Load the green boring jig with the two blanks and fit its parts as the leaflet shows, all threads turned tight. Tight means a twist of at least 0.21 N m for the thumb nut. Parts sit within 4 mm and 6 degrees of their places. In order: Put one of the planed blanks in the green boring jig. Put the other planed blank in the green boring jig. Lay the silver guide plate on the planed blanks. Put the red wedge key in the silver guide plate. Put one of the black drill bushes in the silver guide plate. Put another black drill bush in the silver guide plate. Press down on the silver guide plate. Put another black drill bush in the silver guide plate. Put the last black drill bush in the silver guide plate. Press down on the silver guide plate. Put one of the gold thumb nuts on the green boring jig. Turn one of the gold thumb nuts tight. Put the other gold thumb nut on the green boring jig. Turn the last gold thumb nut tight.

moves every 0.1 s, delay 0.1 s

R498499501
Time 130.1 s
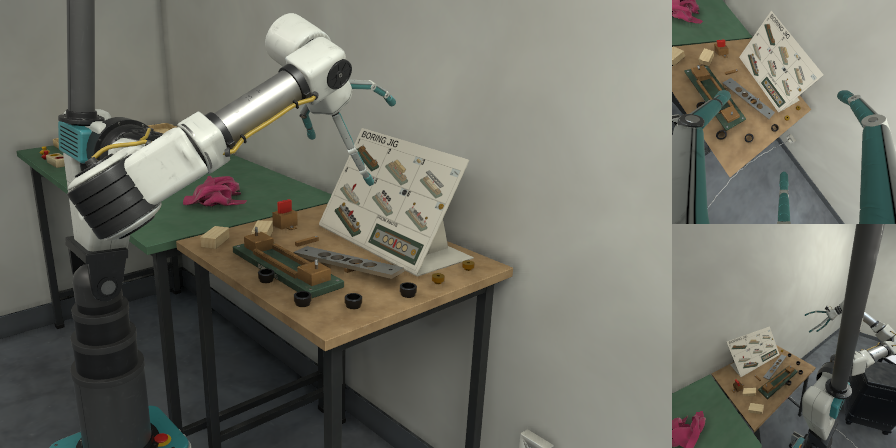C520 R513575570534566567591497458175t500404700i583548700m417548700e428570473

R498497501
R498493500e501499499
R498486500e502494498
R498480500500500499500e503489497
R497475500e504485497
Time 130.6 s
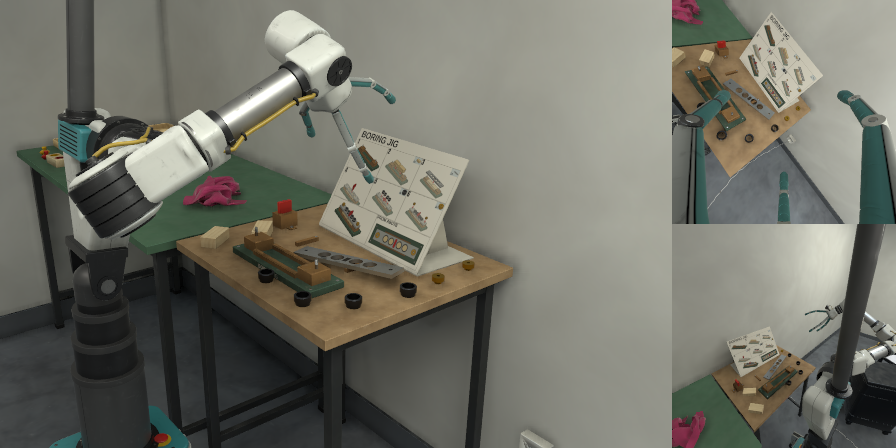C520 R513573570534566567591497458175t500404700i583548700m417548700e428569473

R498471500e506482497
R498471500e505480497
R499473501e504479497
R499475501e502478497
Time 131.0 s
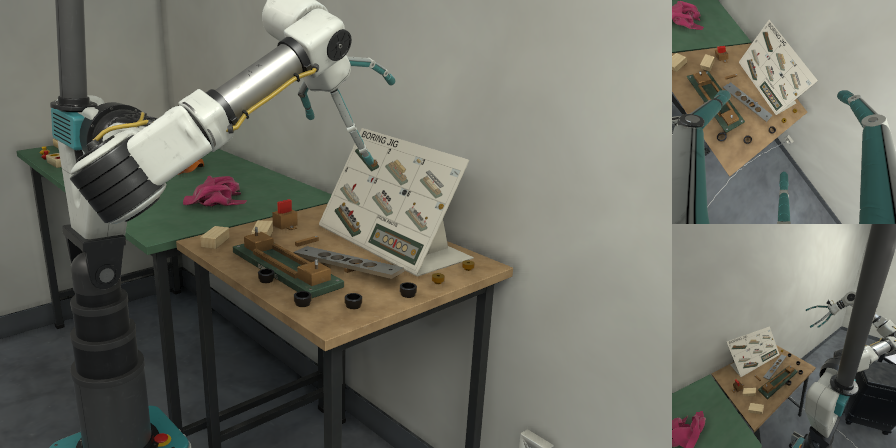C520 R512563570534566567591496458175t500404700i583548700m417548700e430563472

R499475501e501478497
R499475501e501478497
R499473501e501477498
R499475501e501478498
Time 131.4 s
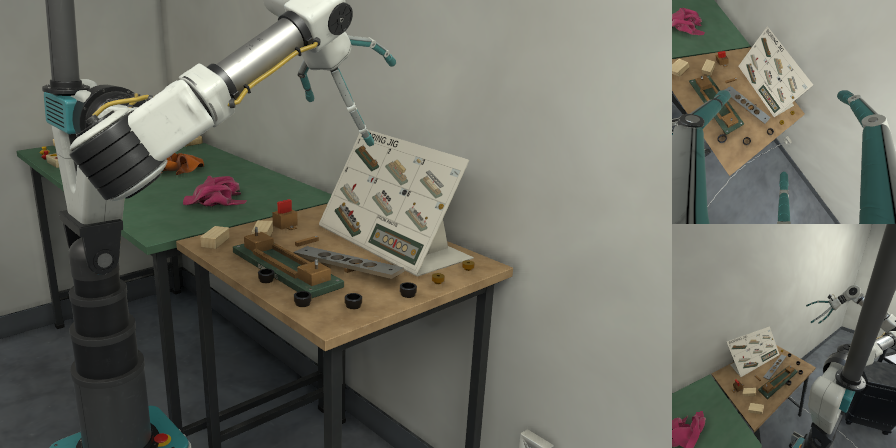C520 R512555570534566567591496458175t500404700i583548700m417548700e431554471

R499476501e500478498
R499475501e500478498
R499475501e500478498
R499474502e501477499
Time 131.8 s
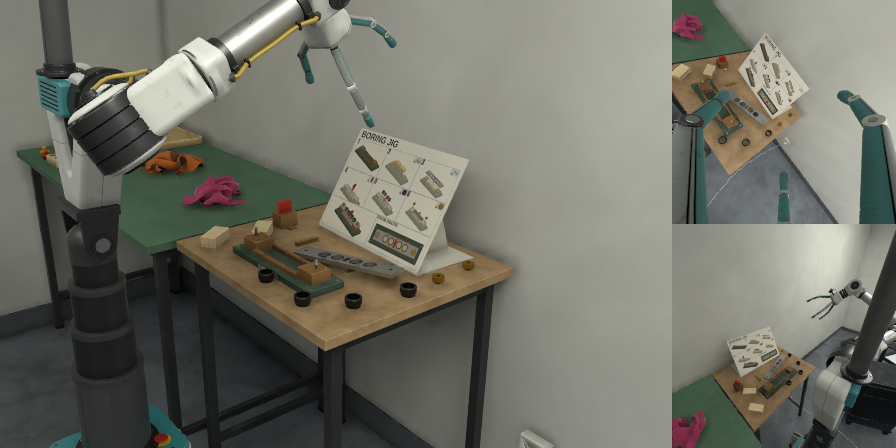C520 R512546570534566567591496458175t500404700i583548700m417548700e432546471

R499477502e500478498
R499475501e500476499
R499474501e499475498
R499471501e500473499
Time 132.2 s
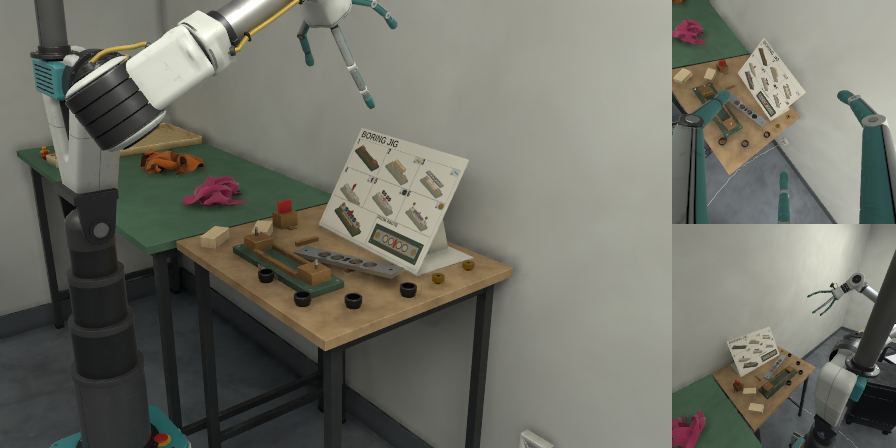C520 R512538570534566567591496458175t500404700i583548700m417548700e432537470

R500472502e499472499
R500471502e500472499
R499472502e499472499
R499473502e498473499
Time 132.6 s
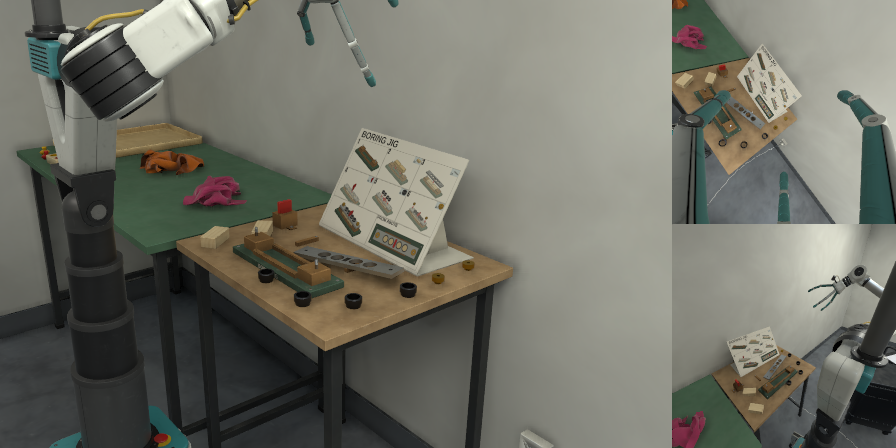C520 R513528570534566567591496458175t500404700i583548700m417548700e433527470

R499477502e496474498
R499482501500500501500e495478498
R499488501e497486499
hold
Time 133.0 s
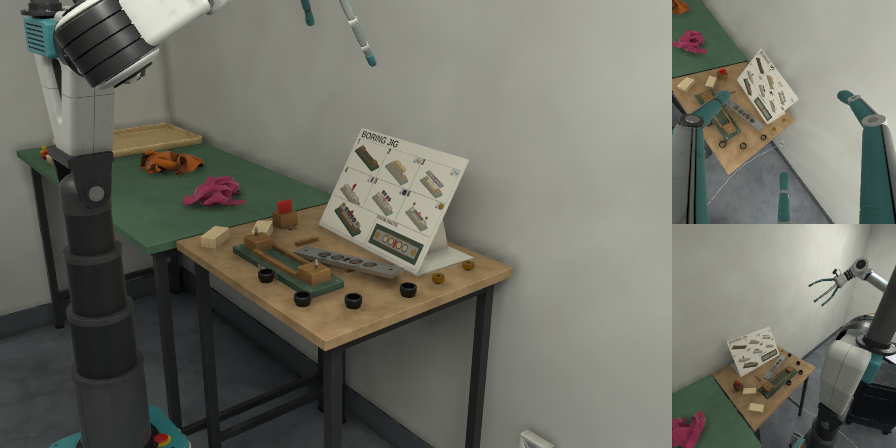C520 R513520570534566567591496458175t500404700i583548700m417548700e432517470

hold
hold
hold
B500495503
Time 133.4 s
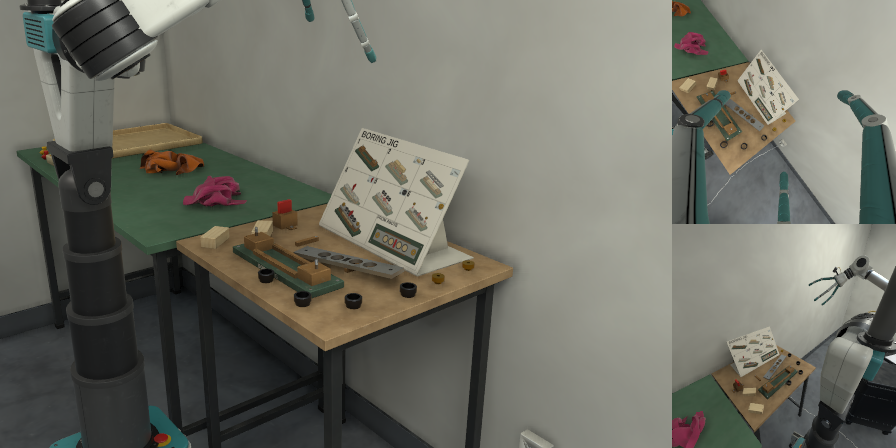C520 R513519570533566567591497458175t500404700i583548700m417548700e432516470

B499486510
B498474519
B497463527
B497454534
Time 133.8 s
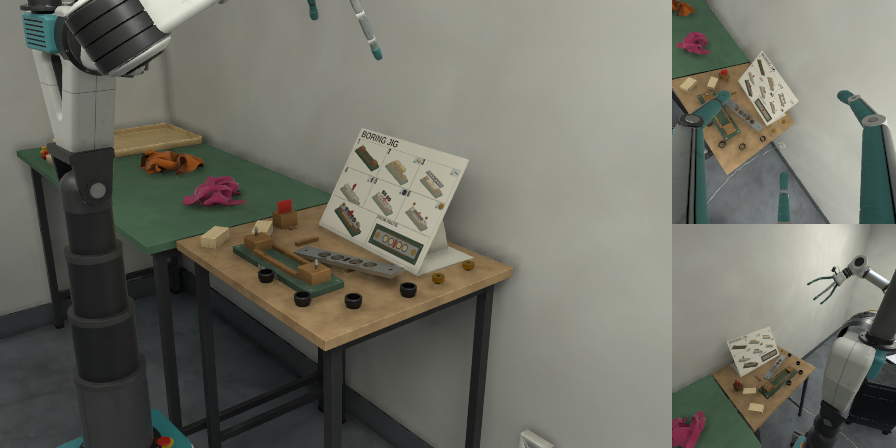C520 R516518572531566568592496461175t500404700i583548700m417548700e438516467

B496448538
B496446540
B497447540
B497450538
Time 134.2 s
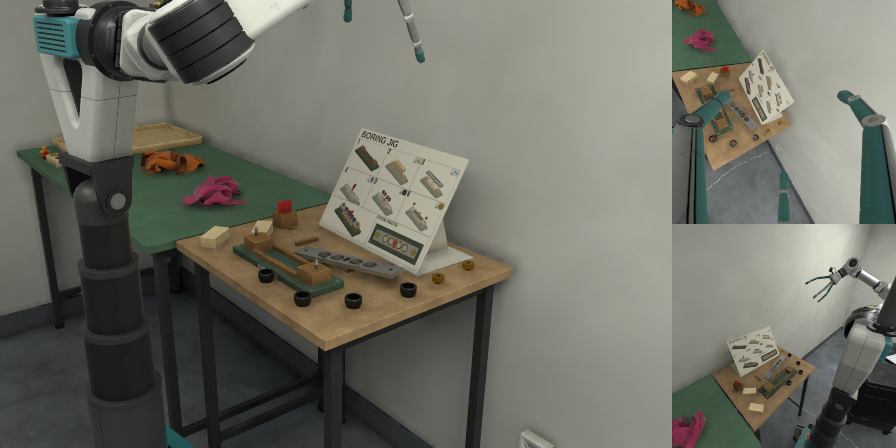C520 R534519568523566571596497472175t500404700i583548700m417548700e464516458

B497455534
B497463528
B498473521
B499485512
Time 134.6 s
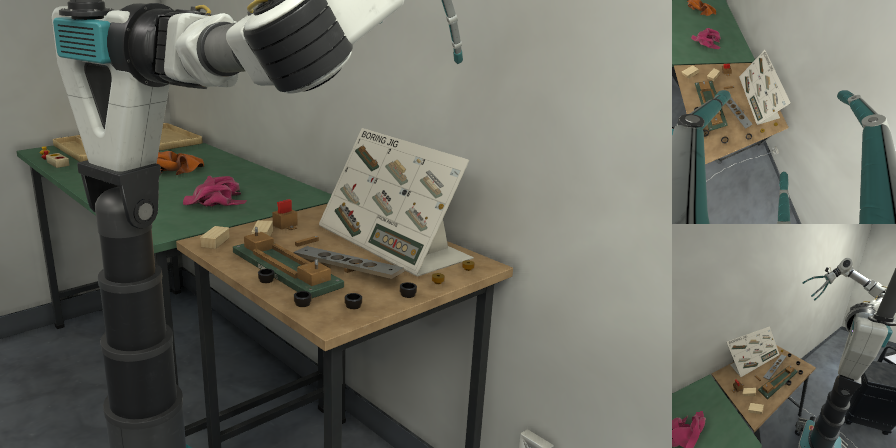C520 R547519569516566573598497481175t500404700i583548700m417548700e490516453

hold
hold
hold
hold
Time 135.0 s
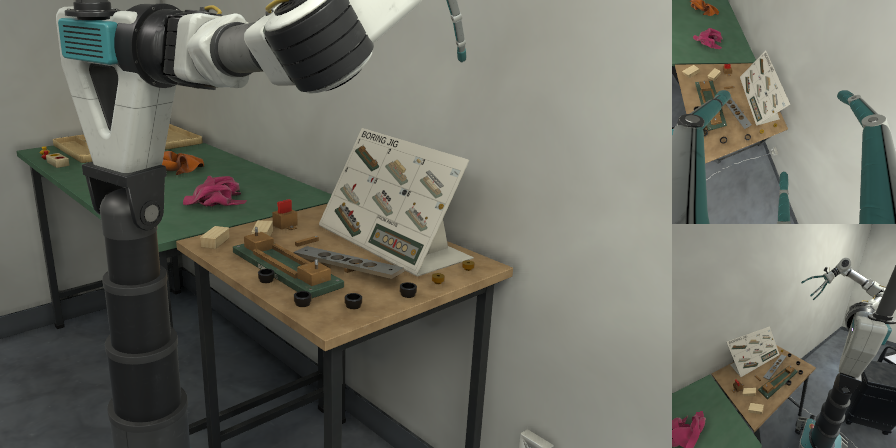C520 R546519571515566573598497482175t500404700i583548700m417548700e495515453

hold
hold
hold
hold
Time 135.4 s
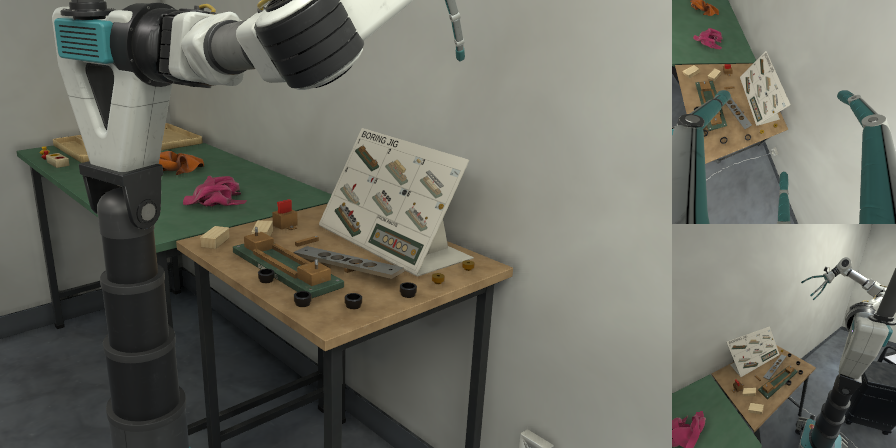C520 R547519570515566573598497482175t500404700i583548700m417548700e495516452

hold
hold
hold
R498499502
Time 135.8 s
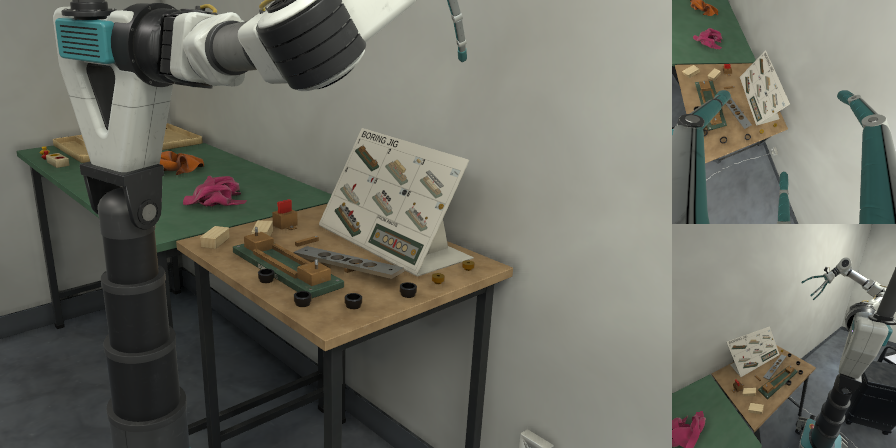C520 R547519570515566573598497482175t500404700i583548700m417548700e495516452

R499500504501501502500
R498501509502501504500
R498502514503502506500
R497503520505503509500
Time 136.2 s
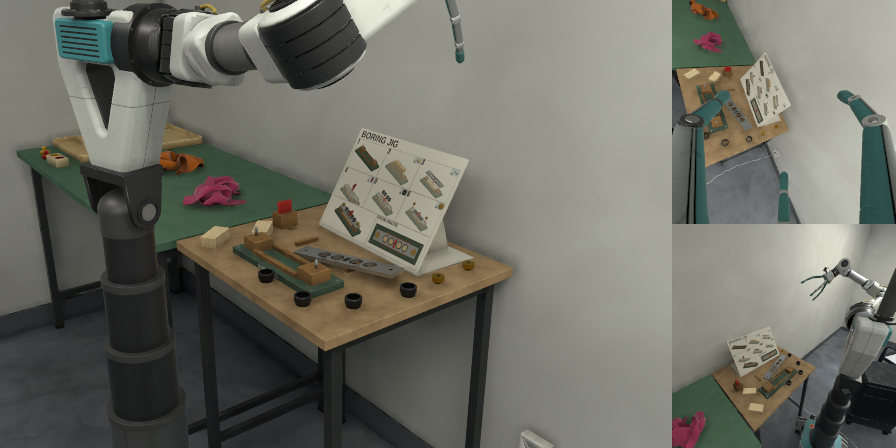C520 R547519572514566574598500481175t500404700i583548700m417548700e495516452

R496505525506504512500e511506506
R494506530507505515500e514507508
R493507535508506518500e517509510
R491508539509507521500e517508511
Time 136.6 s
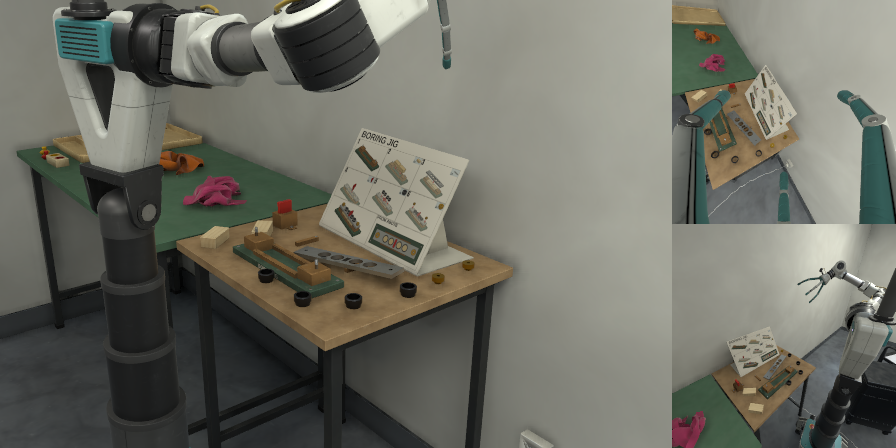C520 R545521581508562578596517477175t500404700i583548700m417548700e500517455

R489509544509508524500e519507513
R487510547509509527500e520508514
R485511550509509530500e522509517
R482513552509510534500e522509519
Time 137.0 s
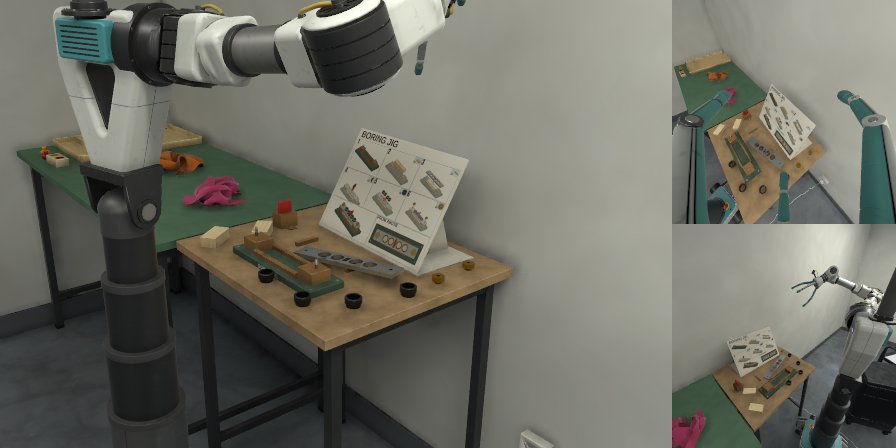C520 R542524594500555583586543472175t500404700i583548700m417548700e507519460

R479514554508510538500e523510520
R477514555507511541500e524511523
R474515556506511544500e524511525
R472517557504512547500e525513526
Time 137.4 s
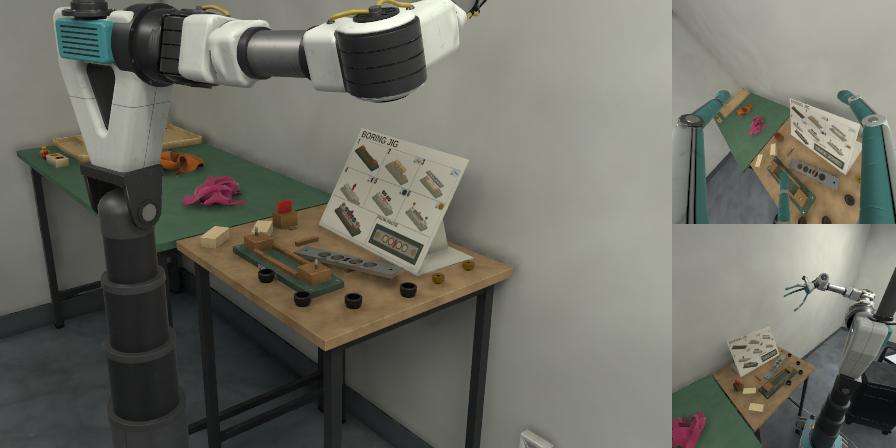C520 R534529616486543589549581468175t500404700i583548700m417548700e516523469

R469519556502512550500
R467521555500512552500
R465523554497512554500
R463526552495512556500
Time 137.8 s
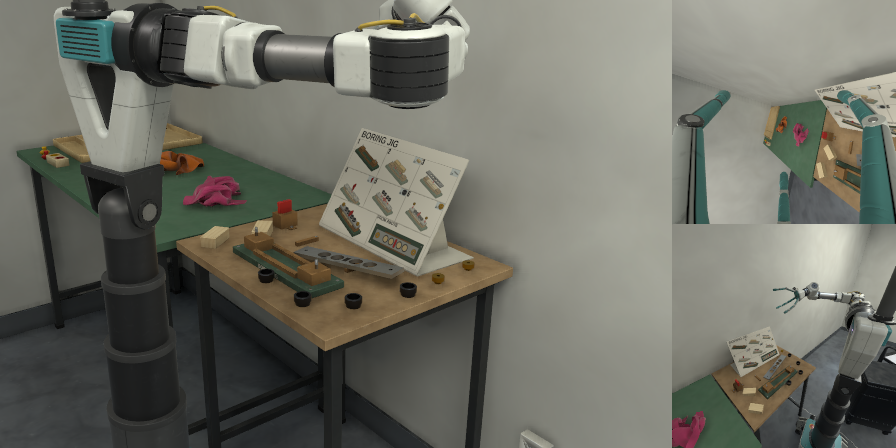C520 R523536636477530593488594467175t500404700i583548700m417548700e525527480

R461528550493512557500e521515537
R459532547490513558500e519513538
R458535544488513559500e517513540
R457539540486514559500e515515541
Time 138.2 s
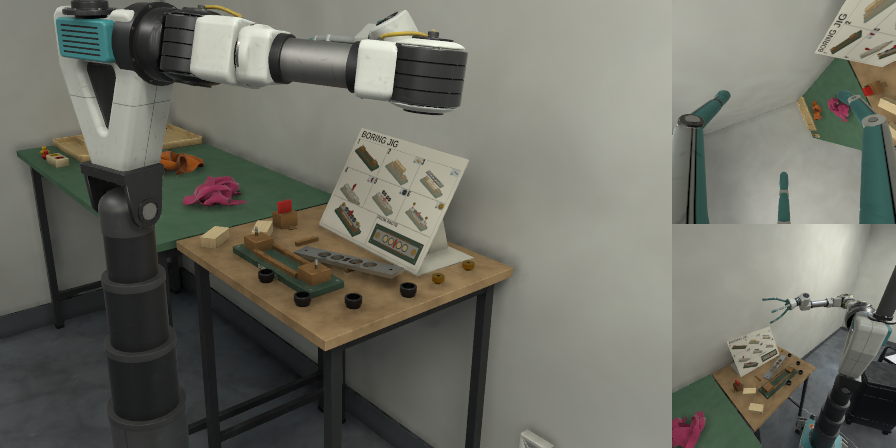C520 R509546653473521594427558465175t500404700i583548700m417548700e533533495

R461542537484516560500
R475541533484522562500
R496541529484530564500e506522531
R510545523483536565500e503524528
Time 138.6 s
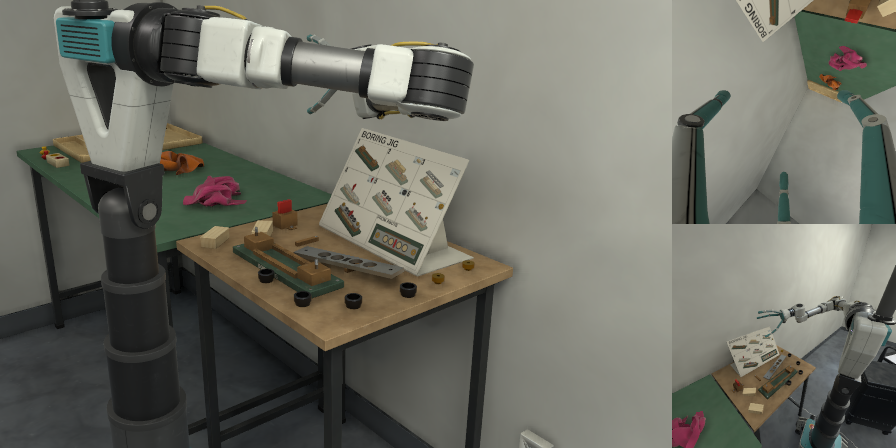C520 R498561667478521595403485481175t500404700i583548700m417548700e539538510

R508547518483536563500e502522529
R495546515484532559500e501522532
R482543513486528554500e501519534
R473541510487526550500e500518534
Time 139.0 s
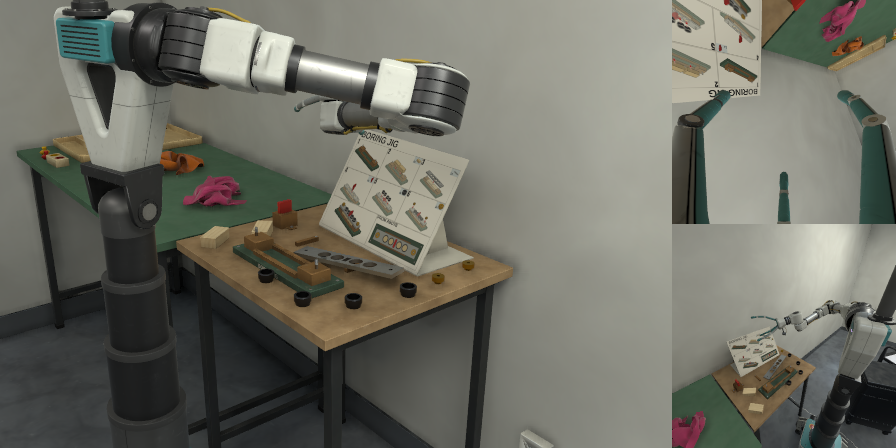C520 R501578673498532595442422525175t500404700i583548700m417548700e540546522

R469541506487526547500e498518534
R466540501487526544500e496518533
R466540497486526541500e495517532
R465539493486525537500e494516530
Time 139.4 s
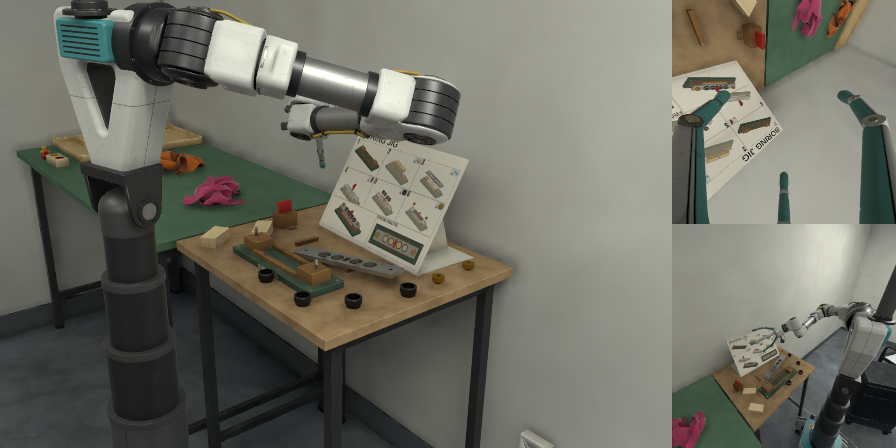C520 R491594675504548588504412548175t500404700i583548700m417548700e539553535

R465538490486524533500e493516528
R465535487486524529500e493516526
R466532485486523526500e492514525
R468529483487521523500e492512522
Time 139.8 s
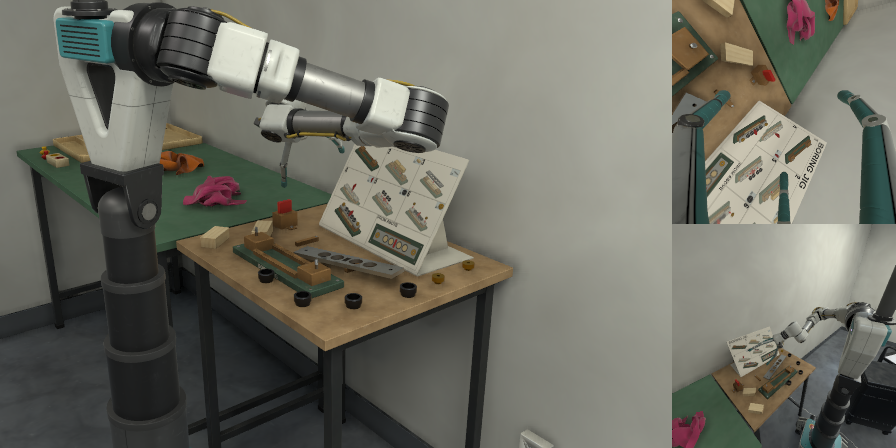C520 R480609670505564576552433553175t500404700i583548700m417548700e536560547

R470526483488520520500e492512519
R473523482489518517500e492510517
R475519483490517514500e493509516
R478517483490515511500e493507515
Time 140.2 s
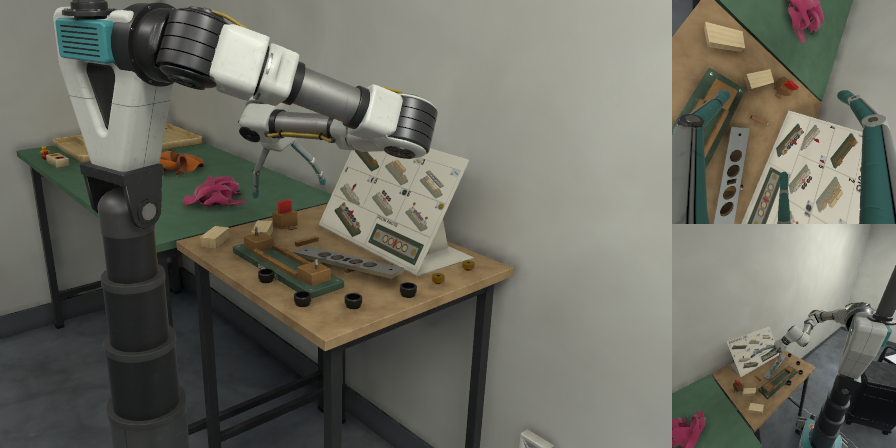C520 R470619663505576565577456545175t500404700i583548700m417548700e533564555

R480514485492513509500e494507512
R483511487493511507500e495506509
R487508489494509506500e496504506
R490505492496506504500e497503504
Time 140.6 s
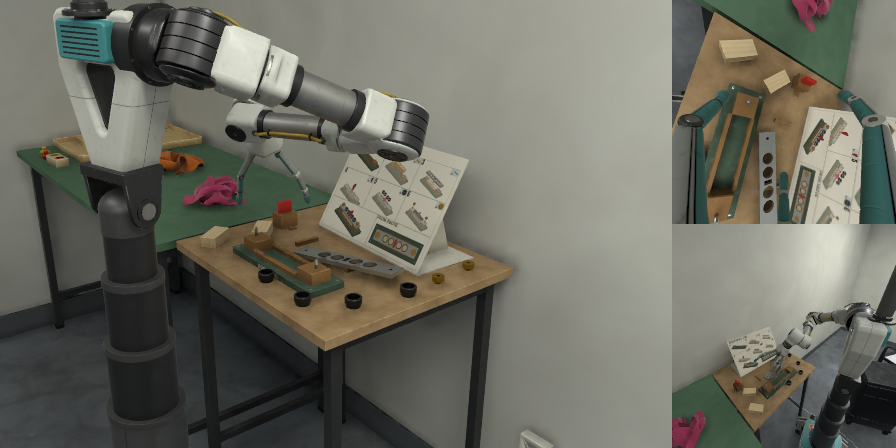C520 R464625657506583556588469536175t500404700i583548700m417548700e530567560

R492503494497504503500e499501502
hold
hold
hold
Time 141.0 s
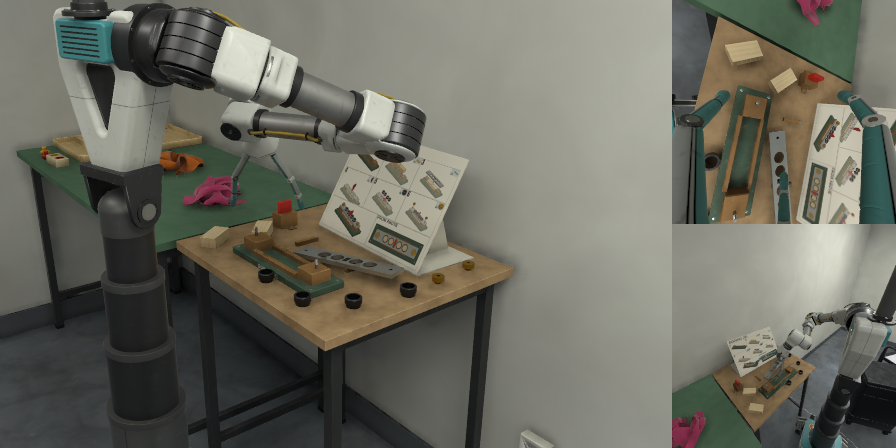C520 R462626655506585553591473532175t500404700i583548700m417548700e529568562

hold
hold
hold
R498498500
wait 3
R495502509499492494500t500502500i498499500m502499500
R492506519498482489500t500508500i493496500m507496500
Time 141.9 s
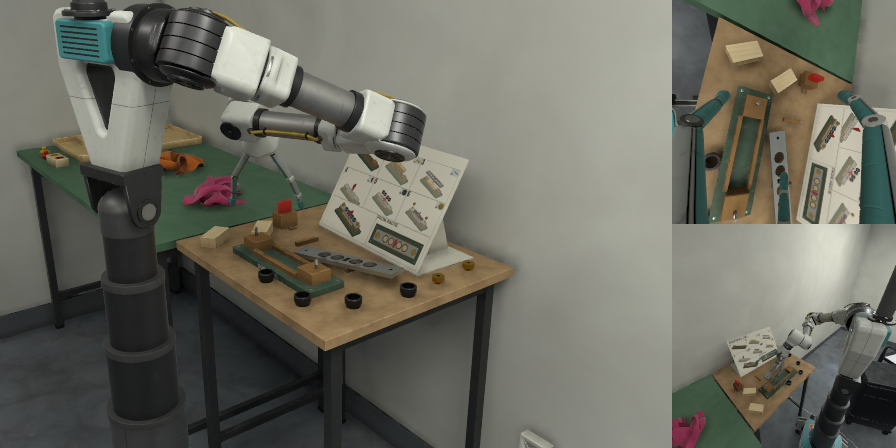C520 R461626655506585553591473533175t500404700i583548700m417548700e529568562

R489510529496470482500t500512500i490494500m510494500
R488513533494461477500t500511500i490494500m510494500e495473538
R488512534493454474500t500511500i490495500m510495500e493464543
R488512533491450473500t500511500i490495500m510495500e491458545
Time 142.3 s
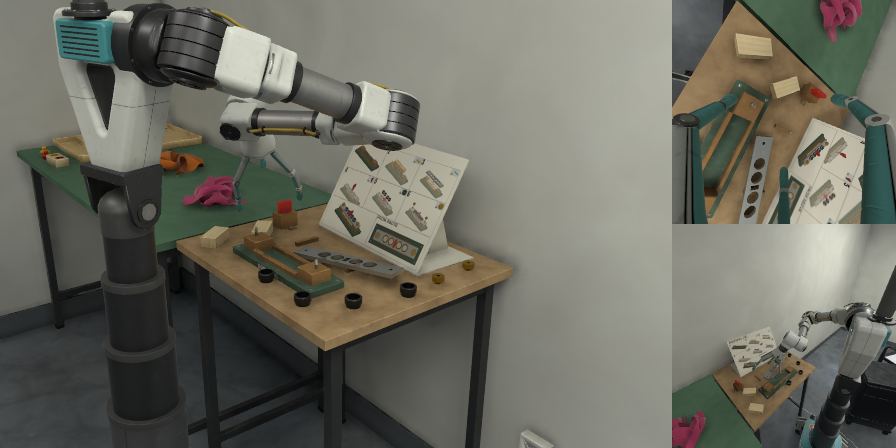C520 R458629664506586551570460559155t500416700i573542700m427542700e527564573

R489512532490448473500t500511500i491495500m509495500e488456544
R490512531488447474500t500511500i491494500m509494500
R491511529487446477500t500511500i491494500m509494500
R491512529485446479500t500511500i490494500m510494500
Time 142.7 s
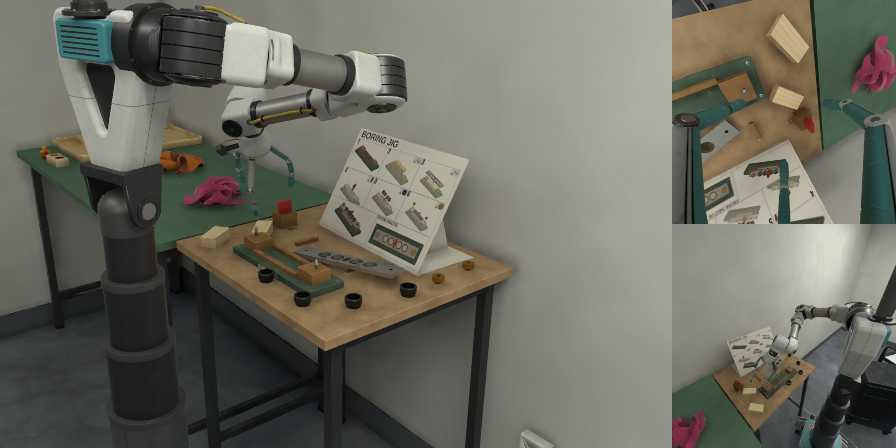C520 R455634674505589546516454587130t500429700i562536700m438536700e522549590

R491513528484446482500t500511500i490495500m510494500
R491516527483446484500t500511500i490495500m510494500e463467541
R492519525482447487500t500511500i490494500m510494500
R492522523482448490500t500501500i499499500m501500500
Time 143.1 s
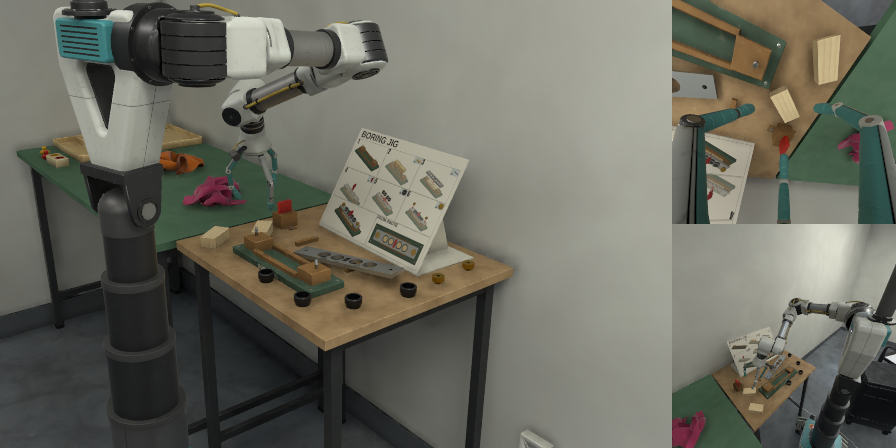C520 R452640684503596529441478578098t500445700i548528700m452528700e511536605

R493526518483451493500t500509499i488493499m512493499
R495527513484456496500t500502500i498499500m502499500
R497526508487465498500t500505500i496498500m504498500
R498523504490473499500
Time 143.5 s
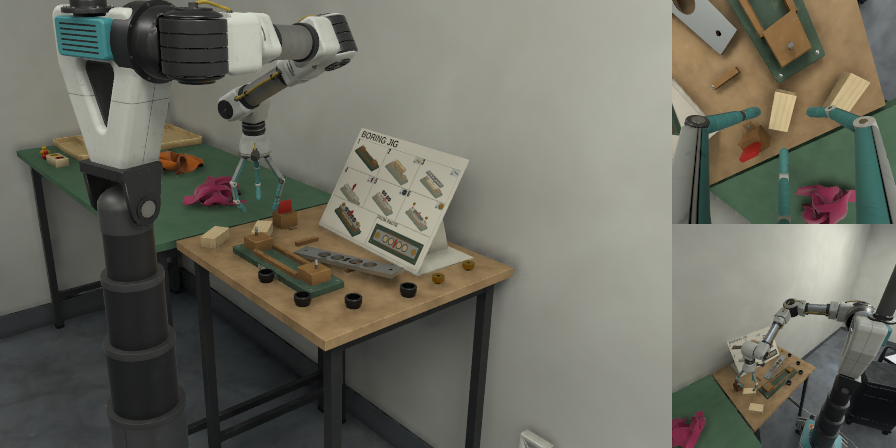C520 R450649690501600509406498533076t500454699i538522699m462522699e496535616

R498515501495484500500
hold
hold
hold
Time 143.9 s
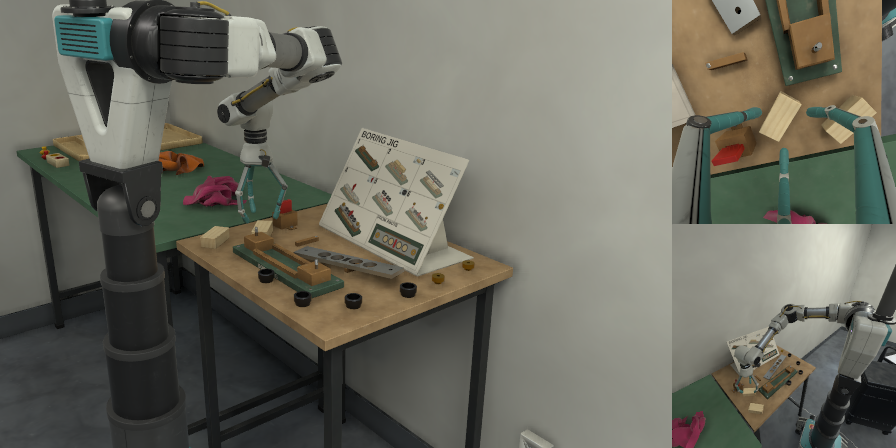C520 R449656690500600500400500509078t500455700i539523700m461523700e490541619

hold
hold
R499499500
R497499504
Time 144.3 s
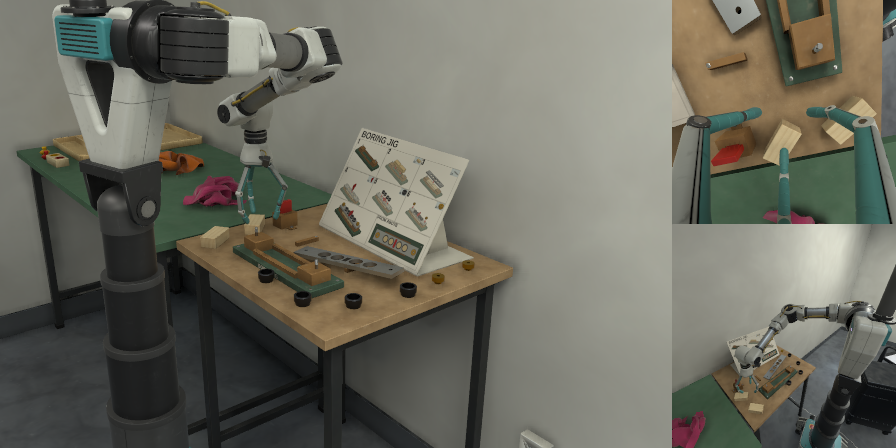C520 R449656690500600500400500509078t500455700i539523700m461523700e490541619

R492500513500499500500
R487501522
R484503529499498499500
R484505528
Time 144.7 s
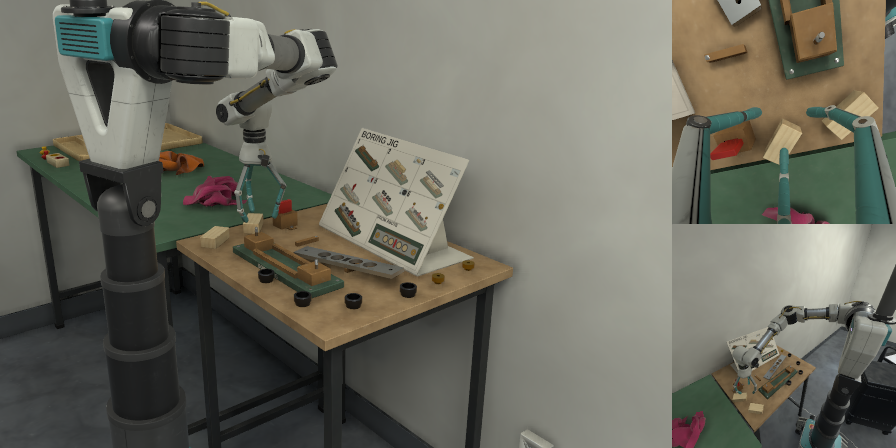C520 R448656694500600500400500508078t500455700i539523700m461523700e486543620

R486507524500498499500
R490507515
hold
R498501502501500500500
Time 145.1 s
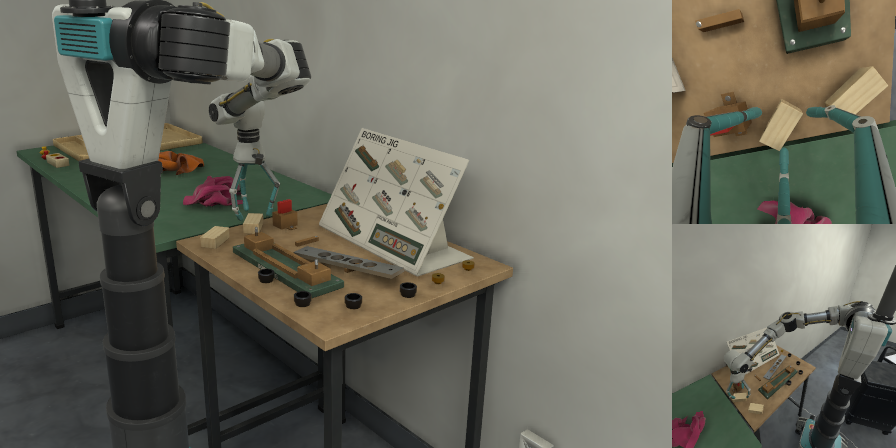C520 R443659703500600499400500506078t500455700i539523700m461523700e473549624

hold
hold
hold
hold
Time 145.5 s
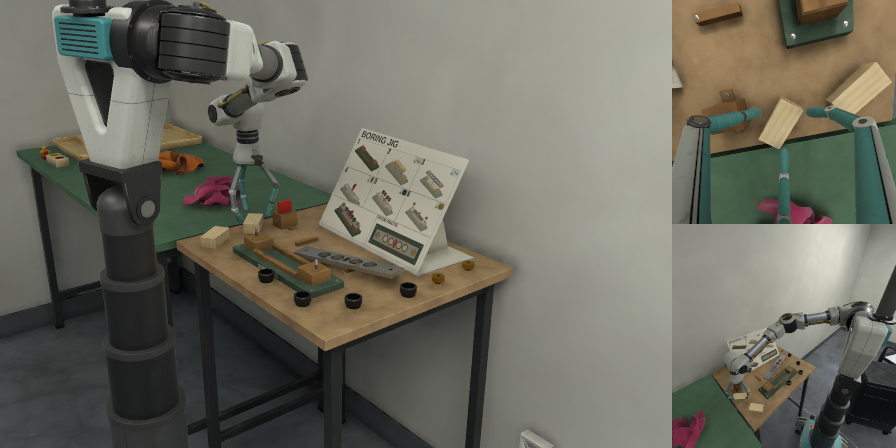C520 R443659704500600500400500506078t500455700i539523700m461523700e472549624

R497499504500499500500
R495500507500498500500
R494504507e483506503
R496508503e487507503
R498512500
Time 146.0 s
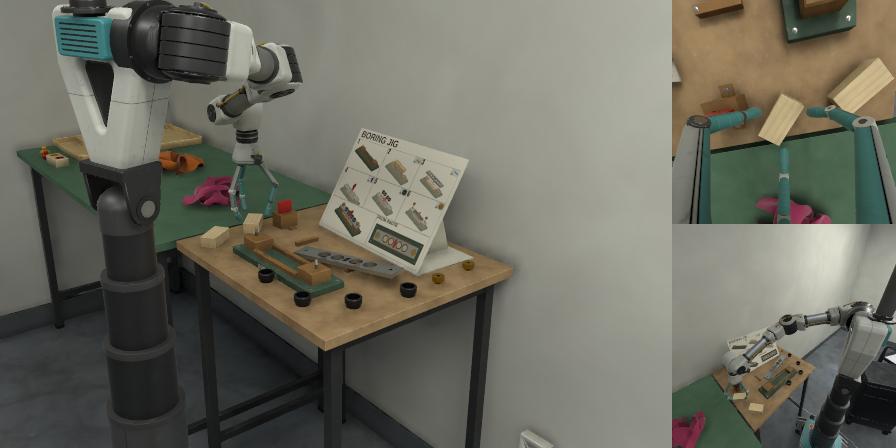C520 R442660706500600500400500505078t500455700i539523700m461523700e469551625

R500512499
R499510499
R499506499
hold
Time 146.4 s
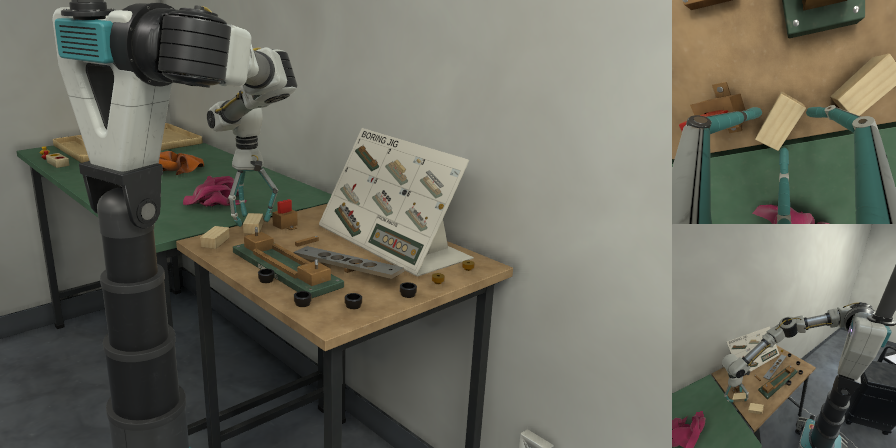C520 R441664706500600500400500504078t500455700i539523700m461523700e466554625

hold
hold
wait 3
R500499498
hold
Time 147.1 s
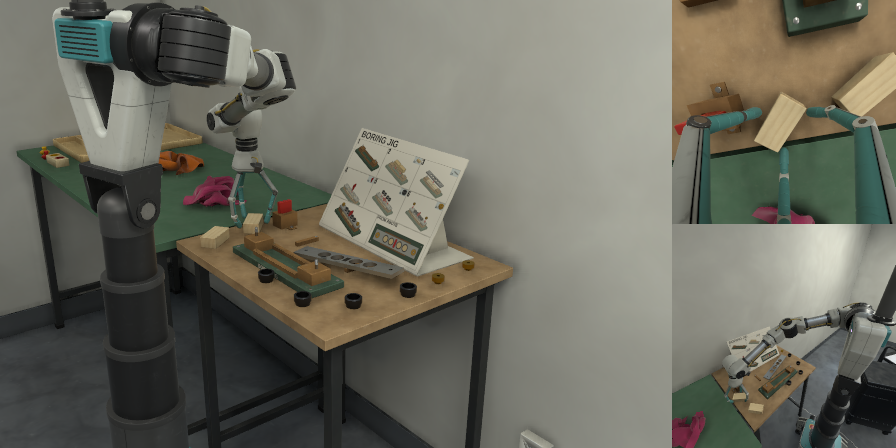C520 R441665706500600500400500504078t500455700i539523700m461523700e466554625

hold
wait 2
Rt500505500i496497500m504497500
hold
Rt500505500i496497500m504497500
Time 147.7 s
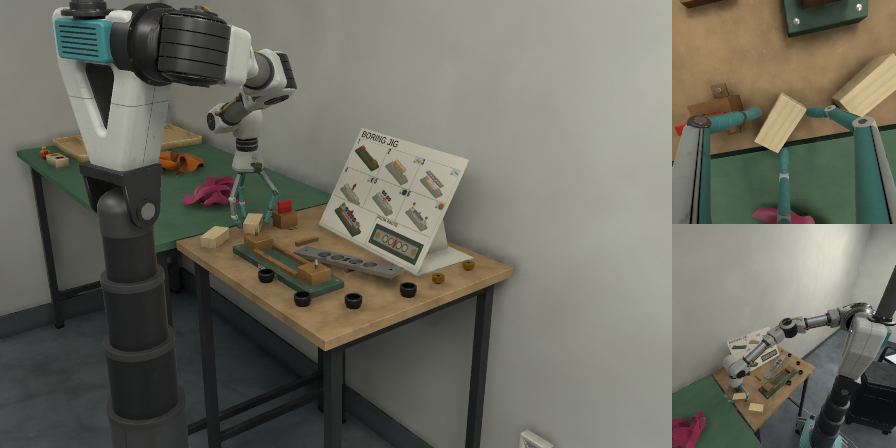C520 R442665706500600500400500505076t500456700i539522700m461522700e466554625

Rt500505500i495498500m505498500
Rt500505500i495498500m505498500
Rt500505500i495497500m505497500
Rt500505500i495497500m504497500
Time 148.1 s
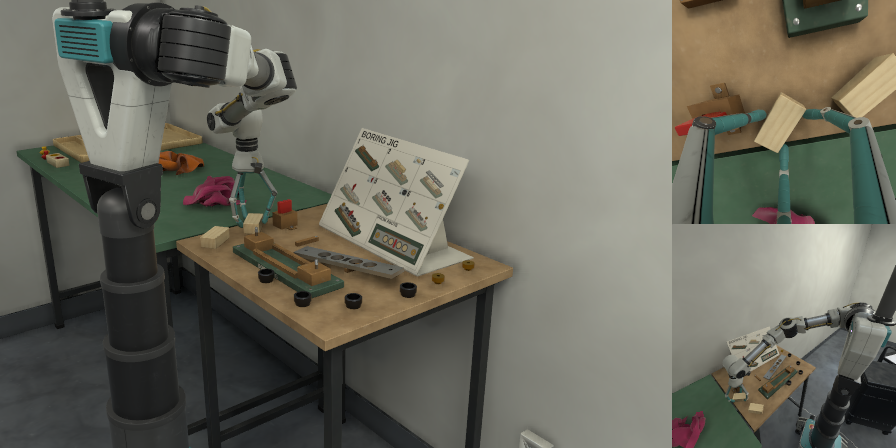C520 R442665706500600500400500505062t500463700i533519700m467519700e466554625

Rt500501500i495497500m505497500
Rt500501500i499499500m501499500
Rt500508498i493494498m508494498
Rt500516496i486490495m515490495
Rt500520495i481487494m519487494
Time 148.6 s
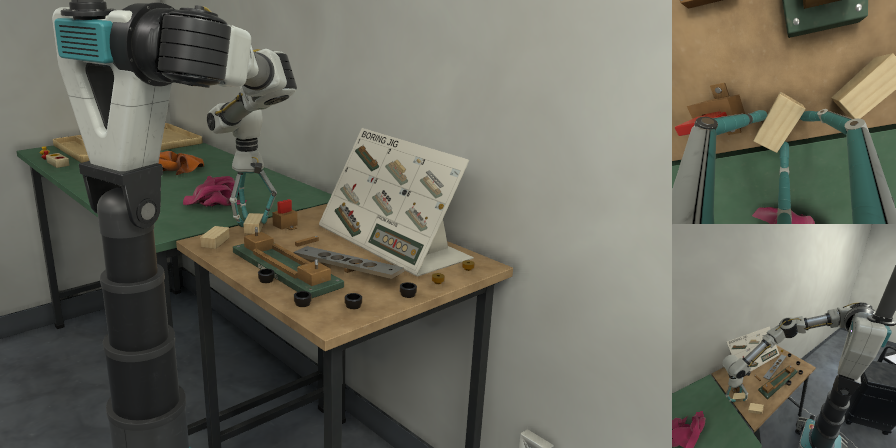C520 R442665706500600500400500505055t500464700i528517700m472517700e466554625

R499492498500499500500i485487495m514487495
R500481496500498500500t500518496i492487497m508486497
R504470487500495500500t500517496i496486498m504486498
R510463471500492500500i496485498m503485498e550463492
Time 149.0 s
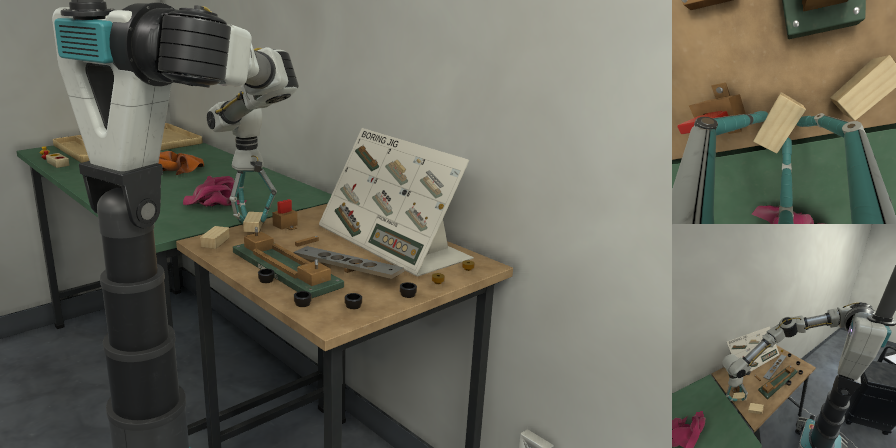C520 R441663705500600500400500504043t500466699i519516697m481516697e468553625

R516463454500488500500t500518496i497484497e563457484
R520466441500484500500e567455475
R521471434500481500500i498485498m502486498e564460469
R521474431499479501500e559466465
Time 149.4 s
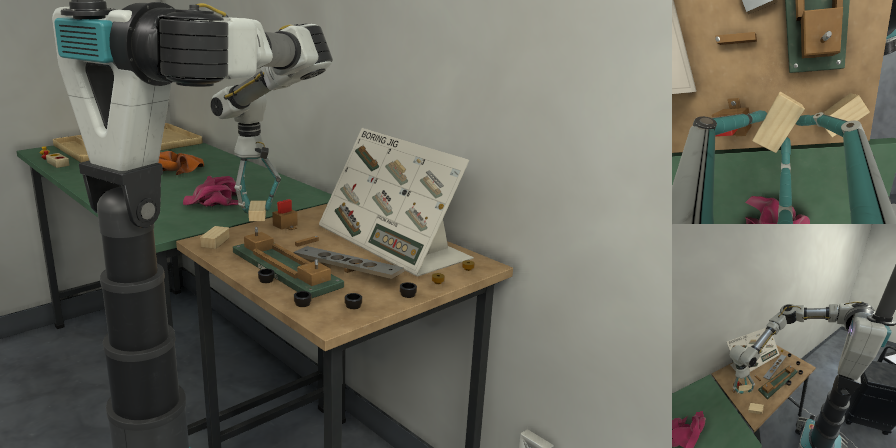C520 R446651692501600500400501491043t500464699i520515698m481515698e488538620

R522478430499478501500i499485498m500485498
R522481430498478500500i488490496m511490496
R522488430499478500500e544478459
R521496430499479500500e538483460
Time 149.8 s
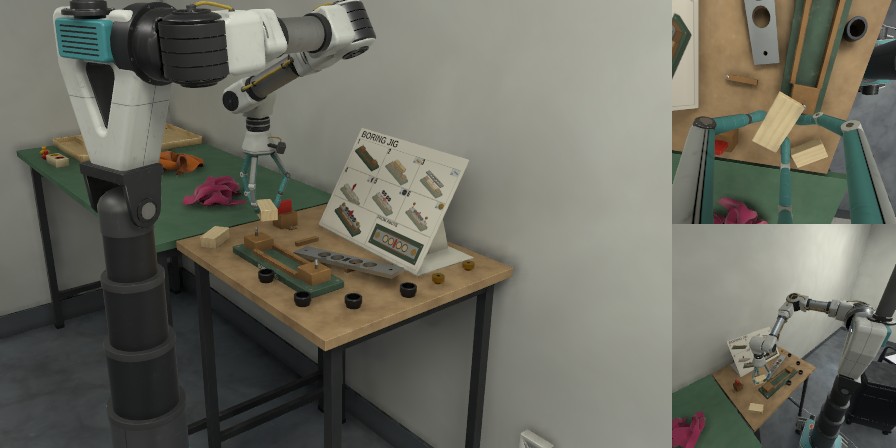C520 R455643668500600501406501465043t500464699i519514698m481514698e509527607

R518510439499482500500i493489496m509488496e529495467
R512526454499485500500e521512476
R507535472499489500500e510522489
R503535487499492500500i492490496m508490496e503528497
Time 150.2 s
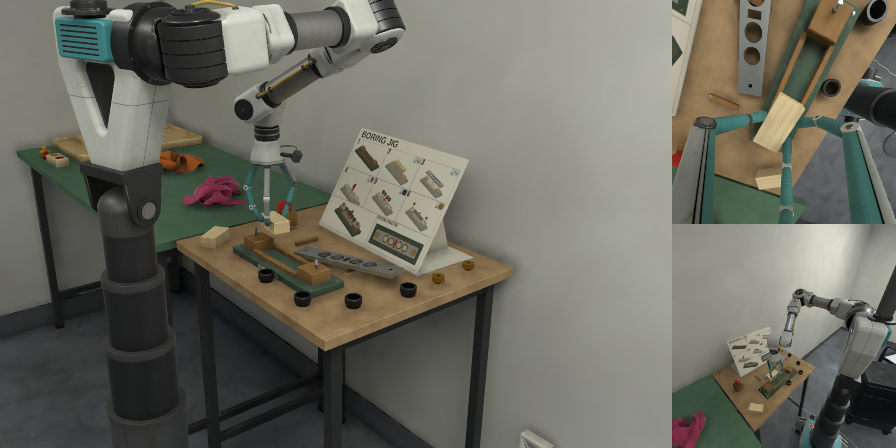C520 R462645646500600501417501445040t500465699i516515697m484515697e520524595

R500527495499495500500e502526497
hold
R499504500
hold
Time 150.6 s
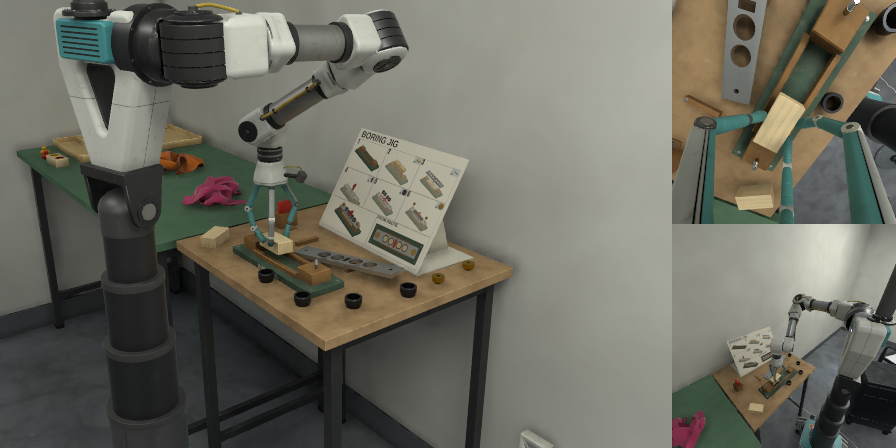C520 R463656643500600500421500438039t500465699i515516696m485516697e521532593

hold
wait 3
R498499501
hold
hold
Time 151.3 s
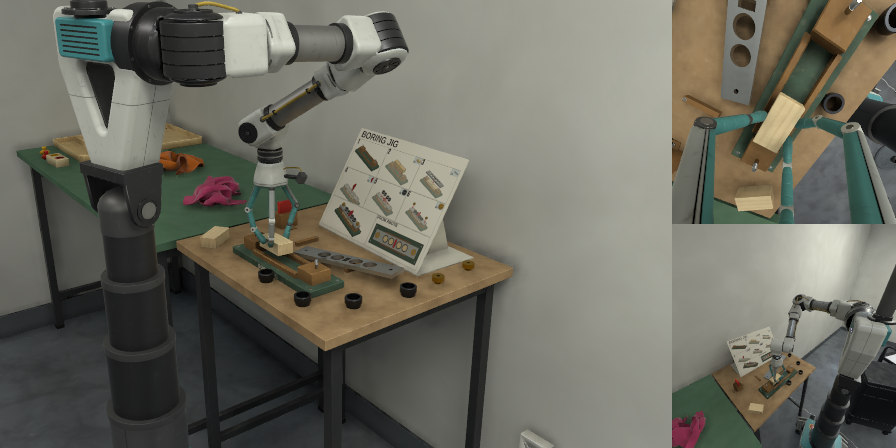C520 R463656643500600500421500438039t500465699i515516696m485516696e521533593

hold
hold
R498499500500500499500
R496501500501499498500
R495503500501499497500
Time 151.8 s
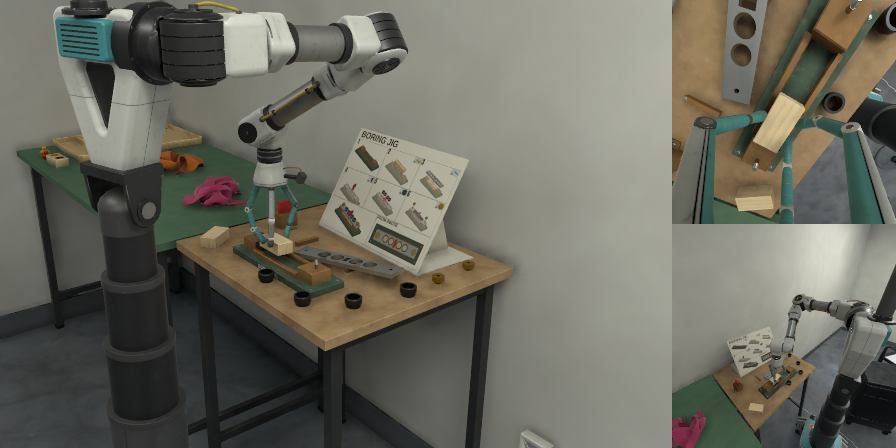C520 R463656643500600500421500438039t500465699i515516696m485516696e521533594

R495505500
R497505500
R498506500
R498506501
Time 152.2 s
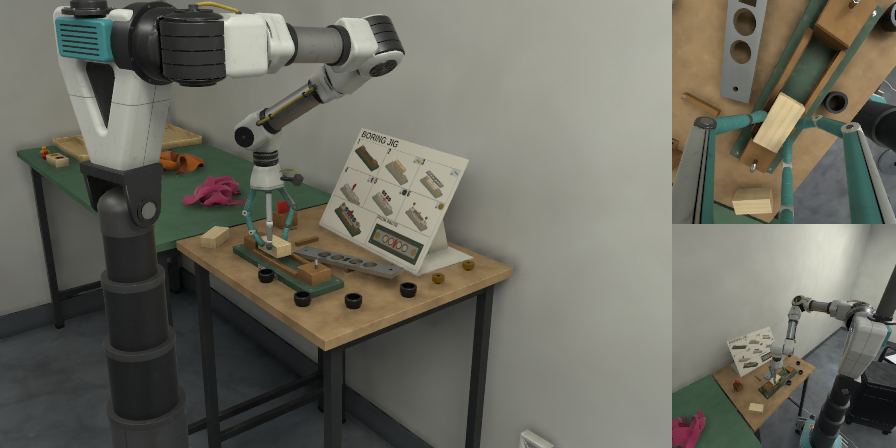C520 R462658644503600501422502438039t500465699i515516696m485516696e520534595

R498506501
R498506500e500509499
R498505500e502512496
R499504500
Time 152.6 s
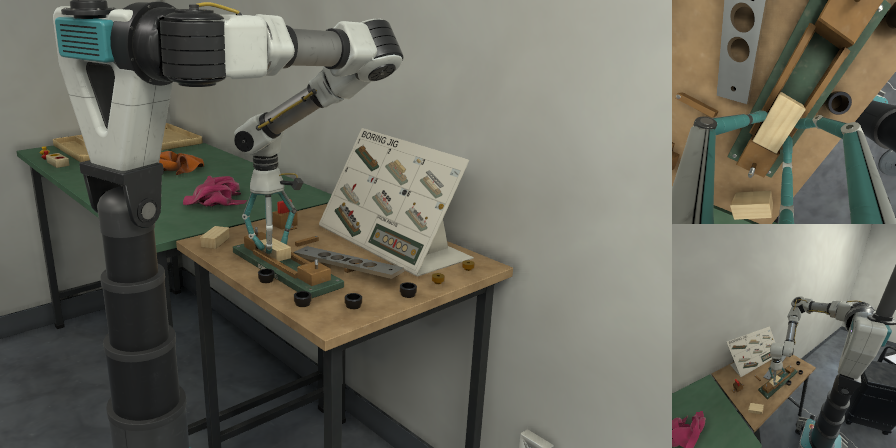C520 R462661644503600501422502438039t500465699i515516696m485516696e519536596

R499501500
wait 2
Rt500509499i497494499m503494499
R499499500t500499500i499500500m500500501
R499498500i501500500m499500500
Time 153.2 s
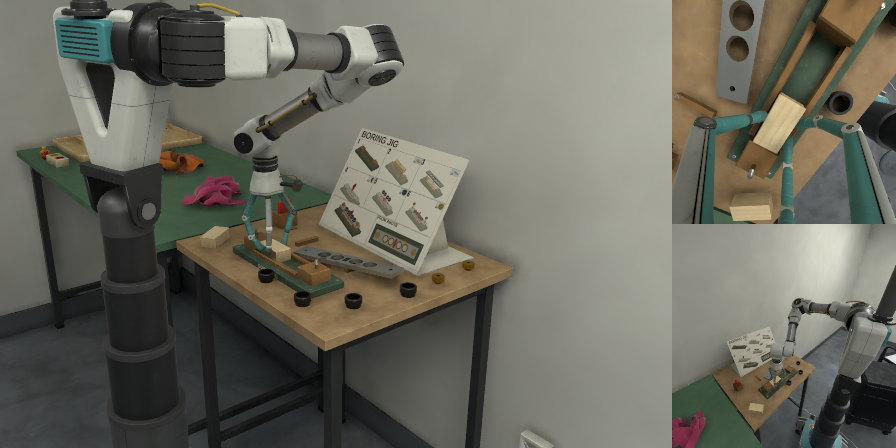C520 R462661644503600501422503438040t500465699i515517697m485517697e520539595

R499496500t500499500i502500500m498500500
R499485500501501500500t500499500i503501500m498501500
R496474501505503500500t500498500i503501500m497501500
R487467507514508501500t500491500i514505501m485505501
R474469515524515503500t500491500i517505502m482505502
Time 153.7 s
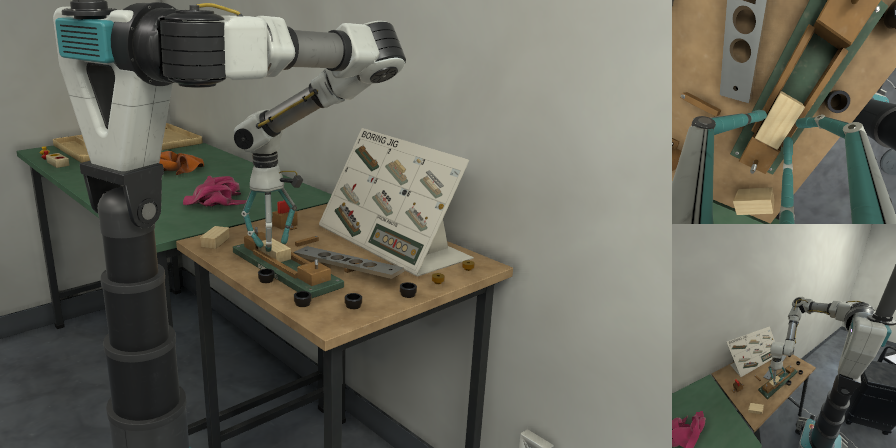C520 R462657644503600503421504439045t500462699i518518697m483518697e521536594

R460477525530522507500t500495500i515503502m485503502
R450487534531528510500t500501500i508501501m492501501
R444495542522532513500i504500501
R442500547510535515500
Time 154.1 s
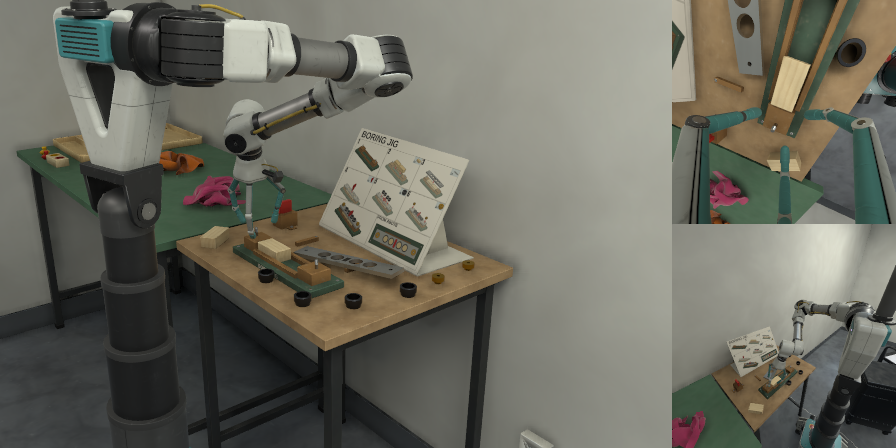C520 R453649652501596529411514457072t500454699i534522699m465522699e523546588

R443503552494535514500
R445507552481533511500
R451511546474527508500
R458516537473521505500
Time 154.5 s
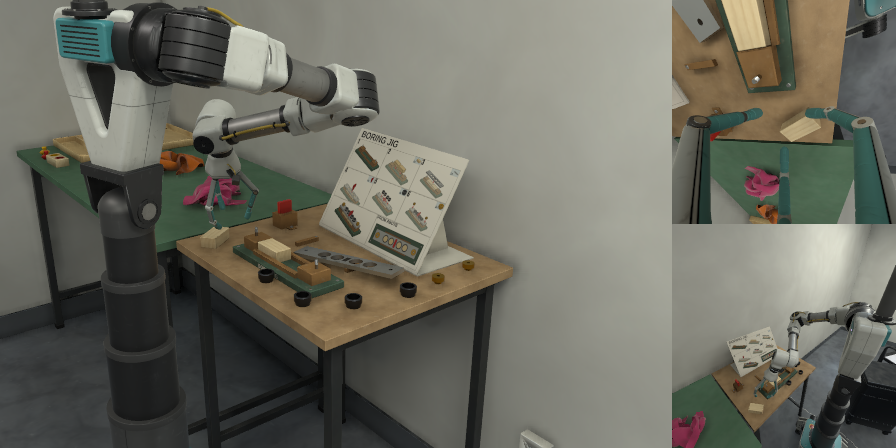C520 R431649671500595532400499503074t500456699i537522700m463522699e506560602

R472521523477515503500
R484522513483511501500
R494516505491506500500
hold
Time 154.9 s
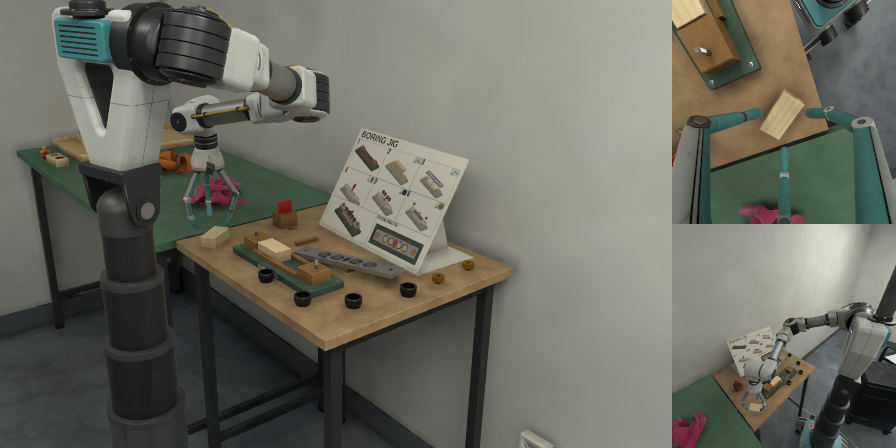C520 R419657680500600503403499525074t500456699i537522700m463522699e484563616

hold
hold
hold
R500504500t500499500i502500500m497501500
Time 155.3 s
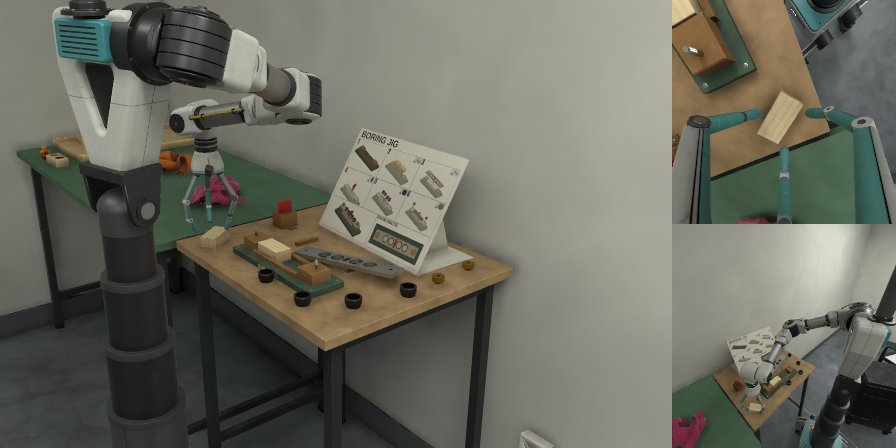C520 R419659680500600500404500527074t500456699i537522700m463522699e482564616

R499509500
R499514500e496504500
R499514500
R499511500
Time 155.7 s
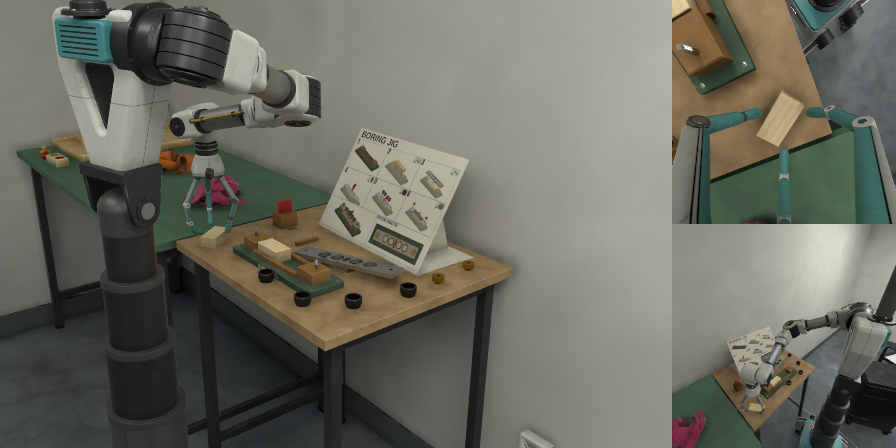C520 R419662680500600500404500527077t500455699i539522699m461523699e481565616

R499507499
hold
hold
hold
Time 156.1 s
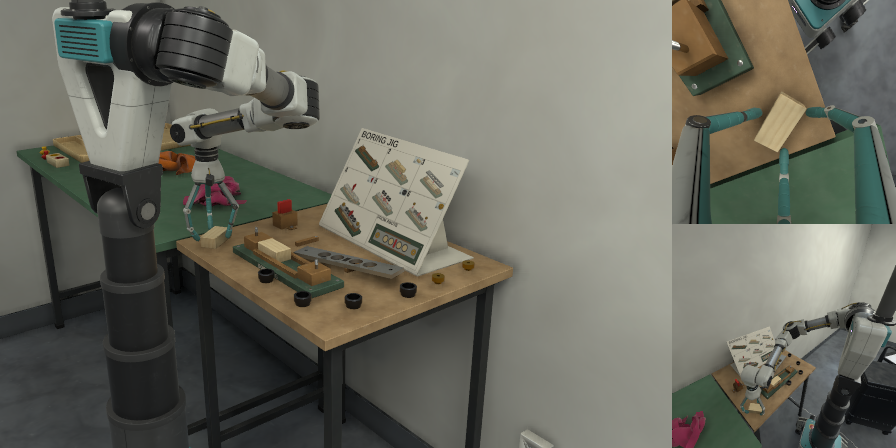C520 R419665680500600500404500527077t500455699i539522699m461523699e480566616

Rt500503500i498499500m502499500
Rt500505500i496498500m504497500
Ri496498500
Rt500505500i496498500m504498500
Rt500505500i496498500m504498500
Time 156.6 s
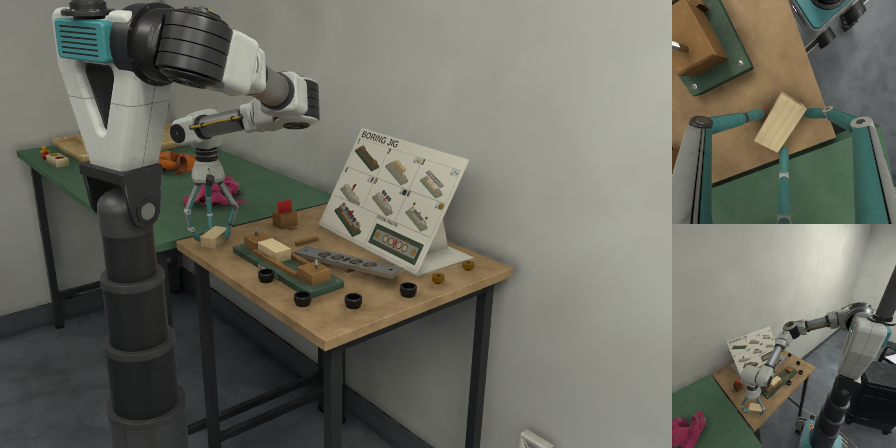C520 R419665680500600500404500527069t500460699i536521700m464521699e480566616

R499499500i496497500m504498500
Rt500504500i496497500m504498500
Rt500504500i496497500m504498500
Rt500499500i499500500m504498500
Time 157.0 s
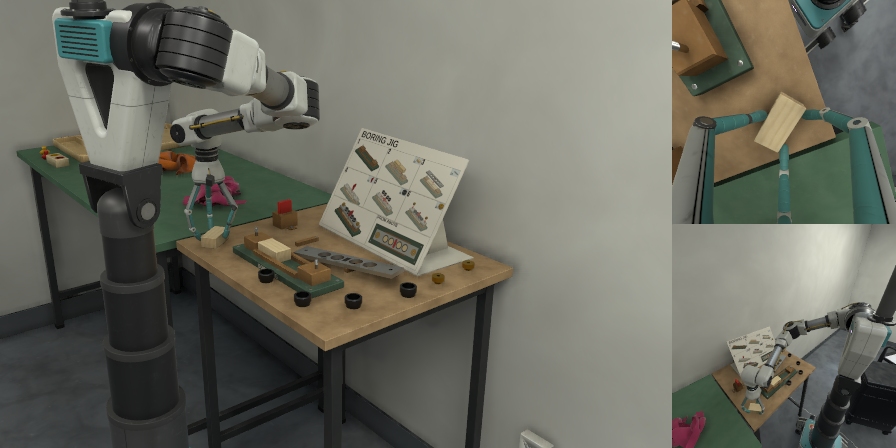C520 R419665680500600500404500527060t500464699i532518700m468519699e480566616

Rt500499500m503497500
Ri501500500m503497500
Rm503497500
Rt500504499i494496498m504497499
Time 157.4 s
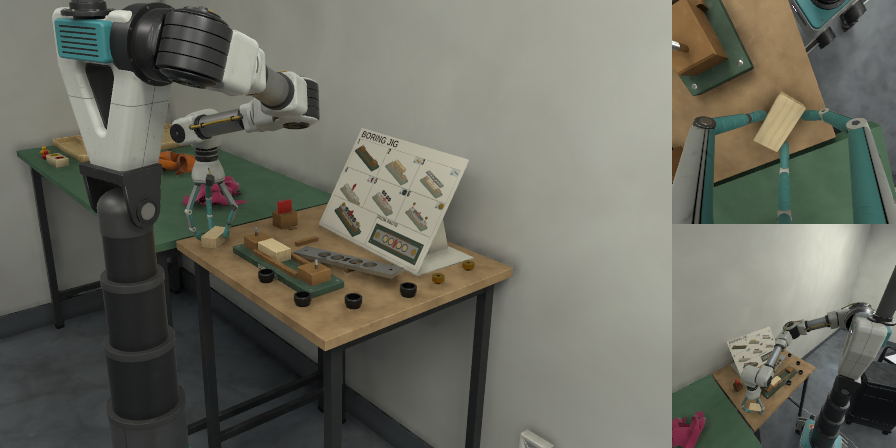C520 R419665680500600500404500527058t500463699i531518700m471517699e480566616

Rt500511498i486491497m511493497
Rt500518496i479488494m518489494
Rt500518496i485489496m517488495
R499497500500501500500t500522495i490488497m512487496
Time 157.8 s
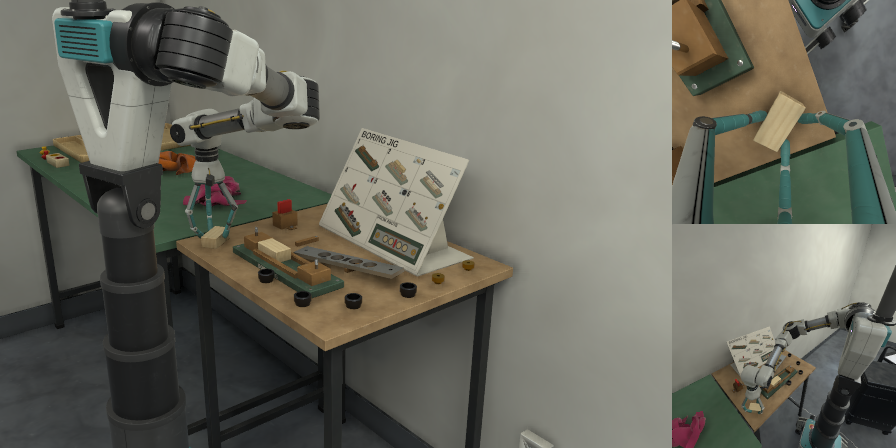C520 R419665680500600500404500527046t500465699i521516698m479516698e480566616

R499487499500504500500t500519496i489488496m511487496
R501473498500508500500
R507458492500517500500
R516449485500526500500i493488497m508487497
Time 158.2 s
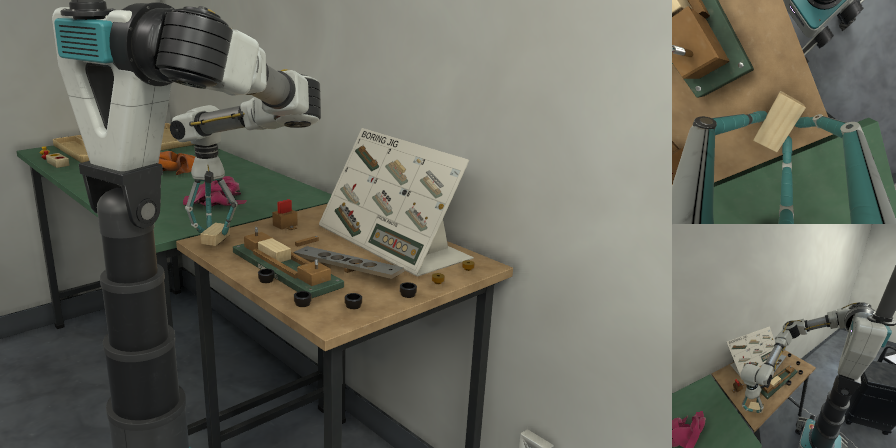C520 R419661679500600500405500531039t500465699i516515697m485515697e481564616

R531453473500537500500e545484481
R543463463500544500500e554490470
R552475455499551500500i493487496m507486496e558498459
R555484451499555500500e556505451
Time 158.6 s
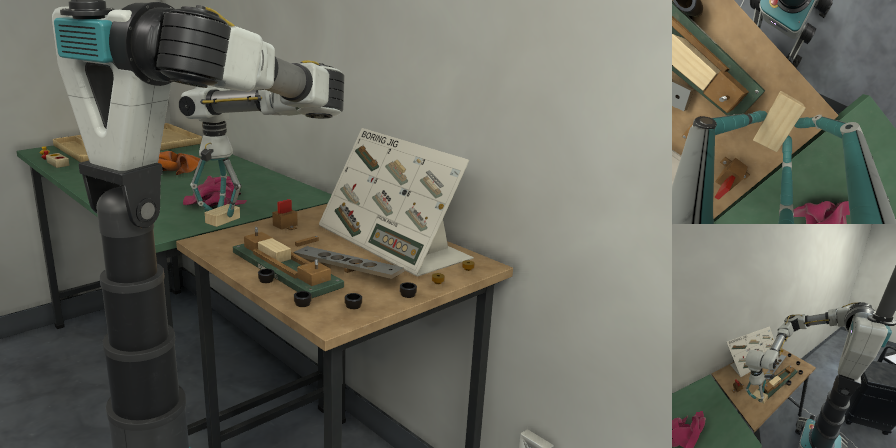C520 R429646672500600501424500566039t500465699i515515697m485515697e496559610

R557491450499558500500i494486497e552509445
R556495450499560500500e547512440
R556499450499560500500m506485496e543511436
R556502451499558500500e538510434
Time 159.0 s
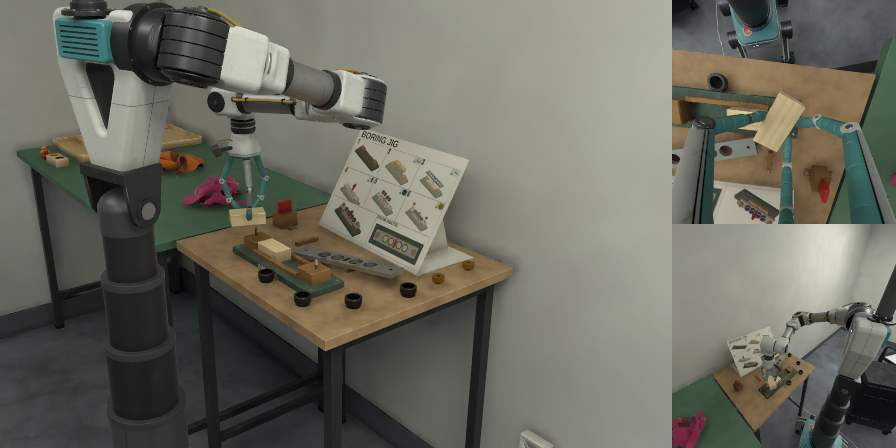C520 R449641655500600501484499599039t500465699i516515697m485515697e516562592

R555506452499555500500e533508432
R553511453499550499500i495485497e528507431
R546519459499542499500e519508439
R536527467499534499500m505485497e511511450
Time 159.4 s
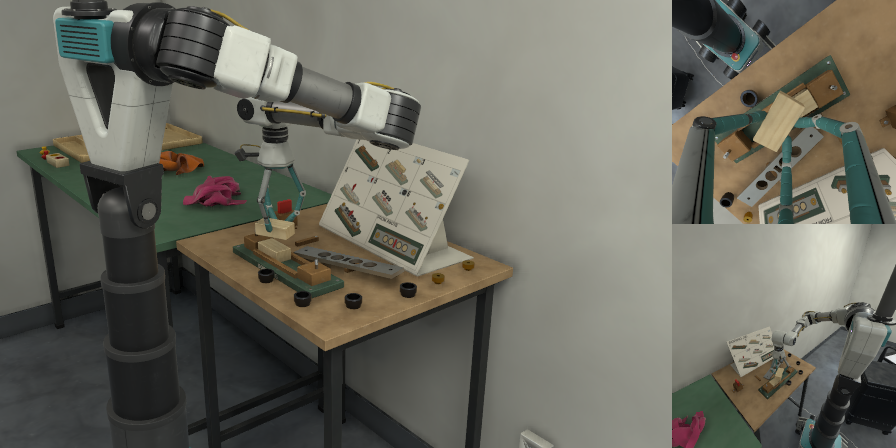C520 R469643638499600500550500587039t500464699i516514697m485514697e528565568

R522531480500524499500e504512467
R511529490500516499500
R503519497500509499500
hold
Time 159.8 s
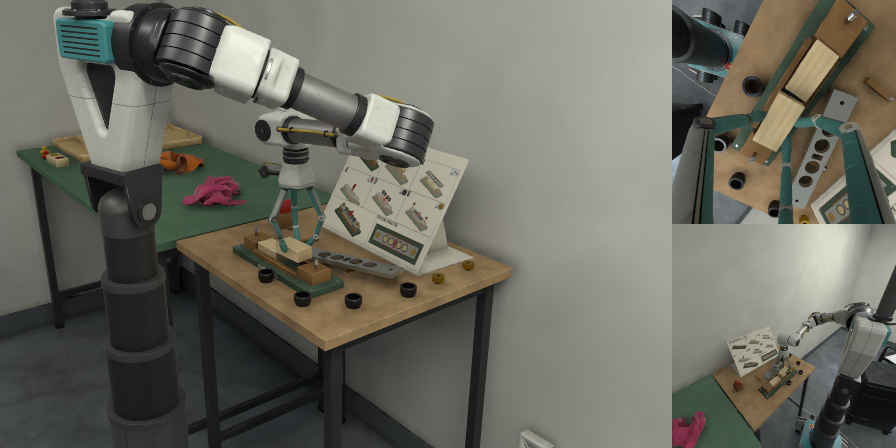C520 R480654629500600500576500565039t500464699i516514697m484514697e531569554

Ri496486497m504485497
hold
hold
R499500499500500501500
R501501499499501502500
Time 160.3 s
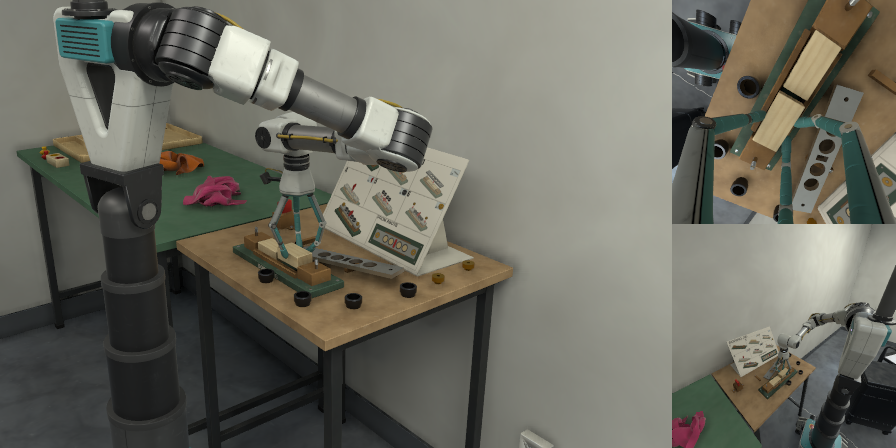C520 R480656629501600500578500562039t500464699i516514697m484514697e530570554

R503503499498501502500i497486497m503484497
R502504499
R501505498
R499505498i491490496m510490496
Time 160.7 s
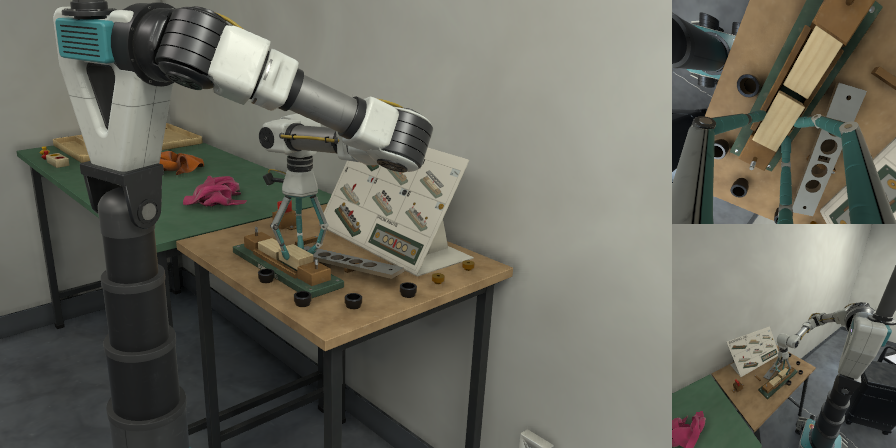C520 R481657628498600498579502561039t500463699i516514697m484513697e530570553

R500506498
R499506499
R499506500
R499506500
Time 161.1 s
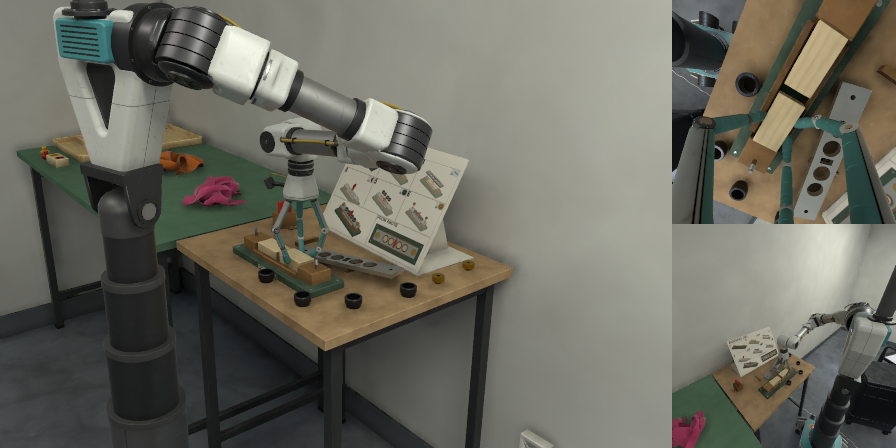C520 R481660628498600498579503562038t500464699i515515697m486515697e530571553

R499504500
hold
hold
Rt500512498i496493498m504493498
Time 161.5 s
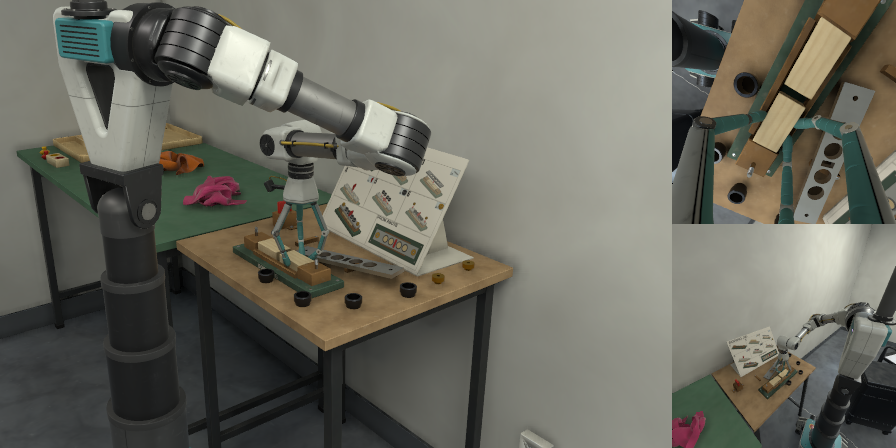C520 R481661628498600498579503562038t500464699i514515696m486515697e530572553

R499500500t500502500i499499500m501499500
R499499500t500499500i501500500m499500500
R499497500t500499500i502500500m498500500
R499486500t500498500i503501500m497501500
R502475500502499498500t500498500i503501500m497501500
R516471503507496495500t500493500i512504501m488504501
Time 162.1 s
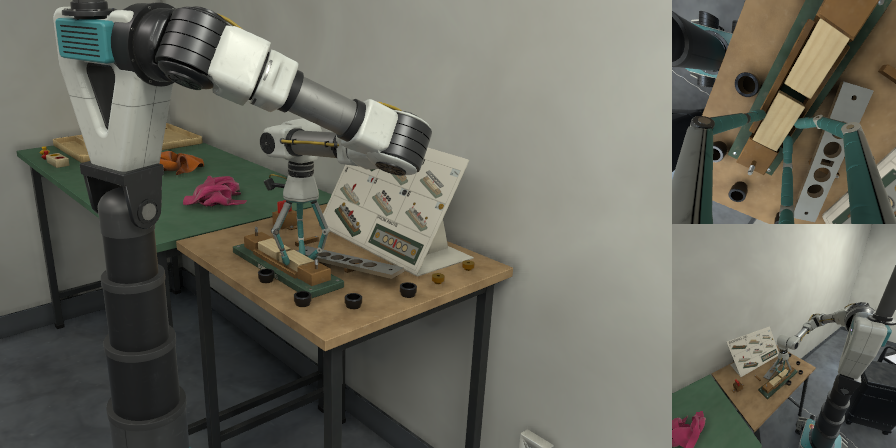C520 R481659628498600498579502562043t500461699i516516697m484516697e530572553

R533476507511492491500t500491500i518506502m482506502
R551490512508488491500t500494500i517505502m483505502
R560503516502486493500t500499500m489502501e509482491
R560512518494487498500t500503501i505500501m495500501
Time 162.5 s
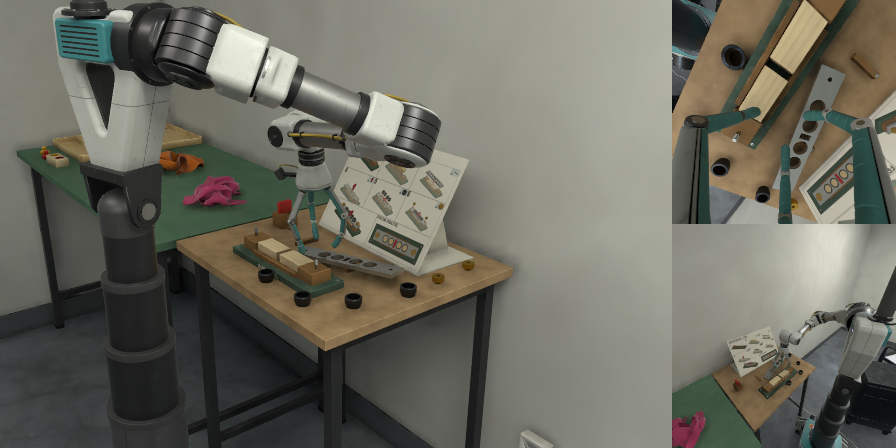C520 R495652631507599508571489569072t500453699i534522699m466522699e533567547

R554515517488489502500t500504501
R541515514487492504500
R528514510490495504500t500501500
R514510505494497502500
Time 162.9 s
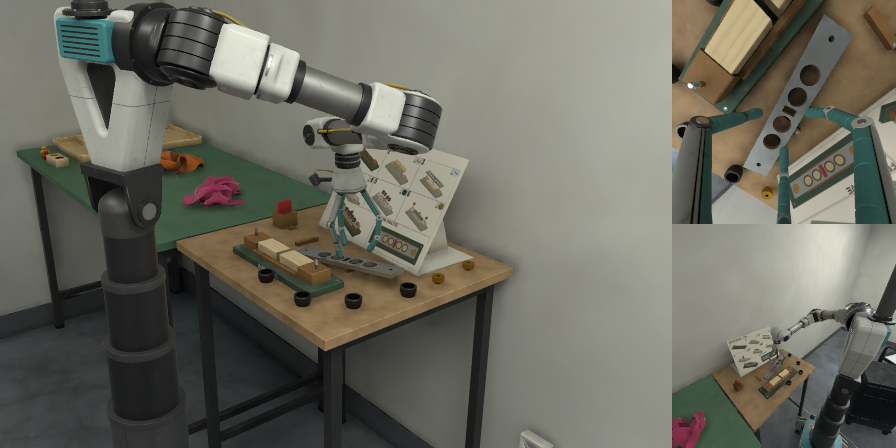C520 R513658637504600496562501578073t500457700i538522699m463522700e534562553

hold
R500500500
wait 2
R499500499t500495500i505503500m495503500
R499501499t500489500i509506500m490506500
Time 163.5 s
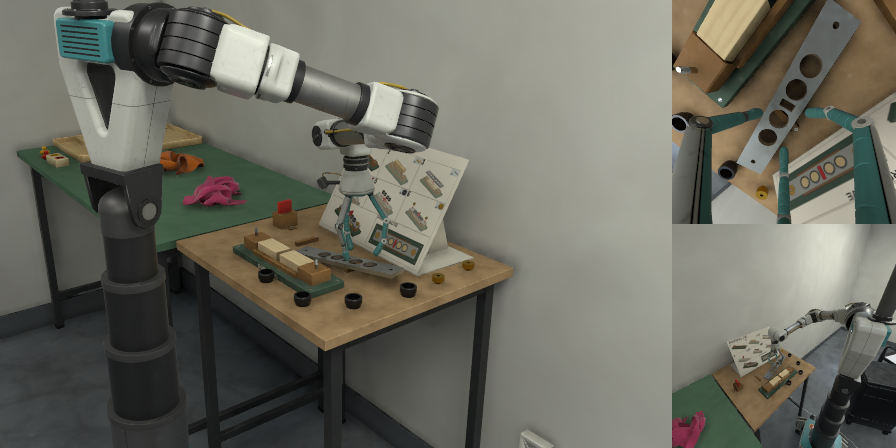C520 R516660637503600493561504579073t500457700i538522699m463522700e533563556

R499505499t500484500i513508500m486508500
R499509499t500486500i512507500m488507500
R498512499
R499512499
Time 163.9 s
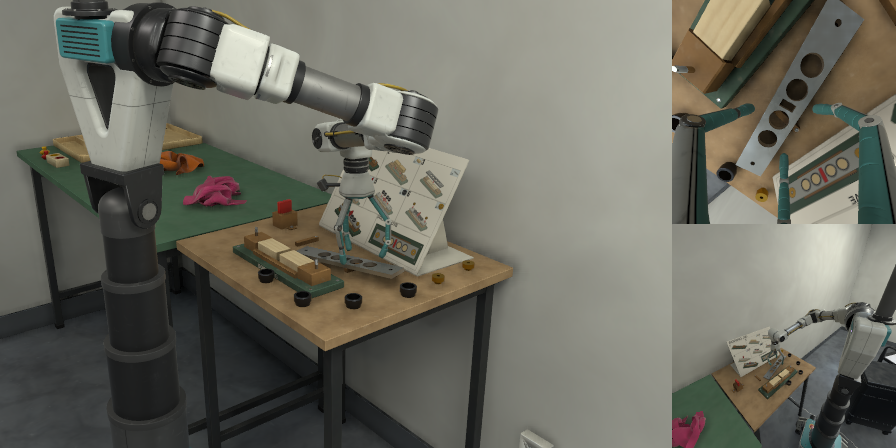C520 R516662637503600493561504579105t500441700i550529700m449529700e533563556

R499509499
R499506499
hold
hold
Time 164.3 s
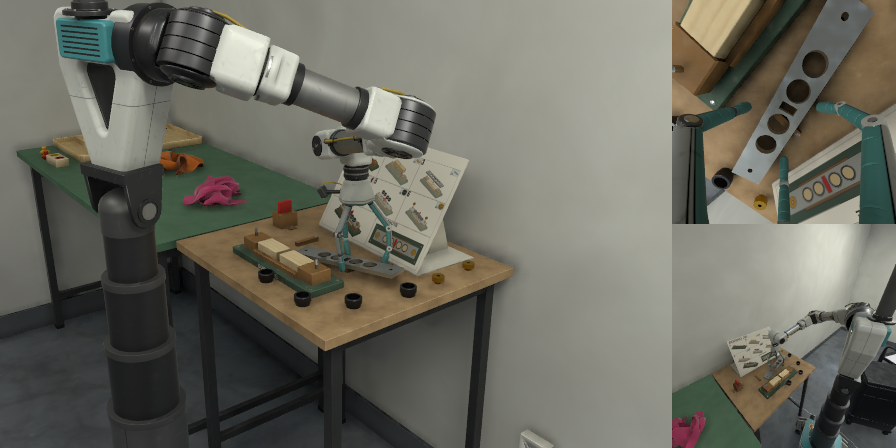C520 R516666637503600493561504579111t500438700i554531700m447531700e532565557

hold
Rt500511500i489493500m511494500
Rt500522500i482489500m518489500
Rt500520500i483490500m518490500
Rt500521498i487493500m513492500
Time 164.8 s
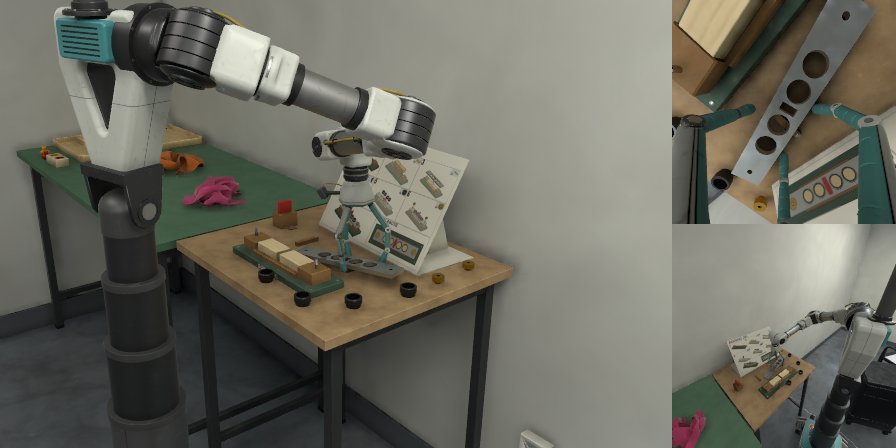C520 R516666637503600493561504579098t500444700i548527700m452528700e532566557

Rt500521496i486491499m512493499
R499499500t500521496i485490498m514490498
Rt500521496i486486498m514486498
Rt500521496i487482497m513481497
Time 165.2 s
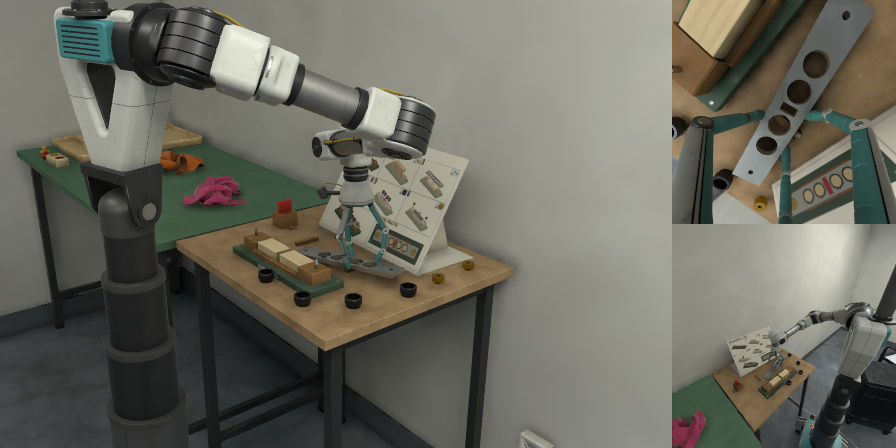C520 R516666637503600493561504579066t500461699i532523700m468523700e532566556

Ri489478496m511478496
Ri490478496m510478496
hold
hold
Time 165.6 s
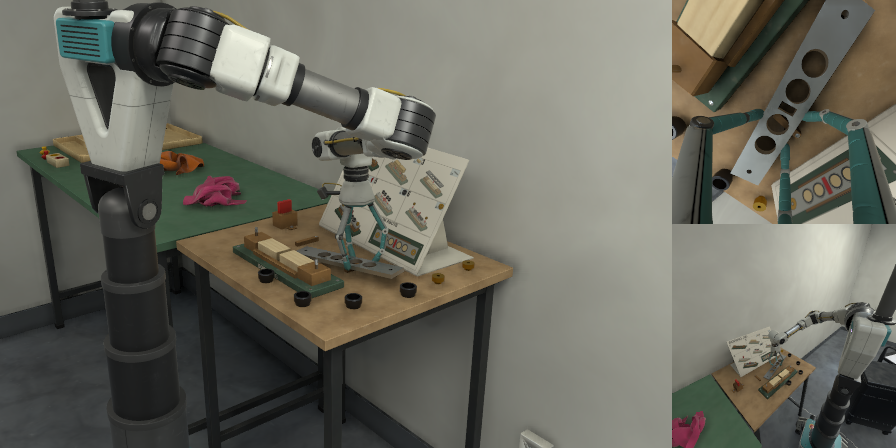C520 R516666637503600493561504579063t500459700i530520700m469520700e532566557

R498488499500501500500
R496476499500502500500
R489463499501504500500e508484494
R478457498501505501500e508483494
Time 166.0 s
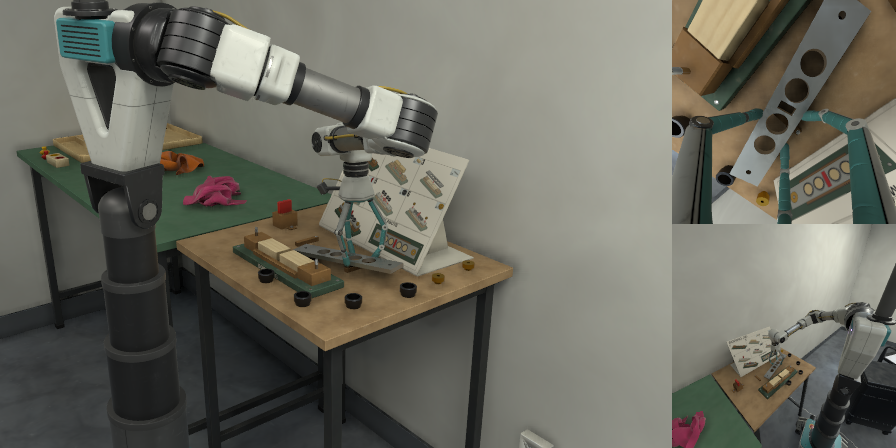C520 R515662637503600493562504578062t500458700i530519700m470519700e532564556

R461461495502508501500e505489495
R448468493502510502500e501498497
R439478492503511502500e498504501
R437484492503511502500e496508504
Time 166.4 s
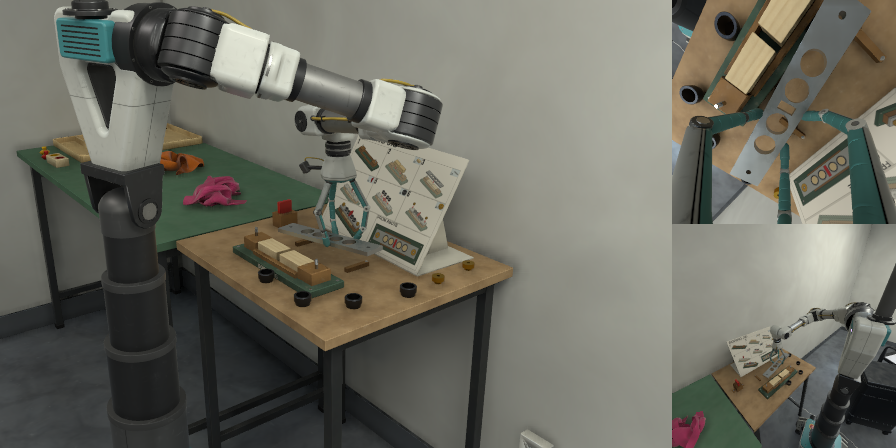C520 R502650635501600495569502572062t500458700i530519700m470519700e534561555

R442491492502510502500e495509507
R450496493501508502500
R463503496501506502500
R474509497
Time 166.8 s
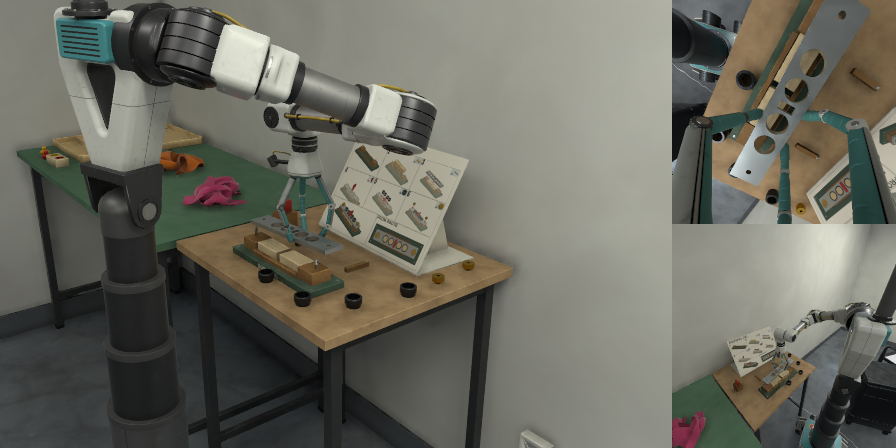C520 R484647633500600498577502564062t500458700i530519700m470519700e532564557

R486508498
R493504499
hold
hold
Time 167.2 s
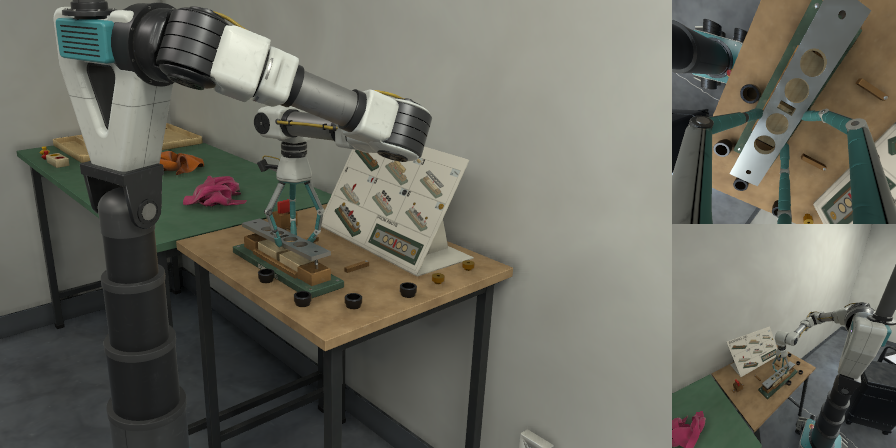C520 R478650632499600498578502562062t500458700i530519700m470519700e530567559

hold
R500500499502501501500
R501501500503501502500
R501501499
R500499500
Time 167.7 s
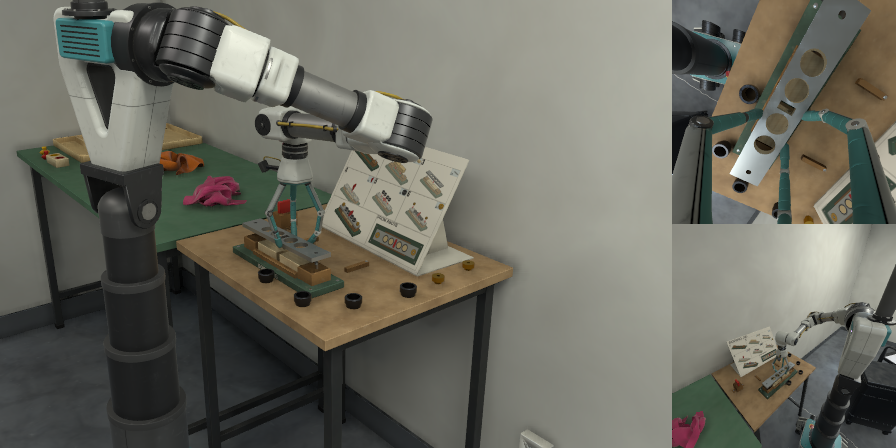C520 R478651632498600500579502561062t500458700i530519700m470519700e531567557

hold
hold
hold
hold
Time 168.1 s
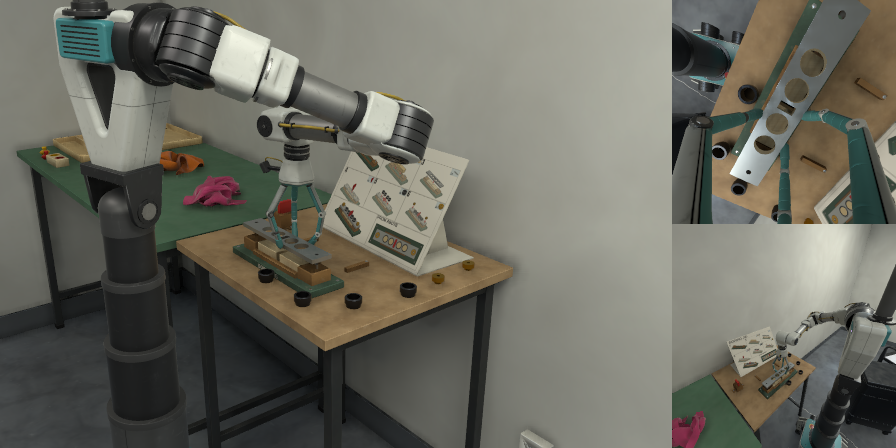C520 R478651632497600501579502561062t500458700i530519700m470519700e531568556

hold
R498499499
hold
R498500499
R499501500
R499502500
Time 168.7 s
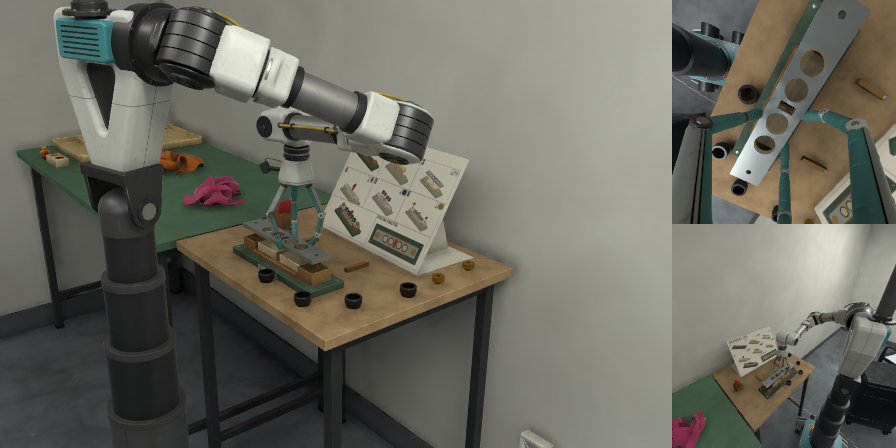C520 R478651632497600501579502561062t500458700i530519700m470519700e531568556

R499503500
R499504500
R499505500
R499505500
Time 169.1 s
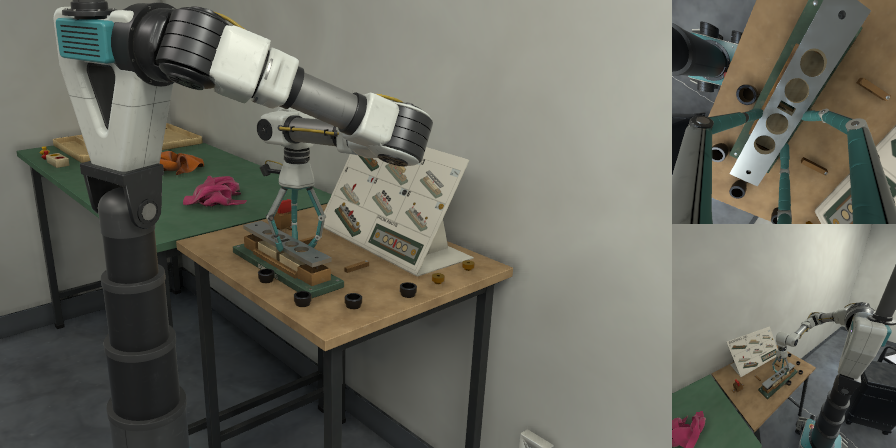C520 R478653632497600501579502561062t500458700i530519700m470519700e531569556

R499506499
R498506499
R498506499
R499498500
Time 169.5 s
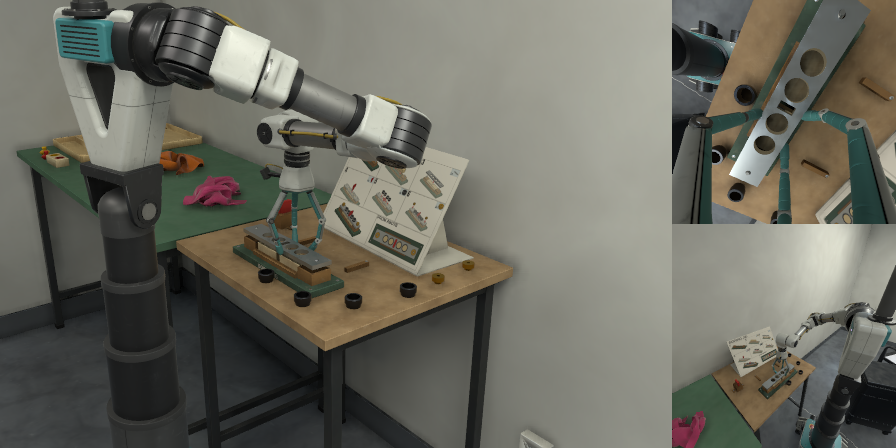C520 R478655632497600501579502561062t500458700i530519700m470519700e530570556

R499497499
hold
hold
hold
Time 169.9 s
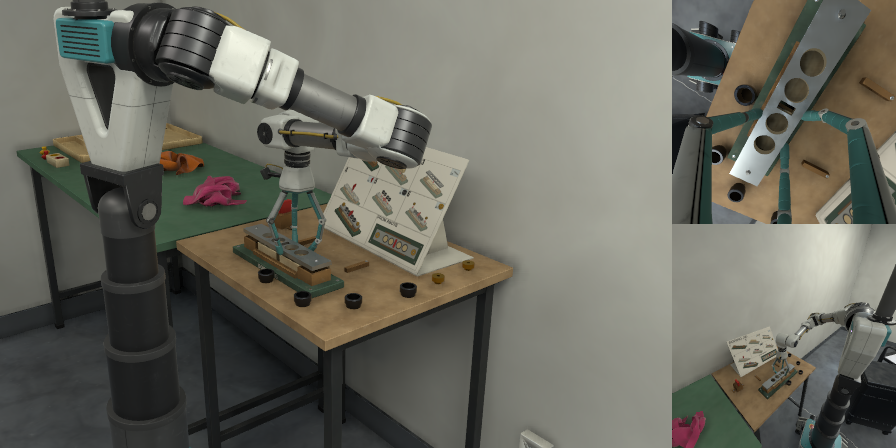C520 R478655632497600501579502561062t500458700i530518700m470519700e530570556

hold
hold
R498499499500500499500
hold
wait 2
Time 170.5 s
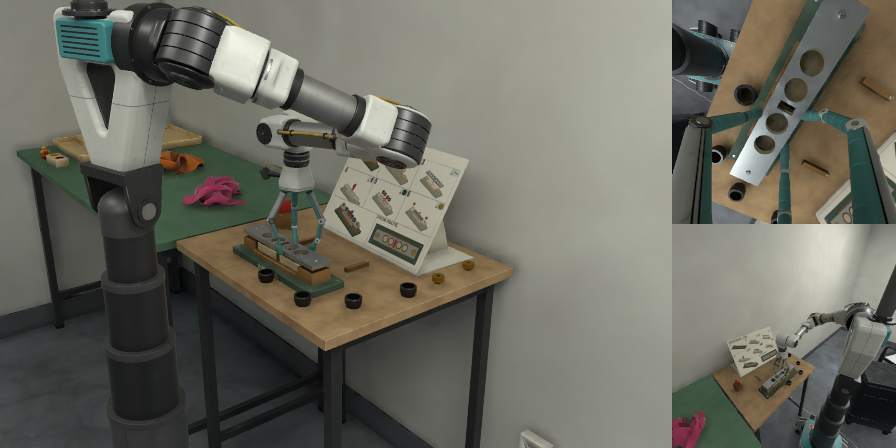C520 R478655632497600501579502561062t500458700i530518700m470519700e530570556

R499498499
R500498499
hold
R500499500
R500499500
hold
R499498500
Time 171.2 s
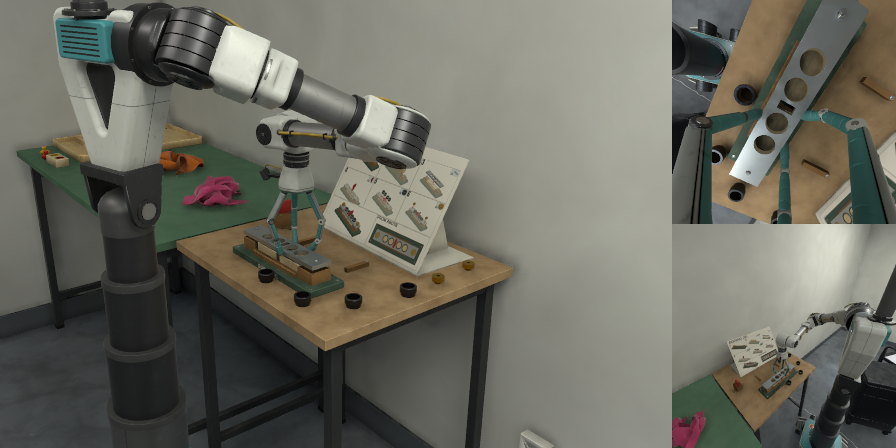C520 R478655632497600500579502561062t500457700i530518700m471518700e530570556

R498498500
hold
R498499499
hold
R499500499
R499502499
R499504499
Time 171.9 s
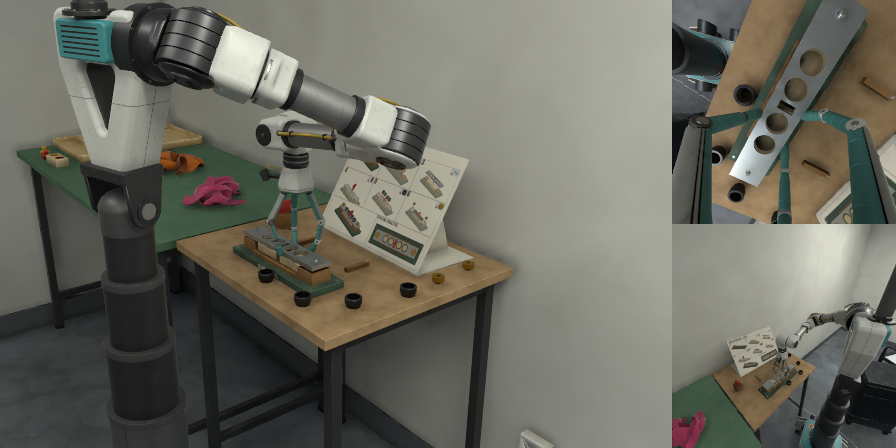C520 R478656632498600501579502561062t500457700i530518700m471519700e530570556

R499505499
R499504500
hold
hold
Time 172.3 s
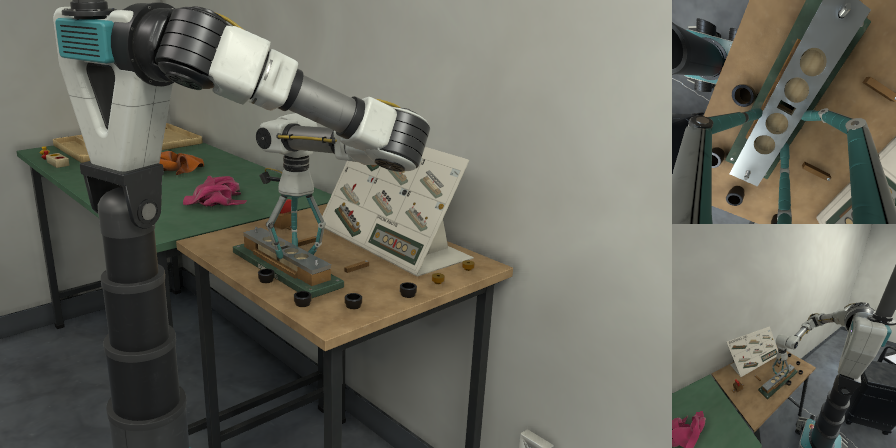C520 R478657632497600501579502561062t500457700i530518700m471519700e529571556

Rt500487500i512507500m488507500
Rt500478500i519511501m481511501
Rt500478500
R499500499t500478498i519511499m481511499
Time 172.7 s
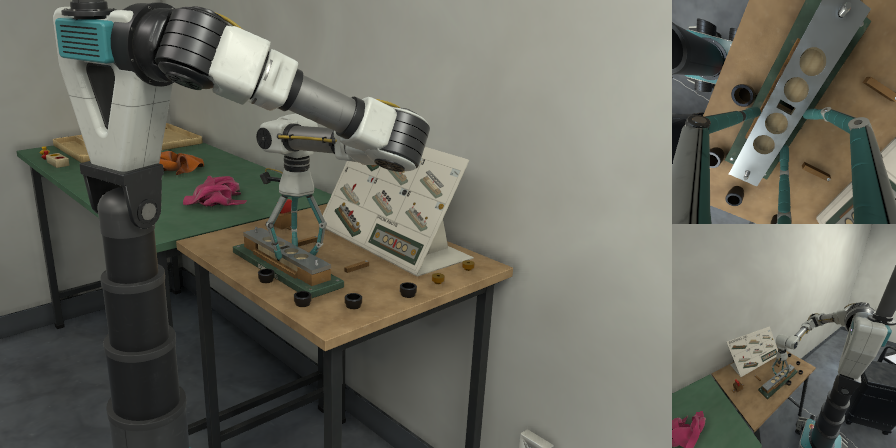C520 R478658632497600500579502561083t500447700i539523700m461523700e529571556

Rt500490499i516509498m483509498
Rt500497500i511506499m489505499
Rt500503501i504502500
R498499500
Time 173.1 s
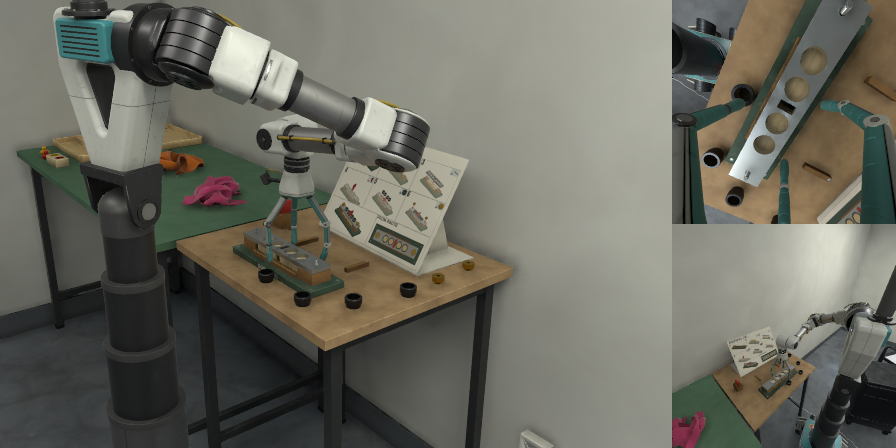C520 R478658632497600501579502561127t500427699i559535700m441535699e529571556

Ri499499500
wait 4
R498499501
hold
hold
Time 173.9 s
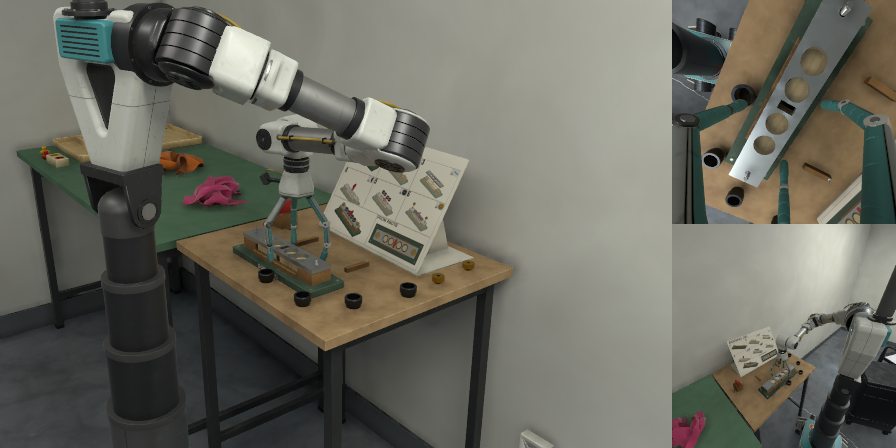C520 R478658632497600501579502561126t500430699i560535700m439535699e529571556

hold
hold
R498486500501499499500t500506500i496497500m505497500
R497474503503496498500t500511500i491495500m510494500
R493466519510488494500t500512500i490494500m511494500
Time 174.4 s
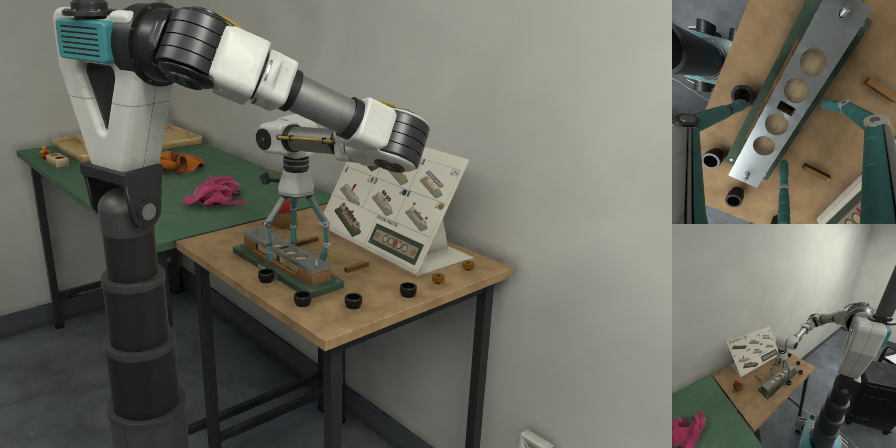C520 R478657632498600501579501562124t500432700i559534700m440534699e529571556

R487470536516479489500t500512500i490494500m511494500
R482479552521471482500t500512500i490494500m511494500e492498530
R480488561522466477500t500512500i490494500m510494500e487501537
R479494565518462472500t500512500i490494500m510494500e480500548
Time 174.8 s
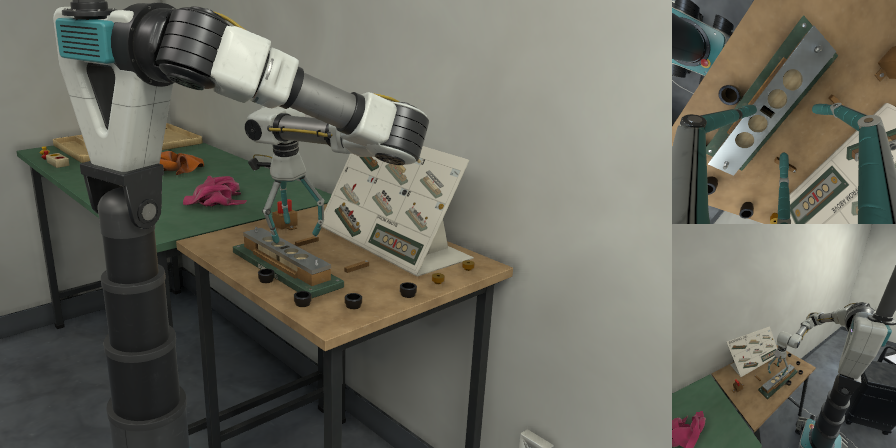C520 R476648641505599514567487573096t500446700i548527700m453527699e529569562

R478497567513460468500t500512500i490494500m510494500e474497557
R477499570504459465500t500512500i489494500m510494500e467488569
R478500573496459463500t500512500i489494500m510494500e459479576
R479500575488461465500t500511500i489494500m510494500e449470579
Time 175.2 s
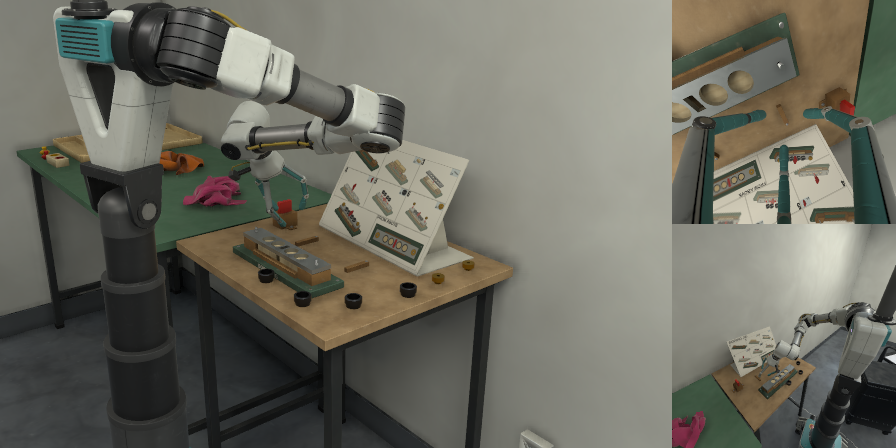C520 R469645669526587542510454588062t500464700i533519700m467519699e520568582

R479500575481463468500t500505500i495497500m504497500
R481500569479469474500t500504500i495497500m504497500
R483502561479475480500t500503499i496498499m503498499
R487504547484482486500t500509498i489493497m511494497
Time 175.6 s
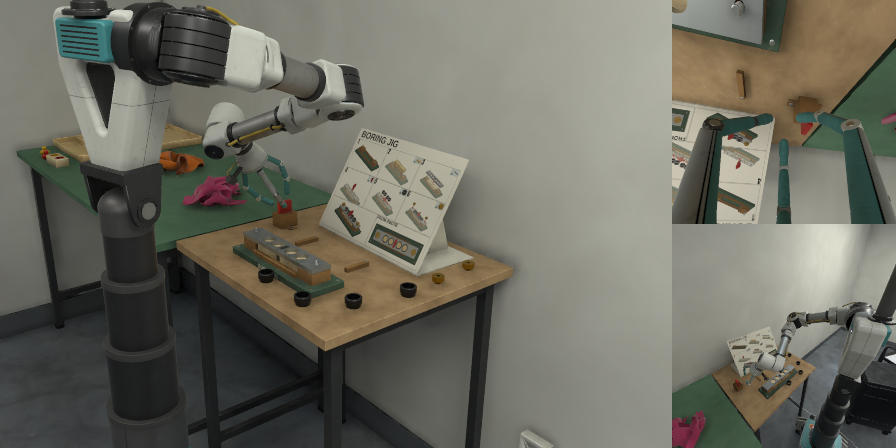C520 R463646695541581542454479586041t500474700i524514700m476514699e499557609

R491506535488488491500t500501500i498499500m501500500
R495505519494493495500t500498501i502501501m499501501
Rt500495501
hold
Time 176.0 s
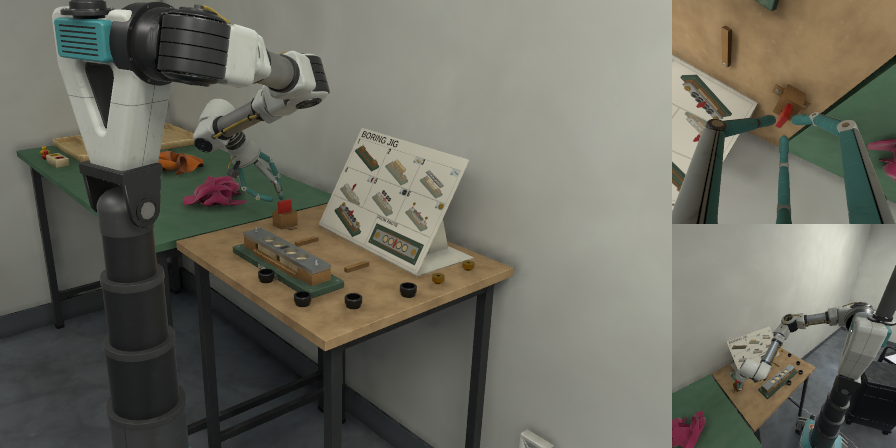C520 R460648709546582535438500579032t500478699i519511699m480512699e483555619

hold
hold
hold
hold
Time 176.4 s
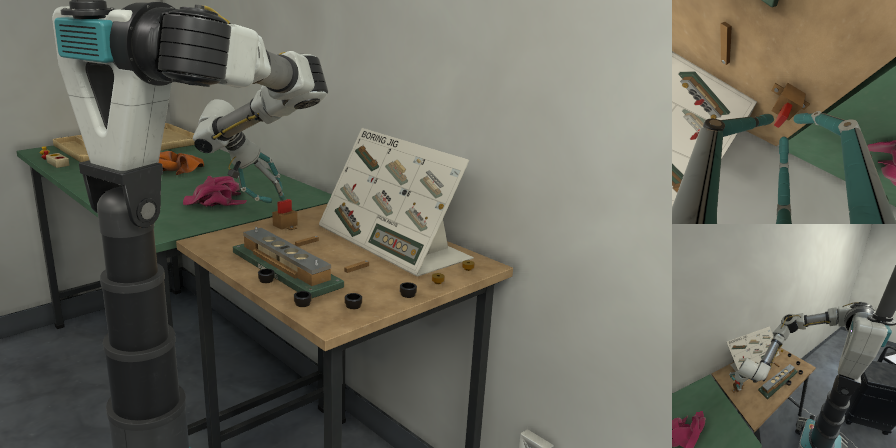C520 R460648709546581536438501578036t500475699i521512699m479512699e483555619

R502505502500500501500
R505511505
R509517507500501501500
R509518508e492508501
R507514506e494506501
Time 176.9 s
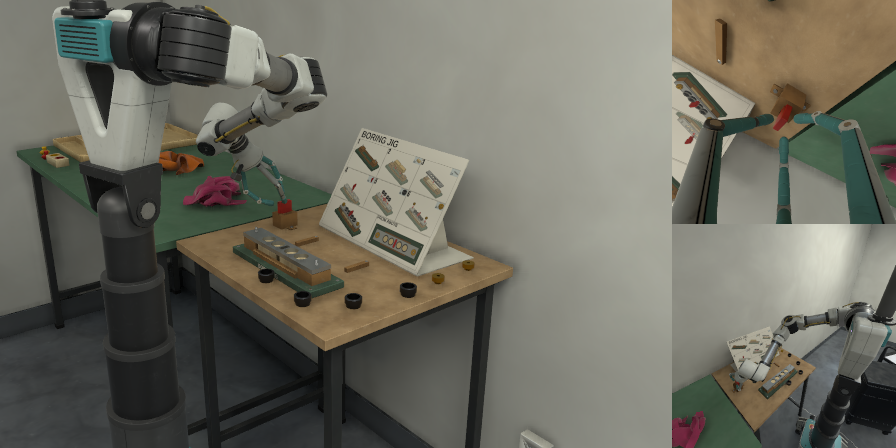C520 R462651711545582536438500578036t500475699i521512699m479512699e482557619

R504508504500500500500
R502503502
hold
hold
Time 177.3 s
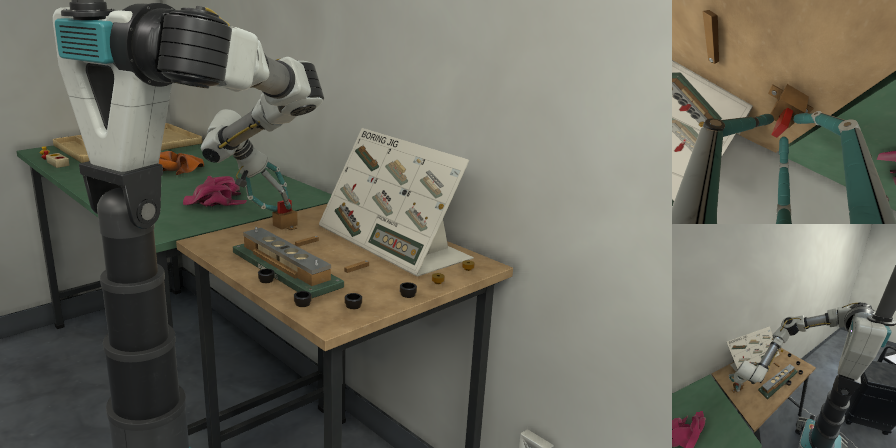C520 R464655713545582535438500579036t500475699i521512699m479512699e481559619

hold
Rt500504500i496498500m504498500
hold
Rt500504500i496498500m504498500
Rt500504500i496498500m504498500
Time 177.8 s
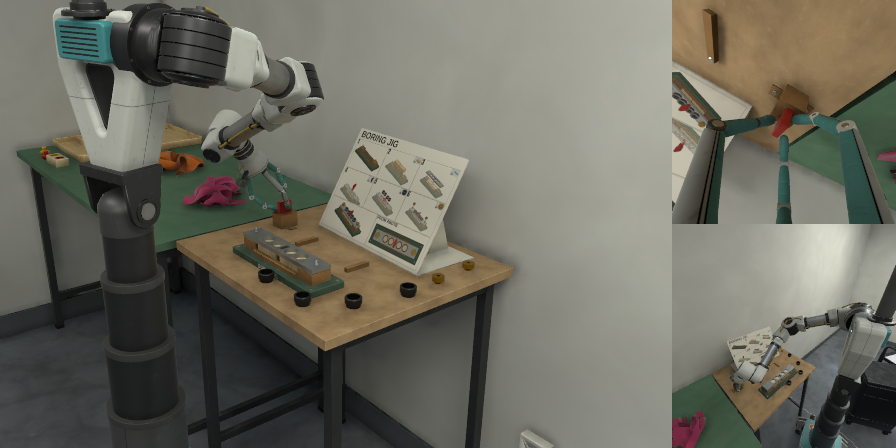C520 R464656713545582535438500579028t500479699i518510699m482510699e481559619

Rt500504500i496498500m504498500
Rt500504500i496498500m504498500
Rt500504500i496498500m504498500
Rt500504500i496497500m504498500
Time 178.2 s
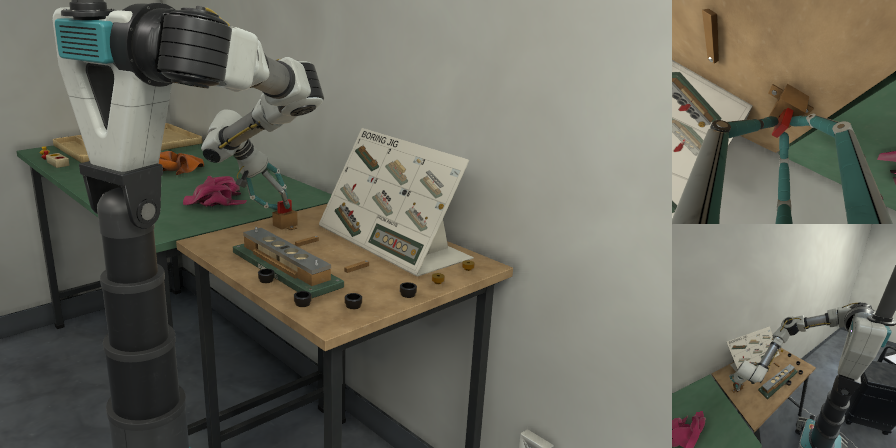C520 R464656713545582535438500579018t500484699i513508699m487508699e481559619

Rt500499500i496497500m504497500
Rt500499500i500499500m504497500
Ri501500500m504497500
Rm500499500
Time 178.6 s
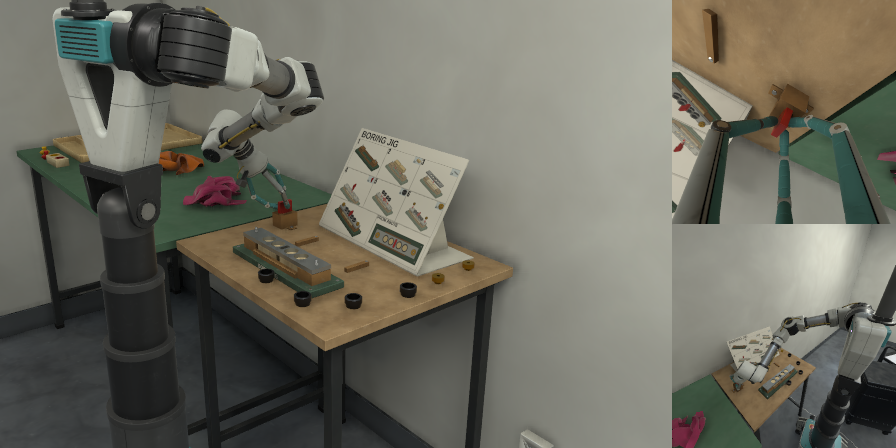C520 R464656713545582535438500579014t500483700i511506700m491506700e481559619

Rt500511497i487492495m511493495
Rt500521492i474485488m523486488
Rt500528488i467480482m531480482
Rt500528488i474482485m526481484
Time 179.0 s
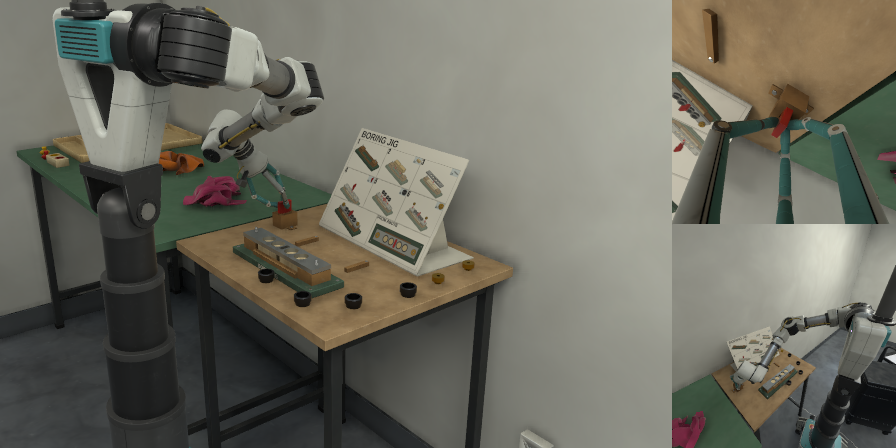C520 R464656713545582535438500579005t500486699i505505698m496505698e481559619

R498492499i474480485m526479484
R498480499t500526489
R500466494i475479485m526478484
R502455483499500501500
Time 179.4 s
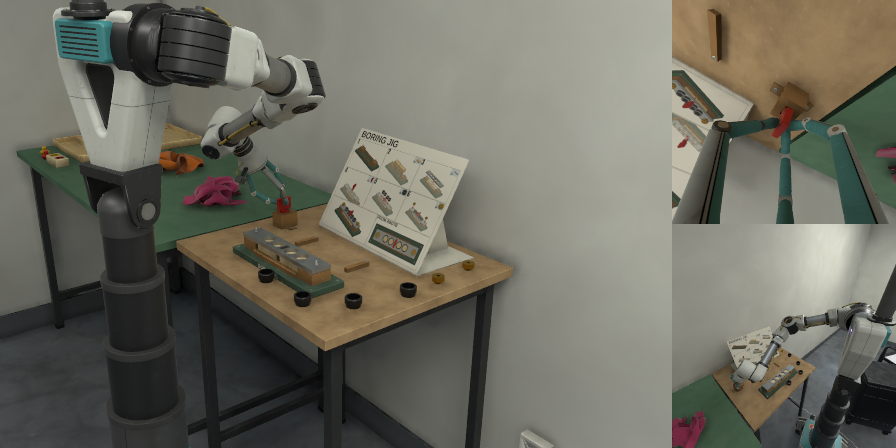C520 R464652713545582535438500579005t500486698i504505698m496505698e482558619

R504458465498500502500e539471487
R506469446497500503500m524478484e547475479
R507482431496500504500e550482472
R508490425496500505500i476479485m524477484
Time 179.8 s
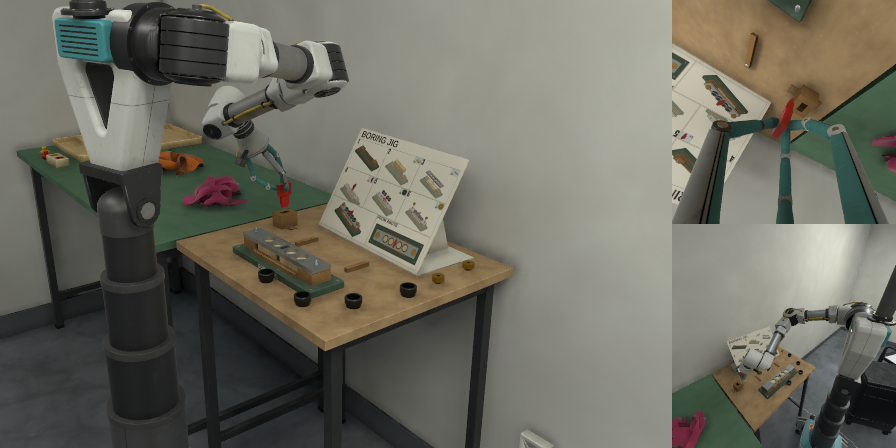C520 R466639699542584534438500578004t500486698i504505698m496505697e494548615

R508494423495501506500
R508497423495501506500
R507499424494501505500i477479486m523477485e540497460
R507500424495500505500e536497459
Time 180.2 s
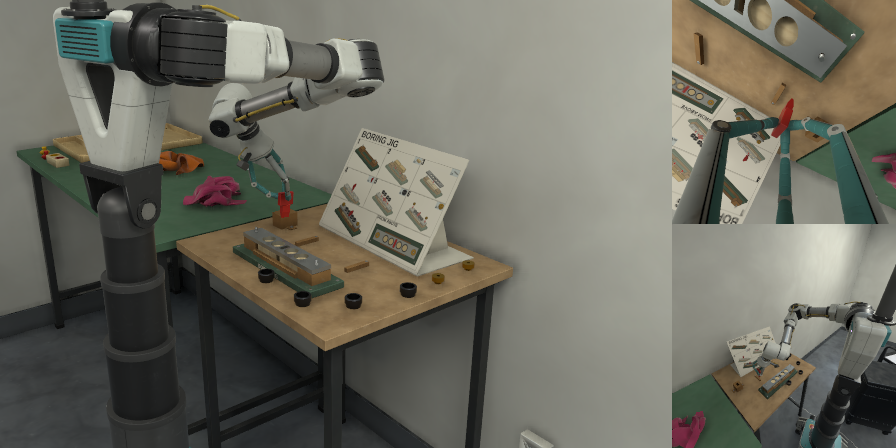C520 R469637672536588530438499578004t500485698i504504698m496504697e512546602

R507500428495500504500
R506501434496501504500
R504504446496501503500i478479486m522476485
R503507459
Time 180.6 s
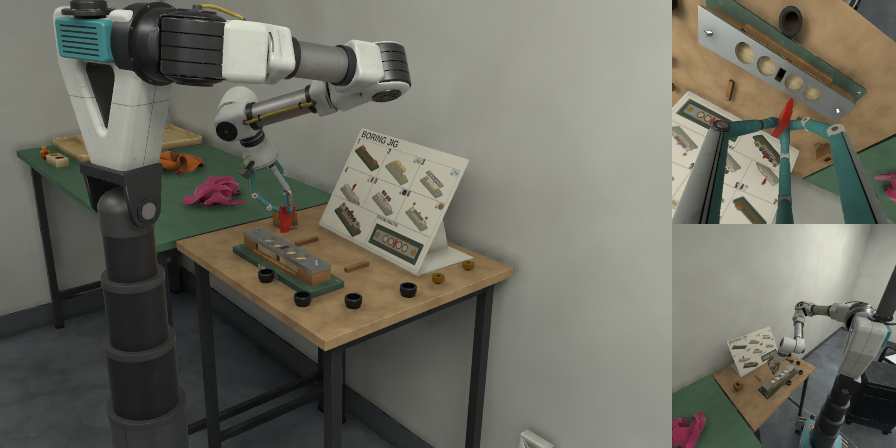C520 R471638647531591526438499579004t500485698i504504698m496504697e524545588

R501507474498500501500
R500504486i479479487
hold
Ri480479487m521476486
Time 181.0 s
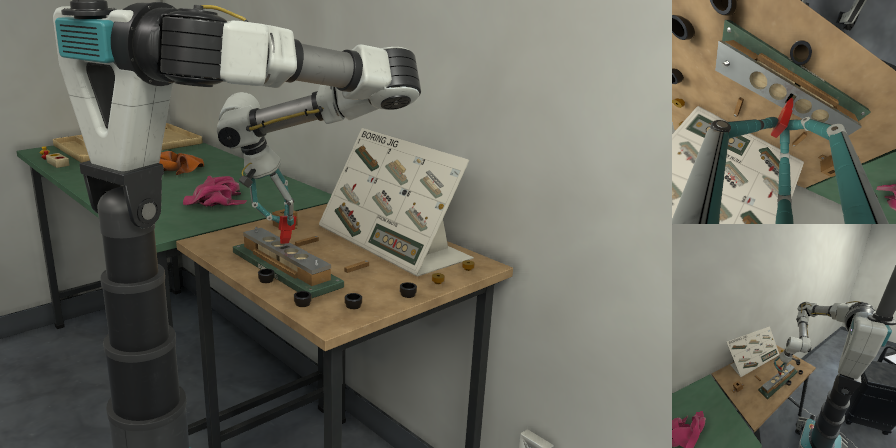C520 R472640638530592524438500579004t500485698i504503698m496503697e528547581

hold
hold
R498500500
R497503501500501500500i481479488m520476486
R497504501500502500500
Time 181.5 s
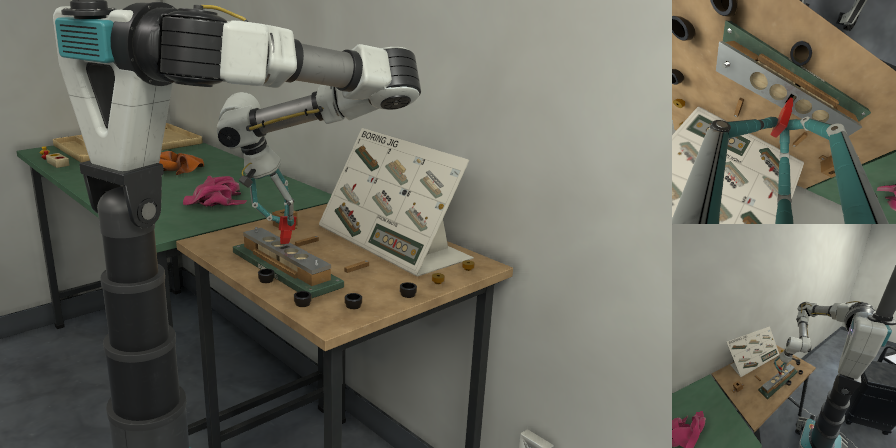C520 R472640638530592524438500579004t500484698i504503698m497503697e528547581

R498505501
R499504500t500529488m519475486
R499503500
R498502500501500499500i482479488
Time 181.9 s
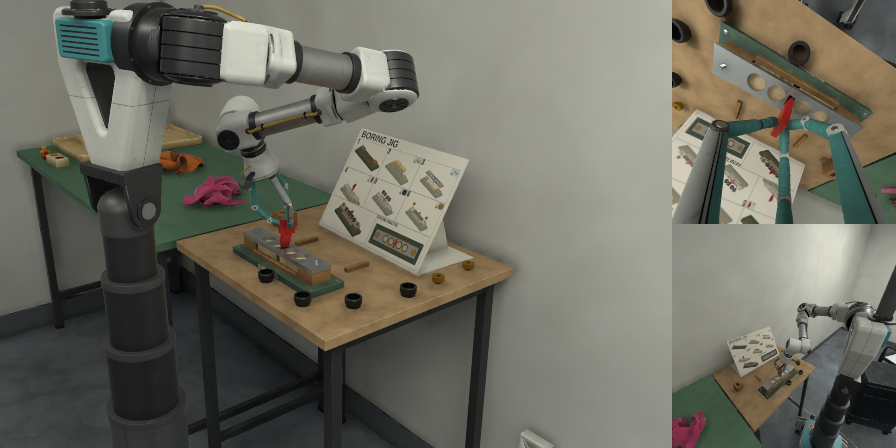C520 R472642638530592523440500580004t500484698i504503698m496503697e527549581

R499501500502500498500
R497501499504500495500i483479489m518475486
R495501496506500492500e493507509
R492502495507500490500
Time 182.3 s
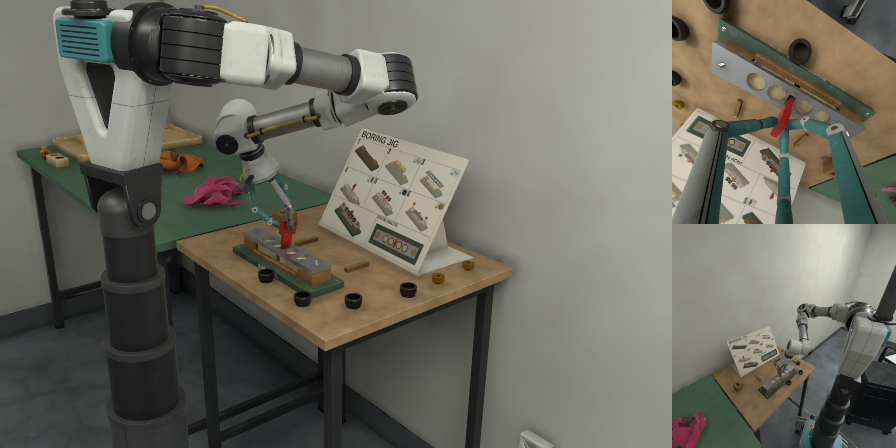C520 R472643638533591526440500580004t500484699i504502698m496502697e526550582

R492502495508500490500
R492503495507500491500i484480489
R494504496505500494500
R496505498i485479490m517475487
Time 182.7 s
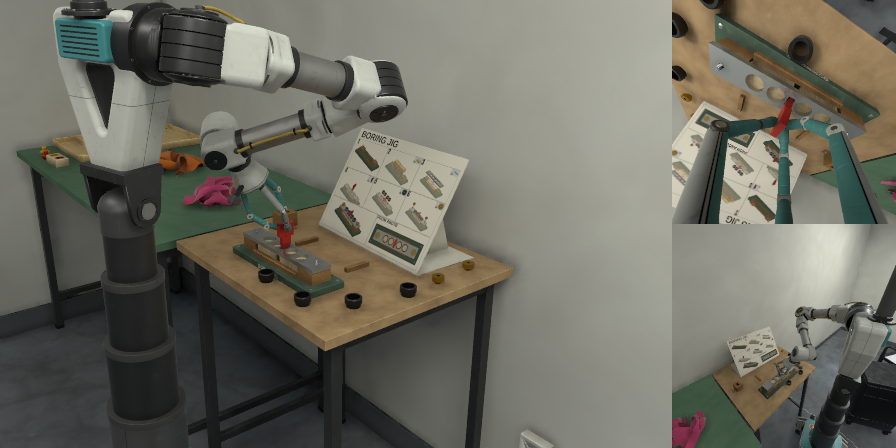C520 R471644637543584534439499580004t500483699i504502698m496502697e522555587

R497505499
R498506499500500499500
R498506499
R499506500
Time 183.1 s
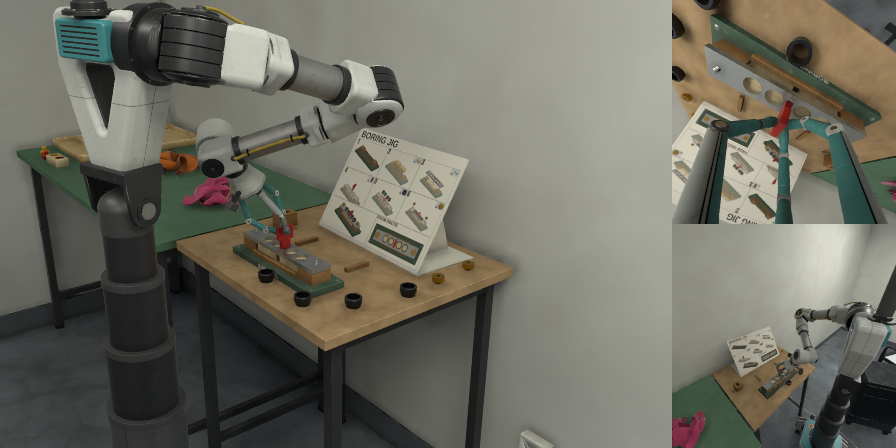C520 R470646637545582535439499580004t500483699i505502698m496502697e520557588

R499506500
R499506500i486478490m517476487
R499506499
R499507499
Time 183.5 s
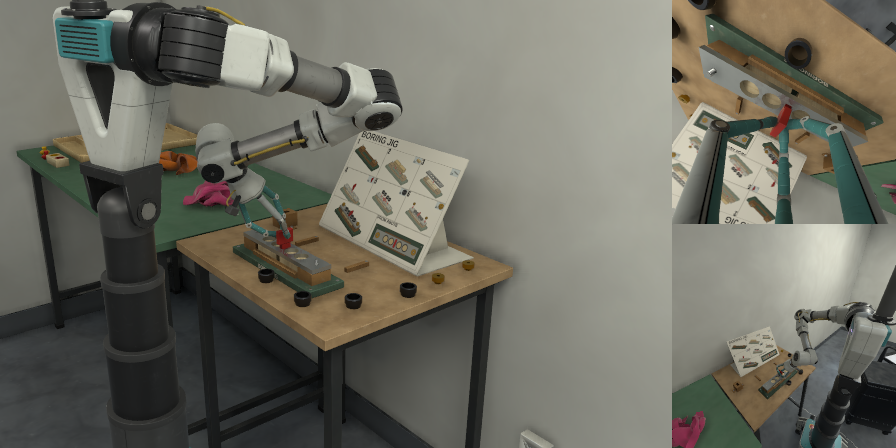C520 R470648637545582535439500580004t500483699i505502698m496502697e520559588

R499507499
R499507499
R499506500
R499505500
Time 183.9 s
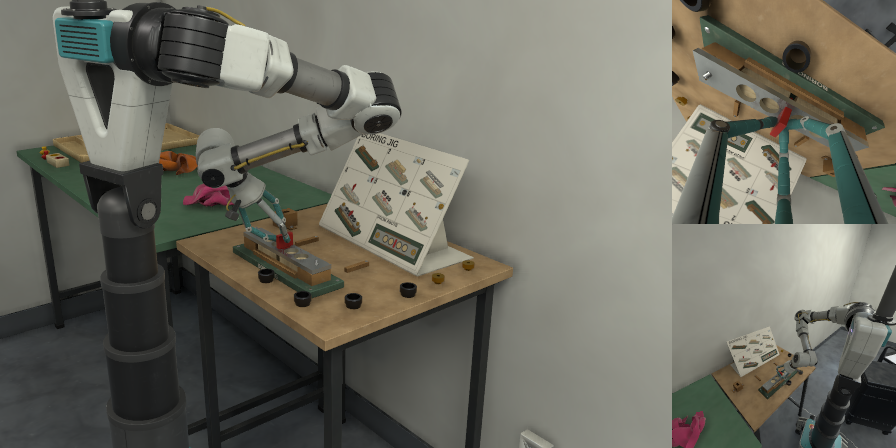C520 R470651637545582535439499580004t500483699i505502698m496502697e519561588

hold
Rt499531488i487478490
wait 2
Rt500516495i493490496m509489495
R499501499t500499500i500500501m500500501
R499500499i501500500m499500500
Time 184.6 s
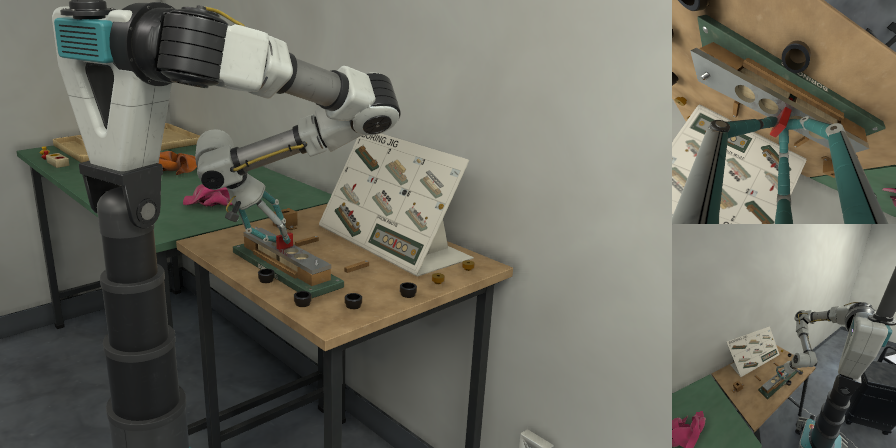C520 R470651637545582535439500580005t500483699i505502698m496502698e519561588

R499498499t500498500i502500500m499500500e503495500
R500487500t500499500i502500499m499500499e505489500
R500475498499499501500t500498500i503500500m498501500e509481498
R503463490495496503500t500491500i513507500m487507500
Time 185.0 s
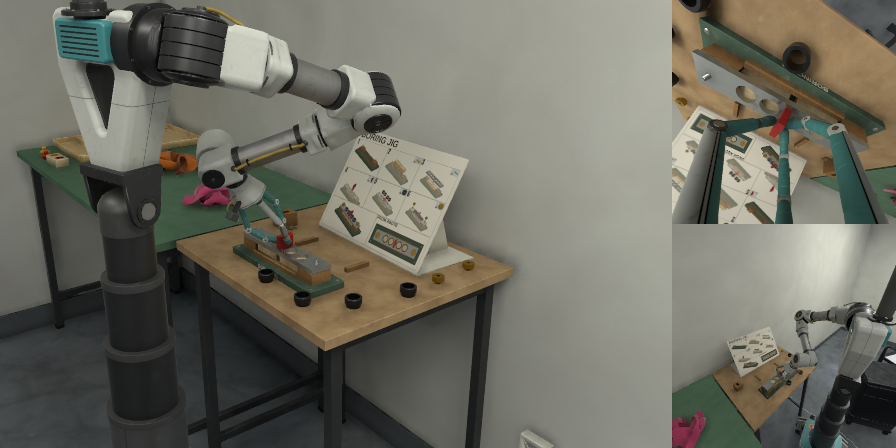C520 R470651637545582535439500580010t500480699i507504698m494504698e519560588

R505460481491492504500t500490500i514508501m486508501
R506470480491492504500t500494500
R504485483493494503500t500500501i504503501m495503501
R502497488495497502500t500503501
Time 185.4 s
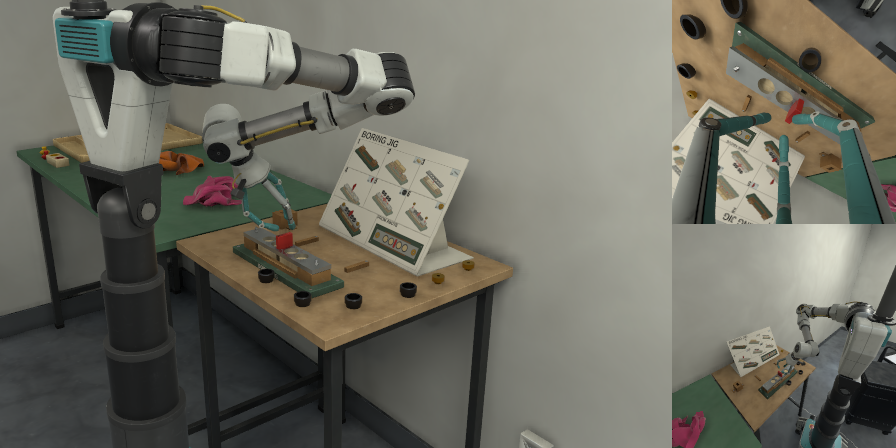C520 R472639632539587531434503575037t500471699i520511699m481511699e526549583

R502500491496497501500t500504500
R502501491497497501500
R502501491497497502500t500502500
R502501490497497502500t500501500
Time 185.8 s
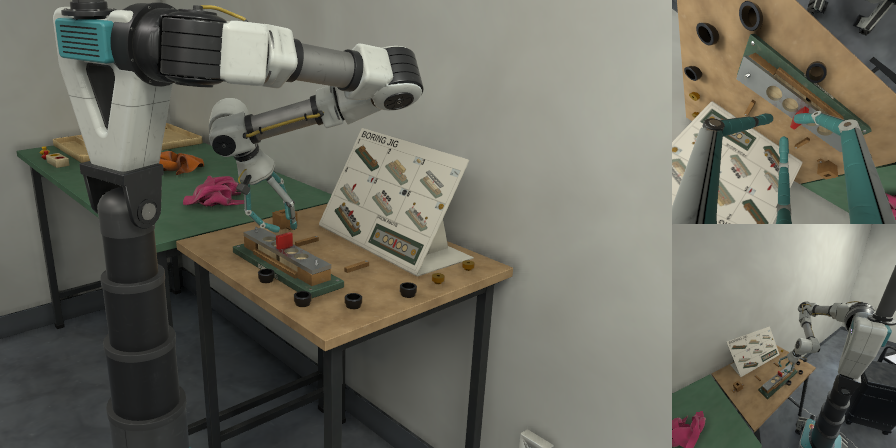C520 R473639628536589528431505572036t500475699i521512700m479512699e529547579

R502501490497497502500e507503482
R502501490497497501500e508508479
R502501490497497501500e508513476
R500500492497497502500e506523471
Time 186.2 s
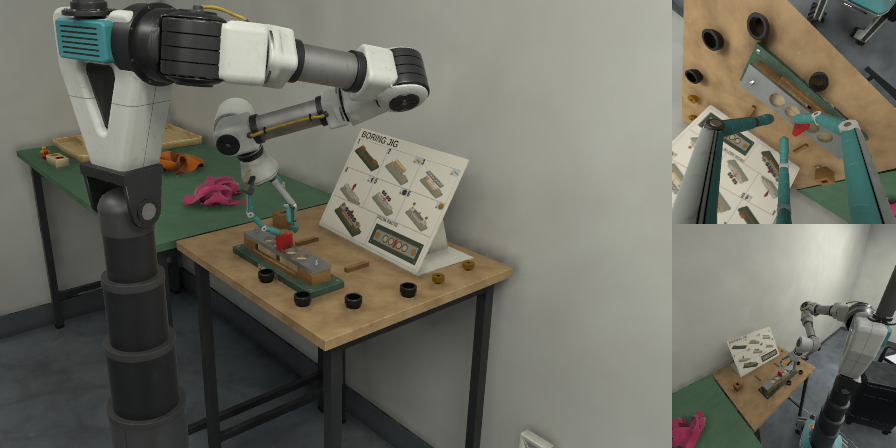C520 R474639624533591526428506569035t500476699i521512700m479512699e531548574

R495500494498496503500e501549457
R498500493498497502500e493571443
R504502488497497501500e484581432
R510504484496496501500e476576428
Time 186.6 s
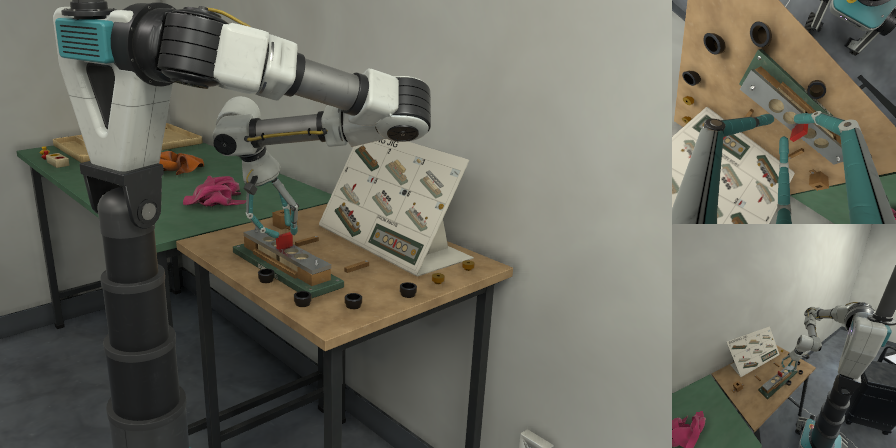C520 R473640622529593524425506565035t500476699i521512700m479512699e532562561

R510506482495495502500e469568431
R508506482495494503500e463559437
R506506482495494503500e462549446
R506506482495494503500e462539454
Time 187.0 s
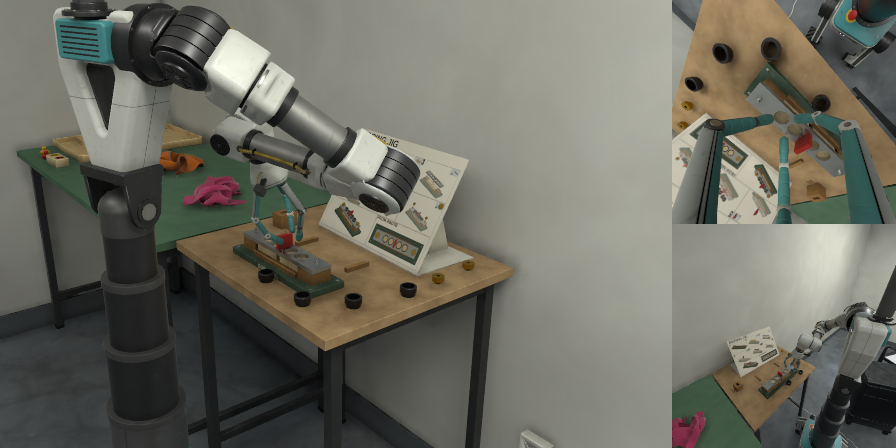C520 R476642615524595520421507561035t500476699i521512700m479512699e522588538

R506506483495494502500e466531461
R507508480494492504500e466526460
R511515469491488507500e469517451
R514522458489485510500e486498444
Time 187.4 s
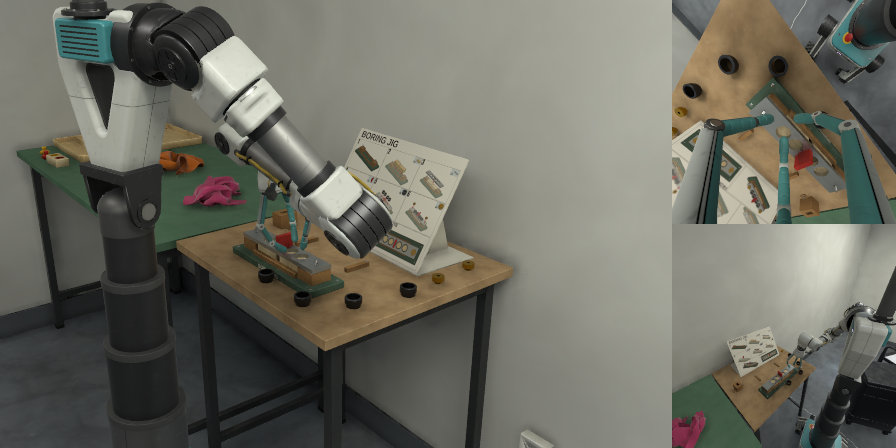C520 R479645609518597515416508553035t500476699i521512700m479512699e509601523

R515527455489484510500e503480446
R514528461491486509500
R509528474493490507500
R505526485495493505500
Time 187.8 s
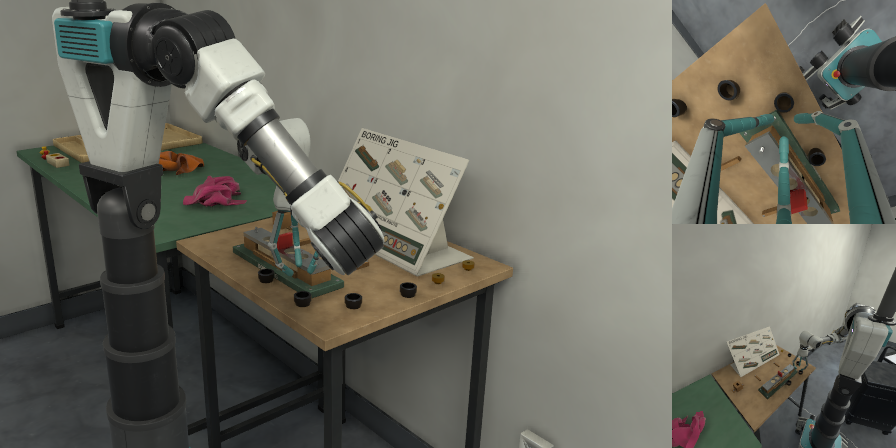C520 R483654594505600504407503536035t500476699i521512700m479512699e507597506

R501517494
hold
hold
hold
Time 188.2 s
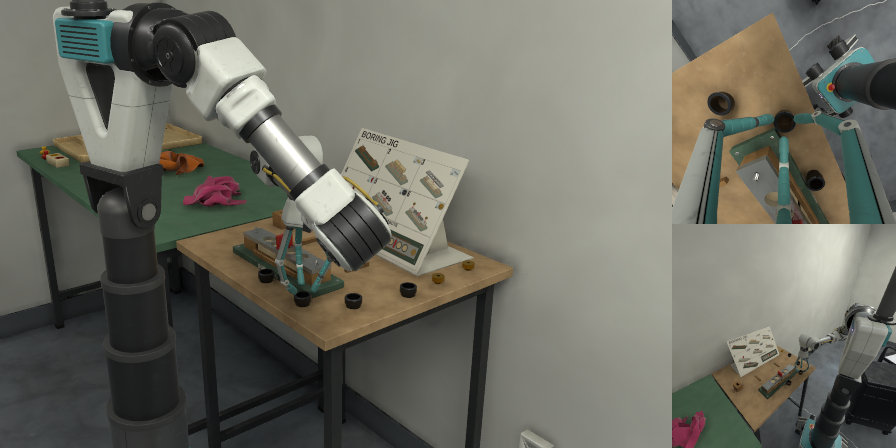C520 R485661589500600500405500531035t500476699i521512700m479512699e508595502

R498499501t500497500i503502500m497502500
R498501501t500492500i507504500m493504500
R498504501t500493500
R498508500
R498510500
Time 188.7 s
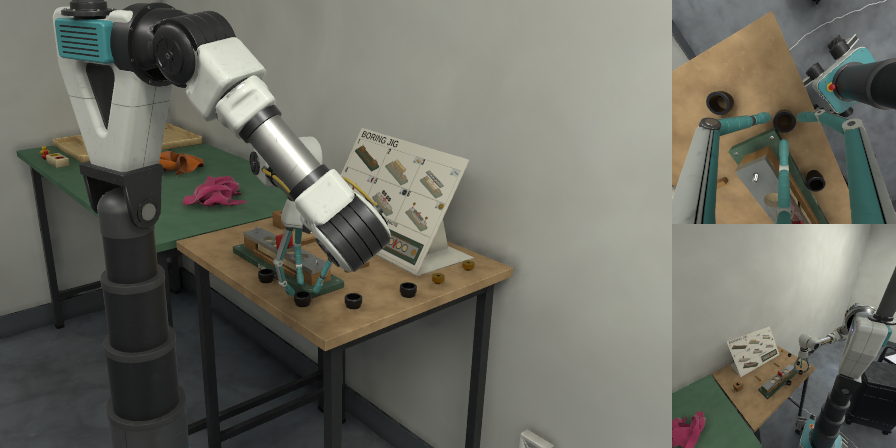C520 R485662590500600500405500531049t500469699i527515700m473515699e508595503

R499511500
R499508500
R499505500
hold
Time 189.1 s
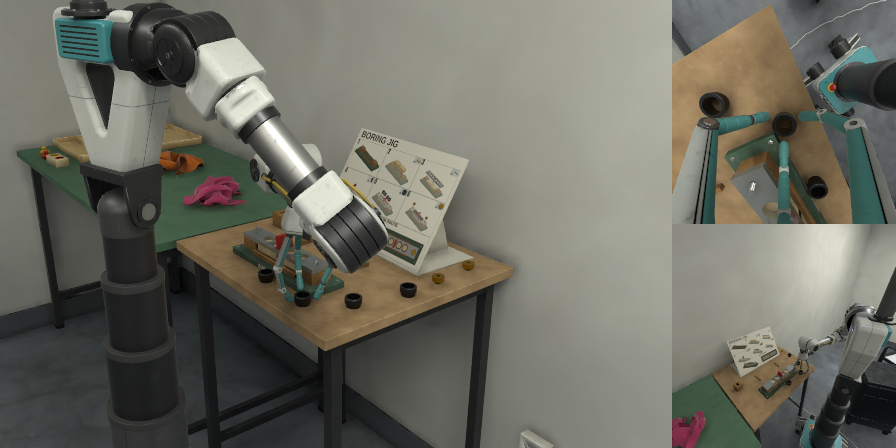C520 R484665590500600500405500531051t500468699i528516700m472516699e507596502

hold
hold
Rt500503500i497499500m502499500
Rt500508500i492496500m507496500
Rt500502500i498499500m502499500
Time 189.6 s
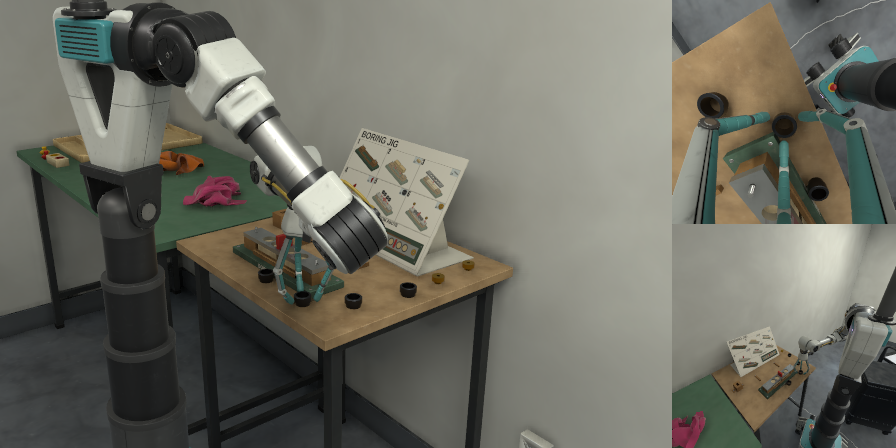C520 R484666590500600500405500531050t500469699i528516700m473516699e507596502

Rt500507499i491494498m509495498
Rt500504500i497498500m503498500
Ri496498500m503498500
Rt500502499i496498499m503498499
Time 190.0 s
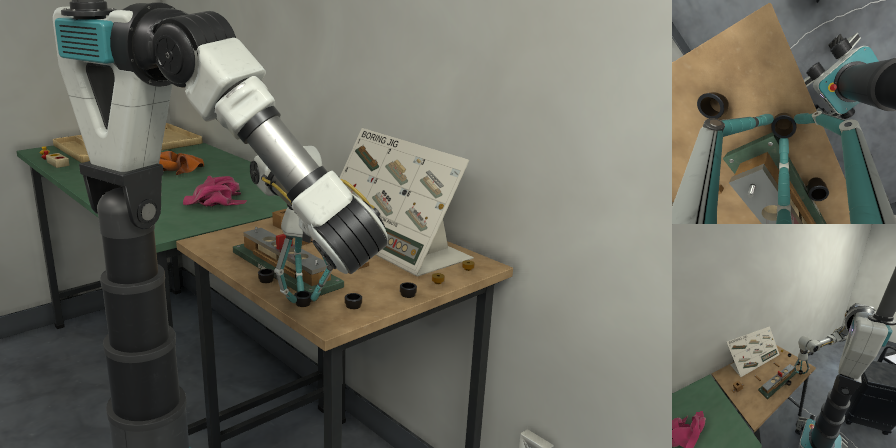C520 R485666590500600500405500531036t500475700i521513699m479512699e507596502

Rt500508497i488492496m512493496
Rt500515495i481488493m519489493
Rt500516495i480487492m520489493
R498497500
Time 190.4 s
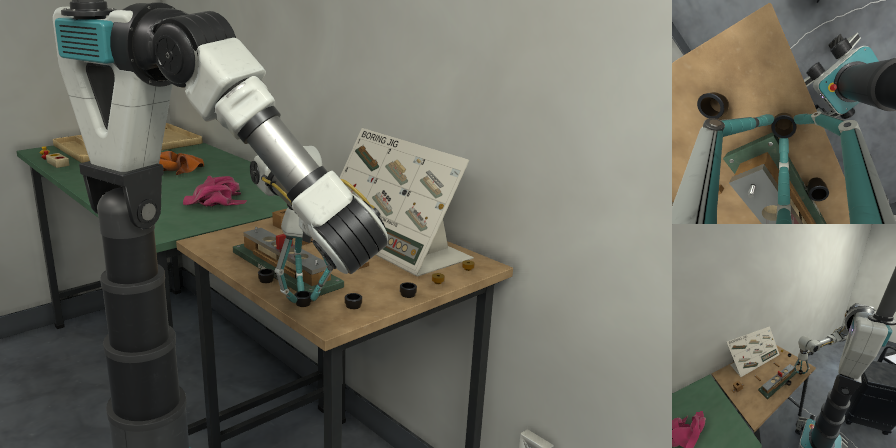C520 R485666590500600500405500531033t500477698i520512699m480511698e507596502

R498488500500501500500
R498476502500504500500t500514496
R498463509500509500500
R496456518500514500500
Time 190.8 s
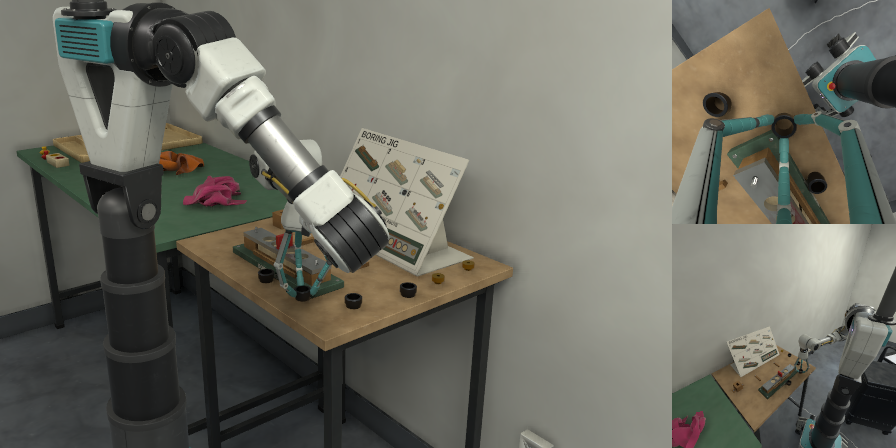C520 R484661590500600500406500533033t500477698i520512699m481511698e508595502

R492460536500519500500e506512544
R488470552500524500500e511509562
R486483562500526500500e515502572
R486492565500526500500e515495571
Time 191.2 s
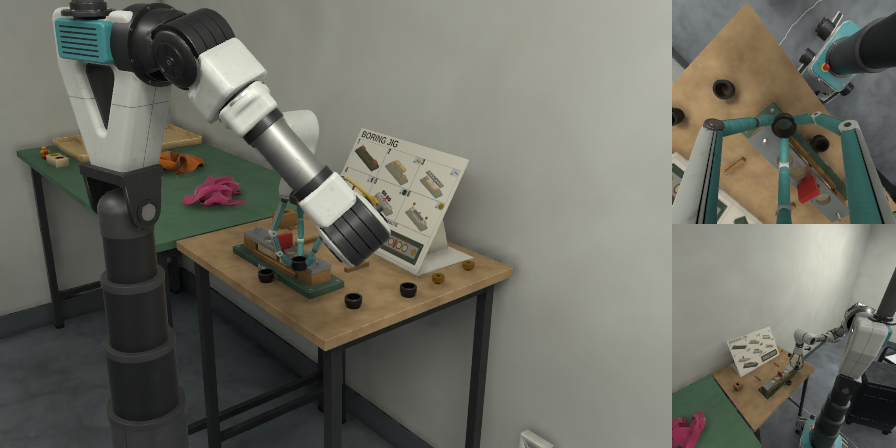C520 R482650600500600500414500551033t500477698i520512699m481511698e509599517

R487498559500522500500e513490562
R489500551500518500500e512487552
R491502539500513500500e511486539
R493504529501509501500e509487527
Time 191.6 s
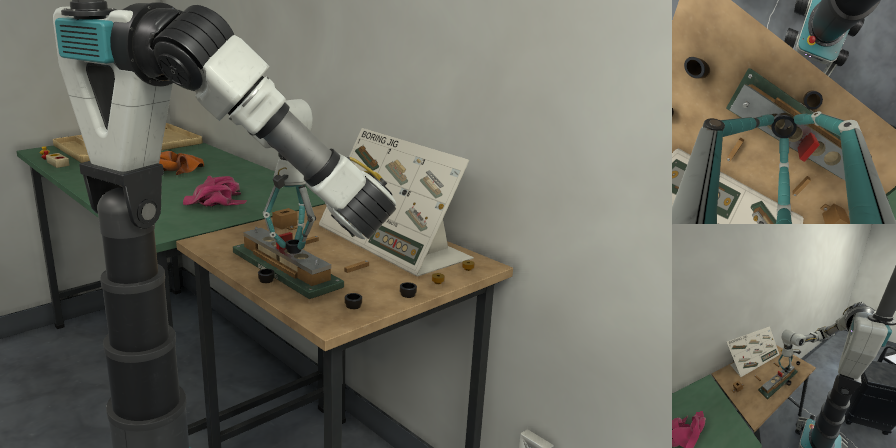C520 R478648624500600499434501575033t500477698i520512699m481511698e513597541

R496503517e507490513
hold
hold
hold
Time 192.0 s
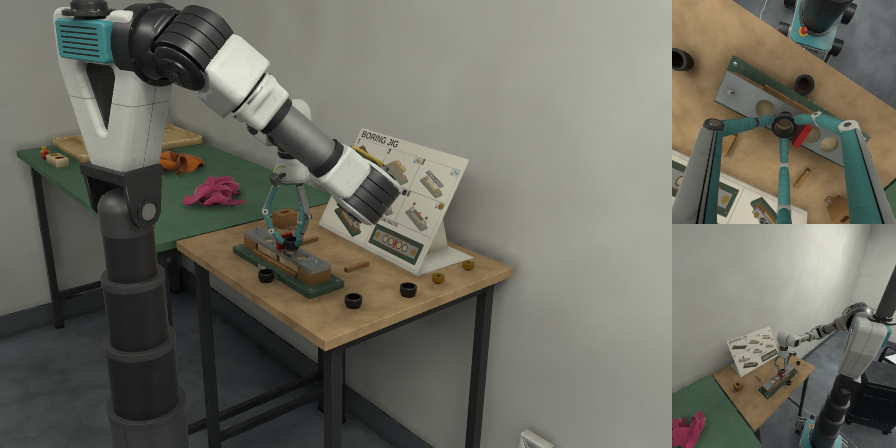C520 R476650630499600500438500578033t500477698i520512699m481511698e515594549

hold
R498501501
R497503502
R497505502
R498505501
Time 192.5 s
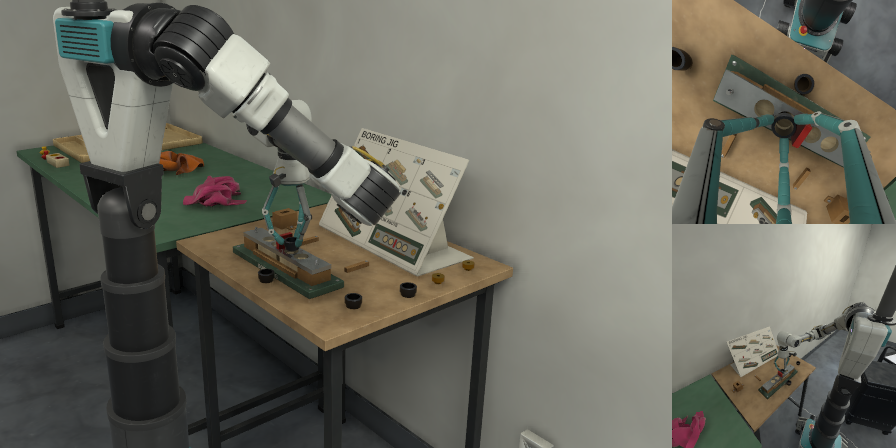C520 R476650630499600500438499578033t500477698i520512699m481511698e515594549

R498505500
R498505499
R498505500
R499506500
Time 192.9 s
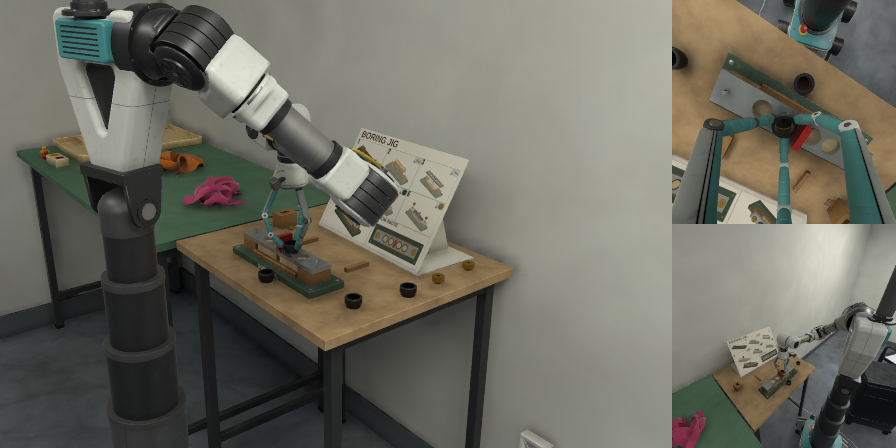C520 R476652630499600500438499578033t500477698i520512699m481511698e515594549

R499506500
R499504500
hold
R499502500i480487493m519491494
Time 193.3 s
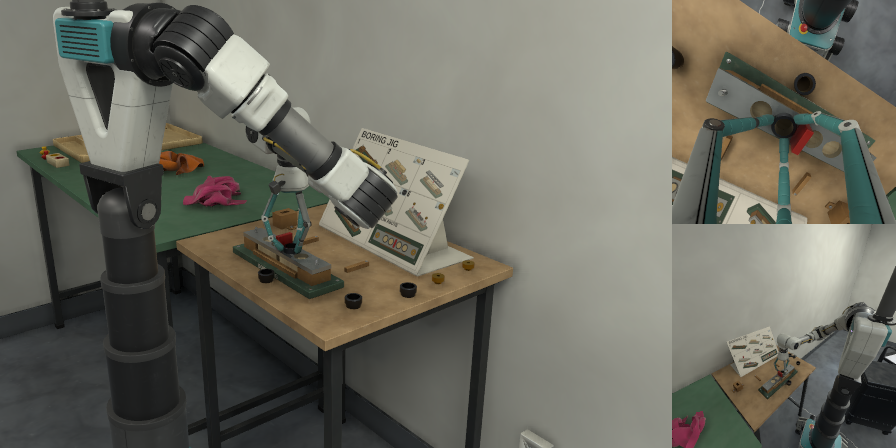C520 R476654630499600500438499578033t500477698i520512699m481511698e514595548

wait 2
Rt500510498i486491495m513493496
R499501499t500503499i496497499m504498499
R499500499t500499500i501500500m499500500
R499498499t500499500i501501500m499501500
R499488499500500499500t500498500i501501500m499501500
R501476497502500498500t500498500i502501500m498501500e513486498
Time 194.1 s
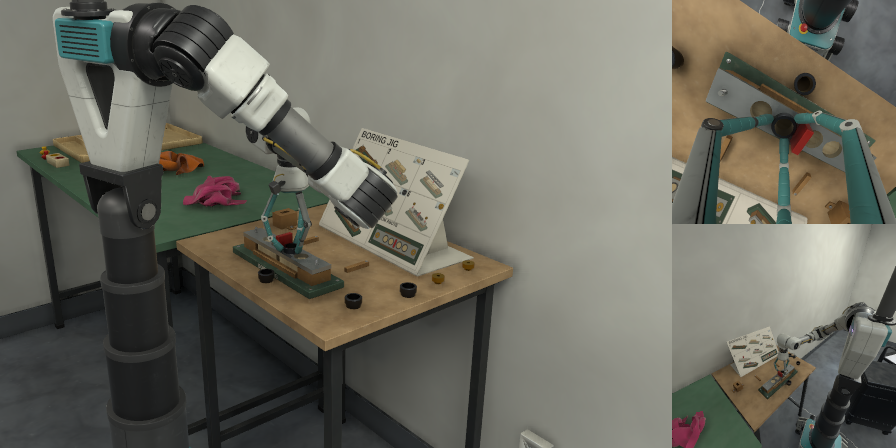C520 R476654630499600500438499578036t500475698i522512699m480512698e514595548

R509470485509500494500t500495500i505503500m495503500e523477478
R519474469515500490500m494503500e527474449
R530487453519500488500t500497501m496502501e519479417
R537499445519500488500t500498501m498501501e511475400
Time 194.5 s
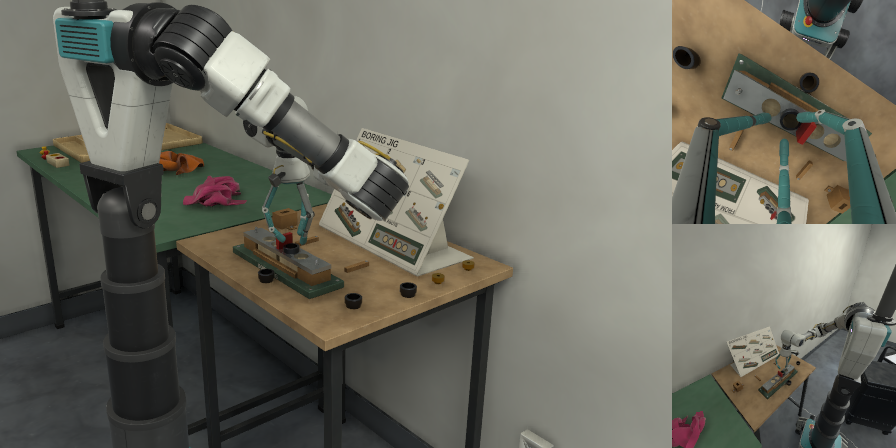C520 R480646627506599509438496578046t500470699i526515699m475515698e520589542

R541508443513500491500
R543512445505500495500m499500500
R544515449495500502500
R543518452488500507500
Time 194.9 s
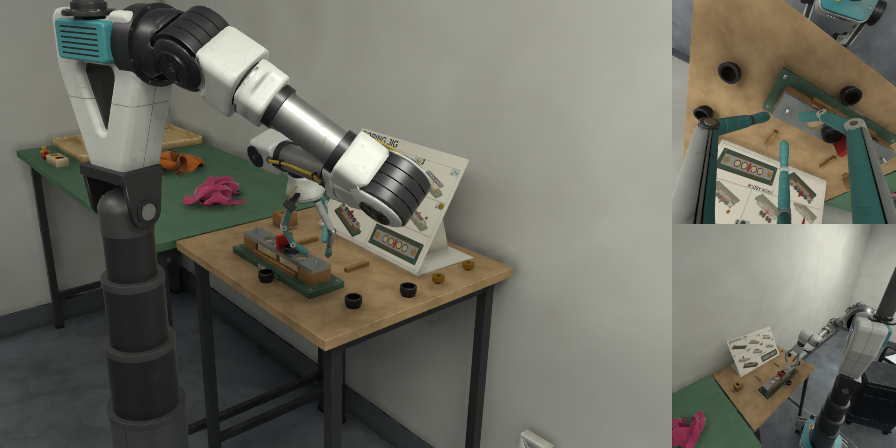C520 R495647608516595526437490577050t500468700i527516699m473516699e525578509

R539520458484500511500
R534521465483500511500
R523521477485500509500
R514520486489500507500
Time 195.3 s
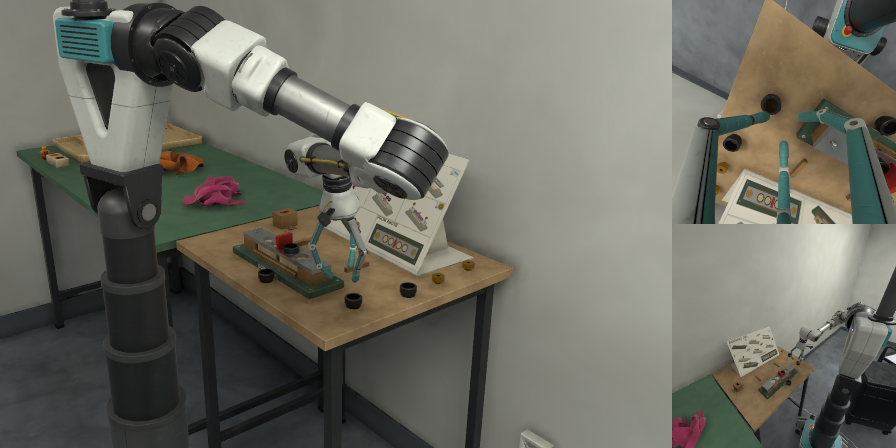C520 R509655592506599510438496578050t500468700i527516699m472516699e528564499

R505514494
hold
R499501499
hold
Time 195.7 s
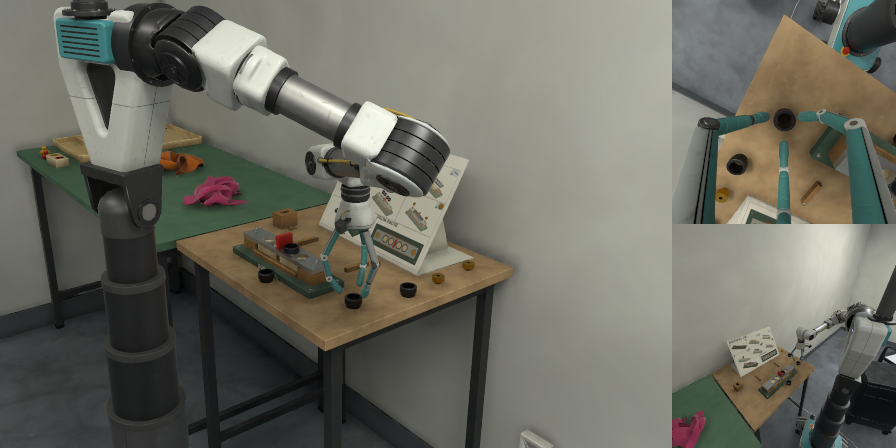C520 R513661588500600501438499578050t500468700i527516699m472516699e529564501

hold
R498503500
R497507500499500500500
R497511500
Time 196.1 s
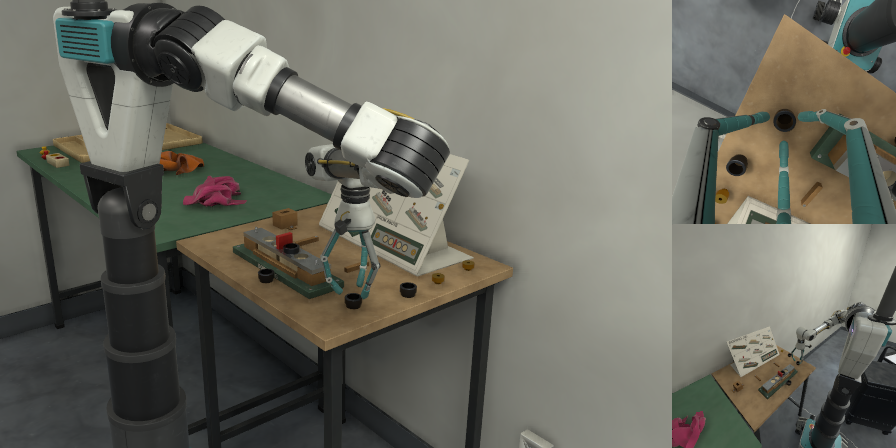C520 R512662588500600500438500578050t500468700i527516699m472516699e529564501

R498512500
R499510500
R499506500
hold
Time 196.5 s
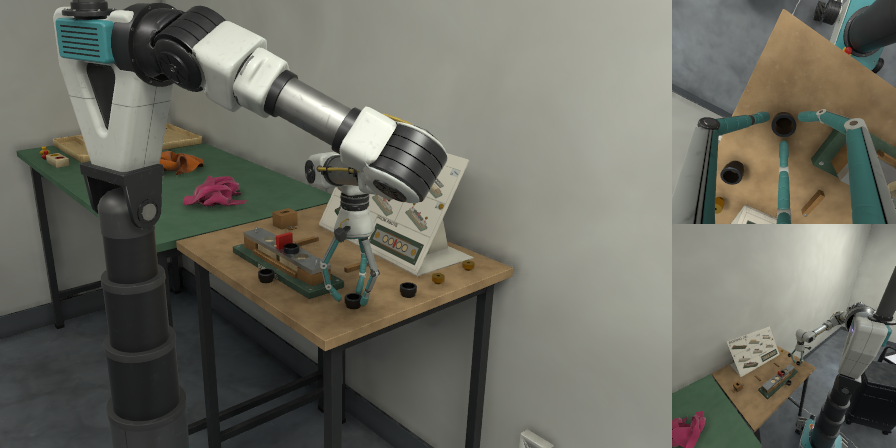C520 R512666588500600500438500578050t500468700i527516699m472516699e528567502

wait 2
Rt500503500i498499500m502499500
Rt500508500i494496500m507496500
Rt500502500i498499500m502499500
Rt500507498i491495498m509495498
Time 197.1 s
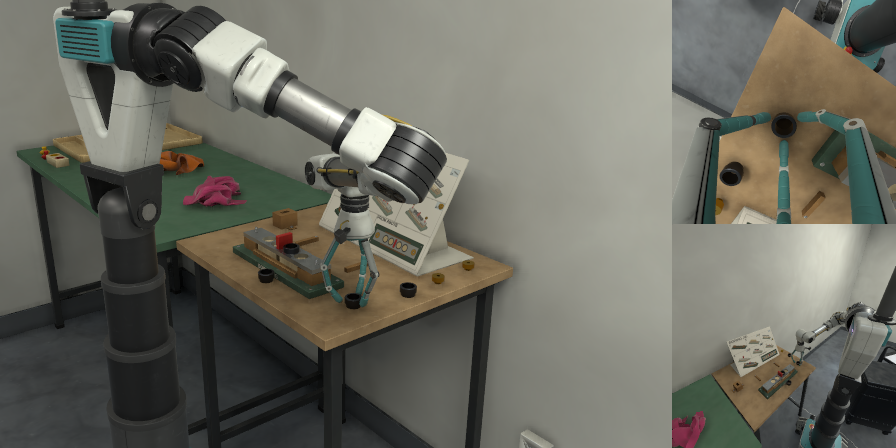C520 R512666588500600500438500578044t500472700i525515699m475514699e528567502

Rt500504500i498499500m503499500
Ri497498501m503498501
Rt500501500i497498500m503498500
Rt500508497i488493496m511493496
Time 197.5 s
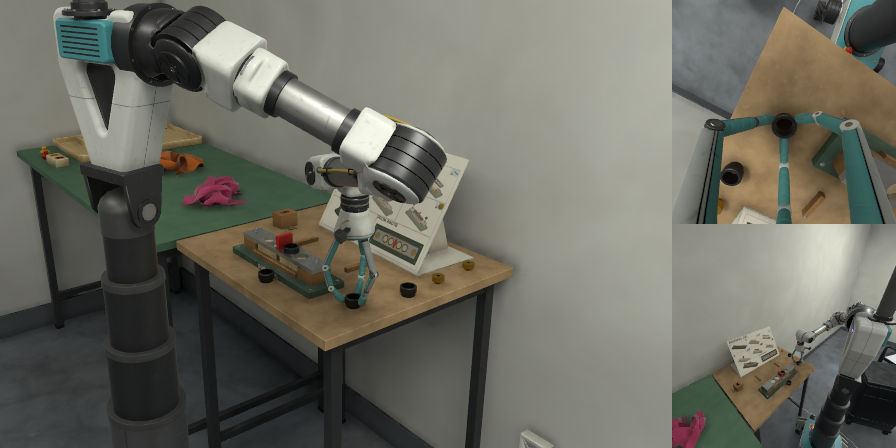C520 R512666588500600500438500578036t500476700i522513700m479512700e528567502

Rt500514495i481489493m519489493
Rt500515495i480488493m519489493
R498497500i481488493
R498486500t500508498i488491496m512494496
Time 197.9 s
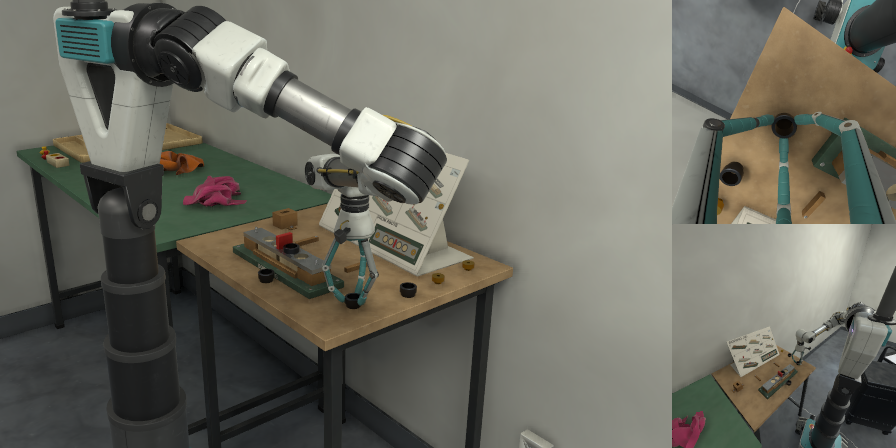C520 R512666588500600500438500578033t500477698i520513699m480511699e528567502

R497471501
R492455508
R485446516
R472452533t500511497i485490495m514493495
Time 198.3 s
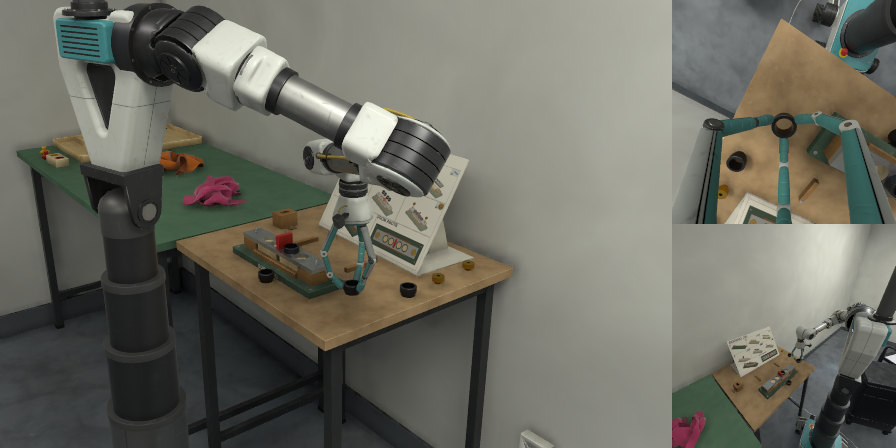C520 R511656589500600500438500578033t500476698i520512699m481511699e529564502

R460465546t500512497i483489494m516491495e504525548
R452481556t500514496i481488493m518490493
R450492558
R452500554
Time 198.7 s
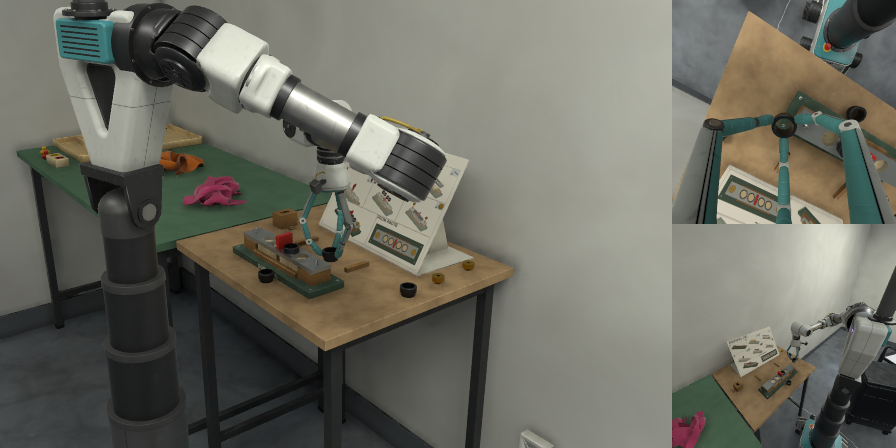C520 R498645605500600500438500578033t500477698i520512699m481511698e530572517

R458505547
R468511535
R479515523
R489512511
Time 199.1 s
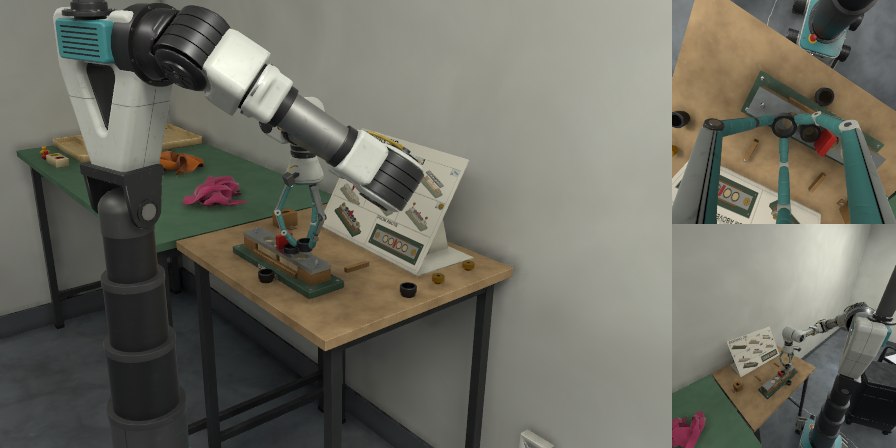C520 R484647621500600499438501578033t500477698i520512699m481511698e525584539

hold
R498501500
hold
hold
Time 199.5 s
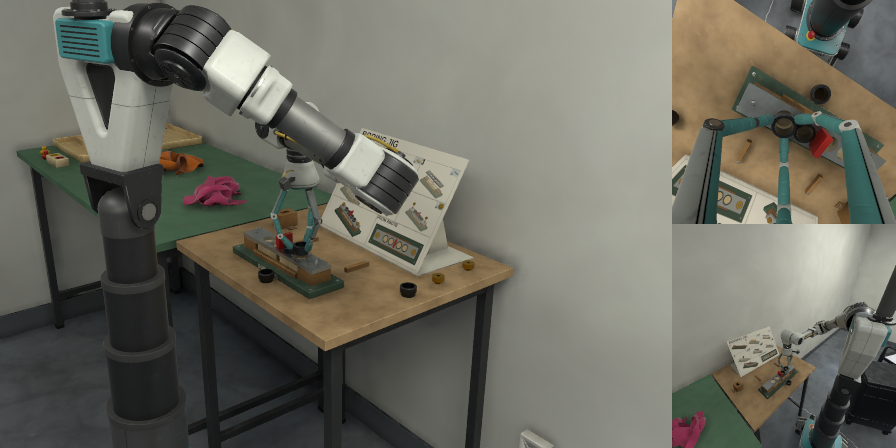C520 R482650622500600499438500578033t500477698i520512699m481511698e523586542

hold
R499501500
R499503500i481487493m518491494
R498505500
R498505500
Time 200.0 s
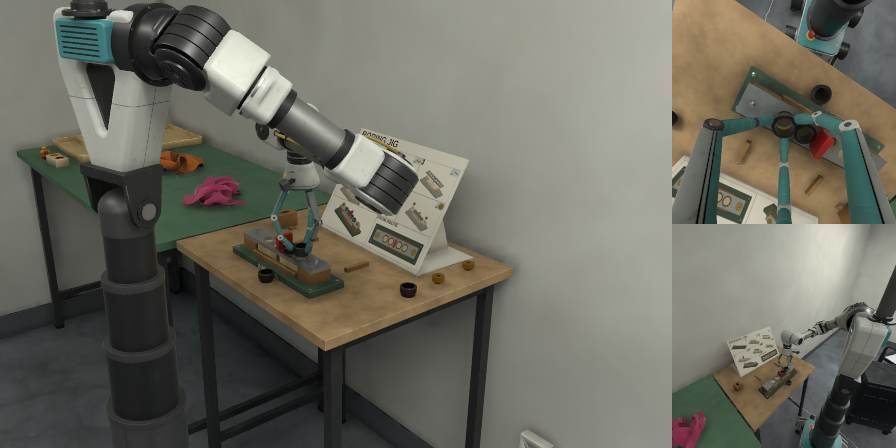C520 R482651622500600500438500578033t500477698i520512699m481511698e523586541

R498505500
R499505500
R499505500
R499505500
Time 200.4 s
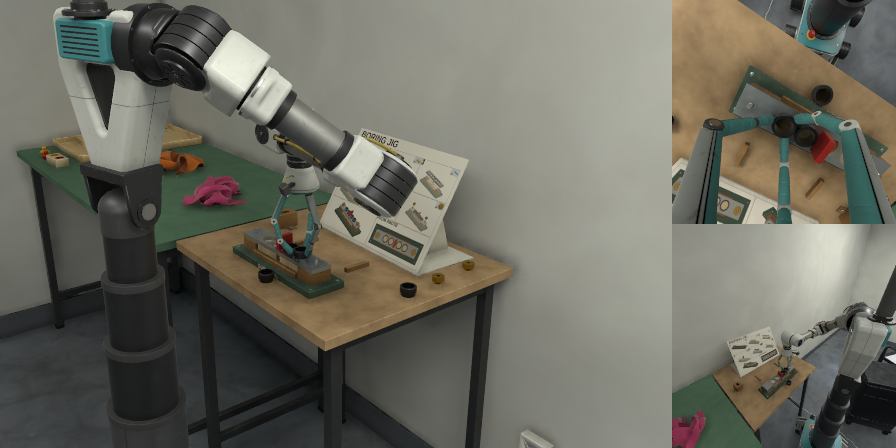C520 R482653622500600500438500578033t500477698i521512699m481511698e522587541

R499505500
hold
hold
R499502500
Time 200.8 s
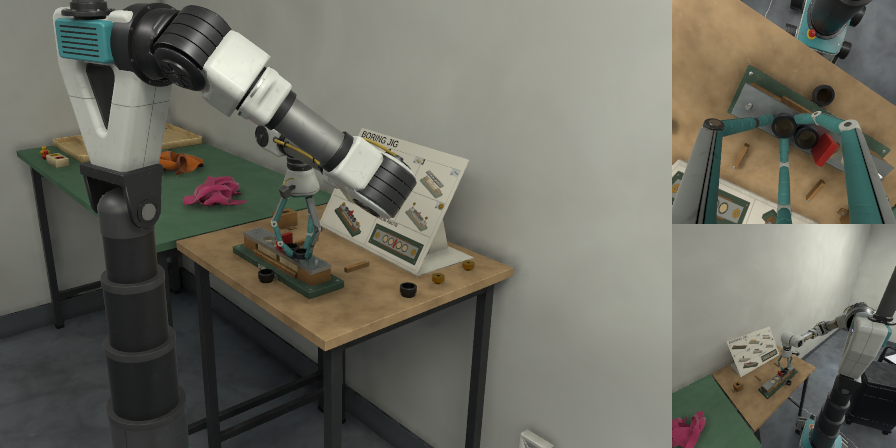C520 R482654622500600500438500578033t500477698i520512699m481511698e522587541

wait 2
Rt500507499i490494497m509495498
R498501500t500501500i500500501m500500501
R498500499t500499500i501500500m499500500
R499498499t500499500i501501500m499501500
R500487499501500499500t500498500i502501500m499501500
R504476497503499496500t500498500i502501500m498501500
R520474489511496490500t500494500i505502500m494503500
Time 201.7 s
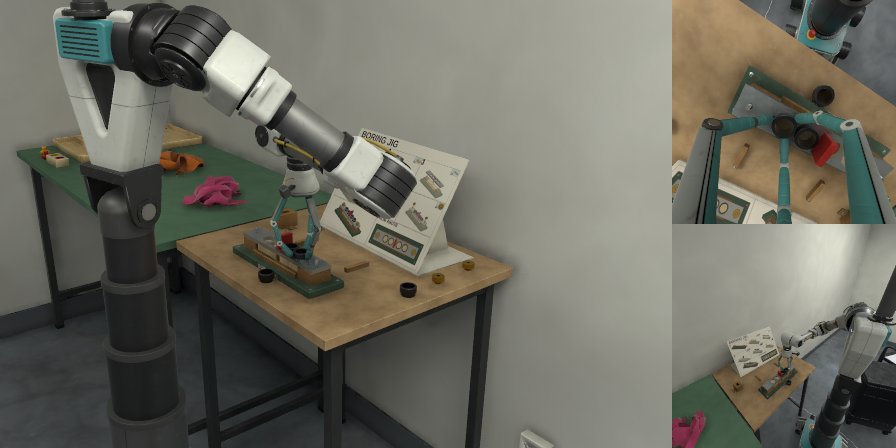C520 R482654622500600500438500578038t500474699i523513699m479512699e522587541

R539483480518493483500t500496500i504502500
R555494472522489478500i503502500
R563502470521487477500t500499500m498501500
R567507471513485482500
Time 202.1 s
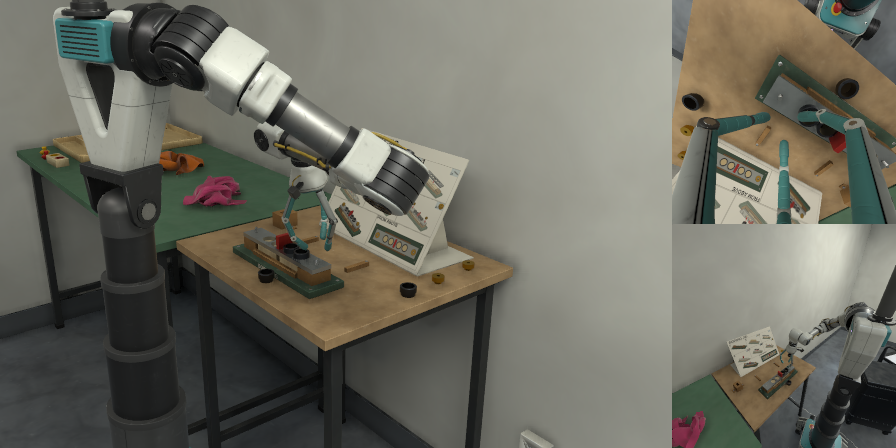C520 R495647618516597518432497574048t500469699i527515699m474515699e526581525

R569510473503484489500t500499501
R572511476491484499500
R572513479482485508500
R567513483478488514500
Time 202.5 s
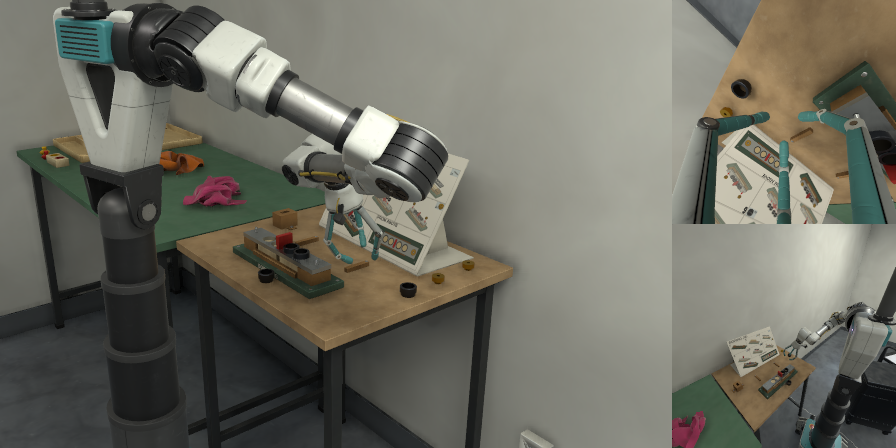C520 R520651609525592529419503559050t500468700i527516699m473516699e530565504

R556515487478490517500
R539518491482493515500
R523519495487495512500e506505527
R509514497492497506500e503504518
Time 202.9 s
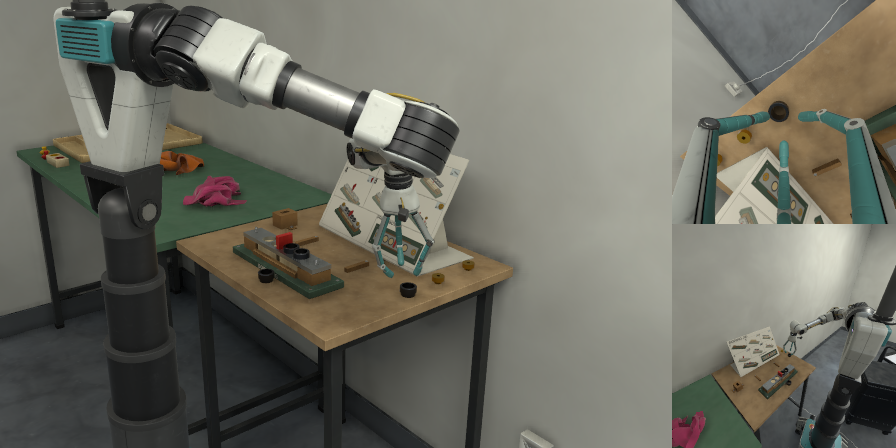C520 R541657603506600507412502547050t500468700i527516699m473516699e534559509

hold
R499501499
hold
hold
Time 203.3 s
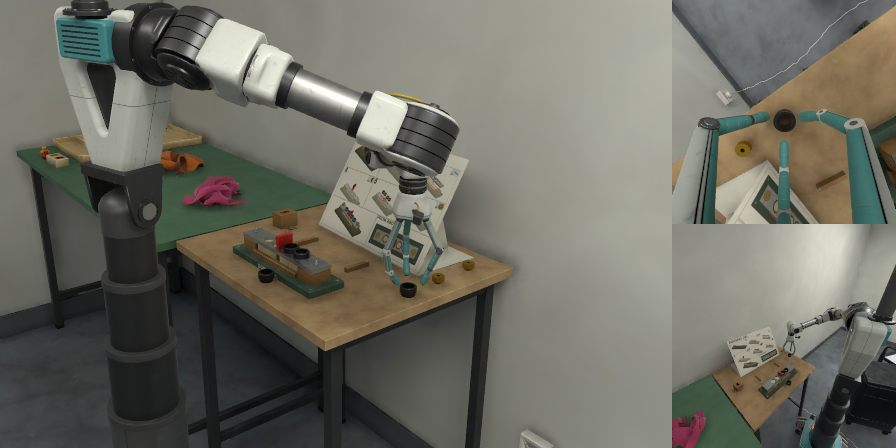C520 R543661601500600500411500545050t500468700i527516699m473516699e534560514

R498503500500500500500
R498507500
R498510500
R498511500
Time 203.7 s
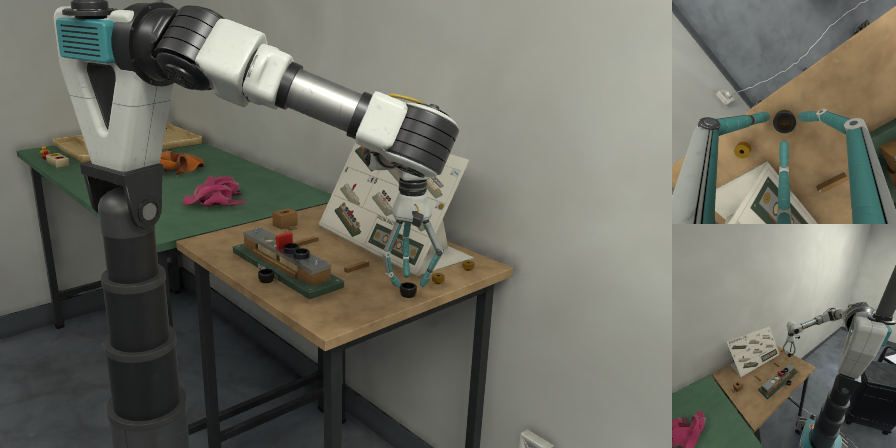C520 R543662601500600500411500545050t500468700i527516699m473516699e534561515

R498509500
R498506499
hold
hold
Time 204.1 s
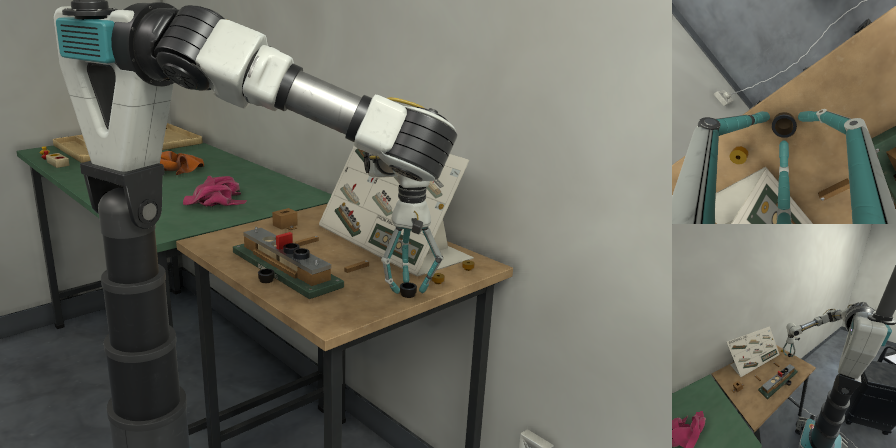C520 R543666602500600500411500545050t500468700i527516699m473516699e534563515

hold
Rt500503500i498499501m502499501
Rt500509500i493496501m506496501
Rt500502500i499499500m501499500
Rt500507498i492495498m508495498
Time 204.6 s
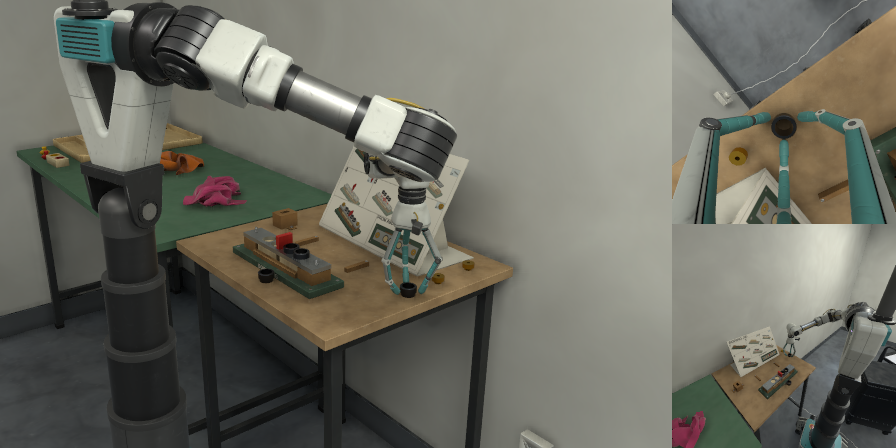C520 R543666601500600500411500545044t500472700i525515700m475515700e534563515

Rt500513496i484491495m516491495
Rt500519495i477487493m522487493
R499497500
R497486501500498500500i480488493
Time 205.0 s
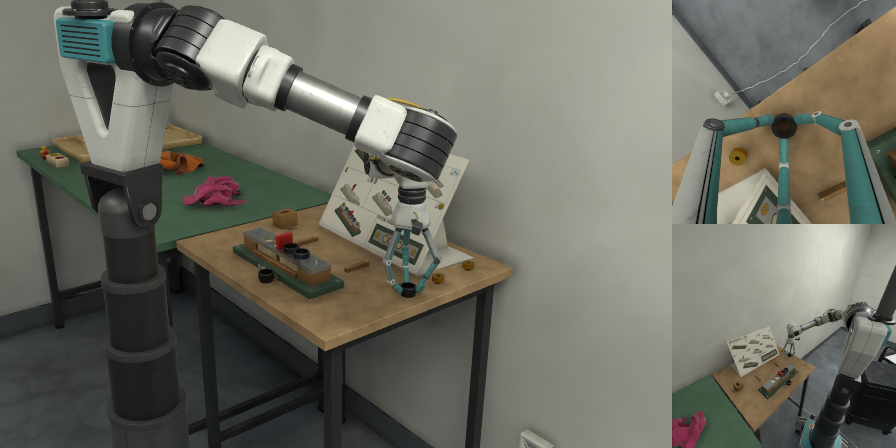C520 R543666601500600500411500545033t500477698i520512699m480511699e534563515

R494473504500496500500i481487493
R482461512500492500500
R468457522500488500500
R455459533500485500500
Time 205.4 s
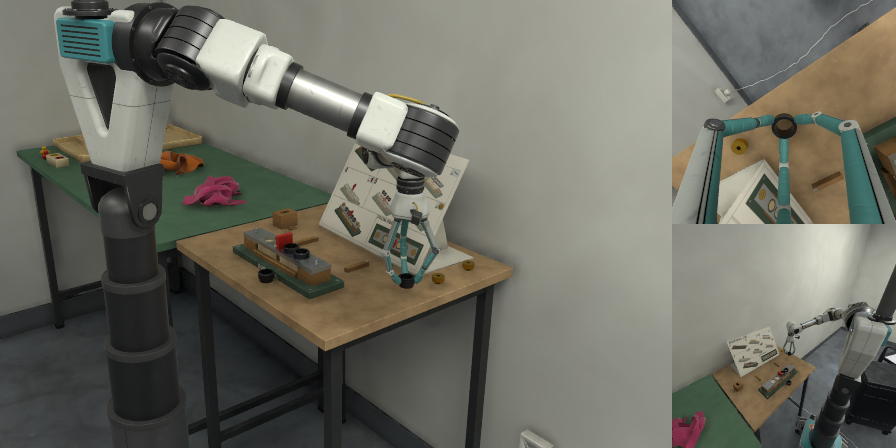C520 R541659603500600500409500541033t500478698i520512699m480511698e535561515

R448463540500484500500
R443468543500483500500
R441471544500484500500e501509546
R439474543500484500500e499508551
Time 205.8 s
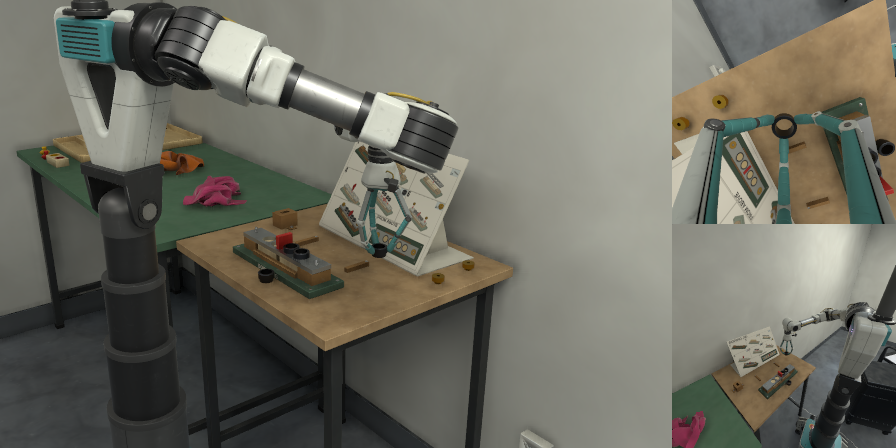C520 R525646616500600500403500523033t500477698i520512699m480511698e535562525

R439476543499485500500
R438477541499486500500
R437478541500488501500
R435480538500489501500i481487493m520490494
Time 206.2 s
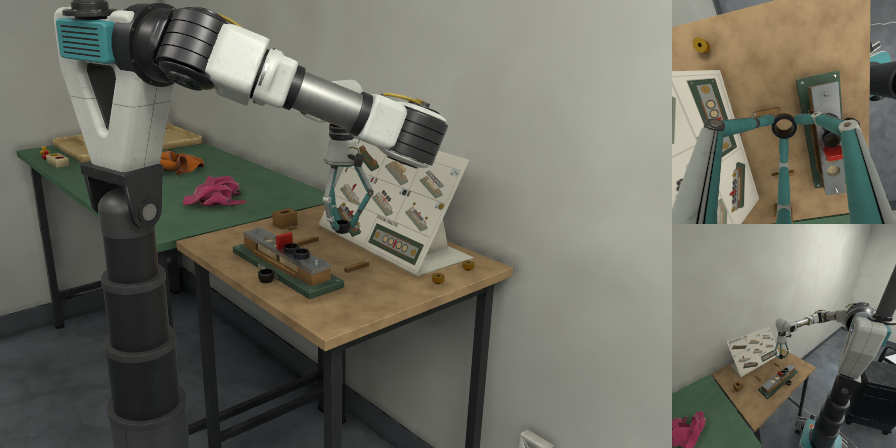C520 R503638631500600500400500504033t500478698i520512699m480511698e534566545

R432484534500490500500
R431495525500491500500
R434508516501493500500
R451527503501495501500
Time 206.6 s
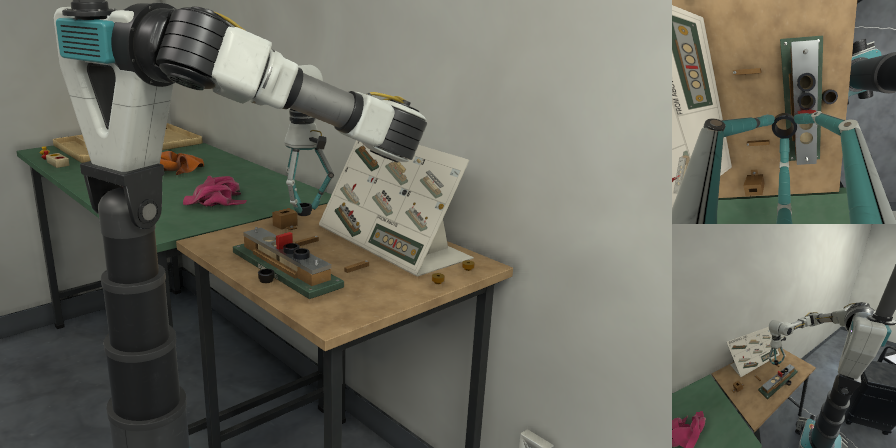C520 R480632643500600500400500491033t500478698i520512699m481512699e527569566

R469540495501496501500
R486543492
R495536494i480487492m518489493
R499521497
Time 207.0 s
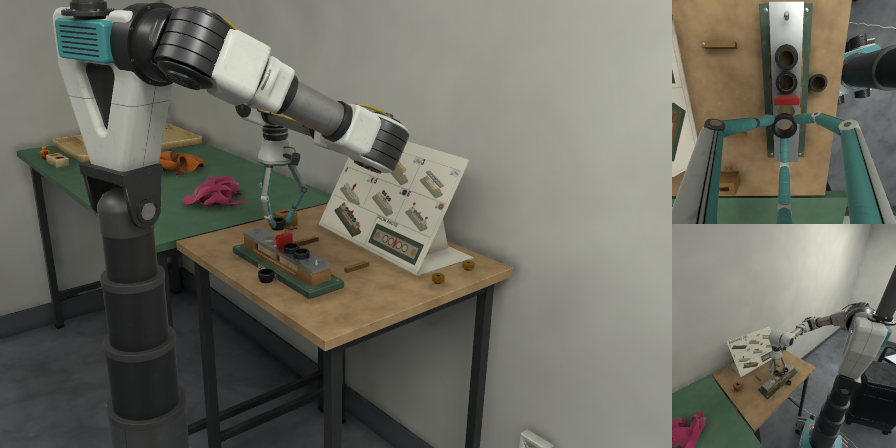C520 R466644643500600500401500486033t500478698i521512699m481512699e521577570

hold
R499501500
R498499500500500499500
hold
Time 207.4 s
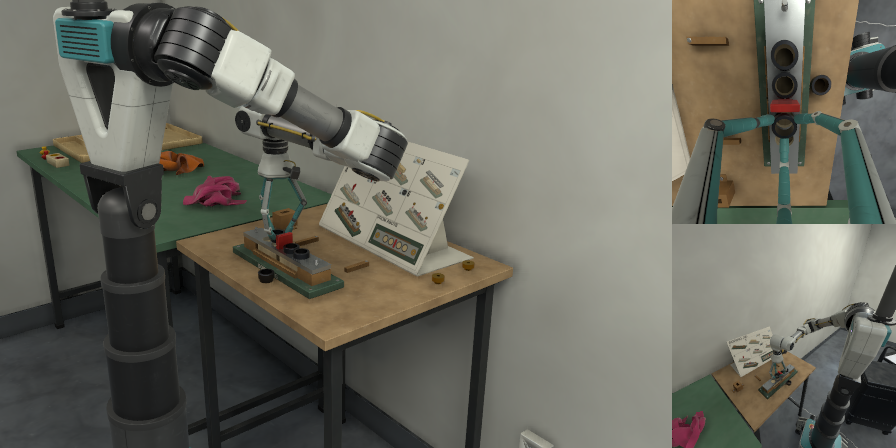C520 R467650642499600500401499486033t500477698i520512699m481512699e521579568

hold
R499499500
R500501499
R500503498
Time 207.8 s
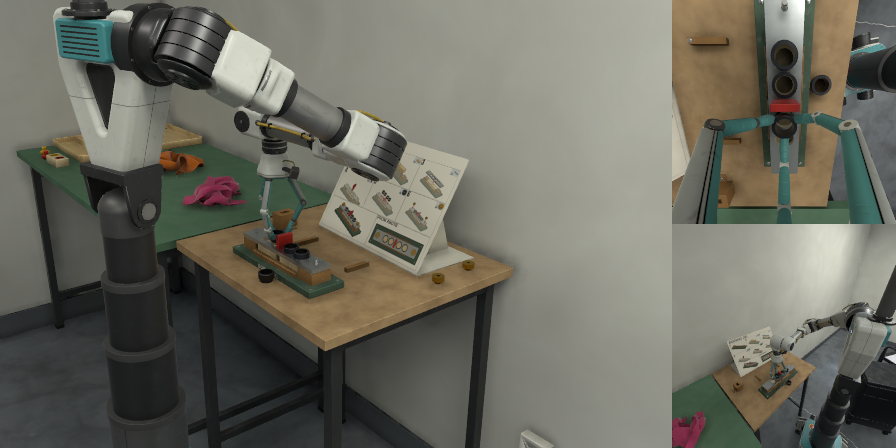C520 R466650642500600500401500486033t500477698i520512699m481512699e520579568

R500504497
R499504498
R499505499
R499506500
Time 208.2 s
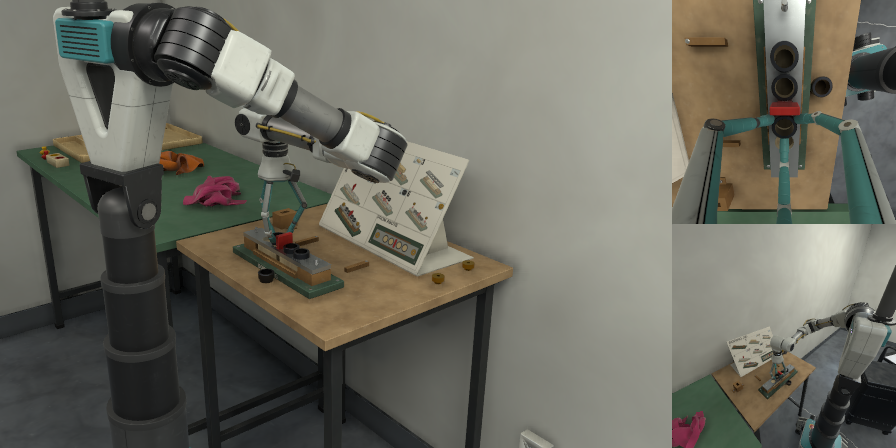C520 R467652642500600500401500486033t500477698i520512699m481512699e520580567

R499506500
R498506500
R498505500
R499504500
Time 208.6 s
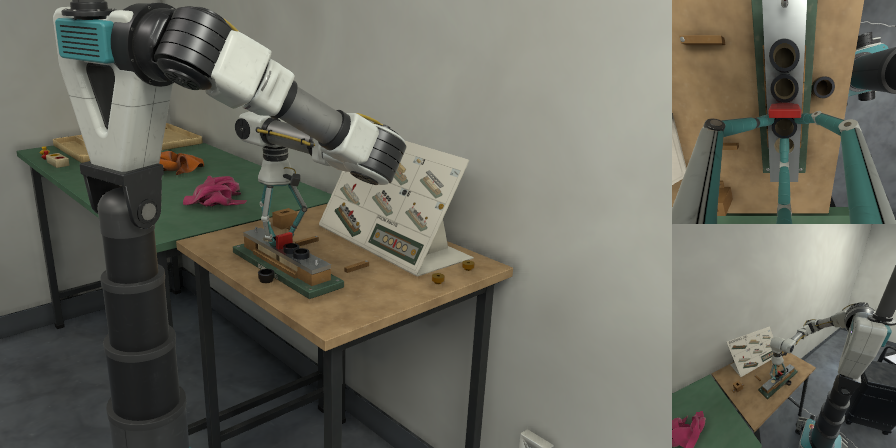C520 R467654642500600500401500486033t500477698i521511699m481512699e520581567

hold
hold
R499499500t500515496i480488493m517488494
hold
hold
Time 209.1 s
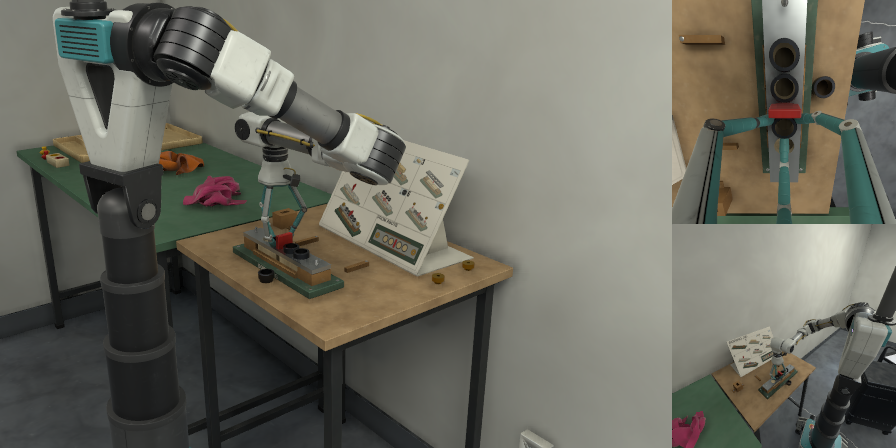C520 R467654642500600500401500486033t500477698i521511699m481511698e520581567

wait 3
Rt500511497i484491495m513491495
R499499499t500504499i495497499m505497499
R499498500t500499500i501500500m499500500
R499496500t500499500i501501500m499500500
R499485500500501500500t500498500i502501500m499501500
R498474497502503499500t500498500m498501500
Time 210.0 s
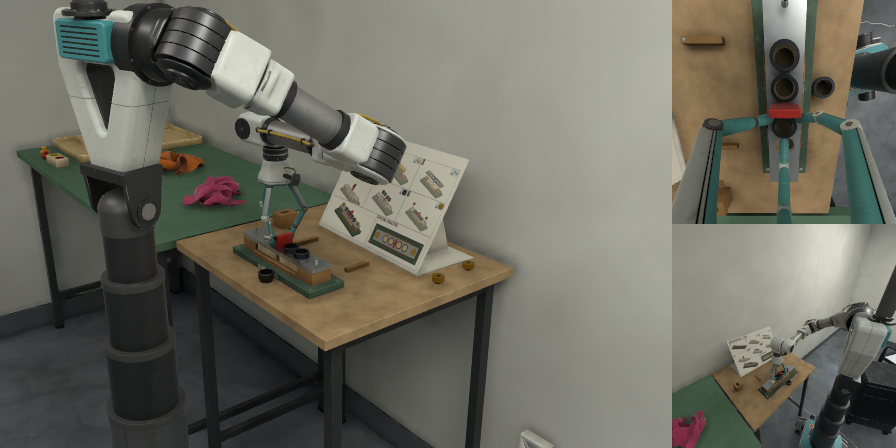C520 R467654642500600500401500486037t500475699i523513699m479512699e520581567

R494466485505510497500t500495500i504502500m495503500
R488470471508517495500t500495500m495503500
R483491455509524494500i503502500m496502500
R481515447509528494500t500498500i502501500
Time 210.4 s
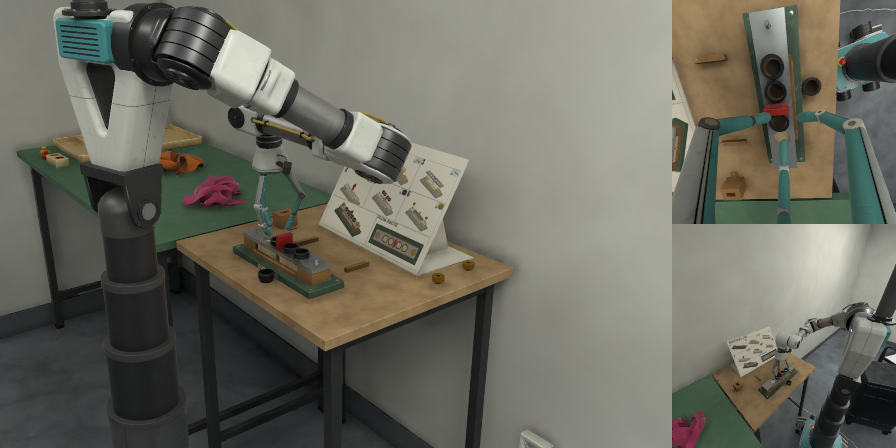C520 R465644636504600507400504500047t500470699i526515699m474515699e522579564

R482533450507527495500
R485539461505523496500t500499501
R490537477502517497500
R494532489501511498500
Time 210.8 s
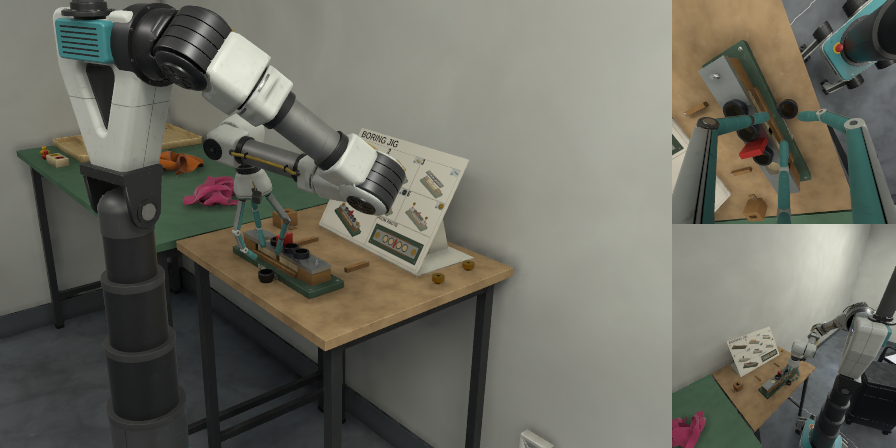C520 R461654620513598512405509531050t500468699i528515699m473515699e518590551

R497520496500506499500
Rm499501501
hold
hold
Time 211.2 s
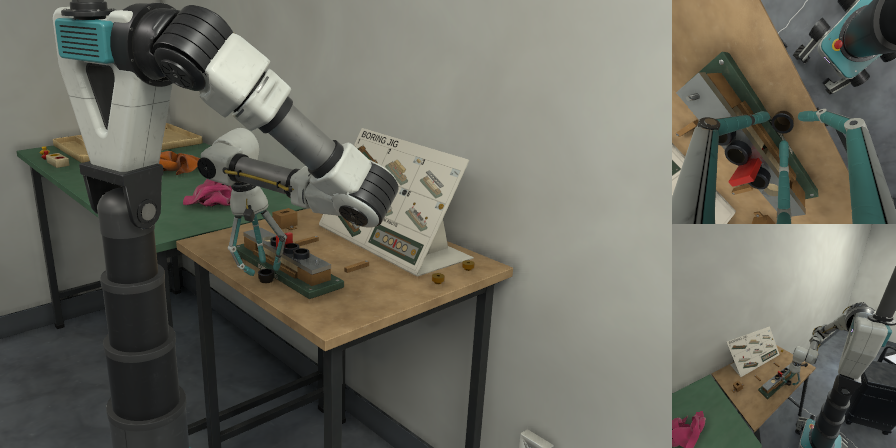C520 R460661618515598512408510538050t500468700i528515699m473516700e515594548

R501503503498500504500
R503506505495500507500
R503509505495500507500
R501511503
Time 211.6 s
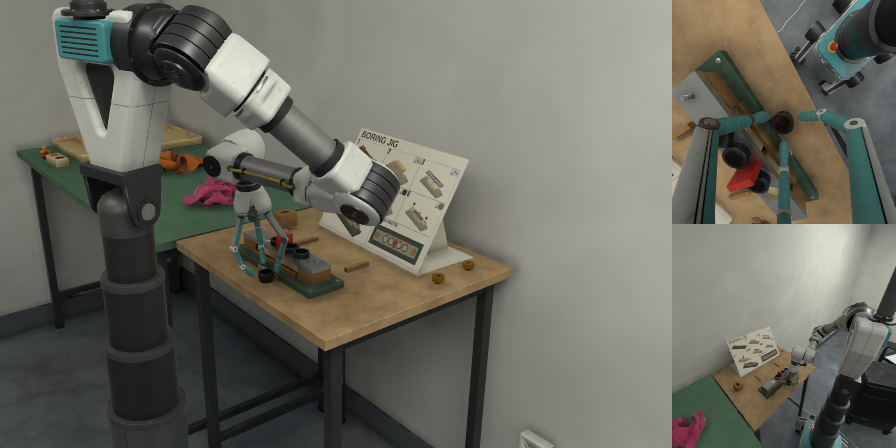C520 R460663619510599508408506538051t500468700i528515699m472516700e516593548

R500509501
R499506500
hold
hold
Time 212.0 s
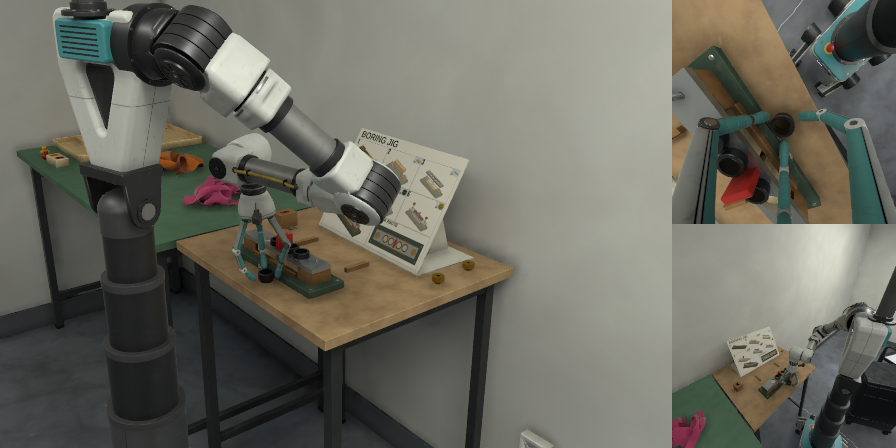C520 R461666619508599506407505537051t500468700i528515699m472516700e516593548

hold
Rt500503500i498499501m503498500
Rt500509500i493496501m508495500
Rt500502500i498500500m502498500
Rt500507499i492496498m508495498
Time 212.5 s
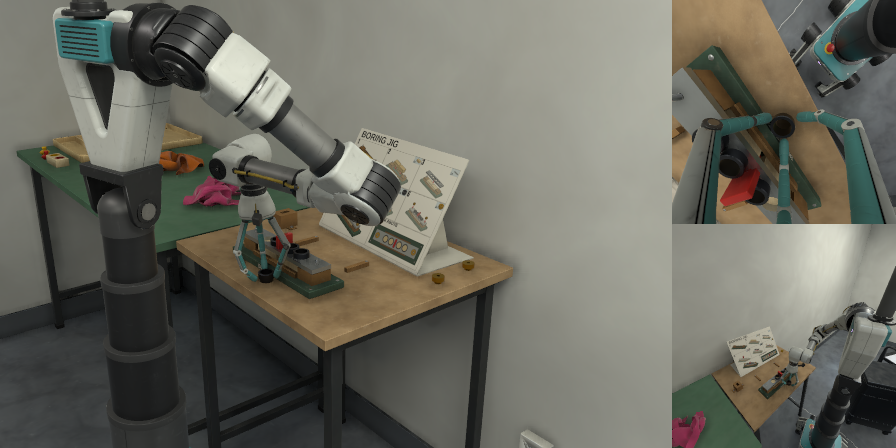C520 R461666619508599507407505537040t500474700i524513700m477513700e516593547

Rt500513496i484491495m516491495
Rt500519494i478487492m523487492
R499497500t500514496i484490495m518489494
R499487500500499500500m517488494
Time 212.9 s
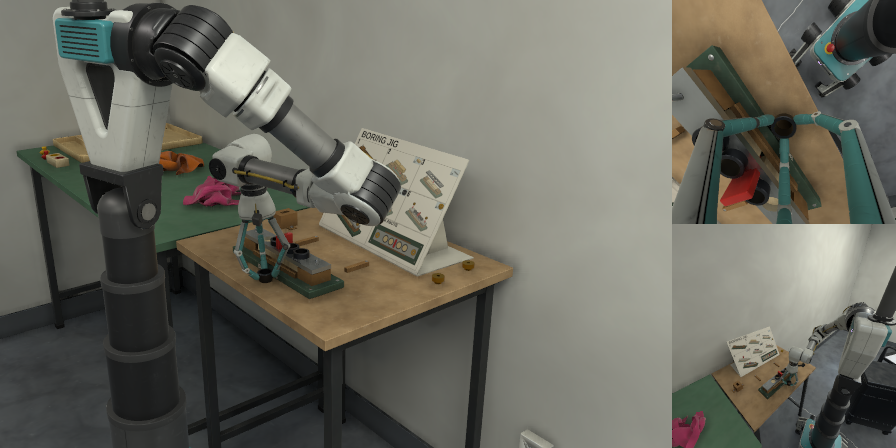C520 R461666619508599507407505537033t500477698i520512699m480513699e516593547

R499473500500497500500i483490495m518487494
R499457503500492500500i483490494
R498445508500487500500
R498442522500482500500t500515496i481489493m520486492
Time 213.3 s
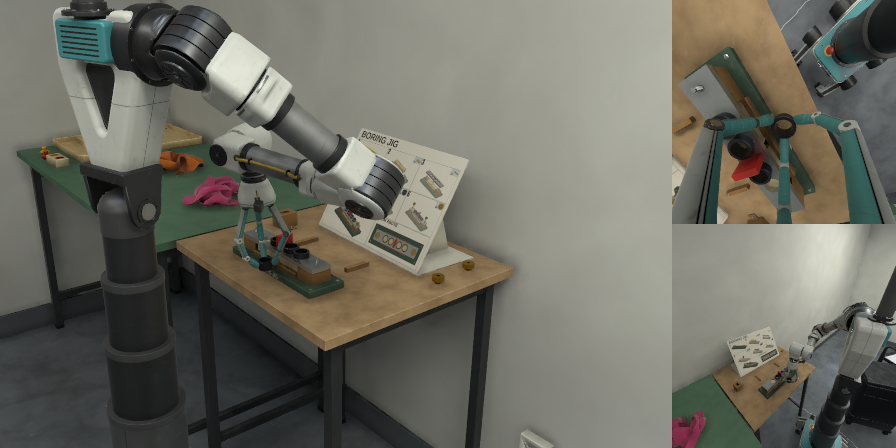C520 R461656620507599507405505532033t500477699i519512699m480512699e518591549

R498447537500479500500
R499463553499477500500
R498480562499477500500
R498502557500480500500
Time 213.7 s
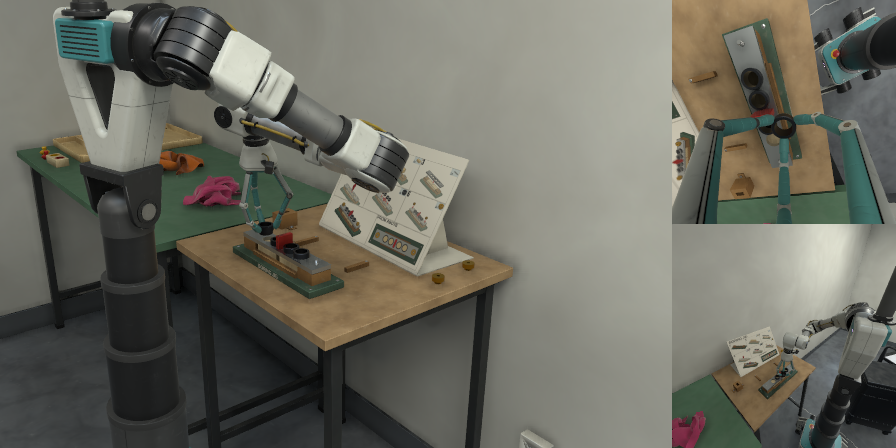C520 R461640634505600508400505507033t500477699i519512699m480512699e521583562

R498519545501484500500
R499528526501489500500
R499527512501493500500
R499519503501496500500
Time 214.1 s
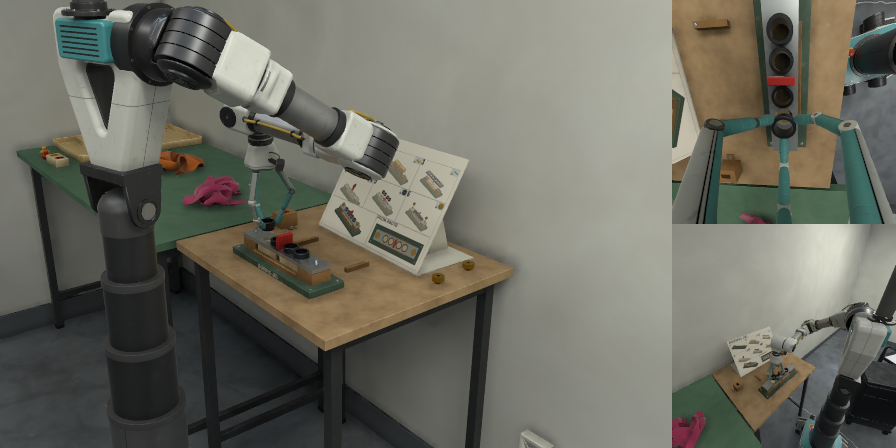C520 R460646649503600509401504488033t500477699i519512699m480512699e517580573

hold
hold
hold
hold
R499500500
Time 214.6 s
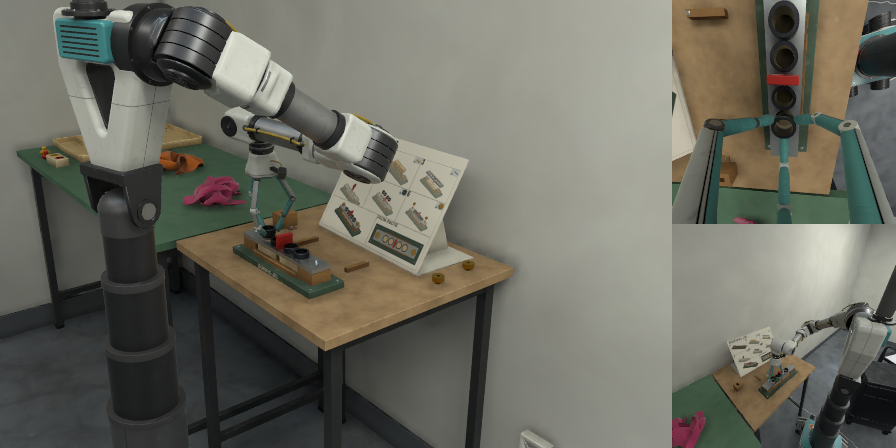C520 R460650649503599510401504486033t500477699i519512699m480512699e517582572

R500502500
R500504500
R500504500
R499504500
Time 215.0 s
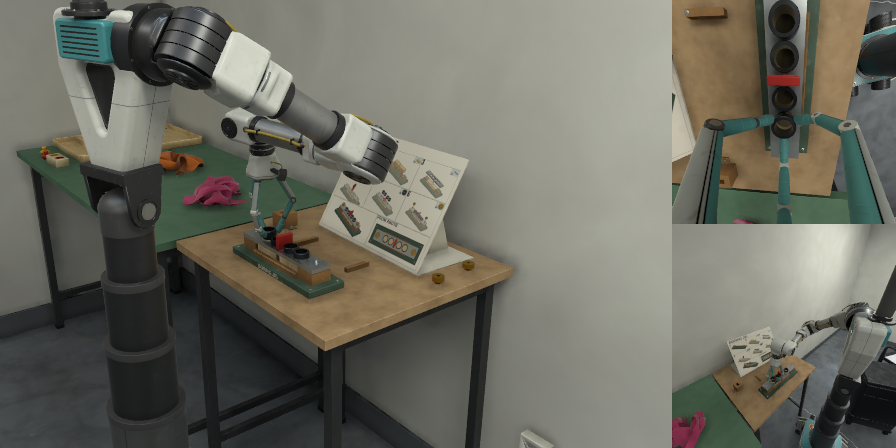C520 R460651649503599510401504486033t500477699i519512699m480512699e516582572

R498505500
R498506500
R498506500
R499506500
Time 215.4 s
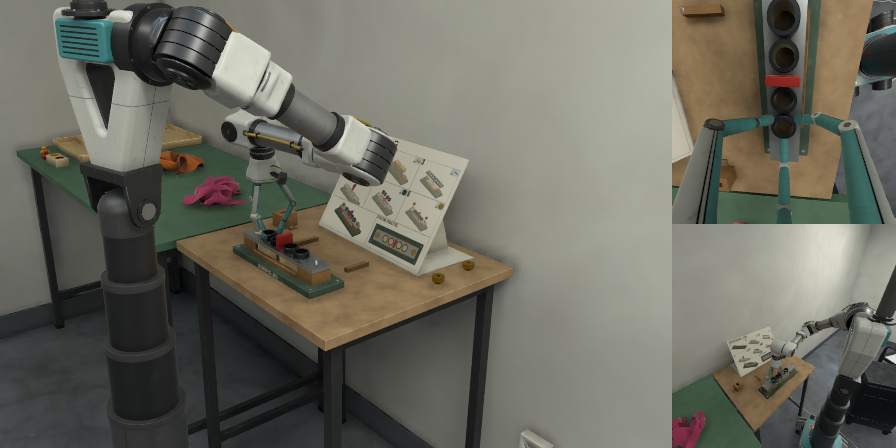C520 R460653649503599510401504486033t500477699i519512699m480512699e516583572

R499505500
hold
hold
R499499500
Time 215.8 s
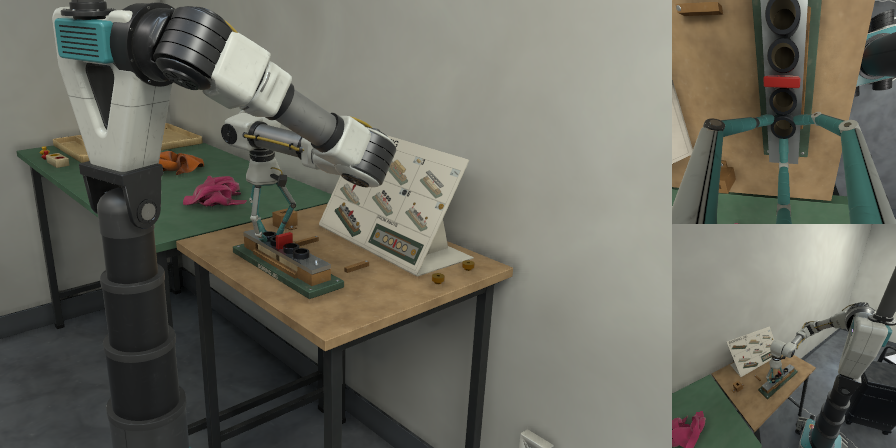C520 R460654649503599510401504486033t500477699i519511698m480511699e516583572

hold
hold
hold
hold
hold
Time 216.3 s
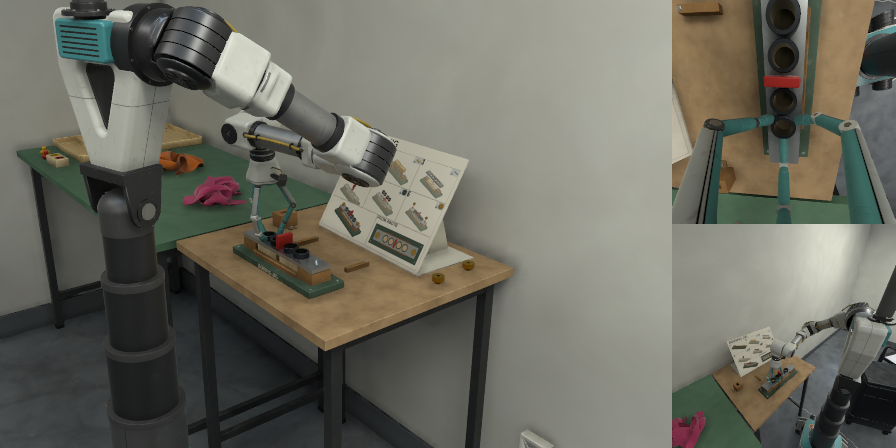C520 R460654649503599510401504486033t500477699i519511698m480511699e516583572

R499499500t500514496i484491495m519487493
Rt500506498i493496498m508494497
R499498500t500499500i501500500m500501500
R499495500t500499500m499501500
R499485500501499500500t500499500i501501500m499501500
R502473498502498498500t500498500i501501500m498501500
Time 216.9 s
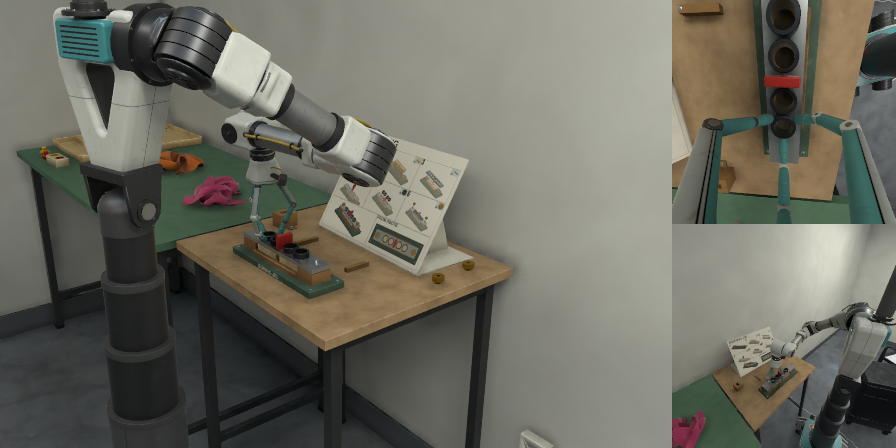C520 R460654649503599510401504486036t500475699i520512698m478513699e516583572

R515465493506496495500t500496500i503502500m497501500
R531464486511493491500t500495500i506503500m495503500
R549472479515489487500i505502501
R560481475516486484500t500498501i504501501
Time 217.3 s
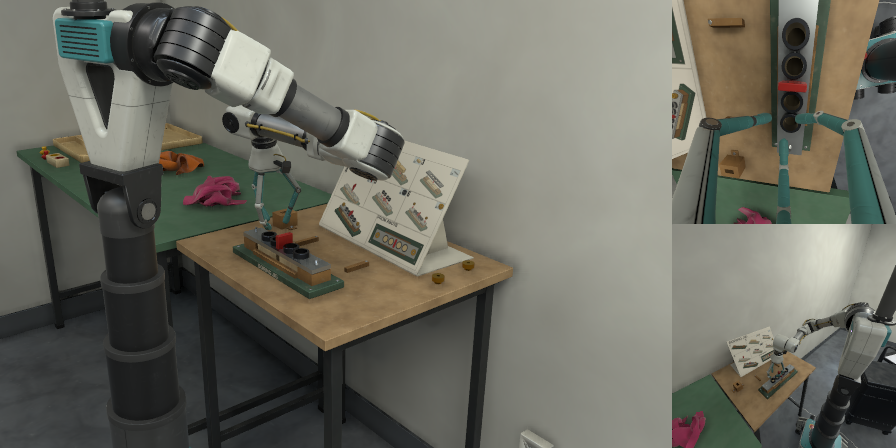C520 R466644648507598516402510482044t500471699i523514698m475514699e521579568

R566491473515485482500t500499501i502501501
R568496473513484481500
R568499474510483482500
R569500475506483484500
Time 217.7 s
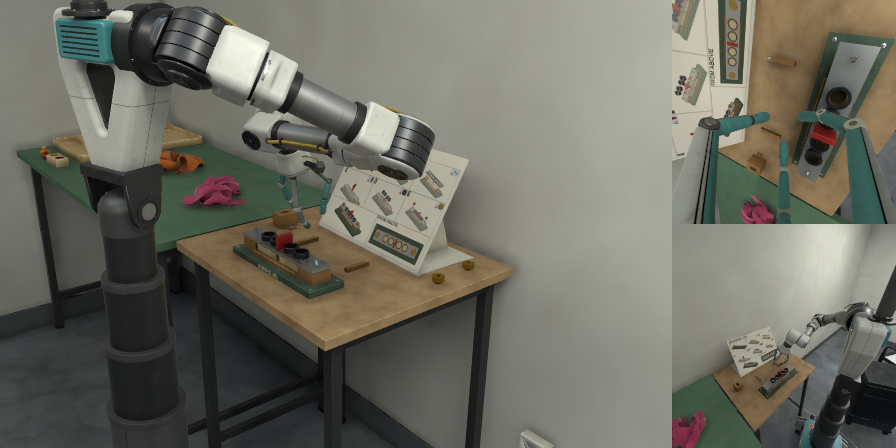C520 R490639641521590537411534469050t500469700i527516699m473516699e532571544

R569502476500483487500
R570503477495483489500
R571503478490482493500
R572504479486482496500
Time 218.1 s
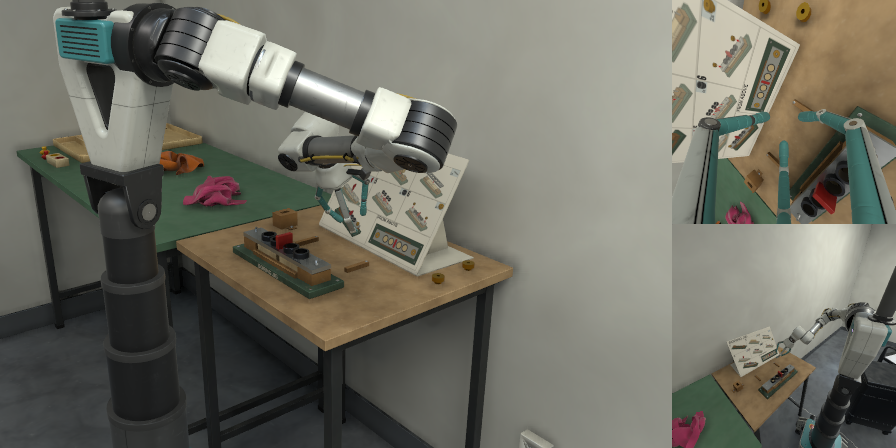C520 R515639633528585545426549453050t500469700i527516699m473516699e536560522

R573507480482482501500
R572510481479483504500e507471502
R570515483477484508500
R565522484476484510500
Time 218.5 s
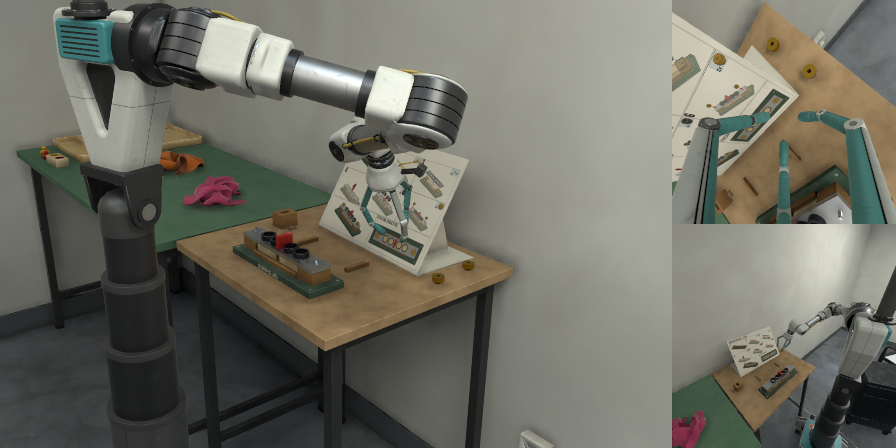C520 R538642626522591535439540432050t500469700i527516699m473516699e538548515

R551531488478486511500
R536537492481489510500
R519537496486492507500
R508532498491494504500
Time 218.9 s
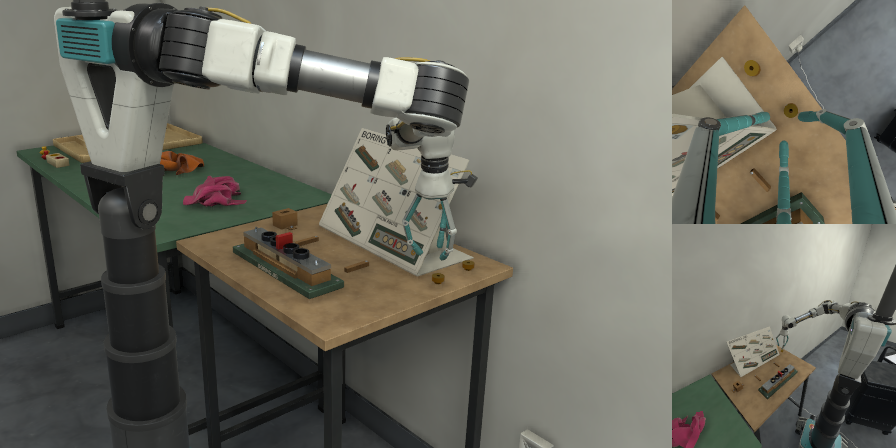C520 R560653619504600508451509414050t500469700i527516699m473516699e540547529

R501520499
R499508499498499500500
hold
R499499499500500500500
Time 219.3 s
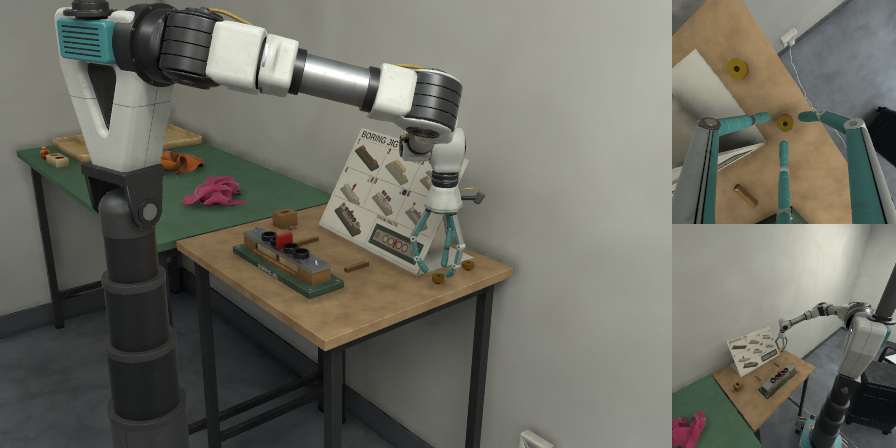C520 R563662618500600500455500411050t500469700i527516699m473516699e539551537

hold
hold
R498501499t500503500i498498500m502499500
R497505499t500503499i497498499m503498499
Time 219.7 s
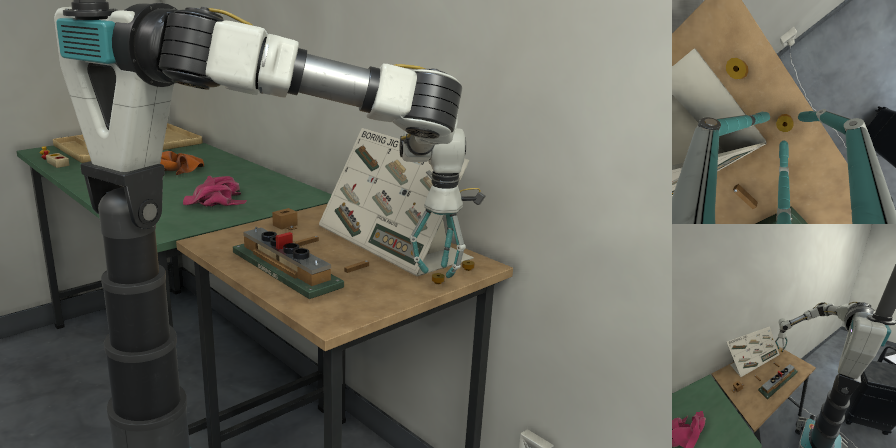C520 R563663618500600500455500411050t500469700i527516699m473516699e539551537

R497509499499500499500t500509498i490494498m510494498
R498511499t500501500i499500500m501500500
R499508500t500506499i494496499m506497499
R499505500500500500500t500497501i503502501m497502501
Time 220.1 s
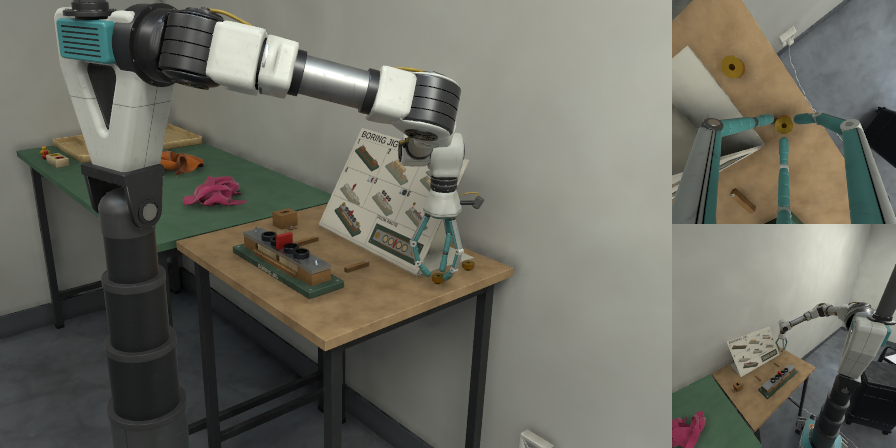C520 R562666617500600500455500411035t500475698i521512698m479512698e539552538

hold
hold
hold
hold
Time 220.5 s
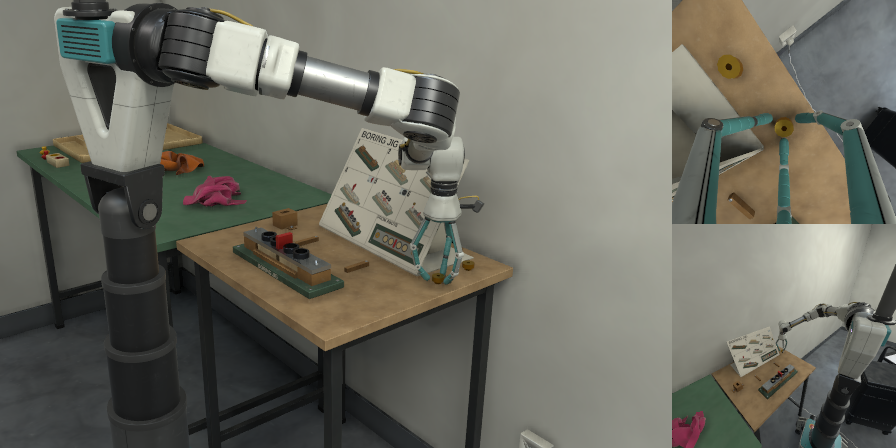C520 R562667617500600500455500411041t500473699i523514699m476514699e539553538

Rt500505500i496498500m504498500
Rm508495500
Rt500505500m503498500
Rt500505500i497498500m503498500
Ri497498500m503499500
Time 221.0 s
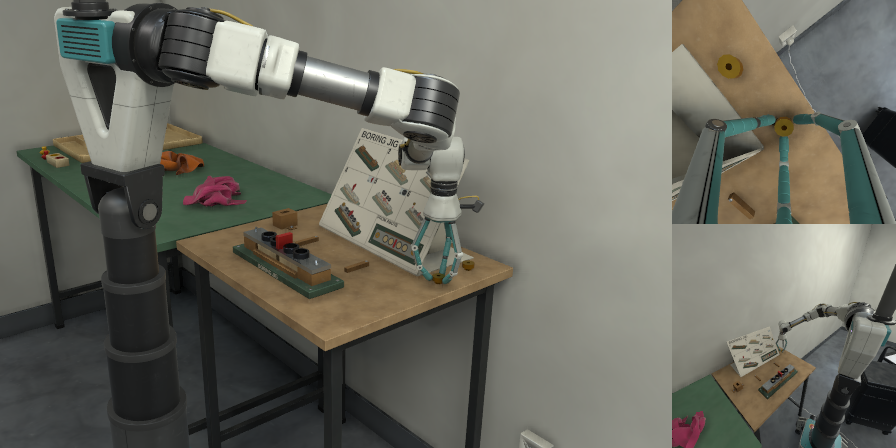C520 R562667617500600500455500411031t500478699i519511699m482511699e539553538

Rt500503500i497498500
Rt500505498i494496498m506496498
Rt500510496i487493495m513492495
Rt500512496i484491494m515490494
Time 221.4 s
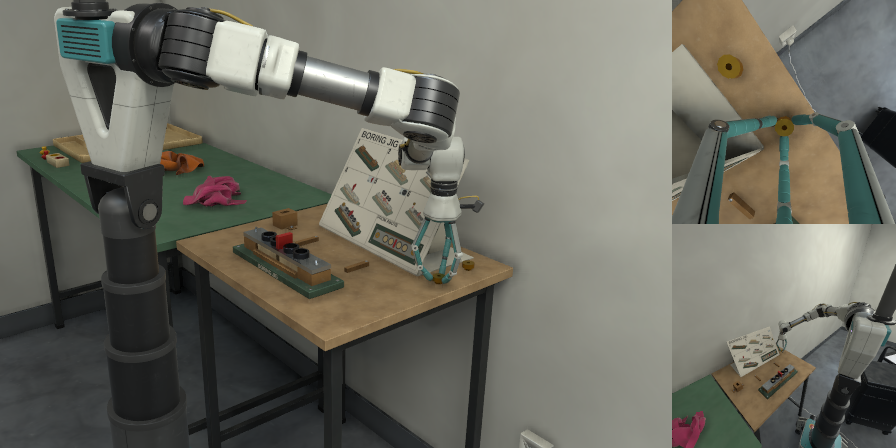C520 R562667617500600500455500411025t500482699i517510699m483510699e539553538

Ri486492495
R498492500500499500500t500512497i485491495m516490494
R497480500500498500500
R491467499500495500500
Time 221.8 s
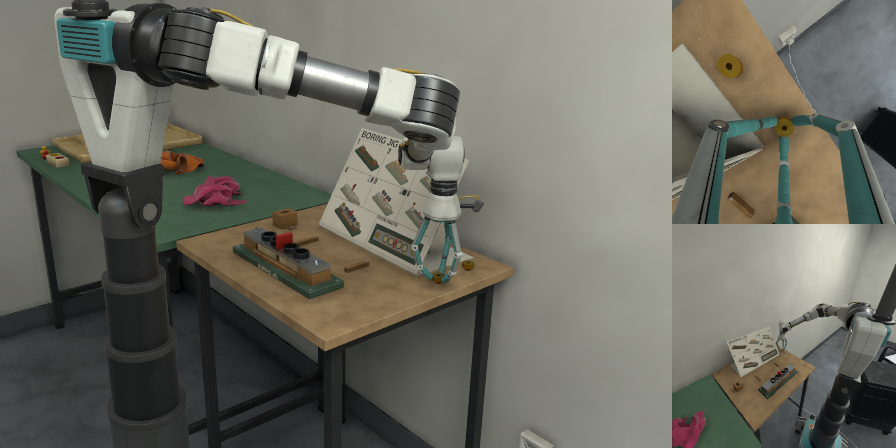C520 R562666617500600499456500410024t500483699i516510699m484509699e539553538

R480456498500491500500e505478485
R464456496500486500500t500512496i484490494m517490493e504479480
R447463495500481500500t500513495i483489493m519489492e502485479
R434474494500478500500t500514495i482489493m520489492e501490484
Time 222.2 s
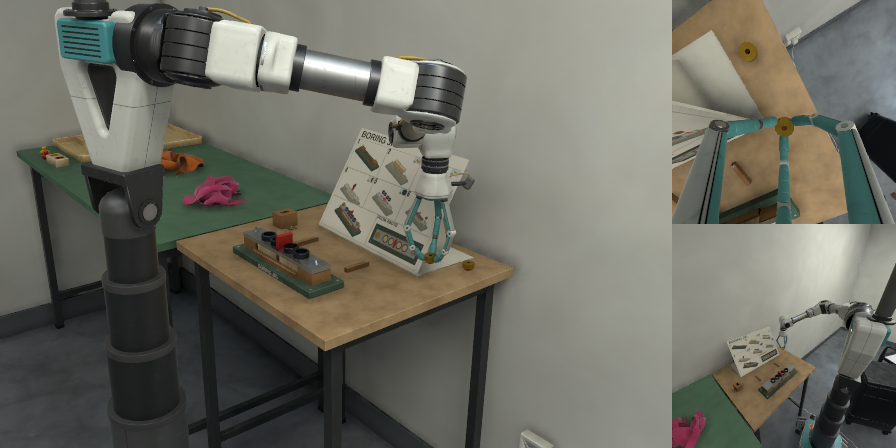C520 R555652617500600500467500406024t500483699i516510699m484509699e540546533

R429483494500476500500e500495489
R427488494499474500500t500516495i479488491m521487491
R426492493499474501500i478487491m522486491
R426495493499475501500
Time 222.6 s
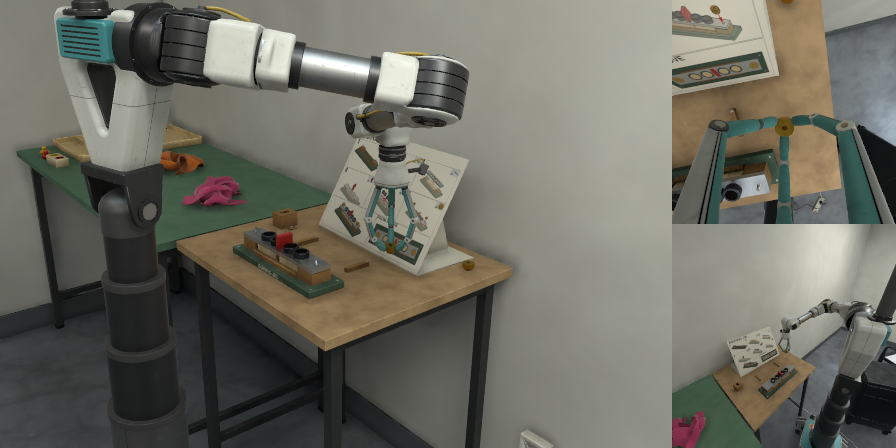C520 R530647614501600500496500400023t500483698i516510698m484510699e541544528

R426496493500476501500
R430497494500479500500
R437499494500483500500
R448501495500487501500
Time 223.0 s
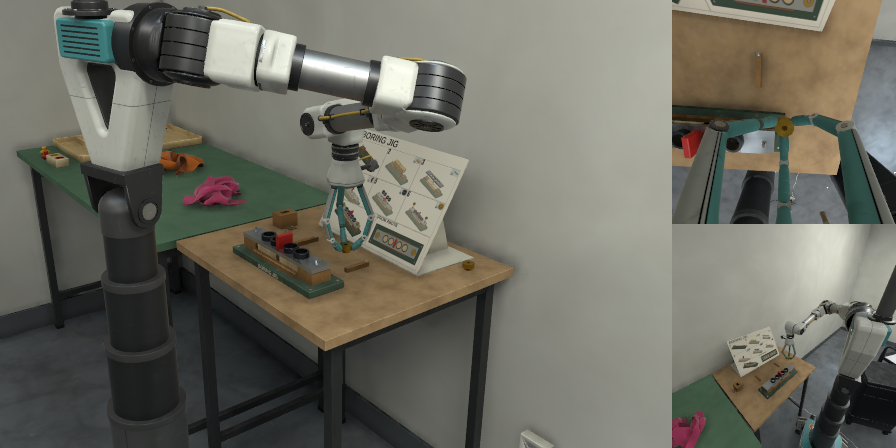C520 R505646612501600500524500403023t500483698i516509698m484509699e540547531

R460504496500491501500
R474505498
R486504499
R494501500500499500500
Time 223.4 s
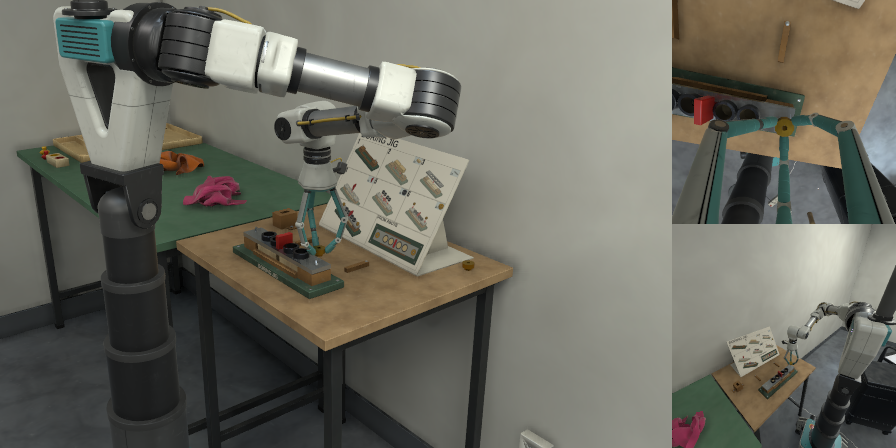C520 R492647611501600500534500406023t500483698i516509698m484509699e539551536

R498499499
hold
hold
hold
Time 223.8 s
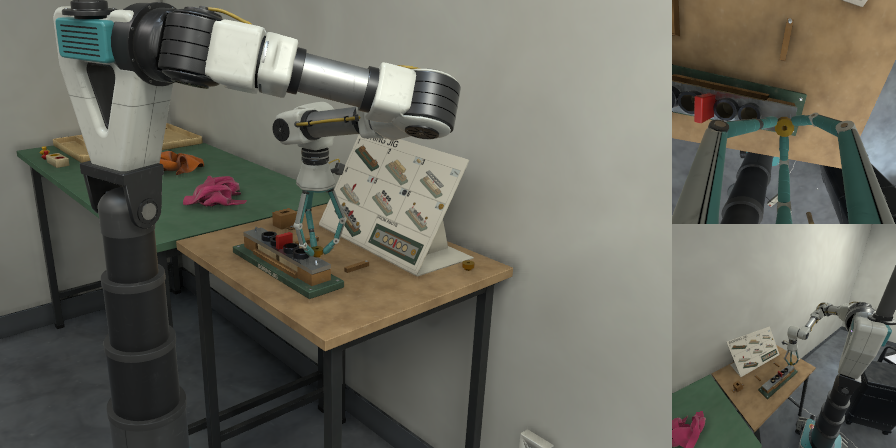C520 R492648610501600500535500406023t500483698i516509698m484509699e539551537

hold
R498501500
R497503500
R496505500
R497505500
R498505500
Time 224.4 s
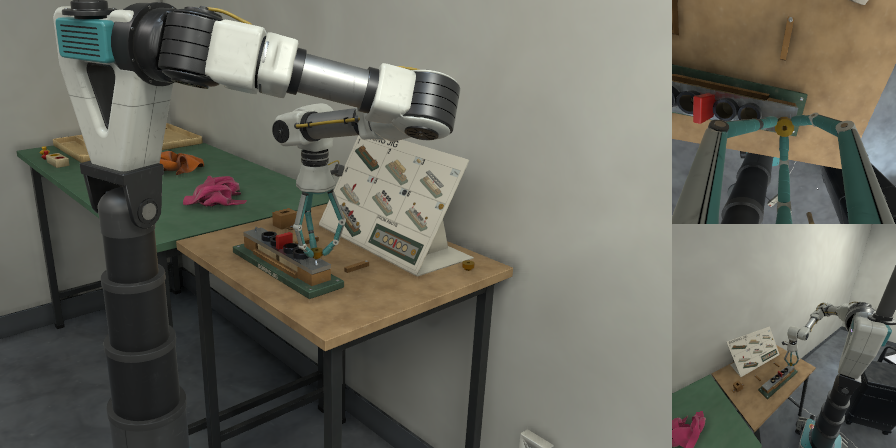C520 R491649610500600500535500406023t500483698i516509698m484509699e539552537

R499505500
R499506500
R499506500
R499505499
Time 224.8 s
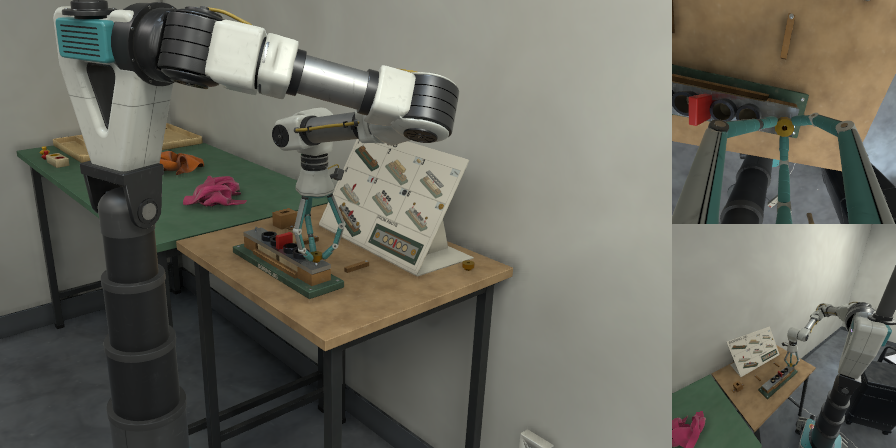C520 R491651610500600500535500406023t500483698i516509698m484509699e539553537

hold
hold
R498501500500514500500e500500499
R498501500500529500500
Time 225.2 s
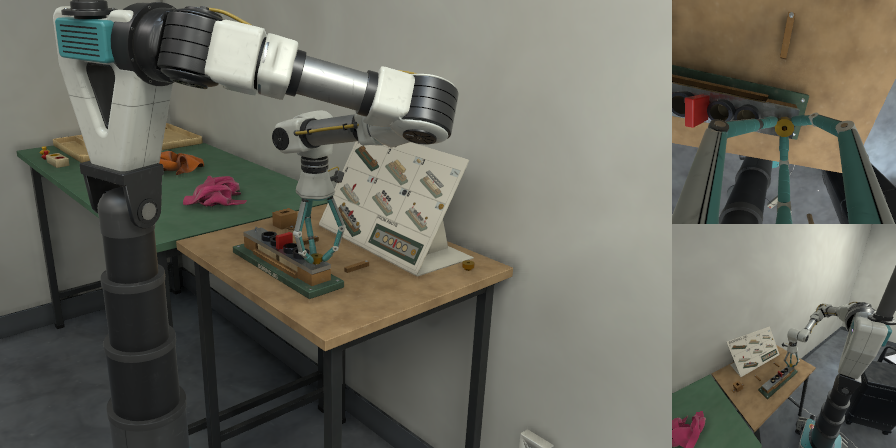C520 R491652610501600500535500406023t500483698i516509698m484509698e539553537

R498501500500547500500
R498501500500559500500
R498501500500567500500i477488491
R498501501500570500500
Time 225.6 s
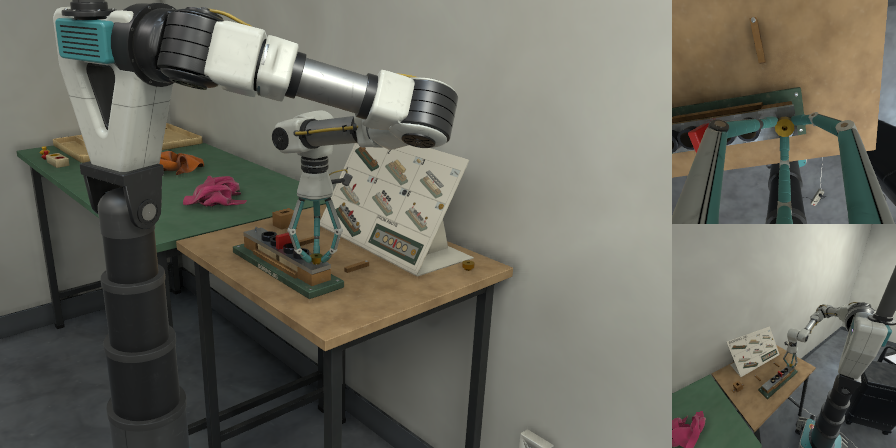C520 R491652610501600500489500401023t500483698i517509698m485510698e538555537

R499501501500570500500
R499501501500570500500e496511492
R499501501500570500500i476489491m520485491
R499501501500571500500
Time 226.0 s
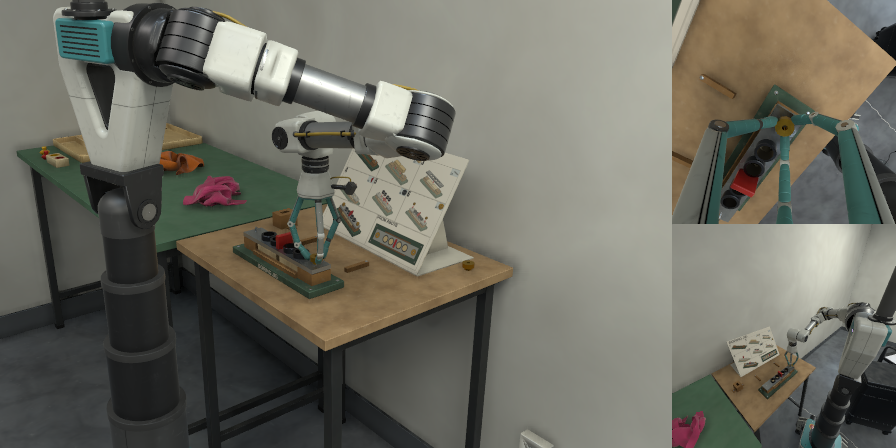C520 R491652611500600500418500442023t500483698i517509698m485510698e537560535

R499501501500571500500
R499501501500571500500
R499501501500570500500i474489490m521485491e496510492
R499501501500570500500
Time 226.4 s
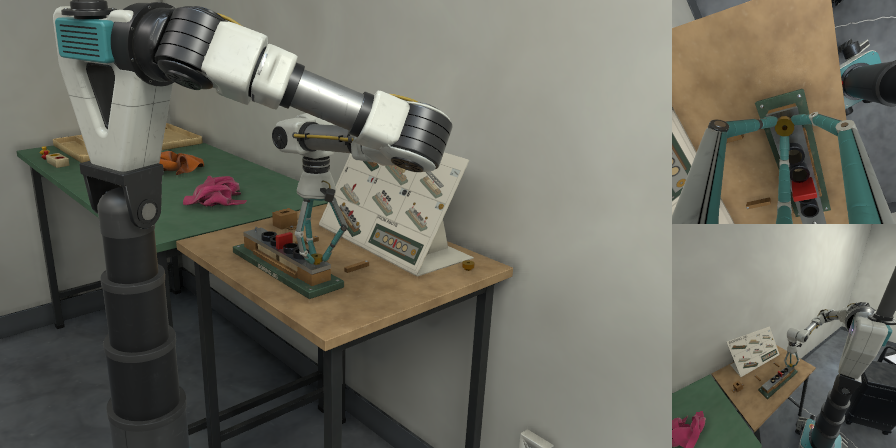C520 R492652610500600499401500513023t500483698i517509698m485509698e535565532

R499501501500570499500
R499501501500571499500
R499501500500571499500
R499501500501571500500t500518494m522485490
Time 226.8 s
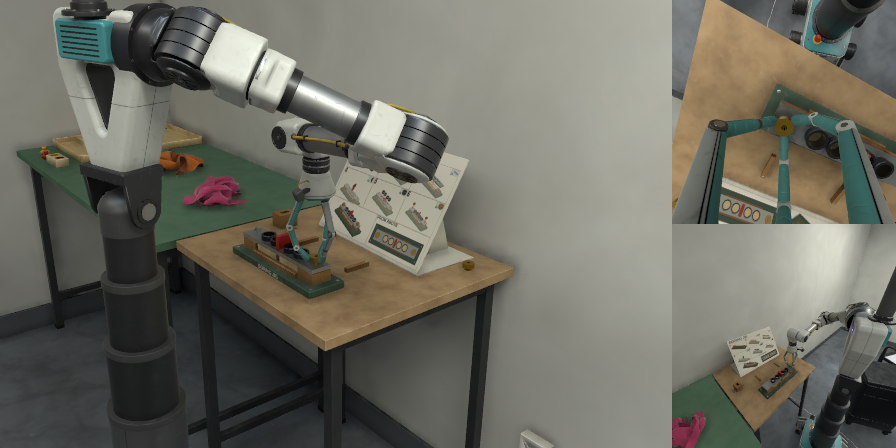C520 R491652610500600500444500583023t500482698i516509698m485509698e533569531

R499501500501571500500t500519494e493512490
R499501500500571500500
R499501500500570500500
R499501500500570500500
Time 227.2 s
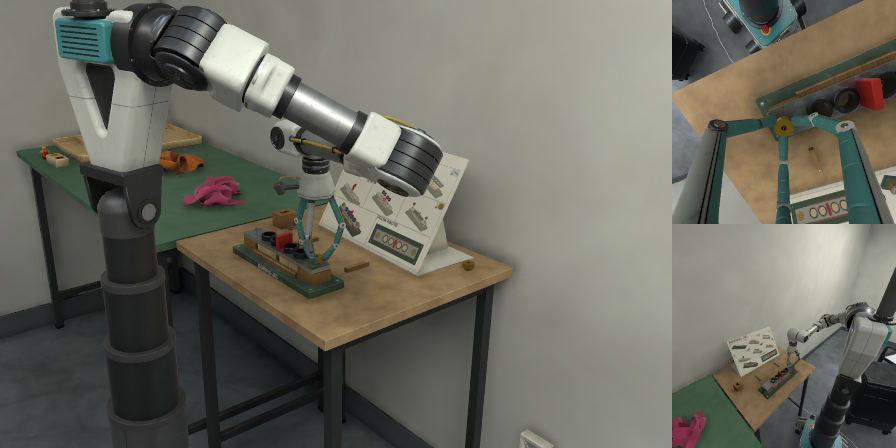C520 R491652610500600500536500593023t500482698i515509698m484508698e531574528

R499501500500570499500
R499501500500571499500e490515493
R499501500500571499500t500518494i477487490m524486490
R499501500500571500500
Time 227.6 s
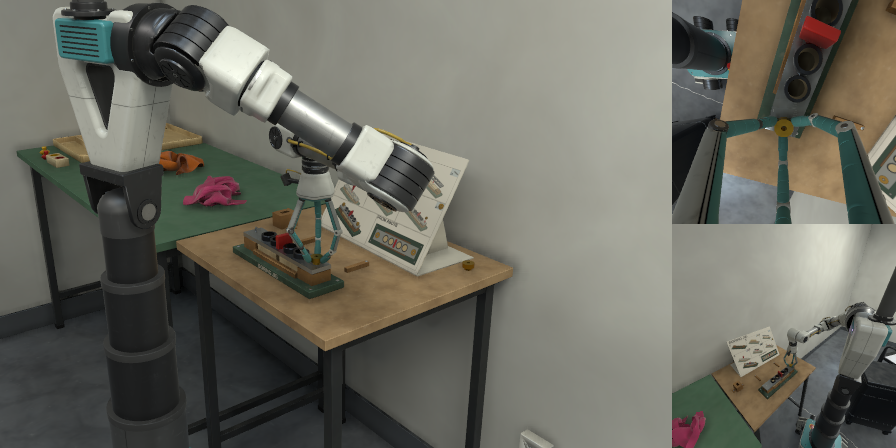C520 R491653610500600500593500536023t500482698i515510698m483508698e527580527

R499501499500570500500
R498501500500567500500e487518494
R498501500500547499500m525486489
R498501500500525499500
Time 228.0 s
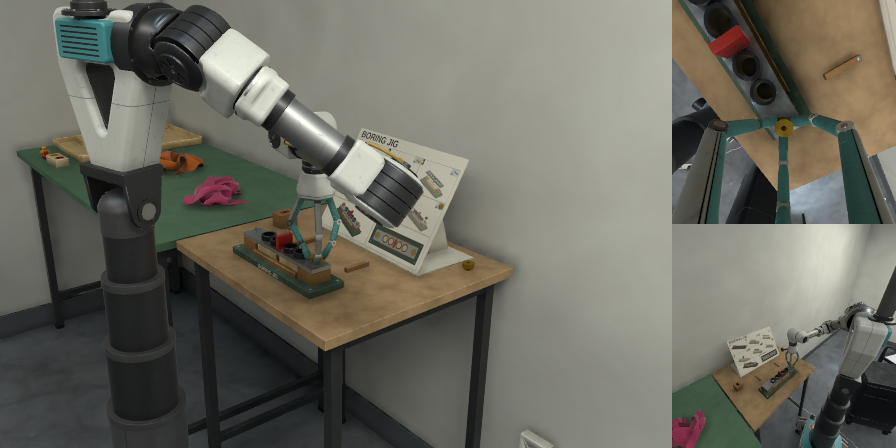C520 R491653610500600500589500454023t500482698i515509698m484508698e522586525

Rt500518494i476486490m526486489
R499501500500502500500
hold
R499499500
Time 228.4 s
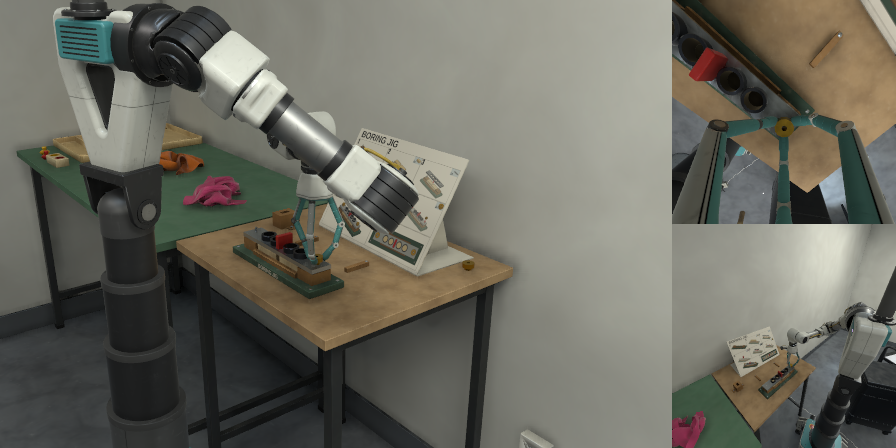C520 R491653610501600500577500436023t500483698i515509698m484509698e521588525

hold
hold
hold
R499499500
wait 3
R499499500500498500500i477486490m524485489
R499500500500490500500t500509498i489493496m512493496
R499501500500479500500t500499500i500500501m500501500
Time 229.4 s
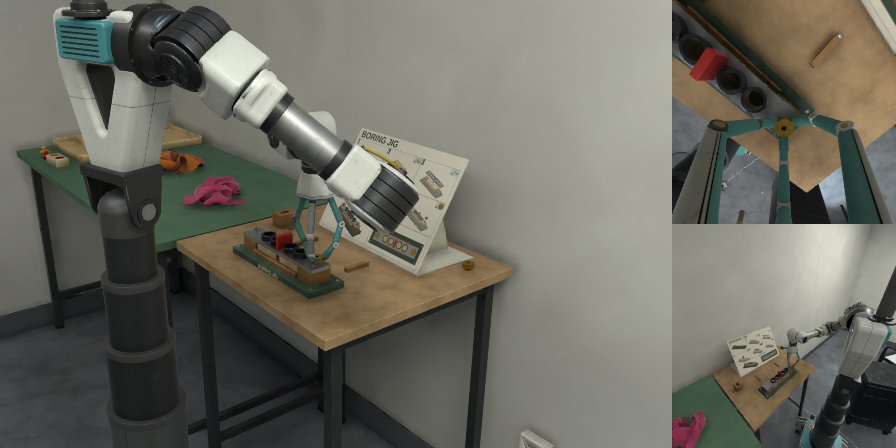C520 R491652610500600500578500437023t500482698i515509698m484508698e521588525

R499501500500461500500i501500500m500501500
R499500500500444500500t500498500i502500500m500501500
R499499500500434500500i502500500m499501500
R499499500500430500500t500497500i503501500m498502500e515478503
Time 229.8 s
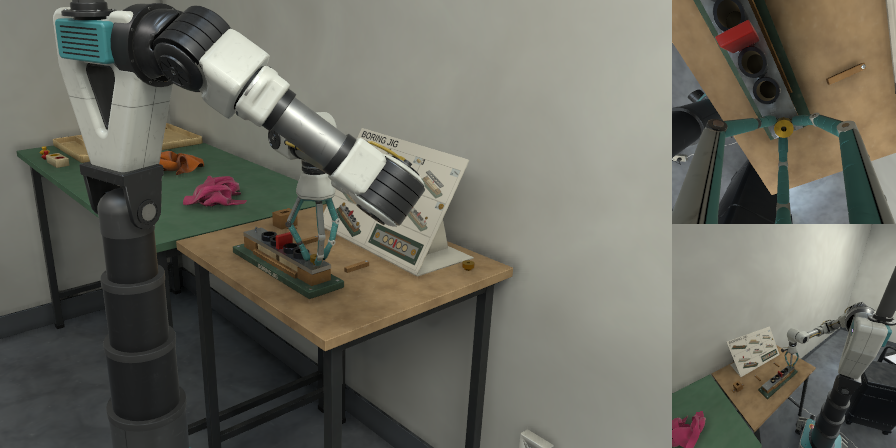C520 R491653610500600500598500483028t500480699i517511699m481509699e524585525

R499499500500430500500m498502500
R499499500499430500500
R499499500500430500500t500498500i502501500m499502500
R499499500500429500500t500498501i502501501m498501501
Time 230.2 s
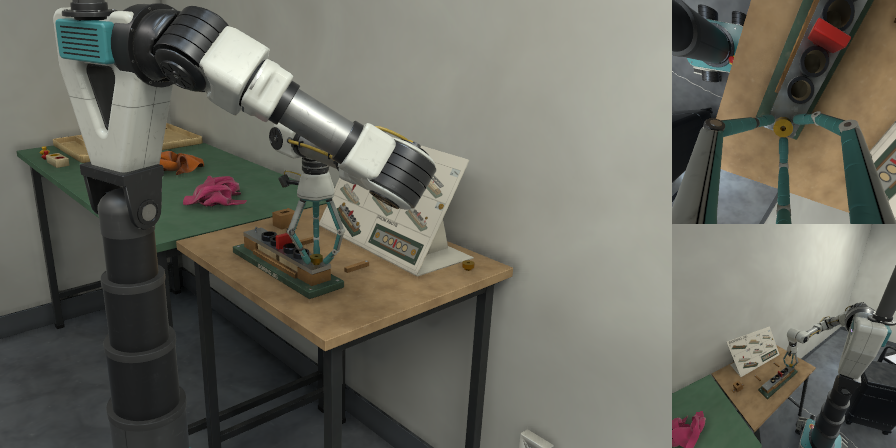C520 R492653611500600500578500563033t500477699i520512699m479511699e528578527

R498499500500429500500t500498501i502501501m498501501e510481502
R498498499499429500500t500498501
R499498500500430500500t500499500i501501500
R499499500500430500500
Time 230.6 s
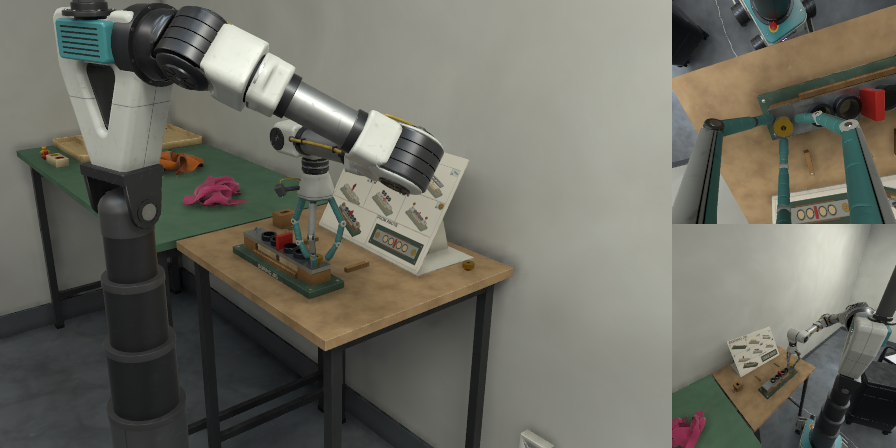C520 R491653610500600500503500600038t500474700i522513700m477513700e531573529

R499499500500430500500
R498499500500430500500
R498499500499429500500e508483504
R498499499499429500500
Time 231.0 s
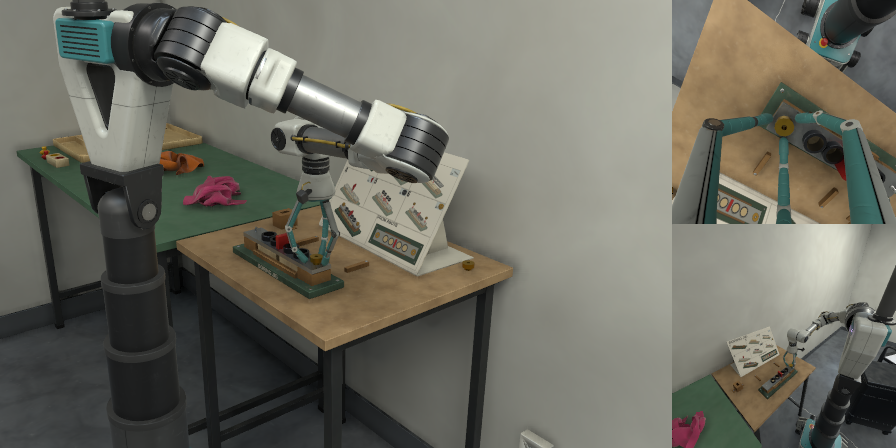C520 R491653610500600500427500568039t500474699i523513699m477513700e534568531

R499499500500429500500
R499499500500430500500
R499499500500430500500
R499498500500430500500
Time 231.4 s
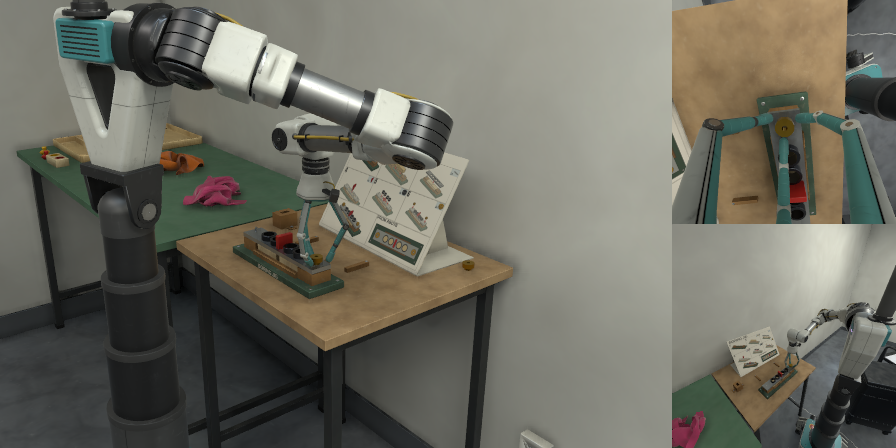C520 R492653610500600500401500488039t500474699i523513699m477513700e536563533

R498499500500430500500e506484504
R498499500500430500500
R499499500500429500500
R499498500500429500500
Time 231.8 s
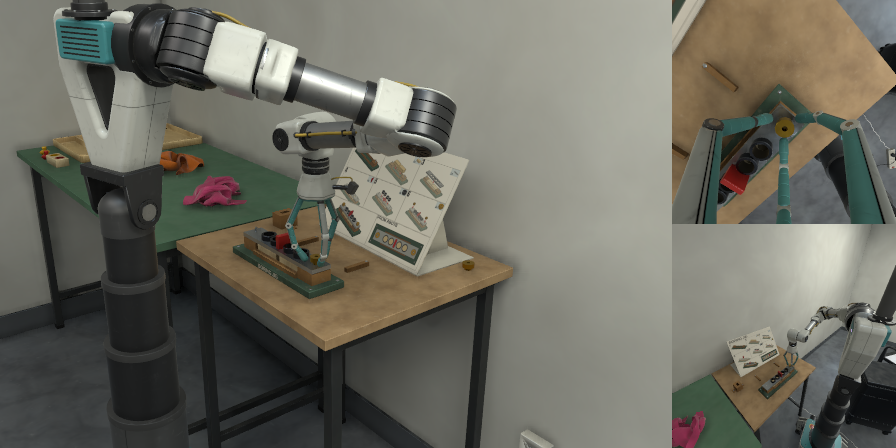C520 R491653610500600500444500417039t500474699i523513699m477513700e537558535

R499498500500429500500
R498499500500434500500
R498499499500454500500
R498499499500476500500
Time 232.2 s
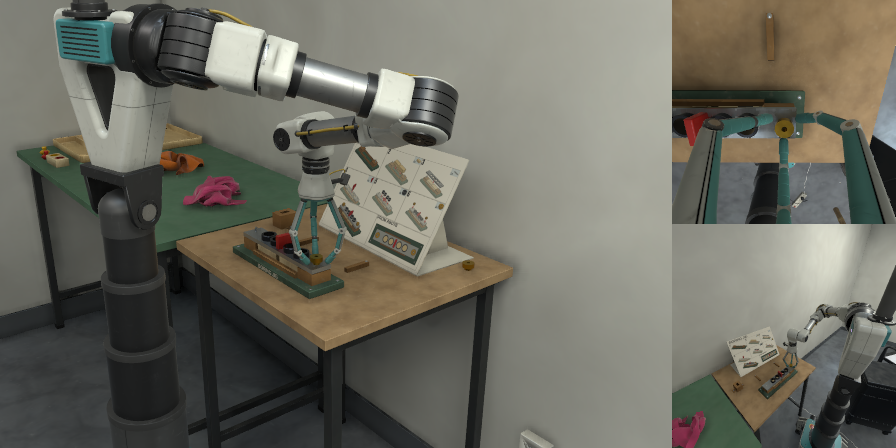C520 R492653611500600500523500403039t500474699i523513699m477513700e539554537

hold
R499499500
hold
Rt500503500i498498500m503499500
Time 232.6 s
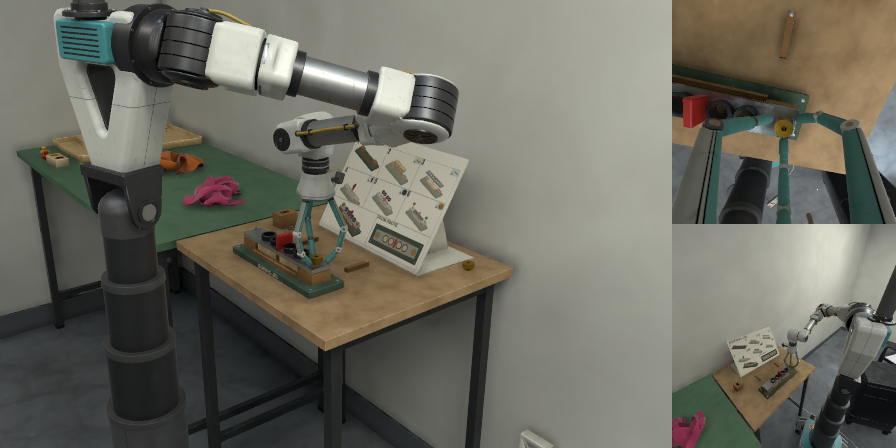C520 R491653610500600500535500406039t500474699i523513699m477513700e539553537

Rt500505500i496497500m505498500
Rt500505500m505498500
Rt500505500i496498500m505497500
Rt500501500i499500500m501499500
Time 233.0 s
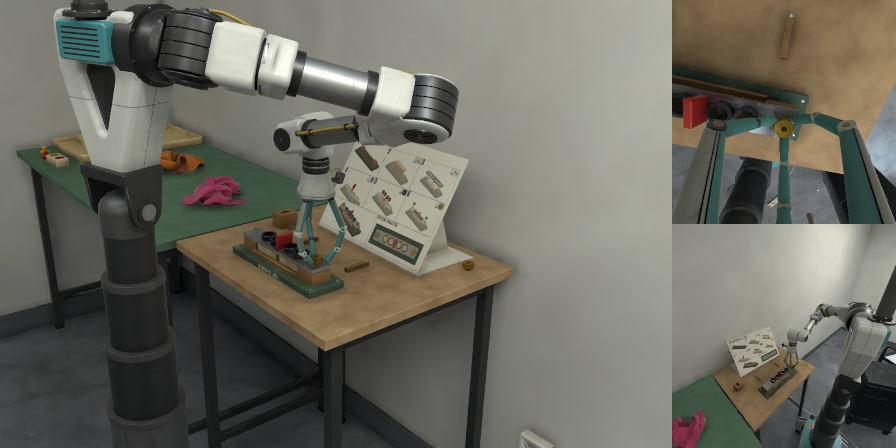C520 R492653610500600500535500406030t500479699i519511699m481511700e539553537

Rt500507498i491495497m510494497
Rt500512495i484491494m517490493
Rt500509497i489494496m513492495
R499499500500502500500t500509497i488493496m514491495
R499498500500514500500t500512496i484491494m517489493
R499498500500528500500t500514496i482490493m520488492
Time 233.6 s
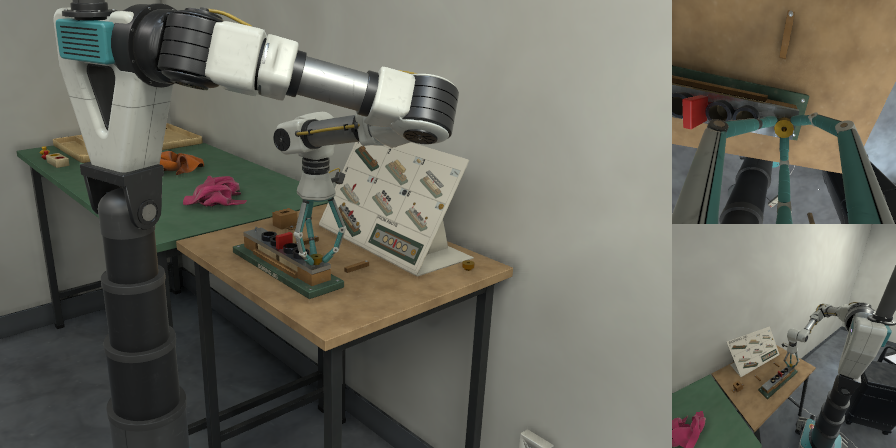C520 R491653610500600500533500406024t500482698i516509699m483510699e539553537

R499499500500546500500i482491493
R499499500500559499500m519487492e498507493
R499498500500566499500t500513496
R498499500500569499500
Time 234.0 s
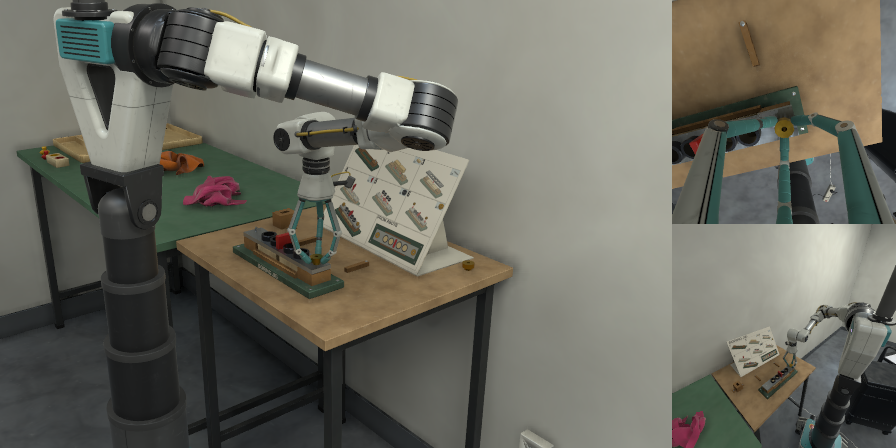C520 R492653610500600500478500403024t500482698i516509698m484510699e538556536

R498499500500570500500
R499498500500570500500
R499498500500570500500i481491493
R499499500500569499500
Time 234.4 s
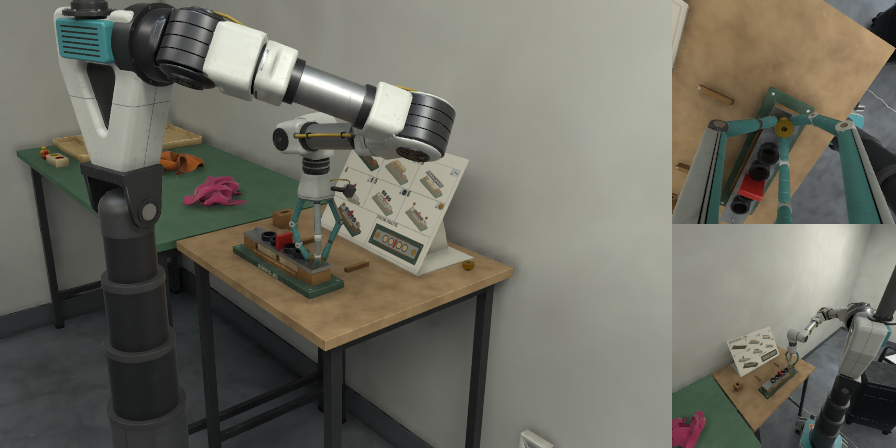C520 R492653610500600500412499452024t500482698i516509698m484510699e537560534

R498499501500569499500e497510493
R498499501500570499500
R499498501500570500500t500516495i478489492m521485491
R499498501500570500500t500518494i475488490m524484490
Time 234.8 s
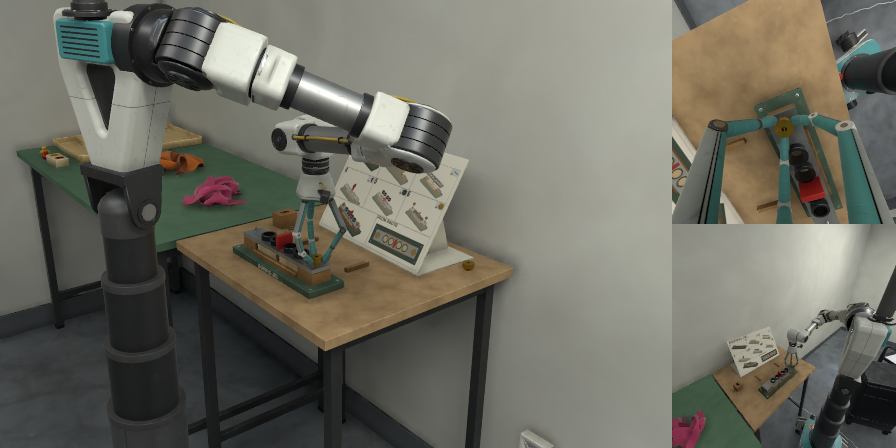C520 R491653610500600500406500534024t500482698i516509698m484510699e535565532

R499499501501570500500t500519493i474487489m525483489
R499499501500570499500
R499498501500569499500m524484489e495510493
R499498501500569500500
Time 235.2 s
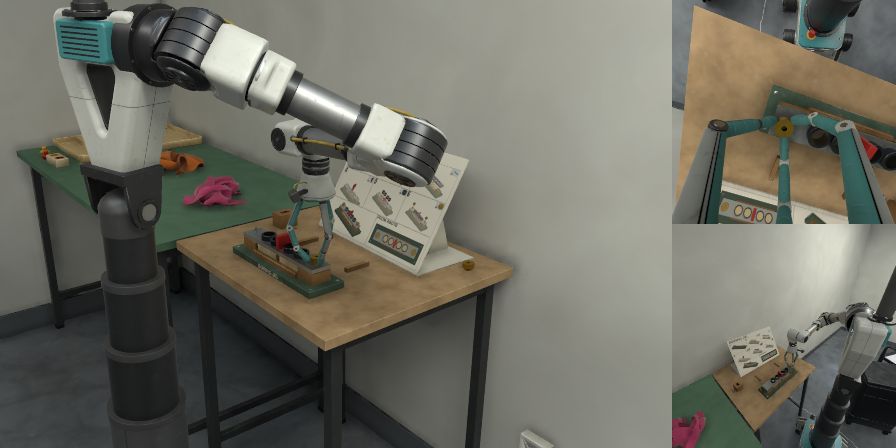C520 R491653610500600500464500593023t500482698i516508699m485509699e533570530

R499498501500570500500
R499499500500570499500t500520493i473488489m525484489
R499499500500570499500t500521493i472487488m526483488
R499499500500569499500e493512492
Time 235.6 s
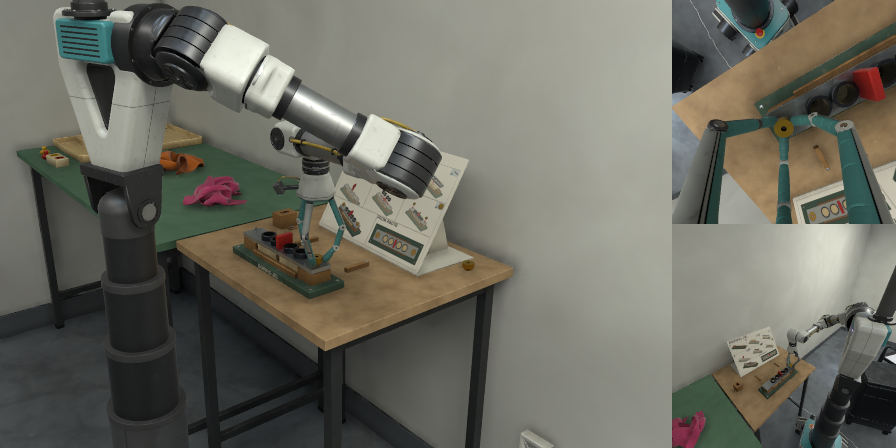C520 R491653610500600500546500589023t500482698i516508698m484509699e530574529

R499498500500570500500
R499498500500570500500t500517494i477490491m522486490
R499499500500570500500t500513496i482492493m517488493
R499499500500569499500
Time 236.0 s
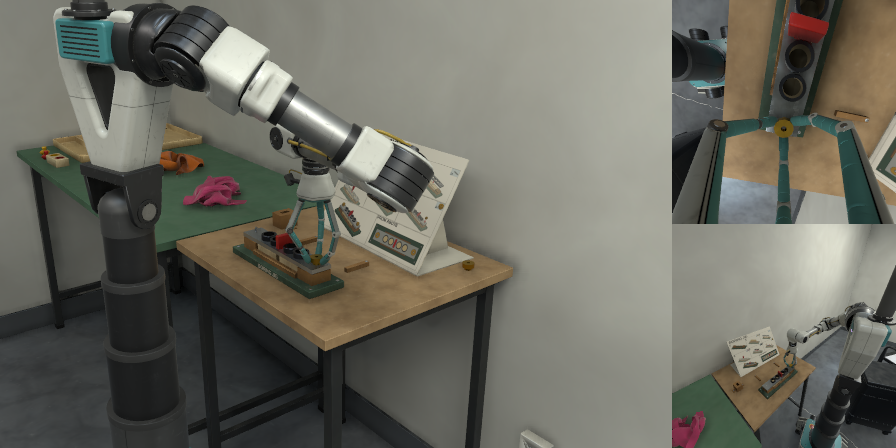C520 R491653610499600500597501524023t500482698i515509698m484509699e527580527

R499499500500569499500t500514496m518488493e488516493
R499499500500566499500i482491493m520489492
R499499500500546499500
R499499500500524500500
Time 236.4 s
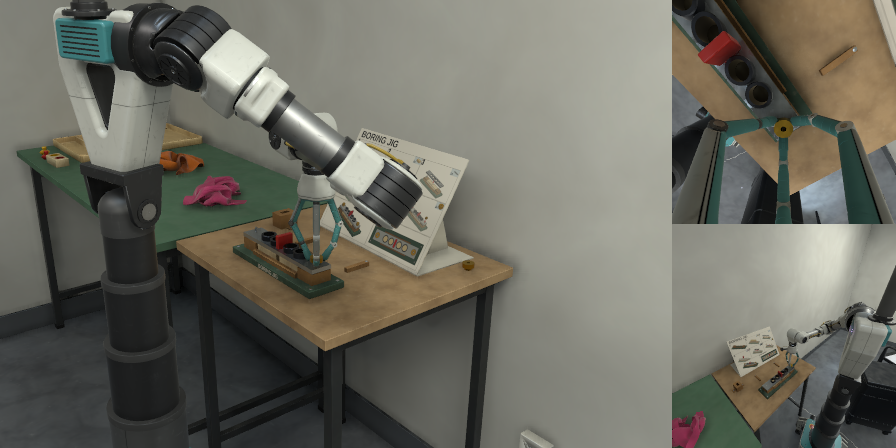C520 R492653610500600500584500446024t500481698i515509698m483509699e523586525

hold
hold
Rt500515495i481490492m521487491
R499498500500498499500t500512496i485492494m517490493
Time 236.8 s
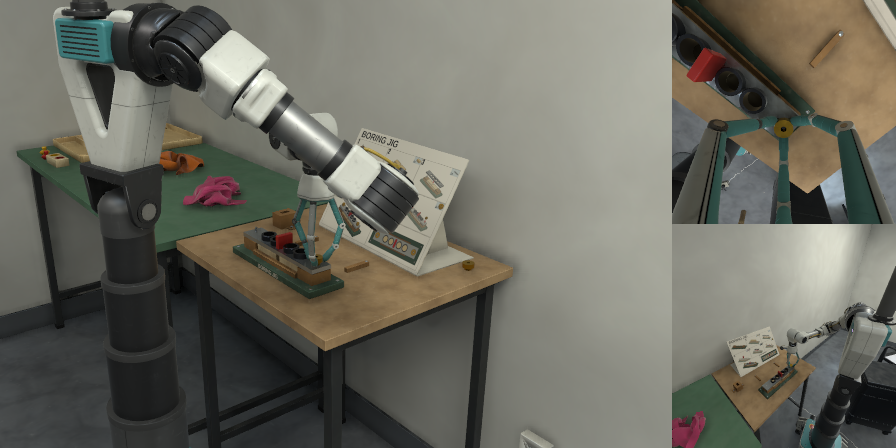C520 R492653610500600500577500436024t500482698i515509698m483509699e521588525

R499498500500490499500t500504499i495497498m506497498
R498498500500479500500t500499500i501500500m500501500
R499499500500460500500t500499500i501500500m499501500
R498499500500444500500t500498500i502501500m499502500e514481501
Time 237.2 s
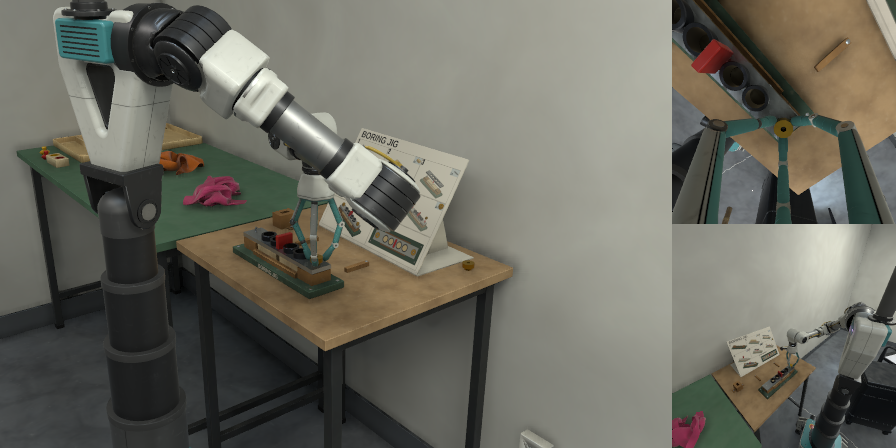C520 R492653610500600500586500449027t500480699i516510698m481509699e522587525

R498499500500434500500t500498500i502501500m499502500
R499499500500431500500t500496500i504502500m498502500
R499499500500430500500t500497500m497502500
R499499499500429500500i503502501
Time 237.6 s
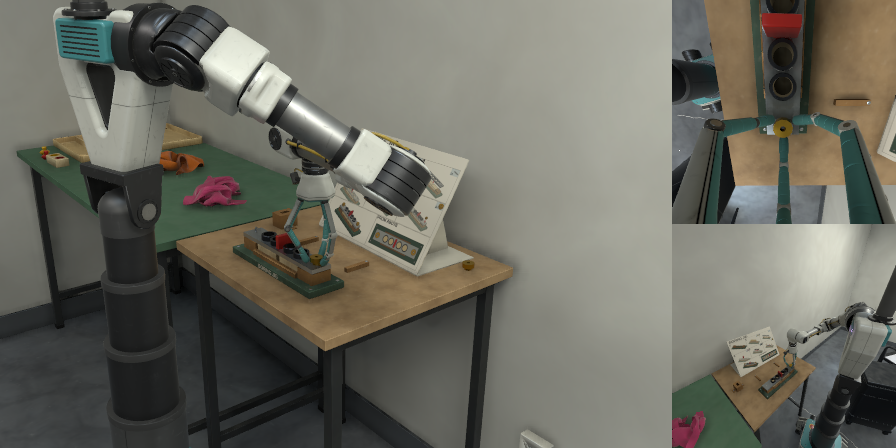C520 R492653611501600500597499525033t500476699i519511698m480511699e526581527

R498498499500429500500t500499501i502501501
R499499500500430500500t500498501i502501501e512480503
R498499500499430500500
R499499500499430500500
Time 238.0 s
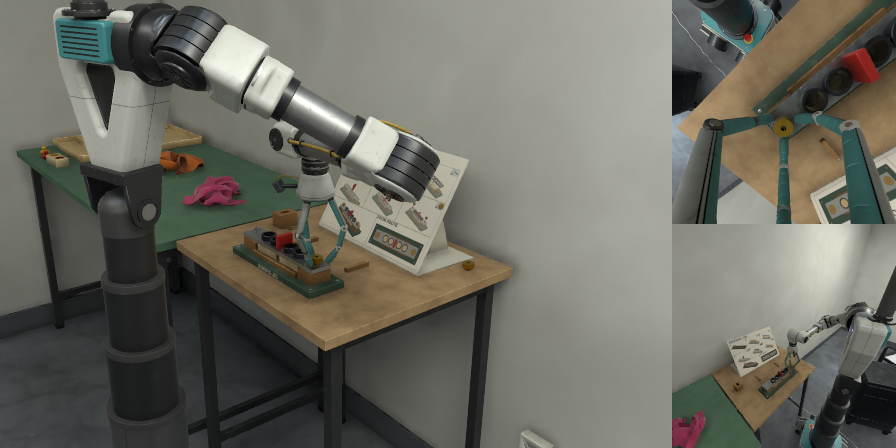C520 R492653611501600500545499590038t500474700i522513699m478513699e530576528

R499499499499429500500i501500500
R499499500500429501500
R498499500500430500500
R498499500500430500500
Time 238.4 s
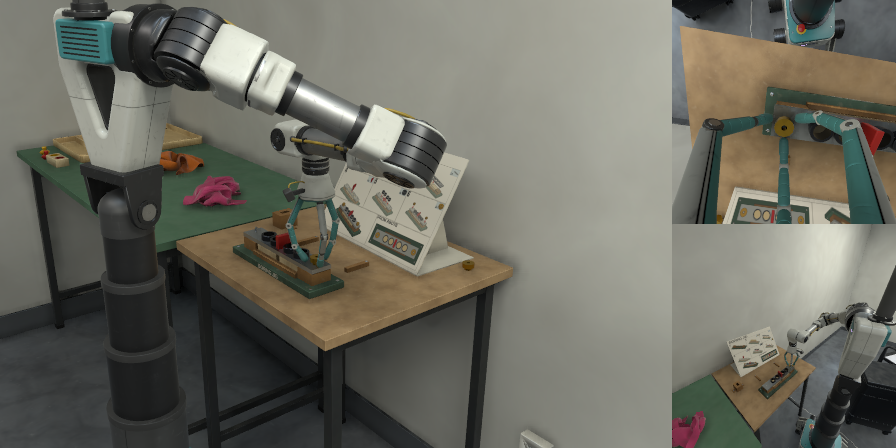C520 R492653610500600500461500592039t500474700i523513699m478513699e533570530

R498498500500430500500e507483504
R499498500500429500500
R499498500500429500500
R499499500500429500500
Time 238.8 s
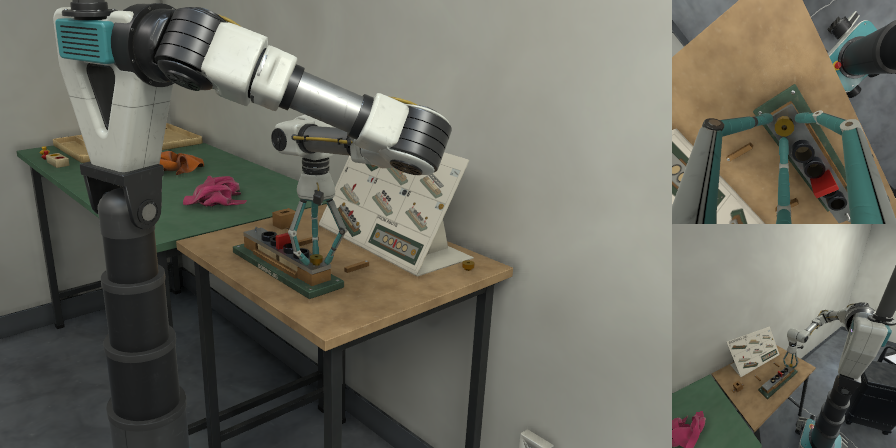C520 R492653611500600500405500531039t500474700i523513699m478513699e535565532

R499499500500430500500
R499499500500430500500
R498499499500430500500e505485505
R498499499500430499500
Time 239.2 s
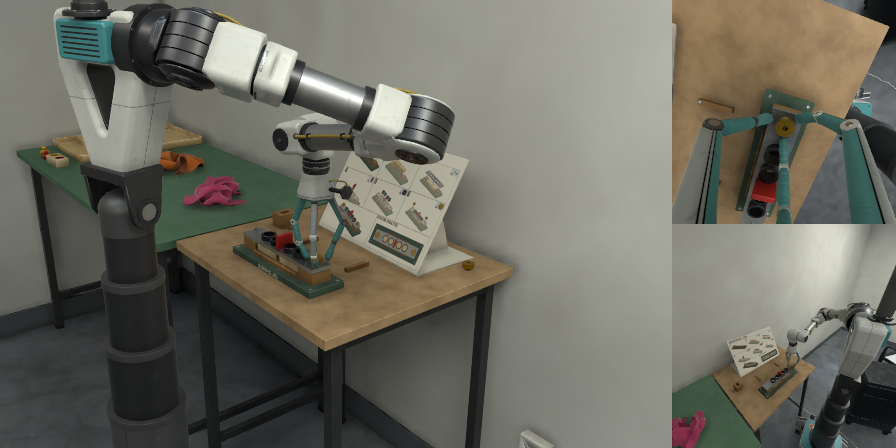C520 R492653611500600500415500448039t500474700i523513699m478513699e537561534

R499499500500429499500
R499499500500429500500
R499499500500429500500
R498499500500434500500
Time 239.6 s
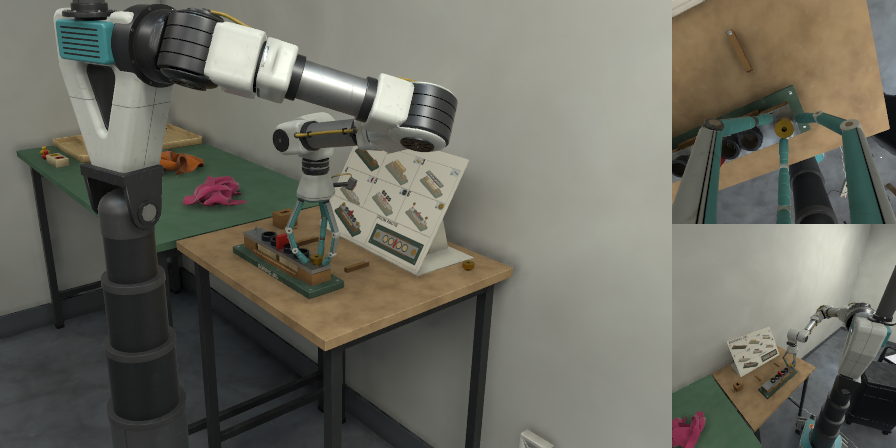C520 R492653610500600500484500401039t500474700i523513699m478513699e538556536

R498499500500454500500
R498498500500476500500
hold
hold
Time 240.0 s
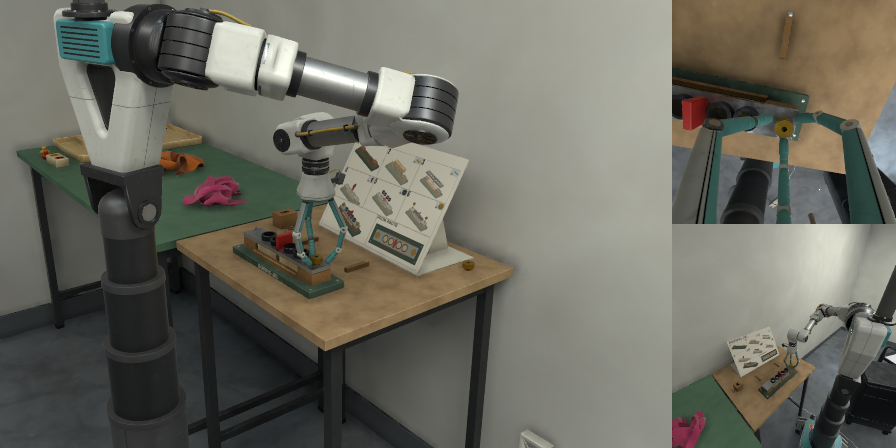C520 R491653611500600500535500406039t500474700i523513699m478513699e539554538

hold
R499499500t500503500i498499500m502499500
Rt500505500i496498500m504498500
Rt500505500i496498500m504498500
Rt500505500i496498500m504498500
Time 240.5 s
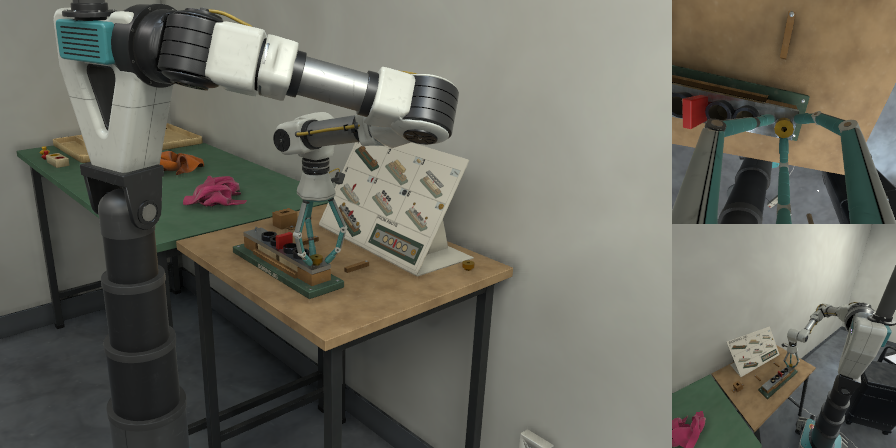C520 R492653611500600500535500406033t500478700i520512699m480511699e539553537

Rt500501500i499500500m501500500
Rt500507498i491495497m510495497
Rt500514495i483490493m518490493
Rt500509497i489493496m512493496
R499499500500502500500t500510497i488493496m514491495
R499499500500514500500t500512496i484491495m517489494e500498498
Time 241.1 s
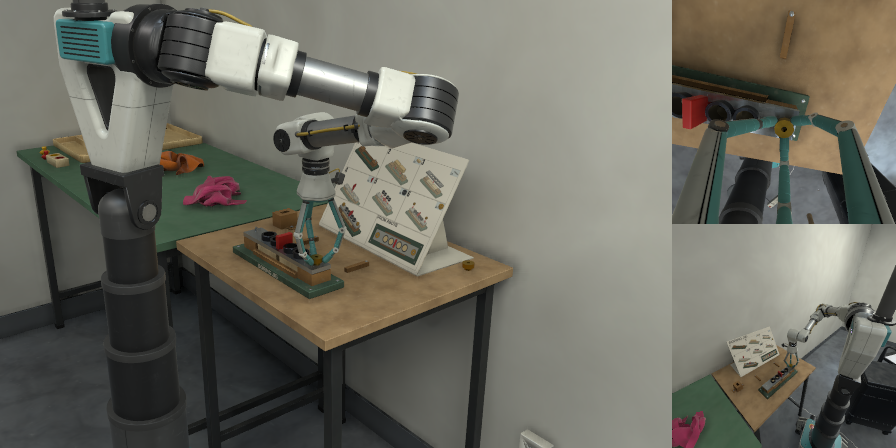C520 R491653610500600500535500406025t500482699i516509698m483510699e539553537

R499499500500528500500t500514495i482490493m519488492
R499499500500546500500t500515495i481490493m519487492
R499499500500559500500m520487492
R498498500500567499500i480490492m520486491
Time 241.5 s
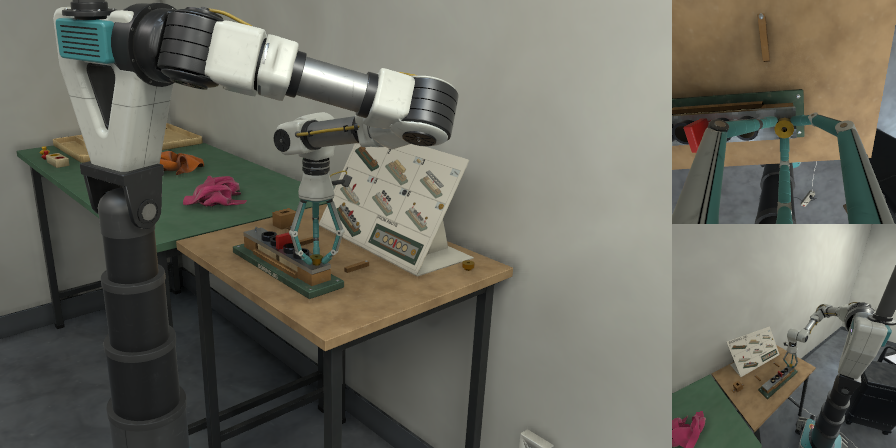C520 R492653611500600500507500400024t500482698i516509698m483511699e539554537

R498498500500569499500t500515495
R498499500500569500500i479490492m521485491
R499499500500569500500t500516494i478489491
R499499500500570500500t500518494i475487490m524484490e497509492
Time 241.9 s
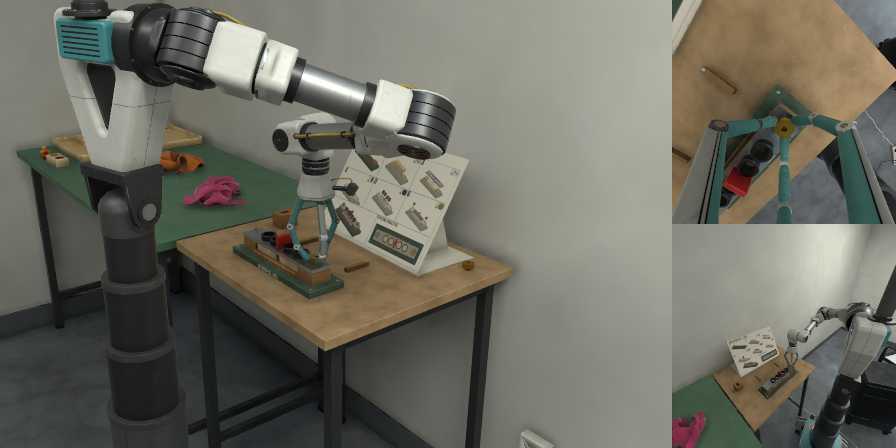C520 R492653610500600500425500434024t500483698i516509698m484510698e537559535

R498498500500570500500t500520492i473486488m526483488
R498498501500570499500i472485488m527482488
R498498501500570499500
R498498501500570499500t500521492i471485487m528482487
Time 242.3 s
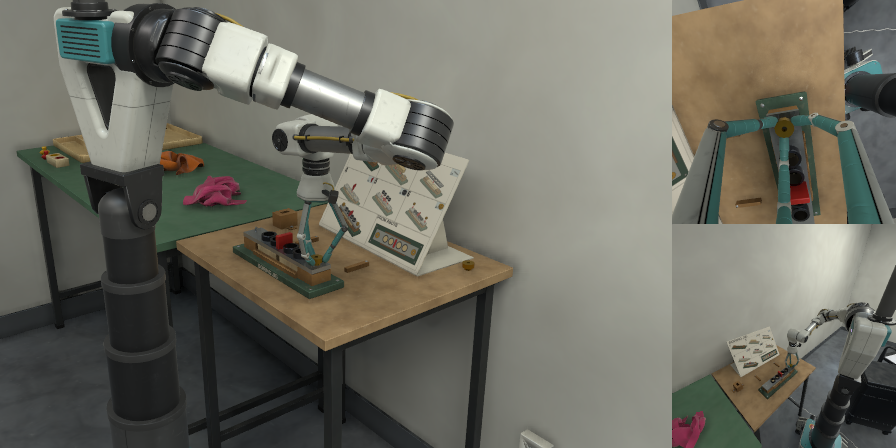C520 R492653610500600500400500503023t500483698i516509698m484510698e536563533

R499499501500569500500t500523492i469484486m530481486
R499498501501569500500e495510492
R499498501501570500500i468484485
R499498501500570499500
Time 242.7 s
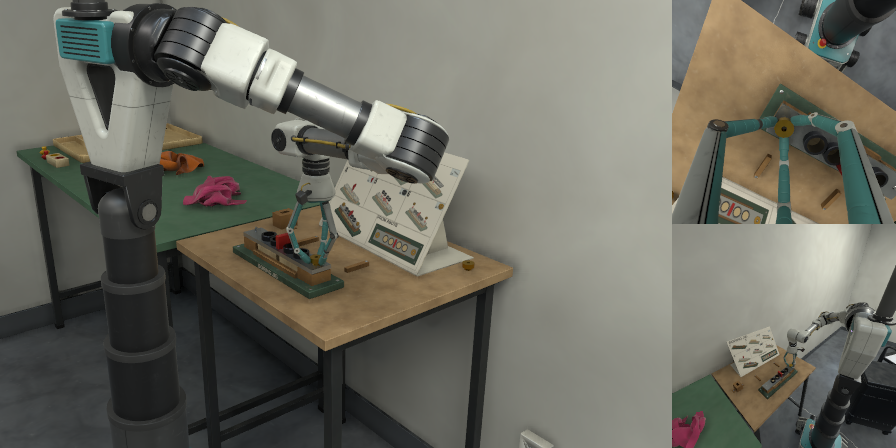C520 R491653610500600500444500583023t500482698i516509698m484509698e534568531

R499499501500570499500
R499499501500569499500i469484486m529482486
R500498501500570500500e494511492
R500498501500570500500
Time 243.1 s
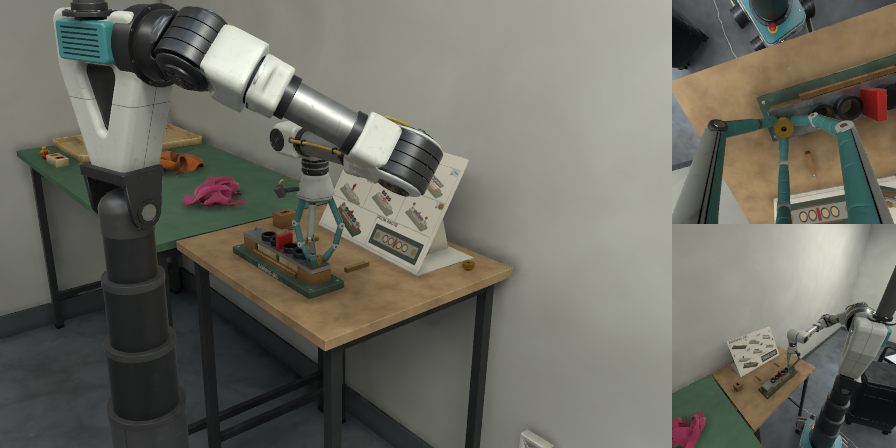C520 R491654610500600500526500597023t500482698i515509698m484509698e531574529

R500499501500570500500
R499498501500569499500
R499498500500570499500e491513493
R499499500500570499500
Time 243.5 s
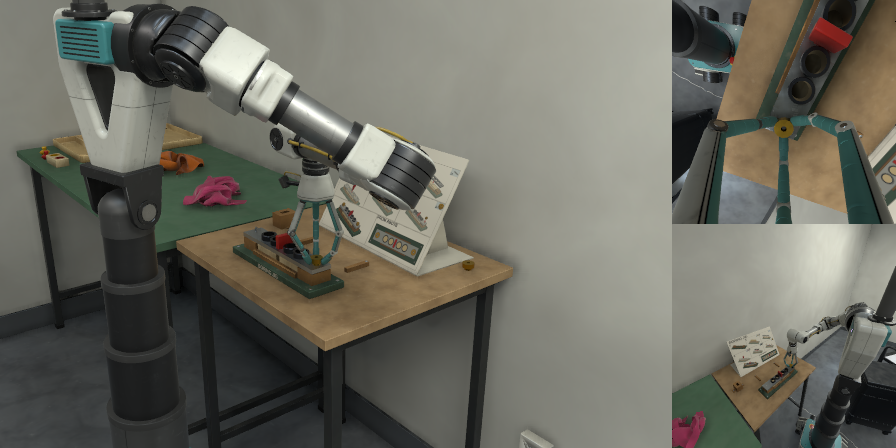C520 R491653610500600500589500545023t500482698i515509698m484509698e528579527

R500499500500570499500t500523492i471485487
R499499500500569499500
R499498500500566500500
R499498500500546500500
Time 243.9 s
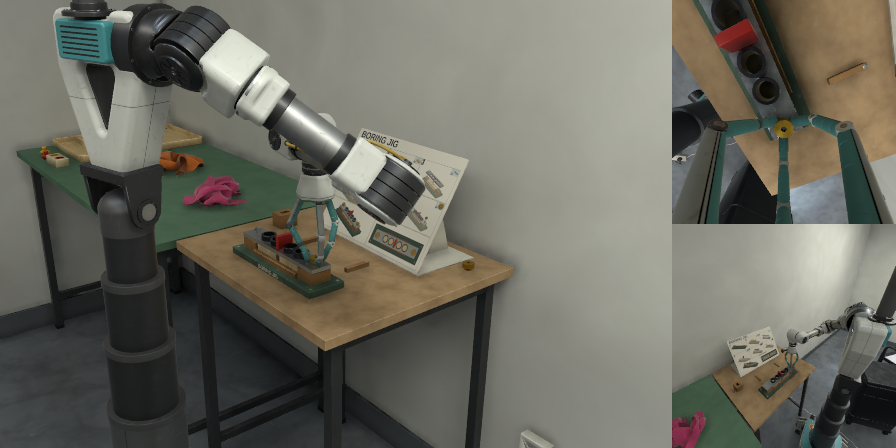C520 R491654610500600500593500462023t500482698i515509698m483509698e524585526

R499499500500524500500e497503496
hold
hold
hold
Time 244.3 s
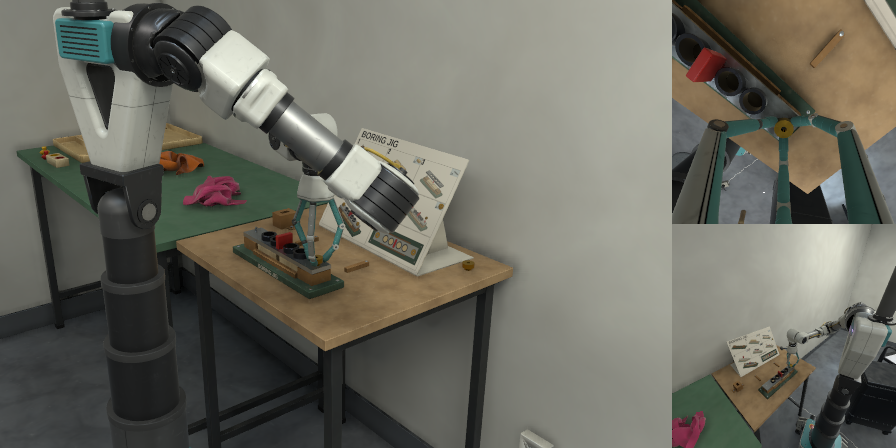C520 R491654610500600500577500436023t500482698i515509698m483509698e521588525

R499498500500490499500t500517495i479488491m523487491
R499498500500478500500t500506499i493496498m508496498
R499498500500459500500t500499500i501500500m500501500
R499499500500443500500t500499500i502500500m500501500
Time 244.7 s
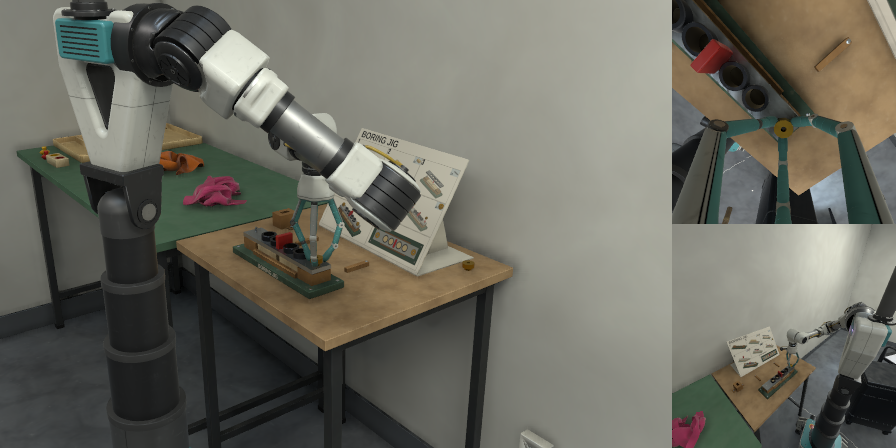C520 R492653611500600500586500449025t500481699i515510698m482508699e522587525

R499499499500433500500t500499500i502501500m500502500e515479501
R499499499500430500500t500498500i502501500m499502500
R499499500500429500500t500497499i503501500m498502499
R498499500500429500500
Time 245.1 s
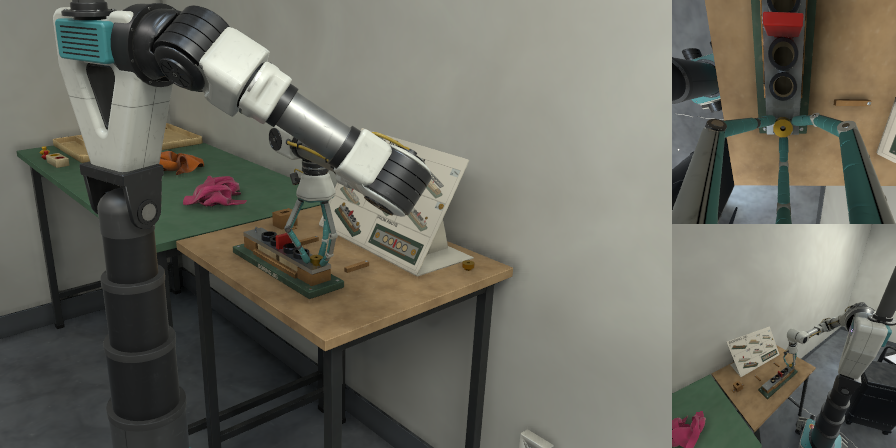C520 R492653610501600500597500526030t500478699i517511699m481511699e526581527

R498499500500429500500
R499499500500429501500t500499500i502501500m499501500e511480503
R499499500499428501500t500498501i503501501m499501501
R499499500500428500500
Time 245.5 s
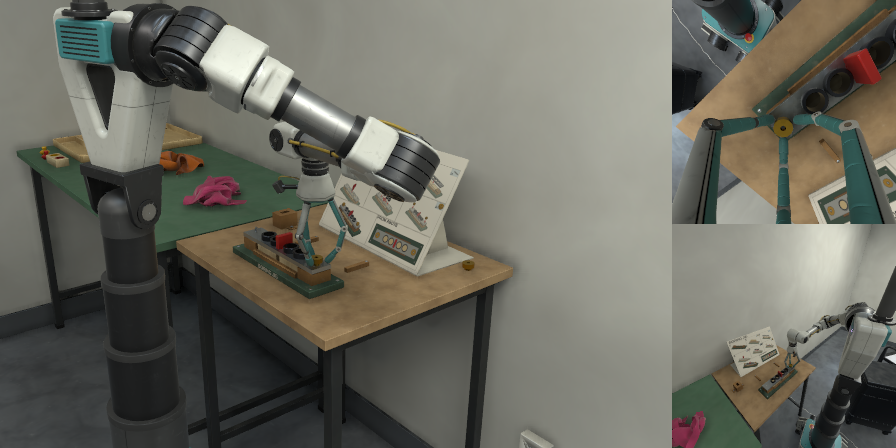C520 R492654611500600500543500590035t500476698i520512699m479512698e530576528

R498499499500429500500t500498501m499501501
R498499499500429500500t500499501
R499498499500429500500e508482504
R499499500500429500500i501501500
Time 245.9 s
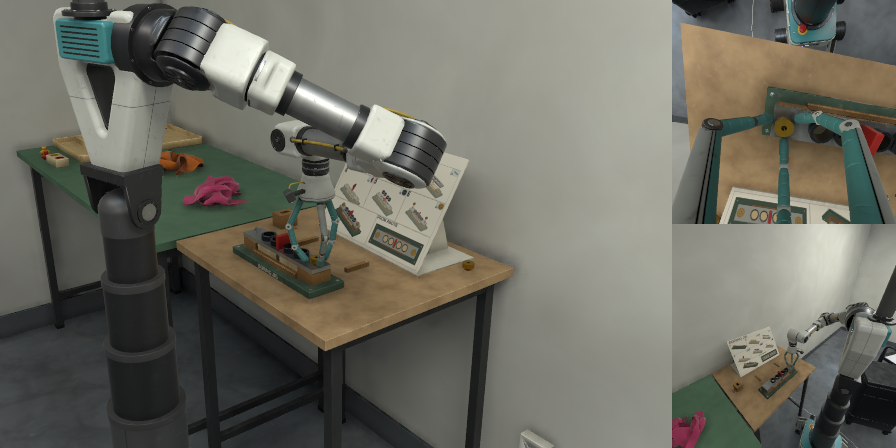C520 R492653610500600500459500591038t500474699i522513699m478513699e533570530

R499499500500429500500
R498499500500429500500
R499498500500428500500
R498499500500428500500
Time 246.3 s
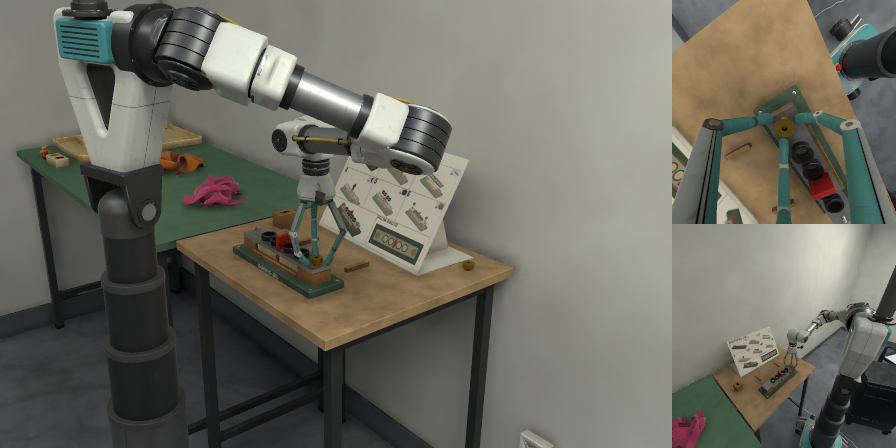C520 R492654610500600500404500527039t500474700i523513699m478513699e535565532

R499499500500429500500e506484505
R499499500500429500500
R499498500500429500500
R498498500500433500500
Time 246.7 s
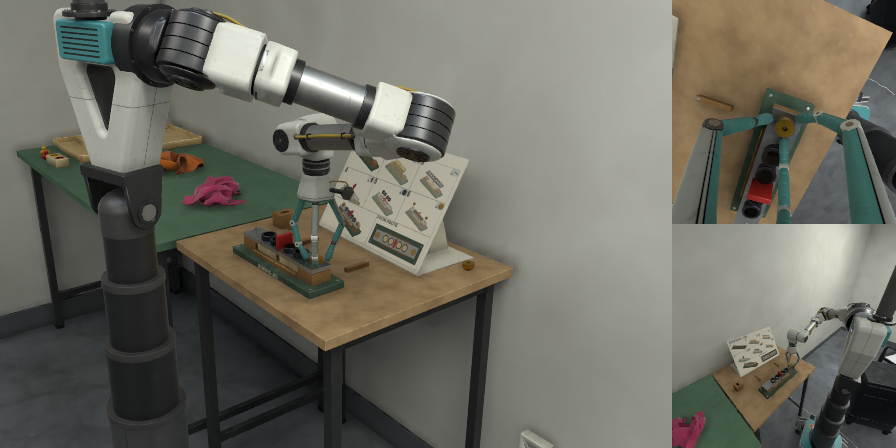C520 R492653611500600500417500444039t500474700i523513699m478513699e537560534

R498499500500453500500
R498499499500476499500
R499499500
hold
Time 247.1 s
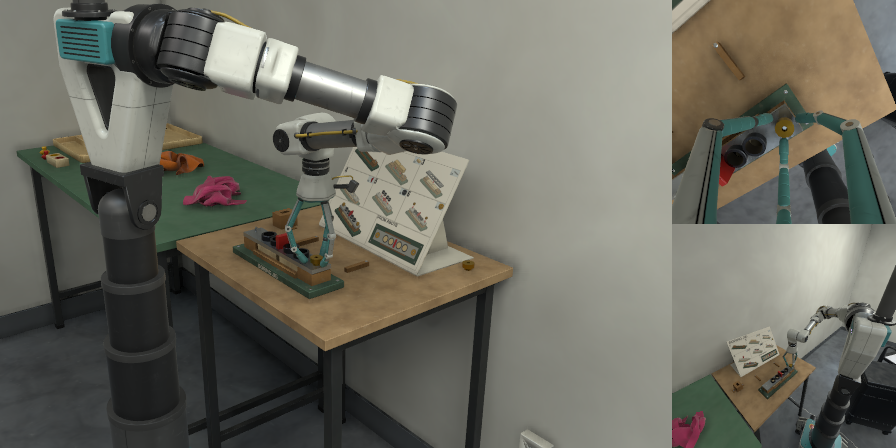C520 R491653610500600500456500410039t500474700i523513699m478513699e538557536

R499499500500500500500
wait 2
Rt500503500i498498500m502499500
Rt500505500i496497500m504498500
Rt500505500m504498500
Rt500505500i496498500m504498500
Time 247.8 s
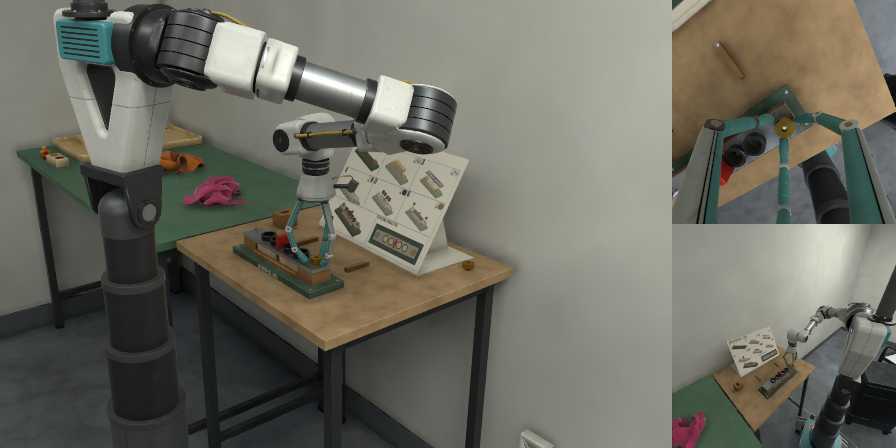C520 R492653610500600500457500410035t500477700i521512699m479512699e538557536

Rt500505500i496498500m504498500
Rt500501500i499500500m501499500
Rt500506498i491495497m509495497
Rt500513495i483491493m517490493
R499499500500502500500t500515494i481489492m520489492
R498499500500513500500t500513495i482490493m519489493
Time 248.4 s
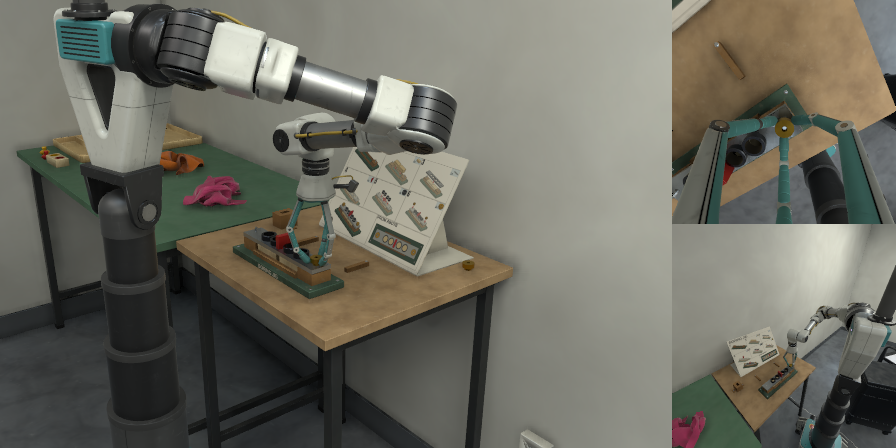C520 R492653610500600500457500410024t500482699i516509699m483510699e538557536

R498498500500528500500t500514495i481489492m520488492
R498498500500545500500t500516495i478488491m522486491
R499498500500557500500i477488491m522486491
R499499500500564500500e497508492
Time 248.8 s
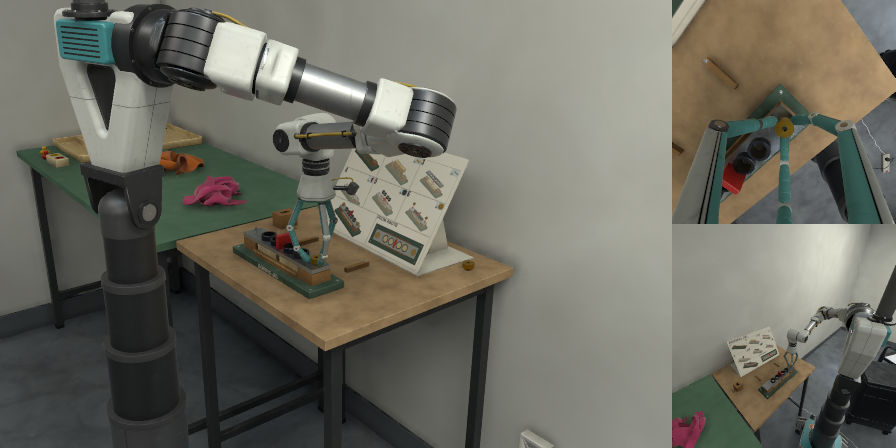C520 R492654610500600500433500426023t500483698i517508699m484510699e537559535

R499499500500567499500i476489491
R498498500500568499500
R498498500500568499500
R498498500500568500500
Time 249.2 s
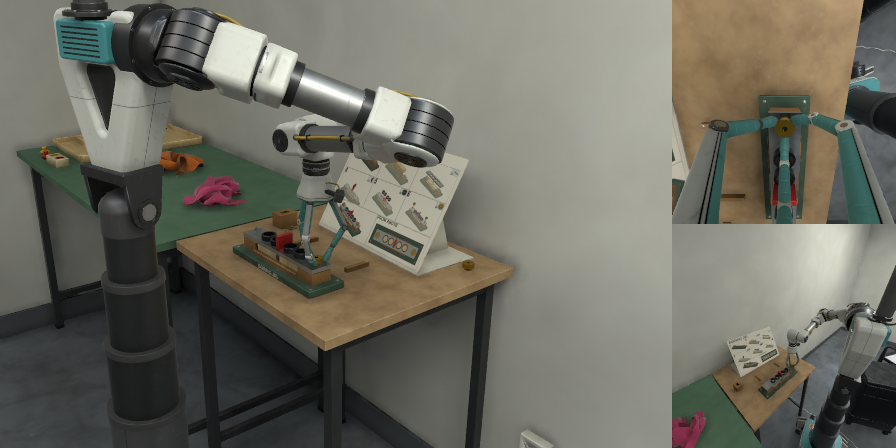C520 R492654610500600500400500496023t500483698i517509699m484510699e536563533

R498499501500568500500t500519493i473487489m524484489
R499499501500568500500t500516494i477489491m520486491e496509492
R499498501500566499500t500519493i474488489m523484489
R499498501500557499500t500522492i470486487m527482487
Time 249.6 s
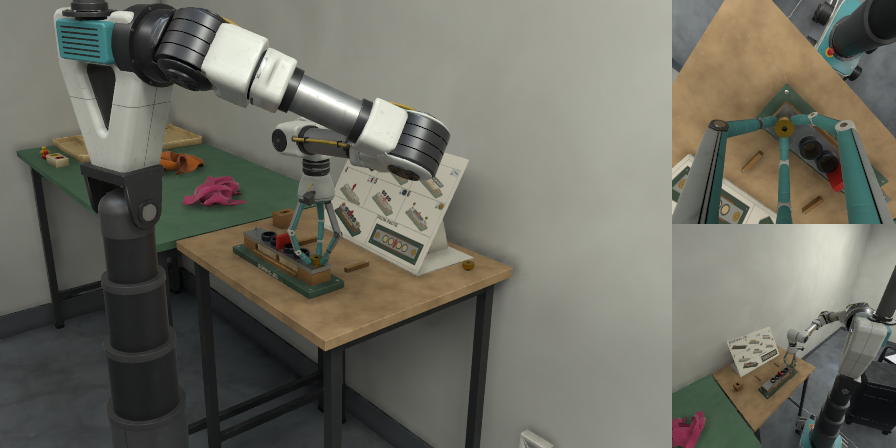C520 R492654610500600500429500571023t500483698i517508699m484509699e534568531

R499498501500547499500t500526490i465483484m531480484
R499498501501539500500m532479484
R499498501501537500500m531479484
R499498501500536500500i465484484
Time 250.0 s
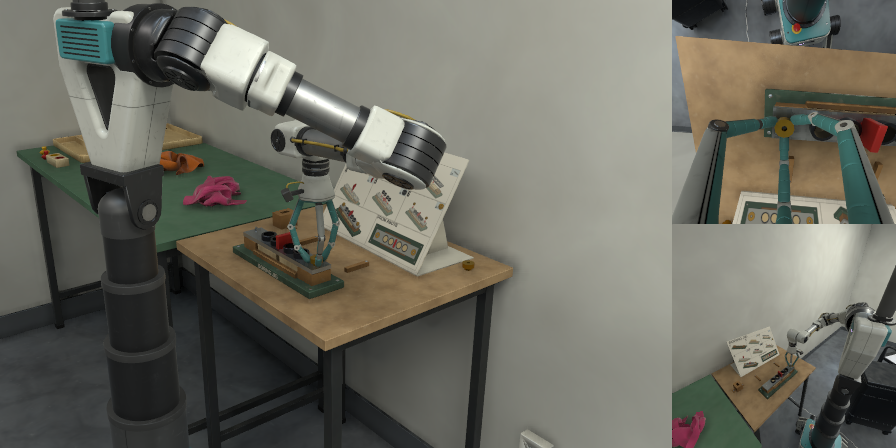C520 R491654610500600500484500599023t500483698i516508699m485509698e532571530

R499498501500536499500
R499498501500536499500
R499498501500536499500e498503495
R499498501500536500500
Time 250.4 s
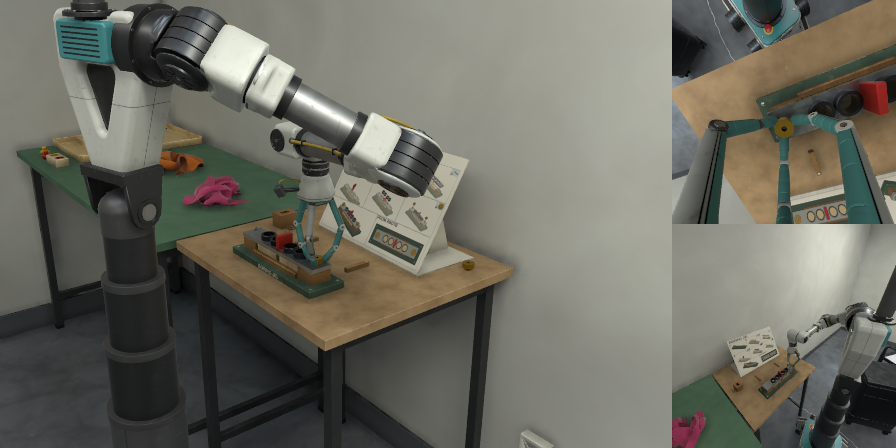C520 R491654610500600500528500596023t500483698i516508699m485509698e531574529

R499498501500536500500
R499498501500537500500t500525490i465486484m529478485
R499498501501537499500
R499498502501537499500i463488484m527476485
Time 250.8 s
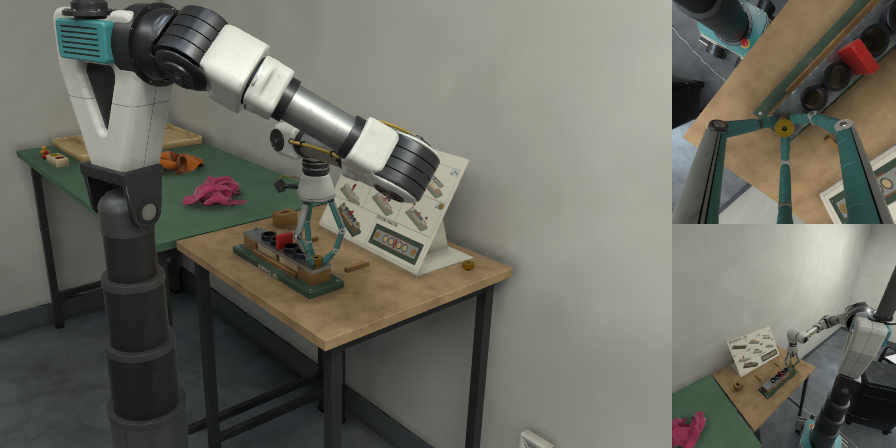C520 R491654610500600500562501579023t500483698i518506699m486511698e529576528

R499498501500535499500t500526490i462491484m527473484
R500498501500528500500i462494484m526469483
R500498500500520500500i462497485m524466484
R500498500500515500500t501525491i463499486m522465484
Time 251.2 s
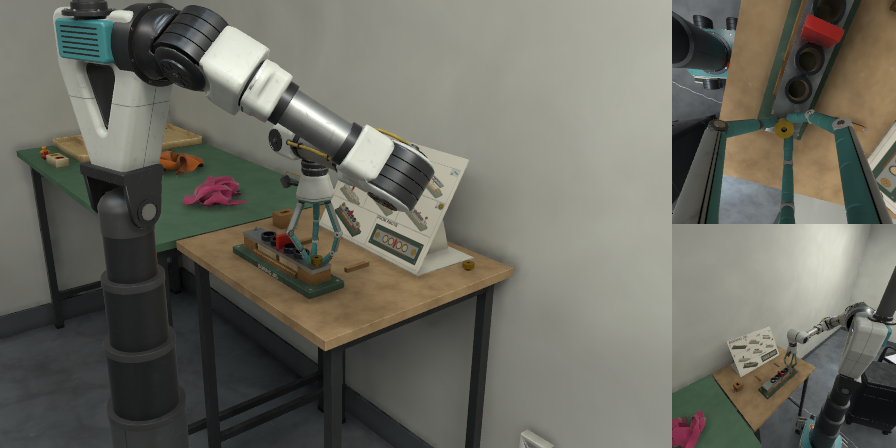C520 R491654610500600500591500542022t500483698i517501698m488515698e527580527

R500498500500513499500t501524491i462500486m521464484
R501498501500513499500i461502485
R499499500500499500500
Rt501524491i461503486m526470484
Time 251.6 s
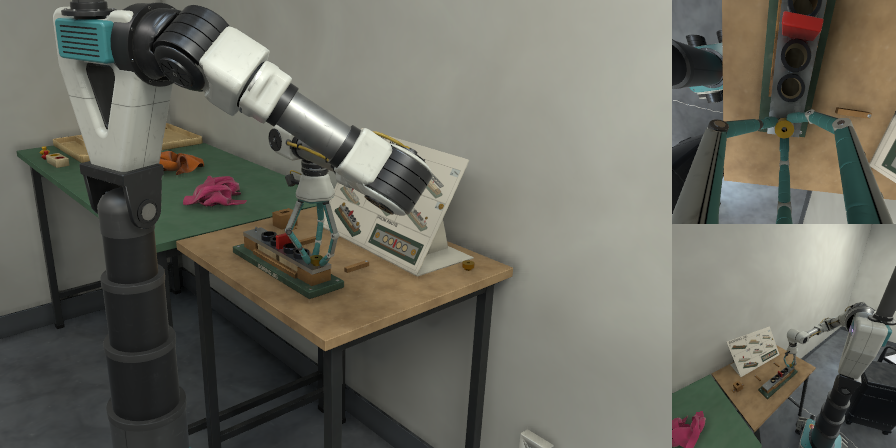C520 R491654610500600500596500527022t500483698i517502698m484510699e526581527

hold
Rt501523492i461503486
hold
Rt501519493i466502488m525476487
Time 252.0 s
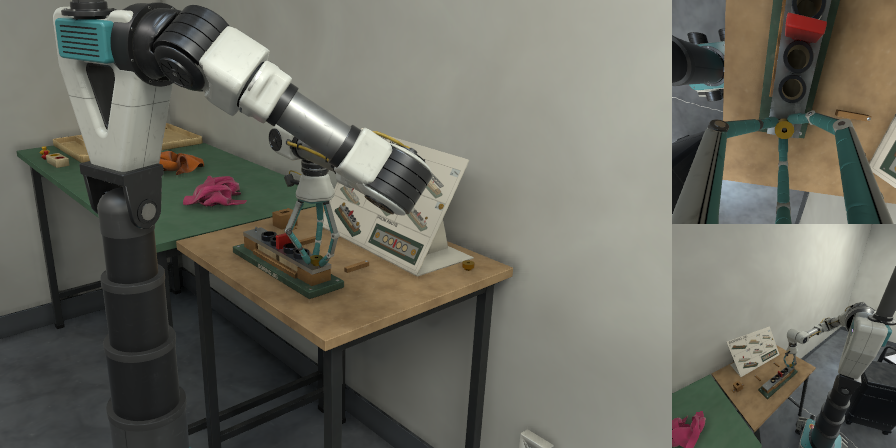C520 R491654610499600500595501532022t500484698i516504698m482509699e526581527

Rt500508498i487498496m510489496
R500498499t500499500i500499500m500500501
R500497499t500499500i501501500m499500500
R499496500t500499500i501502500m498500500
R500487500501497499500t500499500m498501500
R501475500502492498500t500496500i502504500m496502500
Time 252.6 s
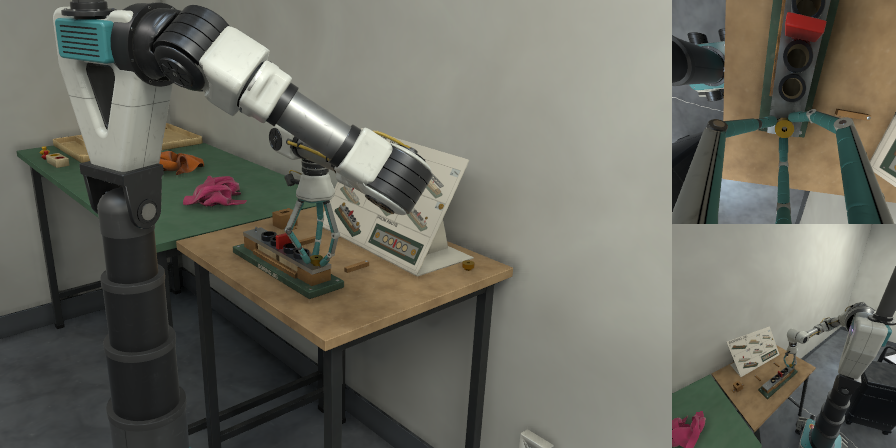C520 R491653610500600500595501531027t500481698i519504699m481510699e527580526

R511467499505479495500t500493500i504507500m497503500
R524466497508466491500t500494501i504507501
R538474495510455485500
R546483495511450481500i501502501
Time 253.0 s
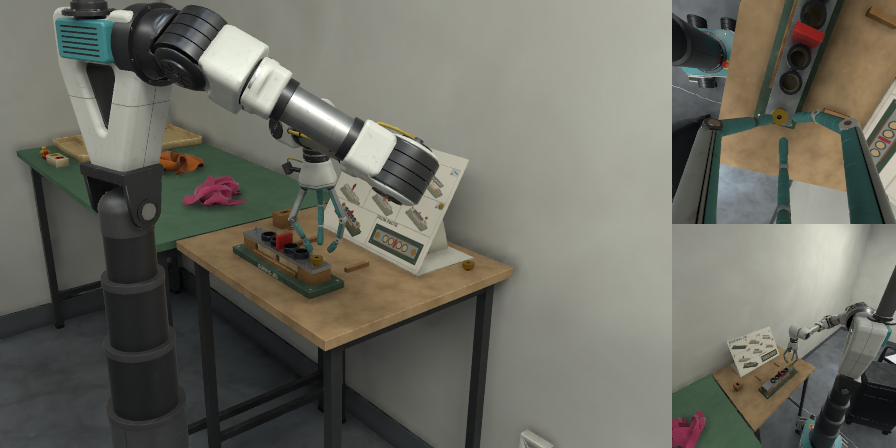C520 R495644611504600506586493550038t500475698i523511699m477513699e530575523

R551492494510448478500i500501500
R554497494508448475500i500501500
R557500495505448472500
R560503496502448470500t500499500
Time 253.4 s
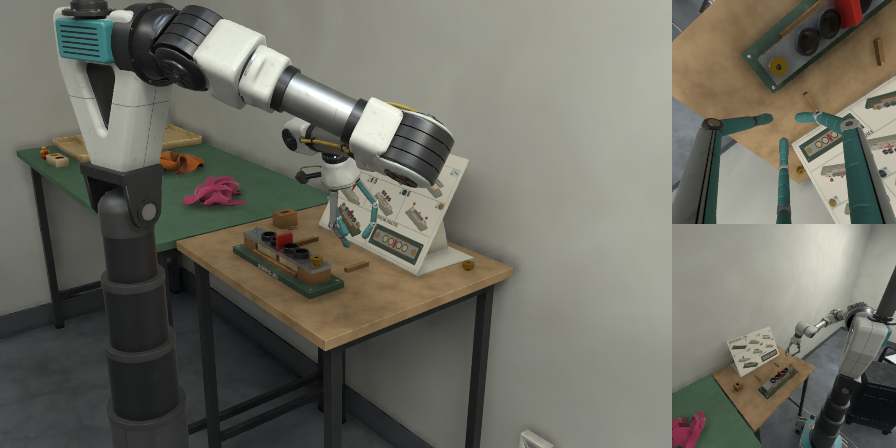C520 R514640610519595526537469588040t500474699i523513699m477513699e532562507

R564506497498448470500
R569508499494448471500
R574509502490449474500
R577510505487452479500
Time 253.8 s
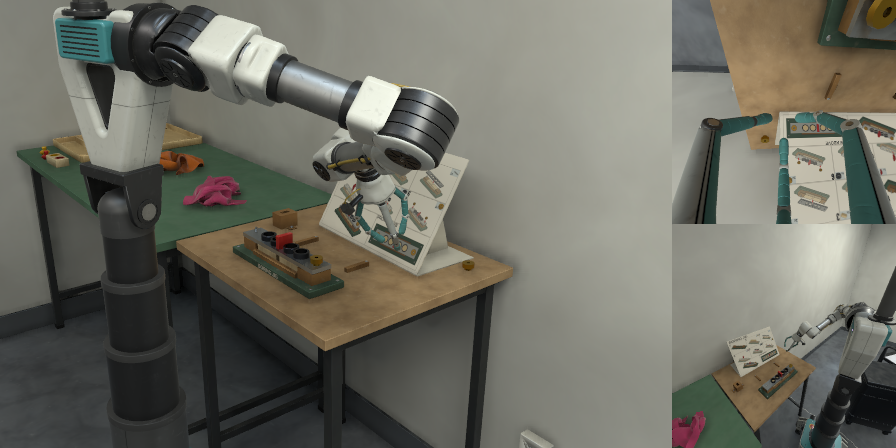C520 R538641611530586541467469589040t500473699i523513699m477513699e531551496

R576512510485457486500e509492516
R573512515483462492500
R568514523482467498500
R562516531482471503500
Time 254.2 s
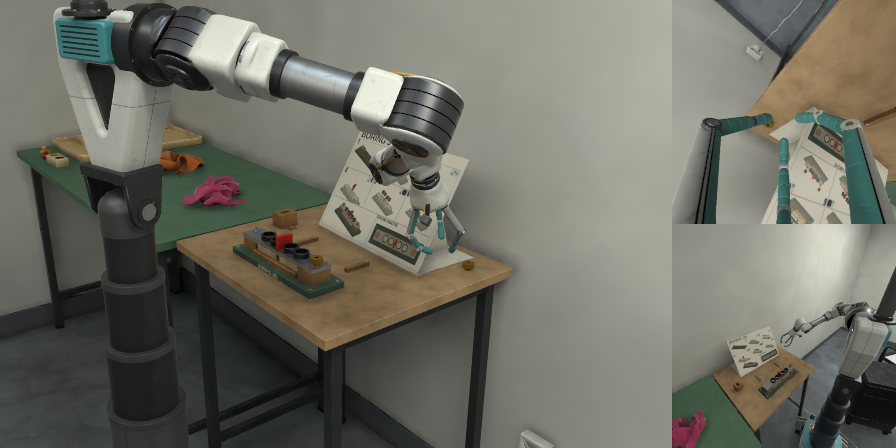C520 R565646614524588542421493560040t500473699i523513699m477513699e534548500

R550520540483476507500
R534522547485482510500
R516524546487488510500
R503523535490493508500
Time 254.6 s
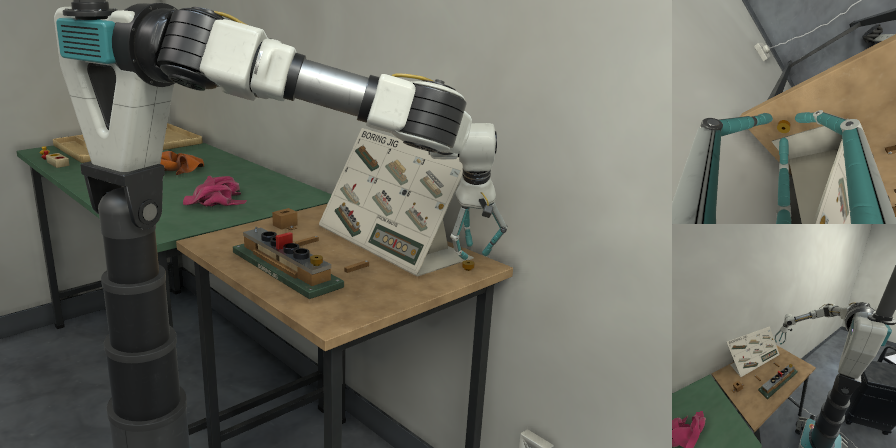C520 R584654626506596528406496534040t500473699i523513699m477513699e538554528

R497519521494496504500
R497511508497499501500
hold
hold
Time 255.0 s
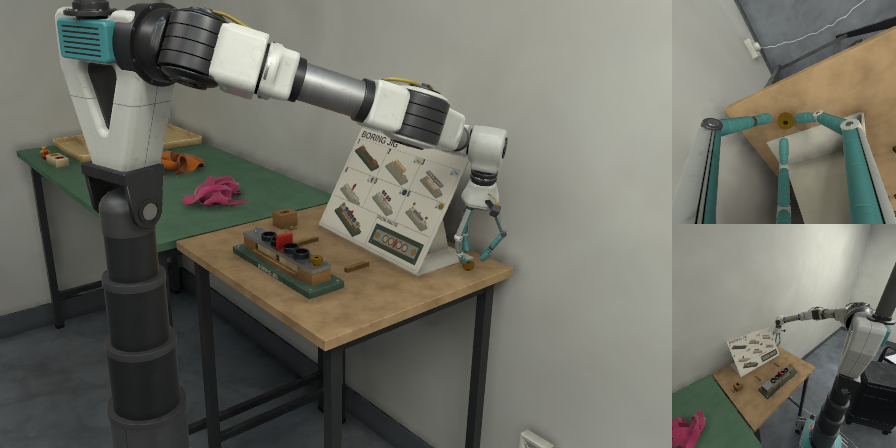C520 R584662635497598519404491528040t500473699i523513699m477513699e536559549

hold
hold
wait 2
R498497499
hold
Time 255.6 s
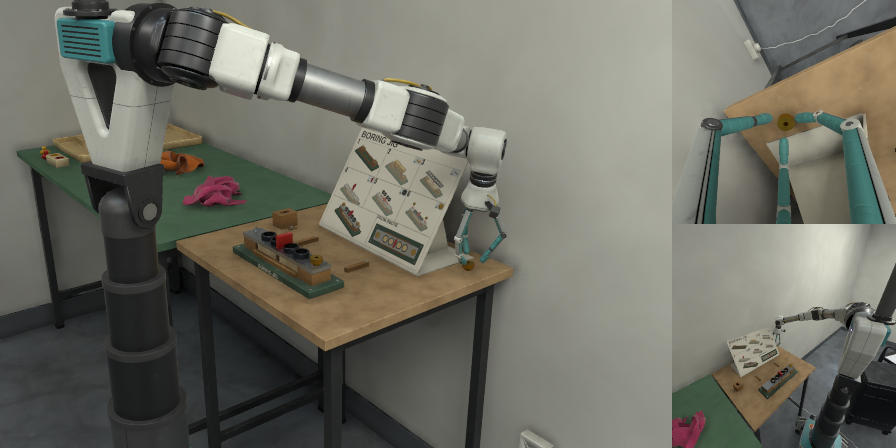C520 R584662635497598519405492529040t500473699i523513699m477513699e536559549

hold
hold
R497502502m499501500
R495507504500500501500
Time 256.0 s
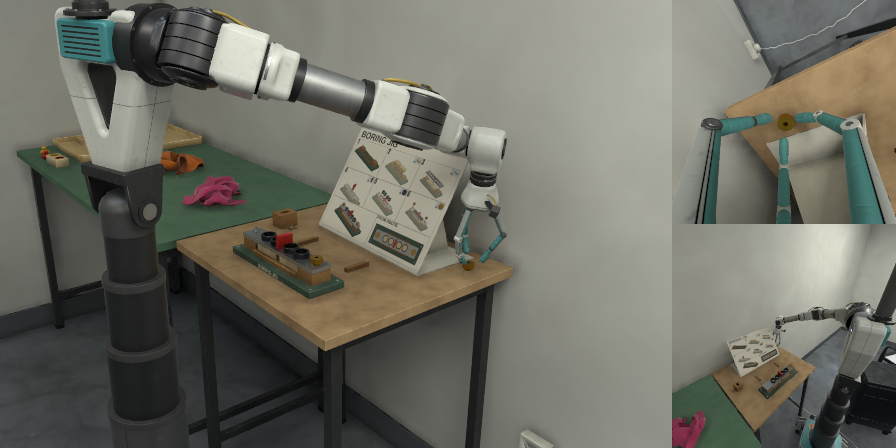C520 R584662635497598519405492529040t500473699i523513699m477513699e536559549

R495511504
R497511503
R497508502
R498505501
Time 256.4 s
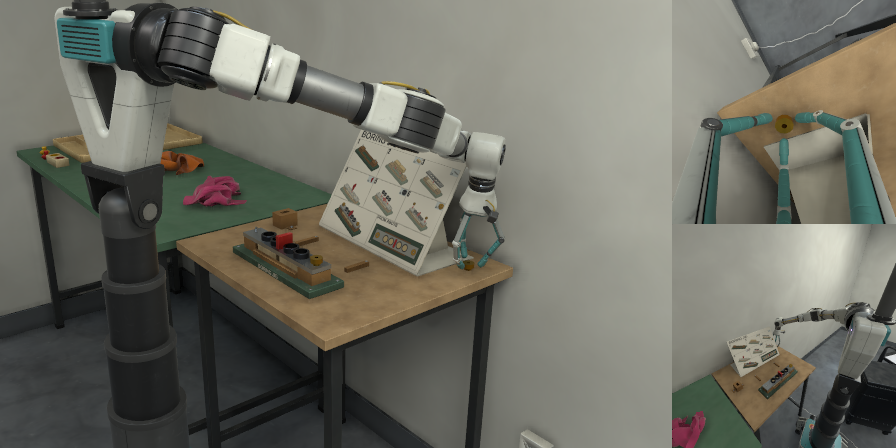C520 R583666636496598519405491529041t500473699i523513699m476514699e535561552

R498501500
hold
hold
hold
Rt500502500i498499500m502499500
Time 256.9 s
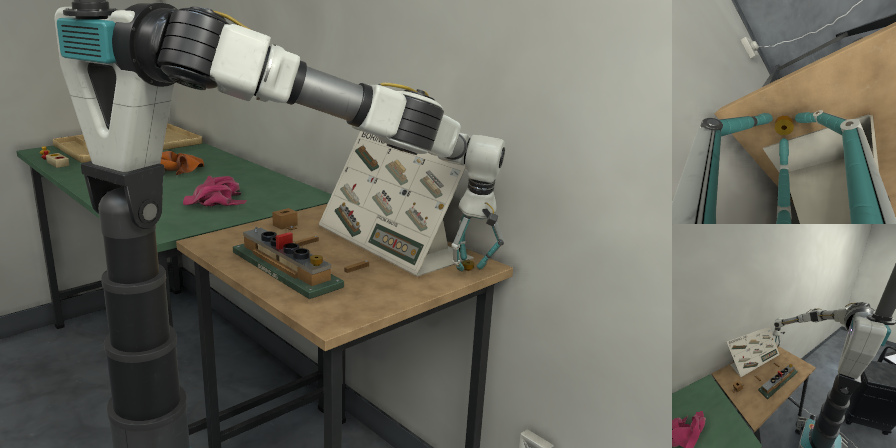C520 R583667637496598519405491529041t500473699i523513699m476514699e534562553

Rt500508500i496498500m504498500
Rt500504500i496498500
Rt500504500i496498500m504498500
Rt500503500i496498500m504497500
Rt500504500m504497500
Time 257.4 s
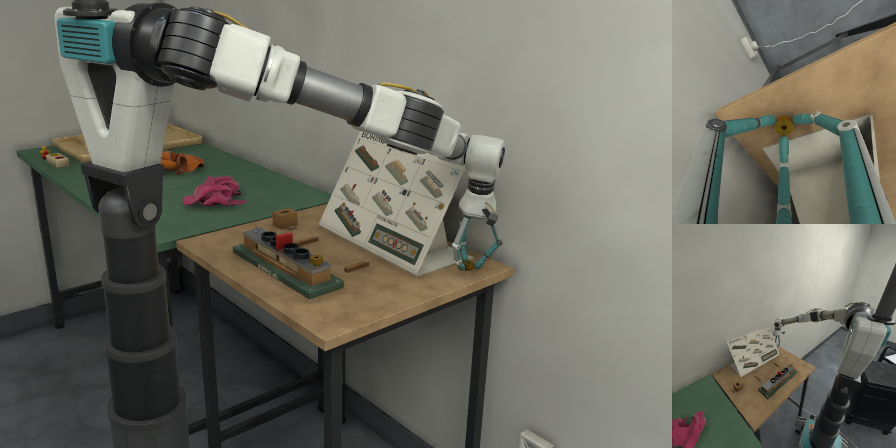C520 R583667637496598519405491529032t500478699i520511699m480512699e534562553

Rt500504499i494496498m506496498
Rt500512496i484490494m515491494
R498496499t500517494i478487491m520488492
R498486497t500514495i481489492m517491493
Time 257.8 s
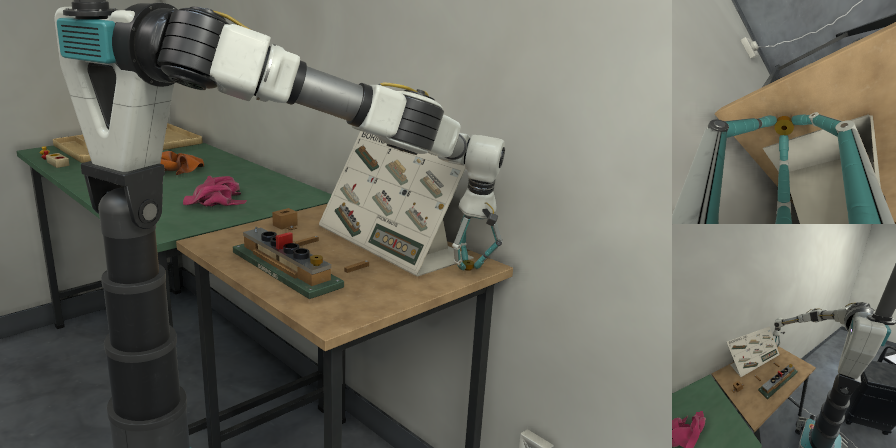C520 R583667637496598519405491529025t500481699i517510699m484509699e534562553

R497473493t500512496i482490493m515491494
R493461480i483490494e512479466
R486456466500499500500i482489493m516491494e513474449
R474457455500497499500t500514495i480487492m518490493e510474434
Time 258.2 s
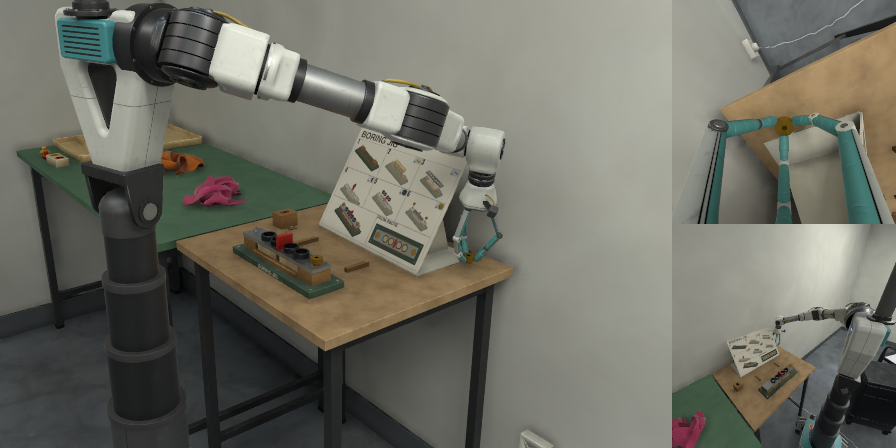C520 R583662635497598519405491529024t500482698i516510699m484509698e536558547

R461462453500496500500t500516495i478486491m521488492e505476433
R446468462499493500500t500517494i476486490m522488491e500479441
R435474474499490500500i475485489m522487491e498482455
R427479489498485499500
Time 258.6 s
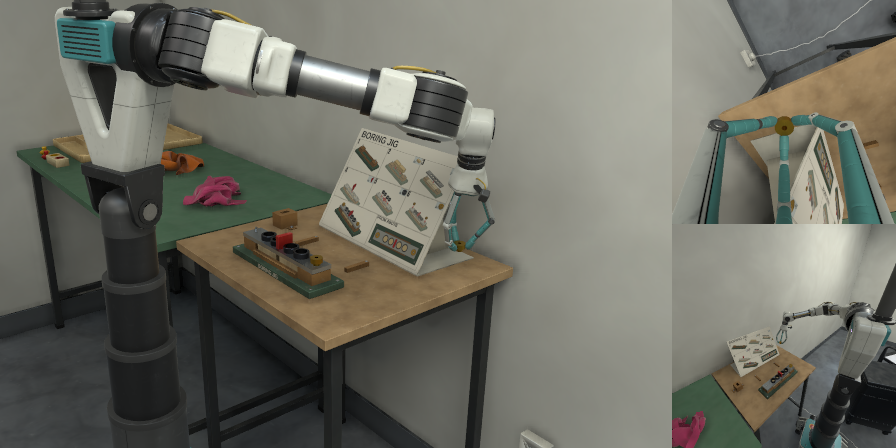C520 R571647619497598519403493525023t500482698i516509699m485509698e539549523

R424483500498482499500
R424486511497477499500
R426489517497472498500
R427490524496467498500
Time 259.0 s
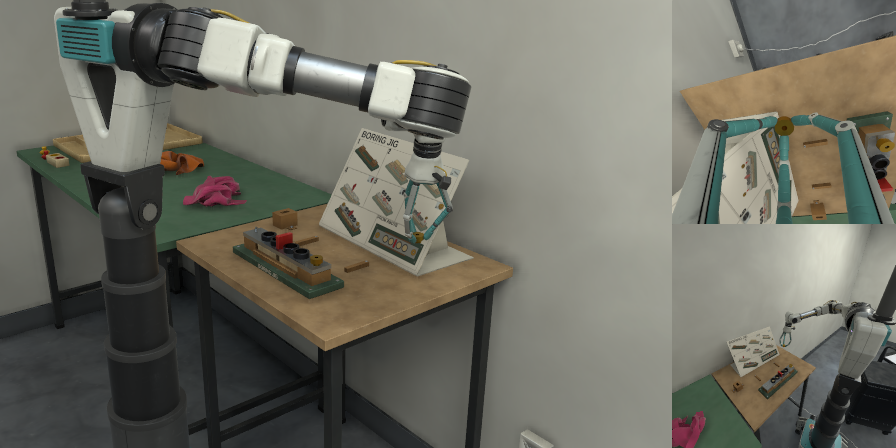C520 R546641617496599516400495504023t500482698i516509699m485509698e539546517

R428492527496463498500
R429493530496459499500e502508549
R430494532497456500500e500506554
R431494535497454501500e497506560
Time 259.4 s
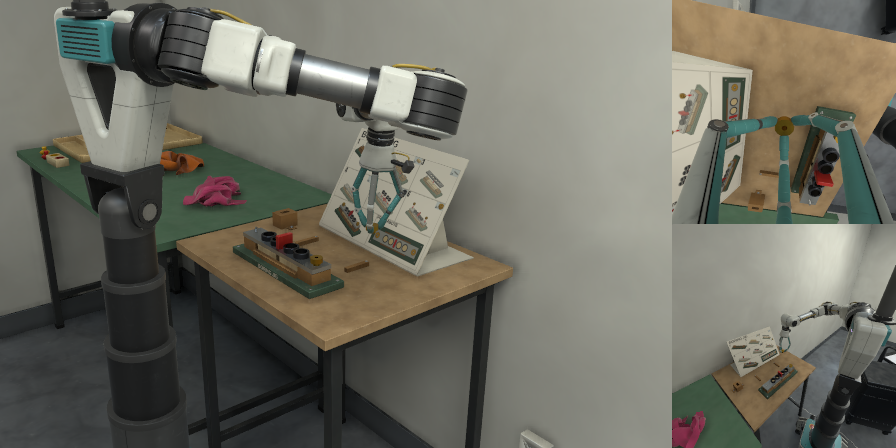C520 R520638625493599509408497462023t500482698i516510699m485509698e540550530

R431495536497452502500e493506564
R432497537498452502500e489505566
R433498538499452503500
R433499538499454504500
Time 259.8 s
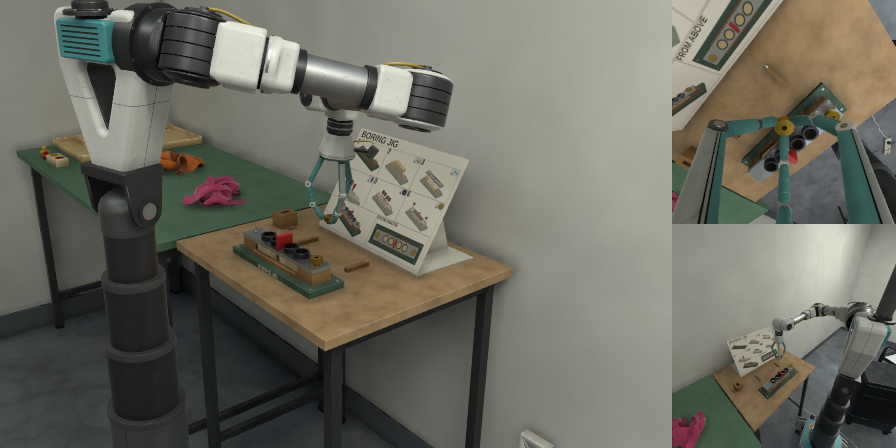C520 R499637635490599501438494422023t500482698i516509699m485509698e537552553

R433501538499457505500
R434504539500462505500
R436507538500468505500
R441512533501476504500
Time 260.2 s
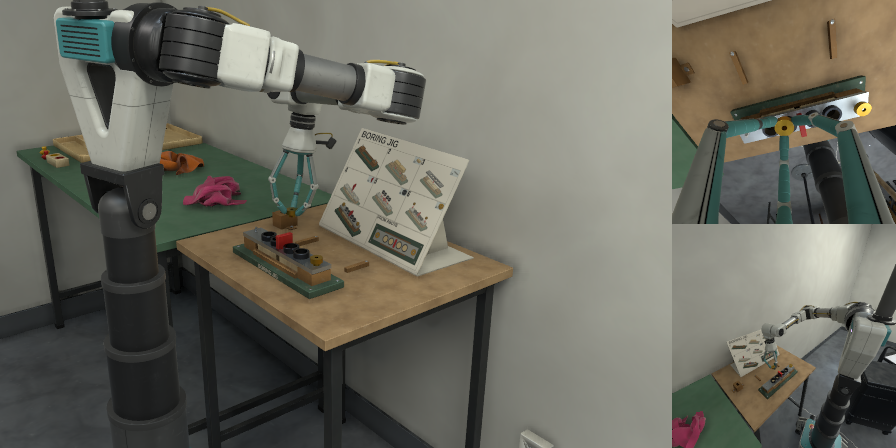C520 R472638650486599492494491401023t500482698i516509699m485509698e528554577

R449516527501484502500
R463521518501491501500
R477522510501495501500t500511497i482489493m515491495
R489516504
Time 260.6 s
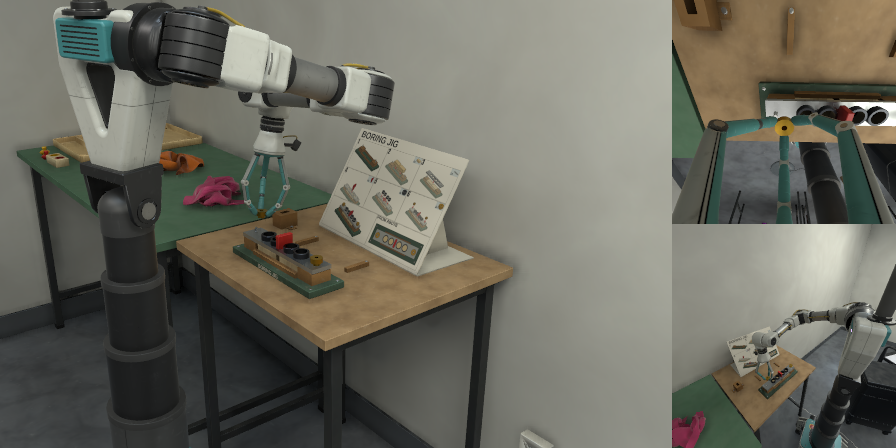C520 R454643660485598488518491402023t500482698i516509699m485509698e515559593

hold
Ri483489493
hold
hold
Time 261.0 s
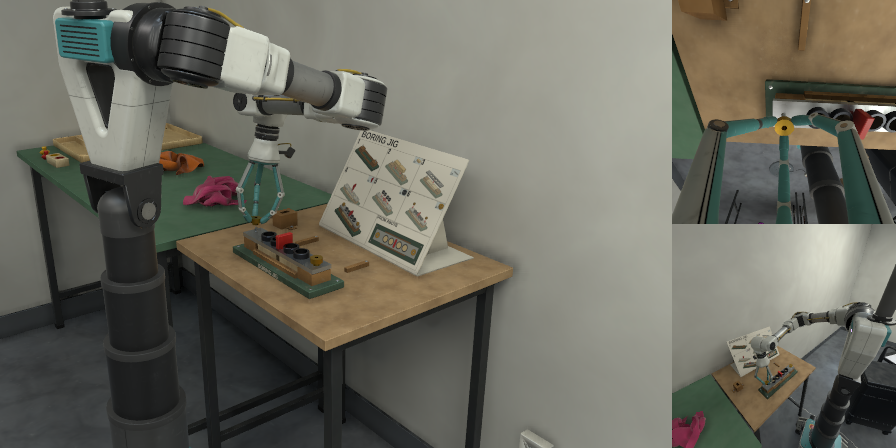C520 R451647661485598488520492402024t500482698i516509699m484509699e513561594

R499499500t500510497m514492495
hold
R499500501
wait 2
R499499500
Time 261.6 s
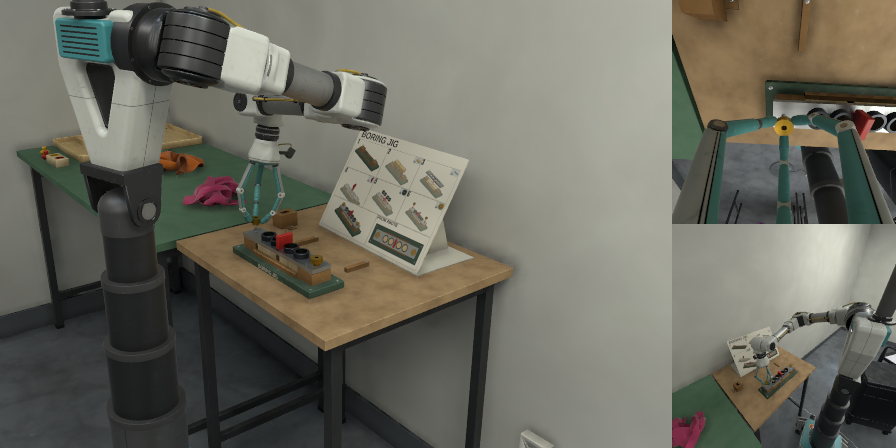C520 R451648661485598489520492402024t500481698i516509699m484509699e513562594

R499499500499500499500
hold
hold
R498501499
R498503498
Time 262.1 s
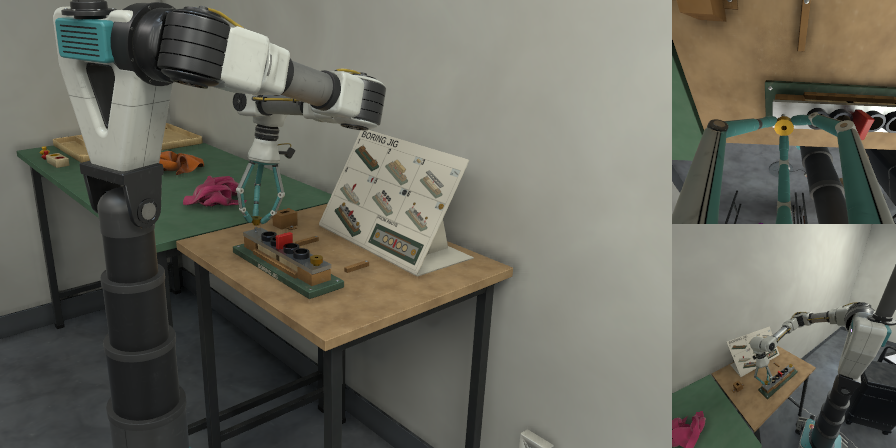C520 R451648661485598488520491402024t500481698i516509699m484509699e513561595

R497505498t500512496i481489492m516491494
R498505499t500514495i479488491m518489492
R499505500t500517494i476486489m521488491
R499505500t500519494i474484488m524487490e500500500
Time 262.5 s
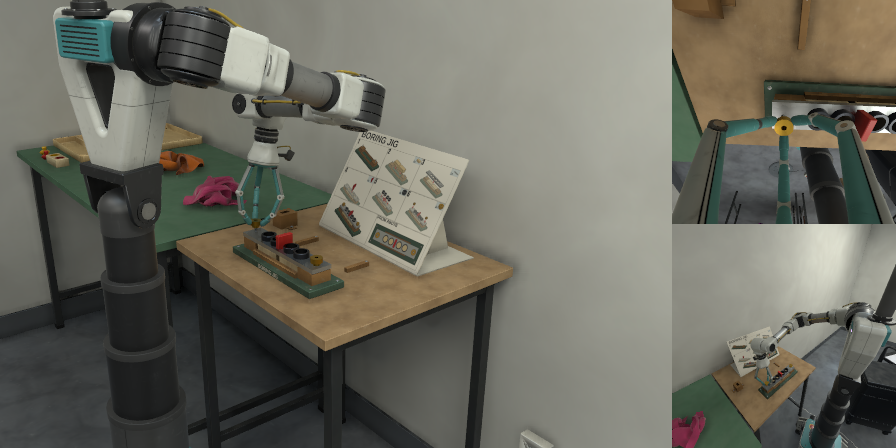C520 R451650661485598488520491402024t500482698i516509699m484509698e512562595

R499507500t500520494i473483488m526486489
R499499500t500521493i472481487m528484488
Rt500520493m529484487
hold
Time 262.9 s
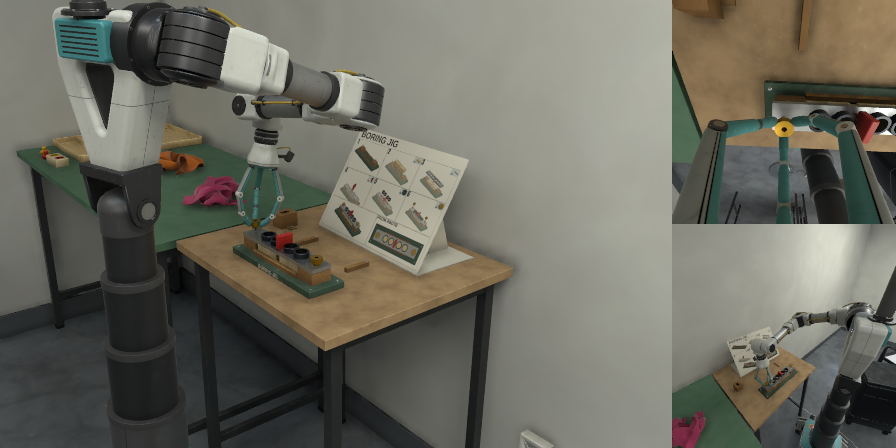C520 R451650661485598488520491402023t500483698i515510698m484509698e512562595

hold
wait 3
R499499500i472482487m528485488
R499498501
hold
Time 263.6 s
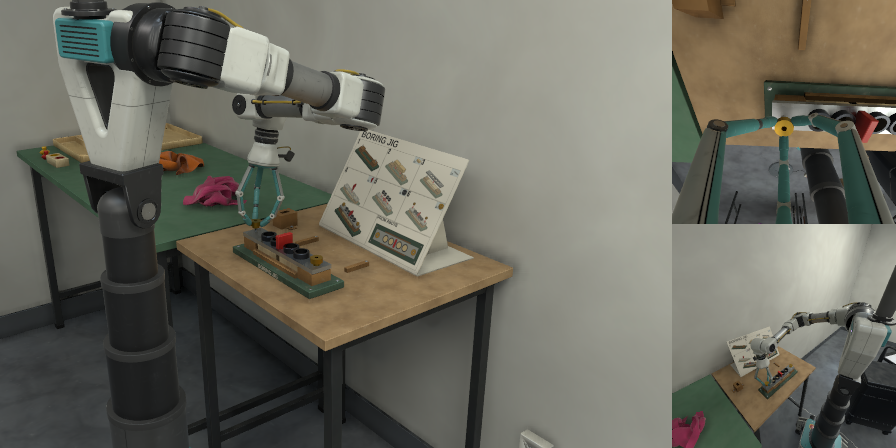C520 R451650661485598488520491402023t500482698i515509698m484509698e512562595

hold
R498500500
R498501500
R498504499
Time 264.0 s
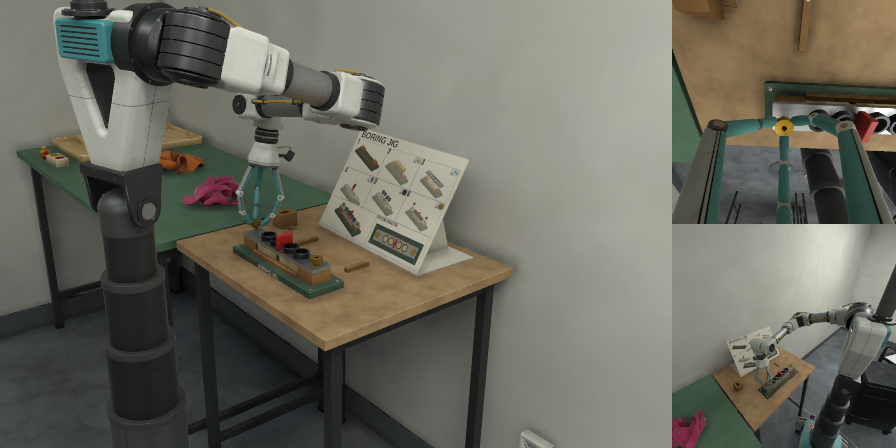C520 R451650661485598488520491402023t500482698i516509698m485509698e512562595

R498505499
R498507499t500519493i472482487m526485488
R498506500
R498505500
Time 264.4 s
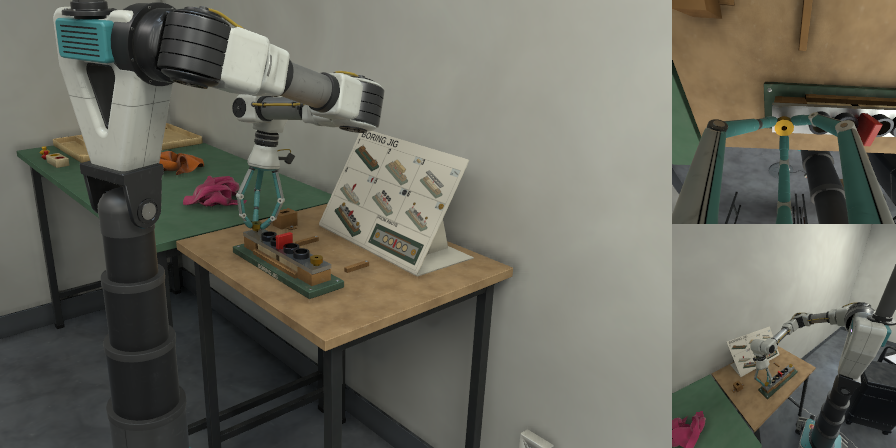C520 R451652661485598488520491402023t500482698i516508698m485509698e512563595

R498503500t500521493i470483486m527485488
Rt500522493i469482486m528484487
R499499500
hold
hold
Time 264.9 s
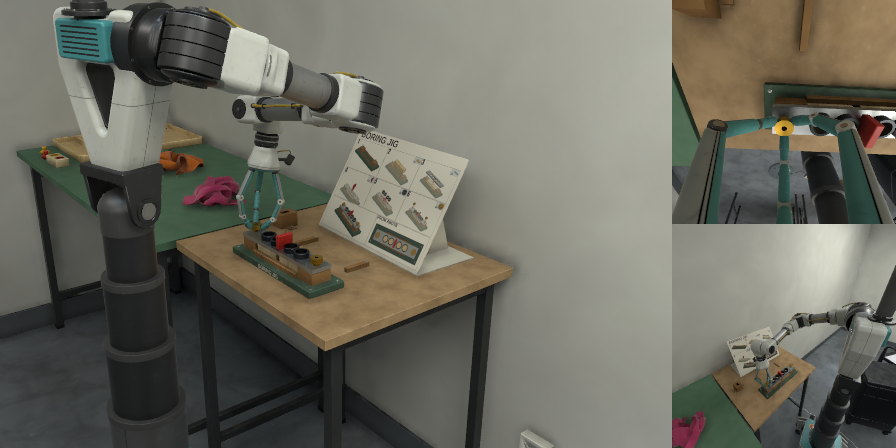C520 R451652661486598488520491402023t500482698i516509698m485509698e512563595

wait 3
R498500499501499499500t500521493i470482486m527484487
R496500498508490493500t500510497i485491495m514492495
R495500497514483487500t500499500i500500501m500500501
R495500497513484488500i501500500m500501500
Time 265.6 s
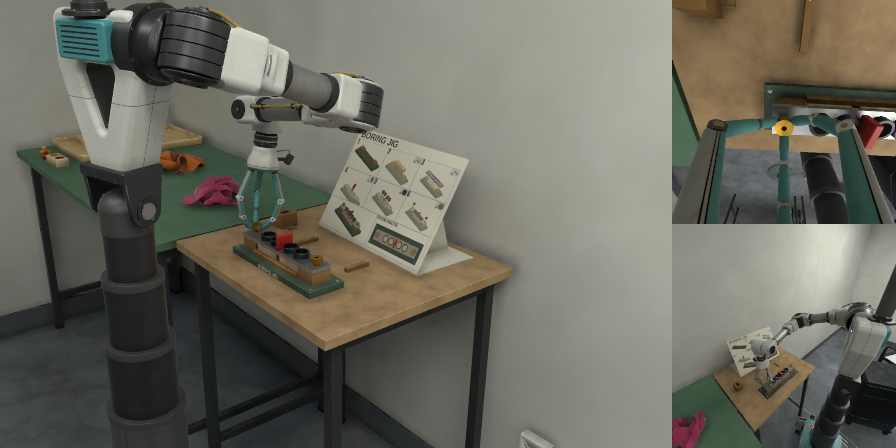C520 R451652661488599490523493403023t500482698i516509698m484509698e512563595

R497500498507491493500t500498500i502500500m499501500
Rt500498500i502500499m499501499
Rt500497500i503500500m498502500
Rt500498500m498502500
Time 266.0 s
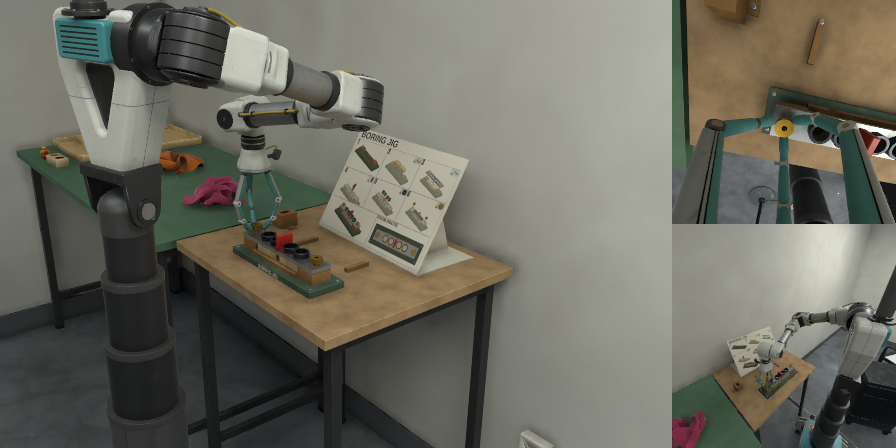C520 R451653661499600500536501407029t500479698i518511699m482510699e512562595

Rt500500502i499499501m500500501
Ri497499501m502498501
Rt500503501i496498500
Rt500501500i499500500m501500500
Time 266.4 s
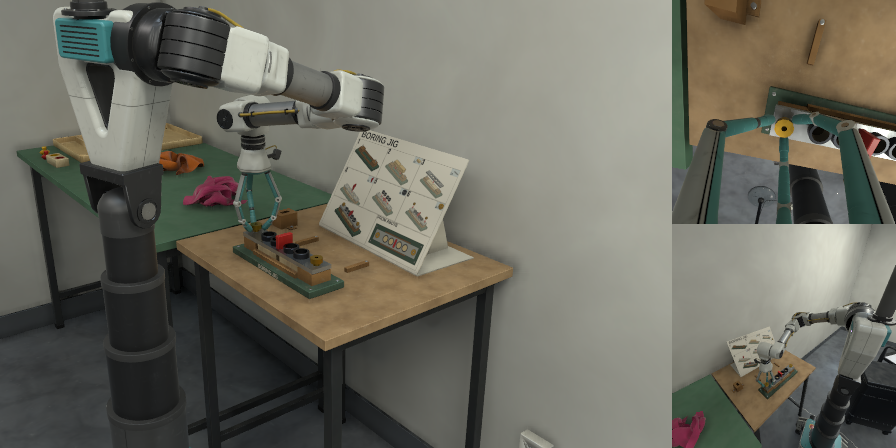C520 R451653661499600500536500407029t500478700i518510700m482510699e512562595

Rt500507498i491495497m508496497
Rt500513495i483490493m517491493
R498499500500502500500t500519493i475486489m524486490
R498499500500513500500m524486490
R498498499500528500500t500520493i473484488m527485488
R498498499500545500500t500521493i471483488m528484488
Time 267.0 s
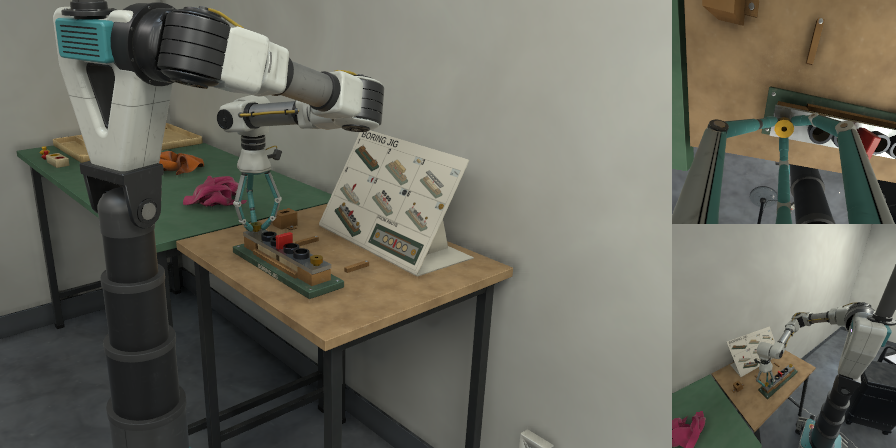C520 R451653661499600500532500405023t500482698i516509699m484509698e512562595

R499498500500557500500i470485487m526483488
R499499500500564499500i470486487
R499499500500567500500t500520493i470487488m524483489
R499498500500568500500
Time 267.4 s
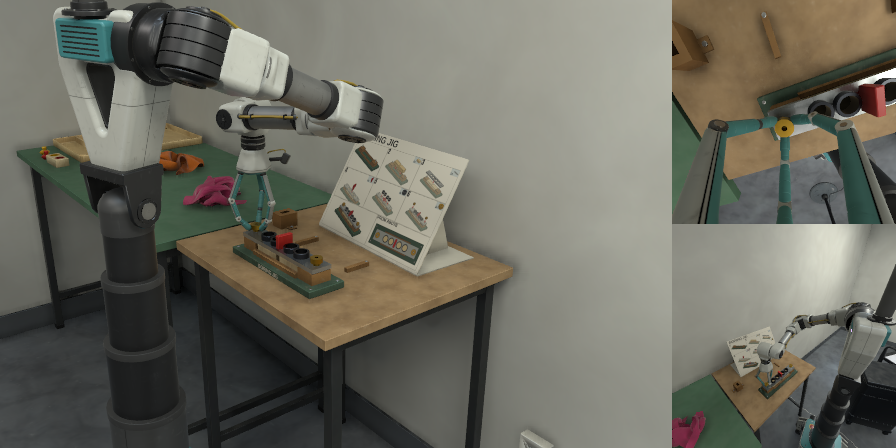C520 R451653661499600500471500404023t500482698i517508699m485510698e511568593

R499498499500568500500
R498499500500567500500
R498499500500567500500
R498499500500567500500t500519493i472487488m523483489
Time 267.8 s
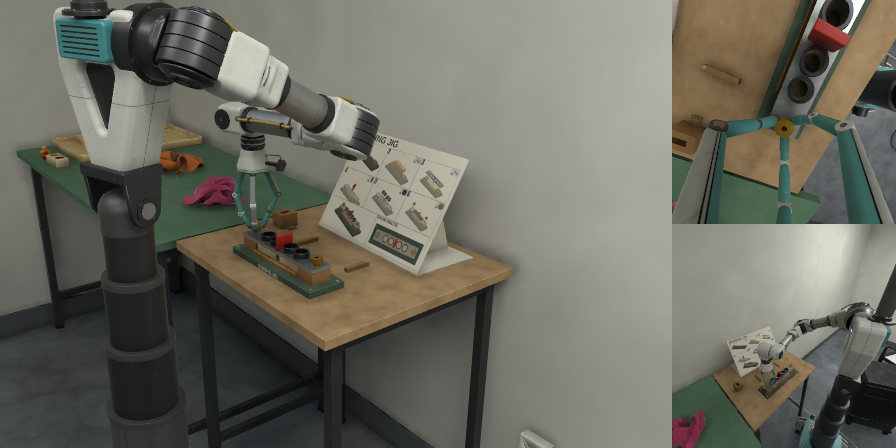C520 R451653661500600501410500457023t500482698i516508699m485510698e508576589

R498498500500568500500
R498498500499568500500
R498499500500567500500
R498499500500567500500t500520493i471487488m525483489
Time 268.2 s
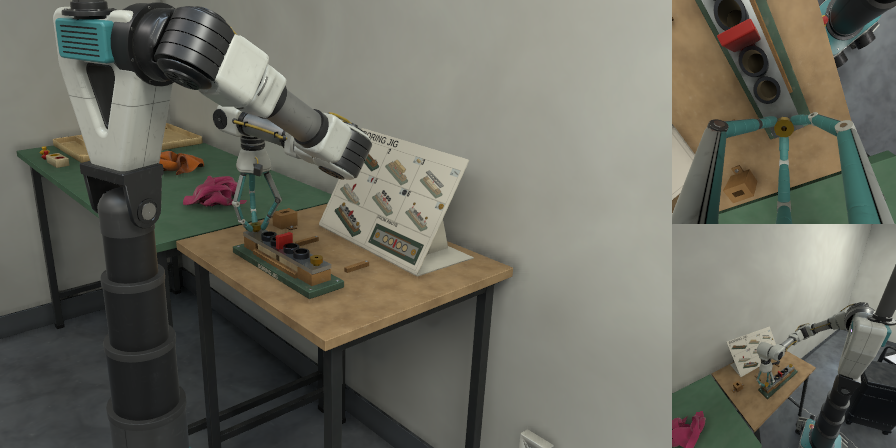C520 R451653661500600500407500537023t500482698i516508699m485509698e504585586

R498499500500567500500
R498498500500568500500e480522493
R498498500500568500500e488513496
R499499500500567500500e496504499
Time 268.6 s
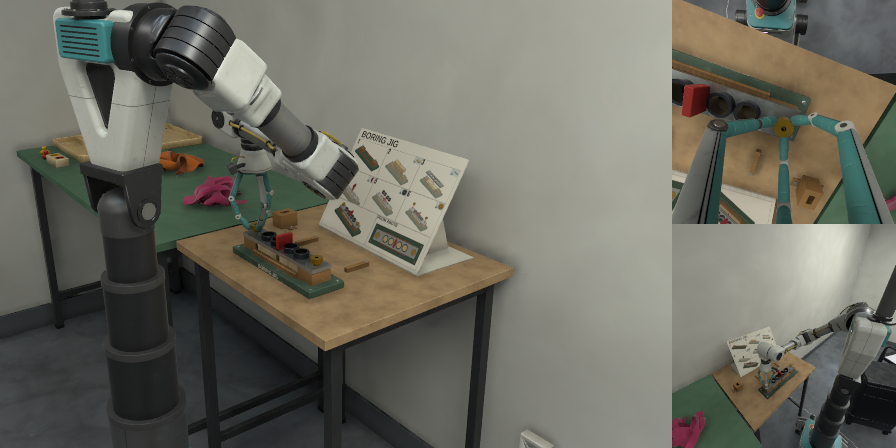C520 R451653661500600500463500593023t500482698i516509699m484509699e497594583

R499499500500567500500e499501500
R499499500500567500500e500500500
R499499500500568500500i473487488m526485488e501499500
R499499500500568500500e499501499
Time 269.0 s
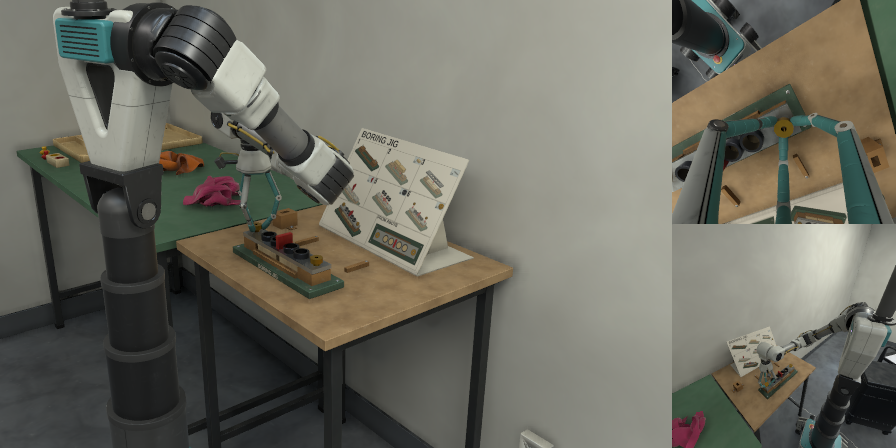C520 R451653661500600500543500590023t500482698i515509699m484508699e495596583

R499499500500568500500e498502499
R499499500500567500500e499501499
R499499500500567500500e495506498
R499499500500567500500
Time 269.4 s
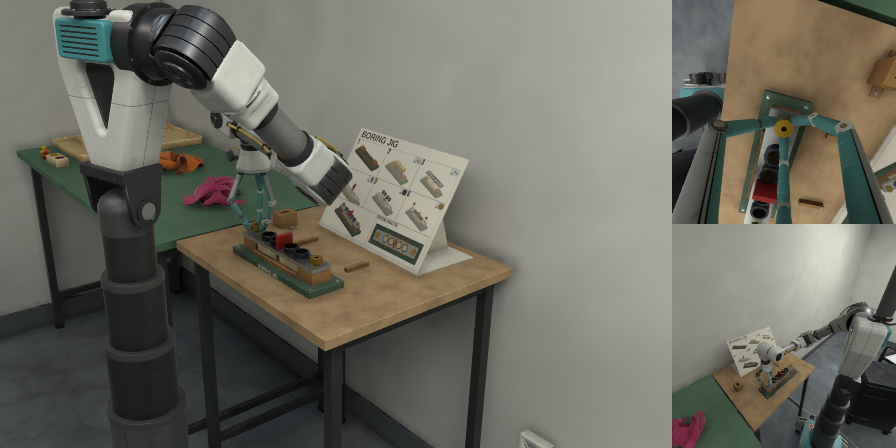C520 R451653661500600500595500530023t500482698i515509699m484509699e495596582

R499499500500564500500
R498498500500545500500
R499499500500523500500e492506497
hold
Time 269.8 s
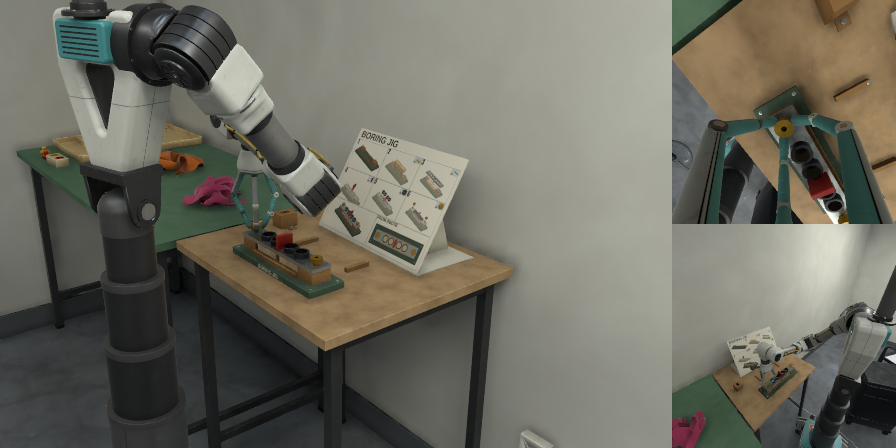C520 R451653661500600500590500457023t500482698i516509699m484509699e488602581

hold
Ri472486488m527484488
R498498500500498500500t500515496i478489492m520488492
R498498500500490500500t500505499i493496498m507496498
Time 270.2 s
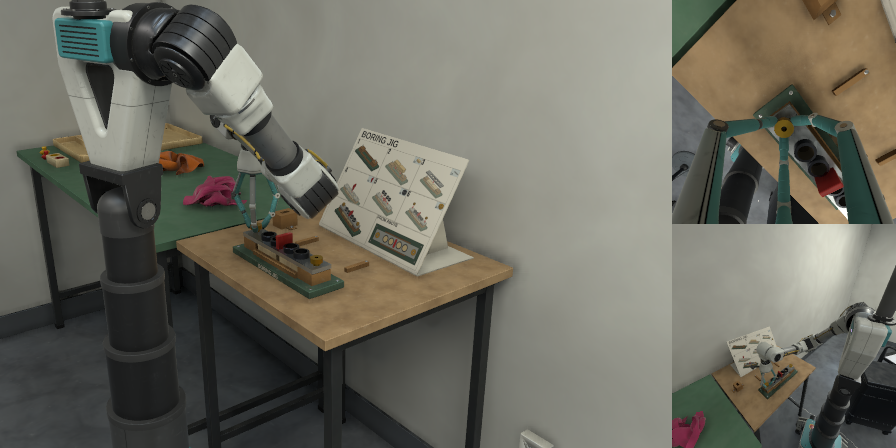C520 R451653661500600500588500452023t500482698i515509699m484509699e488602580

R498499500500479500500t500499500i501500500m499500500
R499499500500460500500t500499500i501500500m499501500
R499499499500444500500t500498500i502500500m499501500e526478506
R499499499501434500500t500498500m499501500
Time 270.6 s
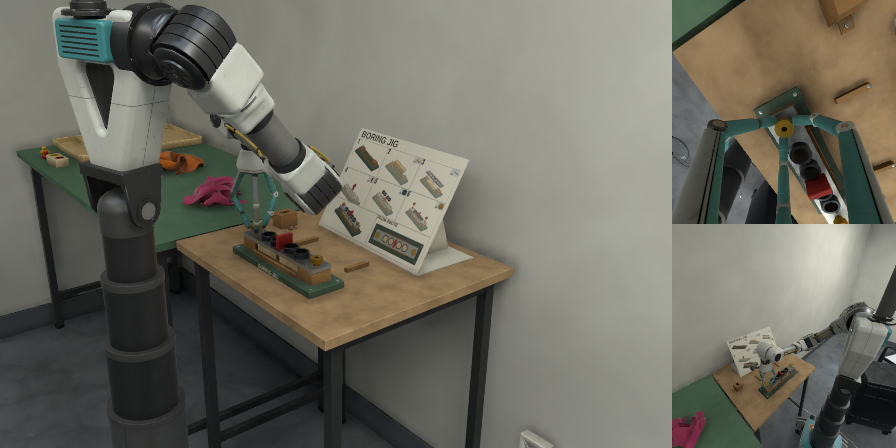C520 R451653661500600500596500473027t500481698i517511699m481510699e491600581

R499499499500431500500t500496500i503501500m498502500
R499499499500430500500e524472509
R498499500500430500500i503502500m498502500
R499499500500430500500t500498500i502502500m498501500
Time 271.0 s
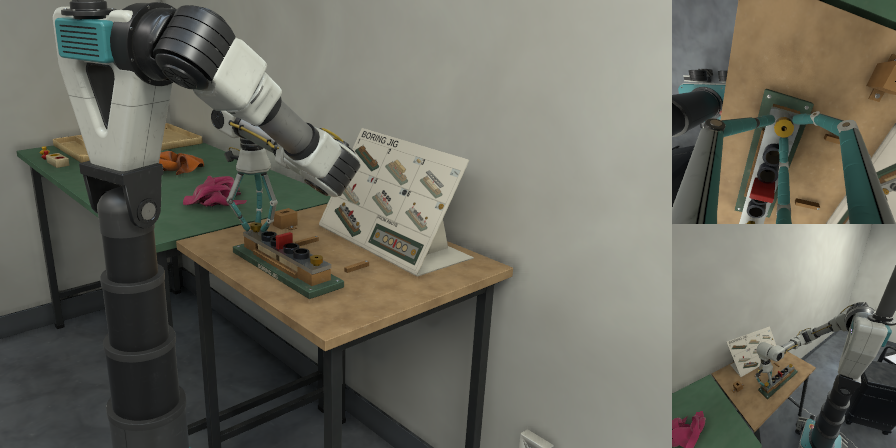C520 R451653661500600500585500552033t500477699i520511699m479512699e500591584

R499499500500430500500t500498501i502502500
R499499500500429500500t500498501e517473509
R498499500500429500500
R499499499500430500500
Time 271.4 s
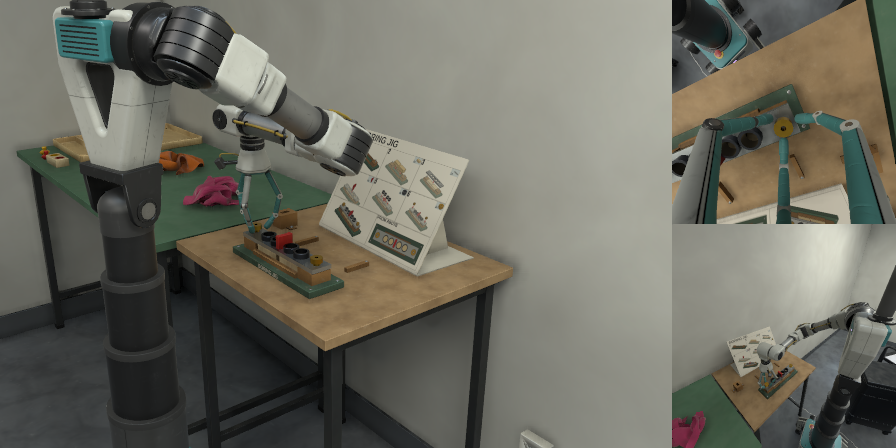C520 R451653661500600501516499599039t500474699i522513699m478513699e506581588

R499499499500430500500
R499499500500430500500
R499499500500430500500e508474510
R499499500500430500500
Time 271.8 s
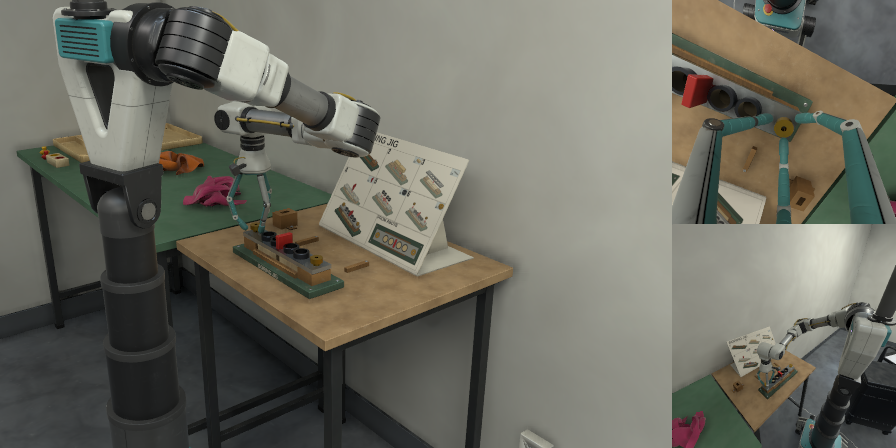C520 R451653661500600501436499577039t500474700i522513699m478513699e510573591

R499499500500429500500
R498499499500429499500
R498499499500429499500
R498499500500430499500
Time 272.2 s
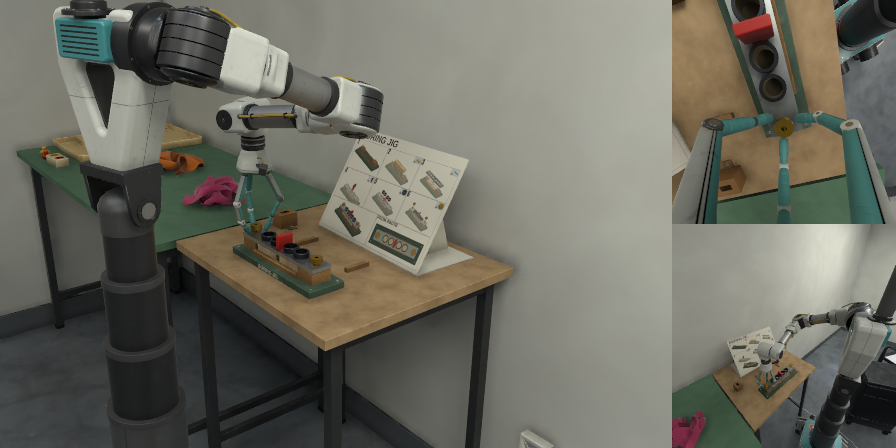C520 R451653661500600500400500502039t500474700i522513699m478513699e512564594

R499499500500430500500
R499499500500430500500e502477509
R499499500500429500500
R499498500500429500500
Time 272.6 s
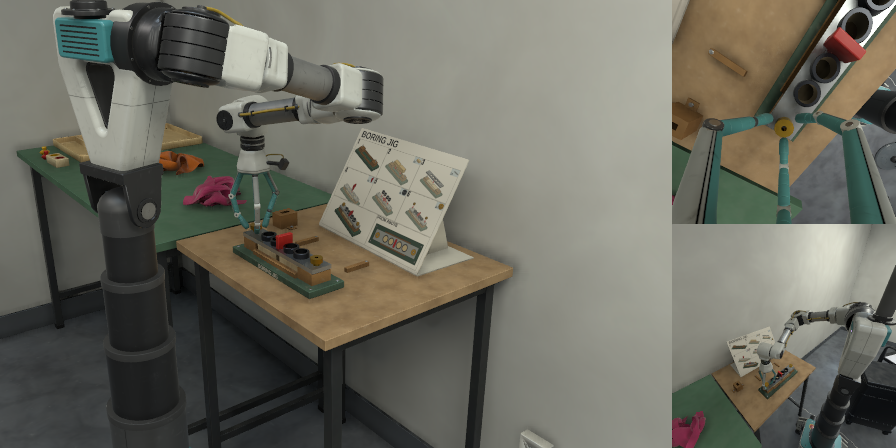C520 R451653661500600500433500426039t500474700i522513699m478513699e513557597

R498499500500430500500
R498499500500430500500
R499499499500434500500
R499499500500453500500
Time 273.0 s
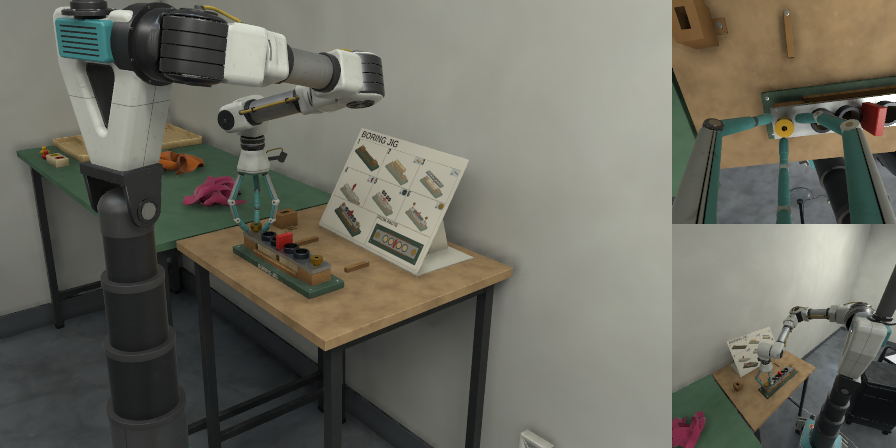C520 R451653661500600500513500401039t500474700i522513699m478513699e512550600

hold
hold
hold
hold
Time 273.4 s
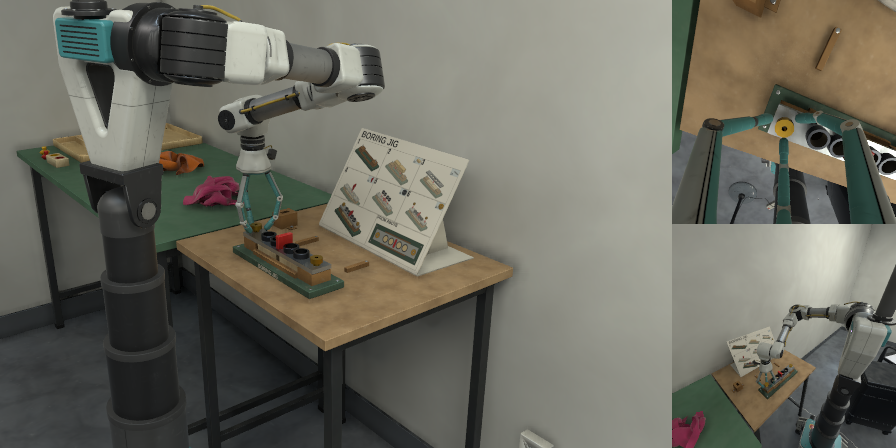C520 R451653661500600500552500414039t500474700i522513699m478513699e512548601

Rt500505500i496497500m504498500
hold
Rt500505500i496497500m504498500
Rt500504500i496498500m504498500
Rt500504499i496498499m504498499
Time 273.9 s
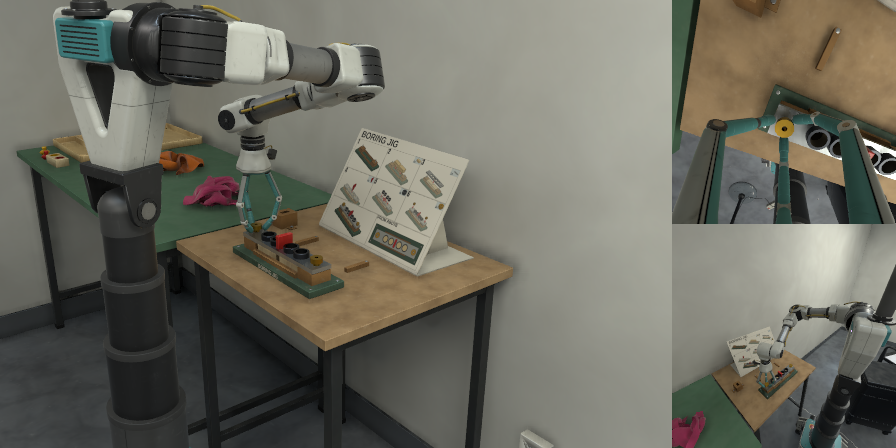C520 R451653661500600500551500414031t500479700i519511699m481511699e512548601

Rt500512496i485491495m515492495
Rt500516494i480488492m520489492
Rt500514495
R499498499500507500500
R499498499500520500500t500514495i480488492m519489492
R499498499500537500500t500515495i479488491m520488492
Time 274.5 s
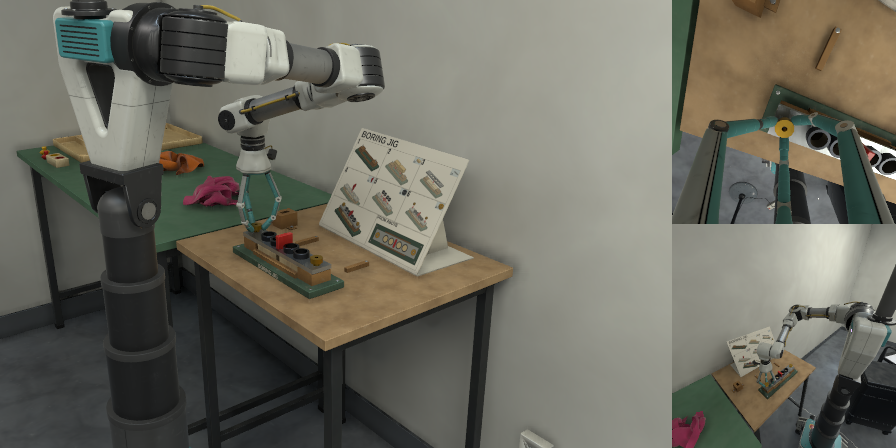C520 R451653661500600500550500413023t500483698i517509699m484509699e512548601

R499498500500553500500t500516495i477489491m520487492e502512494
R499499500500563500500t500517494i476489490m521486491
R499499500500568499500t500518494i475488490
R498498499500569499500m522486491
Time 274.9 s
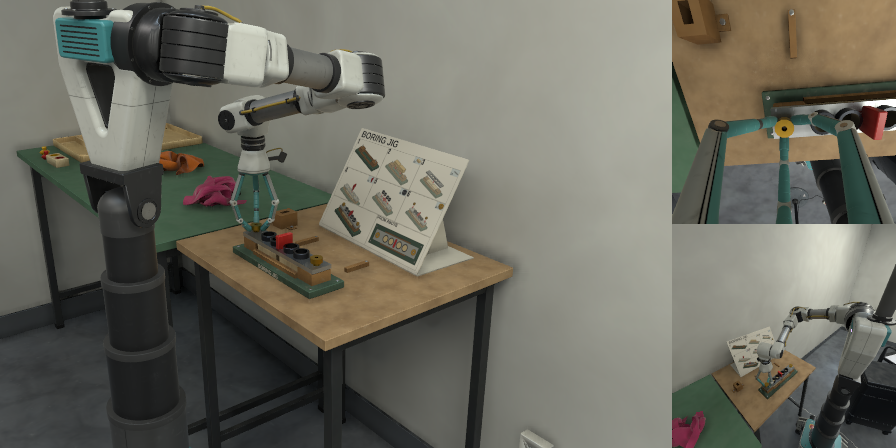C520 R451653661499600500496500400023t500483698i516509699m485509698e513552599

R498498499500569500500e500517493
R498499499501570500500
R498499499501570500500
R498498499500570500500
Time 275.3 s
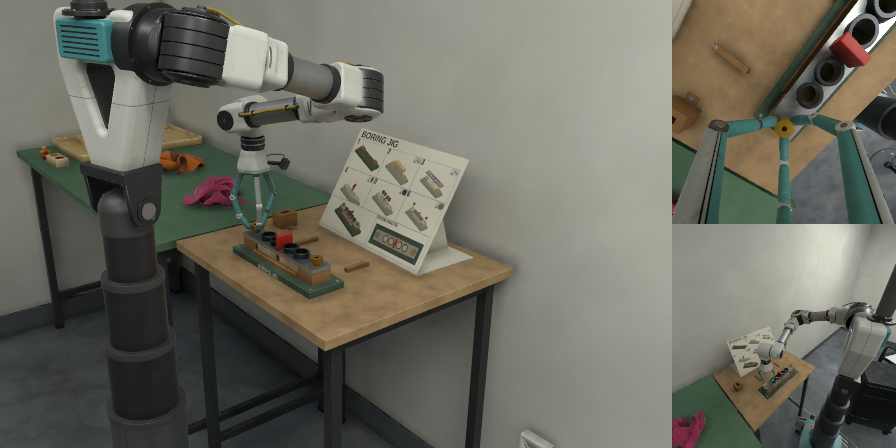C520 R451653661500600500430500428023t500483698i516509699m484509698e513559597

R498498500500569500500
R498499500500569500500
R498498500500570500500e495520493
R498498500500570500500
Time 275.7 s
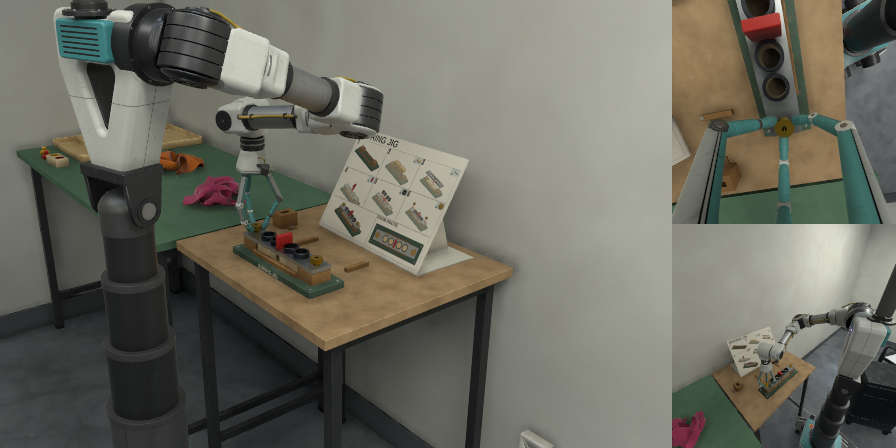C520 R451653661500600501401500515023t500482698i516509699m484509699e511567594

R498498500500570500500
R498499500500570500500
R498499500501570500500
R498499500500569500500e490522491
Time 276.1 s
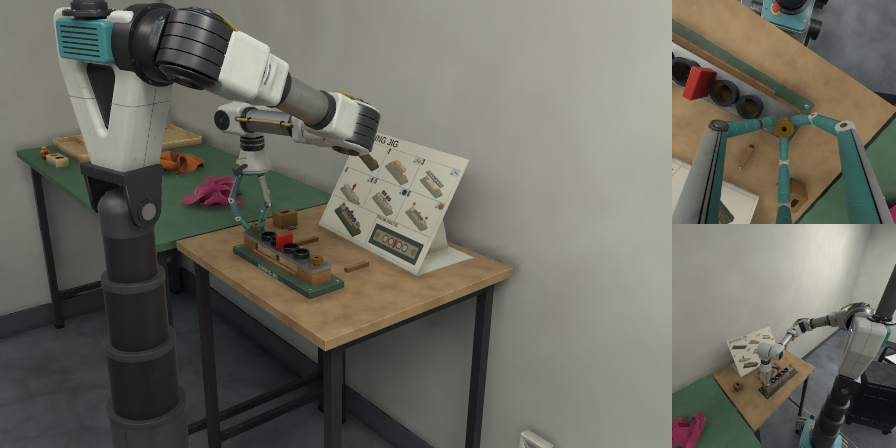C520 R451653661500600500447500585023t500482698i516509699m484509699e509574591

R498498500500569500500
R498499501500570500500
R498499501500570499500t500517495i477488491
R499498500500570499500
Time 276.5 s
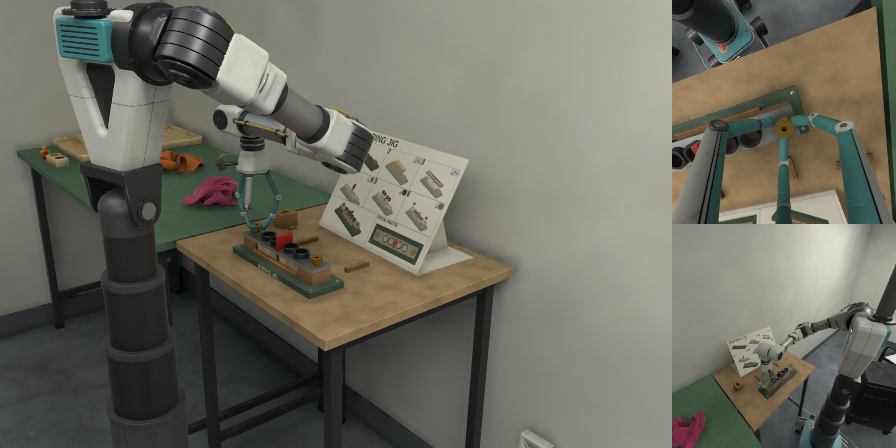C520 R451653661500600500528500596023t500482698i516509699m484509699e505583587

R499498500500569499500e483524491
R499499500501569500500
R499499500501569500500t500516495i478488491m521487491
R499499500501570500500t500515495i479489492m521488492e476525490
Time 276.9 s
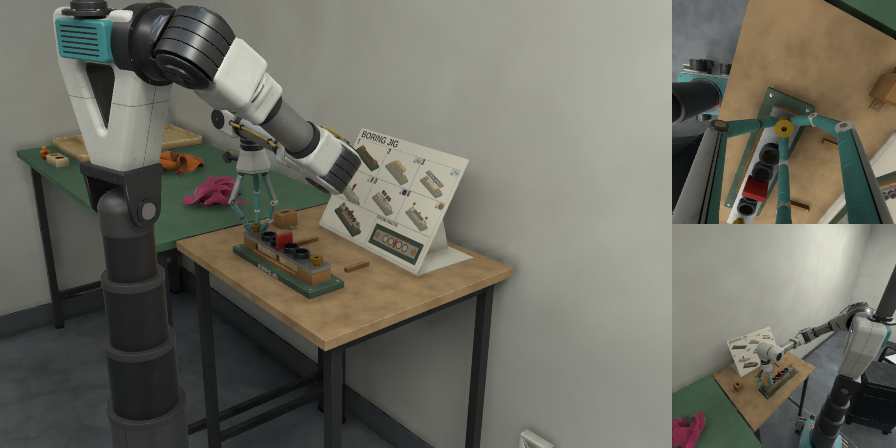C520 R451653661500600499591500542023t500482699i516509699m484509699e498592584

R499499500500570500500m520488492
R499499500500557499500
R499499500500534499500
R499499500500514499500
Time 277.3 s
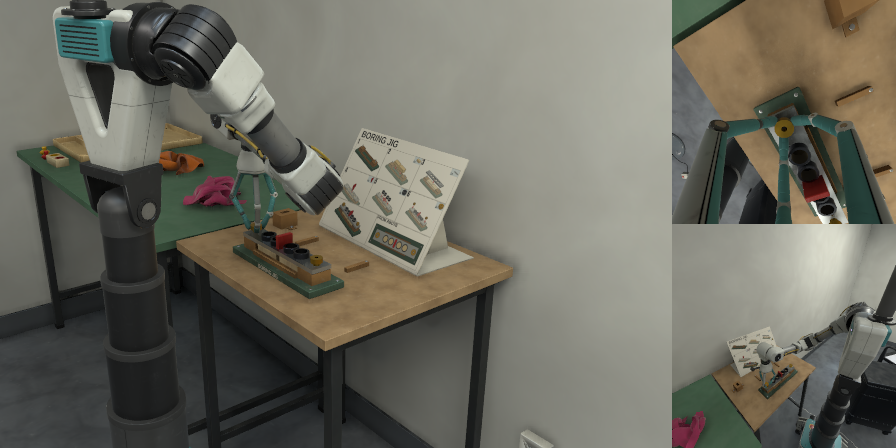C520 R451653661499600500593501463023t500482699i516509699m484509699e489601581

hold
hold
hold
R499498500500490500500t500508498i489494497m511494497
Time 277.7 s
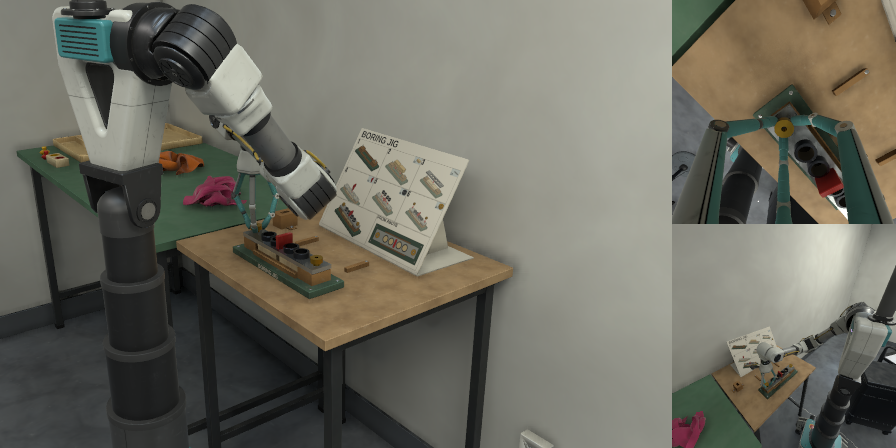C520 R451653661500600500588500452023t500482699i516509699m484509699e487602580

R499498500500478500500t500499500i500500501m500500501
R499498500500459500500i501500500m499501500e522483506
R499498500500444500500t500498500i502500500
R499498500500434500500t500498500i502500499m499502499
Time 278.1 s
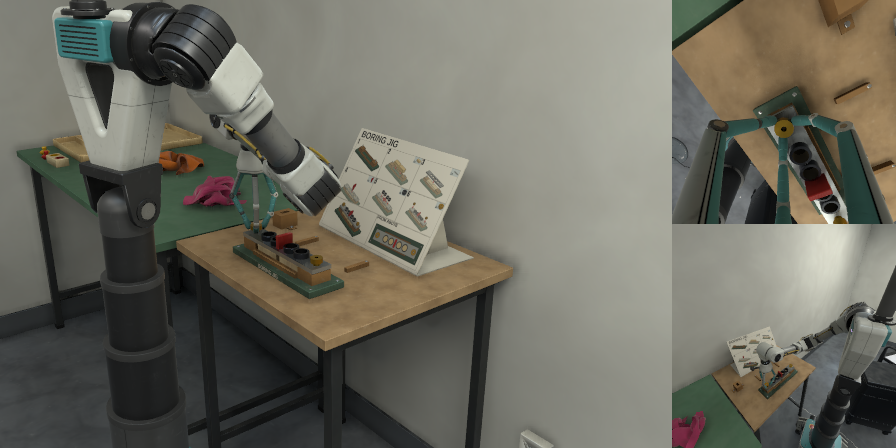C520 R451653661500600500594500466026t500481699i516510700m482509700e490600581

R500499499500431500500i502501499m499502499e527472509
R499499499500430500500t500495500i504502500m496503500
R499499499500430500500i504502500
R498499500500430500500i503502501
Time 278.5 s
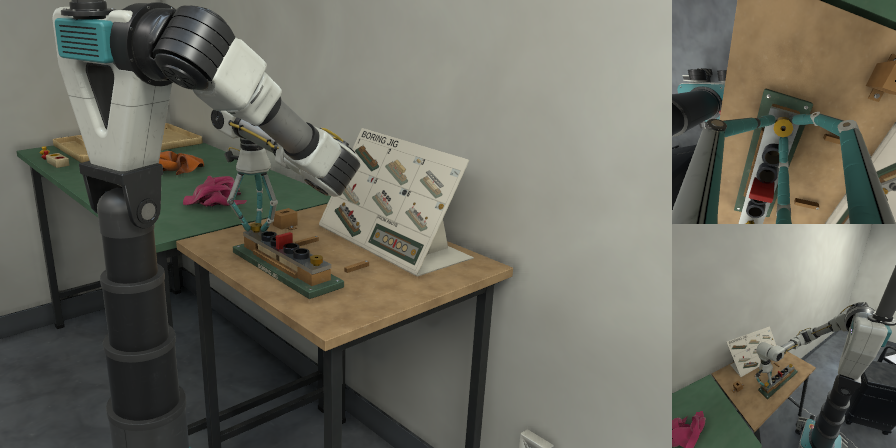C520 R451653661501600500585499552033t500477699i519511699m480511699e500591584

R499499500500430500500e518472510
R499499500499430500500
R499499500499429500500
R499499500499429500500
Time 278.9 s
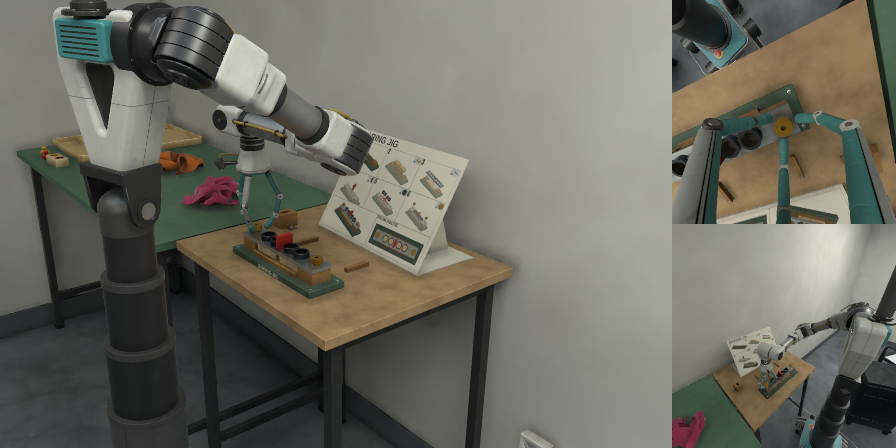C520 R451653662501600501517499599039t500474699i523513700m477513699e506581588

R499499500500430500500
R499499499500430500500
R499499499500430500500e509474509
R498499499499429500500
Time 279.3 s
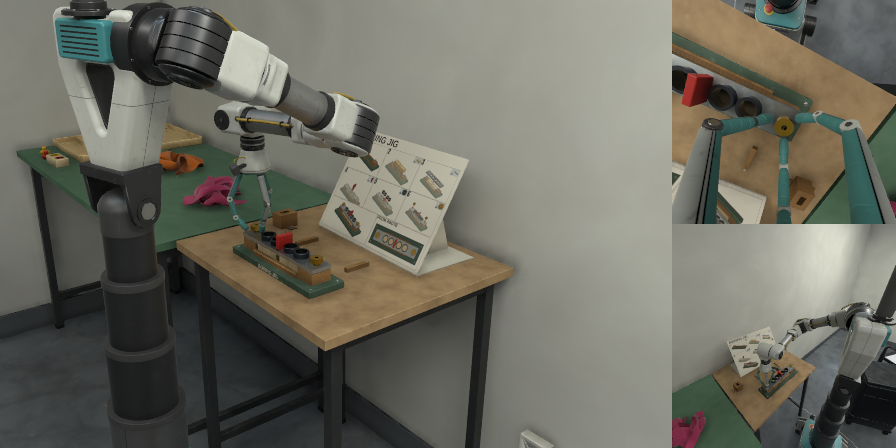C520 R451653662500600501436500577039t500474699i523513700m477513699e509573591

R498499500500429500500
R498499500500430500500
R499499500500430500500
R499498500500430499500
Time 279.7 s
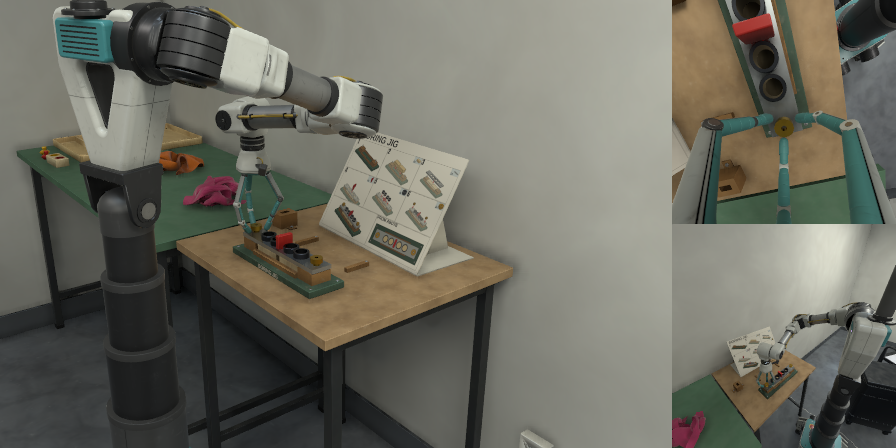C520 R451653661500600501400500502039t500474699i523513700m477513699e512565594

R499499500500429499500
R498499499500429500500e502478509
R499499499499430500500
R499498500500430500500
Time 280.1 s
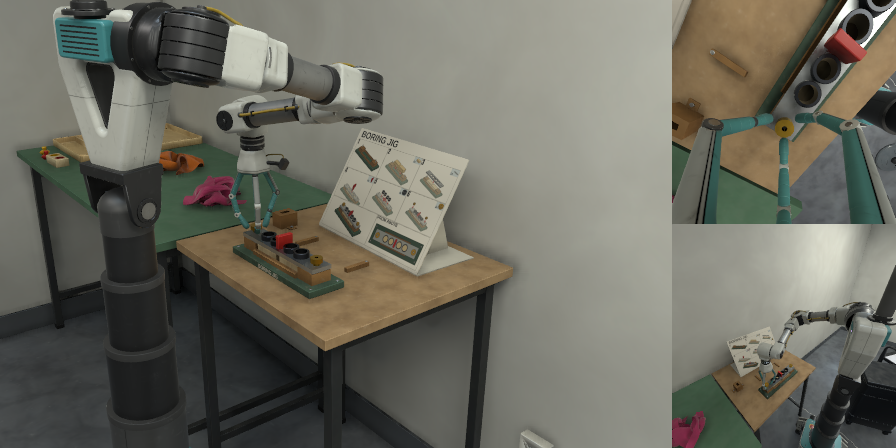C520 R451653661501600501426501433039t500474699i523513700m477513699e513557597

R498499500500430500500
R498499500500429500500
R499499500500433499500
R499499500500453499500
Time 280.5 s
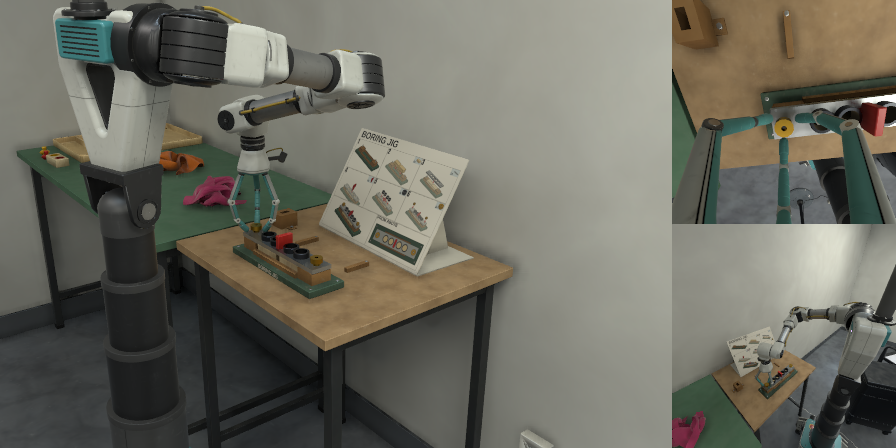C520 R451653661500600500513500401039t500474699i523513700m477513699e513551600

hold
R499499499500493500500
R499499500
hold
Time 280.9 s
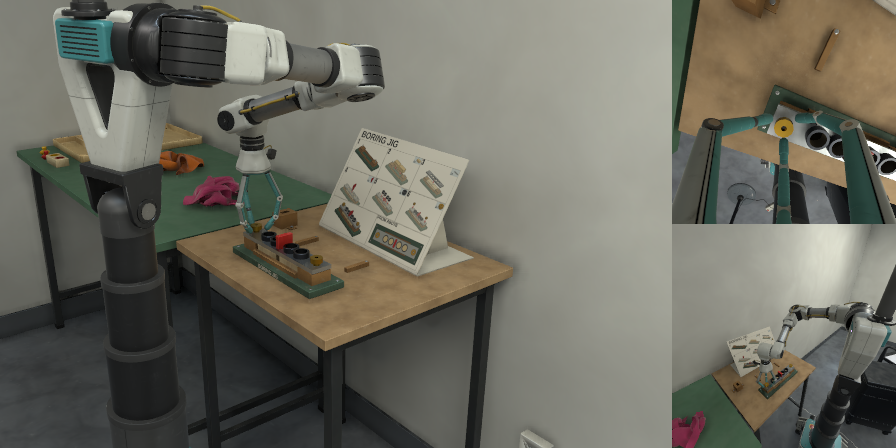C520 R451653661501600500552500414039t500474699i523513700m477513699e512548601

Rt500502501i497498500m502499501
Rt500504501i495497500m504498501
Rt500504500m504498500
Rt500506500i495497500m505497500
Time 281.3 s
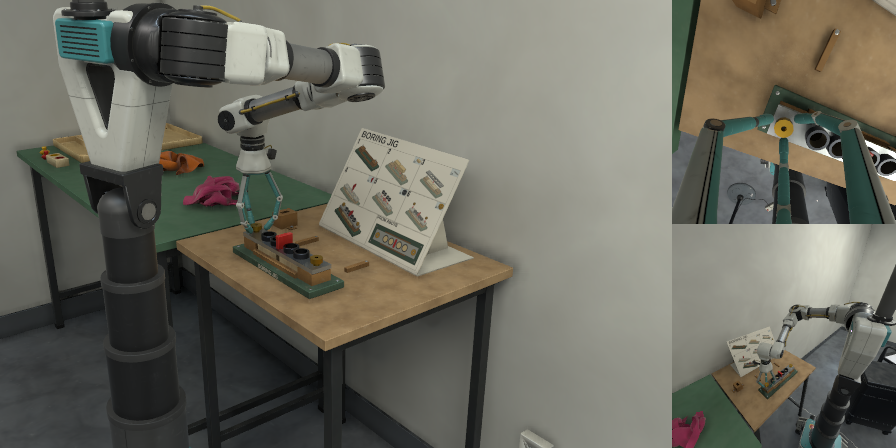C520 R451653661500600500552500415034t500476700i520512700m479512700e512548601

Rt500505498i495497498m506497498
Rt500513496i485491494m516491494
R499499500500502500500t500517494i478487491m522487491
R499499500500514500500t500518494i478487491m523487491e501500499
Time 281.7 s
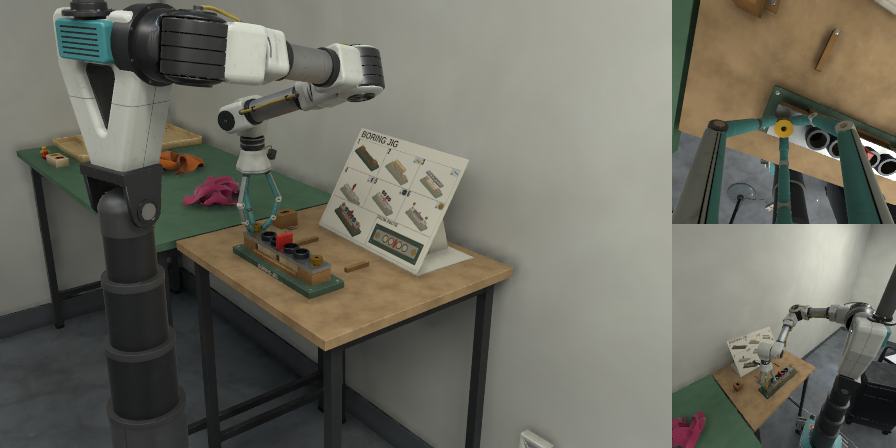C520 R451653661500600500552500414024t500481699i516509699m483510699e512548601

R499498500500528500500t500519494i476487490m524485490
R499498500500546500500t500518494
R499498500500559500500m523485490
R499498500500566500500t500517494
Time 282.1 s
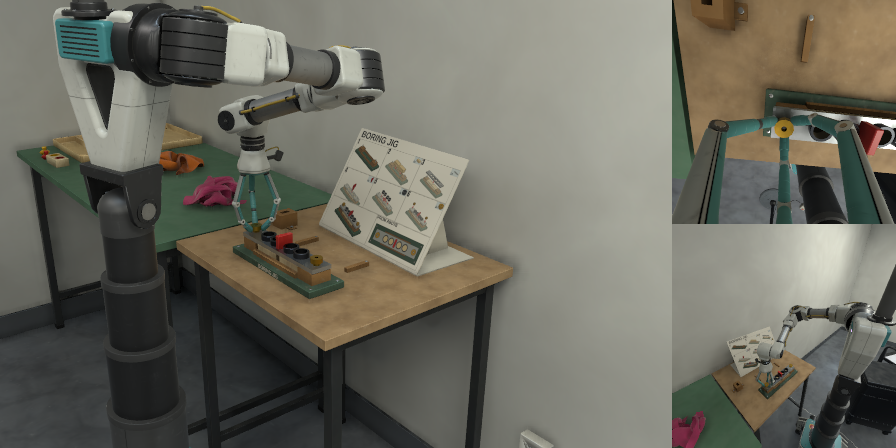C520 R451653661500600500516500401023t500482698i516509699m484510699e512549601

R499499500500569500500
R498499500500569500500i477488491m522486491
R498498500500570500500e500517492
R498498500500570500500i476487490m523485490
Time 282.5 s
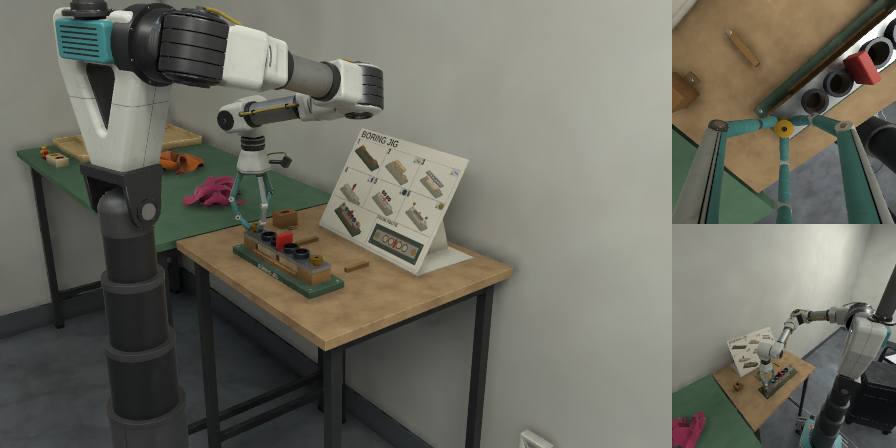C520 R451653661500600500438500421023t500482698i516509699m484510699e513556598

R498499500500570500500
R498499500500570500500
R499498500500569499500
R499498500500569499500e496520492
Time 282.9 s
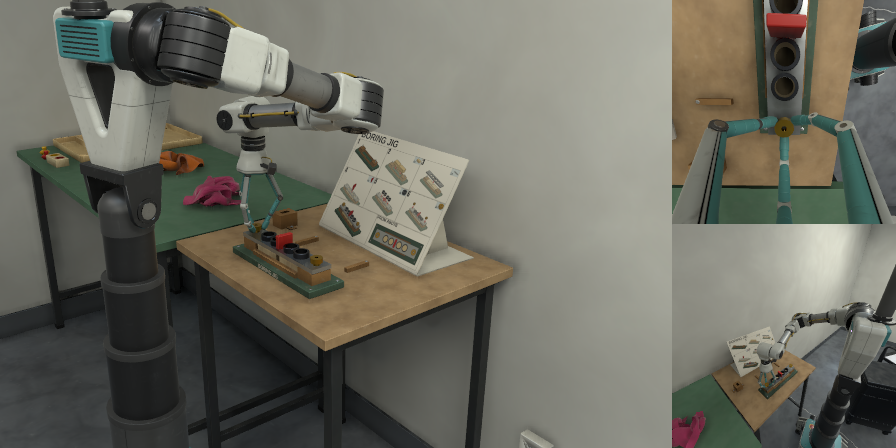C520 R451653661500600500400500495023t500482698i516509699m484510699e512563595

R499499500500569500500
R499499500500570500500
R499498501500570500500e494521491
R499498501500570500500
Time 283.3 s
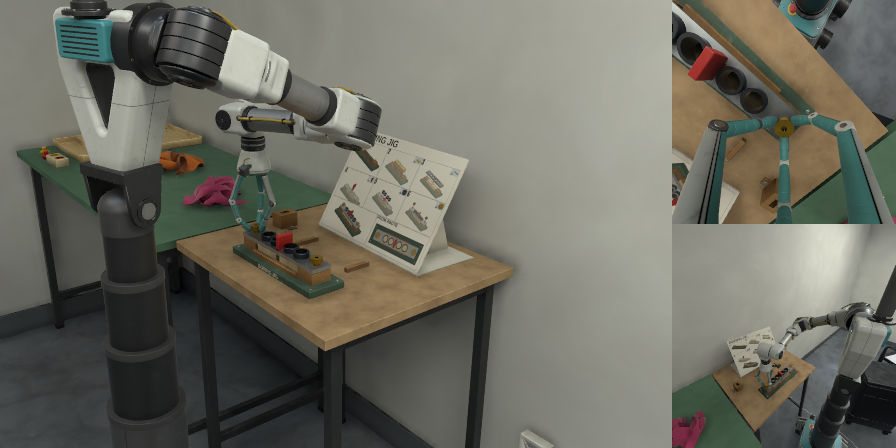C520 R451653661500600500430500571023t500482698i516509699m484510699e510571592

R499498501500570499500i475488490
R499499500500570499500
R499499500500570499500e489523490
R499499500501570500500t500518494i474489489m522485490
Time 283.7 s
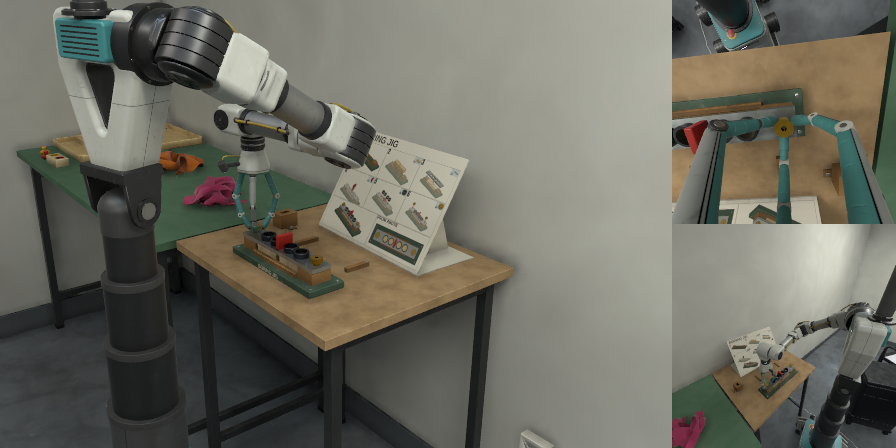C520 R451653661500600500507500600023t500482698i516508699m484509699e507579589

R499498500501569500500
R499498500500569500500m523485490
R499499500500569500500t500519494i475488490e482525491
R499499500500570500500
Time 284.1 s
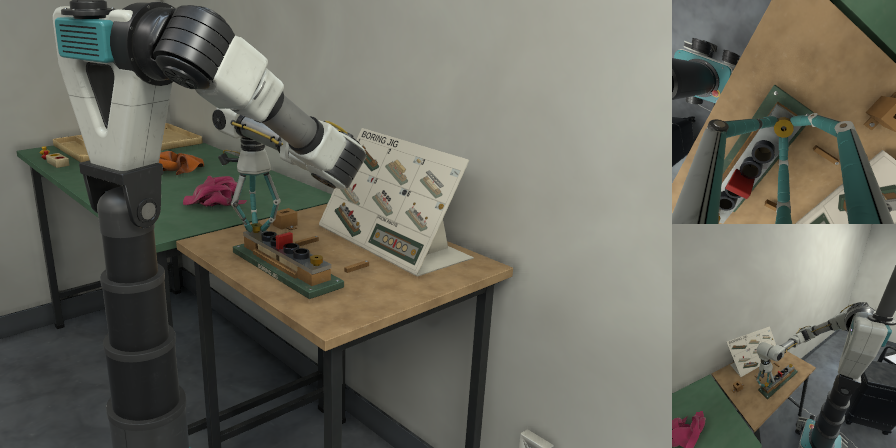C520 R451653661500600500573500569023t500482698i515509699m484509699e502588585

R499498500500570499500
R499498500500570499500e474525492
R499499500500566499500
R499499499500546500500
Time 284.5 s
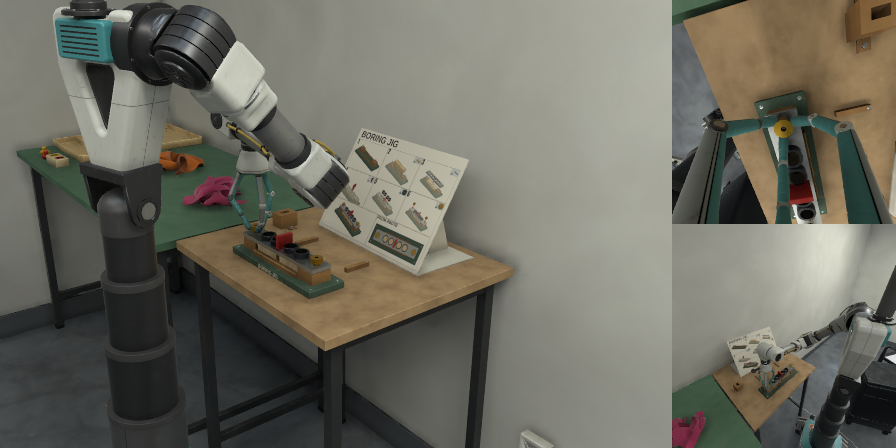C520 R451653662500600500598500480023t500482698i515509699m483508699e493598582

R499499499500523500500t500518494i478487490m525487489
hold
hold
hold
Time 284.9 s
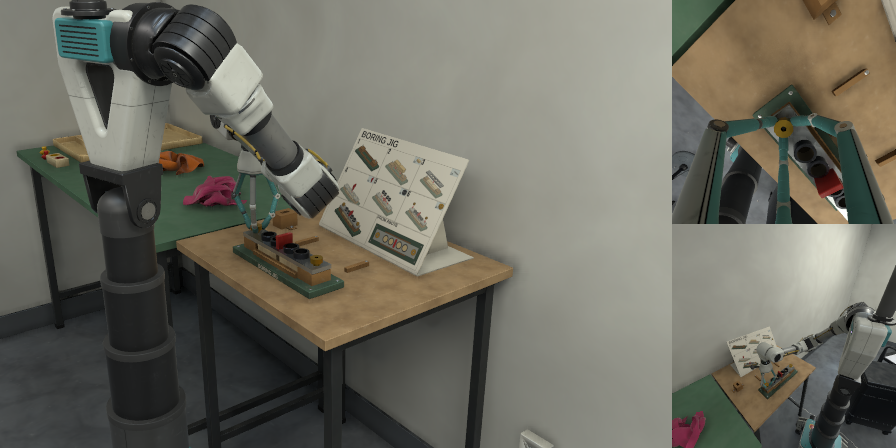C520 R451653661500600500588500452023t500482698i515509698m484509699e488602580

R499498500500490499500t500509497i488494496m512493496
R499498500500478499500t500499500i499500500m500500501
R499498500500459500500i501500500m499501500e521483505
R498499499500443500500t500499500i502500500
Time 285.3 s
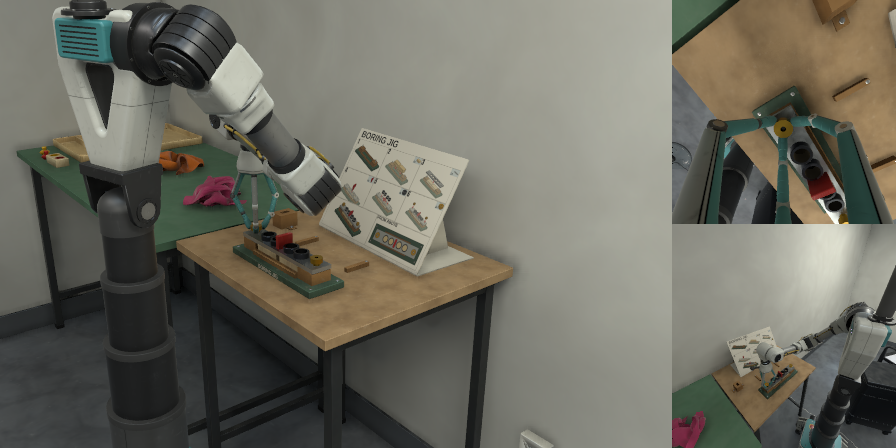C520 R451653662501600500594499466026t500480699i515510699m481508700e489601581

R499499500500433500500t500498500i502500500m499502499
R499499499500429500500t500498500i502501500m499502500e527472509
R499499500500429500500t500495500i505502500m496503500
R499499499499428500500i505502500
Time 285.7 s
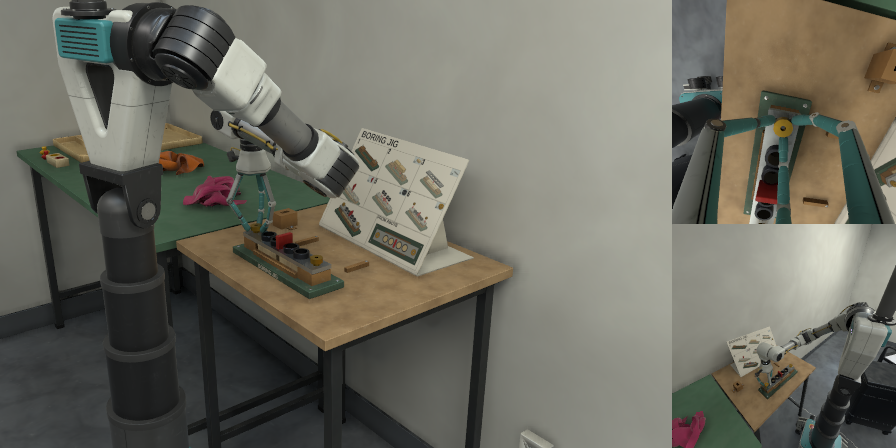C520 R451653661501600501590499544031t500478699i518511699m480511699e498593584

R498499499499428500500i504502500
R498499500499428500500e518471510
R498499500499429500500t500500501
R499499500500429500500
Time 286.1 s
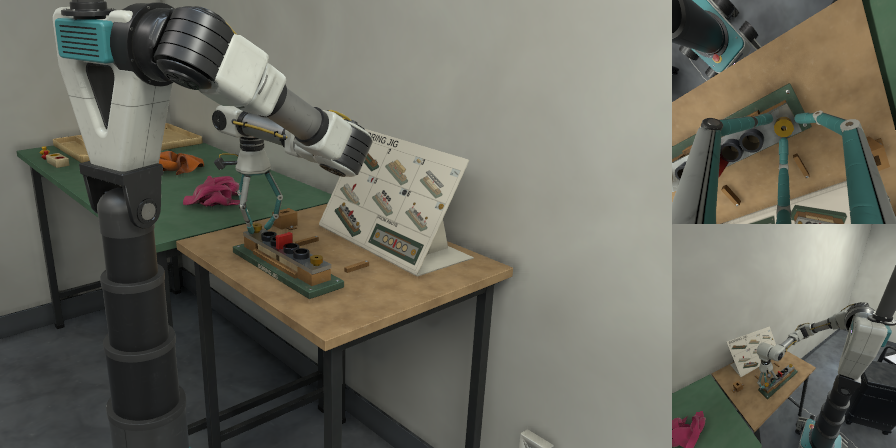C520 R451653661501600500523499597039t500474699i522513699m477513699e505583587

R499499500499429500500
R499499500499428500500
R499499500499428500500e510473509
R499499500500428500500
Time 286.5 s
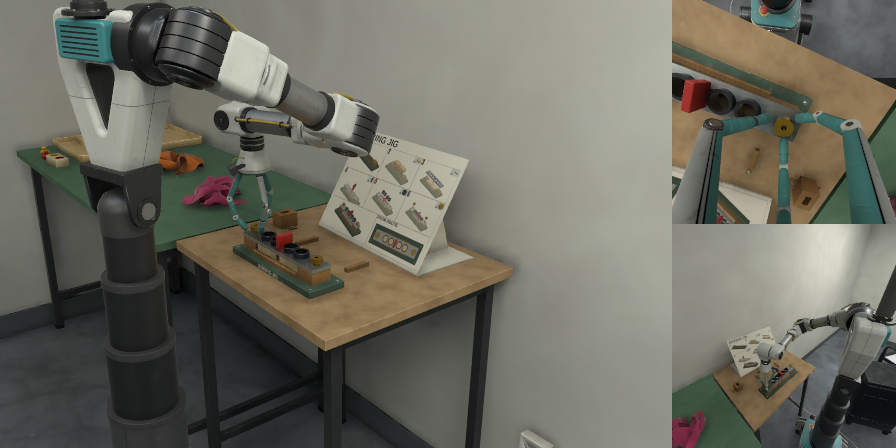C520 R451653662501600500441500580039t500474700i523513699m477513699e509574591

R499499499500428500500
R499499499500428500500
R499499500500428500500
R498499500500428500500
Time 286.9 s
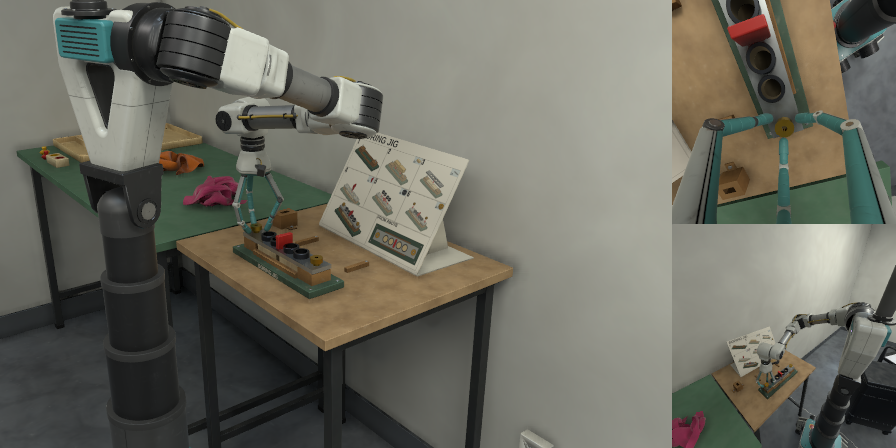C520 R451653661500600501400500506039t500474700i523513699m477513699e512565594

R498499500500428500500e503477509
R498499499500432499500
R499498500500453499500
R499499499499476500500
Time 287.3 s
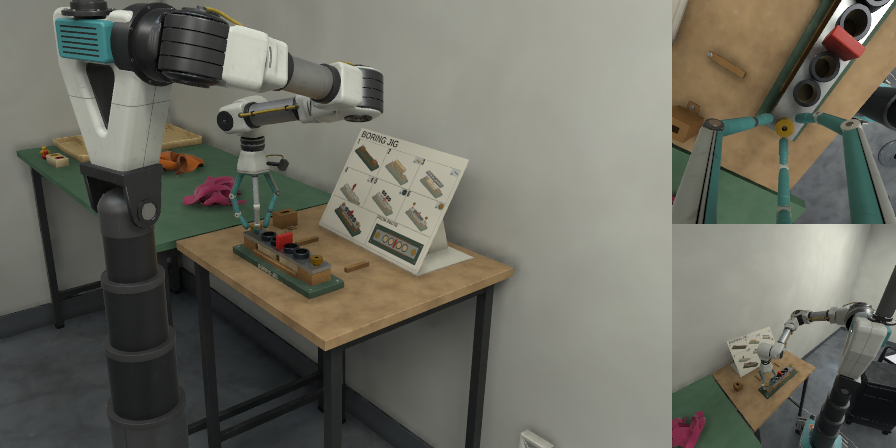C520 R451653662500600501424500435039t500474700i523513699m477513699e513558597

R499499500
hold
hold
Rt500503500i498499501m502499501
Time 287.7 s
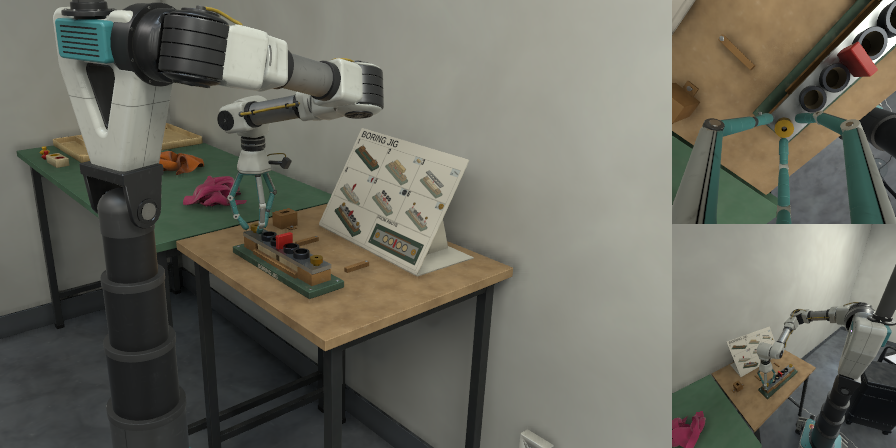C520 R451653661500600500439500421039t500474700i523513699m477513699e513556598

Rt500505500i494496501m507497501
Rt500505500i496498500m504498500
Rt500505500i495497500m506497500
Rt500503499i495497498m505497498
Rt500511496i485491494m516491494
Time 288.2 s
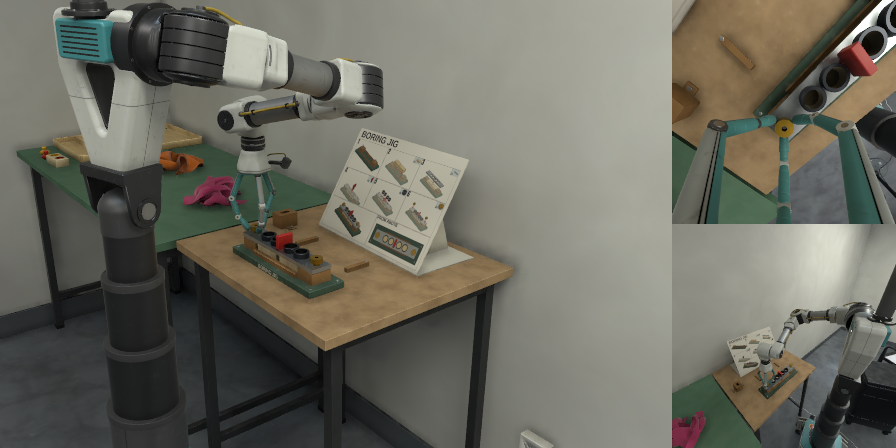C520 R451653661500600500439500421028t500480700i518510700m482510700e513556598

Rt500518493i475486489m525486489
Rt500521492i473484488m528484487
R499498500501502500500t500522492i470482487m531483486
R498498500501513500500t500523491i469481485m533482484
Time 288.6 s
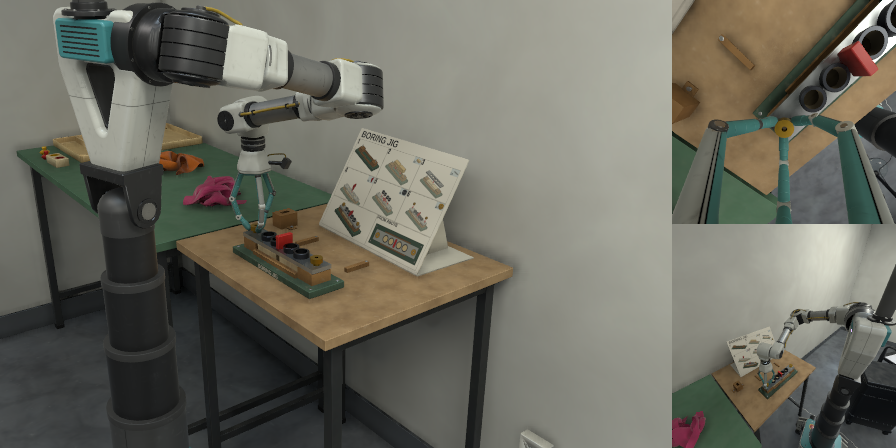C520 R451654661500600500439500421023t500483698i516510699m484509699e512556598

R498498500500528500500i468481485
R498498500500545500500
R499498499500558500500t500523491i466483484m531479485
R499498499500565499500t500516495i473489490m521483491
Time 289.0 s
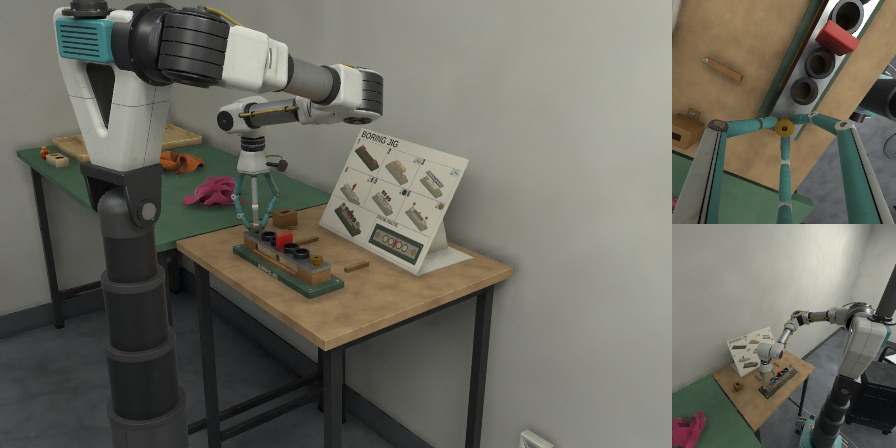C520 R451654662500600500414500449023t500483698i517507699m486511699e512559597

R499498499500567500500i474490490m520484491e498518492
R499498500500568500500t500516495
R499498500500568500500
R499499500500568500500
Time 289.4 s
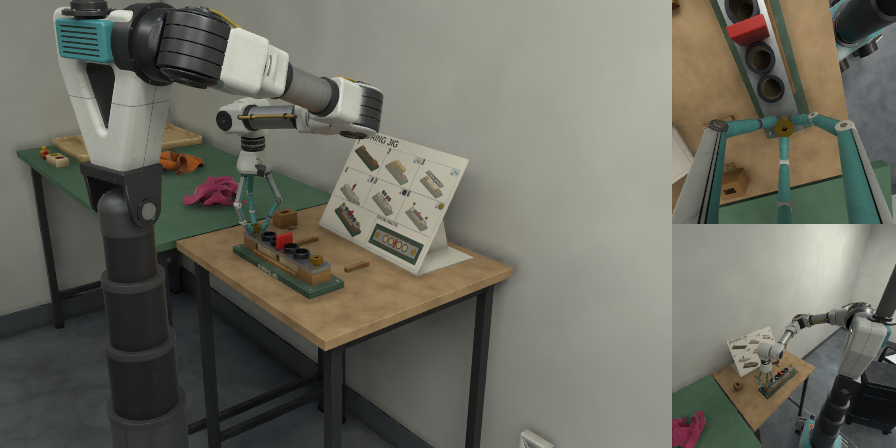C520 R451654661500600500402500517023t500482698i517509699m485509699e512565594

R499499500500567500500
R499498500500558500500t500516495i476489491e495517493
R498498500500547500500t500518494i472489489m523482489
R498498500500539499500t500520493i468489487m524479488
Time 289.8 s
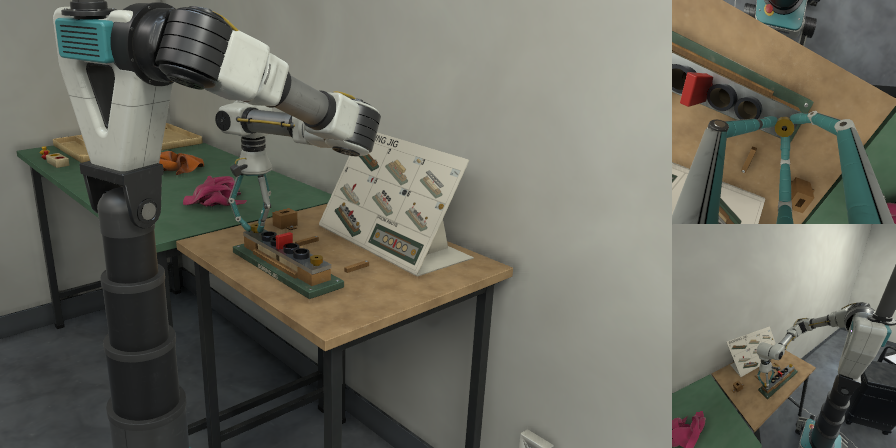C520 R451654661500600500450500586023t500482698i518506699m487511699e510573591

R498498500500537500500t500523492i464489485m526477486
R498498500500537500500t500522492i464490485m525477486
R498498500500537500500
R498498500500536500500i465491486m524476487
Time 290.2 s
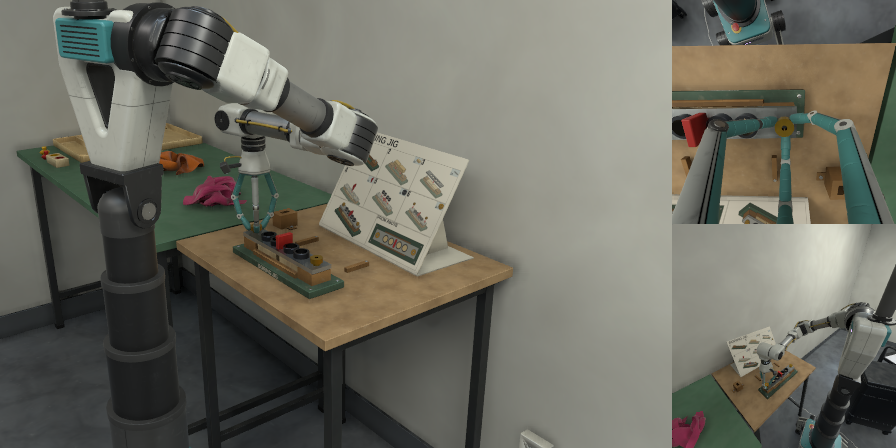C520 R451654661500600500493500600023t500482698i518506699m487511699e508578589

R498498500500536499500e495510496
R498498500500537500500i464492486m523475487
R498498501500536500500
R499498501501529500500t501521492i464494486m522474486
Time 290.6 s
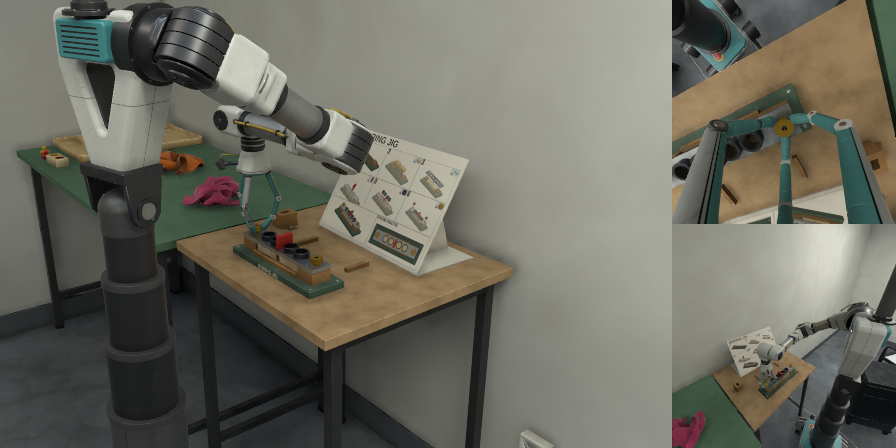C520 R451654661500600500536500593023t500482698i517506699m487511699e506582588

R499498500501520499500
R499498501500515499500t501521493i464496487m521473487
R499499500500500500500t501522492i463495486m522472486
hold
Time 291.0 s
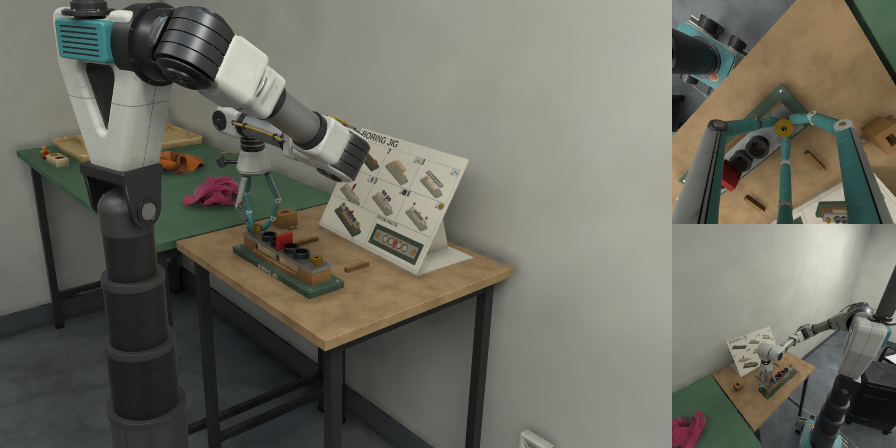C520 R451654661500600500557500582023t500482698i517506699m487511699e504585586

Rt501522492i464496486m522471486
hold
hold
Rt501520494i471489488m524479488
R499498500t500509498i485497496m510489496
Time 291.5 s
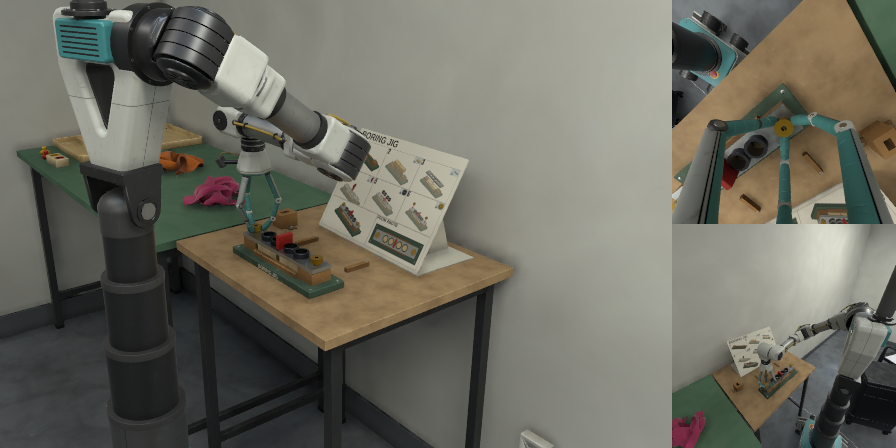C520 R451654661500600501552500585023t500482698i516507699m486510699e504585586

R499497500t500499500i500500501m499500500
R499495499i500501500
R498484499502500500500t500499500i501501500m498500500
R499471498505500499500t500499500i501502499m498500500
R500455494515500498500t500496499i502502499m497502499
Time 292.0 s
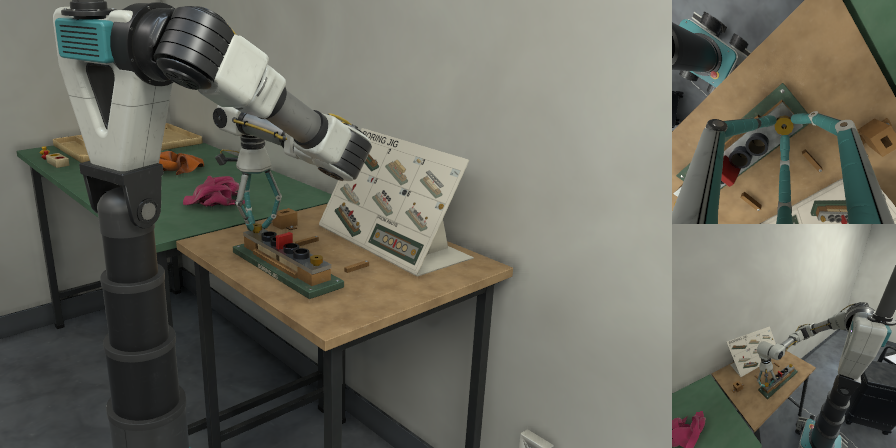C520 R451651661500600502552499585027t500480699i518509700m484511699e504585586

R501448486525500497500t500495500i505504500m494503500
R503451474531500497500t500496501
R506460464531500497500t500497501e532504437
R507473462525500497500i501501500m498500500e526504438
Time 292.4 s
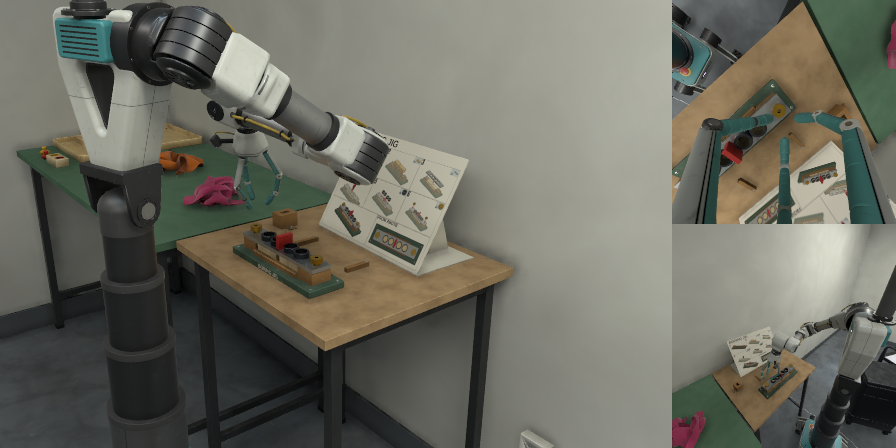C520 R453634658503595531552472581038t500474699i523512699m478514699e513584576

R506484466518500498500e518503447
R503493478i500501500
hold
hold
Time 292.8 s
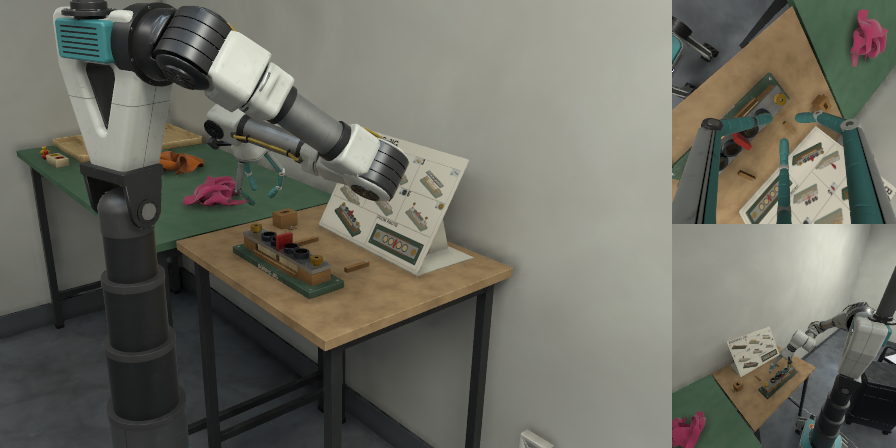C520 R455628648504587550552456573041t500473699i523513699m477514699e520585558

hold
hold
hold
hold
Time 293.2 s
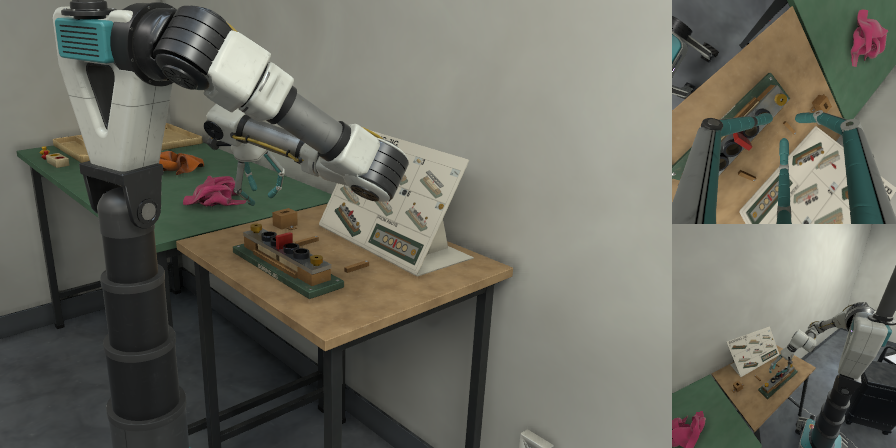C520 R455628648504587549552456573041t500473699i523513699m477514699e520585557

hold
hold
hold
hold
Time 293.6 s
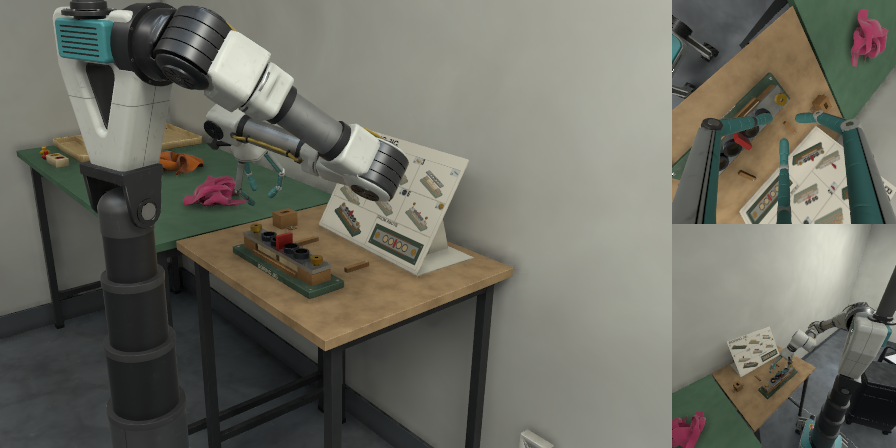C520 R455628648504587549552456573041t500473699i523513699m477514699e520585557

hold
hold
hold
hold
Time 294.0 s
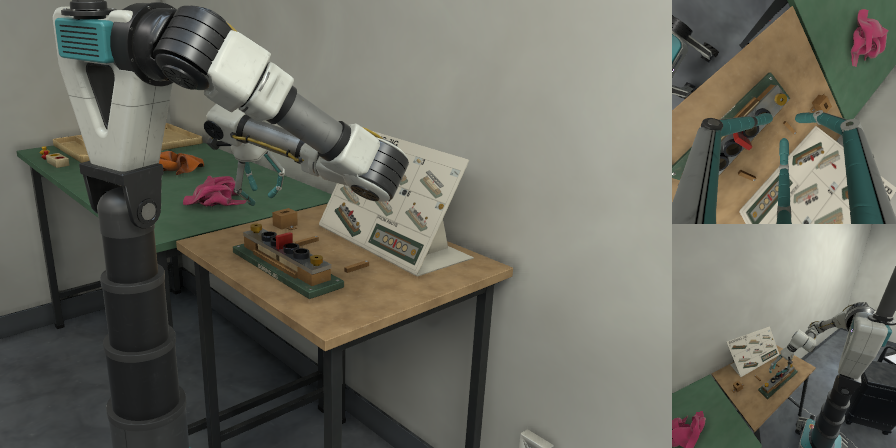C520 R455628648504587549552456573041t500473699i523513699m477514699e520585557

done
